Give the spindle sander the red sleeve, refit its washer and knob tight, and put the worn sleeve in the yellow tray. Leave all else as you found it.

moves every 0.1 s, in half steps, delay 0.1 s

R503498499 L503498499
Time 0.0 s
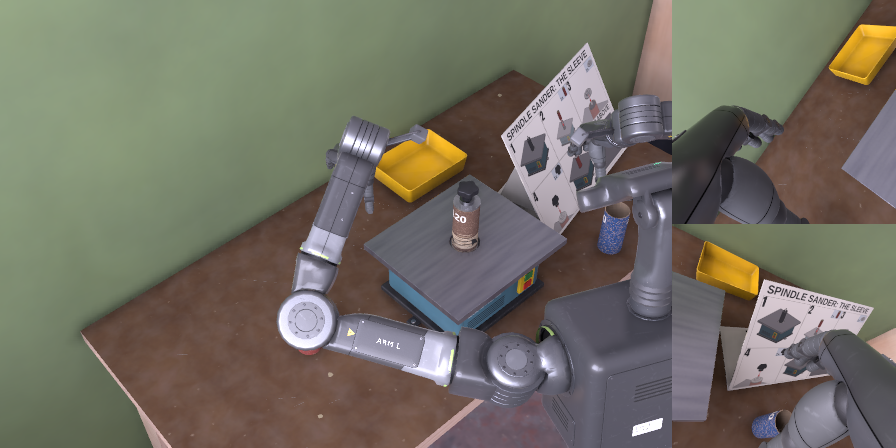C546 R601784561500600500472500596096t515488623i521606624m504606625r487607622l472604602e685754546 L491774543500600500528500404096t515512623i521394624m504394625r487393622l472396602e471770461

R503490497e497504503 L503488497e504504508
R504472495502500501500e492502506 L504470495502500501500e504504518
R504454495e491492503 L504452495e510498528
R504446495e490480499 L504444495e514490534
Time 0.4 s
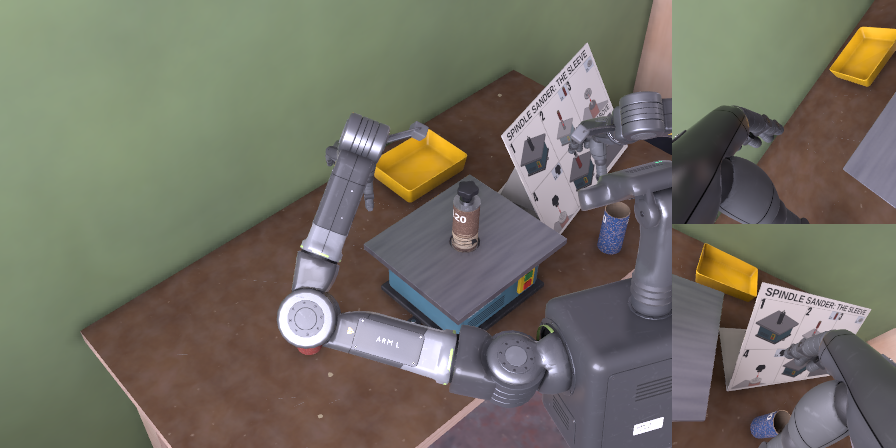C546 R602779560500600501472499596096t515488623i521606624m504606625r487607622l472604602e684754546 L491769542500600501528501404096t515512623i521394624m504394625r487393622l472396602e471770464

R503450499e490480499 L503448497e517490537
R501462503e490484499 L502462501e518494533
R501480504498500499500e494492500 L500482506498500499500e517502527
R501496503e497500501 Le511508518
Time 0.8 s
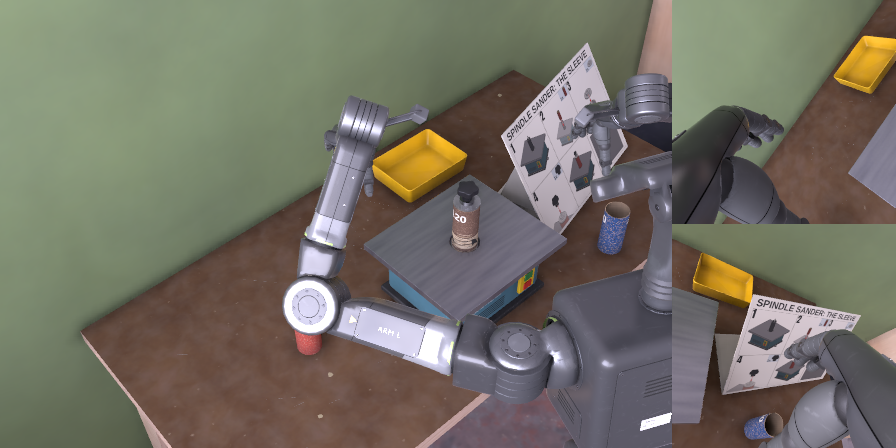C546 R602771561500600500472500596096t515488623i521606624m504606625r487607622l472604602e683750546 L491761542500600501528500404096t515512623i521394624m504394625r487393622l472396602e475769470

hold
L503498499
hold
hold
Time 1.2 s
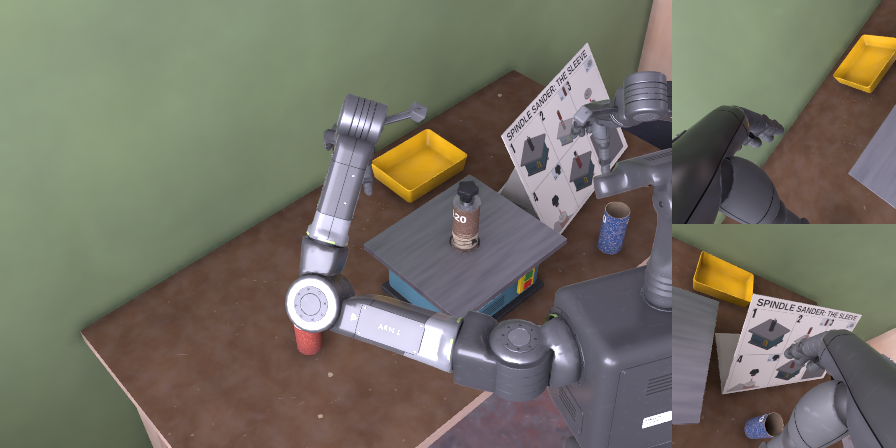C546 R601772561500600500472500596096t515488623i521606624m504606625r487607622l472604602e683751546 L491762543500600500528500404096t515512623i521394624m504394625r487393622l472396602e475770471

B502501500
B510504503
B524509507
B538514510
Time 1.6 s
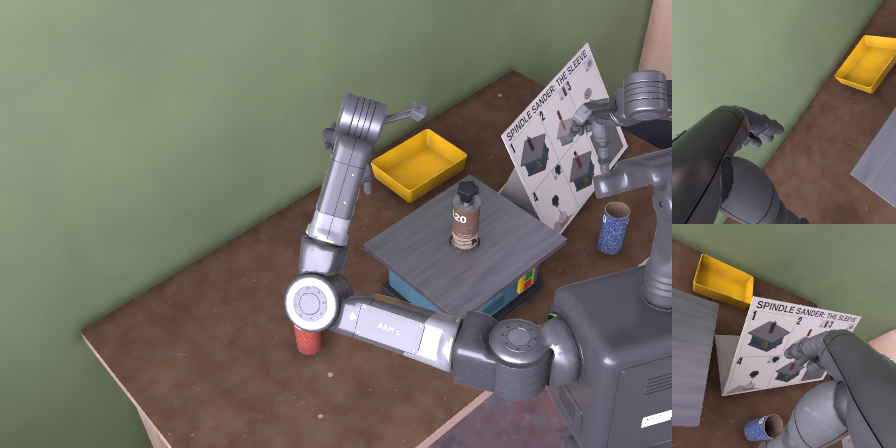C546 R600772562500600500472500596096t515488623i521606624m504606625r487607622l472604602e681751548 L490761543500600500528500404096t515512623i521394624m504394625r487393622l472396602e474770472

B548518512
B551520514
B549519514
B540516511
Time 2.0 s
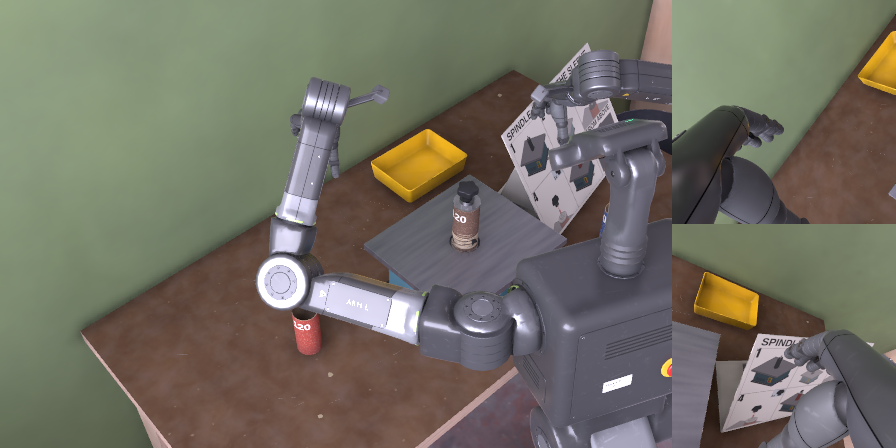C546 R580773582500600499468501595096t515488623i521606624m504606625r487607622l472604602e662751570 L470762559500600500532499405096t515512623i521394624m504394625r487393622l472396602e458770485

B528510507
B514505504
hold
hold
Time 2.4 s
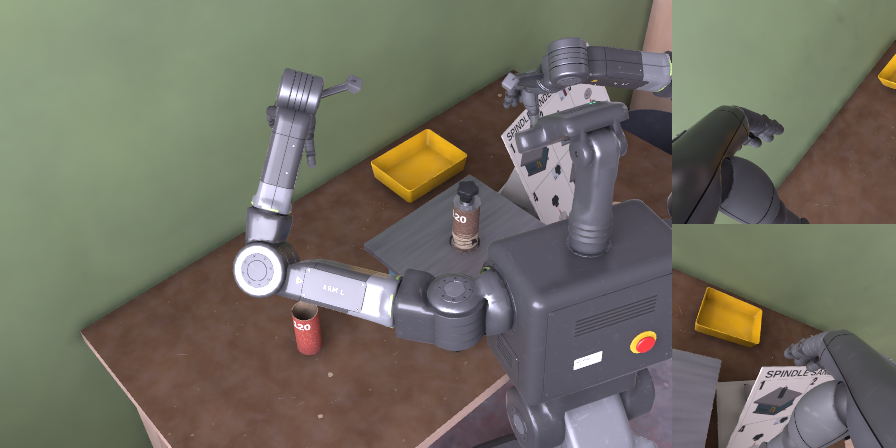C546 R573772587500600500466500594096t515488623i521606624m504606625r487607622l472604602e656751577 L464762562500600500534500406096t515512623i521394624m504394625r487393622l472396602e453770490

hold
hold
hold
hold
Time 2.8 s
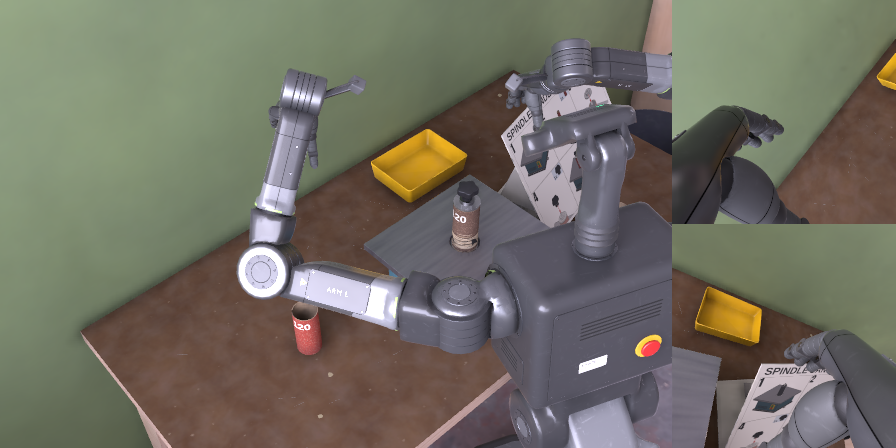C546 R574772587500600500466500594096t515488623i521606624m504606625r487607622l472604602e656751577 L465762562500600500534500406096t515512623i521394624m504394625r487393622l472396602e453770489

hold
R504496495
hold
hold
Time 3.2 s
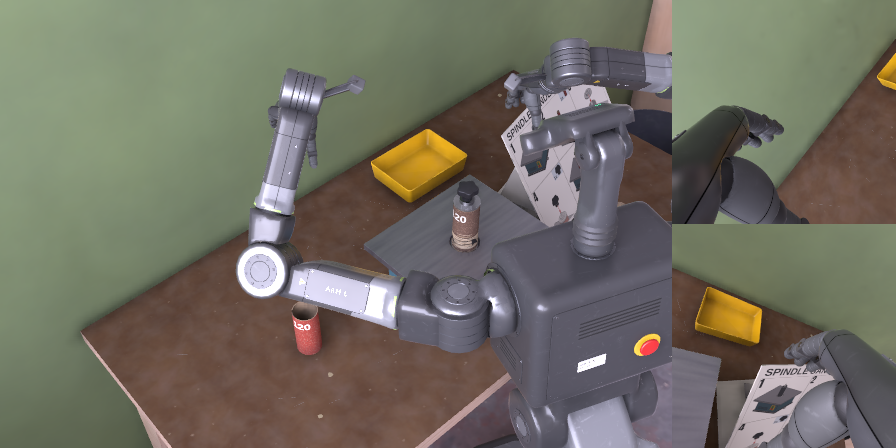C546 R574772587500600500466500594096t515488623i521606624m504606625r487607622l472604602e655751577 L464762562500600500534500406096t515512623i521394624m504394625r487393622l472396602e453770489

hold
Rr500499500
Ri501500500m501500500r500482501l500495503
Ri502500500r501452490l503467506
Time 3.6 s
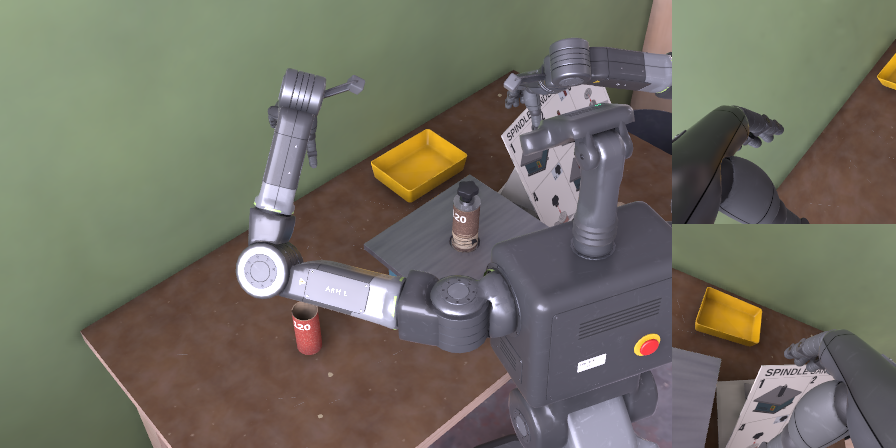C546 R574772587500600500466500594096t515488623i521606624m504606625r487606622l472604602e655751577 L464762562500600500534500406096t515512623i521394624m504394625r487393622l472396602e453770490

Rm502500500r502437461l507440489
Ri502500500r502455449l507442460
Rr501481459l502469454
Rr501497483l501494469
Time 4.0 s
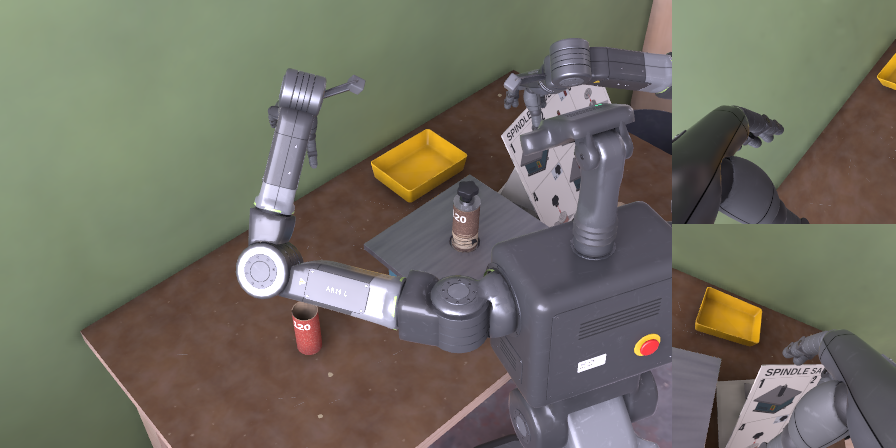C546 R574772587500600500466500594096t515488623i523605624m506606625r489540579l478539581e655751577 L464762562500600500534500406096t515512623i521394624m504394625r487393622l472396602e453770490

Rr501500496l501501491
Rr500501495l501501496
Li499500500m500505500r500501500
Rl500500498 Li497500500m500529496r500518501l500505503
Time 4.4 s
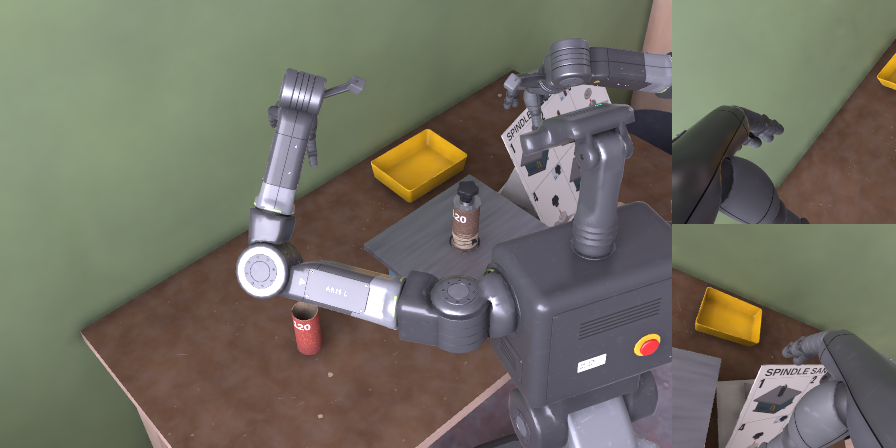C546 R574772587500600500466500594096t515488623i524605624m506606625r490540568l479539561e655751577 L464762562500600500534500406096t515512623i521394624m504394625r487393622l472396602e453770490

Rr500500499 Li496500500m501554477r500547490l503533506
Li495500500m502553460r502563461l507560489
Lm502532455r503545449l507558460
Lr502520460l502531454
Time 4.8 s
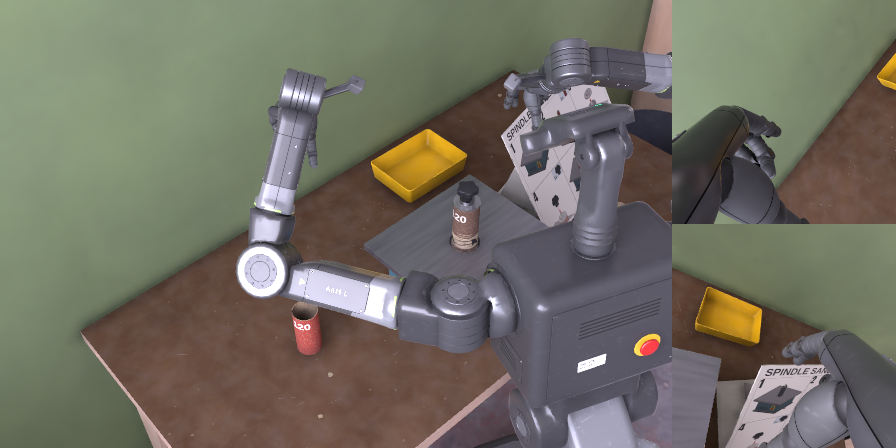C546 R574772587500600500466500594096t515488623i524605624m506606625r490540566l479539560e655751577 L464762562500600500534500406072t515512623i516395624m506454588r489458587l478455592e453770490

Lm500501489r501503483l501506469
Lm500501496l500498490
Lr500499495l501499496
R503498499500502500500t500502501i500495501m500498500 L503498497t500498501i500508502
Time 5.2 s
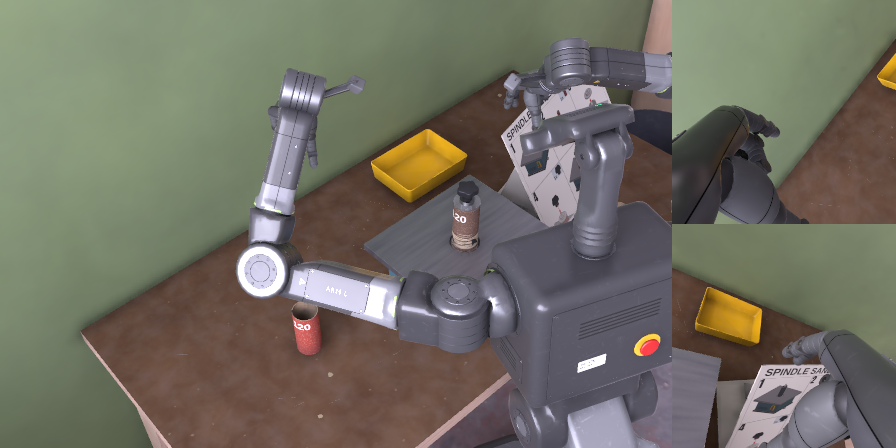C546 R574772587500600500466500594096t515488623i524605624m506606625r490540566l479539560e655751577 L464762562500600500534500406072t515512623i515395624m506456575r490460570l478461561e453770490

R499498493500518500500t500505501i500493501m500495500e489474496 L509502482500506500500t500493502i500513502e493498475
R492500488500540500500t500504501e472444489 L515508463500514500500t500488501i500516497e486498454
R485500479500566500500t500505501m500495500e449408477 L520514439500524500500t500487501i500512494e479496418
R480500475500584500500t500504501i500499500m500499500e428390465 L527522422500530500500t500490500i500511487e479502406
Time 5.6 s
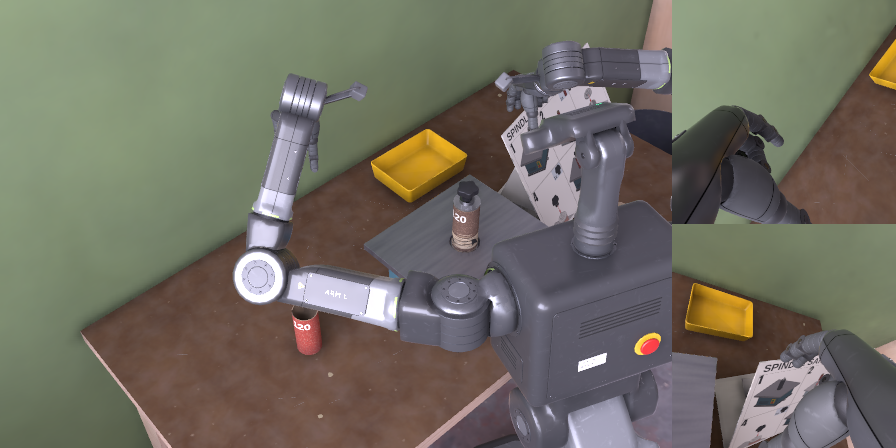C546 R572773585500600499489501599092t515492624i524598625m506601625r490540566l479539560e651742575 L467764556500600500526500403052t515502625i515413622m506457574r490460567l479461560e451770482

R476500473502596501500t500511502i500495501m500496500r500500498l500500498e410380449 L530524413500534500500i501511485e484506399
R476500473503600499500t500501500i500499500m500499500r501500500l501500500e400384437 L533526412500536500500t500499497i501510489
R478502474501600498500t500506501i500497500m500496500r500500499l500500499e396398426 L532524414500536500500t500495493i500503495
R479500477500600500500t500496499i500503499m500499500r500500501l500500501e396414422 L533524416500536500500t500490486i500502499
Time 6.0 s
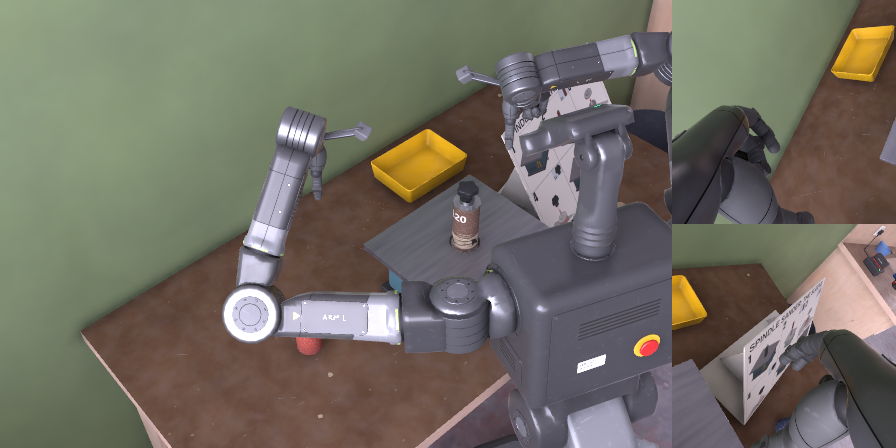C546 R567773580501600500551500586084t515498625i524596626m506599625r490540565l479539559e632720564 L472769540499600500503500400039t515495623i516424608m506457574r490460567l479461560e448771462

R479502477500598500500e399438425 L530520426499530497500t500489484i500502500
R480500475502600501500i500503500m500501500e403466442 L526516435499526497500t501490488
R478502474502600501500e413496465 L519512452500520500500t500498502i501505499r500500499l500500499
R478502474499598502500e429522493 L513508467500514500500t500503502i500500499l500501500
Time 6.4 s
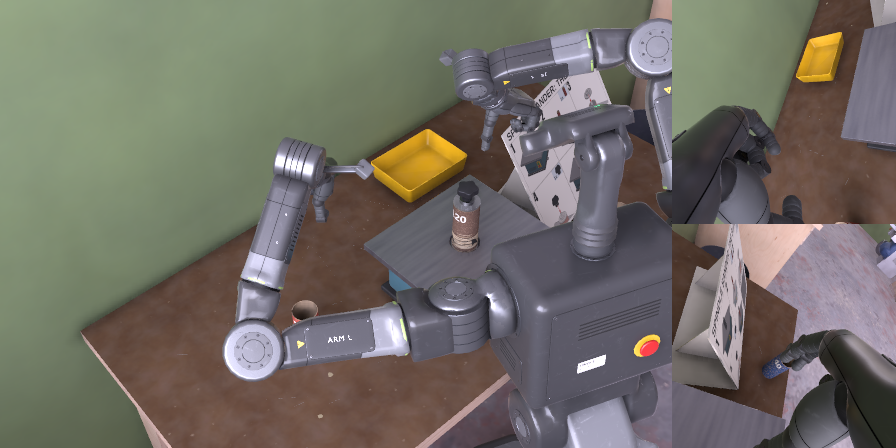C546 R563774575500600501593500535087t515496625i524599625m506598625r490540566l478539560e614712553 L476773527500600500485500401025t516482609i516427608m506457574r490460566l479460560e451769444

R477504476499598502500e436520492 L510502485500508500500t500498498i500499500
R479506477498598499500e440510478 L507500494t500499495
R477502476500598500500e448504473 Lt501498496
R478502474499598502500 Lt501498498
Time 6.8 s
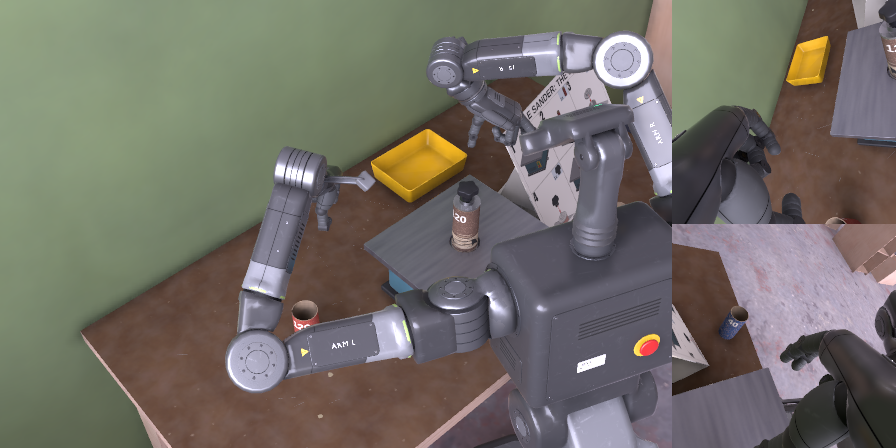C546 R559775572500600500598500479088t515496625i524598626m506598625r490540566l478539560e605714551 L477774525499600500482500402026t516482607i516426608m506457574r490460566l479461560e451768441

R478502474499598502500e497526525
R480504475499600502500e521534549 Lt500498500
R480504475499600502500e542538562
R480502475499598502500e553530556
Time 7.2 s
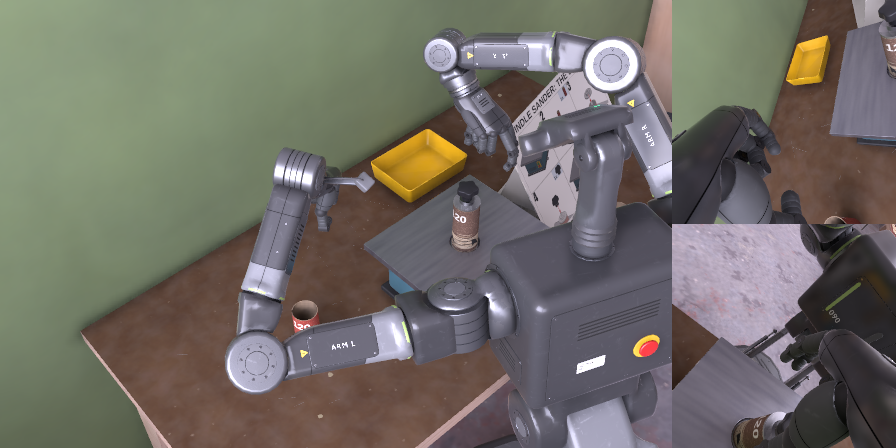C546 R553775567500600501565501424088t515496625i524598626m506598625r490540566l478539560e603718553 L477774525500600500482500402024t517480606i516426608m506457574r490460566l479461560e451769441

R478502474499600502500e558518543
R479502472499600502500e567506531
R479502472499600502500e574496521
R479500472499598504500e577490513
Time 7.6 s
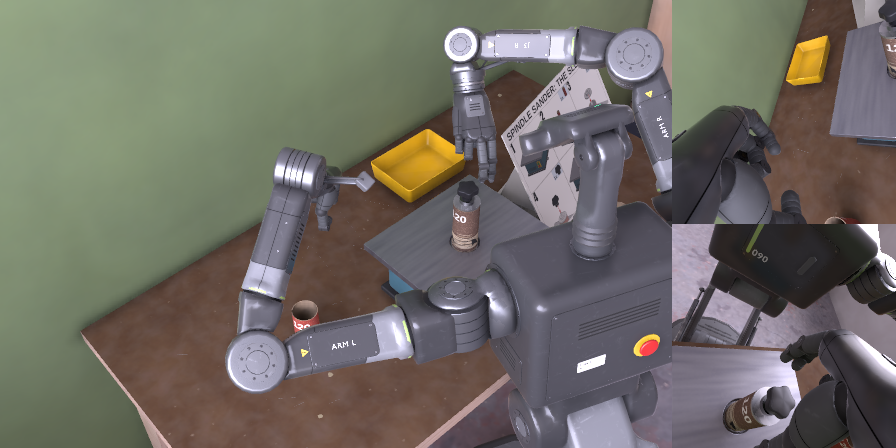C546 R548776561501600501496501400088t515496625i524598626m506598625r490540566l478539560e617721563 L477774525500600500482500402023t517480607i516426608m506457574r490460566l479461560e452768441

R480500475499592504500e569480500
R482500476500584504500
R487500480501568503500
R490500483501554503500
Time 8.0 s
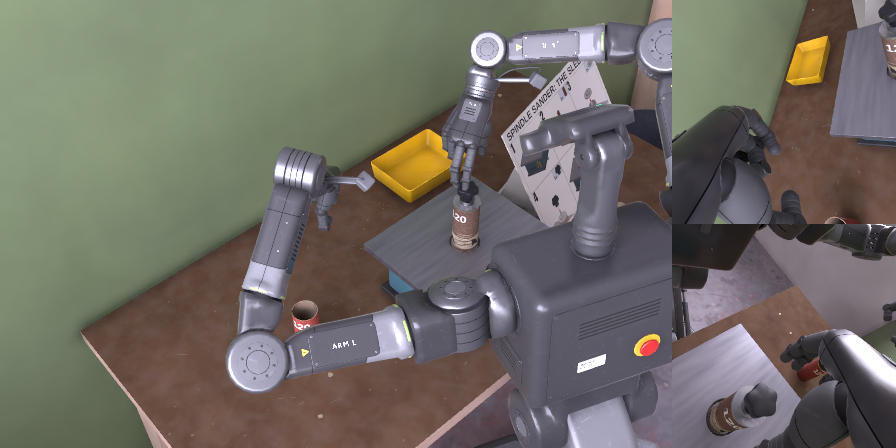C546 R544777558501600500447500415088t515496625i524598626m506598625r490540566l478539560e626718562 L477774525500600500482500402023t517480607i516426608m506457574r490460566l479461560e452768441

R496500490501532503500
hold
hold
hold
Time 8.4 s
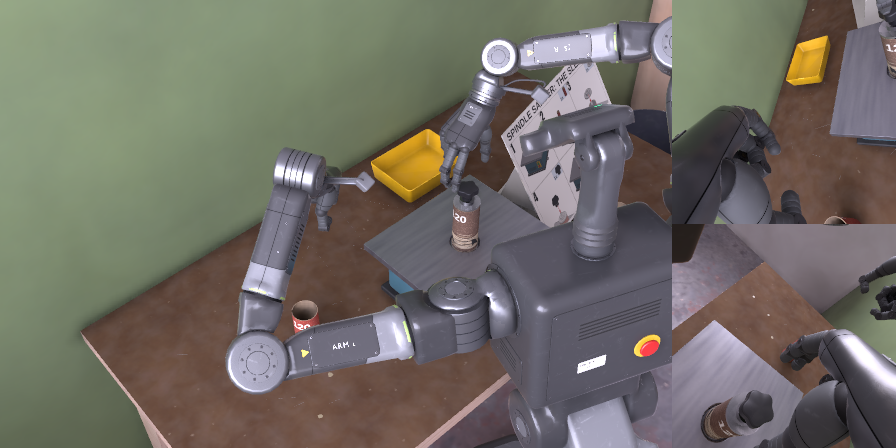C546 R543777556500600500432500427088t515496625i524598626m506598625r490540566l478539560e631714559 L477774525500600500482500402023t517480607i516426608m506457574r490460566l479461560e452768441

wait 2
R504496500 L503496499
L504496500
R504496500 L504496500
hold
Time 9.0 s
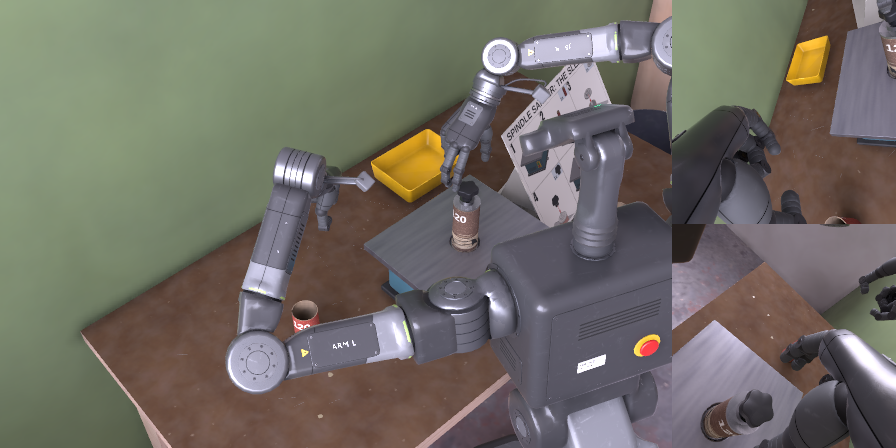C546 R543777556500600500432500427088t515496625i524598626m506598625r490540566l478539560e631714559 L478773525500600500482500402023t517480607i516426608m506457574r490460566l479461560e451769441

hold
R503506499500486500500t500504500i500495500m500495500
R503516499500468500500t500510500i500490500m500489500
R500528500500448500500t500511500i500489500m500488500
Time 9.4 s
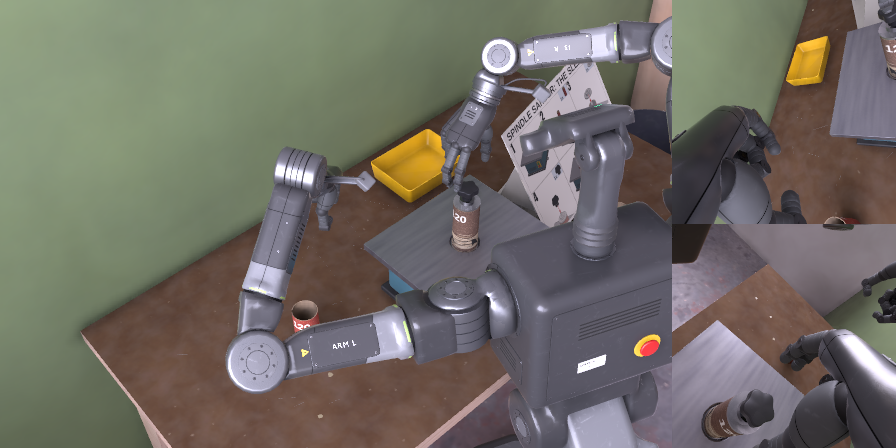C546 R544777556500600500436500423083t515498625i524595626m506596625r490540566l478539560e631714559 L478773525500600500482500402023t517480607i516426608m506457574r490460566l479461560e451769441

R500534500500436500500t500510500i500490500m500490500
R501536498498432499500t500503500i500496500
R503534499500432500500t500503500i500497500
R503532499500440500500t500502500m500498500
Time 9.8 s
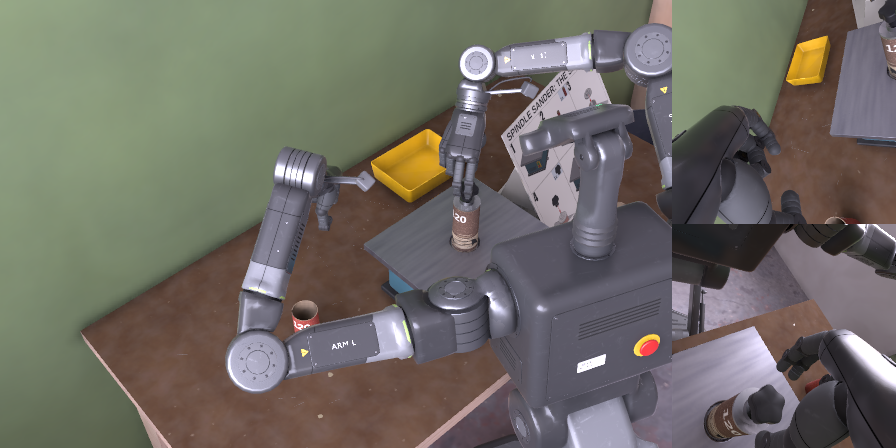C546 R543784556500600500472500404061t515508625i524585626m506584625r490540566l478539560e622723565 L477774525500600500482500402023t517480607i516426608m506457574r490460566l479461560e452769441

R503524499500450500500t500513499i499494500m500494499r500500498l501501498e454526503
R503518499501464498500t500501500i500499500m501500500r499500500l501500500e462516498
R503512499501474498500m500502500r500500501e474510496
R503506499500486500500r500500501l500500501 L503496499
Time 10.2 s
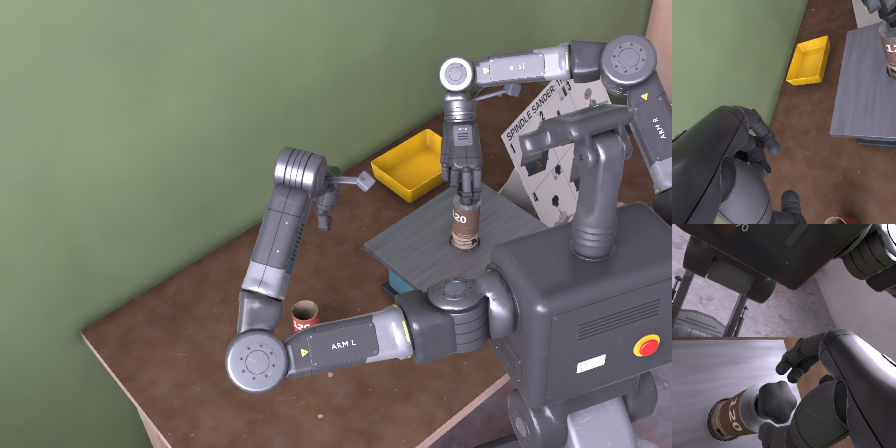C546 R543789556500600500504500400052t515514625i523581626m506581625r490540565l479539559e613729566 L477774525500600500482500402023t517480607i516426608m506457574r490460566l479461560e451769441

Rm500501500
hold
hold
Rt500506500i500495500m500495500
Rt500511500i500489500m500489500
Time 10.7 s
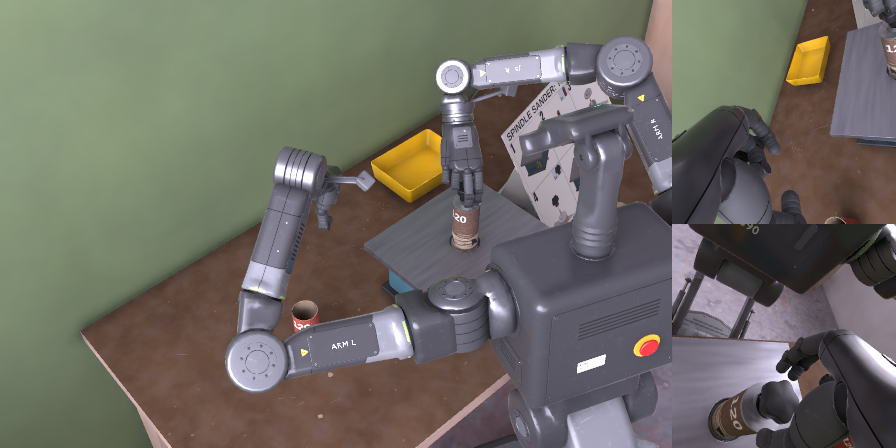C546 R543789556500600500508500400056t515511625i524582626m506582625r490540566l479539560e611729567 L478773525500600500482500402023t517480607i516426608m506457574r490460566l479461560e451769441

Rt500511500i500488500m500488500
Rt500511500i500488500m500488500
Rt500511500i500488500m500488500
Rt500506498i499497499m500498499
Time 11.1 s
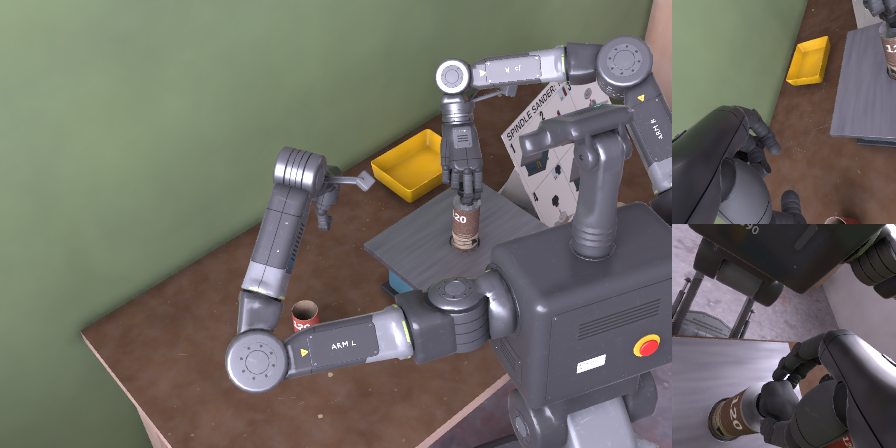C546 R543789556500600500508500400034t515520625i524570626m506570626r490540566l479539560e611729566 L477773525500600500482500402023t517480607i516426608m506457574r490460566l479461560e451769441

Rt502520494i498492497m500493496r500500497l500500498
Rt503534487i498486494m499488493
Rt504536487i498484495m499485494r500500497l501500497
Rt504536487i498481495m499482494r500500497
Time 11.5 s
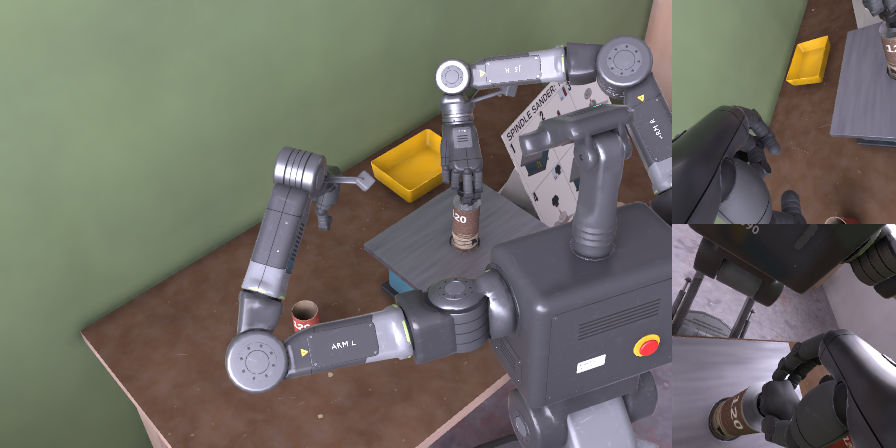C546 R543790556500600500508500400032t515523624i524570625m506570625r490540564l478539558e612729567 L477773525500600500482500402023t517480607i516426608m506457574r490460566l479461560e451769441

Ri497480494r500500497l501501498
Rr500500497l501500498
Ri497481494r500500497l500500498
hold
R503498499500496500500r500501497l500500498
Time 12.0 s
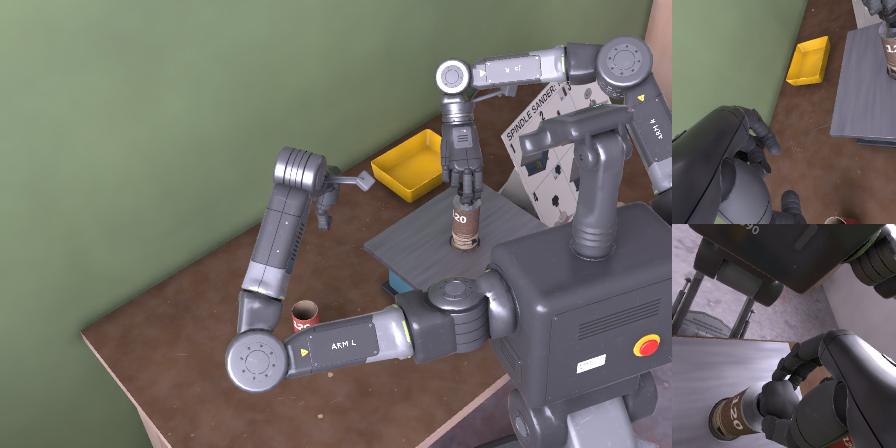C546 R543790556500600500508500400031t515522624i524569625m505569625r490540560l479540555e612729567 L477773525500600500482500402023t517480607i516426608m506457574r490460566l479461560e451769441

R503498499500480500500
R503498499500462500500
R501498498500444500500r500501499l500501498e455524495
R503498497500430500500e454544503
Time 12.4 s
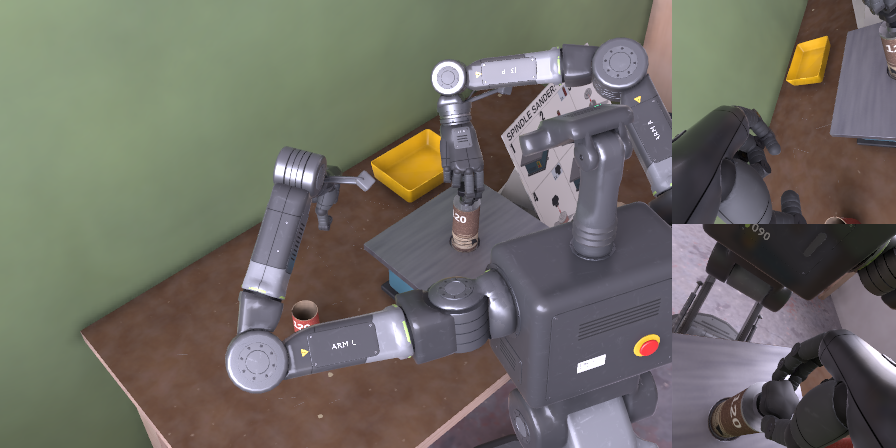C546 R543790556500600500520500402031t516522624i524569625m505569625r490541557l479540553e609731566 L477773525500600500482500402023t517480607i516426608m506457574r490460566l479461560e451769441

R503498497500412500500e444562506
R503498499500396500500t501536486m501484493r499501499l500501499e437536486
R501498498502386501500e439472448
R501498496502380501500e448432425
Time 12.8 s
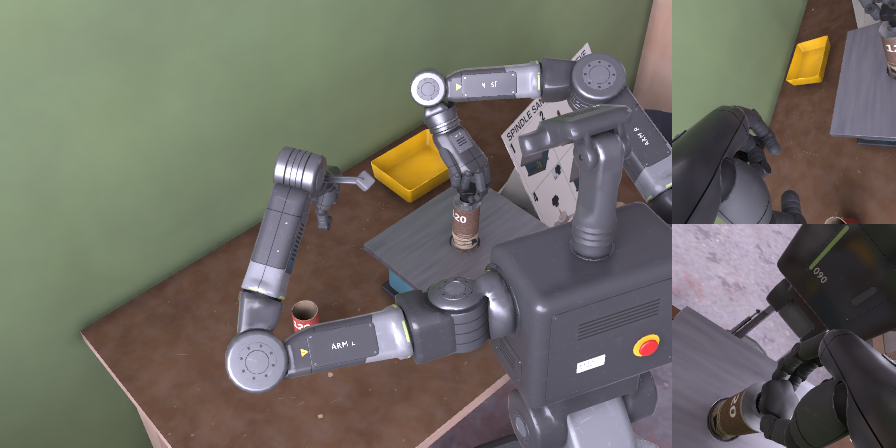C546 R543790556500600499568500427031t517523624i524569625m505569625r490542557l478541551e599739566 L477774525500600500482500402023t517480607i516426608m506457574r490460566l479461560e451769441

R503498497503378499500e464436434
R503498499501376498500
R503498499500378500500e506482491
R503498499500378500500e521496513
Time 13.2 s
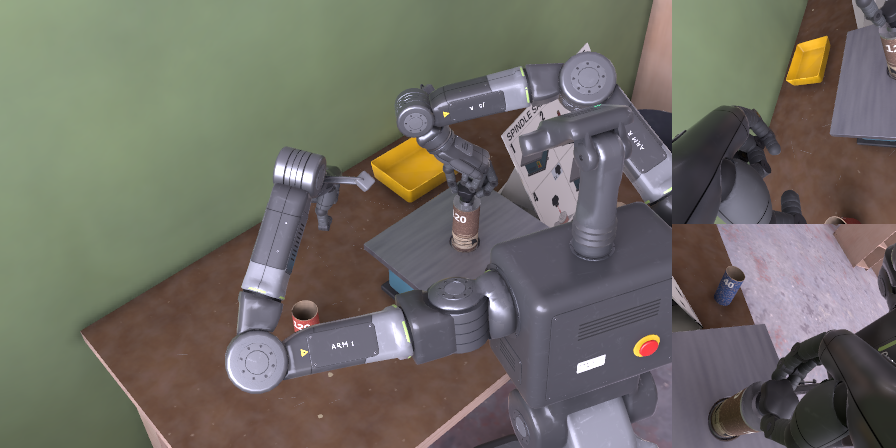C546 R543790556500600500600500497031t517523624i524569625m507569625r490542556l478541551e593728555 L477773525500600500482500402023t517480607i516426608m506457574r490460566l479461560e451769441

R503498499500378500500
R501498498500378500500
R501498498500376500500
R501498496499378502500e568482523
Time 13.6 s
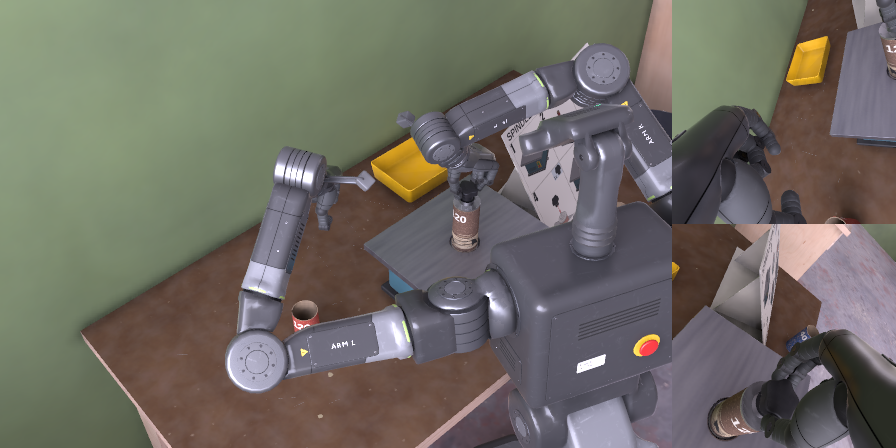C546 R543789556501600500571500571031t516523624i524569625m507570625r490542556l478541551e599727559 L478773525500600500482500402023t517480607i516426608m506457574r490460566l479461560e451769441

R501498496499378502500
R501496496499378502500
R501498496500376500500t501535487r500501500
R501498496499376502500
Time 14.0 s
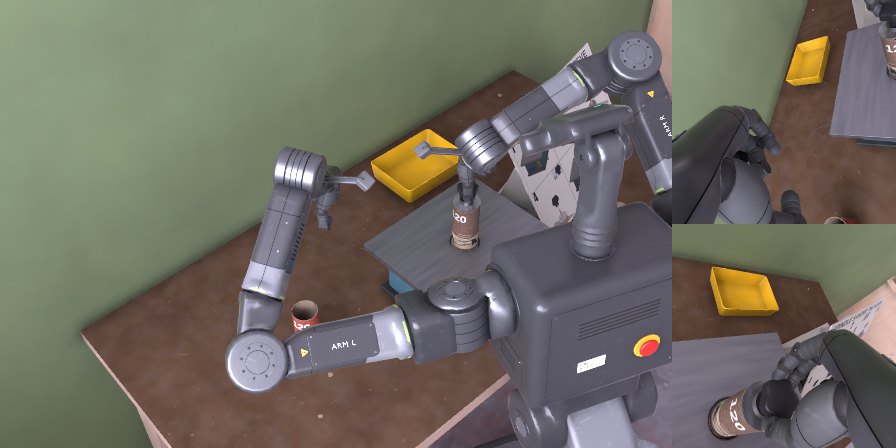C546 R543789556500600500499500600031t516523624i524569625m507570625r490542556l478541551e613726565 L478773525500600500482500402023t517480607i516426608m506457574r490460566l479461560e451769441

R503498497499376502500
R503498497499382502500
R503496497499416502500
R503496497499462502500
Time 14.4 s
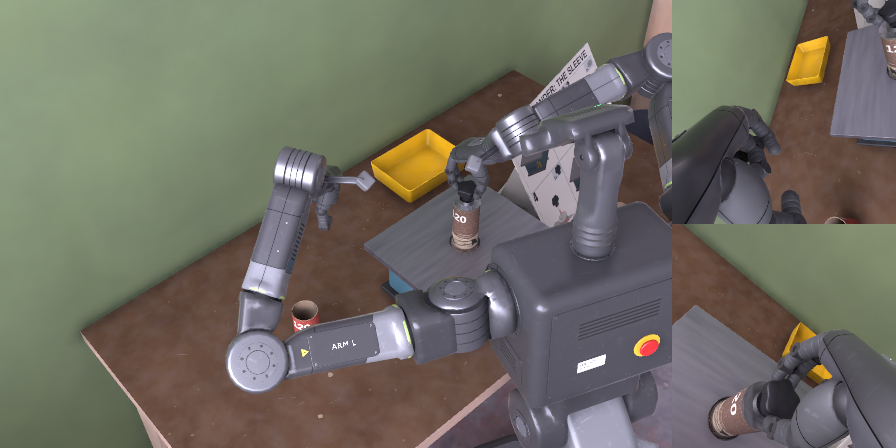C546 R543789556501600500427500568031t514523624i524569625m507570625r490543556l478541551e633736574 L478773525500600500482500402023t517480607i516426608m506457574r490460566l479461560e451769441

hold
Rt504535487m499482493
hold
R503496499t502520495i498489497m500490497
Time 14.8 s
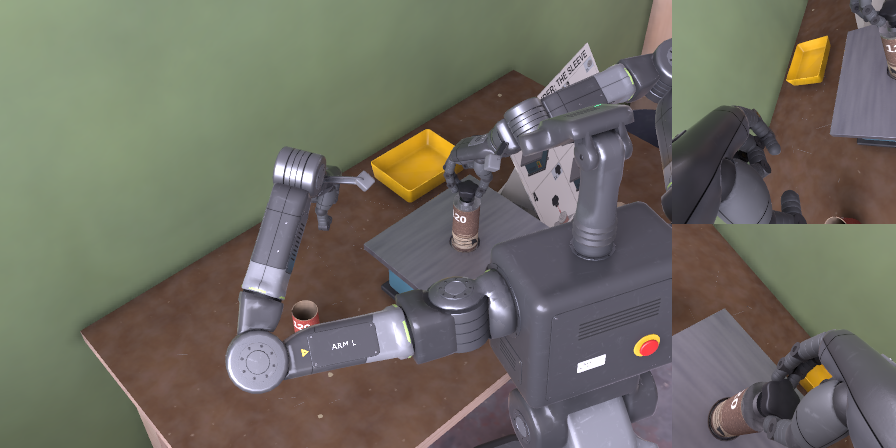C546 R543789556500600500416500555031t514523624i524569625m506570625r490543556l478541551e637739576 L477773525500600500482500402023t517480607i516426608m506457574r490460566l479461560e451769441

R502496501t500502500i500499500m501499500
R497494501t500499500i500501500m501501500
R493494506t500499500i500502500m500502500
R488496508t500499500i500502500m500502500
R485498511t500500499i500503500m500503500
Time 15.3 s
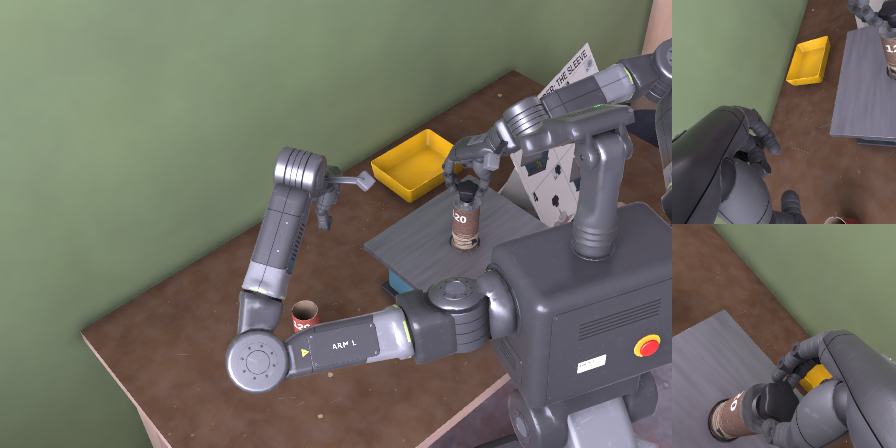C546 R542789557500600500416500555039t514517625i525571625m507572625r490543556l478541551e636740576 L478773525500600500482500402023t517480607i516426608m506457574r490460566l479461560e451769441

R488498519500508500500t501497499i500507500m500507500r500499502l500499501
R498498532500526500500t502496499i499511500m500511500r500500504l501498505
R506498543500542500500i499509500m500507500r500499504l500499504
R505496547502550501500t500504500r500498506l501498504
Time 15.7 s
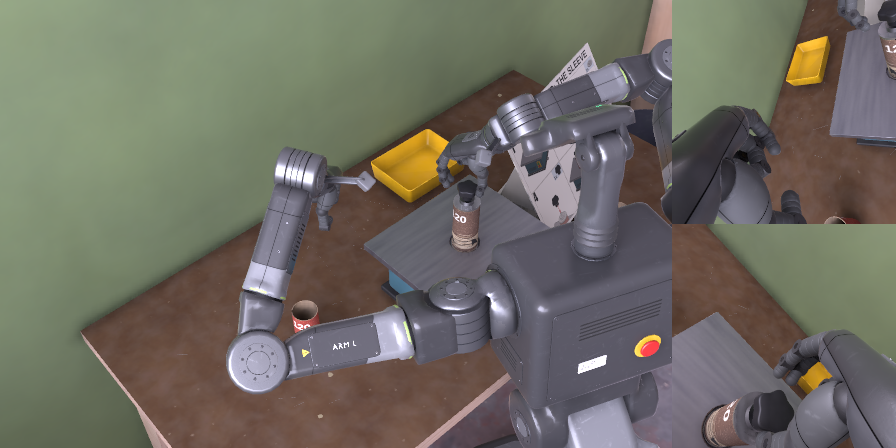C546 R541789559500600500420500560057t516506624i524577626m507579625r490542558l478540552e634739576 L478773524500600500482500402023t517480607i516426608m506457574r490460566l479461560e451769441

R496496543502552501500t499508500i500501500r500498505l501499504
R485498533502552501500t501511500r500499504l501500504
R477498521500554500500t505513500
R475498503500554500500t510513501r500500502l500500501
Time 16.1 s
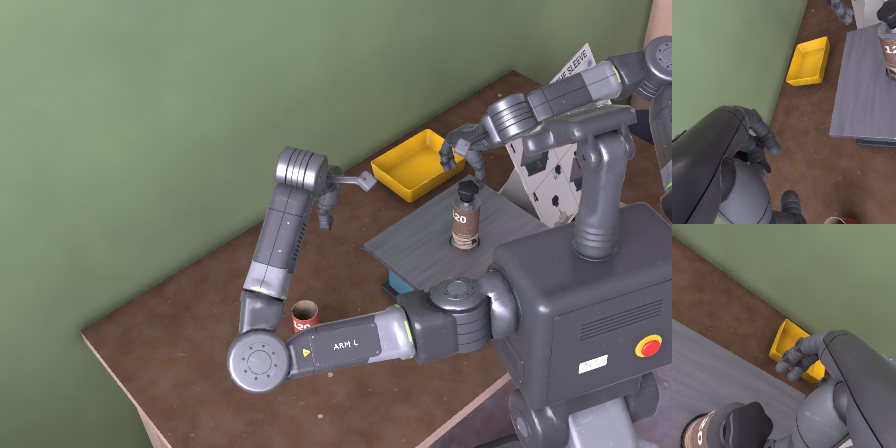C546 R541789567500600500444500583063t507504623i524582626m507582625r490540564l479539558e629736574 L478773525499600500482500402023t517480607i516426608m506457574r490460566l479461560e452769441

R480496486500554500500t516511501l500500501
R490500470500554500500t516502502
R506502464502554501500t514493502
R524502462503552499500t507489502
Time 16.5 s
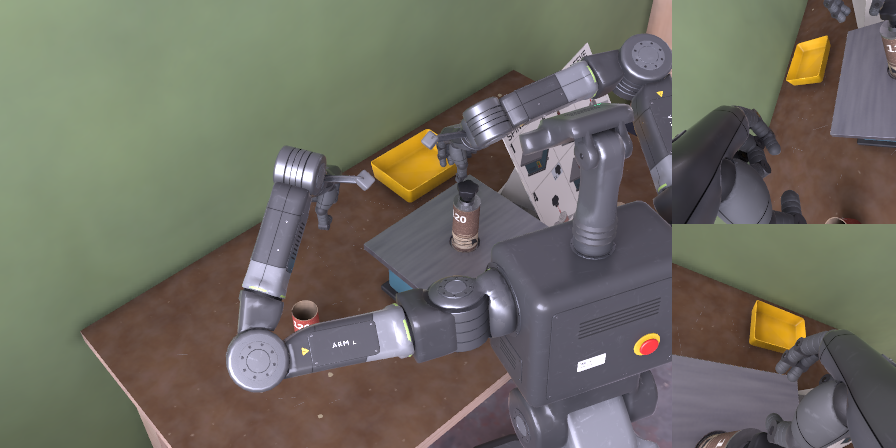C546 R537788567500600499475501597042t516525623i524582626m507582625r490540566l479539559e618732570 L477774525500600500482500402023t517480607i516426608m506457574r490460566l479461560e451769441

R537500467503552499500t502487501
R546498477500552500500t498490500e484462470
R550498488500552500500t496490500e496456468
R553498497501550498500t495493500e503452467
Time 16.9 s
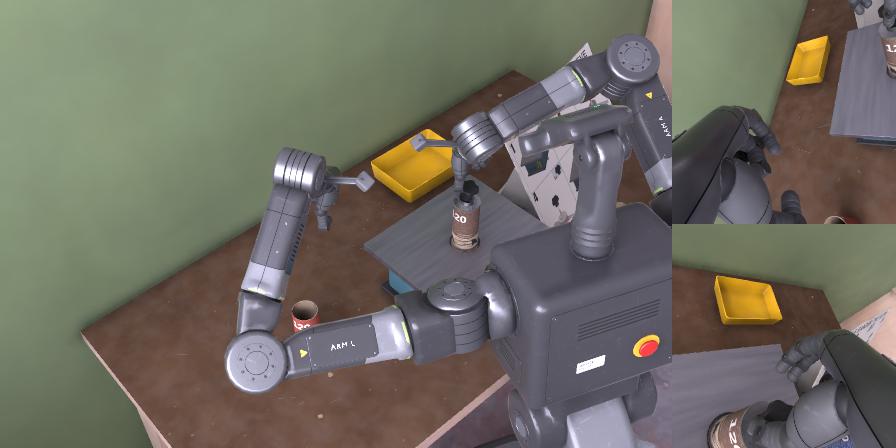C546 R542789561499600500510500600054t527513624i524582626m507582625r490540566l479539560e612728566 L477773525500600500482500402023t517480607i516426608m506457574r490460566l479461560e451769441

R550498509501550498500t493498500e503462471
R544496520498550499500t492504501e499476480
R532498528500552500500t491509501e493492491
R519498533500552500500t491514500e481494488
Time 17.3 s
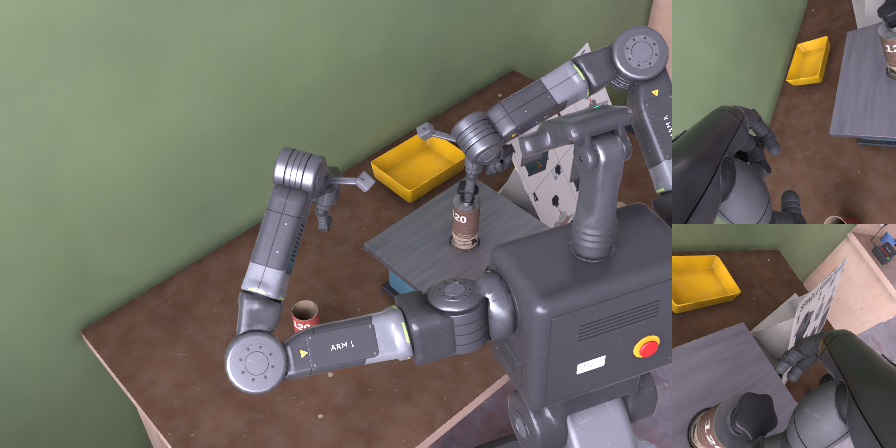C546 R551788561500600500545500589069t517498624i524582626m507582625r490540566l479539560e613720560 L478773524500600500482500402023t517480607i516426608m506457574r490460566l479461560e451769441

R503498531500552500500t497517500e467498485
R487498523500554500500t505518500e459516494
R477498510500554500500t511513501e451540510
R469502496500554500500t512504501e447552515
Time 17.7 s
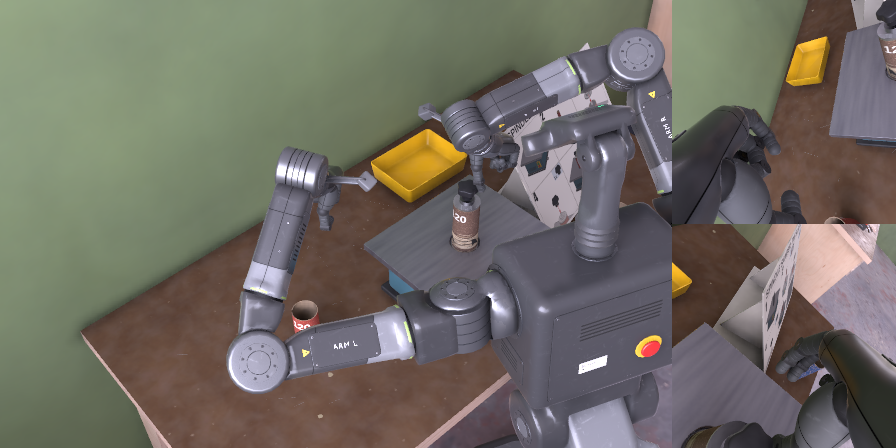C546 R553788565500600500569500572051t501516622i524582626m507582625r490540566l479539560e609720559 L478773524499600500482500402023t517480607i516426608m506457574r490460566l479461560e451769441

R471502480500554500500t512494502e447542505
R478504463500552500500t511486503e453520488
R488504450500550500500t508479504e463502479
R499504444500550500500t500474503e474494479
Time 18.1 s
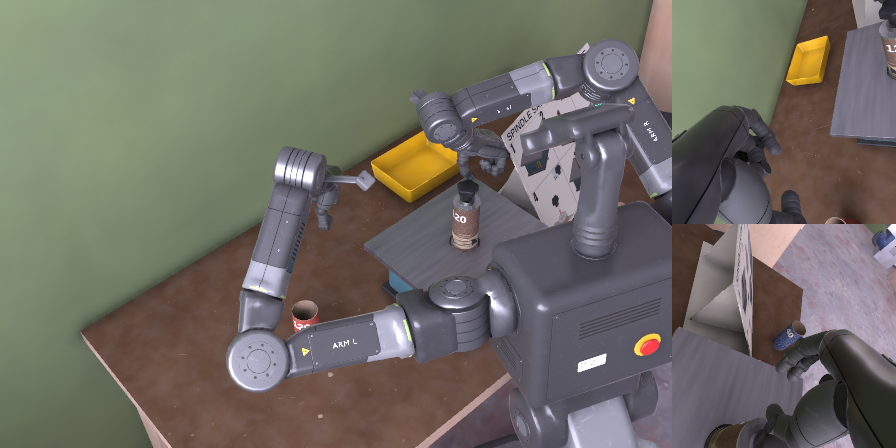C546 R548787563500600500590500543035t520532621i524582626m507582625r490540566l479539560e601727560 L477774525500600500482500402023t517480607i516426608m506457574r490460566l479461560e452769441

R512502442500550500500t495475502e488498491
R525502448498550499500t490482500e502506505
R535498462497550501500t490494500e516512519
R539498479497550501500t491502500e524516527
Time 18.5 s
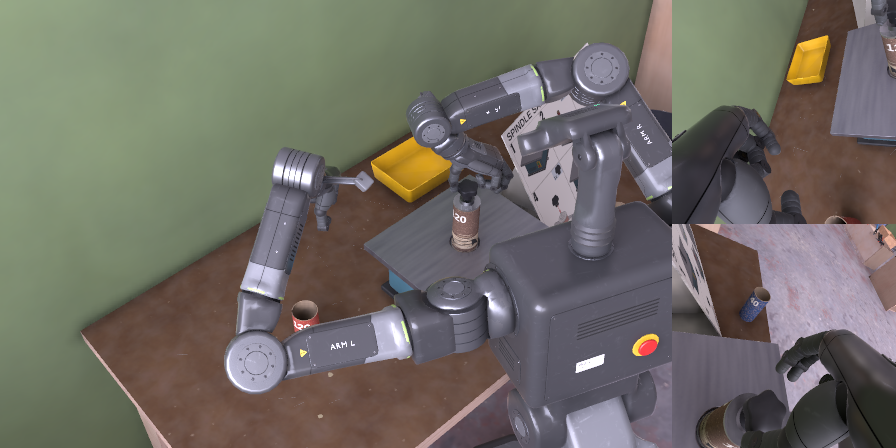C546 R549788554500600501599500511067t526500624i524582626m507582625r490540566l479539560e598727558 L477773524500600500482500402023t517480607i516426608m506457574r490460566l479461560e451769441

R537498493500552500500t490508500e528524533
R532498506500552500500t494512500e528526533
R521498517500552500500t501514500e523510518
R507500525500554500500t508512501e515498506
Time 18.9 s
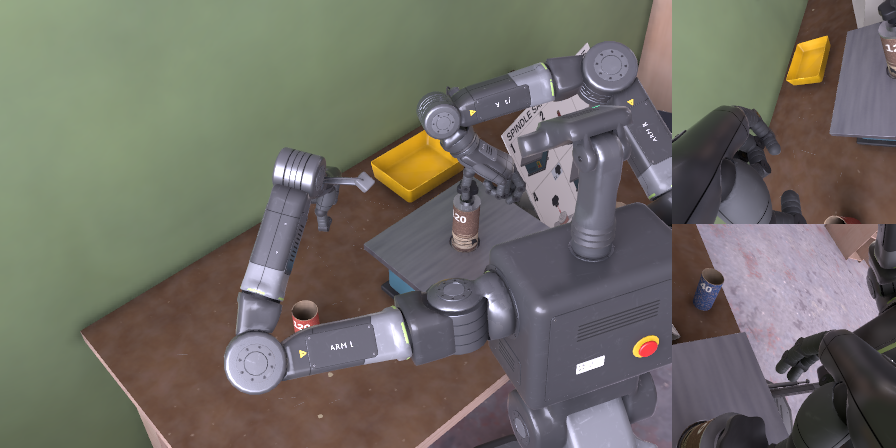C546 R555788550500600500597500475064t502503622i524582626m507582625r490540566l479539560e605731564 L477773524500600500482500402023t517480607i516426608m506457574r490460566l479461560e451769442

R491500527500556500500t513509502e503502503
R474502526500556500500t517500502e491514505
R462504519499554502500t516492503e485530511
R452506507499554502500t513484503e481544516
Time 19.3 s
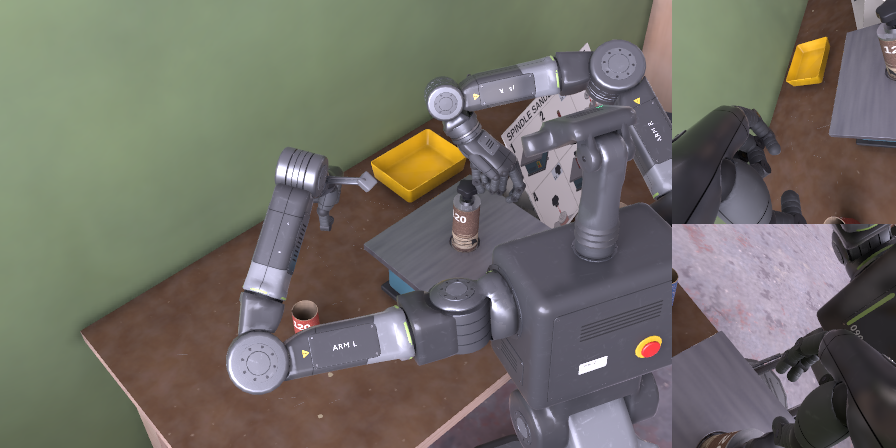C546 R555787553500600500585500447039t509528622i524582626m507582625r490540566l479539560e606731565 L478773524499600500482500402023t517480607i516426608m506457574r490460566l479461560e452768441

R448506490499552502500t505478503e480550518
R452504474499552502500t497477502e484546517
R462500461499550502500t495482500e496526511
R475498454499552502500t493492500
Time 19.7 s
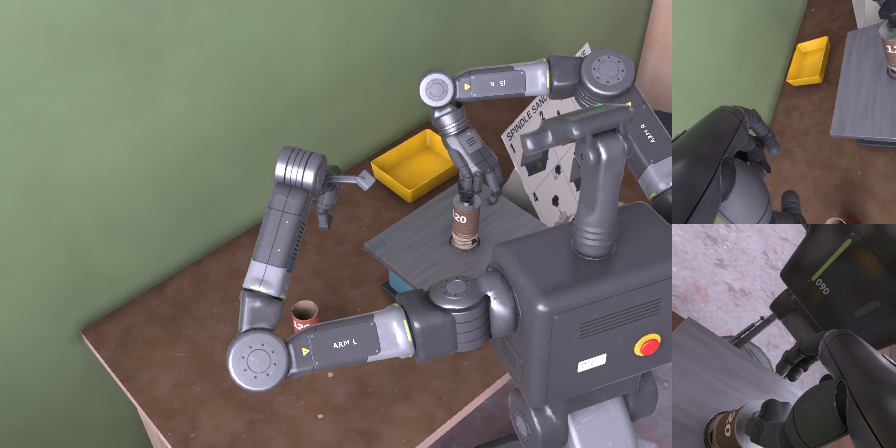C546 R546788553501600500561500421058t529509624i524582626m507582625r490540566l479539560e603738568 L477773525500600500482500402023t517480607i516426608m506457574r490460566l479461560e452769441

R490496455499550502500t492500500
R503496460499552502500t491507500
R515498467499550502500t491514500
R525498475499552502500t497518500
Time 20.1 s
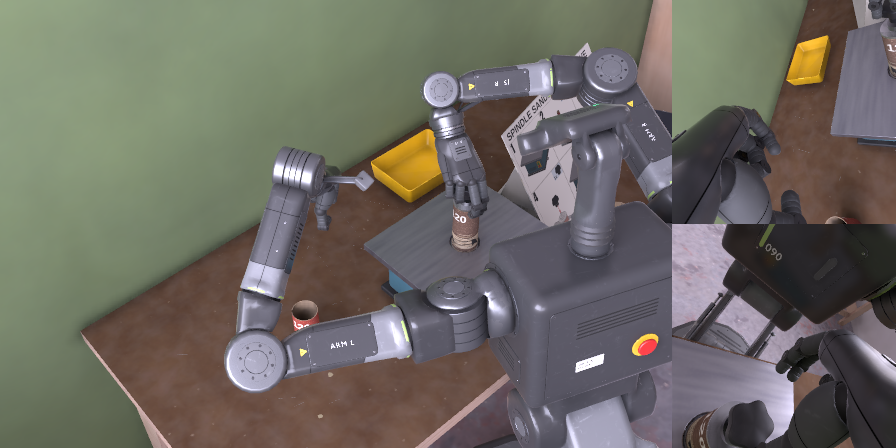C546 R542788546500600501531501405073t514494623i524582626m507582625r490540566l479539560e607738570 L477774525500600500482500402023t517480607i516426608m506457574r490460566l479461560e451769441

R529498492500552500500t507517500
R528498511500554500500t513513501
R522502532499554502500t513504501
R510502545499556502500t513496502
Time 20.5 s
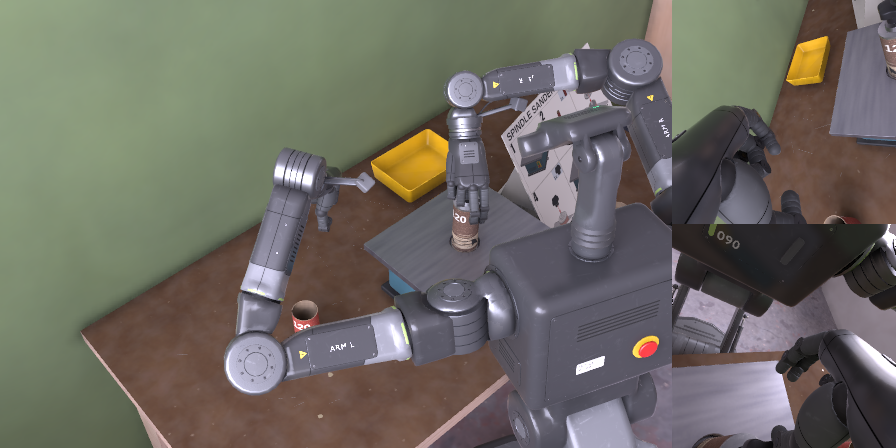C546 R546787543501600501495501400045t509522622i524582626m507582625r490540566l479539560e622735572 L478773524500600500482500402023t517480607i516426608m506457574r490460566l479461560e451769442

R494502553499554502500t509491502
R474502559499554502500t505489502
R471500546499542502500t499493501
R483498526500524500500t496496501
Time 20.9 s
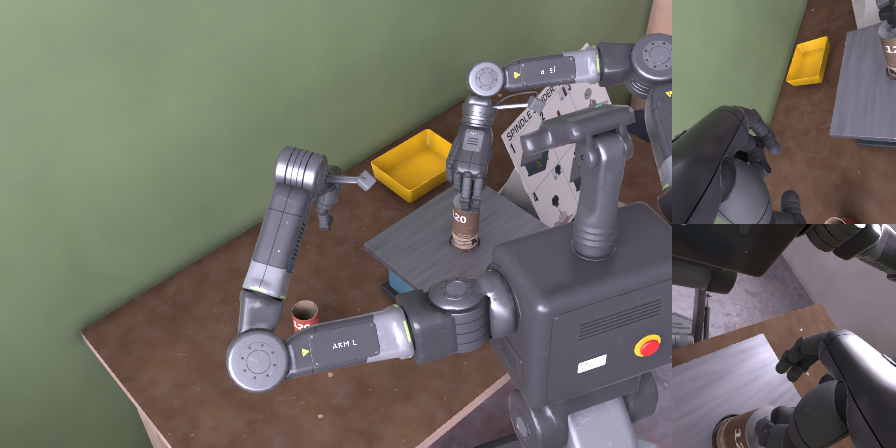C546 R545788551500600500464500407052t521515624i524582626m507582625r490540566l479539560e627734573 L478773525500600500482500402023t517480607i516426608m506457574r490460566l479461560e451769441

R496496509502508501500t495498500
hold
R503498499
Rt499502500i500498500m500498500
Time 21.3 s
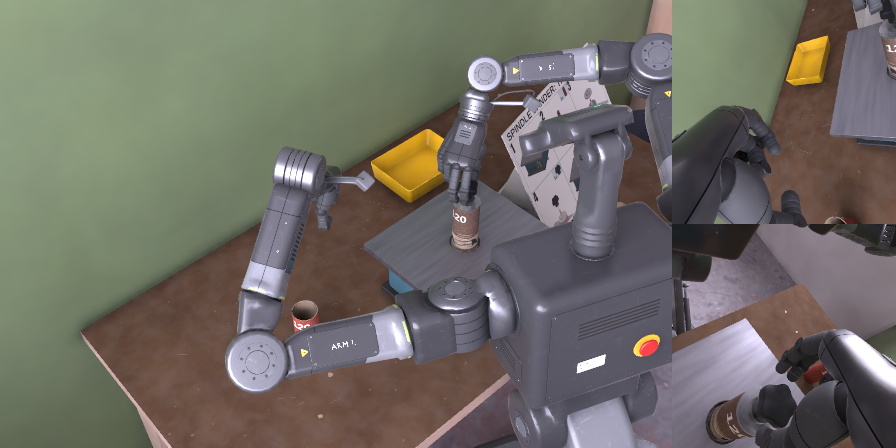C546 R543787555500600500455500411056t516511624i524582626m507582625r490540566l479539560e627734573 L477773525500600500482500402023t517480607i516426608m506457574r490460566l479461560e451769441

R504500501500502500500t500506500i500497500m500497500
R505502504500506500500t500502500i500498500m500498500
R507502505499510502500t500506499i500497499m500497499r500500499
R506500502499510502500t500499500i499500500m499500500r500499500
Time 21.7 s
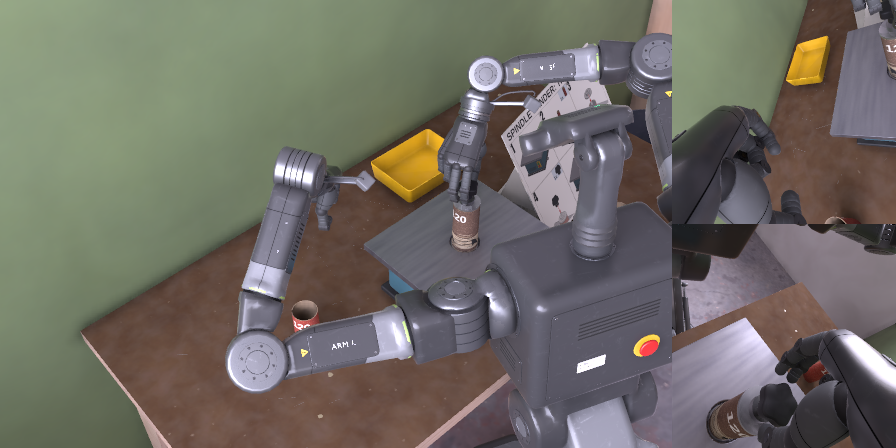C546 R543788555500600500453500412050t515515624i524580626m507580625r490540566l479539560e627734573 L477773525500600500482500402023t517480607i516426608m506457574r490460566l479461560e451769441

Ri500501500m500501500
Ri500501500
hold
Rr500501500
hold
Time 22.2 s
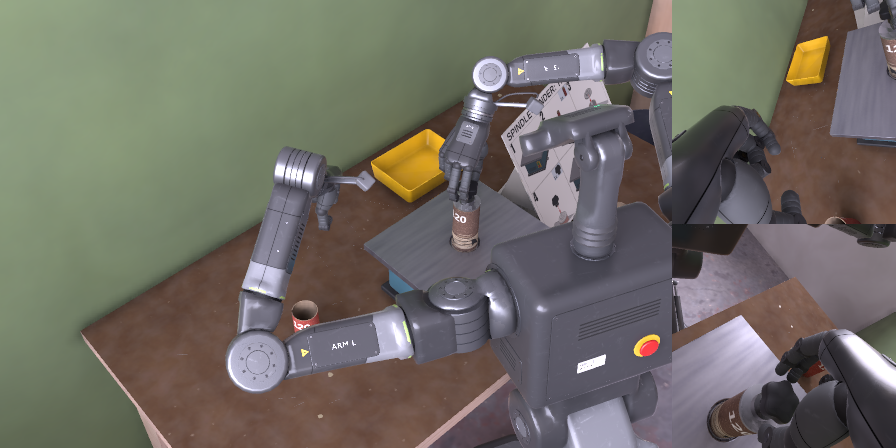C546 R543788556500600500449500414051t515514624i524579625m507580625r490540566l479539560e629734573 L477773525500600500482500402023t517480607i516426608m506457574r490460566l479461560e451769441

Rt500505500i500495500m500495500
R503498499500502500500t500511500i500490500m500489500
Rt500512500i500488500m500488500
Rt500511500i500489500m500488500
Rt500502499i500501500m500499499
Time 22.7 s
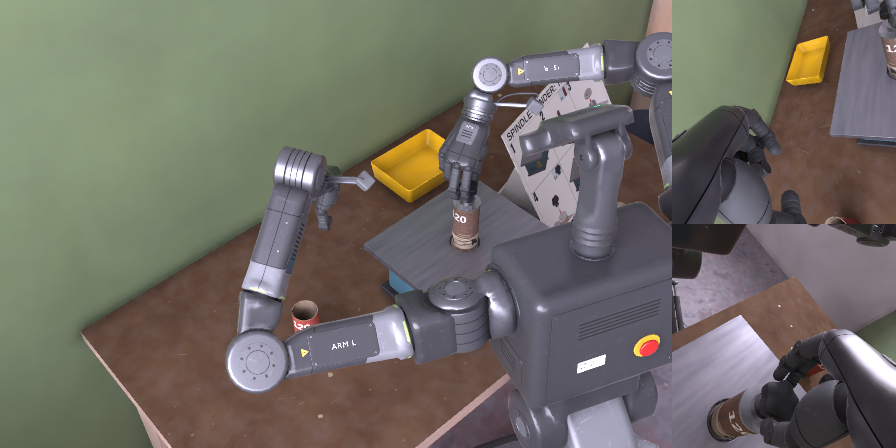C546 R543788556500600500449500414036t515520625i524571625m507571625r490540566l479539560e629733573 L477773525500600500482500402023t517480607i516426608m506457574r490460566l479461560e451769441

Rt501510497i499498499m499497498r500500498l500500498
R504500500500480500500t501519495i499495498m499494496r500500497
R503498499500438500500t501521495i499492498m499492497l501500497e441520502
R501498498502402501500t501520495i499491498m500489497r500500497
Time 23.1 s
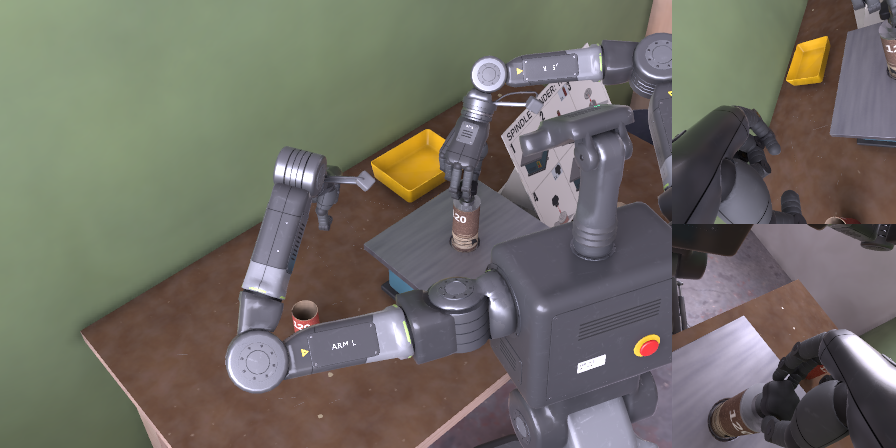C546 R543788556500600500455500410033t516522624i524570625m506571625r490540564l478539558e629734573 L478773525500600500482500402023t517480607i516426608m506457574r490460566l479461560e451769441

R501498498500386500500r500500497l501501497
R501496496500382500500
R501496496501382498500m500490497r500500497l500500498
R501496496502380501500t499520495l500500498e409508464
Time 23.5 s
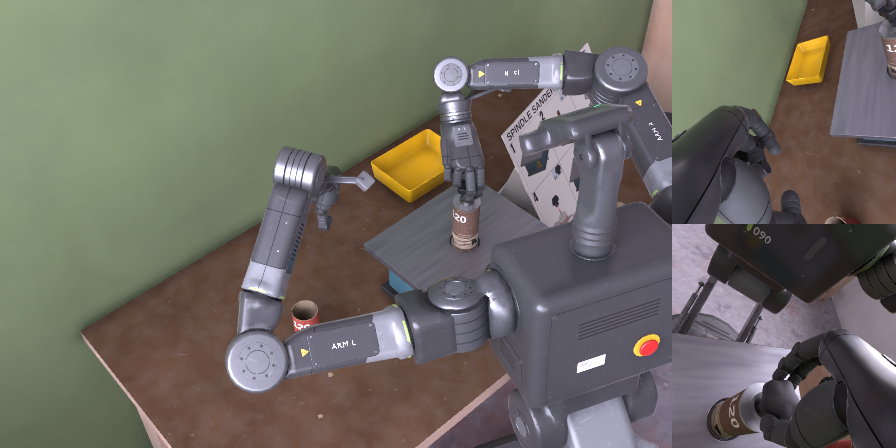C546 R543788556499600500527500404032t517522624i524569625m506570625r490540561l479540555e611740572 L477773525500600500482500402023t517480607i516426608m506457574r490460566l479461560e451769441

R501498496502382501500t498520495r500501497l500500498e421468445
R501496496502382501500e432426421
R501496496503382499500t497520495r500501498l500501498e448416415
R501496496501380498500e466438433
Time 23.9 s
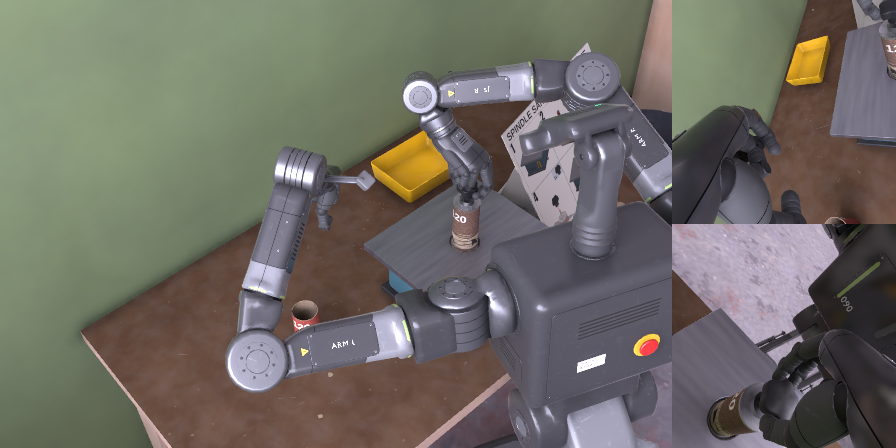C546 R543788556499600500587501450032t518522624i524570625m506570625r490541558l479540553e597735563 L478773525500600500482500402023t517480607i516426608m506457574r490460566l479461560e451769441

R503496497501380498500r500501498
R503496497500382500500e507486494
R503496497502382501500
R501496496502382501500
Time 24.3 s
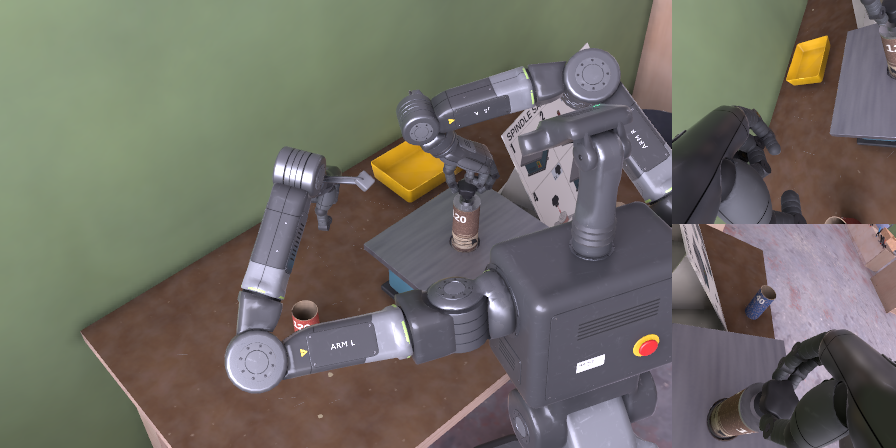C546 R543788556500600500597500526032t517523624i524570625m506570625r490542556l478541551e594727555 L477774525500600500482500402023t517480607i516426608m506457574r490460566l479461560e451769441

R502496494502380501500t496519495r499501500l500501500
R503496497500380500500
R503496497500382500500e565486526
R503496497500382500500
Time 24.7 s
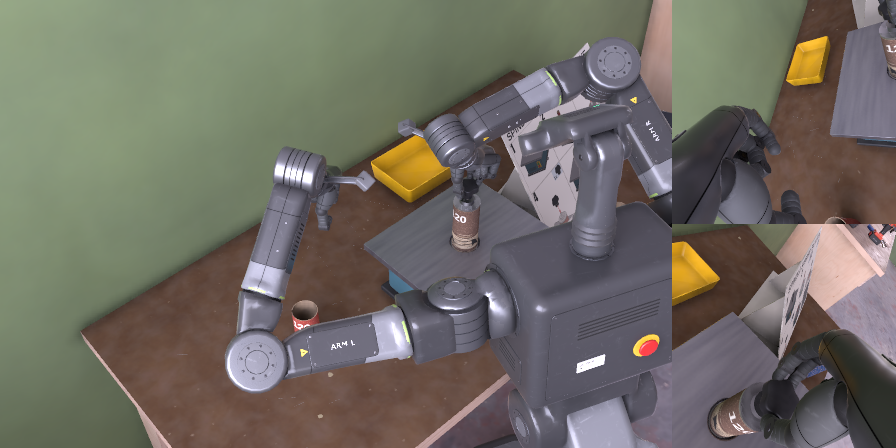C546 R543788556500600500542500591032t516523624i524570625m506571625r490543556l478542551e605724560 L477773525500600500482500402023t517480607i516426608m506457574r490460566l479461560e451769441

R504494495499382502500e587498535
R503492497499382502500
R503492497499382502500e599544554
R505492498499380502500
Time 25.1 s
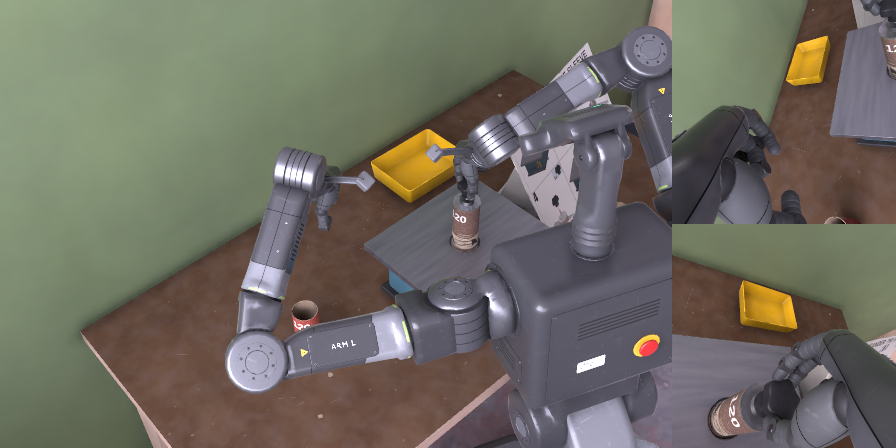C546 R543787556501600500466501594032t513523624i524570625m506572626r490543556l478542551e622727568 L477773525500600500482500402023t517480607i516426608m506457574r490460566l479461560e451769441

R505494498499382502500
R504492500501402503500
R503494499501442503500
hold
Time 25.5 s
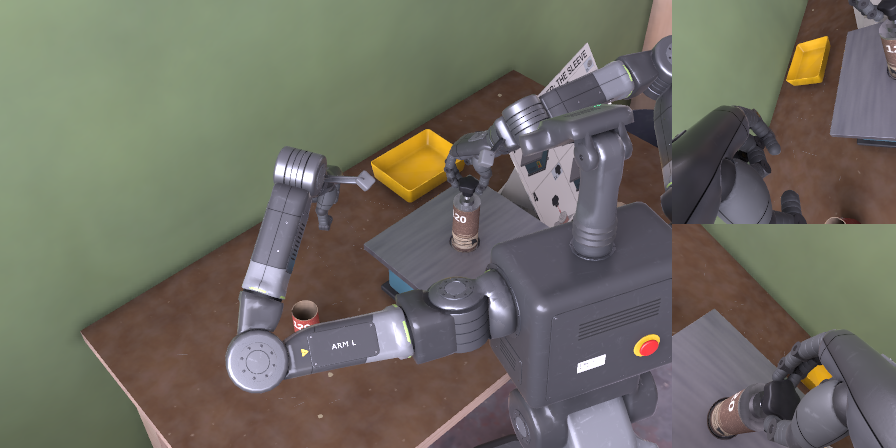C546 R543786556500600500418500558032t513523624i524570625m506572626r490543556l478542551e635737575 L478773525500600500482500402023t517480607i516426608m506457574r490460566l479461560e451769441

Rt501518496i498491498m501488496
hold
R504496500
R504488500t502517496i499493498m500489496
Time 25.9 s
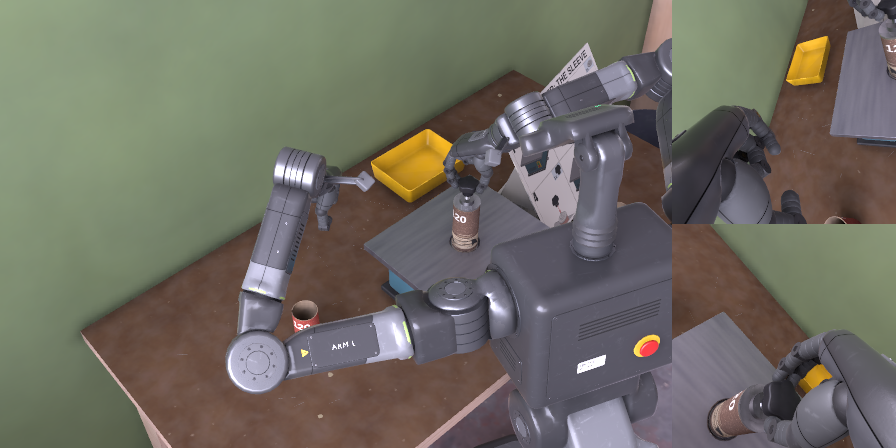C546 R543786556500600500416500555033t513523624i524569625m507572625r490543556l478542551e637738575 L477773525500600500482500402023t517480607i516426608m506457574r490460566l479461560e451769441

R504478500t503514497i499494499m500491497
R506462500t502510498i499496499m500493498
R517450500
R545452505
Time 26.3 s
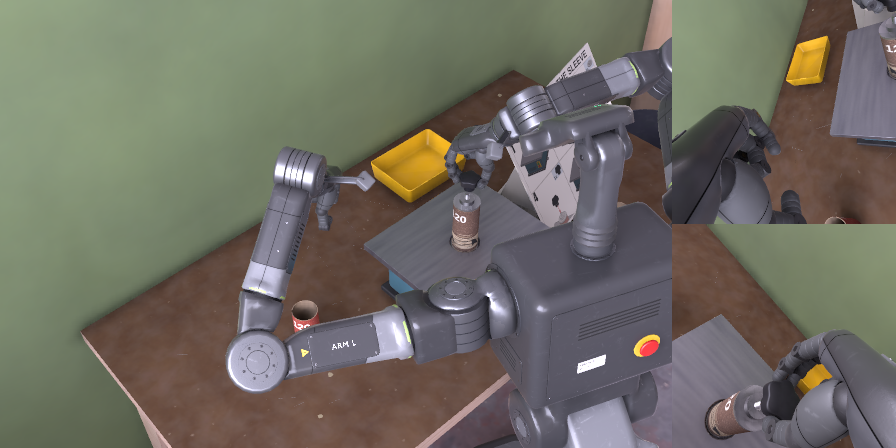C546 R544780556500600500416500555033t514522624i523570625m507571625r490543556l478542551e638736574 L477773525500600500482500402023t517480607i516426608m506457574r490460566l479461560e451769441

R577464511t501510498e578492488 L506498500
R600476514 L524500510500502500500
R604482514t501511498 L548504521500506500500
R606488514t501512498 L577512535500510500500
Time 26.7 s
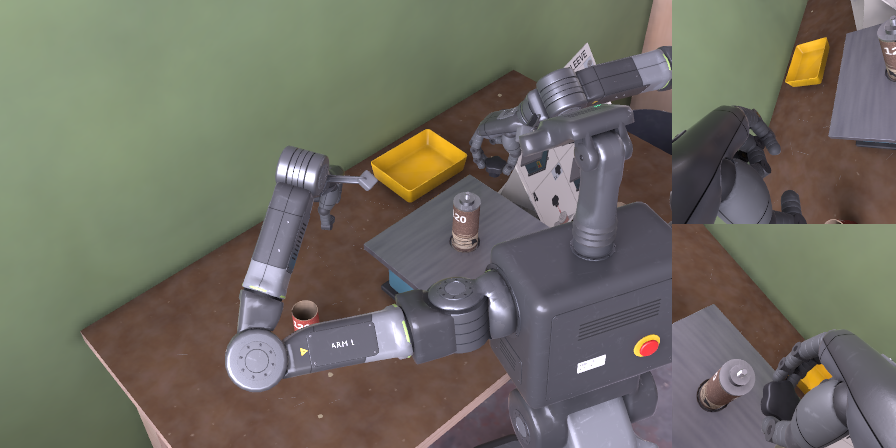C546 R558775558499600500416499555034t515522624i523570625m507571625r490543556l478542551e651736573 L480774526500600500481500402023t517480607i516426608m506457574r490460566l479461560e451769442

R604488515t501514497i499495499m499492498 L596516545500512500500
R604488515i499494499 L607518551500512500500
R602488515 L610518553500512500500
R592490513e588532458 L611518551500512500500
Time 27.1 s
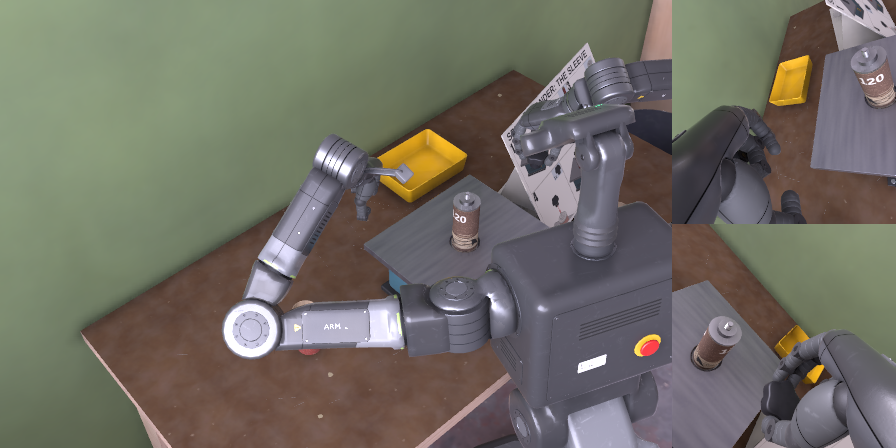C546 R578773561499600500416499555033t515522624i523570625m506571625r490543556l478542551e671742568 L498777534500600500474500404023t517480607i516426608m506457574r490460566l479461560e449773460

R578490510m500492497e575526459 L613518551500512500500
R557492508 L611518551500514500500
R541494506t501510498i500496499m500494498 L611518551500514500500
R523498503 L609518550500514500500
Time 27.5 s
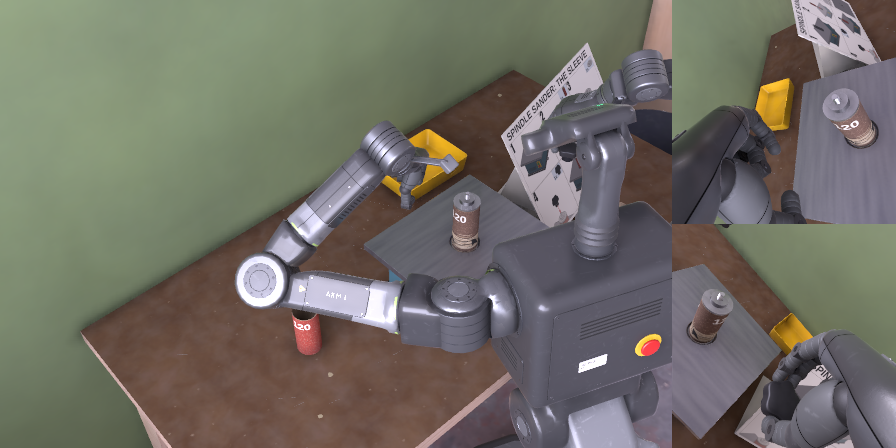C546 R593772563499600500416499555033t515522624i523569625m506571625r490543556l478542551e688748559 L522781545499600499464499407023t517480607i516426608m506457574r490460566l479461560e454774492

Rt500510498 L607518551501512498500
L594520544501510498500
L575522534501508498500
L548526521
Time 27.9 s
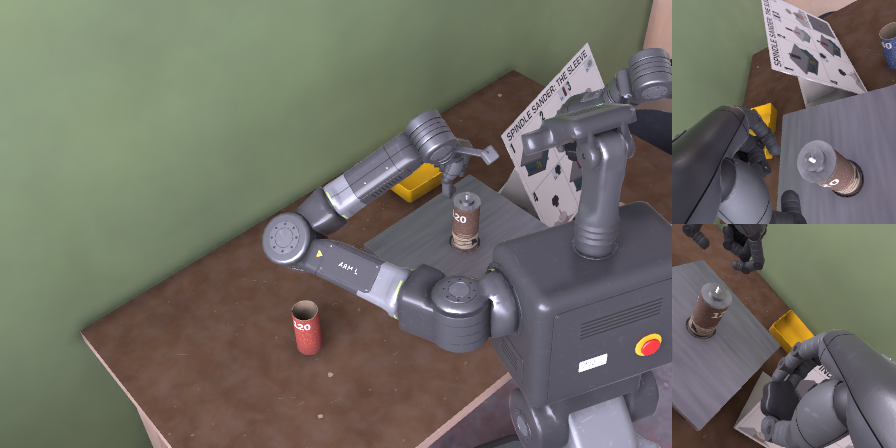C546 R594772563500600500416500555033t515521624i524569625m506571625r490543556l478542551e689749559 L540785554500600499458499409023t517480607i516426608m506457574r490460566l479461560e464775511

L524528510
L506522500
hold
hold
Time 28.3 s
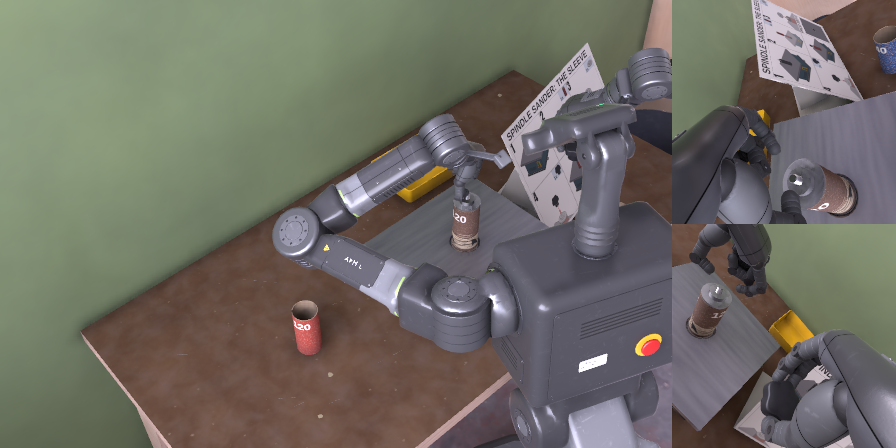C546 R594772563500600500416500555033t515521624i524569625m506571625r490543556l478542551e689749559 L543790556500600499457499410023t517480607i516426608m506457574r490460566l479461560e466777513

hold
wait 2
L497498497
R497496497
hold
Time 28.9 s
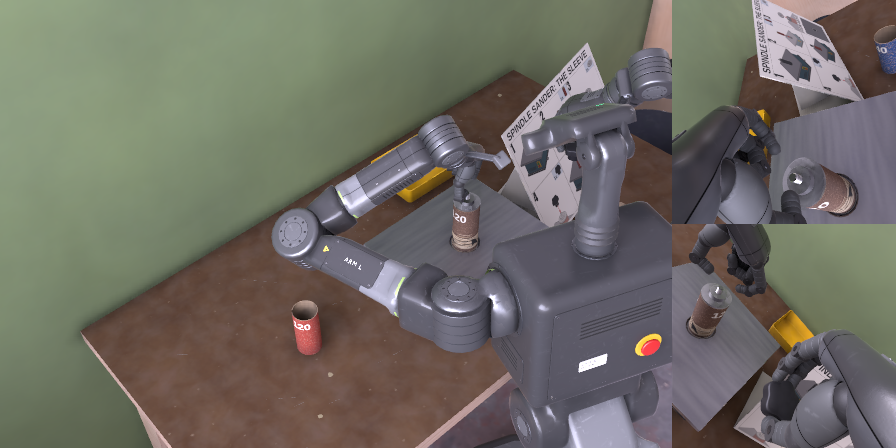C546 R594772563500600500416500555033t515521624i524569625m506571625r490543556l478542551e689749559 L543790556500600500457500410023t517480607i516426608m506457574r490460566l479461560e466777513

L499498497
hold
hold
L498514499502502501500
L498530499
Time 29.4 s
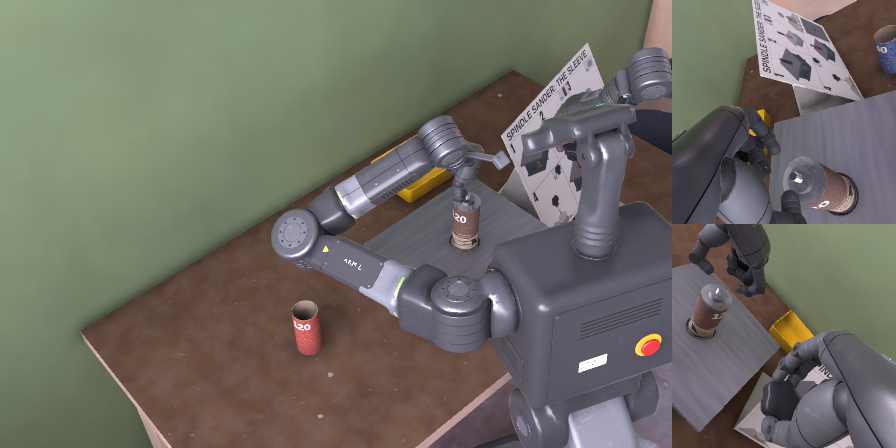C546 R594771563500600500416500555033t515521624i524569625m506571625r490543556l478542551e688749559 L543790556500600500457500410023t517480607i516426608m506457574r490460566l479461560e465777512

L498540499
L498534499
L499528497
L499522497
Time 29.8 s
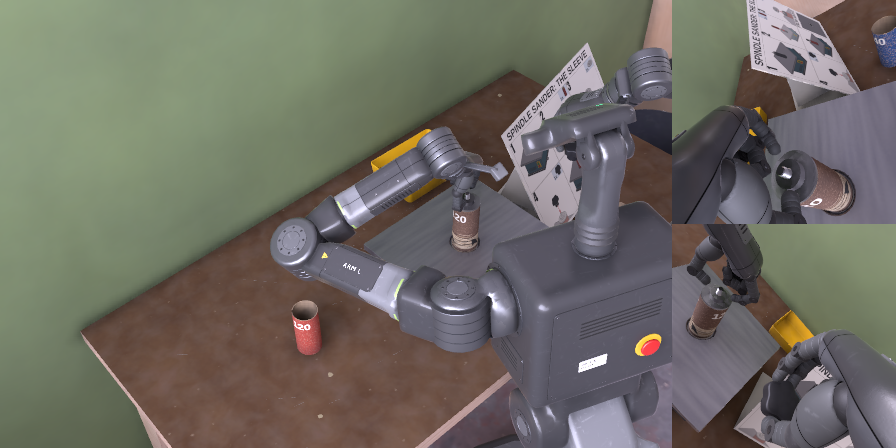C546 R593771563500600500416500555033t515521624i524569625m506571625r490543556l478542551e688749559 L543797556500600500456500410023t517480607i516426608m506457574r490460566l479461560e465782511

L501516498
L501508498
L501504498
hold
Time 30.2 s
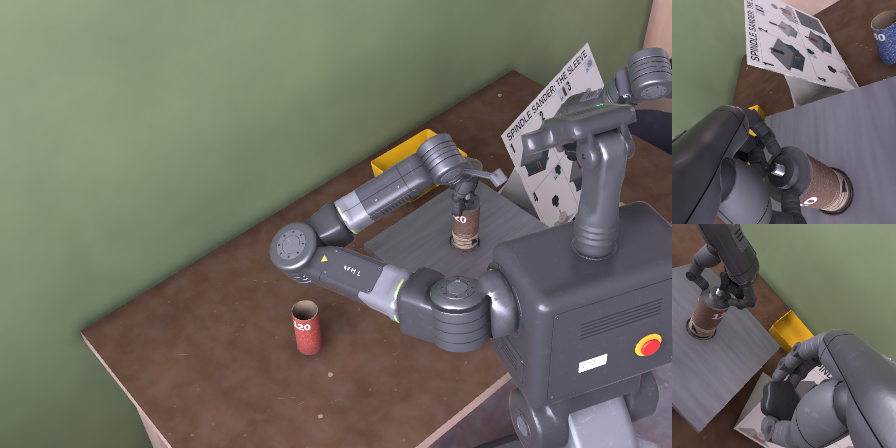C546 R594771563500600500416500555033t515521624i524569625m506571625r490543556l478542551e688749559 L543799556500600501456501410023t516480606i517427607m506457574r490460566l479461560e464784510

hold
Lt500496500i500504501
hold
Li500505500
Lt501497500i501505500
hold
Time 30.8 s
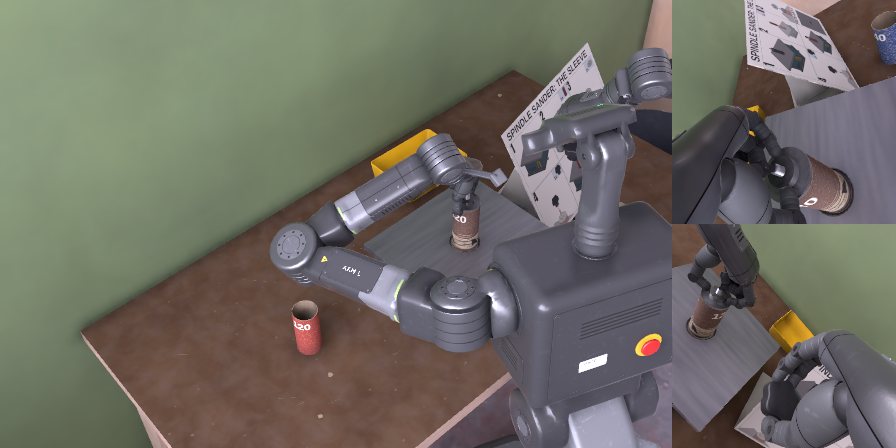C546 R594772563500600500416500555033t515521624i524569625m506571625r490543556l478542551e688749559 L543800556500600501456501410018t516477606i517431607m506457574r490460566l479461560e464784510

Li501504501
Lt501497501i500499501
Lt500497500
Lt500498500
Li500503499
Lt500497499i500506499m500500497r500500497l501499498
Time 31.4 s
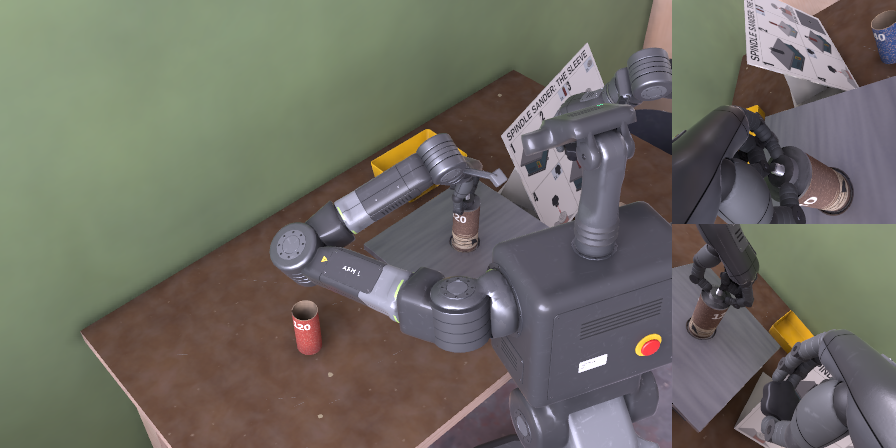C546 R593771563500600500416500555033t515521624i524569625m506571625r490543556l478542551e688749559 L543800556500600501456500410013t517473606i518433607m506457574r490460566l479461560e464784510

Lt500495498i501508498
Lm500500497r500500497l501500497
Lt500494498i501507498m500500497r500500497l501500497
Lt501494498m500500497
Lm500500497r500500497l500500498
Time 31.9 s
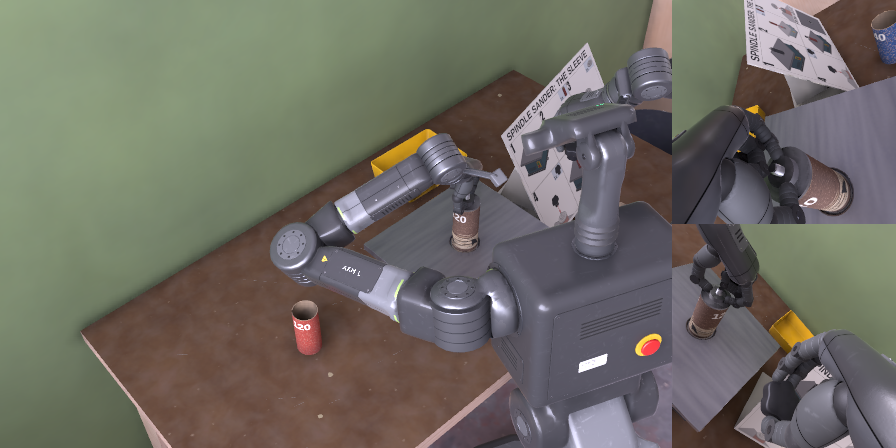C546 R594771563500600500416500555033t515521624i524569625m506571625r490543556l478542551e688749559 L543800556500600501456500410012t517473606i518434607m506457570r490460562l479461556e464784510

Lm500500497r500500497l500500498
hold
L499498497m500500497r500499497l500499498
L499492497
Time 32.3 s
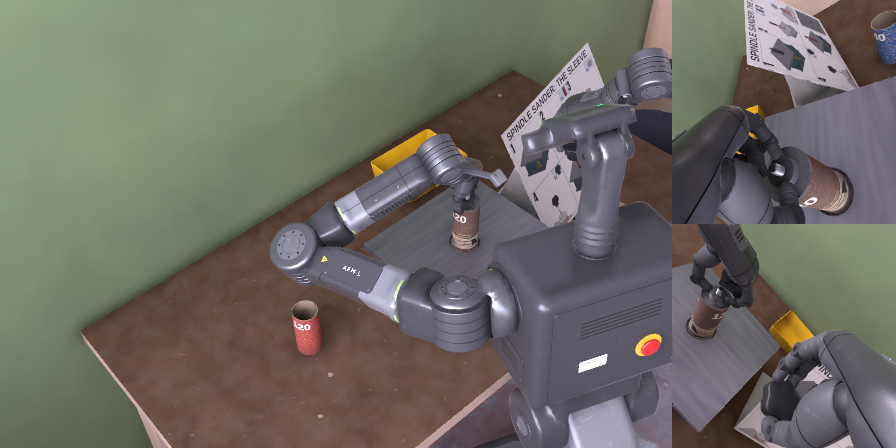C546 R594771563500600500416500555033t515521624i524569625m506571625r490543556l478542551e688749559 L543800556500600501456501410012t517473606i517434607m506457566r490460559l479461554e464784510

L501486498
L501482498t500494498m500499498r499499499l500499499
L501476498
L499470497
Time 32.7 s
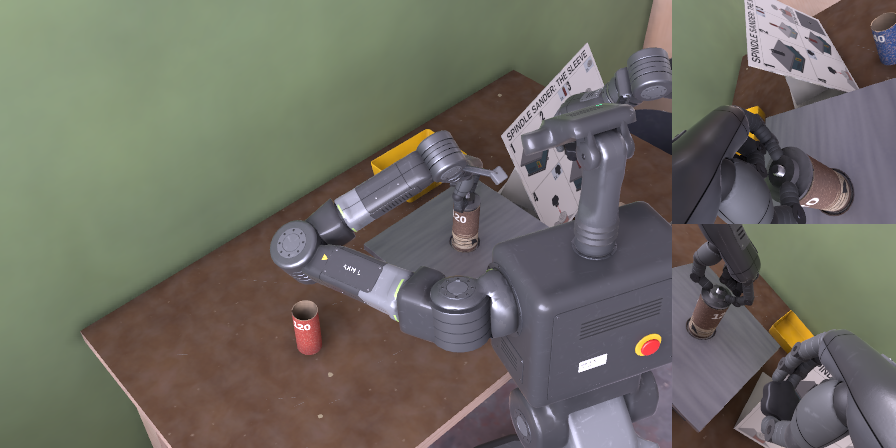C546 R594771563500600500416500555033t515521624i524569625m506571625r490543556l478542551e688749559 L543798556500600500456500410013t518473607i517434608m506456564r490459557l478459552e465782510

L499466497i501508497m500499499r500499499l500499499
L499464497
L491460496
L474462494
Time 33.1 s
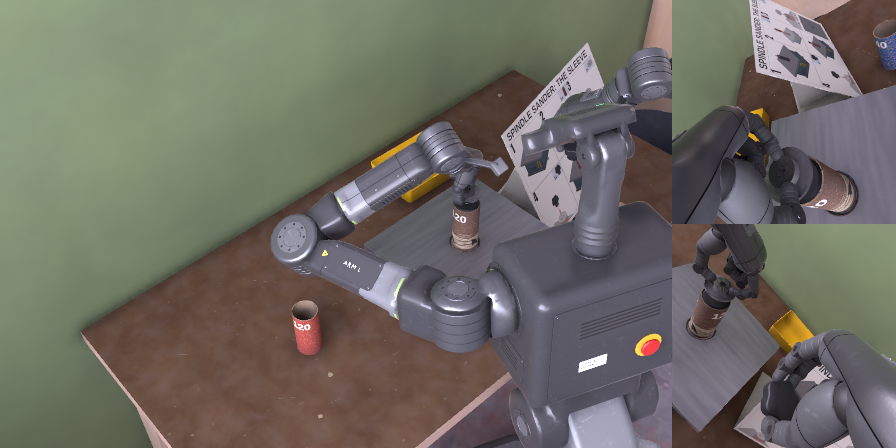C546 R594771563500600500416500555033t515521624i524569625m506571625r490543556l478542551e688749559 L543791556500600500456500410013t518473607i517435608m506455562r490458556l478458551e465778512

L444476489
R499498497 L416496484
L402522480
L404542481
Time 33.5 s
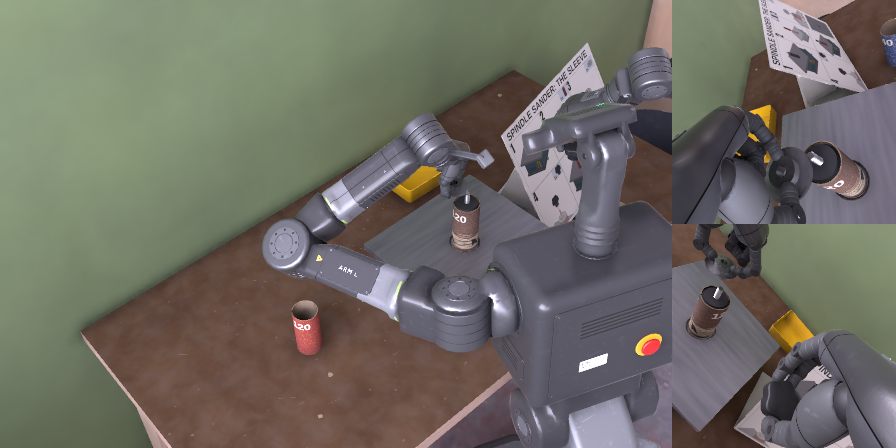C546 R594772563500600500416500555033t515521624i524569625m506571625r490543556l478542551e688749559 L534788555500600500456500410013t518473607i517435608m506455562r490458556l478458551e460778505

L429568484
L450586491
L466600493
L473602493
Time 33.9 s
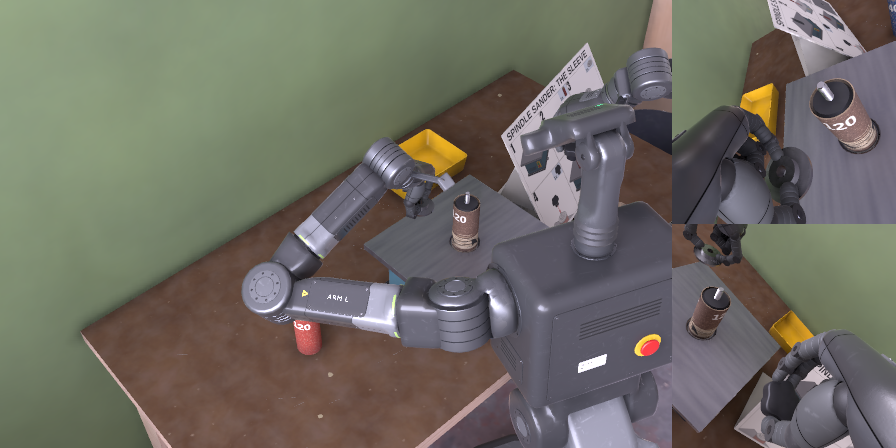C546 R593771563500600500416500555033t515521624i524569625m506571625r490543556l478542551e688749559 L518802552500600500456500410013t518473607i517435608m506455562r490458556l478458551e452788482

Rt499510498i499496499m501495498 L481596494
L486588497
L493572497
L496556499
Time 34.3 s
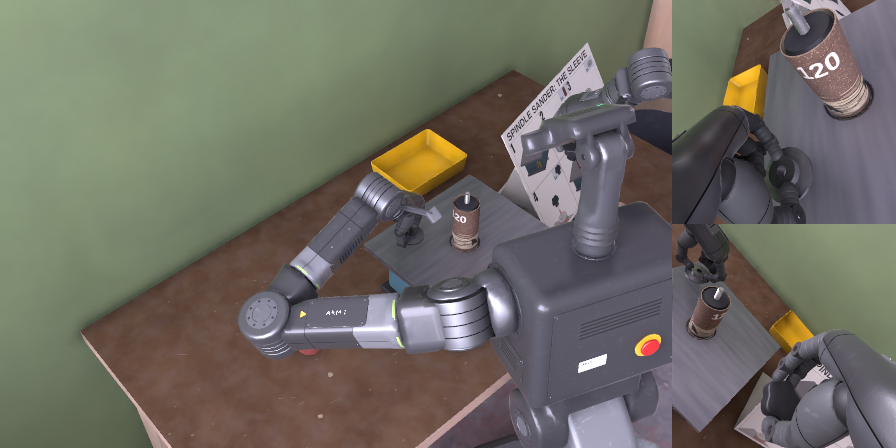C546 R593771563500600500416500555034t514522624i524569625m507571625r490543556l478542551e688749559 L514819552500600500456500410013t518473607i517435608m506455562r490458556l478458551e452792475

L501534498
L500516500
L501504498
Lt499494497r500499500
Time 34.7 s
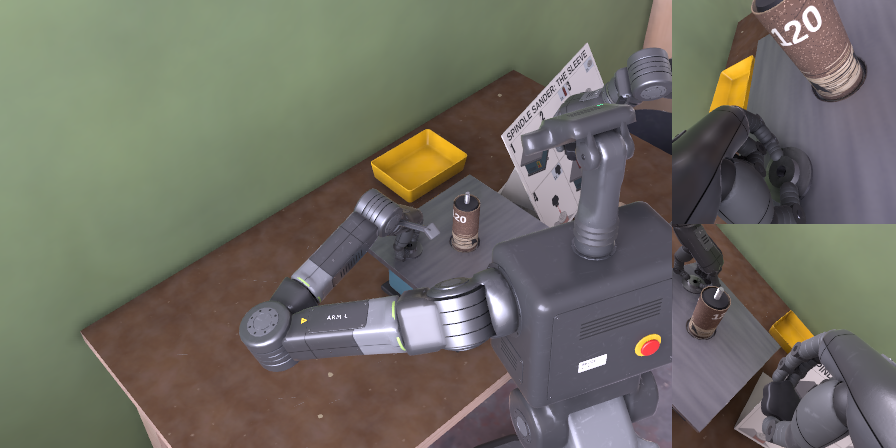C546 R593771563500600500416500555034t514522624i524569625m507571625r490543556l478542551e688749559 L514827551500600500456500410013t518473607i517435608m506455562r490458556l478458551e452795472

L501500498
hold
Rt501510499m500494499
Lt500497499i501504499
Lt501500500i500501500
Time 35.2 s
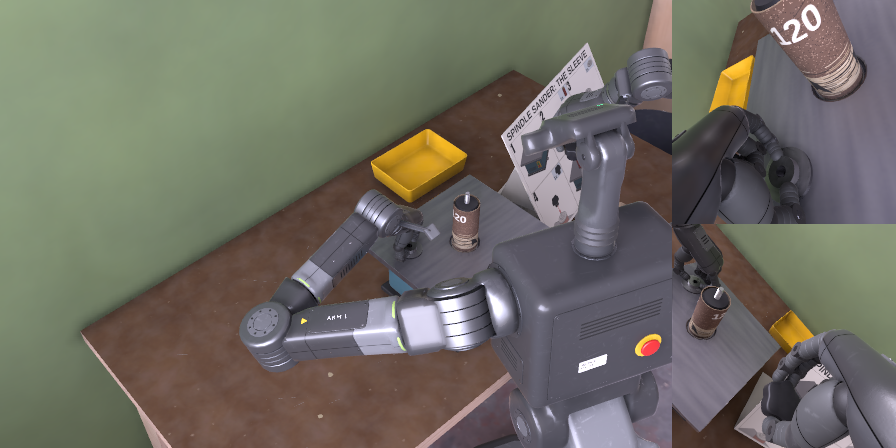C546 R593771563500600500416500555034t514521624i524569625m507571625r490543556l478542551e688749559 L514827551500600500456500410013t517473607i517435608m506455562r490457556l478458551e452795472

Lt500501500i500499500
Lt500502500i500498500
L500488500t499503500i499497500
L500466500t499504500i499497500
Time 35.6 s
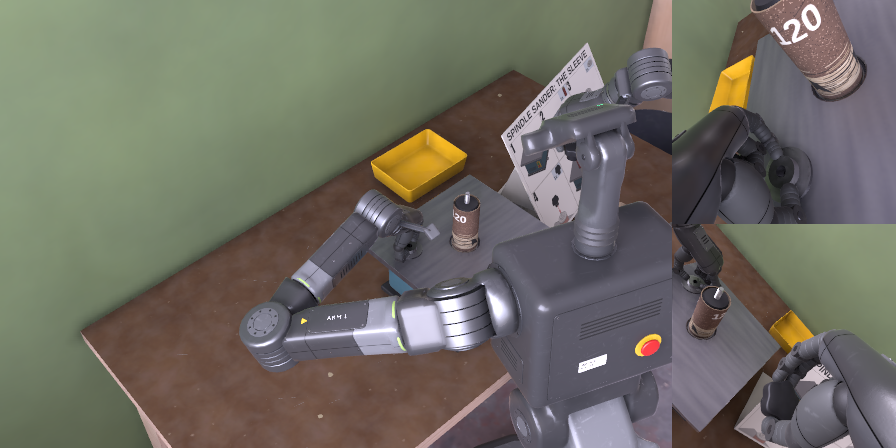C546 R593771563500600500416500555034t515521625i524569625m507571625r490543556l478542551e688749559 L514827551500600500456500410015t518474607i517433608m506455562r490457556l478458551e452795472

L502434501t499506500i499493500m500501504r500502503l501502502
Rt502510498i499496499 L506404500m500502507r500503504l500501503
L511390500t500502500m500501508r500502506l501502506e497460544
L513384501i500499500m500501507l500500504
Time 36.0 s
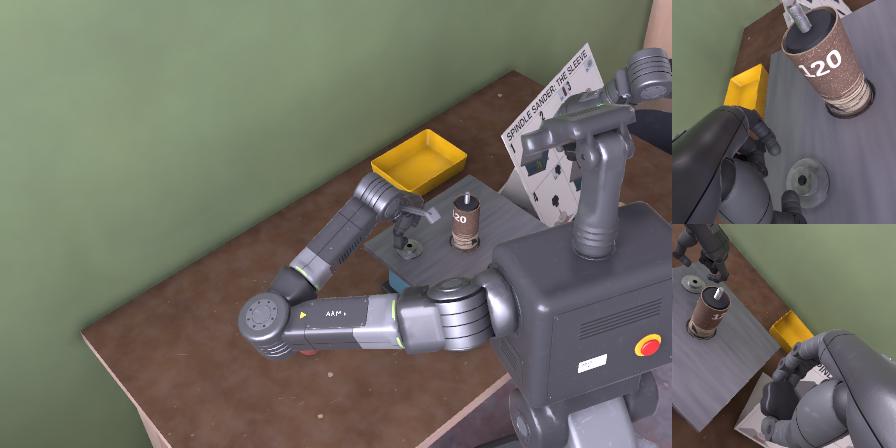C546 R593771563500600500416500555034t516521625i523570625m507571625r490543556l478542551e688749559 L515811552500600501456500410024t517481607i516426608m506457569r490460560l478460554e452790477

L519386501m500500505r500500503l500500502
L526388504r500500502l500500502
L547408506r500500502
L575434511m500500501r500500502
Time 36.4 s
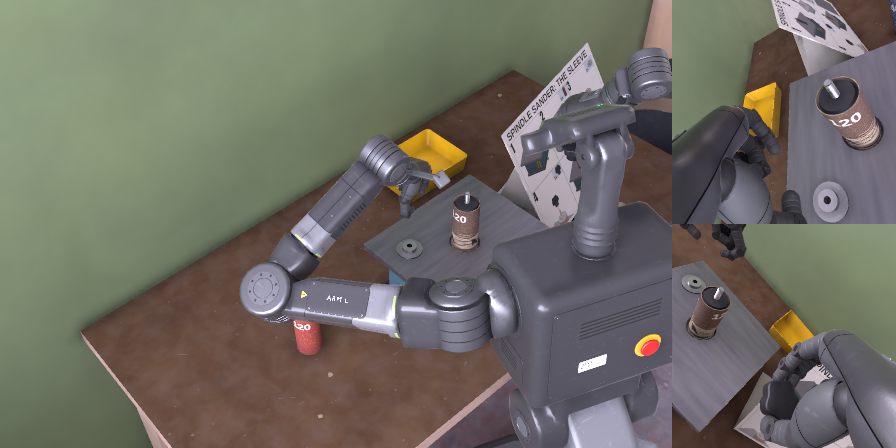C546 R593771563500600500416500555034t516521625i523570625m507571625r490543556l478542551e688749559 L518793552500600500456500410024t517480607i516426608m506457573r490460563l478460557e453783486

L595464514r500500502l500500501
L597484515r500500502
L585494513
L570496508500498500500l501501501
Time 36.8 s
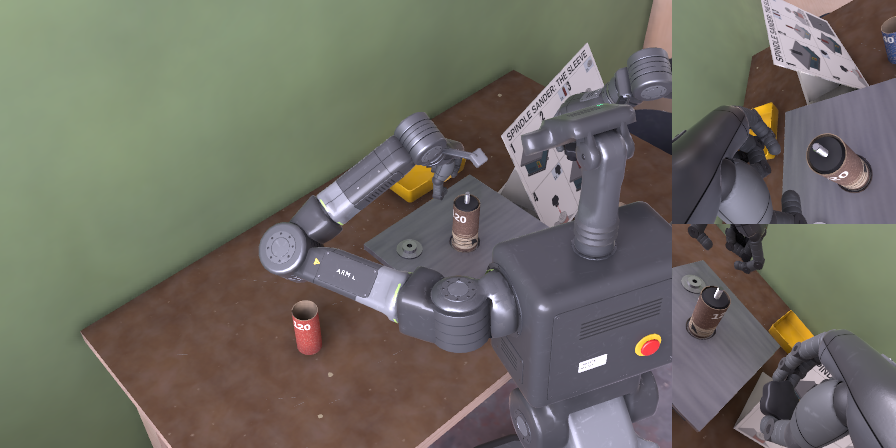C546 R594772563500600500416500555034t516521625i523570625m507571625r490543556l478542551e688749559 L535786555500600500456500410024t517480607i516426608m506457574r490460566l478460559e460778505

L545498505
Rt499510498 L522498500
hold
hold
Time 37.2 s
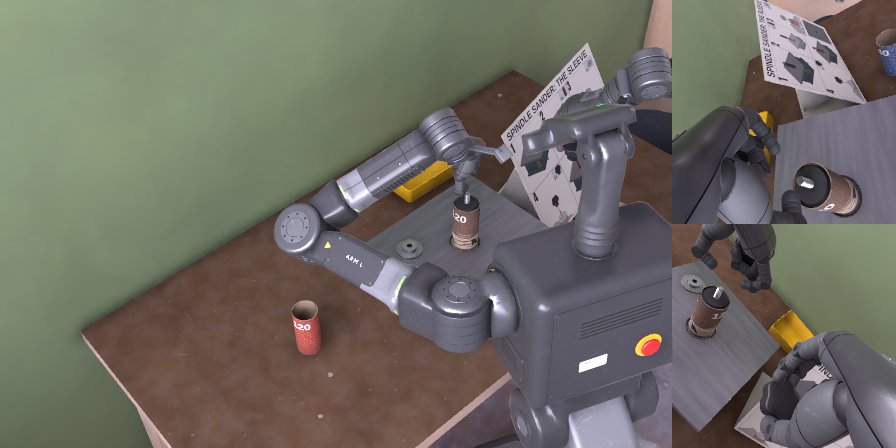C546 R594772563500600500416500555034t515521625i523570625m507571625r490543556l478542551e688749559 L543786556499600500457500410024t517480607i516426608m506457574r490460566l479461559e467776514

hold
hold
Lt500502503i500497505m500500504
Lt501509512i501487514m499498521
Lt502520517i503476516m499477542
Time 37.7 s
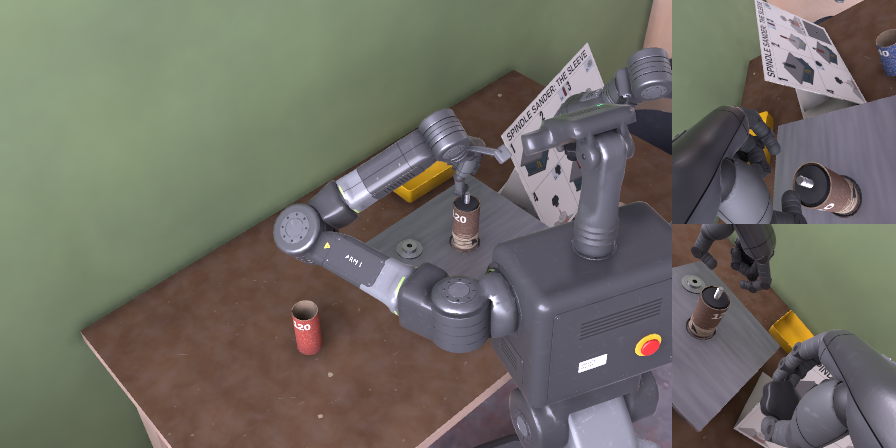C546 R594772563500600500416500555034t515521625i523570625m507571625r490543556l478542551e688749559 L543786556500600500457500410024t517480607i516425609m506457575r490460566l479461559e467776514

Lt498528512i505475510m500445545
Lt499523505i505486504m501446529
Lt498512500i505496501m501463510
Lt499504499i503497500m501482500
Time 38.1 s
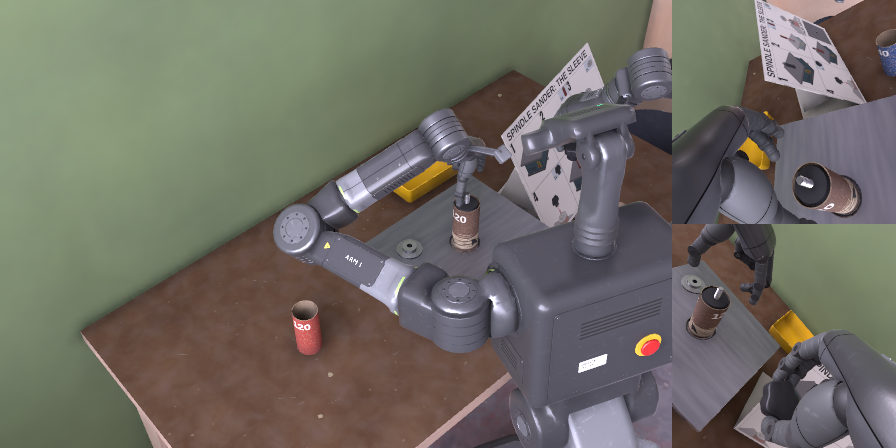C546 R594772563500600500416500555034t515521625i523570625m507571625r490543556l478542551e688749559 L543786556500600500457500410088t516508624i521397625m506412625r490460566l479461559e467776514

hold
Lt499497501i500502500m500501499
L499510497t499491501i500508500m500510499
L499522497t500485501i500511500m500511500
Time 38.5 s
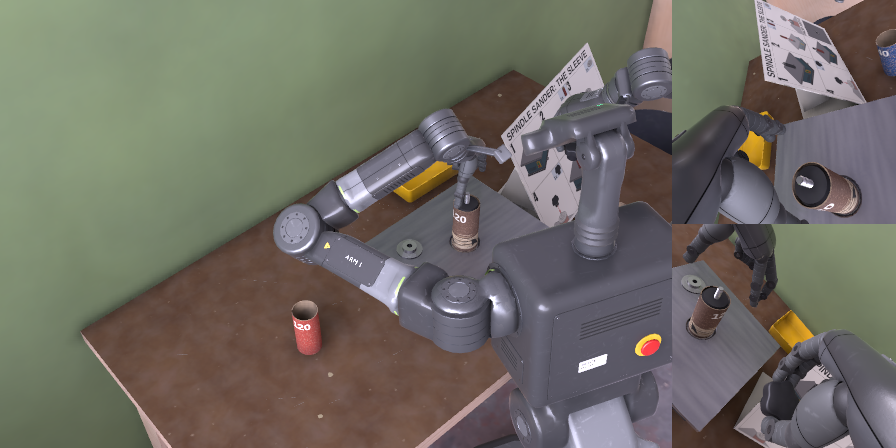C546 R594771563500600500416500555034t515521625i523570625m507571625r490543556l478542551e688749559 L543786556500600500457500410096t515510624i523399626m506397625r490460566l479461559e466776514

L499538497t500487500m500512500
L499546497t500490499i500509499m500512500
L499552497t500489500i500512500m500512500
L499550497t500486500i500513500m500512500
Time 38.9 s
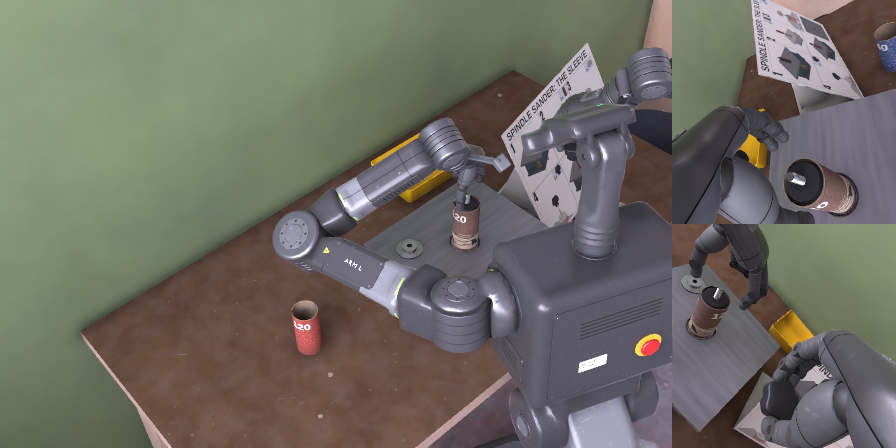C546 R594771563500600500416500555034t515521625i523570625m507571625r490543556l478542551e688749559 L543793556500600500457500410070t515495624i523409625m506411625r490460566l479461559e466780513

L499544497t500486500i500513500m500512500
L501538498t499500500i500501500m500501500
L501528498t500496499i500501500m500501499r500500499l500500499
L499520497t501486498i500504499m500505498r500500497l500500498
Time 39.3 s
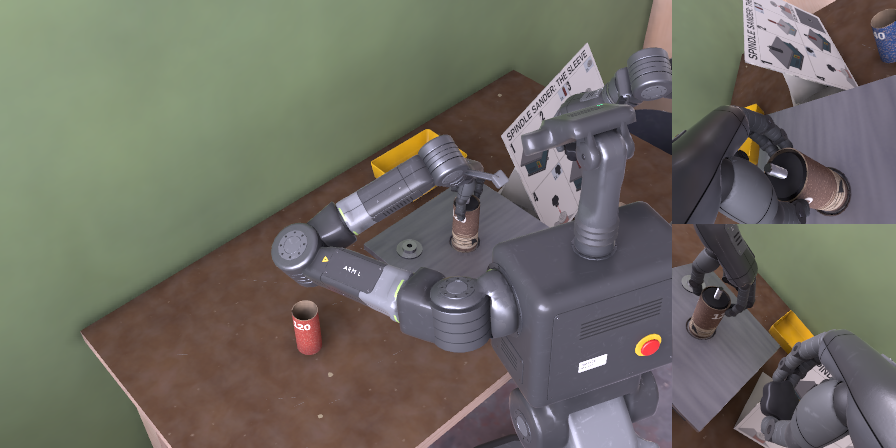C546 R594771563500600500416500555034t515521625i523570625m507571625r490543556l478542551e688749559 L543801556500600500457500410048t515485624i524422625m506422626r490460566l479461559e465785510

L499510497t502479497i499509499m500509498l501500497
Lt501481497m500509498r500500497
Lt501479496i499511499m500512498r500500497l501499497
Lr500500497
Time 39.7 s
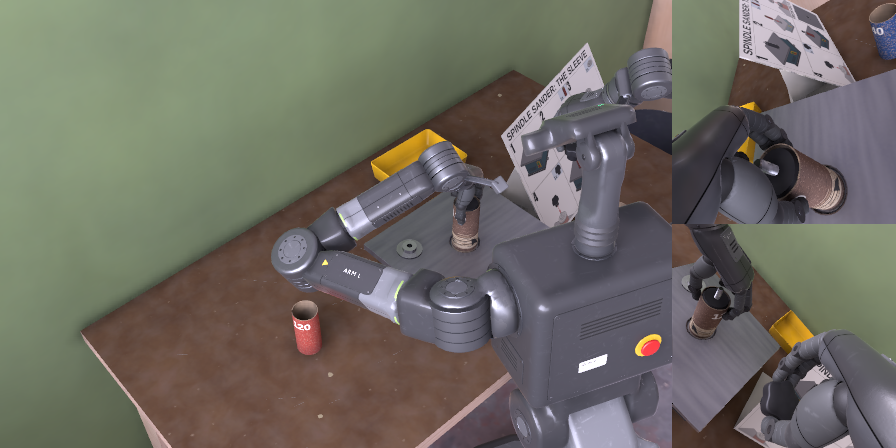C546 R594771563500600500416500555034t515521625i523570625m507571625r490543556l478542551e688749559 L543804556500600500457500410045t515483624i523423625m506422625r490460563l479461557e465787509

Lr500500497l500500498
Lr500500497l500500498
hold
Lr500499497l500499498
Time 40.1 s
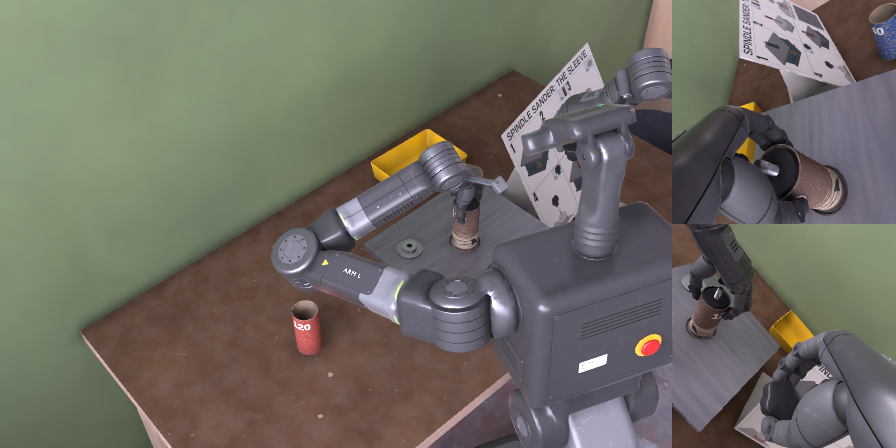C546 R594771563500600500416500555034t515521625i523570625m507571625r490543556l478542551e688749559 L543804556500600500457500410045t515483624i524424625m507423625r490460559l479460554e465787509

hold
hold
L499490497r499499499l500499499
L499476497
L500456500
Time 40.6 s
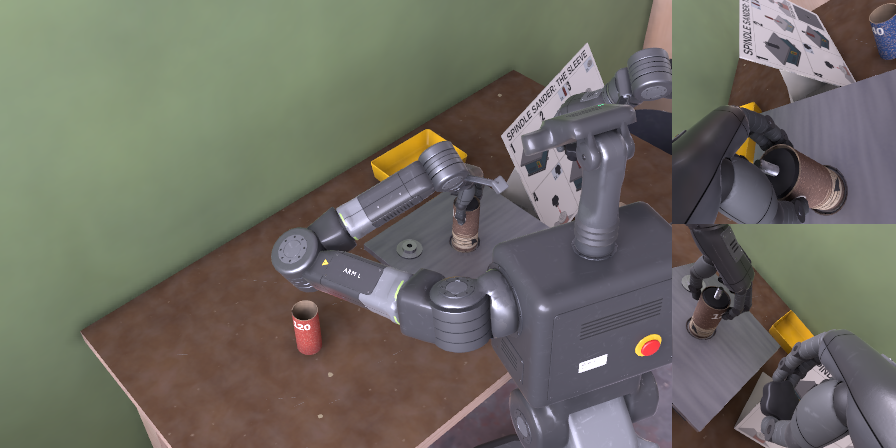C546 R594772563500600500416500555034t515521625i523570625m507571625r490543556l478542551e688749559 L543804556500600500457500410045t515483624i524423625m507423625r490459557l479459552e465787509

L501438498r500498499
L501416498e505444519
L501402498
L501392498
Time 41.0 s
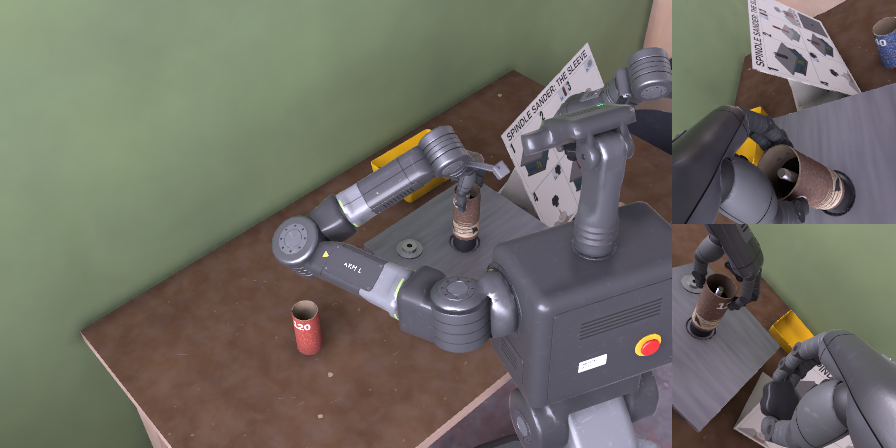C546 R594771563500600500416500555034t515521625i523570625m507571625r490543556l478542551e688749559 L543791556500600500457500410045t515483624i524424625m507423625r490457556l478459551e466777513

Rt501510498i500497499m499494498 L498388499
L496396509
L492412525
L484446556500494500500
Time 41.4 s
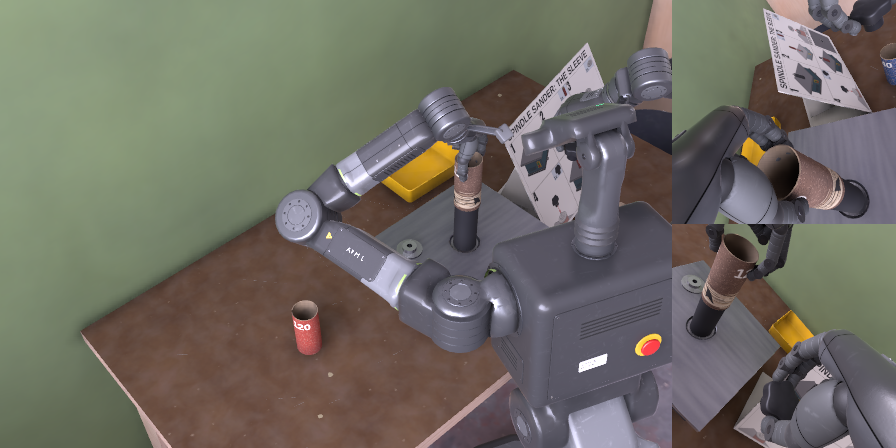C546 R594771563500600500416500555034t516522625i524570625m506571625r490543556l478542551e688749559 L543773557500600500457500410045t515483624i524424625m507423625r490457556l478459551e469767517

L473482584500488500500
L469518600501484498500
L469542600501484498500
L472560592502482501500
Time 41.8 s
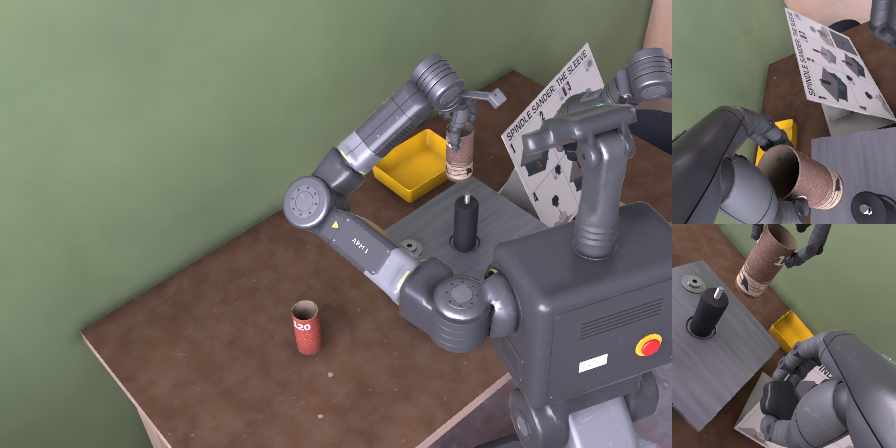C546 R594772563500600500416500555033t516522625i524570625m506571625r490543556l478542551e688749559 L539767571500600499463499407045t515483624i524424625m507423625r490457556l478459551e472764520

L472568588502482501500
L473570584502484501500
L473572584502484501500
L474574587502484501500e516530515
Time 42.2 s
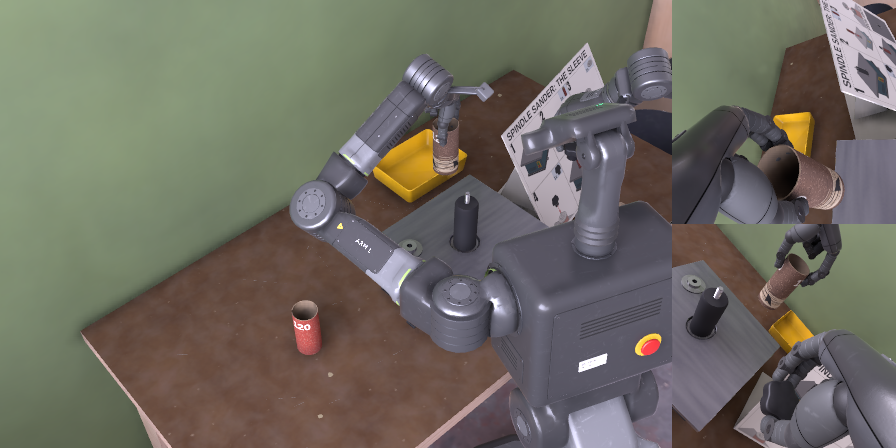C546 R594772563500600500416500555033t516522625i524570625m506571625r490543556l478542551e688749559 L534779589500600499473499404045t515483624i524424625m507423625r490457556l478459551e474770523

L474572587502482501500e519526516
L474572587502482501500
L475570585502482501500
L475574585503484499500
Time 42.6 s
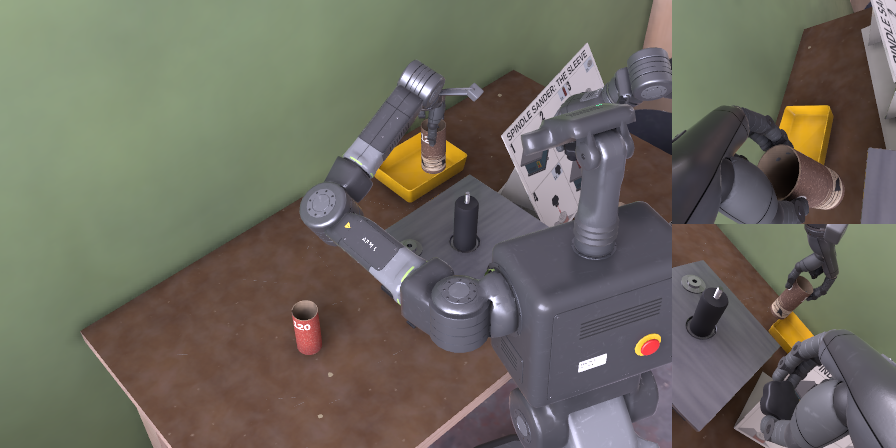C546 R594771563500600500416500555033t516522625i524570625m506571625r490543556l478542551e688749559 L529793606500600499484499401045t515483624i524424625m507423625r490457556l478459551e479775526

Rt499510498i499496500 L474572587503484499500
L473574584502484501500
L473572584504484501500
L476566577504484501500
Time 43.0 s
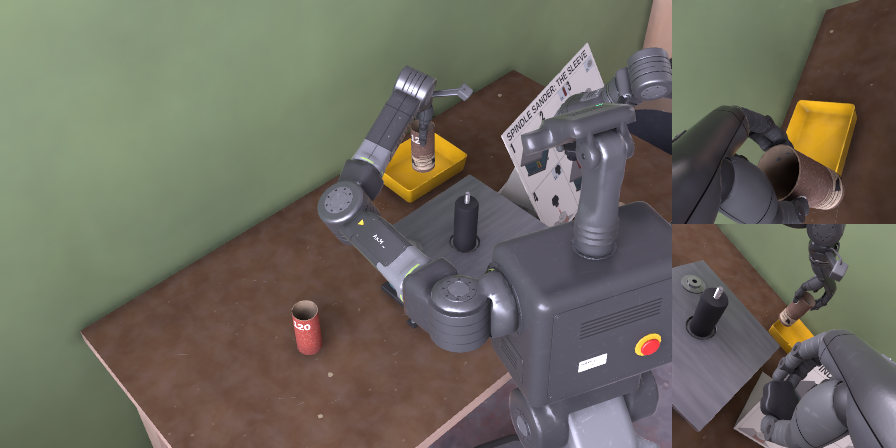C546 R594771563500600500416500555033t516522625i524570625m506571625r490543556l478542551e688749559 L524807623501600499495499400045t515483624i524424625m507423625r490457556l478459551e487780532

L478560571502486501500
L483548558502488501500
L487536544502492501500
L492518525
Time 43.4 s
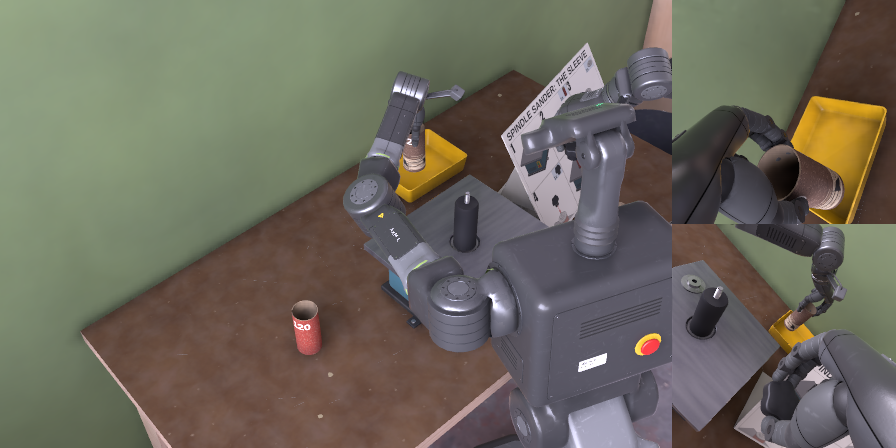C546 R594772563500600500416500555033t515522624i523570625m506571625r490543556l478542551e688749559 L520819636500600499504498400045t515483624i524424625m507423625r490457556l478459551e499782538

L496506509
hold
L499498497502498501500
hold
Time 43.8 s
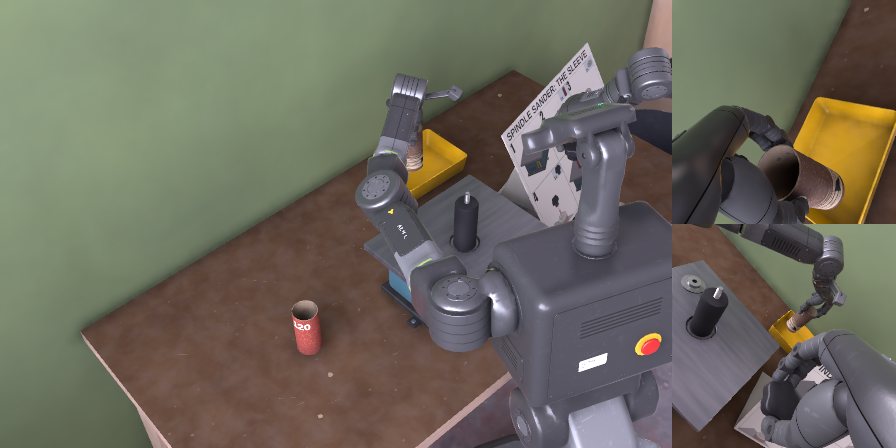C546 R594771563500600500416500555033t515522624i523570625m506571625r490543556l478542551e688749559 L519821640500600499506499400045t515483624i524424625m507423625r490457556l478459551e503781540

L499498497
hold
L499504497
L500516496
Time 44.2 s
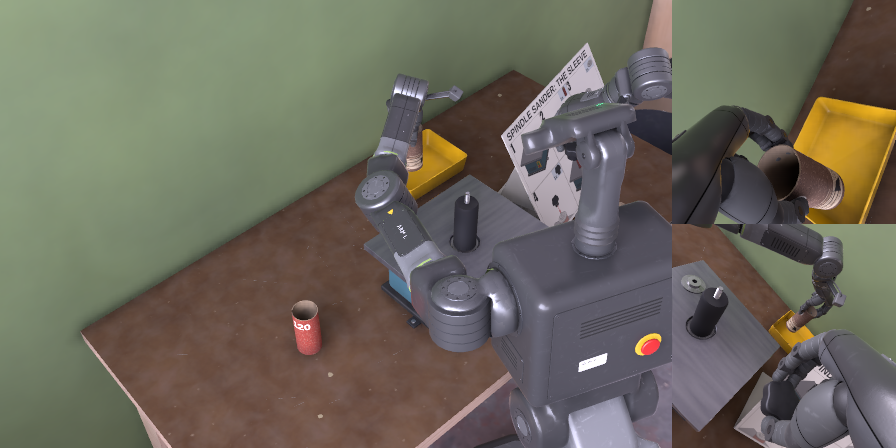C546 R594772563500600500416500555033t515522624i523570625m506571625r490543556l478542551e688749559 L519822640500600500506500400045t515483624i524424625m507423625r490457556l478459551e503782539

L500532496
L498546495
L497554497
L499554497e506522496
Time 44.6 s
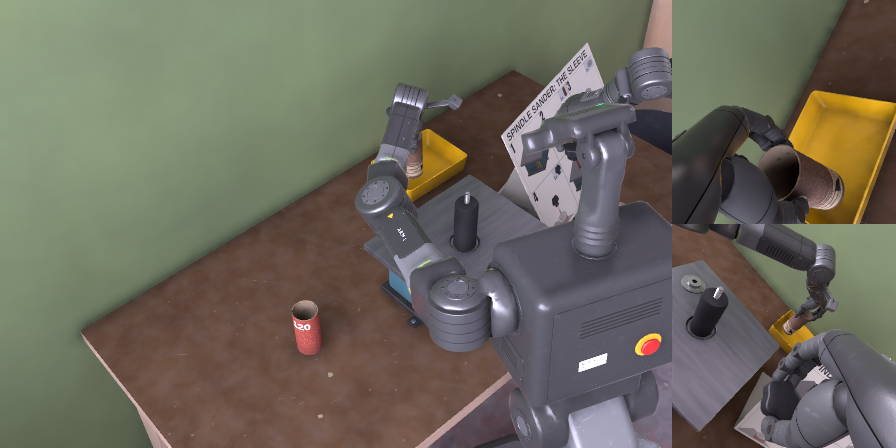C546 R594772563500600500416500555033t515522624i523570625m506571625r490543556l478542551e688749559 L519829640500600500506500400045t515483624i524424625m507423625r490457556l478459551e503785539

L501548498e508518497
L501538498e508514497
L499528497
L497516497
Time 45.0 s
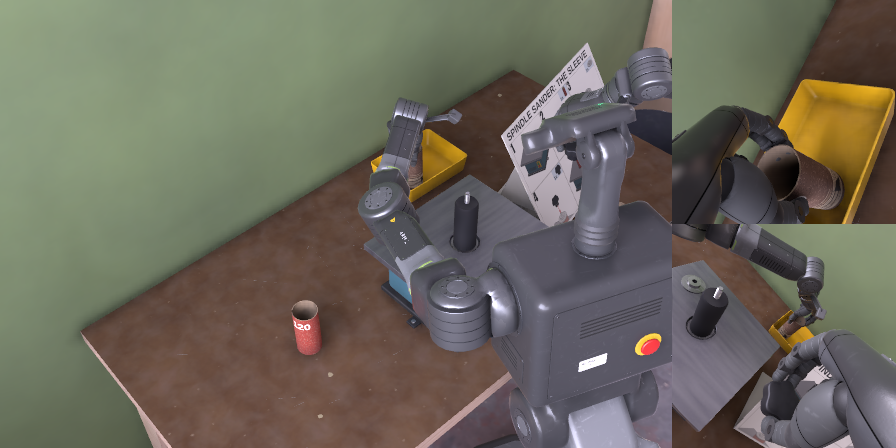C546 R594771563500600500416500555033t515522624i523570625m506571625r490543556l478542551e688749559 L519838640500600500506500400045t515483624i524424625m507423625r490457556l478459551e504789539

L499506497
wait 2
Lt500484497i499507499m500508498
L499502497501502498500t500494500i500502500m500503500
Lt500501500i500499500m500499500
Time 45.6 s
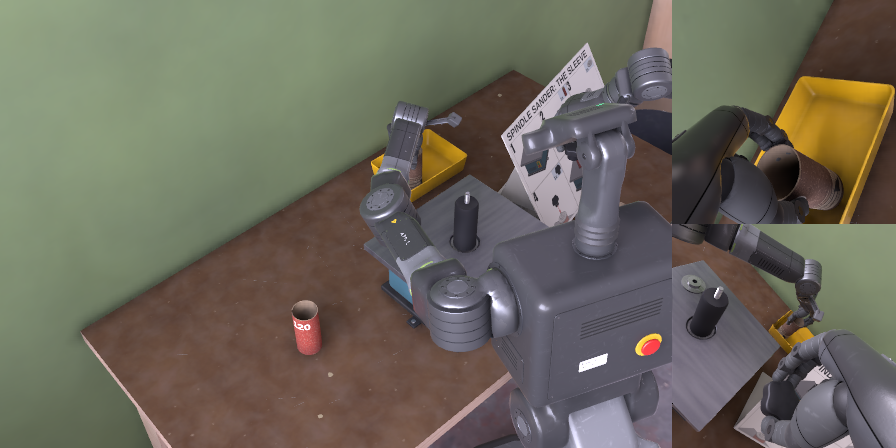C546 R594772563500600500416500555033t515522624i523570625m506571625r490543556l478542551e688749559 L519839640500600500506500400045t515483624i524424625m507423625r490457556l478459551e505789539

L497498497500500500500t500501500i500499500
L498490495t500501500i500498500m500498500
L499474497t500502500i500498500m500498500
L499450497t500505500i500494500m500494500r500501501l500501501
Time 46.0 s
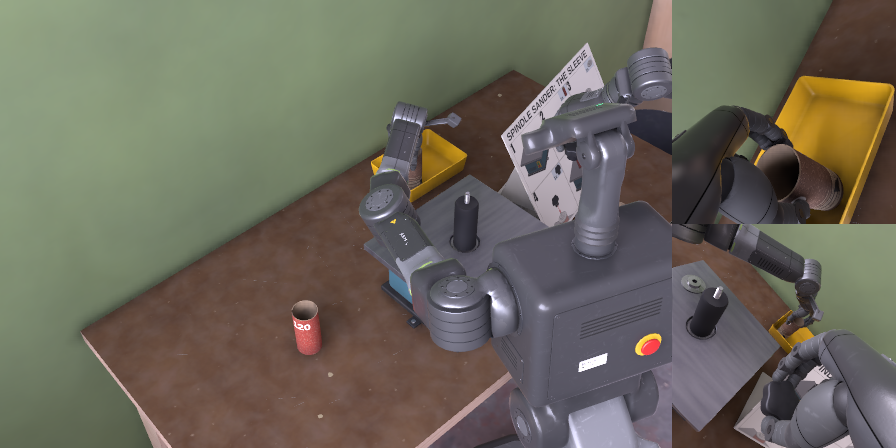C546 R594772563500600500416500555033t515522624i523570625m506571625r490543556l478542551e688749559 L519839640500600500506500400050t515486624i524421625m507421625r490457556l478459551e504789538

L498432495t500510500i500489500m500489500r500500503l500501504
L492426482t500514500i500485500m500485500r500502506l500501503
Rt499510498 L484432465501502498500t500517500i500484500m500483500r500501503l501501506
L468452435501506498500t500515499i500488500m500485500r500503504
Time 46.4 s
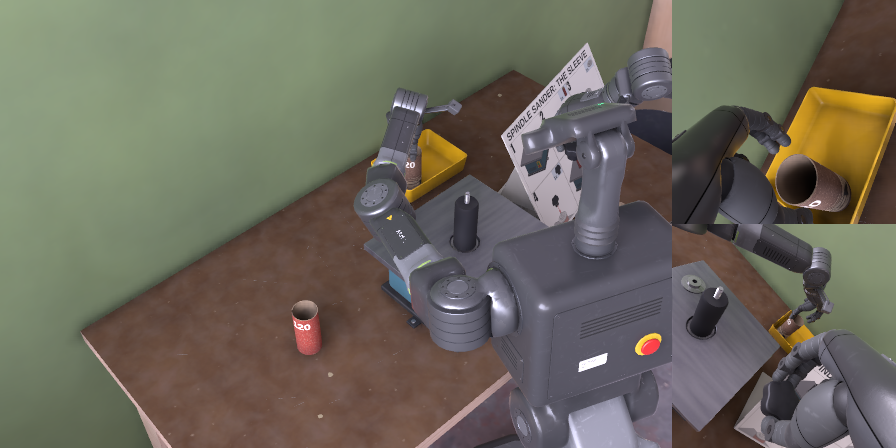C546 R594771563500600500416500555033t515522624i523570625m506571625r490543556l478542551e688749559 L519828639500600500506500400070t515495625i524411626m507410625r490458559l478460554e501785538

L453472408500510500500r500502504l501501504e391512437
L445488390498512499500t500504499i500496499l500500502
L446490388498514499500l500500501
L448492389498514499500r500499501
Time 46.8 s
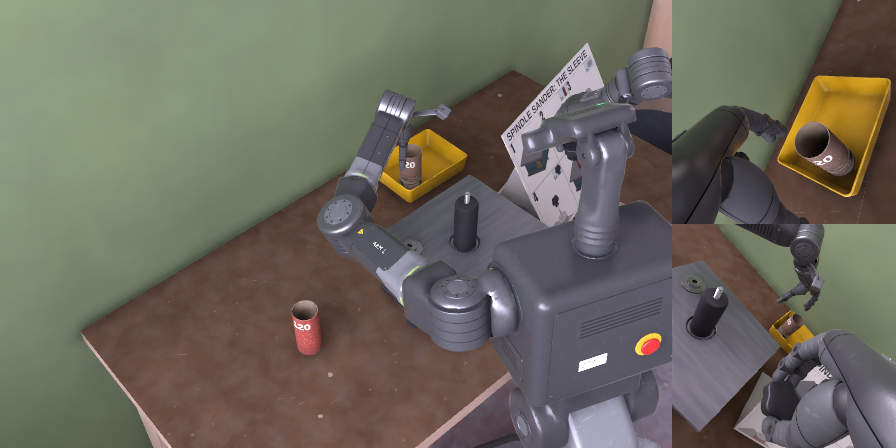C546 R593771563500600500416500555034t515522624i523570625m506571625r490543556l478542551e688749559 L510821622500600501500501400096t515510624i524398625m507395625r490461564l479461559e477788523

L449492391498514499500r500499501
L447492391498512499500r500499501
L446490388498512499500
L446492388498514499500e436492395
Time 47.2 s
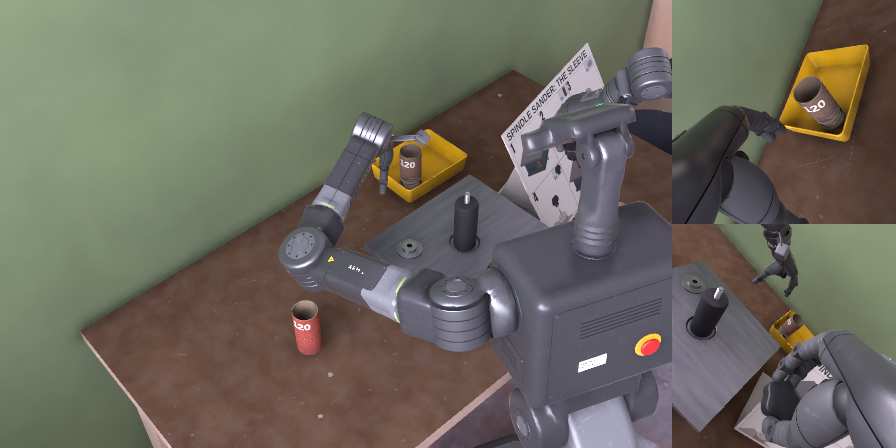C546 R594772563500600500416500555034t514522624i523570625m506571625r490543556l478542551e688749559 L501820604500600501492501400096t515510624i524396625m507395625r490460565l479461559e466790510

L446494388498514499500
L447496391498514499500
L449496391498512499500
L447498391499512497500
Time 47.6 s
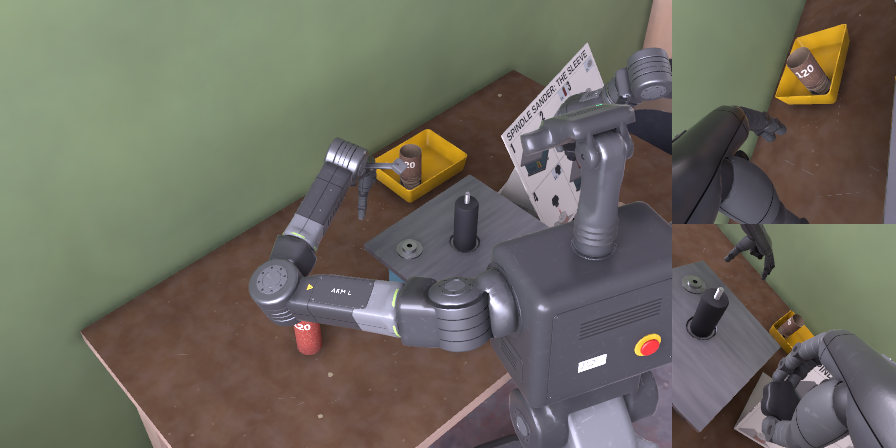C546 R593771563500600500416500555034t514522624i523570625m506571625r490543556l478542551e688749559 L490819582499600501484501401096t515510624i524396625m507395625r490460566l479461559e455788489

L446498392499512497500
L446498392498514499500
L447500391500514500500
L449502391500512500500
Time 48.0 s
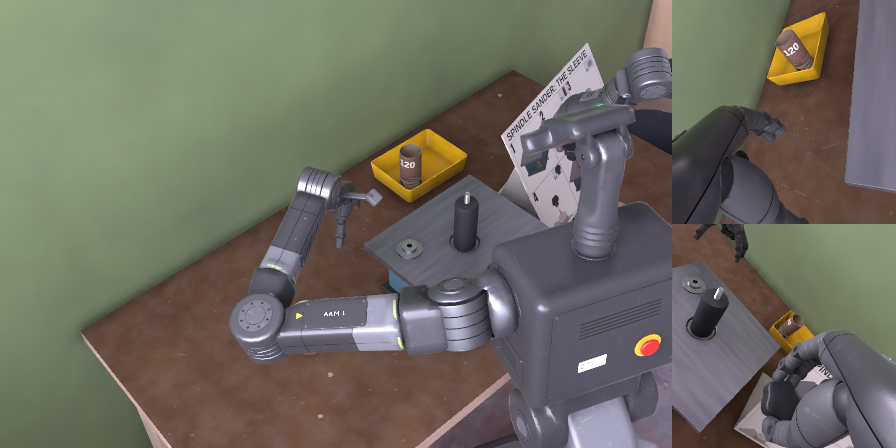C546 R593771563500600500416500555034t514522624i523570625m506571625r490543556l478542551e688749559 L480819562500600500476500403096t515510624i524396625m507395625r490460566l479461559e449784466

L449506391498512499500
L448510393498512499500
L449514396498512499500
L453516402500512500500
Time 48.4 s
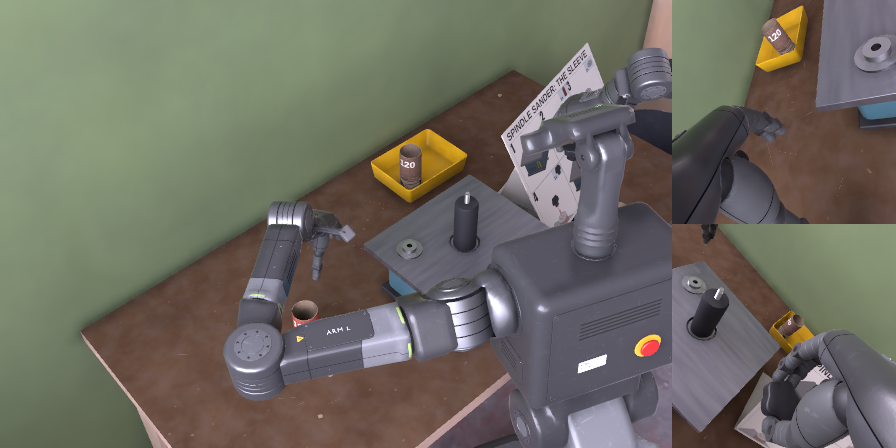C546 R593771563500600500416500555034t514522624i523570625m506571625r490543556l478542551e688749559 L470820541500600500468500405096t515510624i524396625m507395625r490460566l479461559e451773442

L458516412500510500500
L464514428500508500500e529468445
L474510447500506500500e521482463
L486504471
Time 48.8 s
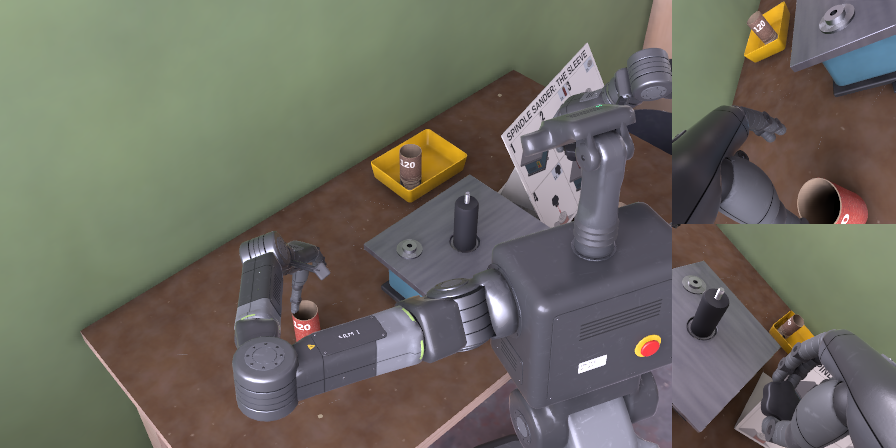C546 R593771562500600500416500555034t514522624i523570625m506571625r490543556l478542551e688749559 L461824522500600501461501408096t515510624i524396625m507395625r490460566l479461559e458761425

hold
hold
Rt501510498i499496499
hold
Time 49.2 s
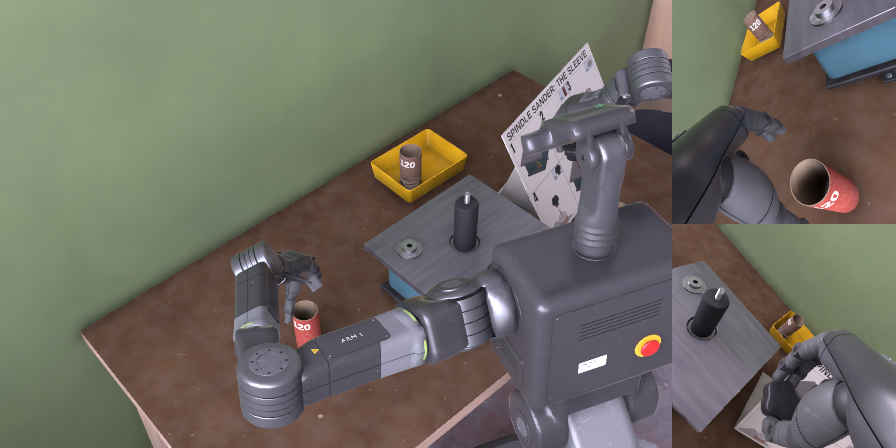C546 R593771562500600500416500555034t514522624i523570625m506571625r490543556l478542551e688749559 L459824519500600501460501408096t515510624i524396625m507395625r490460566l479461559e459760424

hold
hold
L503500503
hold
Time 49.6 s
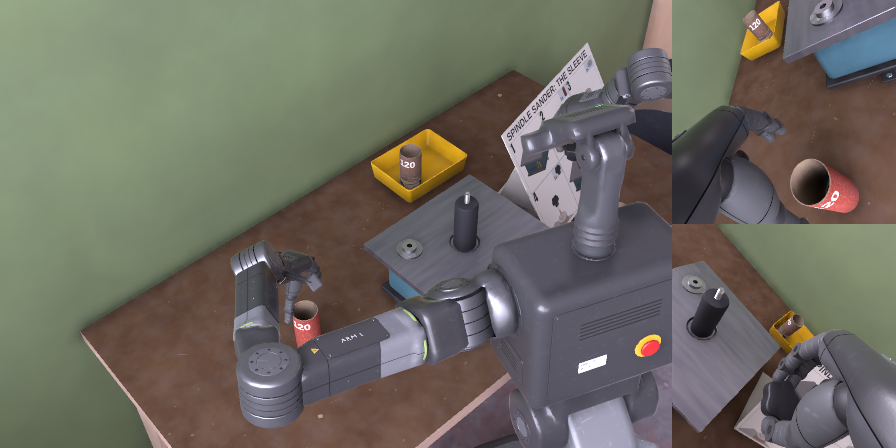C546 R593771562500600500416500555034t515521624i523569625m506571625r490543556l478542551e688749559 L459824519500600501460501408096t515510624i524396625m507395625r490460566l479461559e459760424

L503498503
hold
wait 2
L503514499498502499500t500492501i500508501m500505500
L503530499t500486501i500514501m500511500
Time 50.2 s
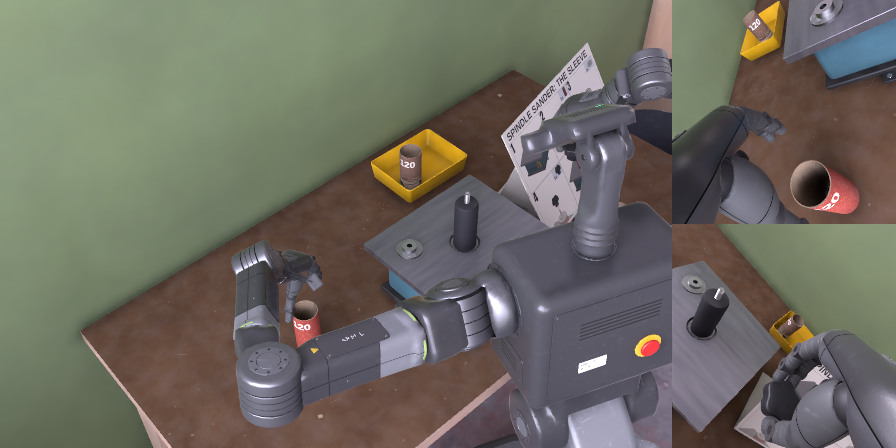C546 R593771562500600500416500555034t515521624i523569625m506571625r490543556l478542551e688749559 L460824520500600501460501408096t515510624i524397625m507395625r490460566l479461559e459760424

L503550499t500486501i500513501m500512500
L503558499t500489500i500511500m500512500
L503556499t500490500i500510500m500512500
L502546501t500489500i500510500m500512500
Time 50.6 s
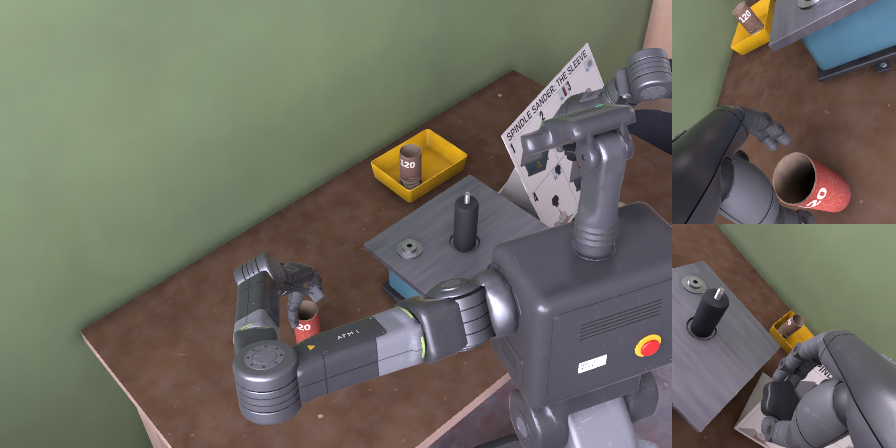C546 R593771562500600500416500555034t515521624i523569625m506571625r490543556l478542551e688749559 L460834519501600500459500409068t515494625i524413626m507410625r490460566l479461559e458762426

L502534501t500489500i500510500m500512500
L502524501t500490500i500510500m500512500
Lt500497500i500502500m500505500
Li499503499m500501499
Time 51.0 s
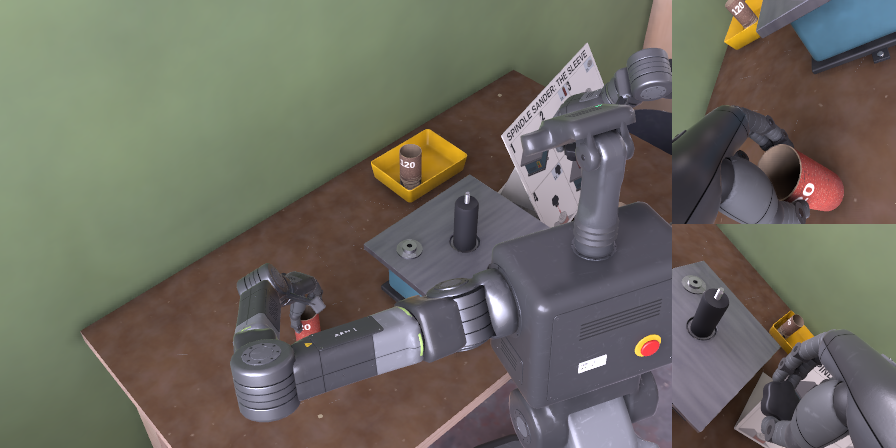C546 R593771562500600500416500555034t515521624i523569625m506571625r490543556l478542551e688749559 L460840520501600500459500409048t515485625i524423626m507423626r490460566l479461559e457763428

L501502498t501489498i499506498m500504498r500500498l500500498
Lt502480496i499510498m499508497r500500497
Lt502479496i499511499m499509498l501500497
Lt502478496i499513499m500511498r500500497
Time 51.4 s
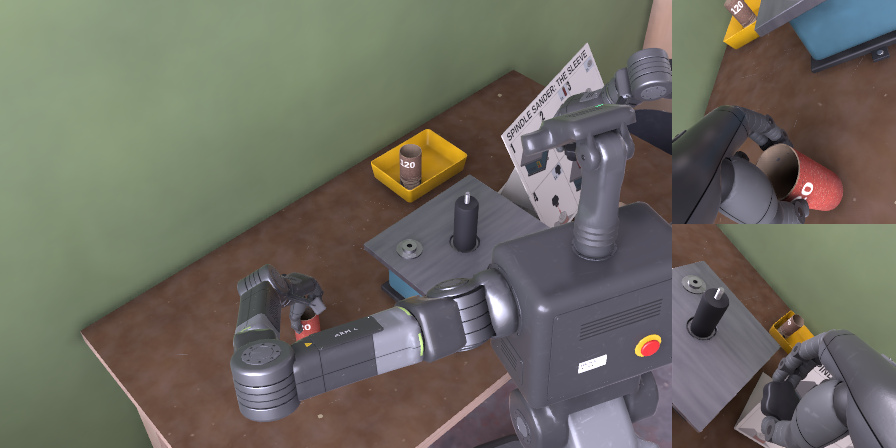C546 R593771562500600500416500555034t515521624i523569625m506571625r490543556l478542551e688749559 L460841519501600500459500409046t515484624i524423625m506423625r490460564l478461558e457763428

Li499513498r500500497l501499498
Ll501499498
Lr500500497l500500498
Ll500500498
hold
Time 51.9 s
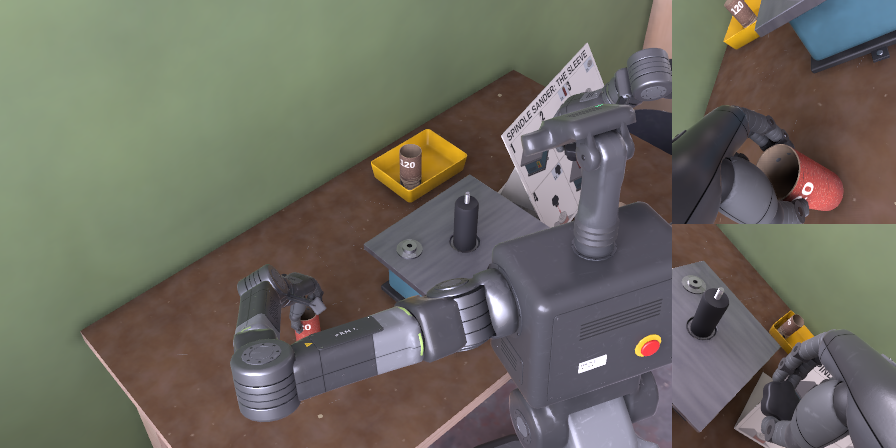C546 R593771562500600500416500555034t515521624i523569625m506571625r490543556l478542551e688749559 L460841519501600500459500409045t515484624i524424625m506424625r490460560l479460554e457763428

Lr500499498l500499498
hold
L502490501
L502472501r499499499l500499499
L510448506
L527426513
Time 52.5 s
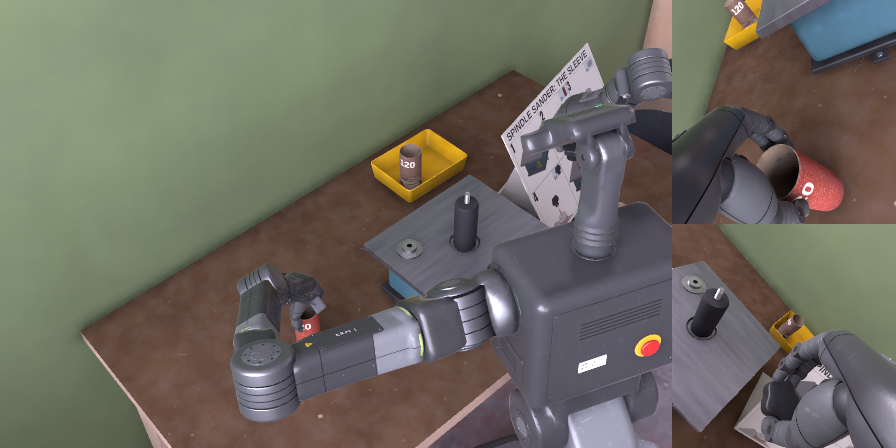C546 R593771562500600500416500555034t515521624i523569625m506571625r490543556l478542551e688749559 L460839519501600500459500409045t515484625i525424625m506424625r490459557l478459552e457763428

L549416522r500499499
L569414532
L580418536
L586418539500502500500
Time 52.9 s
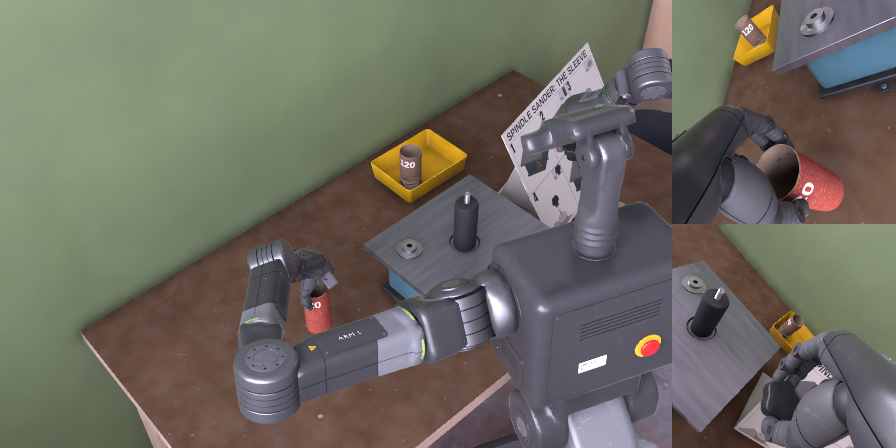C546 R593771562500600500416500555034t515521624i523569625m506571625r490543556l478542551e688749559 L470823524500600500459500409045t515484625i525424625m506424625r490458556l478458551e457762428

L586416539
L586418539
L586418539
L584420538
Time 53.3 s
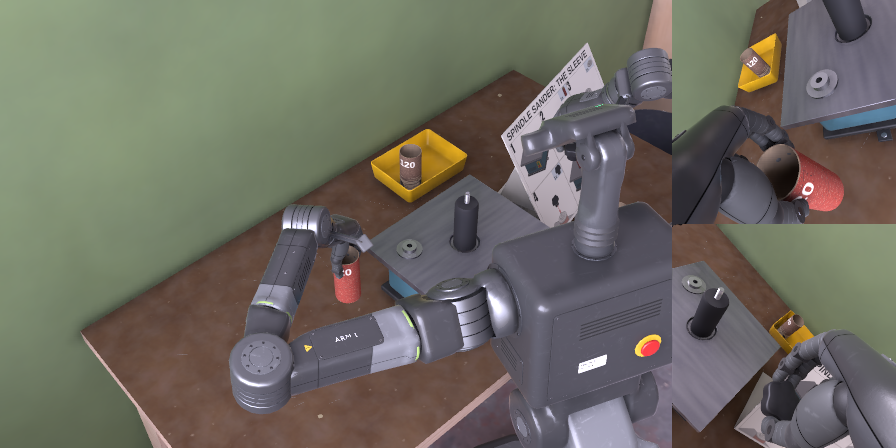C546 R593771562500600500416500555034t515521624i523569625m506571625r490543556l478542551e688749559 L484809530500600500459500409045t515484625i525424625m506424625r490458556l478458551e454767434

L586418539500502500500
L586416539e483534646
Rt499510498 L587416537e495510653
L587418537
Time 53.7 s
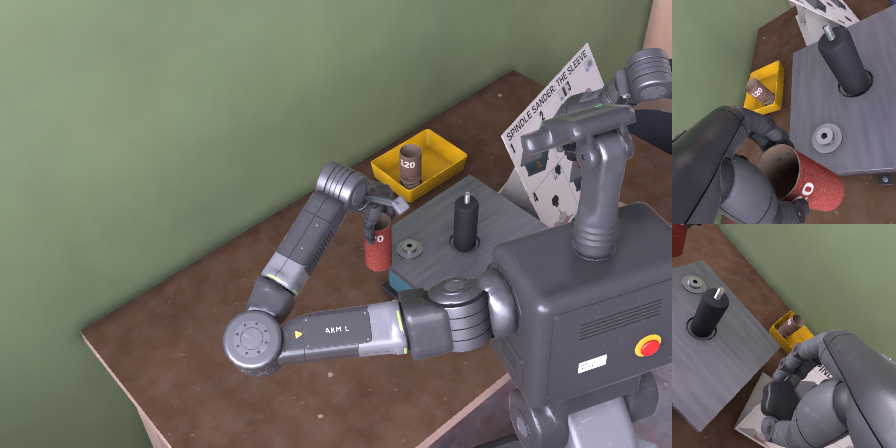C546 R593771563500600500416500555034t515521624i523569625m506571625r490543556l478542551e688749559 L501793537500600500458500409045t515484625i525424625m506424625r490458556l478458551e449776458

L588418537
L587418537
L588422537500502500500
L592430539
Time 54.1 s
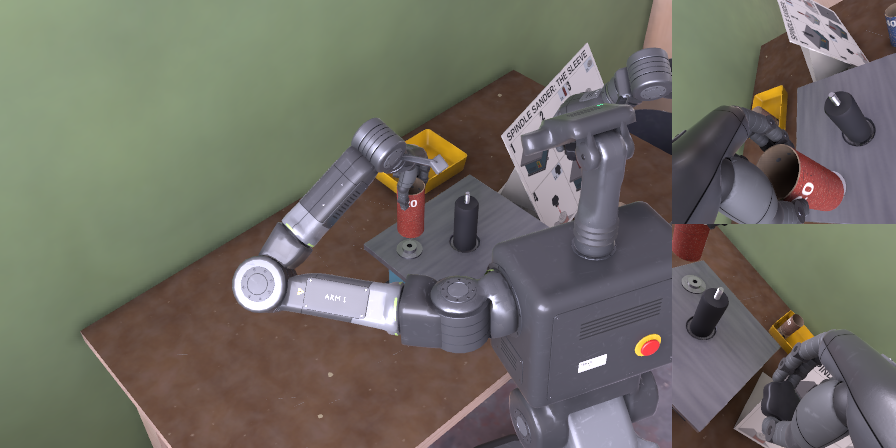C546 R593771563500600500416500555034t514521624i523569625m506571625r490543556l478542551e688749559 L519776545500600500458500409045t515484625i525425625m506424625r490458556l478458551e454770493

L594448540
L591466536501502498500
L578484531
L561492524
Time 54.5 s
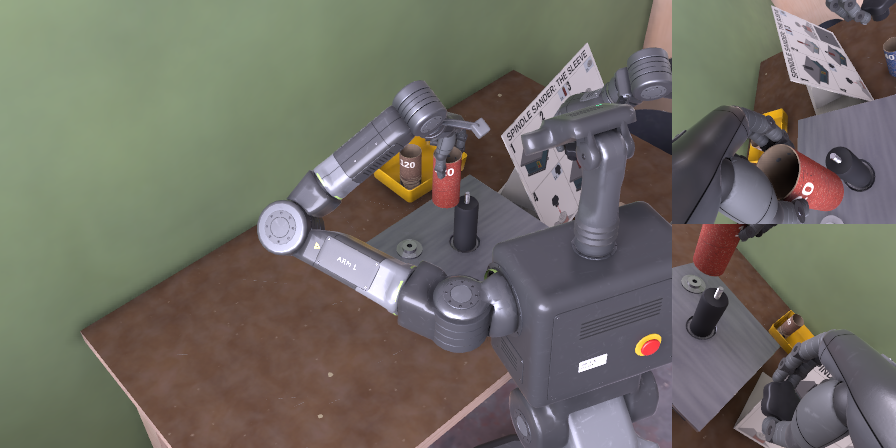C546 R594772563500600500416500555034t514521624i523569625m506571625r490543556l478542551e688749559 L535767552500600500457500410045t515484625i525424625m506424625r490458556l478458551e463763508

L539496516
L519496506
hold
hold
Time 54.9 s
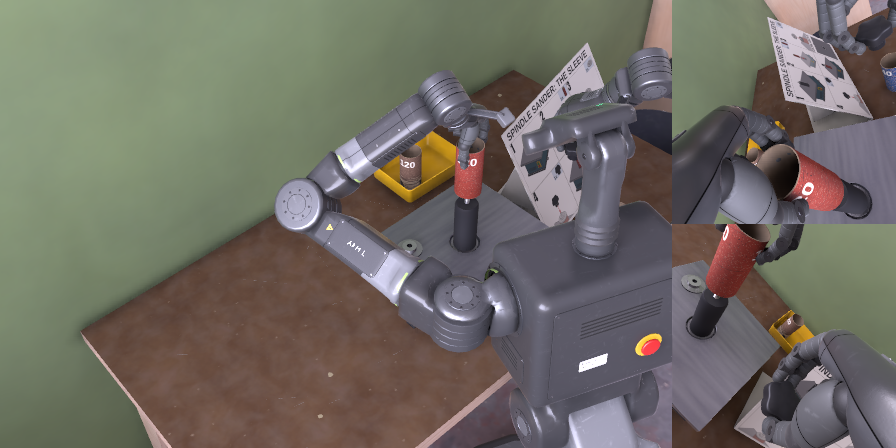C546 R594772563500600500416500555034t514521624i523569625m506571625r490543556l478542551e688749559 L544766556500600500457500410045t515484625i525424625m506424625r490458556l478458551e469760516

Rt501510498
hold
hold
L500498496
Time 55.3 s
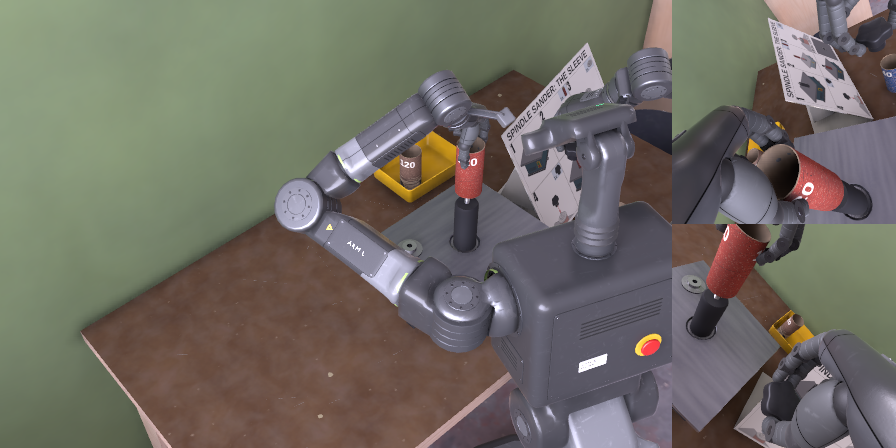C546 R594772563500600500416500555034t515521624i523569625m506571625r490543556l478542551e688749559 L544766556500600500457500410045t515484625i525424625m506424625r490458556l478458551e469760516

L498498495
hold
hold
hold
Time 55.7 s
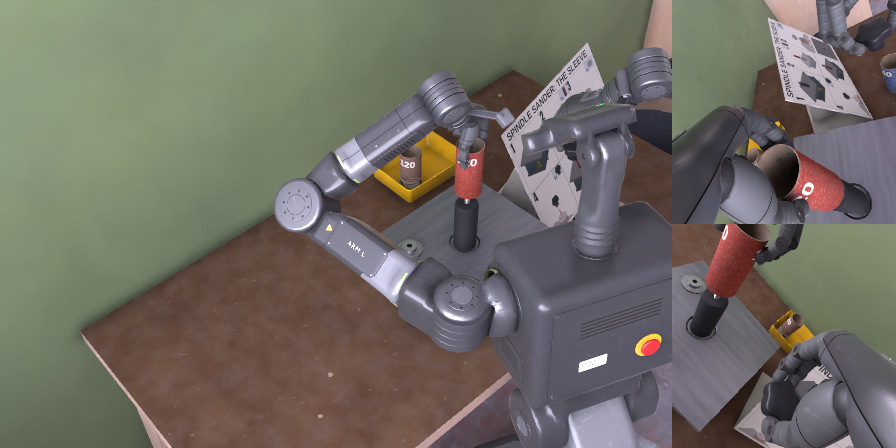C546 R594772563500600500416500555034t515521624i523569625m506571625r490543556l478542551e688749559 L543766556500600500457500410045t515484625i525424625m506424625r490458556l478458551e468760515

L499510497
L498522499
L498534499
L498536499
L499540497
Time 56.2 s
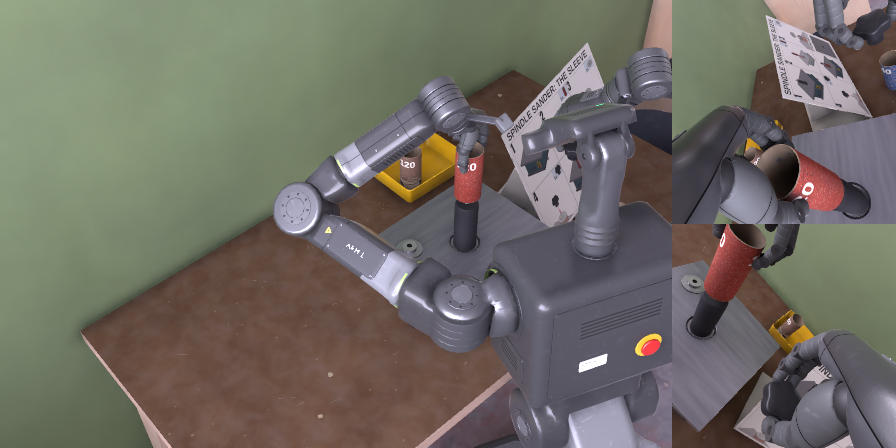C546 R594772563500600500416500555034t515521624i523569625m506571625r490543556l478542551e688749559 L543770556500600500456500410045t515484625i525424625m506424625r490458556l478458551e468763515

L499542497
L501550498
L501562498t503478496i497512498r500499499e488532487
L499578497
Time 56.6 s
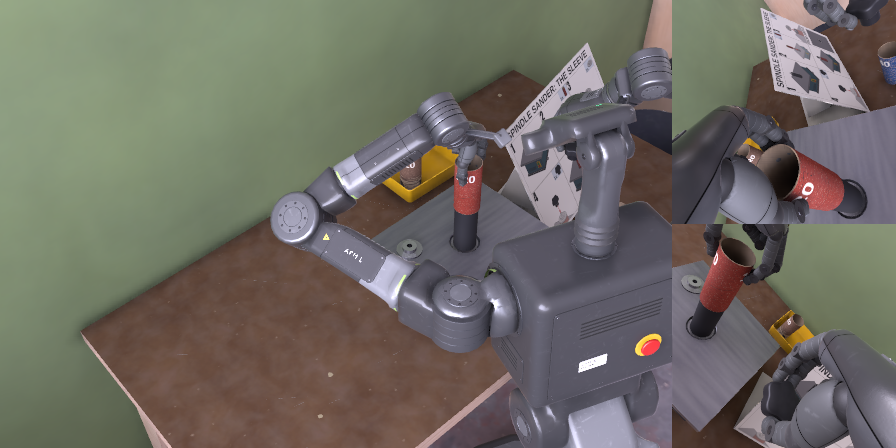C546 R594771563500600500416500555034t515521624i523569625m506571625r490543556l478542551e688749559 L543779556500600500456500410045t515484625i525424625m506424625r490458556l478458551e466768513

L499584497
L499582497500500500500
L499572497
L500556496
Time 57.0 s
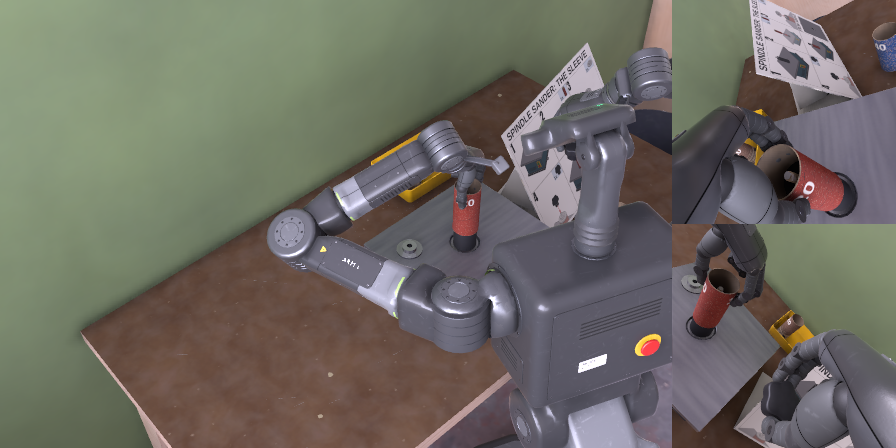C546 R594771563500600500416500555034t515521624i523569625m506571625r490543556l478542551e688749559 L543796556500600500457500410045t516484625i523424626m506424625r490457556l478458551e463779509

L501540496t500478495m500509498
L501524498
L499514497
L499504497
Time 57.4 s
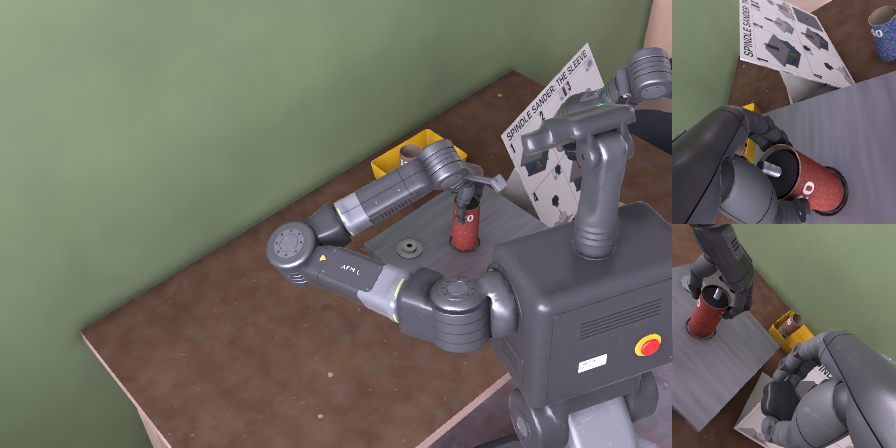C546 R594771563500600500416500555034t515521624i523569625m506571625r490543556l478542551e688749559 L543804556500600500456500410045t516484624i523424626m506424625r490457556l478458551e463783508

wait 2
Lt500489498i500506499m500505499
Lt501500500i500500501m500501500
Lt500501500i500499500m500499500
L499496497t500501500i499498500m500498500
L499482497t500501500i500498499m500498500
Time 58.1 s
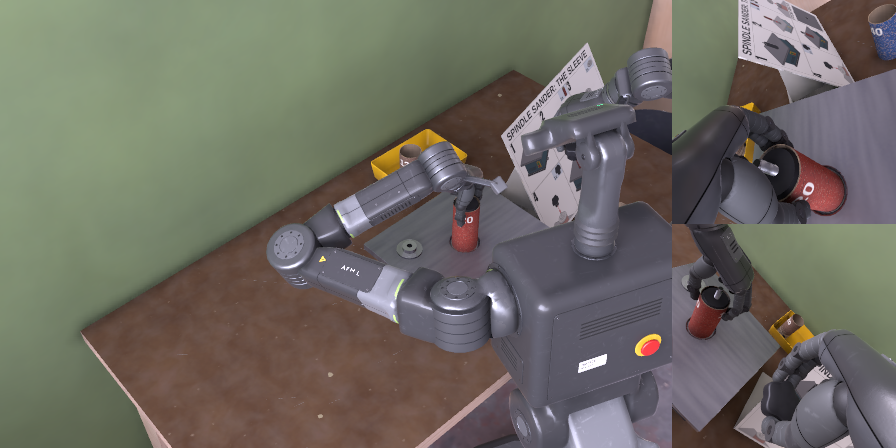C546 R594772563500600500416500555034t515521624i523569625m506571625r490543556l478542551e688749559 L543804556500600500456500410049t516486624i523422626m506423625r490457556l478458551e463783508

L499462497t500502500i500498500m500497500
L501438498t500508500i500492500m500492500r500502504l500502502
L501424498t500510500i500489500m500489500l501502503
L501422498r500502507l501502506
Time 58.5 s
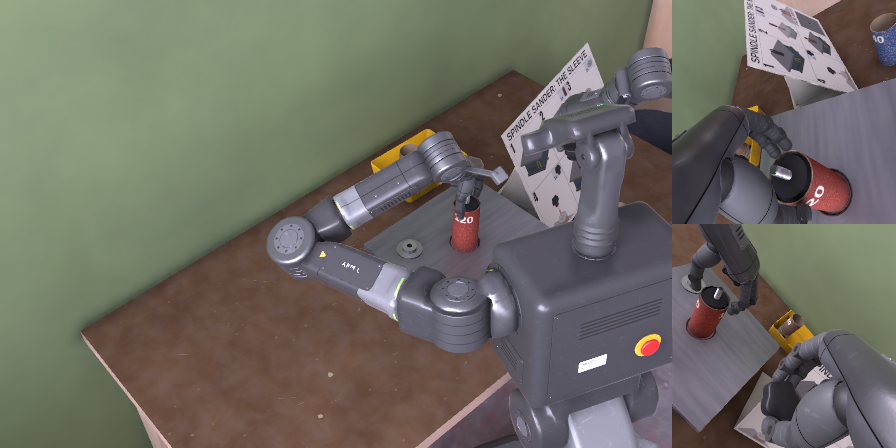C546 R593771563500600500416500555034t515521624i523569625m506571625r490543556l478542551e688749559 L543796556500600500456500410059t516491624i523417626m506417625r490458557l478459552e463780509

L501436498t499504500
L501460498r500500503
Lr500500502l500500502
L499496497r500500502l500500502
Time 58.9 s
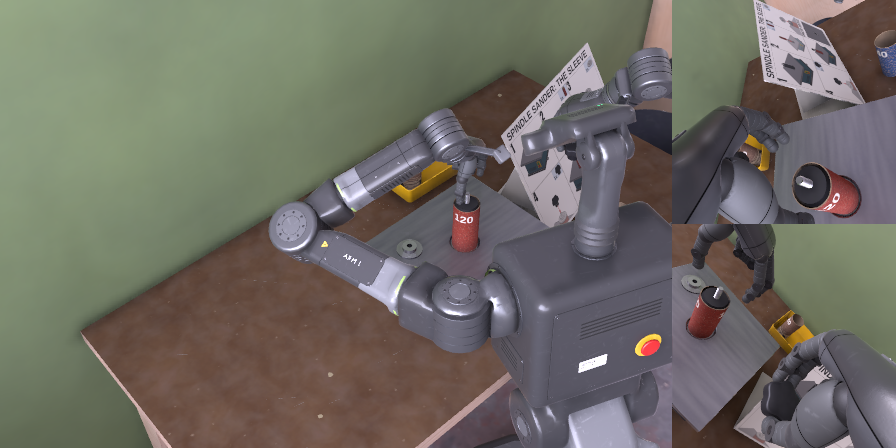C546 R594771563500600500416500555034t515521624i523569625m506571625r490543556l478542551e688749559 L543786556500600500457500410072t515497624i523410625m506410625r490459563l479461557e465772512

Lr500500502
Lr500500502
Li500499500
Lt500503500i498495500m499511498
Lt500509500i495490500m499534482
Lt500513499i493487499m500542463
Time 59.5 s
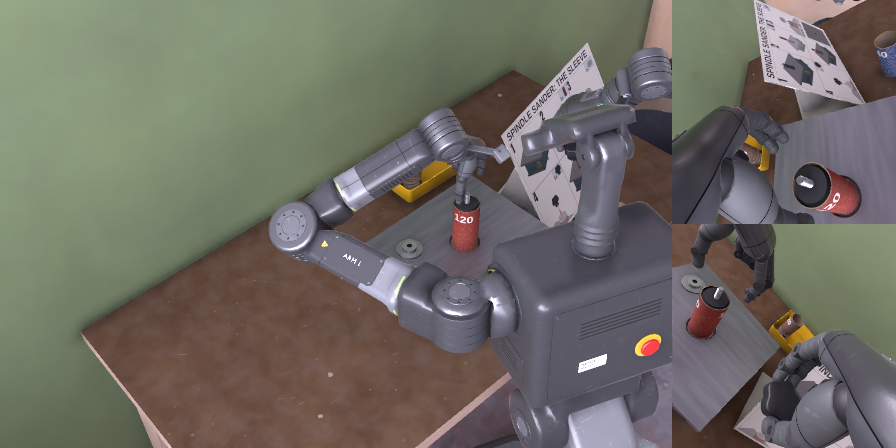C546 R594772563500600500416500555034t515521624i523569625m506571625r490543556l478542551e688749559 L543786556500600500457500410072t515499624i522407626m506416624r490459566l479461559e465772512

Lt500512498i494490498m501532454
hold
hold
Lm500501495
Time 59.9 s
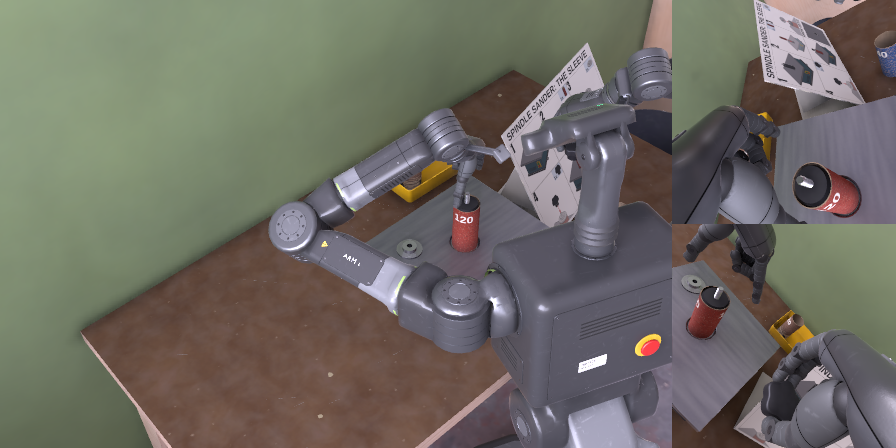C546 R594771563500600500416500555034t515521624i523569625m506571625r490543556l478542551e688749559 L543786556500600500457500410072t515512623i515394624m506456576r490459566l479461559e465772512

hold
L491498496t501489502i500504501m500500499
L468498494t501484502i500509502
L440498489t501483498i500513502
L410498483t500487492i500514496
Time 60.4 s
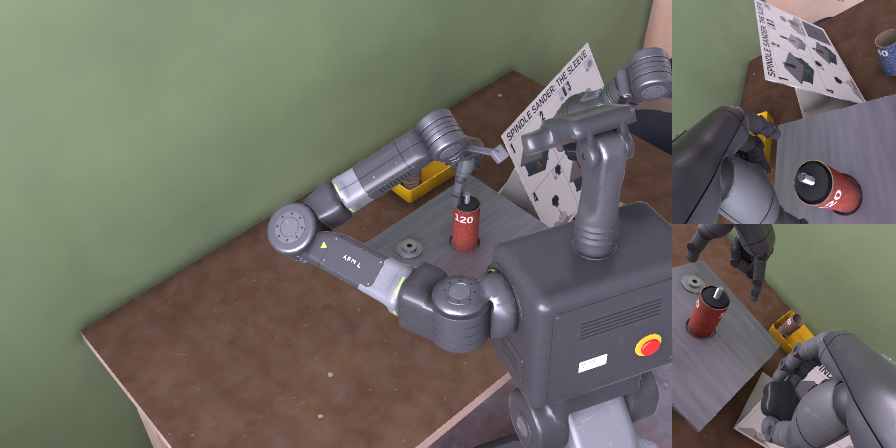C546 R594772563500600500416500555034t515521624i523569625m506571625r490543556l478542551e688749559 L540786556500600500457500410057t516501624i515401625m506456574r490459566l479461559e462773507

L396506480t500488485i500511493e449514400
L394528479t500491485i500510486
L412554484t501491490i501511486
L440584489i501510489
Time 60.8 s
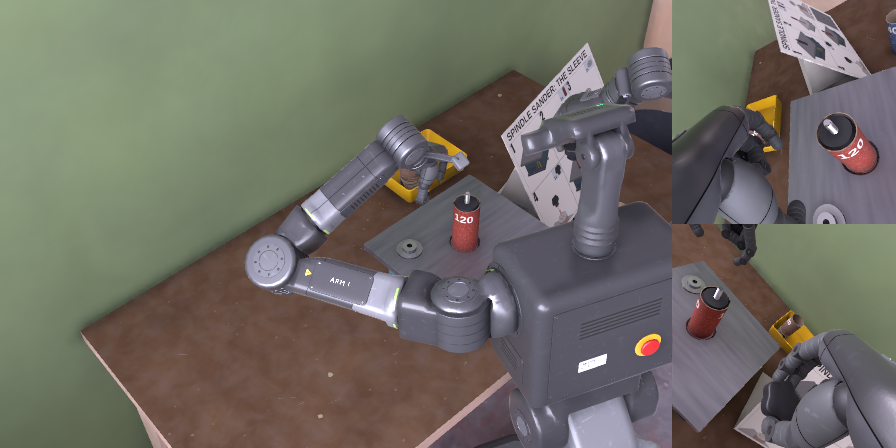C546 R593771563500600500416500555034t515521624i523569625m506571625r490543556l478542551e688749559 L523788553500600500457500410035t516486611i515416618m506456574r490459566l479461559e454776493

L468600494t500495498i499498507
L484602496t500499499i499496502
L493590497t500499500i500501497
L494574498i501501492
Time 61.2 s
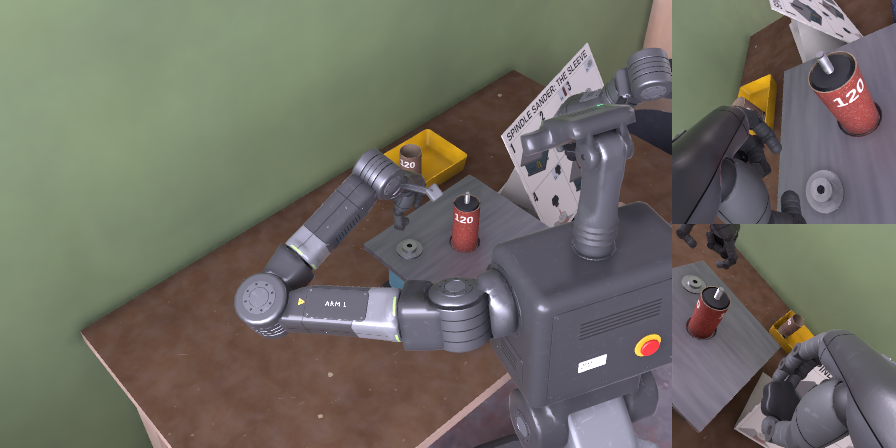C546 R593771563500600500416500555034t515521624i523569625m506571625r490543556l478542551e688749559 L514806552500600500456500410027t516480606i515420616m506456574r490459566l479461559e451784478

L499550497i501502496
L501526498i500503499
Lt500498499i501505499
Lt500501500i500501500
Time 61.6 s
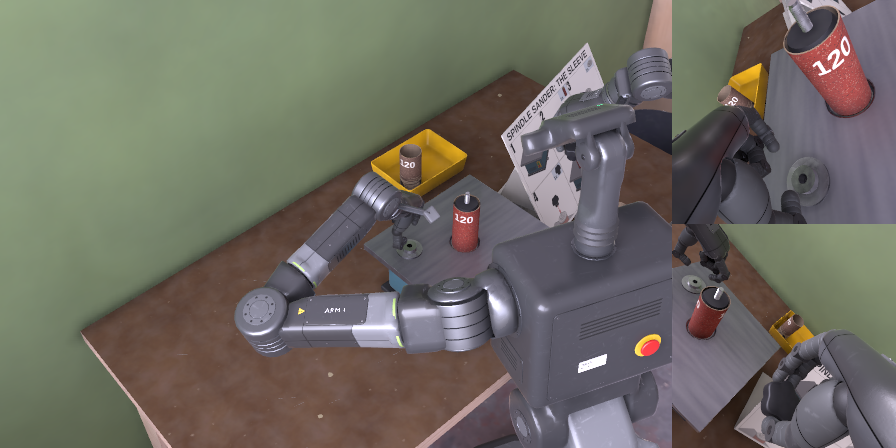C546 R593771563500600500416500555034t515521624i523569625m506571625r490543556l478542551e688749559 L514817551500600500456500410024t516480607i516424608m506456574r490459566l479461559e451788474

Lt500499499i500502499
Lt500501500i500500501
L500498500
L500506500
L501522498
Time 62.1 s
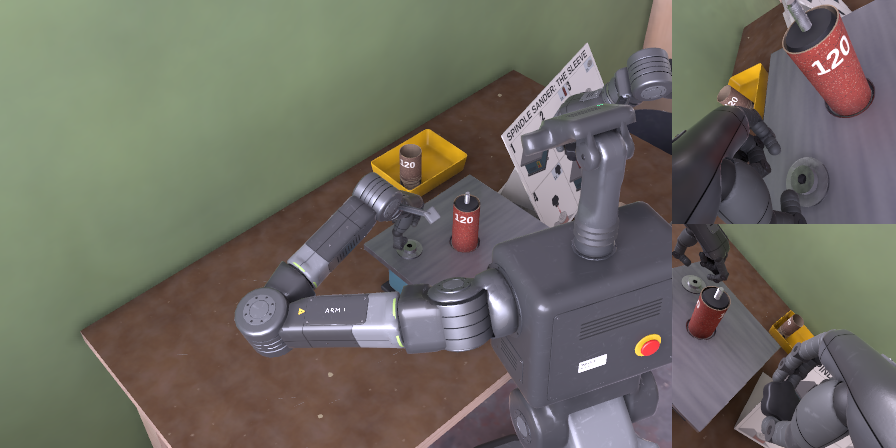C546 R593771563500600500416500555034t515521624i523569625m506571625r490543556l478542551e688749559 L514817551500600500456500410023t516480606i517426608m506456574r490459566l479461559e451788474

L501538498499498502500
L501542498
L501536498
L501526498
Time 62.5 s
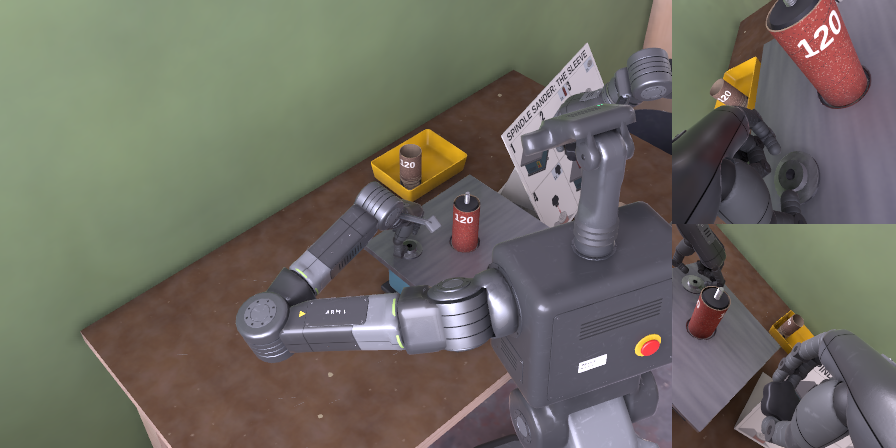C546 R593771563500600500416500555034t515521624i523569625m506571625r490543556l478542551e688749559 L514824551500600499457499410023t516480606i517426608m506456574r490459566l479461559e451790473

L501520498
L500512500
L500508500
L501504498500500500500i500499500
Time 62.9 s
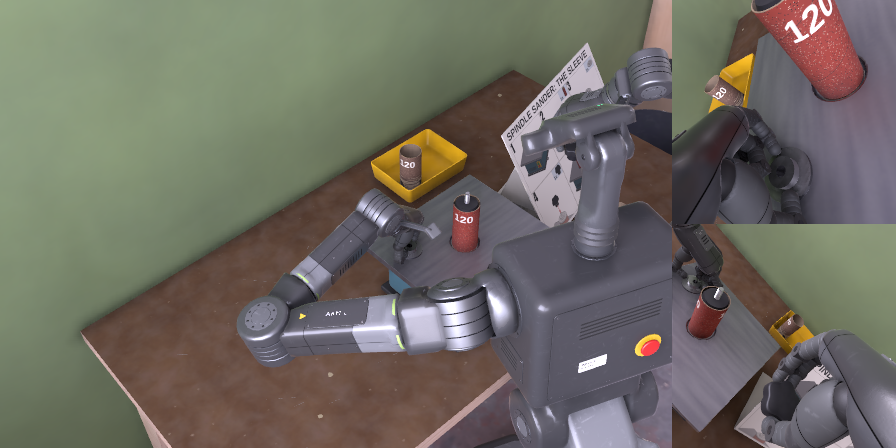C546 R593771563500600500416500555034t515521624i523569625m506571625r490543556l478542551e688749559 L514827551500600500457500410023t516480606i517427607m506456574r490459566l479461559e451791472

hold
L499504497500500500500
hold
Li499499501
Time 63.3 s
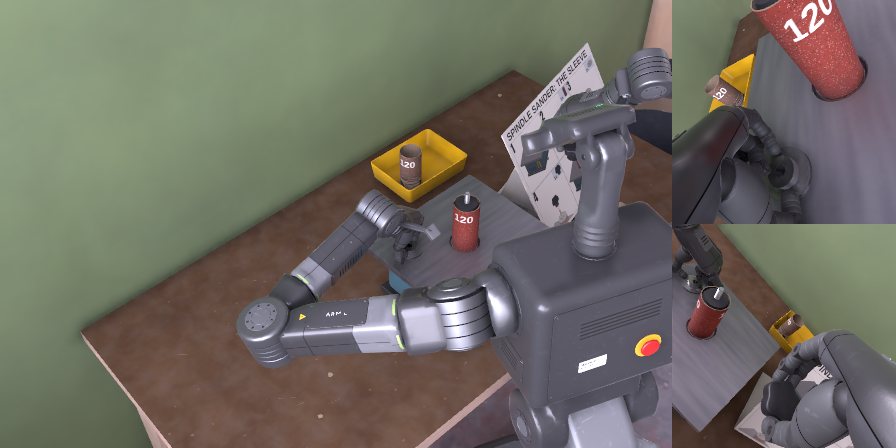C546 R593771563500600500416500555034t515521624i523569625m506571625r490543556l478542551e688749559 L514828551500600500457500410023t517480606i517426607m506456574r490459566l479461559e451791472

Li500500501
Lt500495500i500504501
Lt500496500
Lt500496500i500504501
Lt501497501i501504501
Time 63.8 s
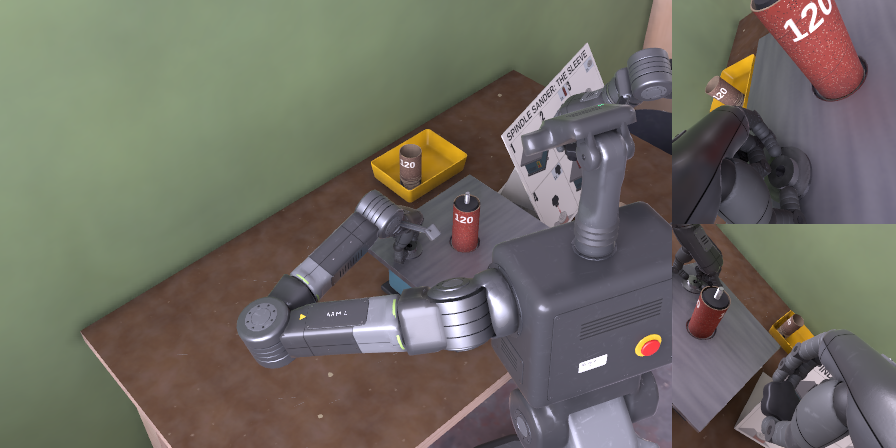C546 R594771563500600500416500555034t515521624i523569625m506571625r490543556l478542551e688749559 L514828551500600501457500410018t516476606i517430607m506456574r490459566l479461559e451791472

Li501504501
Li501504501
Lt501498500i500504501
Lt500497500i499499500
Lt500501500i499500500
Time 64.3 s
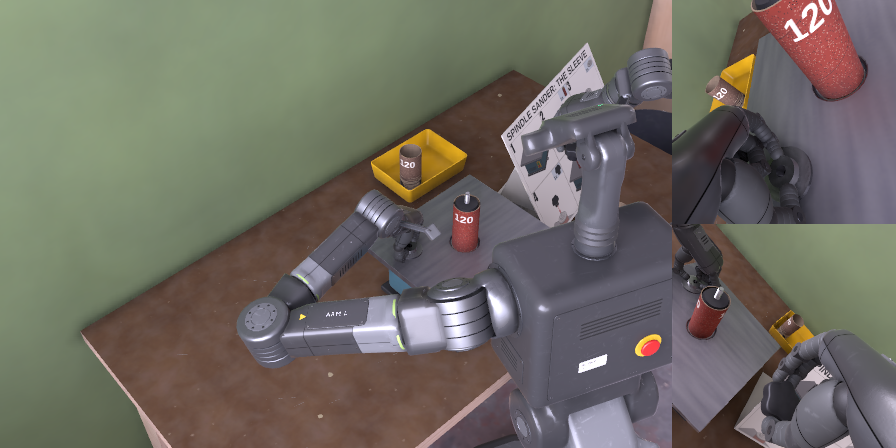C546 R594771563500600500416500555034t515521624i523569625m506571625r490543556l478542551e688749559 L514827551500600500457500410014t517474606i518434607m506456574r490459566l479461559e451791472

Lt500498499i500503499m500500499r500500499
Lt501496499i501506499m500500497r500500497l500500497
Lt501494498i501507498l501500497
Lm500500497r500500497
Lt500494498i501507498m500500497r500500497l501499498
L501502498m500500497l500500498
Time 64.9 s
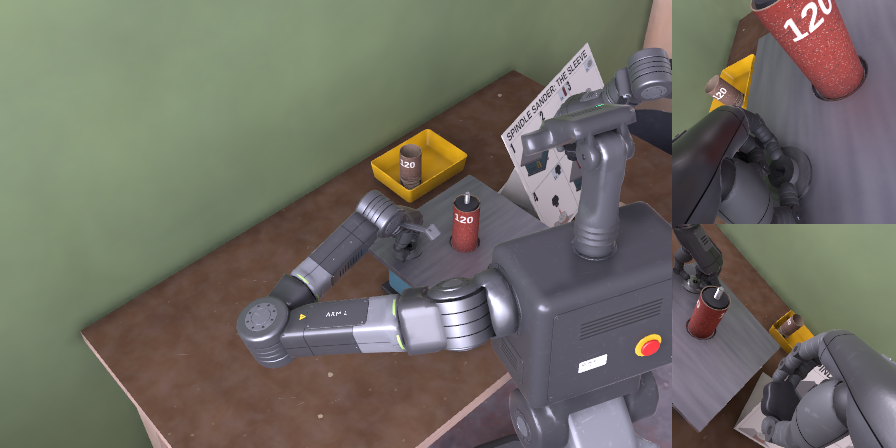C546 R593771563500600500416500555034t515521624i523569625m506571625r490543556l478542551e688749559 L514828551500600500457500410013t517473606i517434607m506456571r490459563l479461556e451791472

Lm500500497r500500497l500500498
Lm500500497r500500497l500500498
hold
L501498498m500500497r500499497l500499498
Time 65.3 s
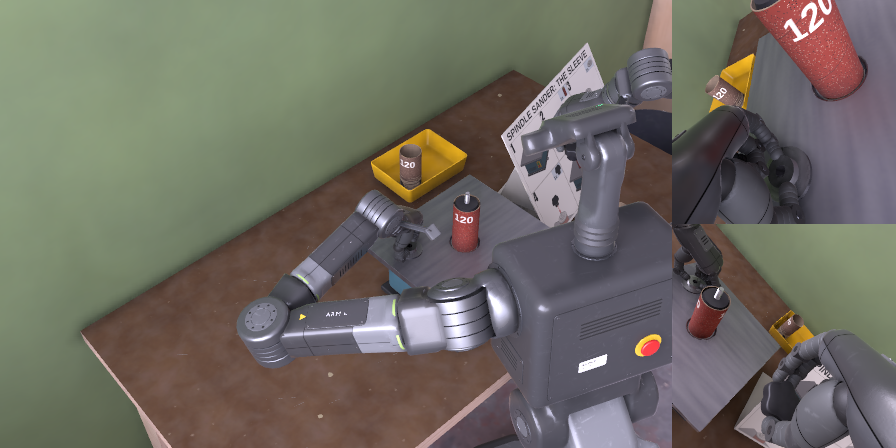C546 R593771563500600500416500555034t515521624i523569625m506571625r490543556l478542551e688749559 L514828551500600500457500410013t517473606i517434607m506456567r490460559l479460554e451792472

L501492498
L501482498
L501470498i501508497m500499498r499499499l500499499
L501456498e496480509
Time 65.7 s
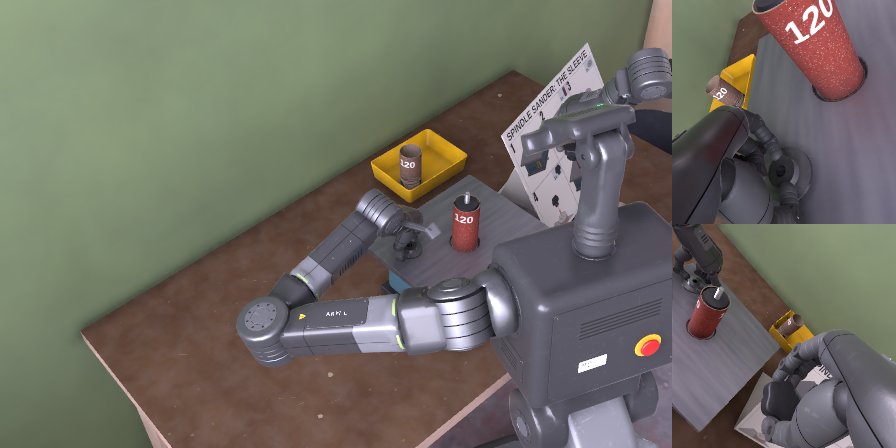C546 R593771563500600500416500555034t515521624i523569625m506571625r490543556l478542551e688749559 L514826551500600500457500410012t517473606i517434608m506456565r490459557l479459552e451791472

L504440500e497474518
L510418502
L520402504
L526394504
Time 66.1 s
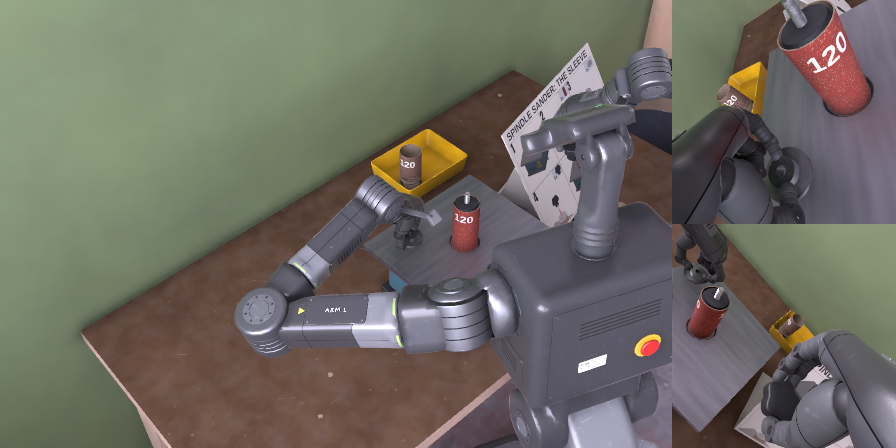C546 R593771563500600500416500555034t515521624i523569625m506571625r490543556l478542551e688749559 L514816551500600500457500410013t517473607i517434608m506455563r490458556l478459551e451787475

L533394504
L545398507
L560414511
L583442514
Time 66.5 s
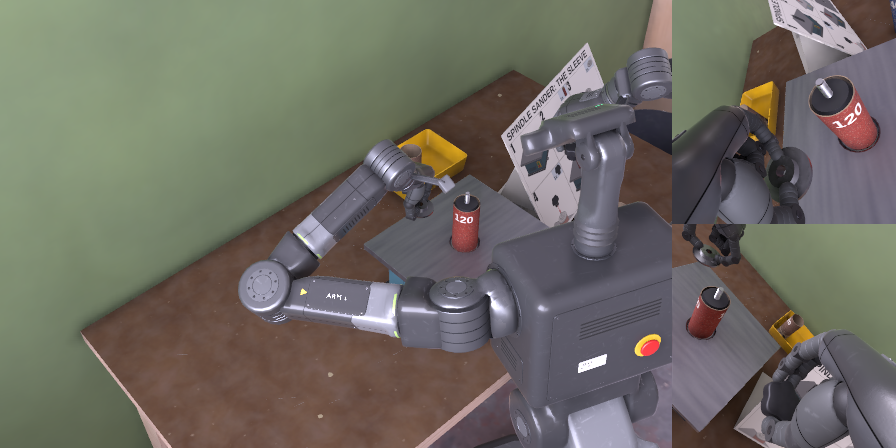C546 R593771563500600500416500555034t515521624i523569625m506571625r490543556l478542551e688749559 L520796552500600500457500410013t517473607i517434608m506455563r490458556l478459551e453781488

L595466516
L591486515
L571496511
L542510504
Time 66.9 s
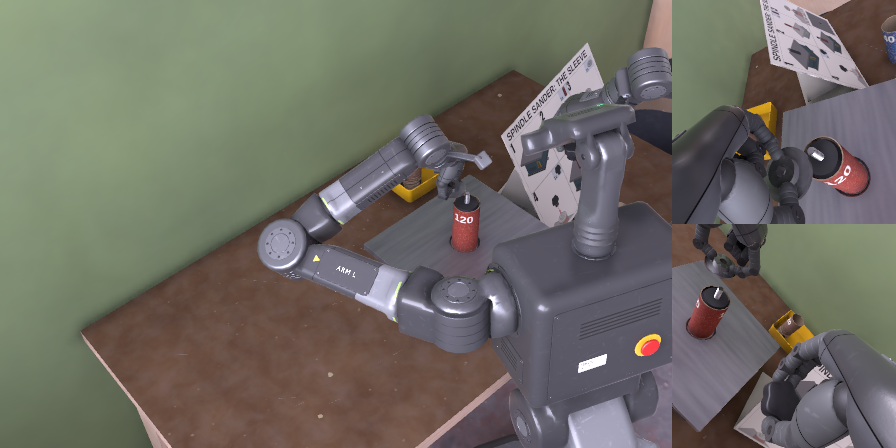C546 R594772563500600500416500555034t515521624i523569625m506571625r490543556l478542551e688749559 L537788556500600500457500410013t517473607i517434608m506455563r490458556l478459551e461775507

L520516499
L505512498
hold
hold
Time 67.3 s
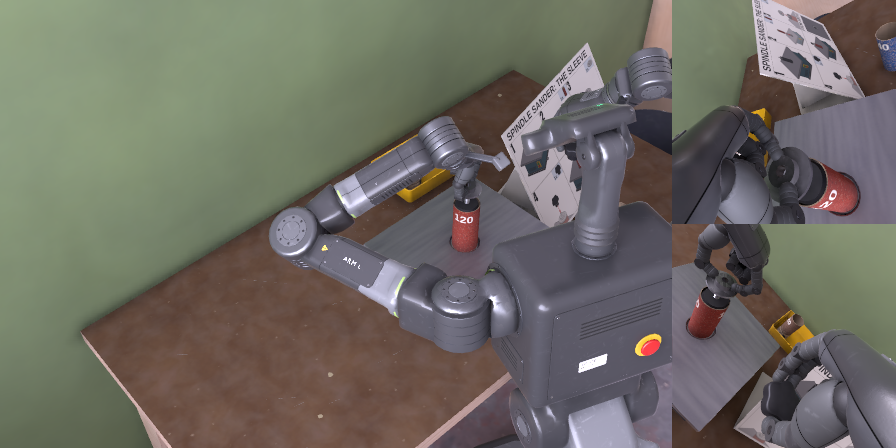C546 R594772563500600500416500555034t515521624i523569625m506571625r490543556l478542551e688749559 L543791556499600500457500410013t517473607i517434608m506455563r490458556l478459551e465776512

L501498498
L501502498
L498506499
L498508499
L498508499
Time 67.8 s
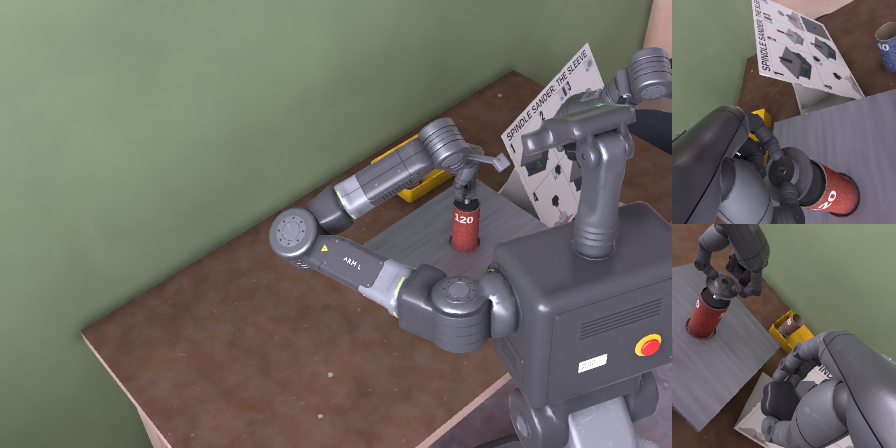C546 R594771563500600500416500555034t515521624i523569625m506571625r490543556l478542551e688749559 L543791557500600500457500410013t517473607i517434608m506455563r490458556l478459551e465776511

L499508497e496500494
L499510497
L499510497
L501512498
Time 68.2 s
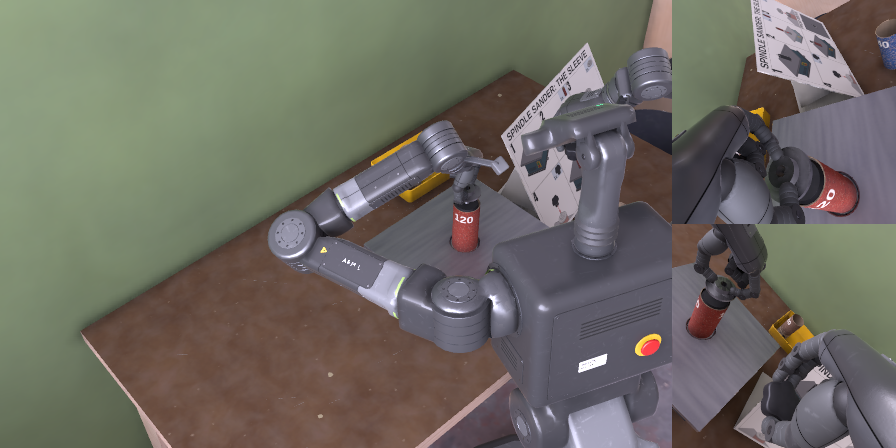C546 R594771563500600500416500555034t515521624i523569625m506571625r490543556l478542551e688749559 L543793557500600500457500410013t517473607i517434608m506455563r490458556l478459551e464777510

L501510498
L499510497
L499512497
L499512497
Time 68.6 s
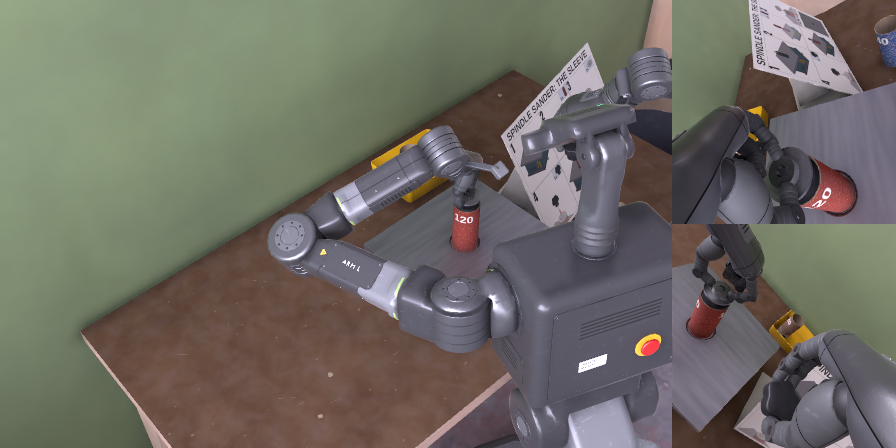C546 R594772563500600500416500555034t515521624i523569625m506571625r490543556l478542551e688749559 L543796557500600500457500410013t517473607i517434608m506455563r490458556l478459551e464779510

L501510498
L501510498
L501510498
L499508497
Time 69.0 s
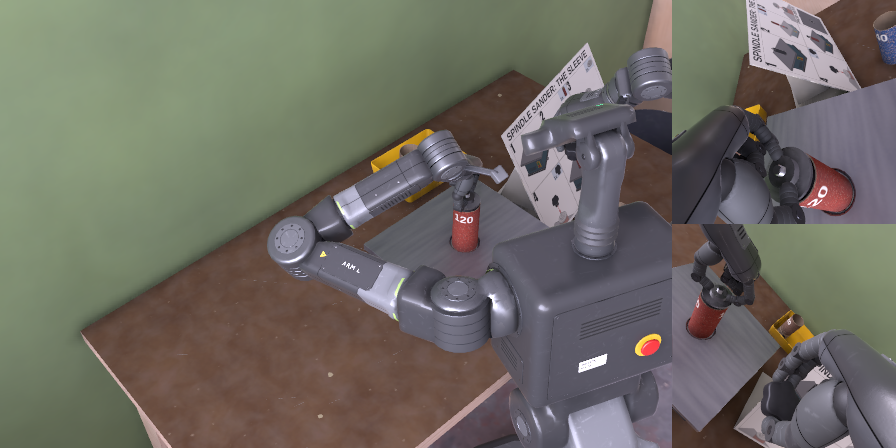C546 R594771563500600500416500555034t515521624i523569625m506571625r490543556l478542551e688749559 L543799557500600500457500410013t517473607i517434608m506455563r490458556l478459551e463780509

L498504499
L499498497
hold
hold
hold
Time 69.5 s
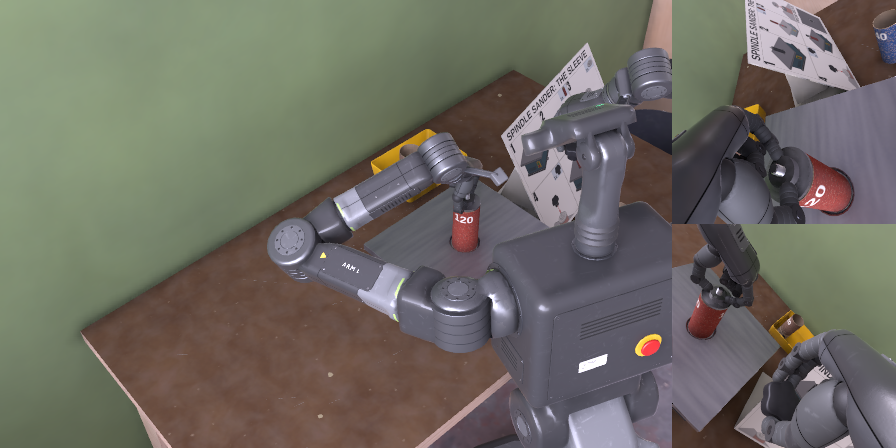C546 R594772563500600500416500555034t515521624i523569625m506571625r490543556l478542551e688749559 L543799557500600500457500410013t517473607i517434608m506455563r490458556l478459551e463781509

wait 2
Rt501512498i500495499m500493498 Lt499496498i501506497r500499499
Rt502519496i499491498m500490497 L500498500500502500500t500499499i501502499r500499500
Rt502522495i499490497m500489496 Lt500501500i500499500r500501500
Rt501523494i499489497m500488496 L498496499500500500500t500502500r500501500
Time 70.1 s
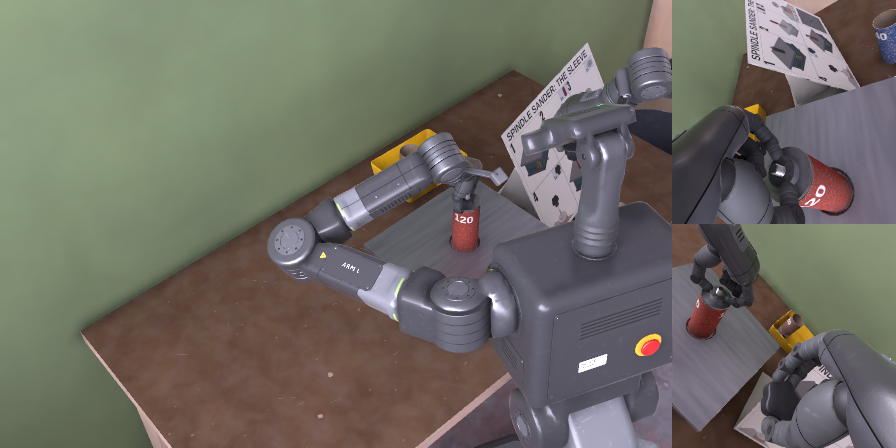C546 R594771563500600500416500555033t515522624i523569625m506571625r490543556l478542551e688749559 L543799557500600500457500410013t517473607i517434608m506455563r490457556l478459551e463781509

Rm500487496 L499480497t499502500i499498500
L497460497t499503500i499497500
L490432492t499506500i499494500m500500502r500500501l500501501
R497498497 L474420485500498500500i499494500m500501505r500501504l500501504
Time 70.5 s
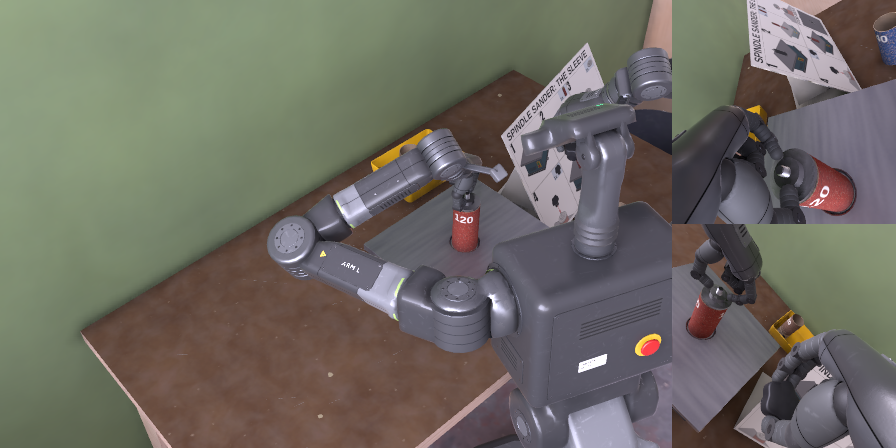C546 R593772563500600500416500555032t515522624i524568625m506570625r490543556l478542551e688749559 L542796557500600500457500410017t517475607i517432608m506455563r490459556l478459551e464779510

R479500494 L444432469500494500500m500500506l500501503
R456504491 L413456454500490500500m500500506r500501506l501501506
R425510487 L393474444500488500500m500500506l501501504
R407512485 L387478444500486500500m500501505r500500504l501501504
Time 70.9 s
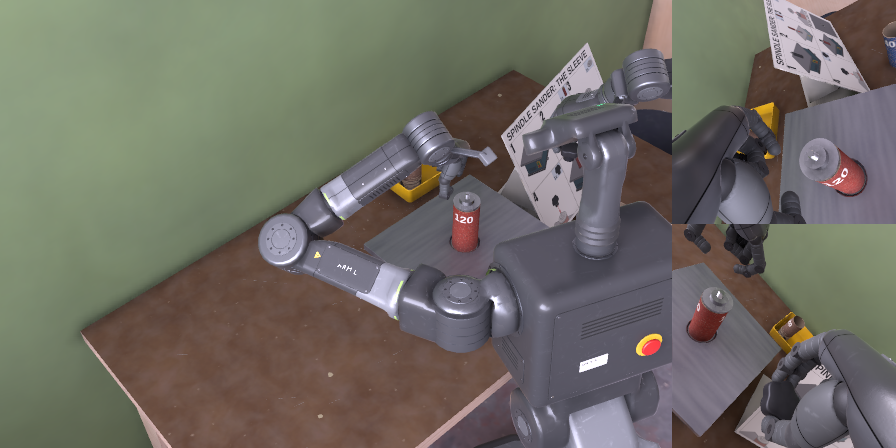C546 R590772562500600500416500555032t515522624i524568625m506570625r490543556l478542551e685747561 L533784552500600500460500408025t516481607i516426608m506456569r490460561l478460555e459773503

R397514483e401460542 L389480445500486500500r500500502
R398514485 L390478446500488500500r500500502
R401514484t502524493i498489497 L393478444497488501500
R401514484t502527492i498487496m499486494 L393478444497488501500r500500501
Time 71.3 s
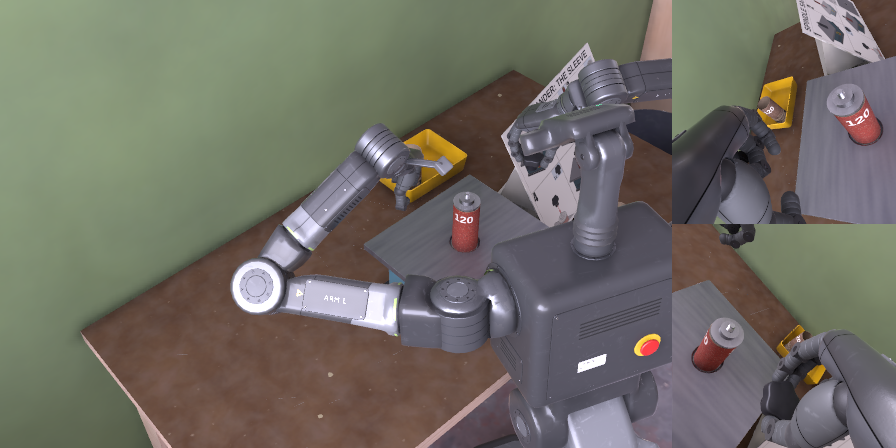C546 R571775560500600500416500555032t515522624i524568625m506570625r490543556l478542551e667740570 L511780542500600501468501405024t516481607i516426608m506457574r490460565l479461559e450773478

R401514484t502530491i498486496m499484494 L393478444500488500500
R403516485t502528491i498487496m500485494 L395478445500488500500
R419518487t502530490i498486496m500484494e413490506 L407480452500488500500
R439524491t503532490e436494503 L425484461499490502500
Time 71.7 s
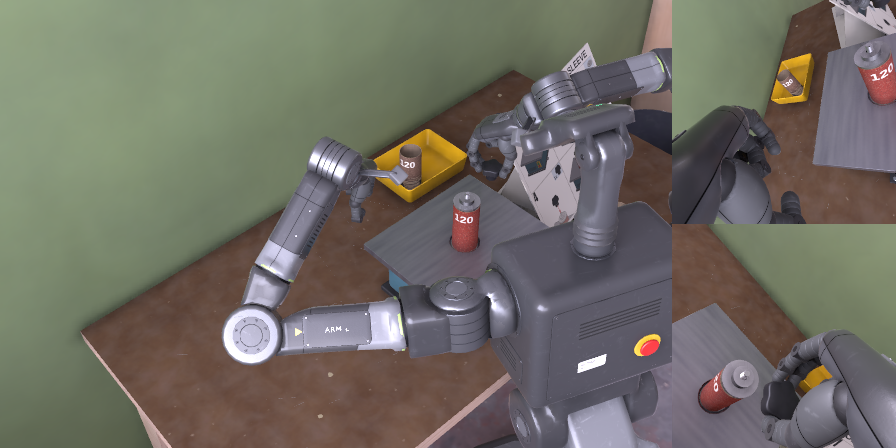C546 R552778557500600500416501555032t515522624i524568625m506570625r490543556l478542551e646737574 L490776531500600500476500403024t516481607i516426608m506457574r490460566l479461559e449771453

R467528496i498485496 L446486472499494502500
R487526499 L464490481499496502500
R500516500t501524493i499489497m500487496r500501499l500500499 L482494491
Rt501522494i499490497m500488496
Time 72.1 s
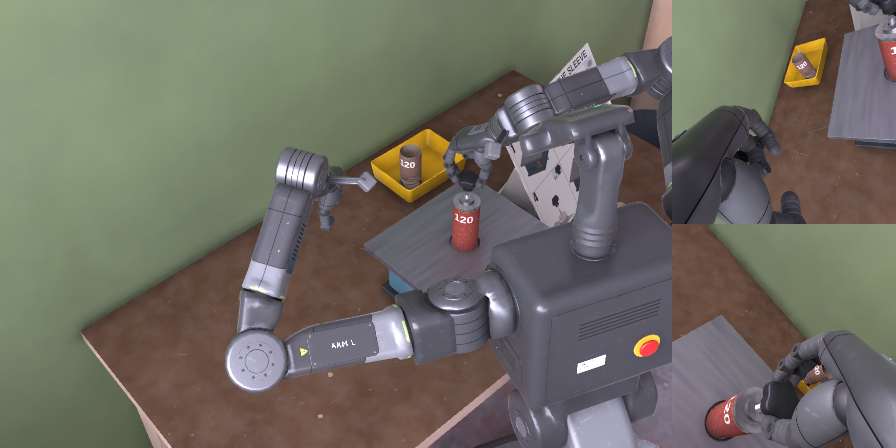C546 R543783556500600500416500555032t516522625i524568625m506570625r490543556l478542551e637737575 L478774525500600500481500402024t516481607i516426608m506457574r490460566l479461559e451769441

hold
hold
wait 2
R504498501 L504496501
R506498502 L506496502
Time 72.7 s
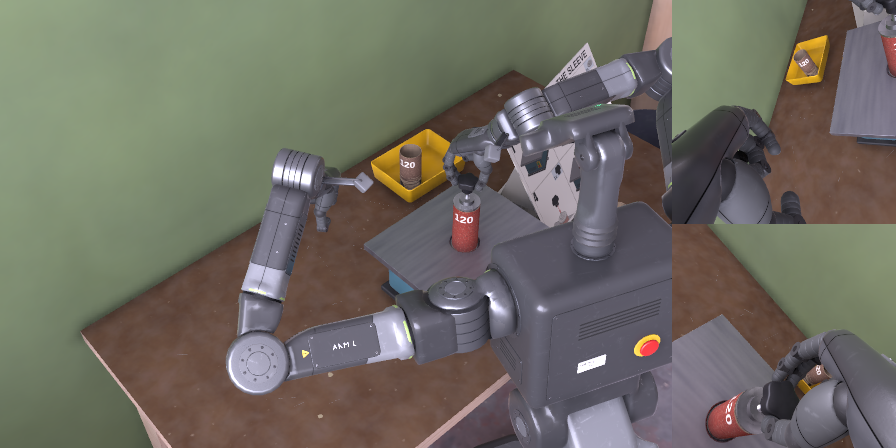C546 R543784556500600500416500555032t515522624i524568625m507570625r490543555l478542550e637738575 L477774525500600500482500402024t516481607i516426608m506457574r490460566l479461559e452768440

hold
hold
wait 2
R501502498
R501506498
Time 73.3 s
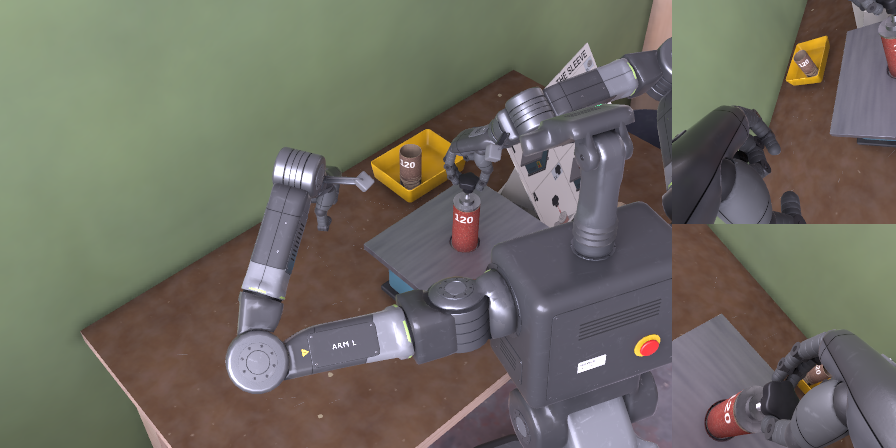C546 R543784556500600500416500555032t515522624i524568625m507570625r490543555l478542550e637738575 L477774525500600500481500402024t516481607i516426608m506457574r490460566l479461559e452768441

R501508498
R503508499
R503508499
R503508499
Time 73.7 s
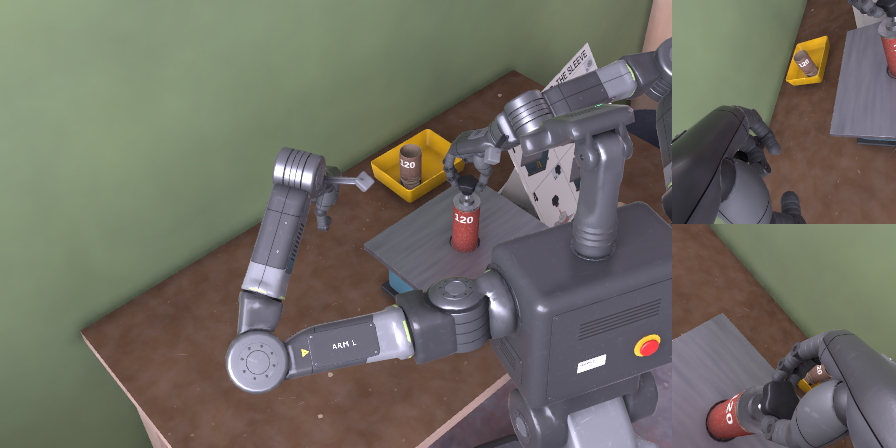C546 R543786556500600500416500555032t515522624i524568625m507570625r490543555l478542550e637738575 L477774525500600500482500402024t516481607i516426608m506457574r490460566l479461559e452768441

R502508501
R503508499
R503508499
R503506499
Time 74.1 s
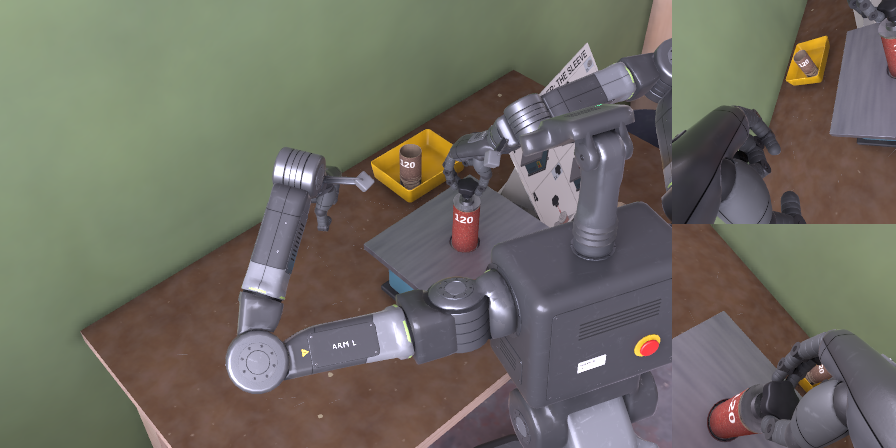C546 R543788556500600500416500555032t515522624i524568625m507570625r490543555l478542550e636739576 L477774525500600500482500402024t516481607i516426608m506457574r490460566l479461559e452768441

Rt502526493i498488497m499486495
Rt502529491i498487496m499485494l501500501
R502498501t503531490i498485496m499483494
hold
hold
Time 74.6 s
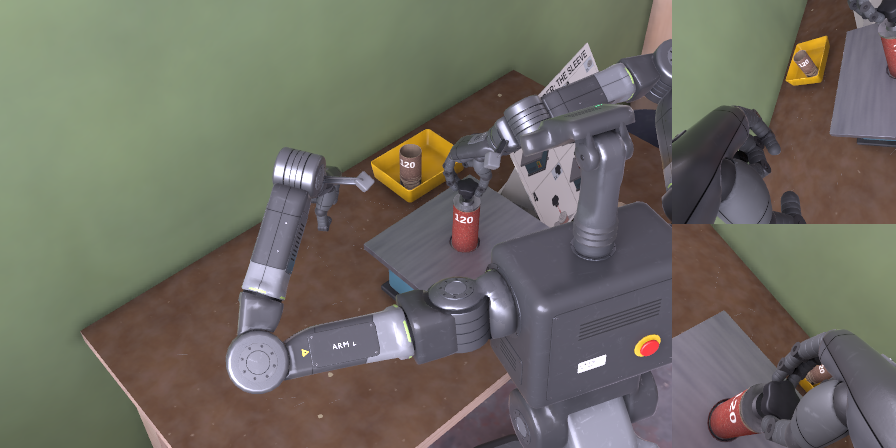C546 R543788556500600500416500555032t515522624i524568625m507570625r490544556l478542551e636740576 L477774525500600500481500402024t516481607i516426608m506457574r490460566l479461559e452768441

Rt503532490m499484494
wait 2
R503500499500544500500t502526492i498489497m500487495
R502500501500590500500
R502500501500618500500t502528491i497487496m500485494
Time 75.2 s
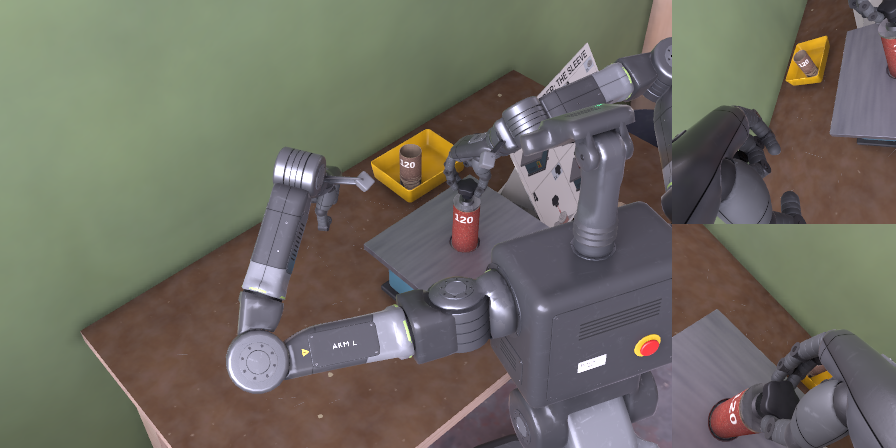C546 R543788556500600499433500575032t515522624i524568625m507570625r490544556l478542551e631735574 L477774525500600500482500402024t516481607i516426608m506457574r490460566l479461559e452768441

R502500501500622500500t503532490i497485496m499483494
R504500500500622500500t504535488i497484495m499482493e396456448
R504500500501622498500t504537486i498483494m499481492e399450434
R504500500501622498500
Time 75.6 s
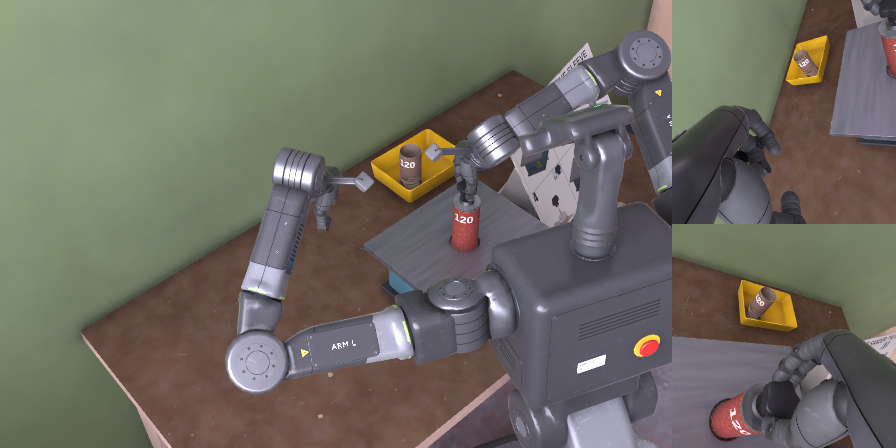C546 R543788556499600499507501600031t516523624i523568625m507570625r490544556l478542551e612726564 L477774525500600500482500402024t516481607i516426608m506457574r490460566l479461559e451769441

R504500500501624498500
R505500498500620500500
R505500498500620500500
R505500498500620500500e448518479
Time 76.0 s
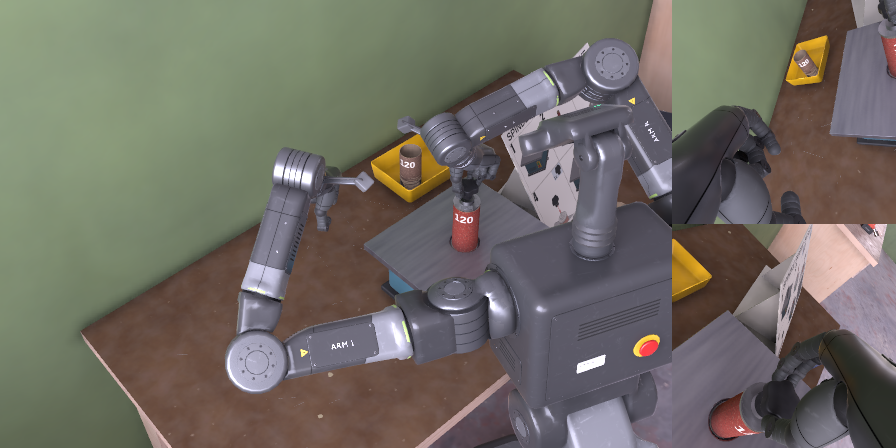C546 R543788556499600500578500563031t516523624i524568625m507570625r490544556l478542551e598726557 L477774525500600500482500402024t516481607i516426608m506457574r490460566l479461559e451769441

R505500498500620500500e459510479
R503500497500620500500e472508484
R503500497500620500500
R503500497499620502500e503536531
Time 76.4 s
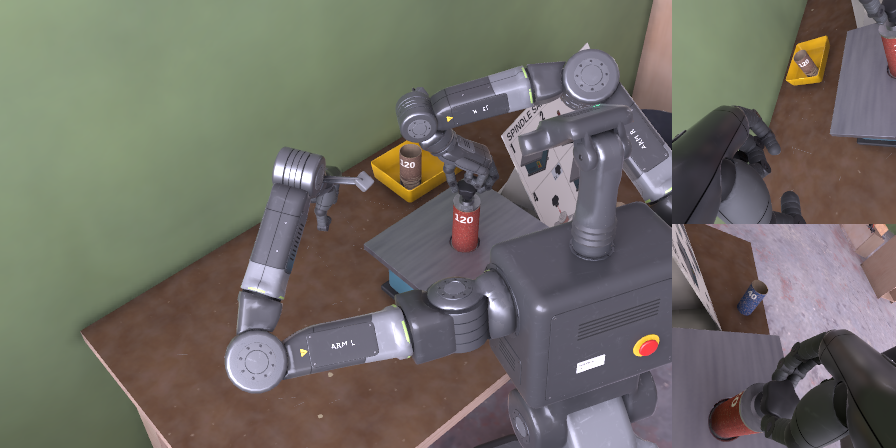C546 R543788556500600500600500498031t516523624i524568625m507570625r490544556l478542551e593727555 L477774525500600500482500402024t516481607i516426608m506457574r490460566l479461559e451769441

R504500495499620502500e528558560
R504502495497622501500e549576578
R501502496498620499500e564570571
R501500496500622500500
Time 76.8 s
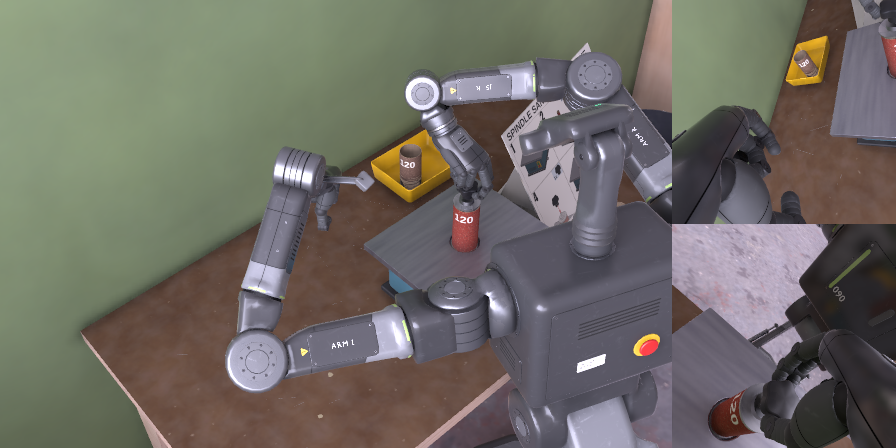C546 R543788556500600500568500427031t516523624i524568625m507570625r490544556l478542551e598736564 L477774525500600500481500402024t516481607i516426608m506457574r490460566l479461559e452768441

R501500496500620500500
R501498496499622502500
R501496496499622502500
R501494496499620502500
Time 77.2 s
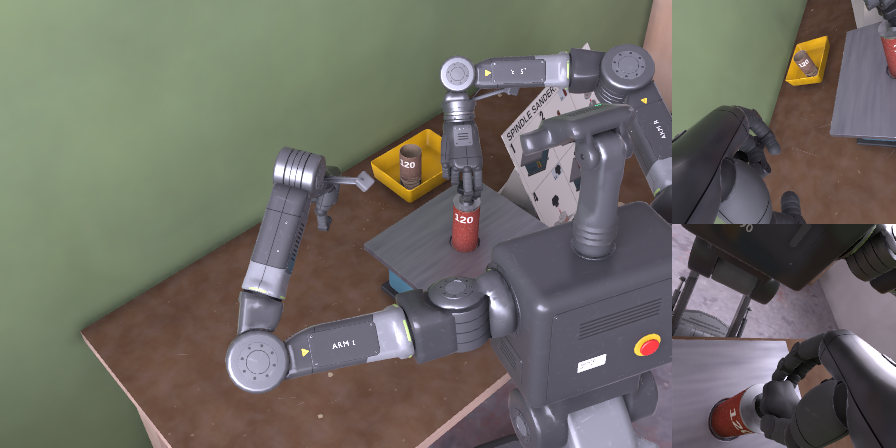C546 R543788556500600500494500400031t516523624i524568625m507570625r490544556l478542551e614739573 L477774525500600500481500402024t516481607i516426608m506457574r490460566l479461559e452768440

R501494498499620502500t501533489i497485496m499483494
R499492497499622502500t502536487i497483495m499482493
R501490498499614502500t502536486e571412446
R501490498499578502500e540432454
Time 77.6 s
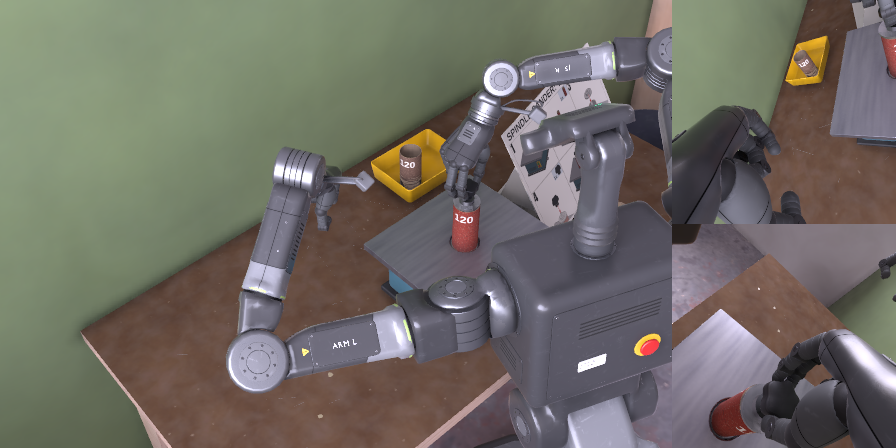C546 R543788556501600500424501435031t515522625i524568625m507570625r490544556l478542551e634730571 L477774525500600500482500402024t516481607i516426608m506457574r490460566l479461559e452768440

Re517466474
R500490500501508503500
hold
hold
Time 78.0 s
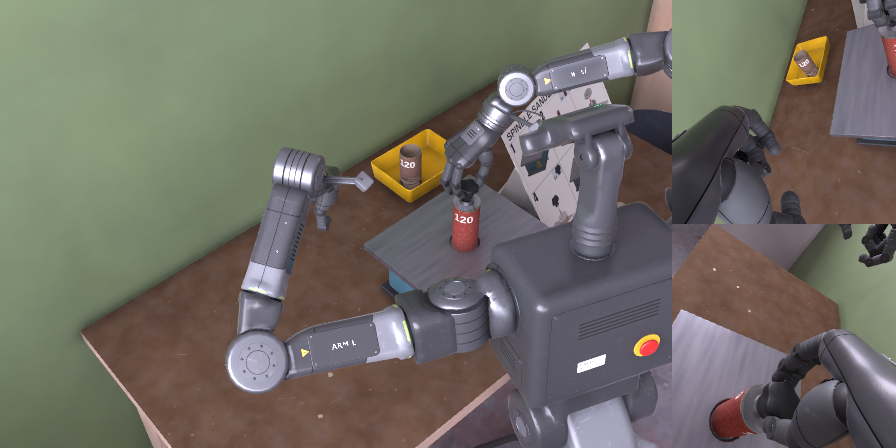C546 R543788556500600500411500455031t514523624i524568625m507570625r490544556l478542551e639721565 L477774525500600500482500402024t516481607i516426608m506457574r490460566l479461559e451769441

Rt505536486
Rt502519496i499491498m499490497
R498492499t499500500i500499500m500499500
R494492498500500500500t499499500i500501500m500501500
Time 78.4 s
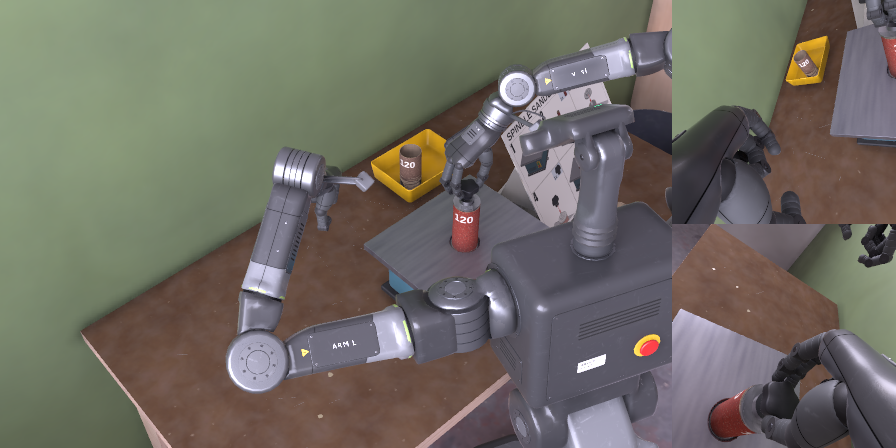C546 R543788556500600500411500455032t515522625i524568625m507570625r490544556l478542551e639721565 L477774525500600500481500402024t516481607i516426608m506457574r490460566l479461559e451769441

R491494496t499499500i500502500m500502500
R488496493t500501499i500503500m500503500
R483500489t500501499i500503500m500504500
R487500480500492500500t500498499i500508500m500508500r500498504l501498502
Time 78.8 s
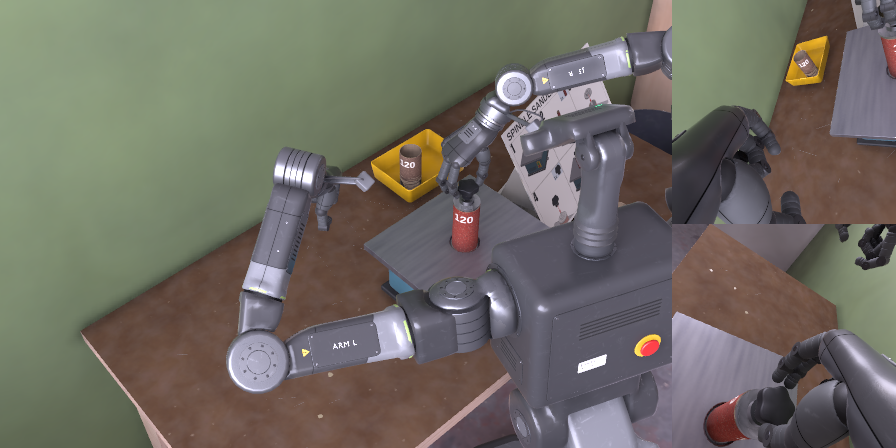C546 R541787555500600500411500455046t515511625i524571625m507573625r490544556l478542551e636721565 L477774525500600500481500402024t516481607i516426608m506457574r490460566l479461559e452769441

R496500466500478500500t499498499i500511500m500510500r500499504l500499503
R500500457500464500500t500503499m499507500r500499504l501498506
R495500453498460499500t502507500r500497504l500499504
R484500459498458499500t501511500r500497504
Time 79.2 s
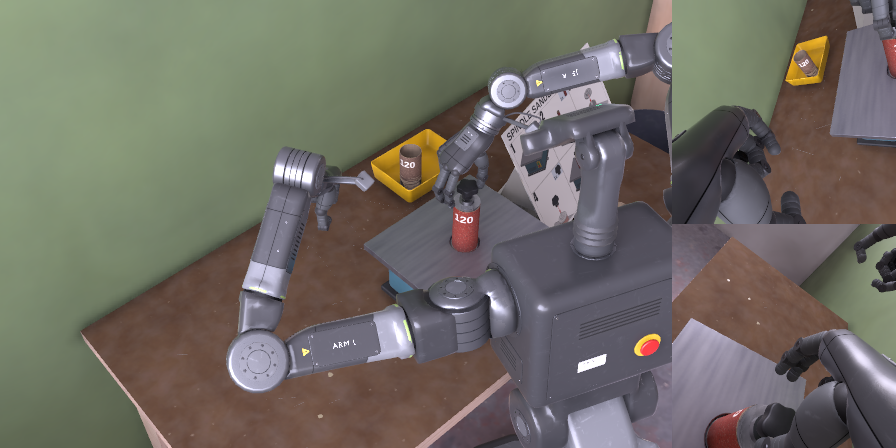C546 R540787549500600500420500440065t517502624i524582625m507582625r490541561l479540556e633724567 L477774525500600500481500402024t516481607i516426608m506457574r490460566l479461559e452769441

R475500471500458500500t498513500r500498504l500500502
R472502489500458500500t494514500r500500502
R475502507500458500500t491512499r500500502
R484504524500458500500r500501502l501500501
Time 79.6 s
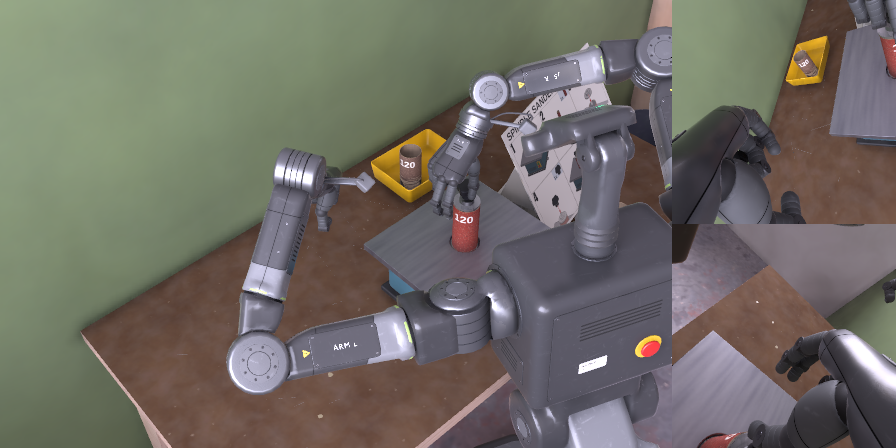C546 R536787544500600500436500423051t524516624i524582625m506582625r490539564l478540558e627728569 L477774524500600500482500402024t516481607i516426608m506457574r490460566l479461559e452769441

R500504532500458500500t489499500
R518504531500458500500t493495500l500500501
R532504528501458498500t495491501
R544504520501460498500t499488501
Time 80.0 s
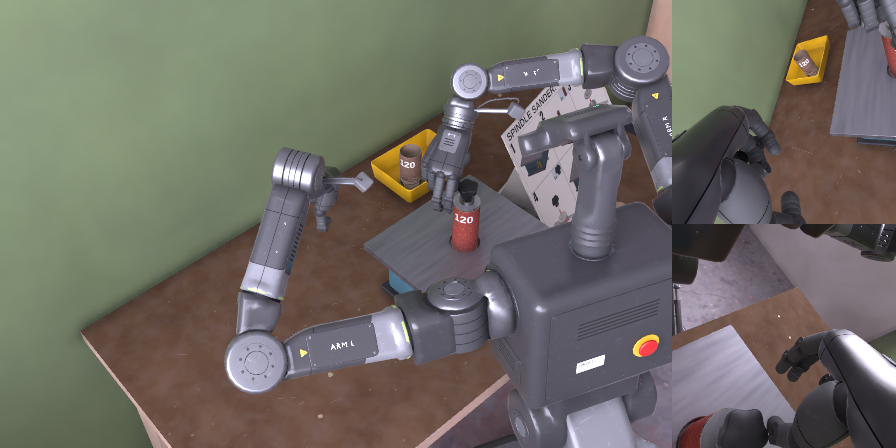C546 R535787550499600500459500409044t509523622i524582625m506582625r490540566l479540559e620734572 L477774525500600500482500402024t516481607i516426608m506457574r490460566l479461559e451769441

R550504509501460498500t503487502
R553502496499460497500t506488502
R551502480499460497500t510493502
R543500468499458497500t513499501
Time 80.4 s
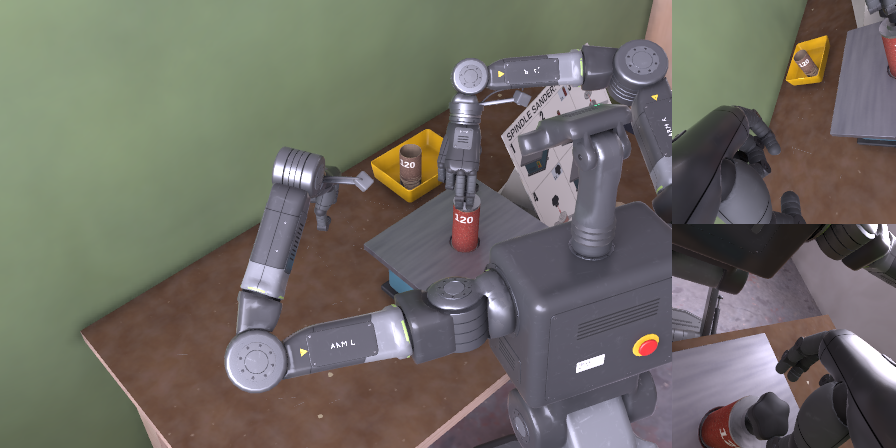C546 R543787552499600500484500401062t505505623i524582625m506582625r490540566l478540559e620738573 L477774525500600500481500402024t516481607i516426608m506457574r490460566l479461559e451769441

R529502460501458498500t513506501
R514502458501458498500t510511501
R500502463498460499500t504514500
R487502473498460499500t498516500
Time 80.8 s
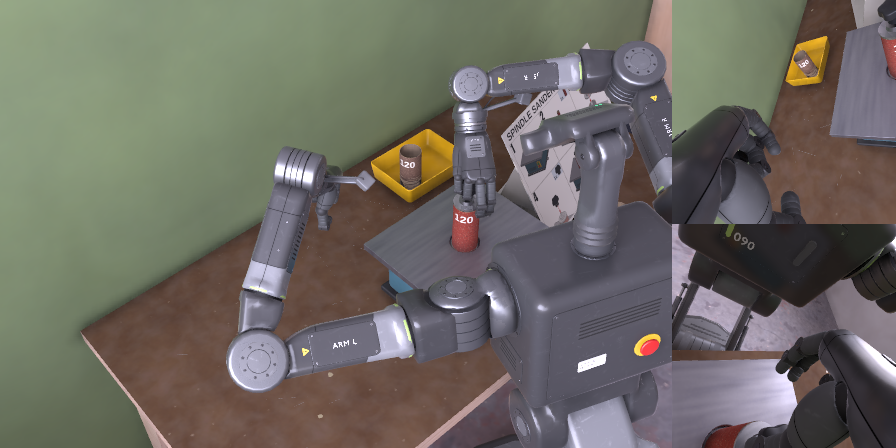C546 R548787545500600500514501401064t527503624i524582625m506582625r490540566l478540559e617738573 L478774525500600500481500402024t516481607i516426608m506457574r490460566l479461559e452769441

R477502487498458499500t492514500
R475502503500458500500t488507500
R478504522500458500500t486498501
R490506535501458498500t488491501
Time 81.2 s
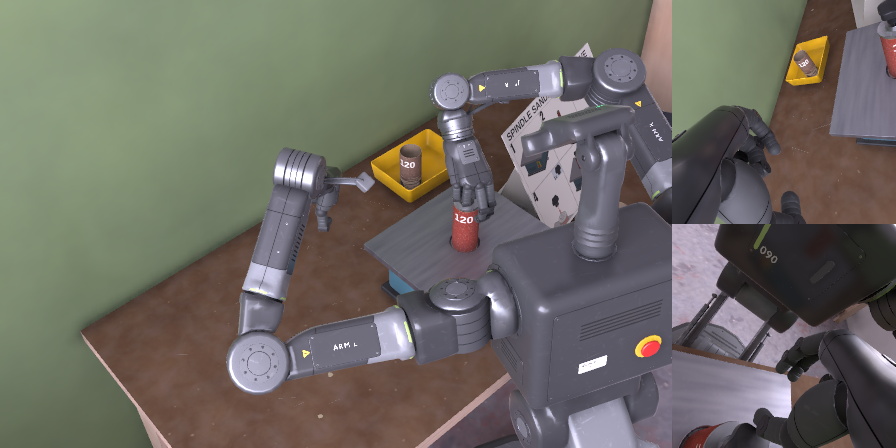C546 R544787543499600500536500407041t523526623i524582625m506582625r490540566l478540559e609740571 L477774524500600500482500402024t516481607i516426608m506457574r490460566l479461559e452769441

R504506545501458498500t490485502
R520506547501458498500t495481502
R533504546500460500500t500481501e494496498
R542504534501460498500t506486501e510482496
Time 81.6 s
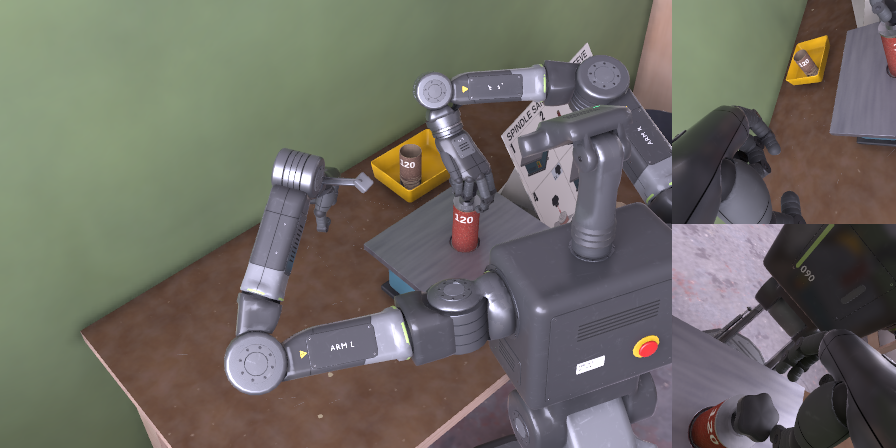C546 R544788550499600500560500420053t504513623i524582625m506582625r490540566l478540559e603742570 L477774524500600500482500402024t516481607i516426608m506457574r490460566l479461559e451769441

R548500519501460498500t510494501e518468492
R549500502501460498500t512500501e514466491
R543500489501460498500t511506501e511464487
R532500478501460498500t507511501e502460479
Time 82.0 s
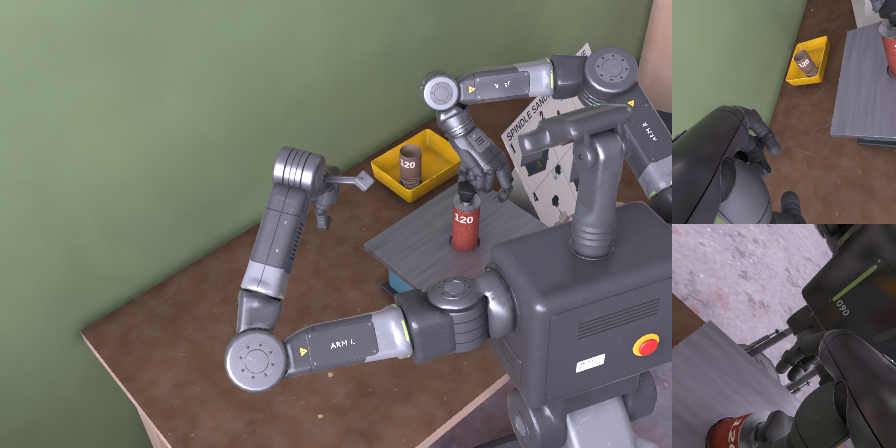C546 R552788555499600500578501438069t516498624i524582625m506582625r490540566l478540559e606737569 L477774525500600500481500402024t516481607i516426608m506457574r490460566l479461559e451769441

R520500471501458498500t500514500e489470478
R504500469499458497500t496515500e477488482
R488502471498456499500t489514500e465504486
R475502481498456499500t482508500e457500479
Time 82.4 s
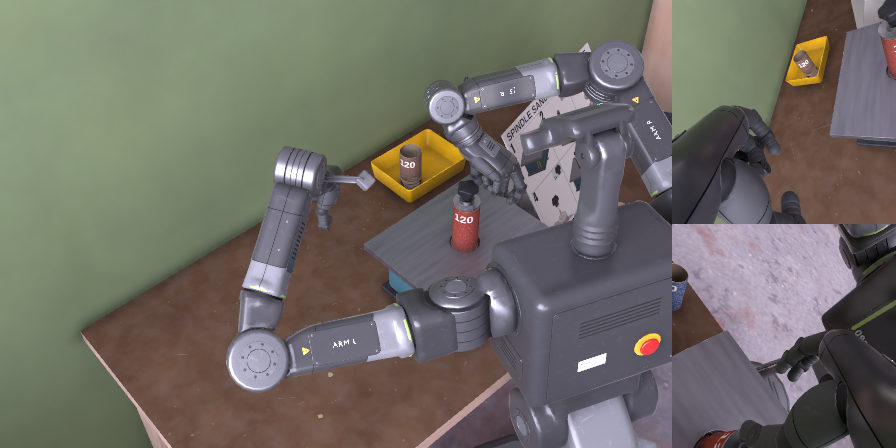C546 R555788551500600500591500459053t533514623i524582625m506582625r490540566l478540559e606732566 L478774525500600500481500402024t516481607i516426608m506457574r490460566l479461559e452768441

R465504495500456500500t482498501e456484465
R466504515501456498500t485488502e460476460
R470504531501458498500t490481502e467476463
R483504547501458498500t496479502e483486478
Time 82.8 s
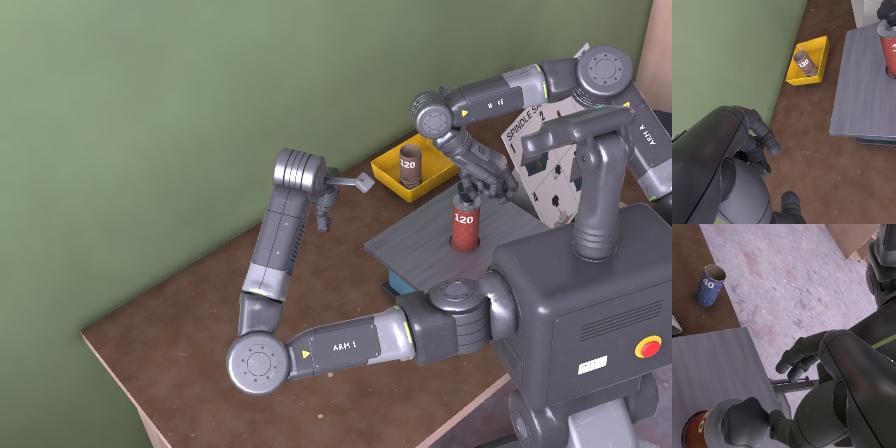C546 R549788551500600500599500490044t507523623i524582625m506582625r490540566l478540559e598728559 L477774524500600500482500402024t516481607i516426608m506457574r490460566l479461559e452768440

R497504555500460500500t502482501e496490490
R512502552500460500500t506489501
R523500544500460500500t509495501
R531500530503460499500t511502501
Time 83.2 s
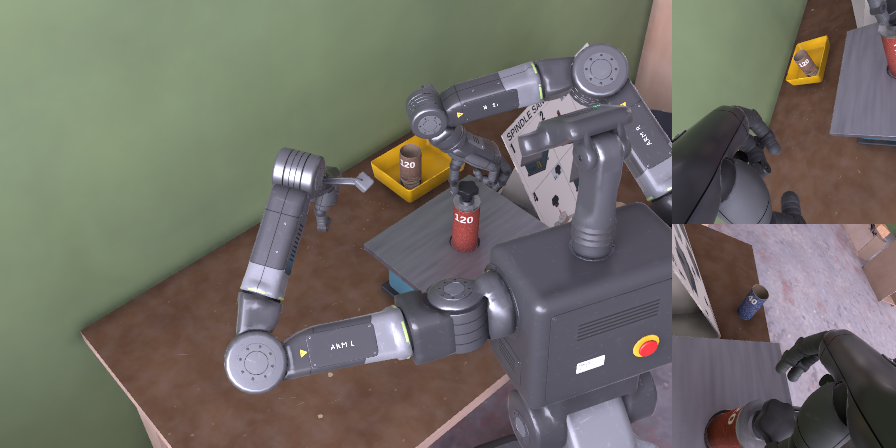C546 R548788560500600499599501513066t506501623i524582625m506582625r490540566l478540559e598727558 L477774525500600500482500402024t516481607i516426608m506457574r490460566l479461559e451769441

R538500517503460499500t509508501
R537502504501460498500t504513501
R532502489501458498500t497515501
R520502476499458497500t492517500e515484495
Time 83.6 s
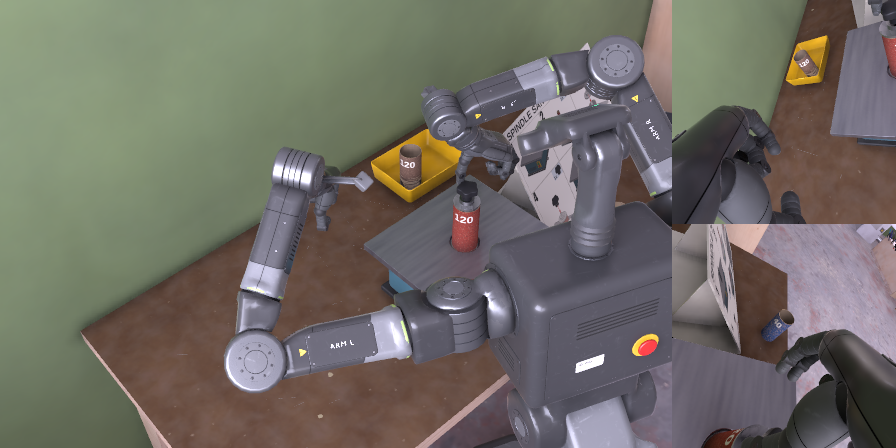C546 R553788564499600500593501537067t528500624i524582625m506582625r490540566l478540559e605725561 L477774525500600500482500402024t516481607i516426608m506457574r490460566l479461559e451769441

R506502464499458497500t487513500
R490502461499456497500t483505500
R470504467501454498500t484494501e479518505
R456504480501456498500t487486501e471528508
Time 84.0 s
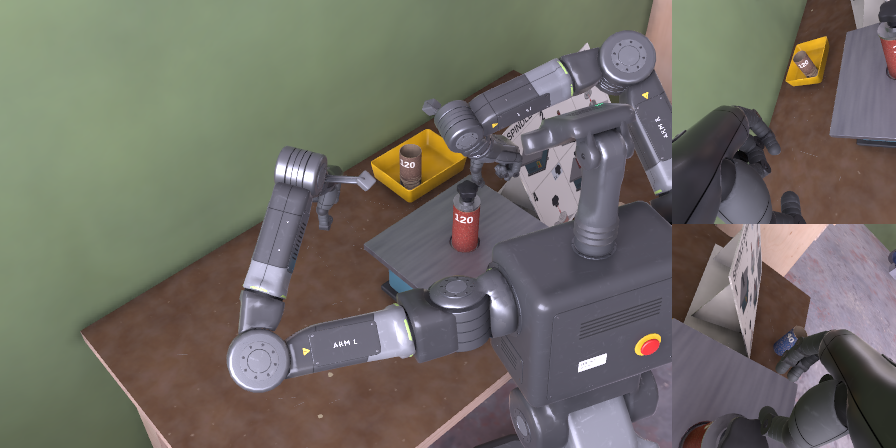C546 R554788559500600500580500560039t518528622i524582625m506582625r490540566l478540559e608722560 L478774525499600500481500402024t516481607i516426608m506457574r490460566l479461559e452768441

R444506495498458499500t493482502
R452504502500466500500t500480502
R471502503t507481502
R495500502t508492501
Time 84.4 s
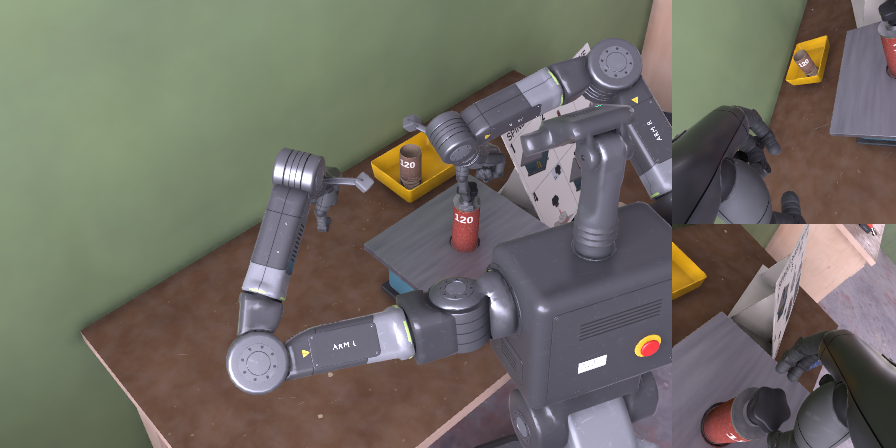C546 R544788558500600500562500579058t508509624i524582625m506582625r490540566l478540559e602727560 L477774525500600500482500402024t516481607i516426608m506457574r490460566l479461559e452768440

Rt506501500
Rt505505500
hold
hold
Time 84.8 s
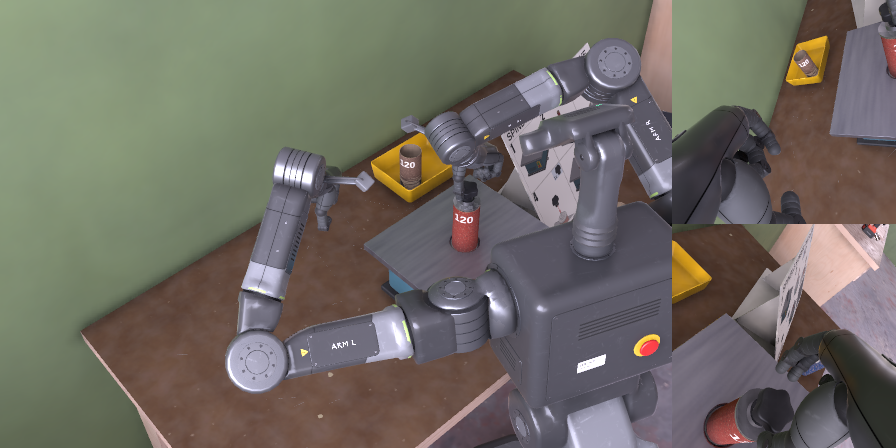C546 R545788558500600500562500579057t514509624i524582625m506582625r490540566l478540559e602727561 L477774525500600500481500402024t516481607i516426608m506457574r490460566l479461559e451768441

R501500498t501502500
hold
R503500499t500501500
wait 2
R498500495500510500500t500506500i500494500m500494500
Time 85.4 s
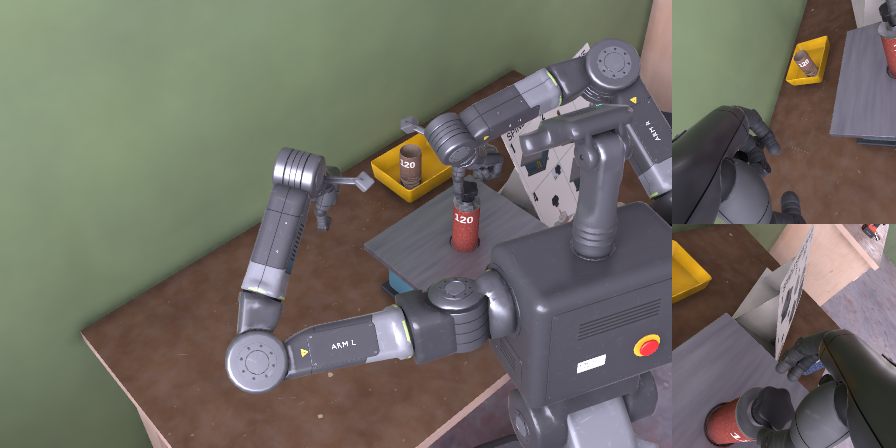C546 R545789558500600500562500579056t515511624i524582625m506582625r490540566l478540559e602727561 L477774525500600500482500402024t516481607i516426608m506457574r490460566l479461559e452768441

R496502490500522500500t500512500i500489500m500489500
R494504489500534500500t500512500i500488500m500488500
R497502490500538500500t500507500i500488500m500488500
R500500496500528500500t500499500i500497500m500497500
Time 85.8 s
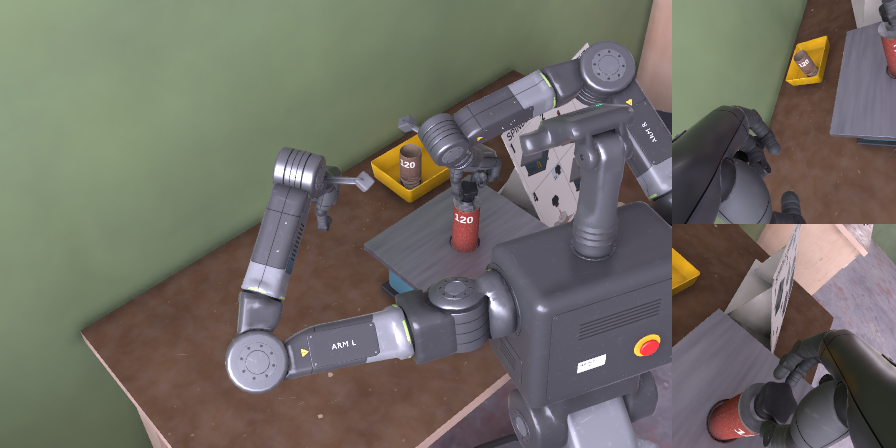C546 R544789556500600500571500571038t515519624i524572625m506573626r490540566l478540559e599727559 L477774525500600500481500402024t516481607i516426608m506457574r490460566l479461559e452768441

Rt501511498i499495499m500495498r500500498l501500499
Rt503525493i497489496m499489494r500500497l501500497
Rt504534489i497484495m499484493
Rr500500497
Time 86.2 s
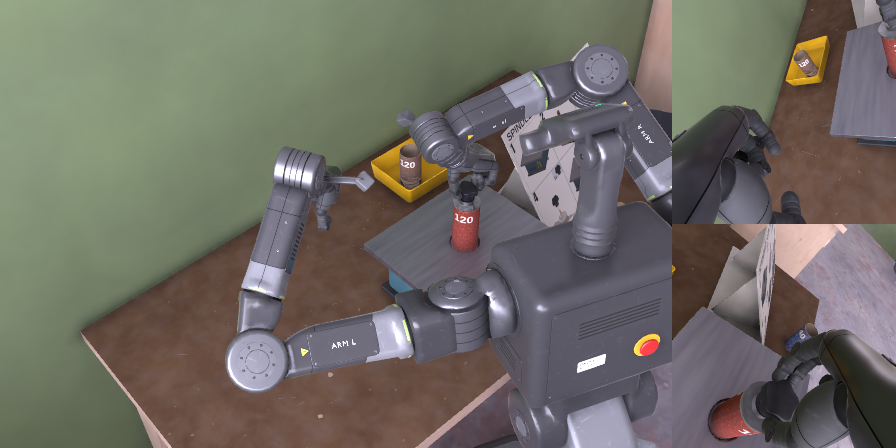C546 R543789556500600500579500561033t515522624i524570625m506571625r490540565l479540558e597728559 L477774525500600500481500402024t516481607i516426608m506457574r490460566l479461559e452768441

Rt504534488i497480494m500481493r500500497l501500498
Rt504533488l501501498
Rr500500497l500501498
Rl500500498
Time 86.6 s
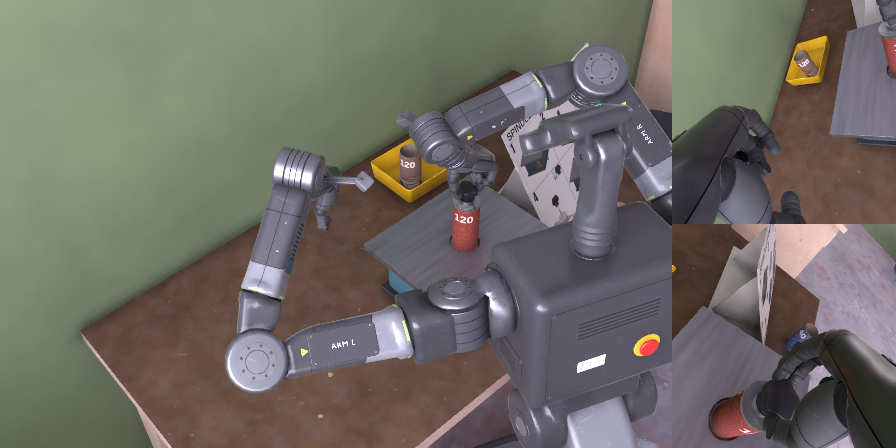C546 R543790556500600500579500561032t514523624i524570625m506570625r490540561l479540554e597728559 L477774525500600500482500402024t516481607i516426608m506457574r490460566l479461559e452768441

R503498497499510502500r500501497l500500498
R503498497499528502500
R503498497498546499500r500501498l500501498e483502489
R503498497498552499500
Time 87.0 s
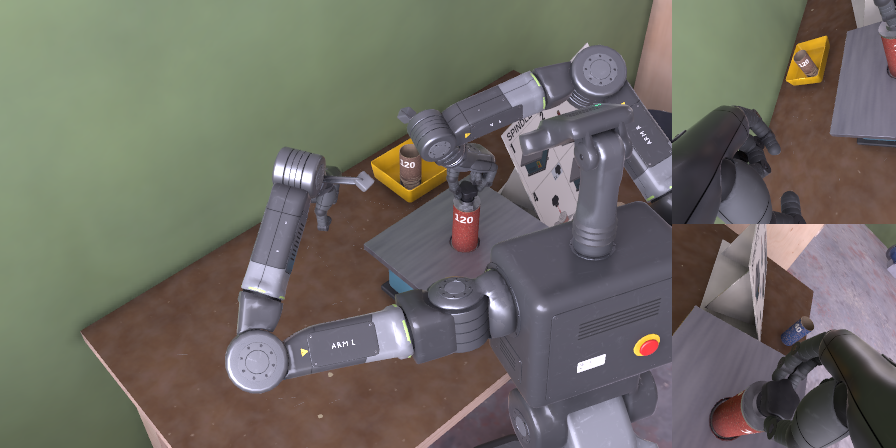C546 R543790556500600500587500548031t512523624i524569625m506570625r490541558l479541552e596729558 L477774525500600500482500402024t516481607i516426608m506457574r490460566l479461559e452768441

R504498495500556500500r500501499e481494482
R504498495500562500500
R504498495500568500500e486500488
R503498497500570500500t511533488r499501499l500501499
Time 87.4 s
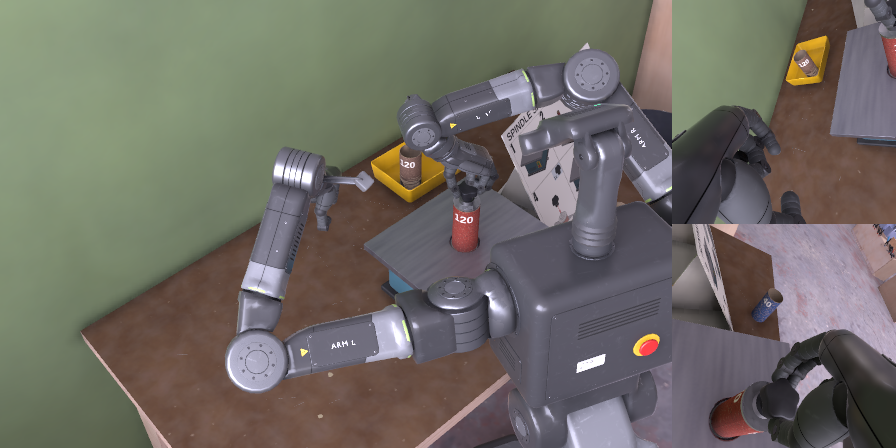C546 R543790556500600500599500517030t508524623i524569625m507570625r490542557l478541551e594728556 L477774525500600500482500402024t516481607i516426608m506457574r490460566l479461559e451768441

R501498496499562502500t513534488
R502498494497544501500t516533488r499501499
R502496494497532501500
R503498497500500500500t518534488m498481493
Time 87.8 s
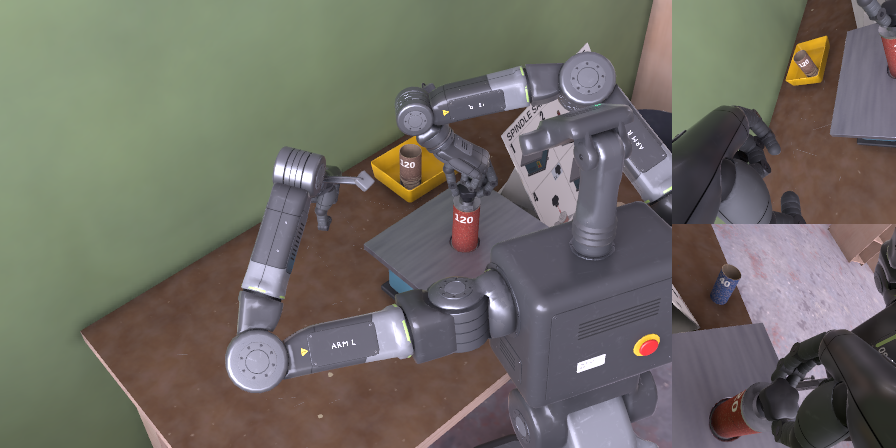C546 R543790556500600500598500482029t505524623i525568625m507569625r490542556l478542551e593730556 L477774525500600500481500402024t516481607i516426608m506457574r490460566l479461559e451769441

R503498499
Rt520534487
hold
hold
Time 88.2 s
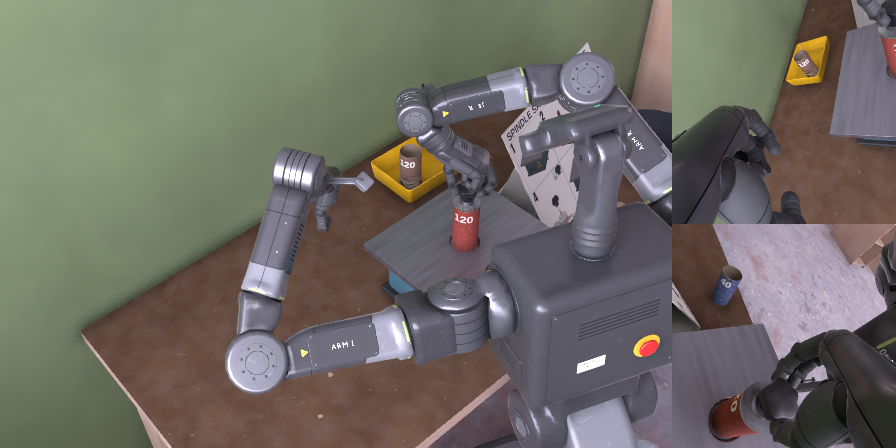C546 R543790556500600500599500485030t507524623i524568625m506569625r489543556l478542551e593730556 L477774525500600500482500402024t516481607i516426608m506457574r490460566l479461559e452769441

Rt518534488i497483495m499483494
Rt510517497i498492498m500492498
Rt500499500i499500500m500499500
Ri500501500m500501500
R502494501t500499500i500502500m500502500e497494492
R501474498t501499500i500502500e495472474
R505450498t501497500i500503500m500503500e499448454
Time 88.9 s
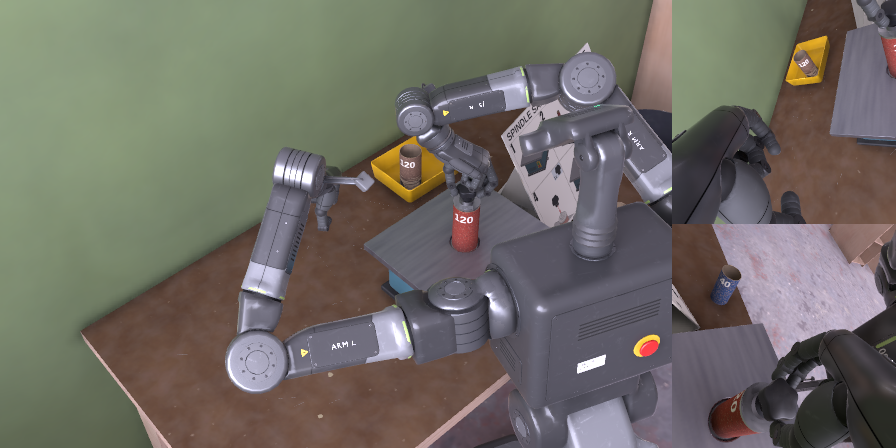C546 R543789556500600500599500485035t506521623i525570625m506571626r489543556l478542551e592728555 L477774525500600500482500402024t516481607i516426608m506457574r490460566l479461559e451769441

R522430489500492500500t505491500i500509500m500509499r500498503l500499501e515430446
R540426480500484500500t506488500i499514500m500514499r500498506l501498505e534428453
R562440469500472500500t506485501i499517500m500517500r500499505l501497505e559442482
R575458463500464500500t504485501i499516500m500515500r500500503l501498505e571456500
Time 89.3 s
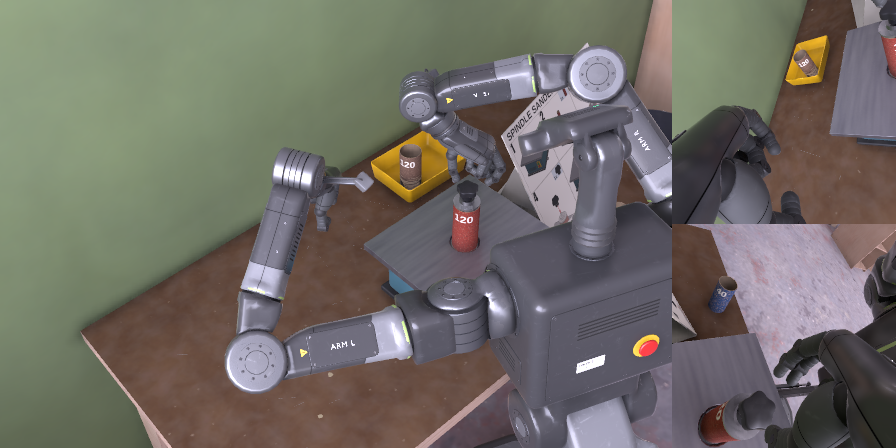C546 R546779555500600500599500489050t510514624i525579625m506580625r490541558l478541552e596718548 L477774525500600500482500402024t516481607i516426608m506457574r490460566l479461559e451769441

R582472462500460500500i500510500r500500502l500500503
R579474463500460500500r500500502l500500503
R578474462500460500500t501499500
R578474462498460499500r500500502
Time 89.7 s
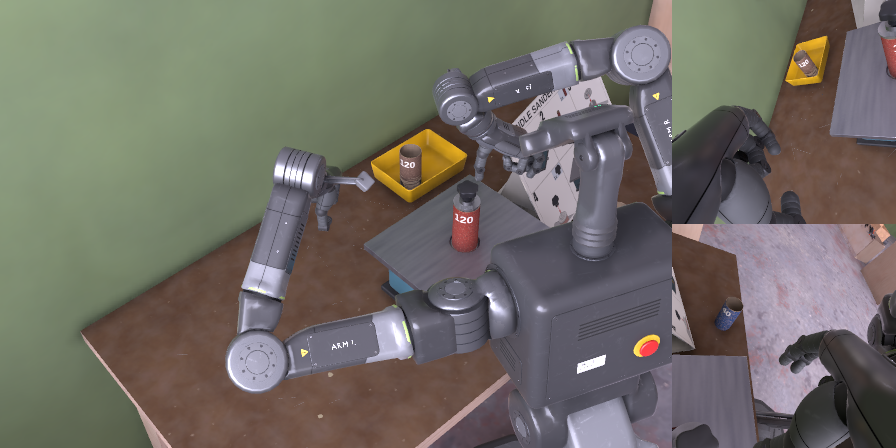C546 R563771546499600501598501517080t514499625i524594625m506594625r490541563l478539558e614708548 L477774525500600500481500402024t516481607i516426608m506457574r490460566l479461559e451769441

R570476465498464499500r500500502l501500501
R559480472499470497500l501500501
R545486479501480498500r500500502
R531490487500486500500e527490491
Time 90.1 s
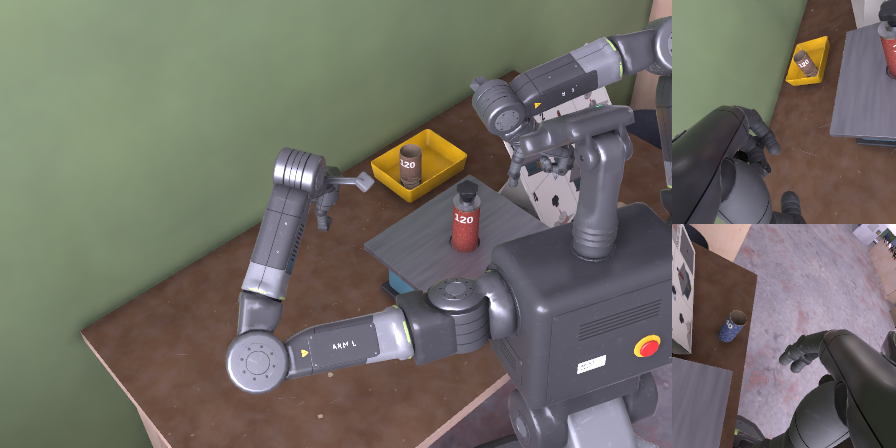C546 R574767540499600500593501538080t515499625i524594625m506594625r490541565l479539559e624705547 L477774525500600500481500402024t516481607i516426608m506457574r490460566l479461559e451769441

hold
R507498499
hold
hold
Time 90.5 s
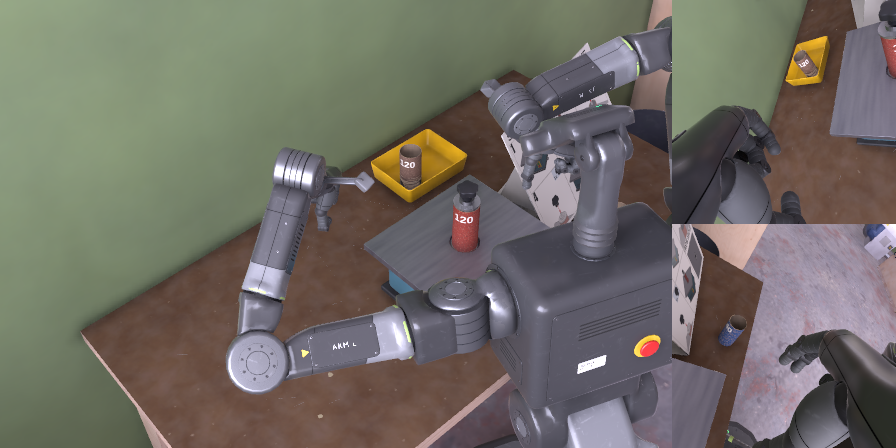C546 R578766538499600500590501544080t515499625i524594625m506594625r490541566l479539559e628704546 L477774525500600500482500402024t516481607i516426608m506457574r490460566l479461559e451769441

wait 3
R502498501
hold
hold
R504498501
hold
hold
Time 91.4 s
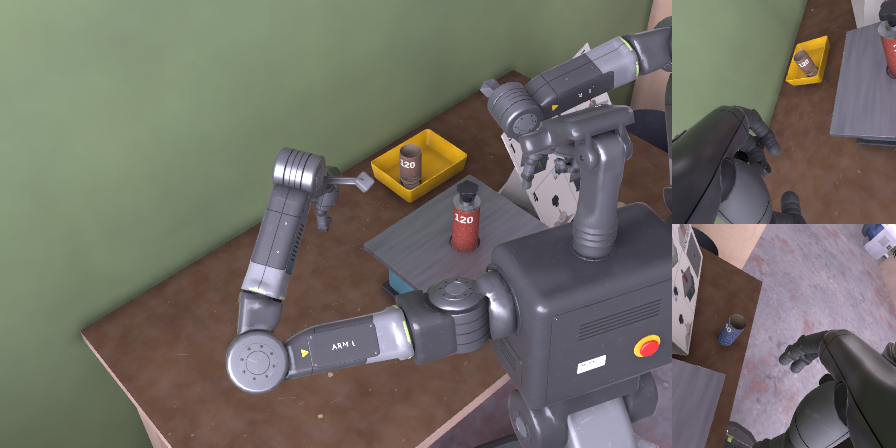C546 R578766539499600500590501543080t515499625i524594625m506594625r490541566l479539559e628704546 L477774525500600500482500402024t516481607i516426608m506457574r490460566l479461559e451769441

hold
hold
hold
hold
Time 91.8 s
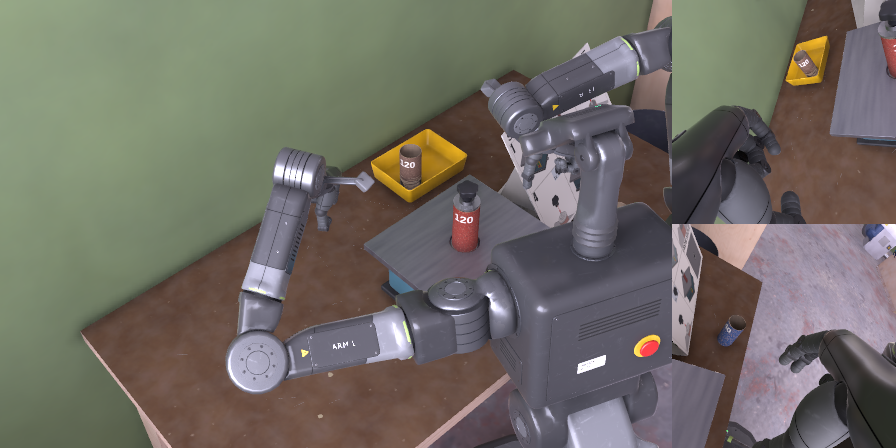C546 R578766539499600500590500543080t515499625i524594625m506594625r490541566l479539559e628704546 L477774525500600500482500402024t516481607i516426608m506457574r490460566l479461559e451769441

hold
hold
hold
hold
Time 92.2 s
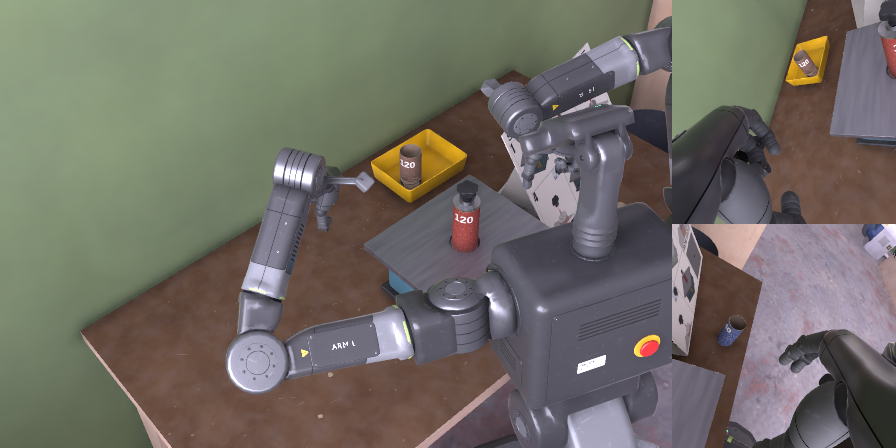C546 R578766539499600500590500543080t515499625i524594625m506594625r490541566l479539559e628704546 L477774525500600500482500402024t516481607i516426608m506457574r490460566l479461559e451769441

done
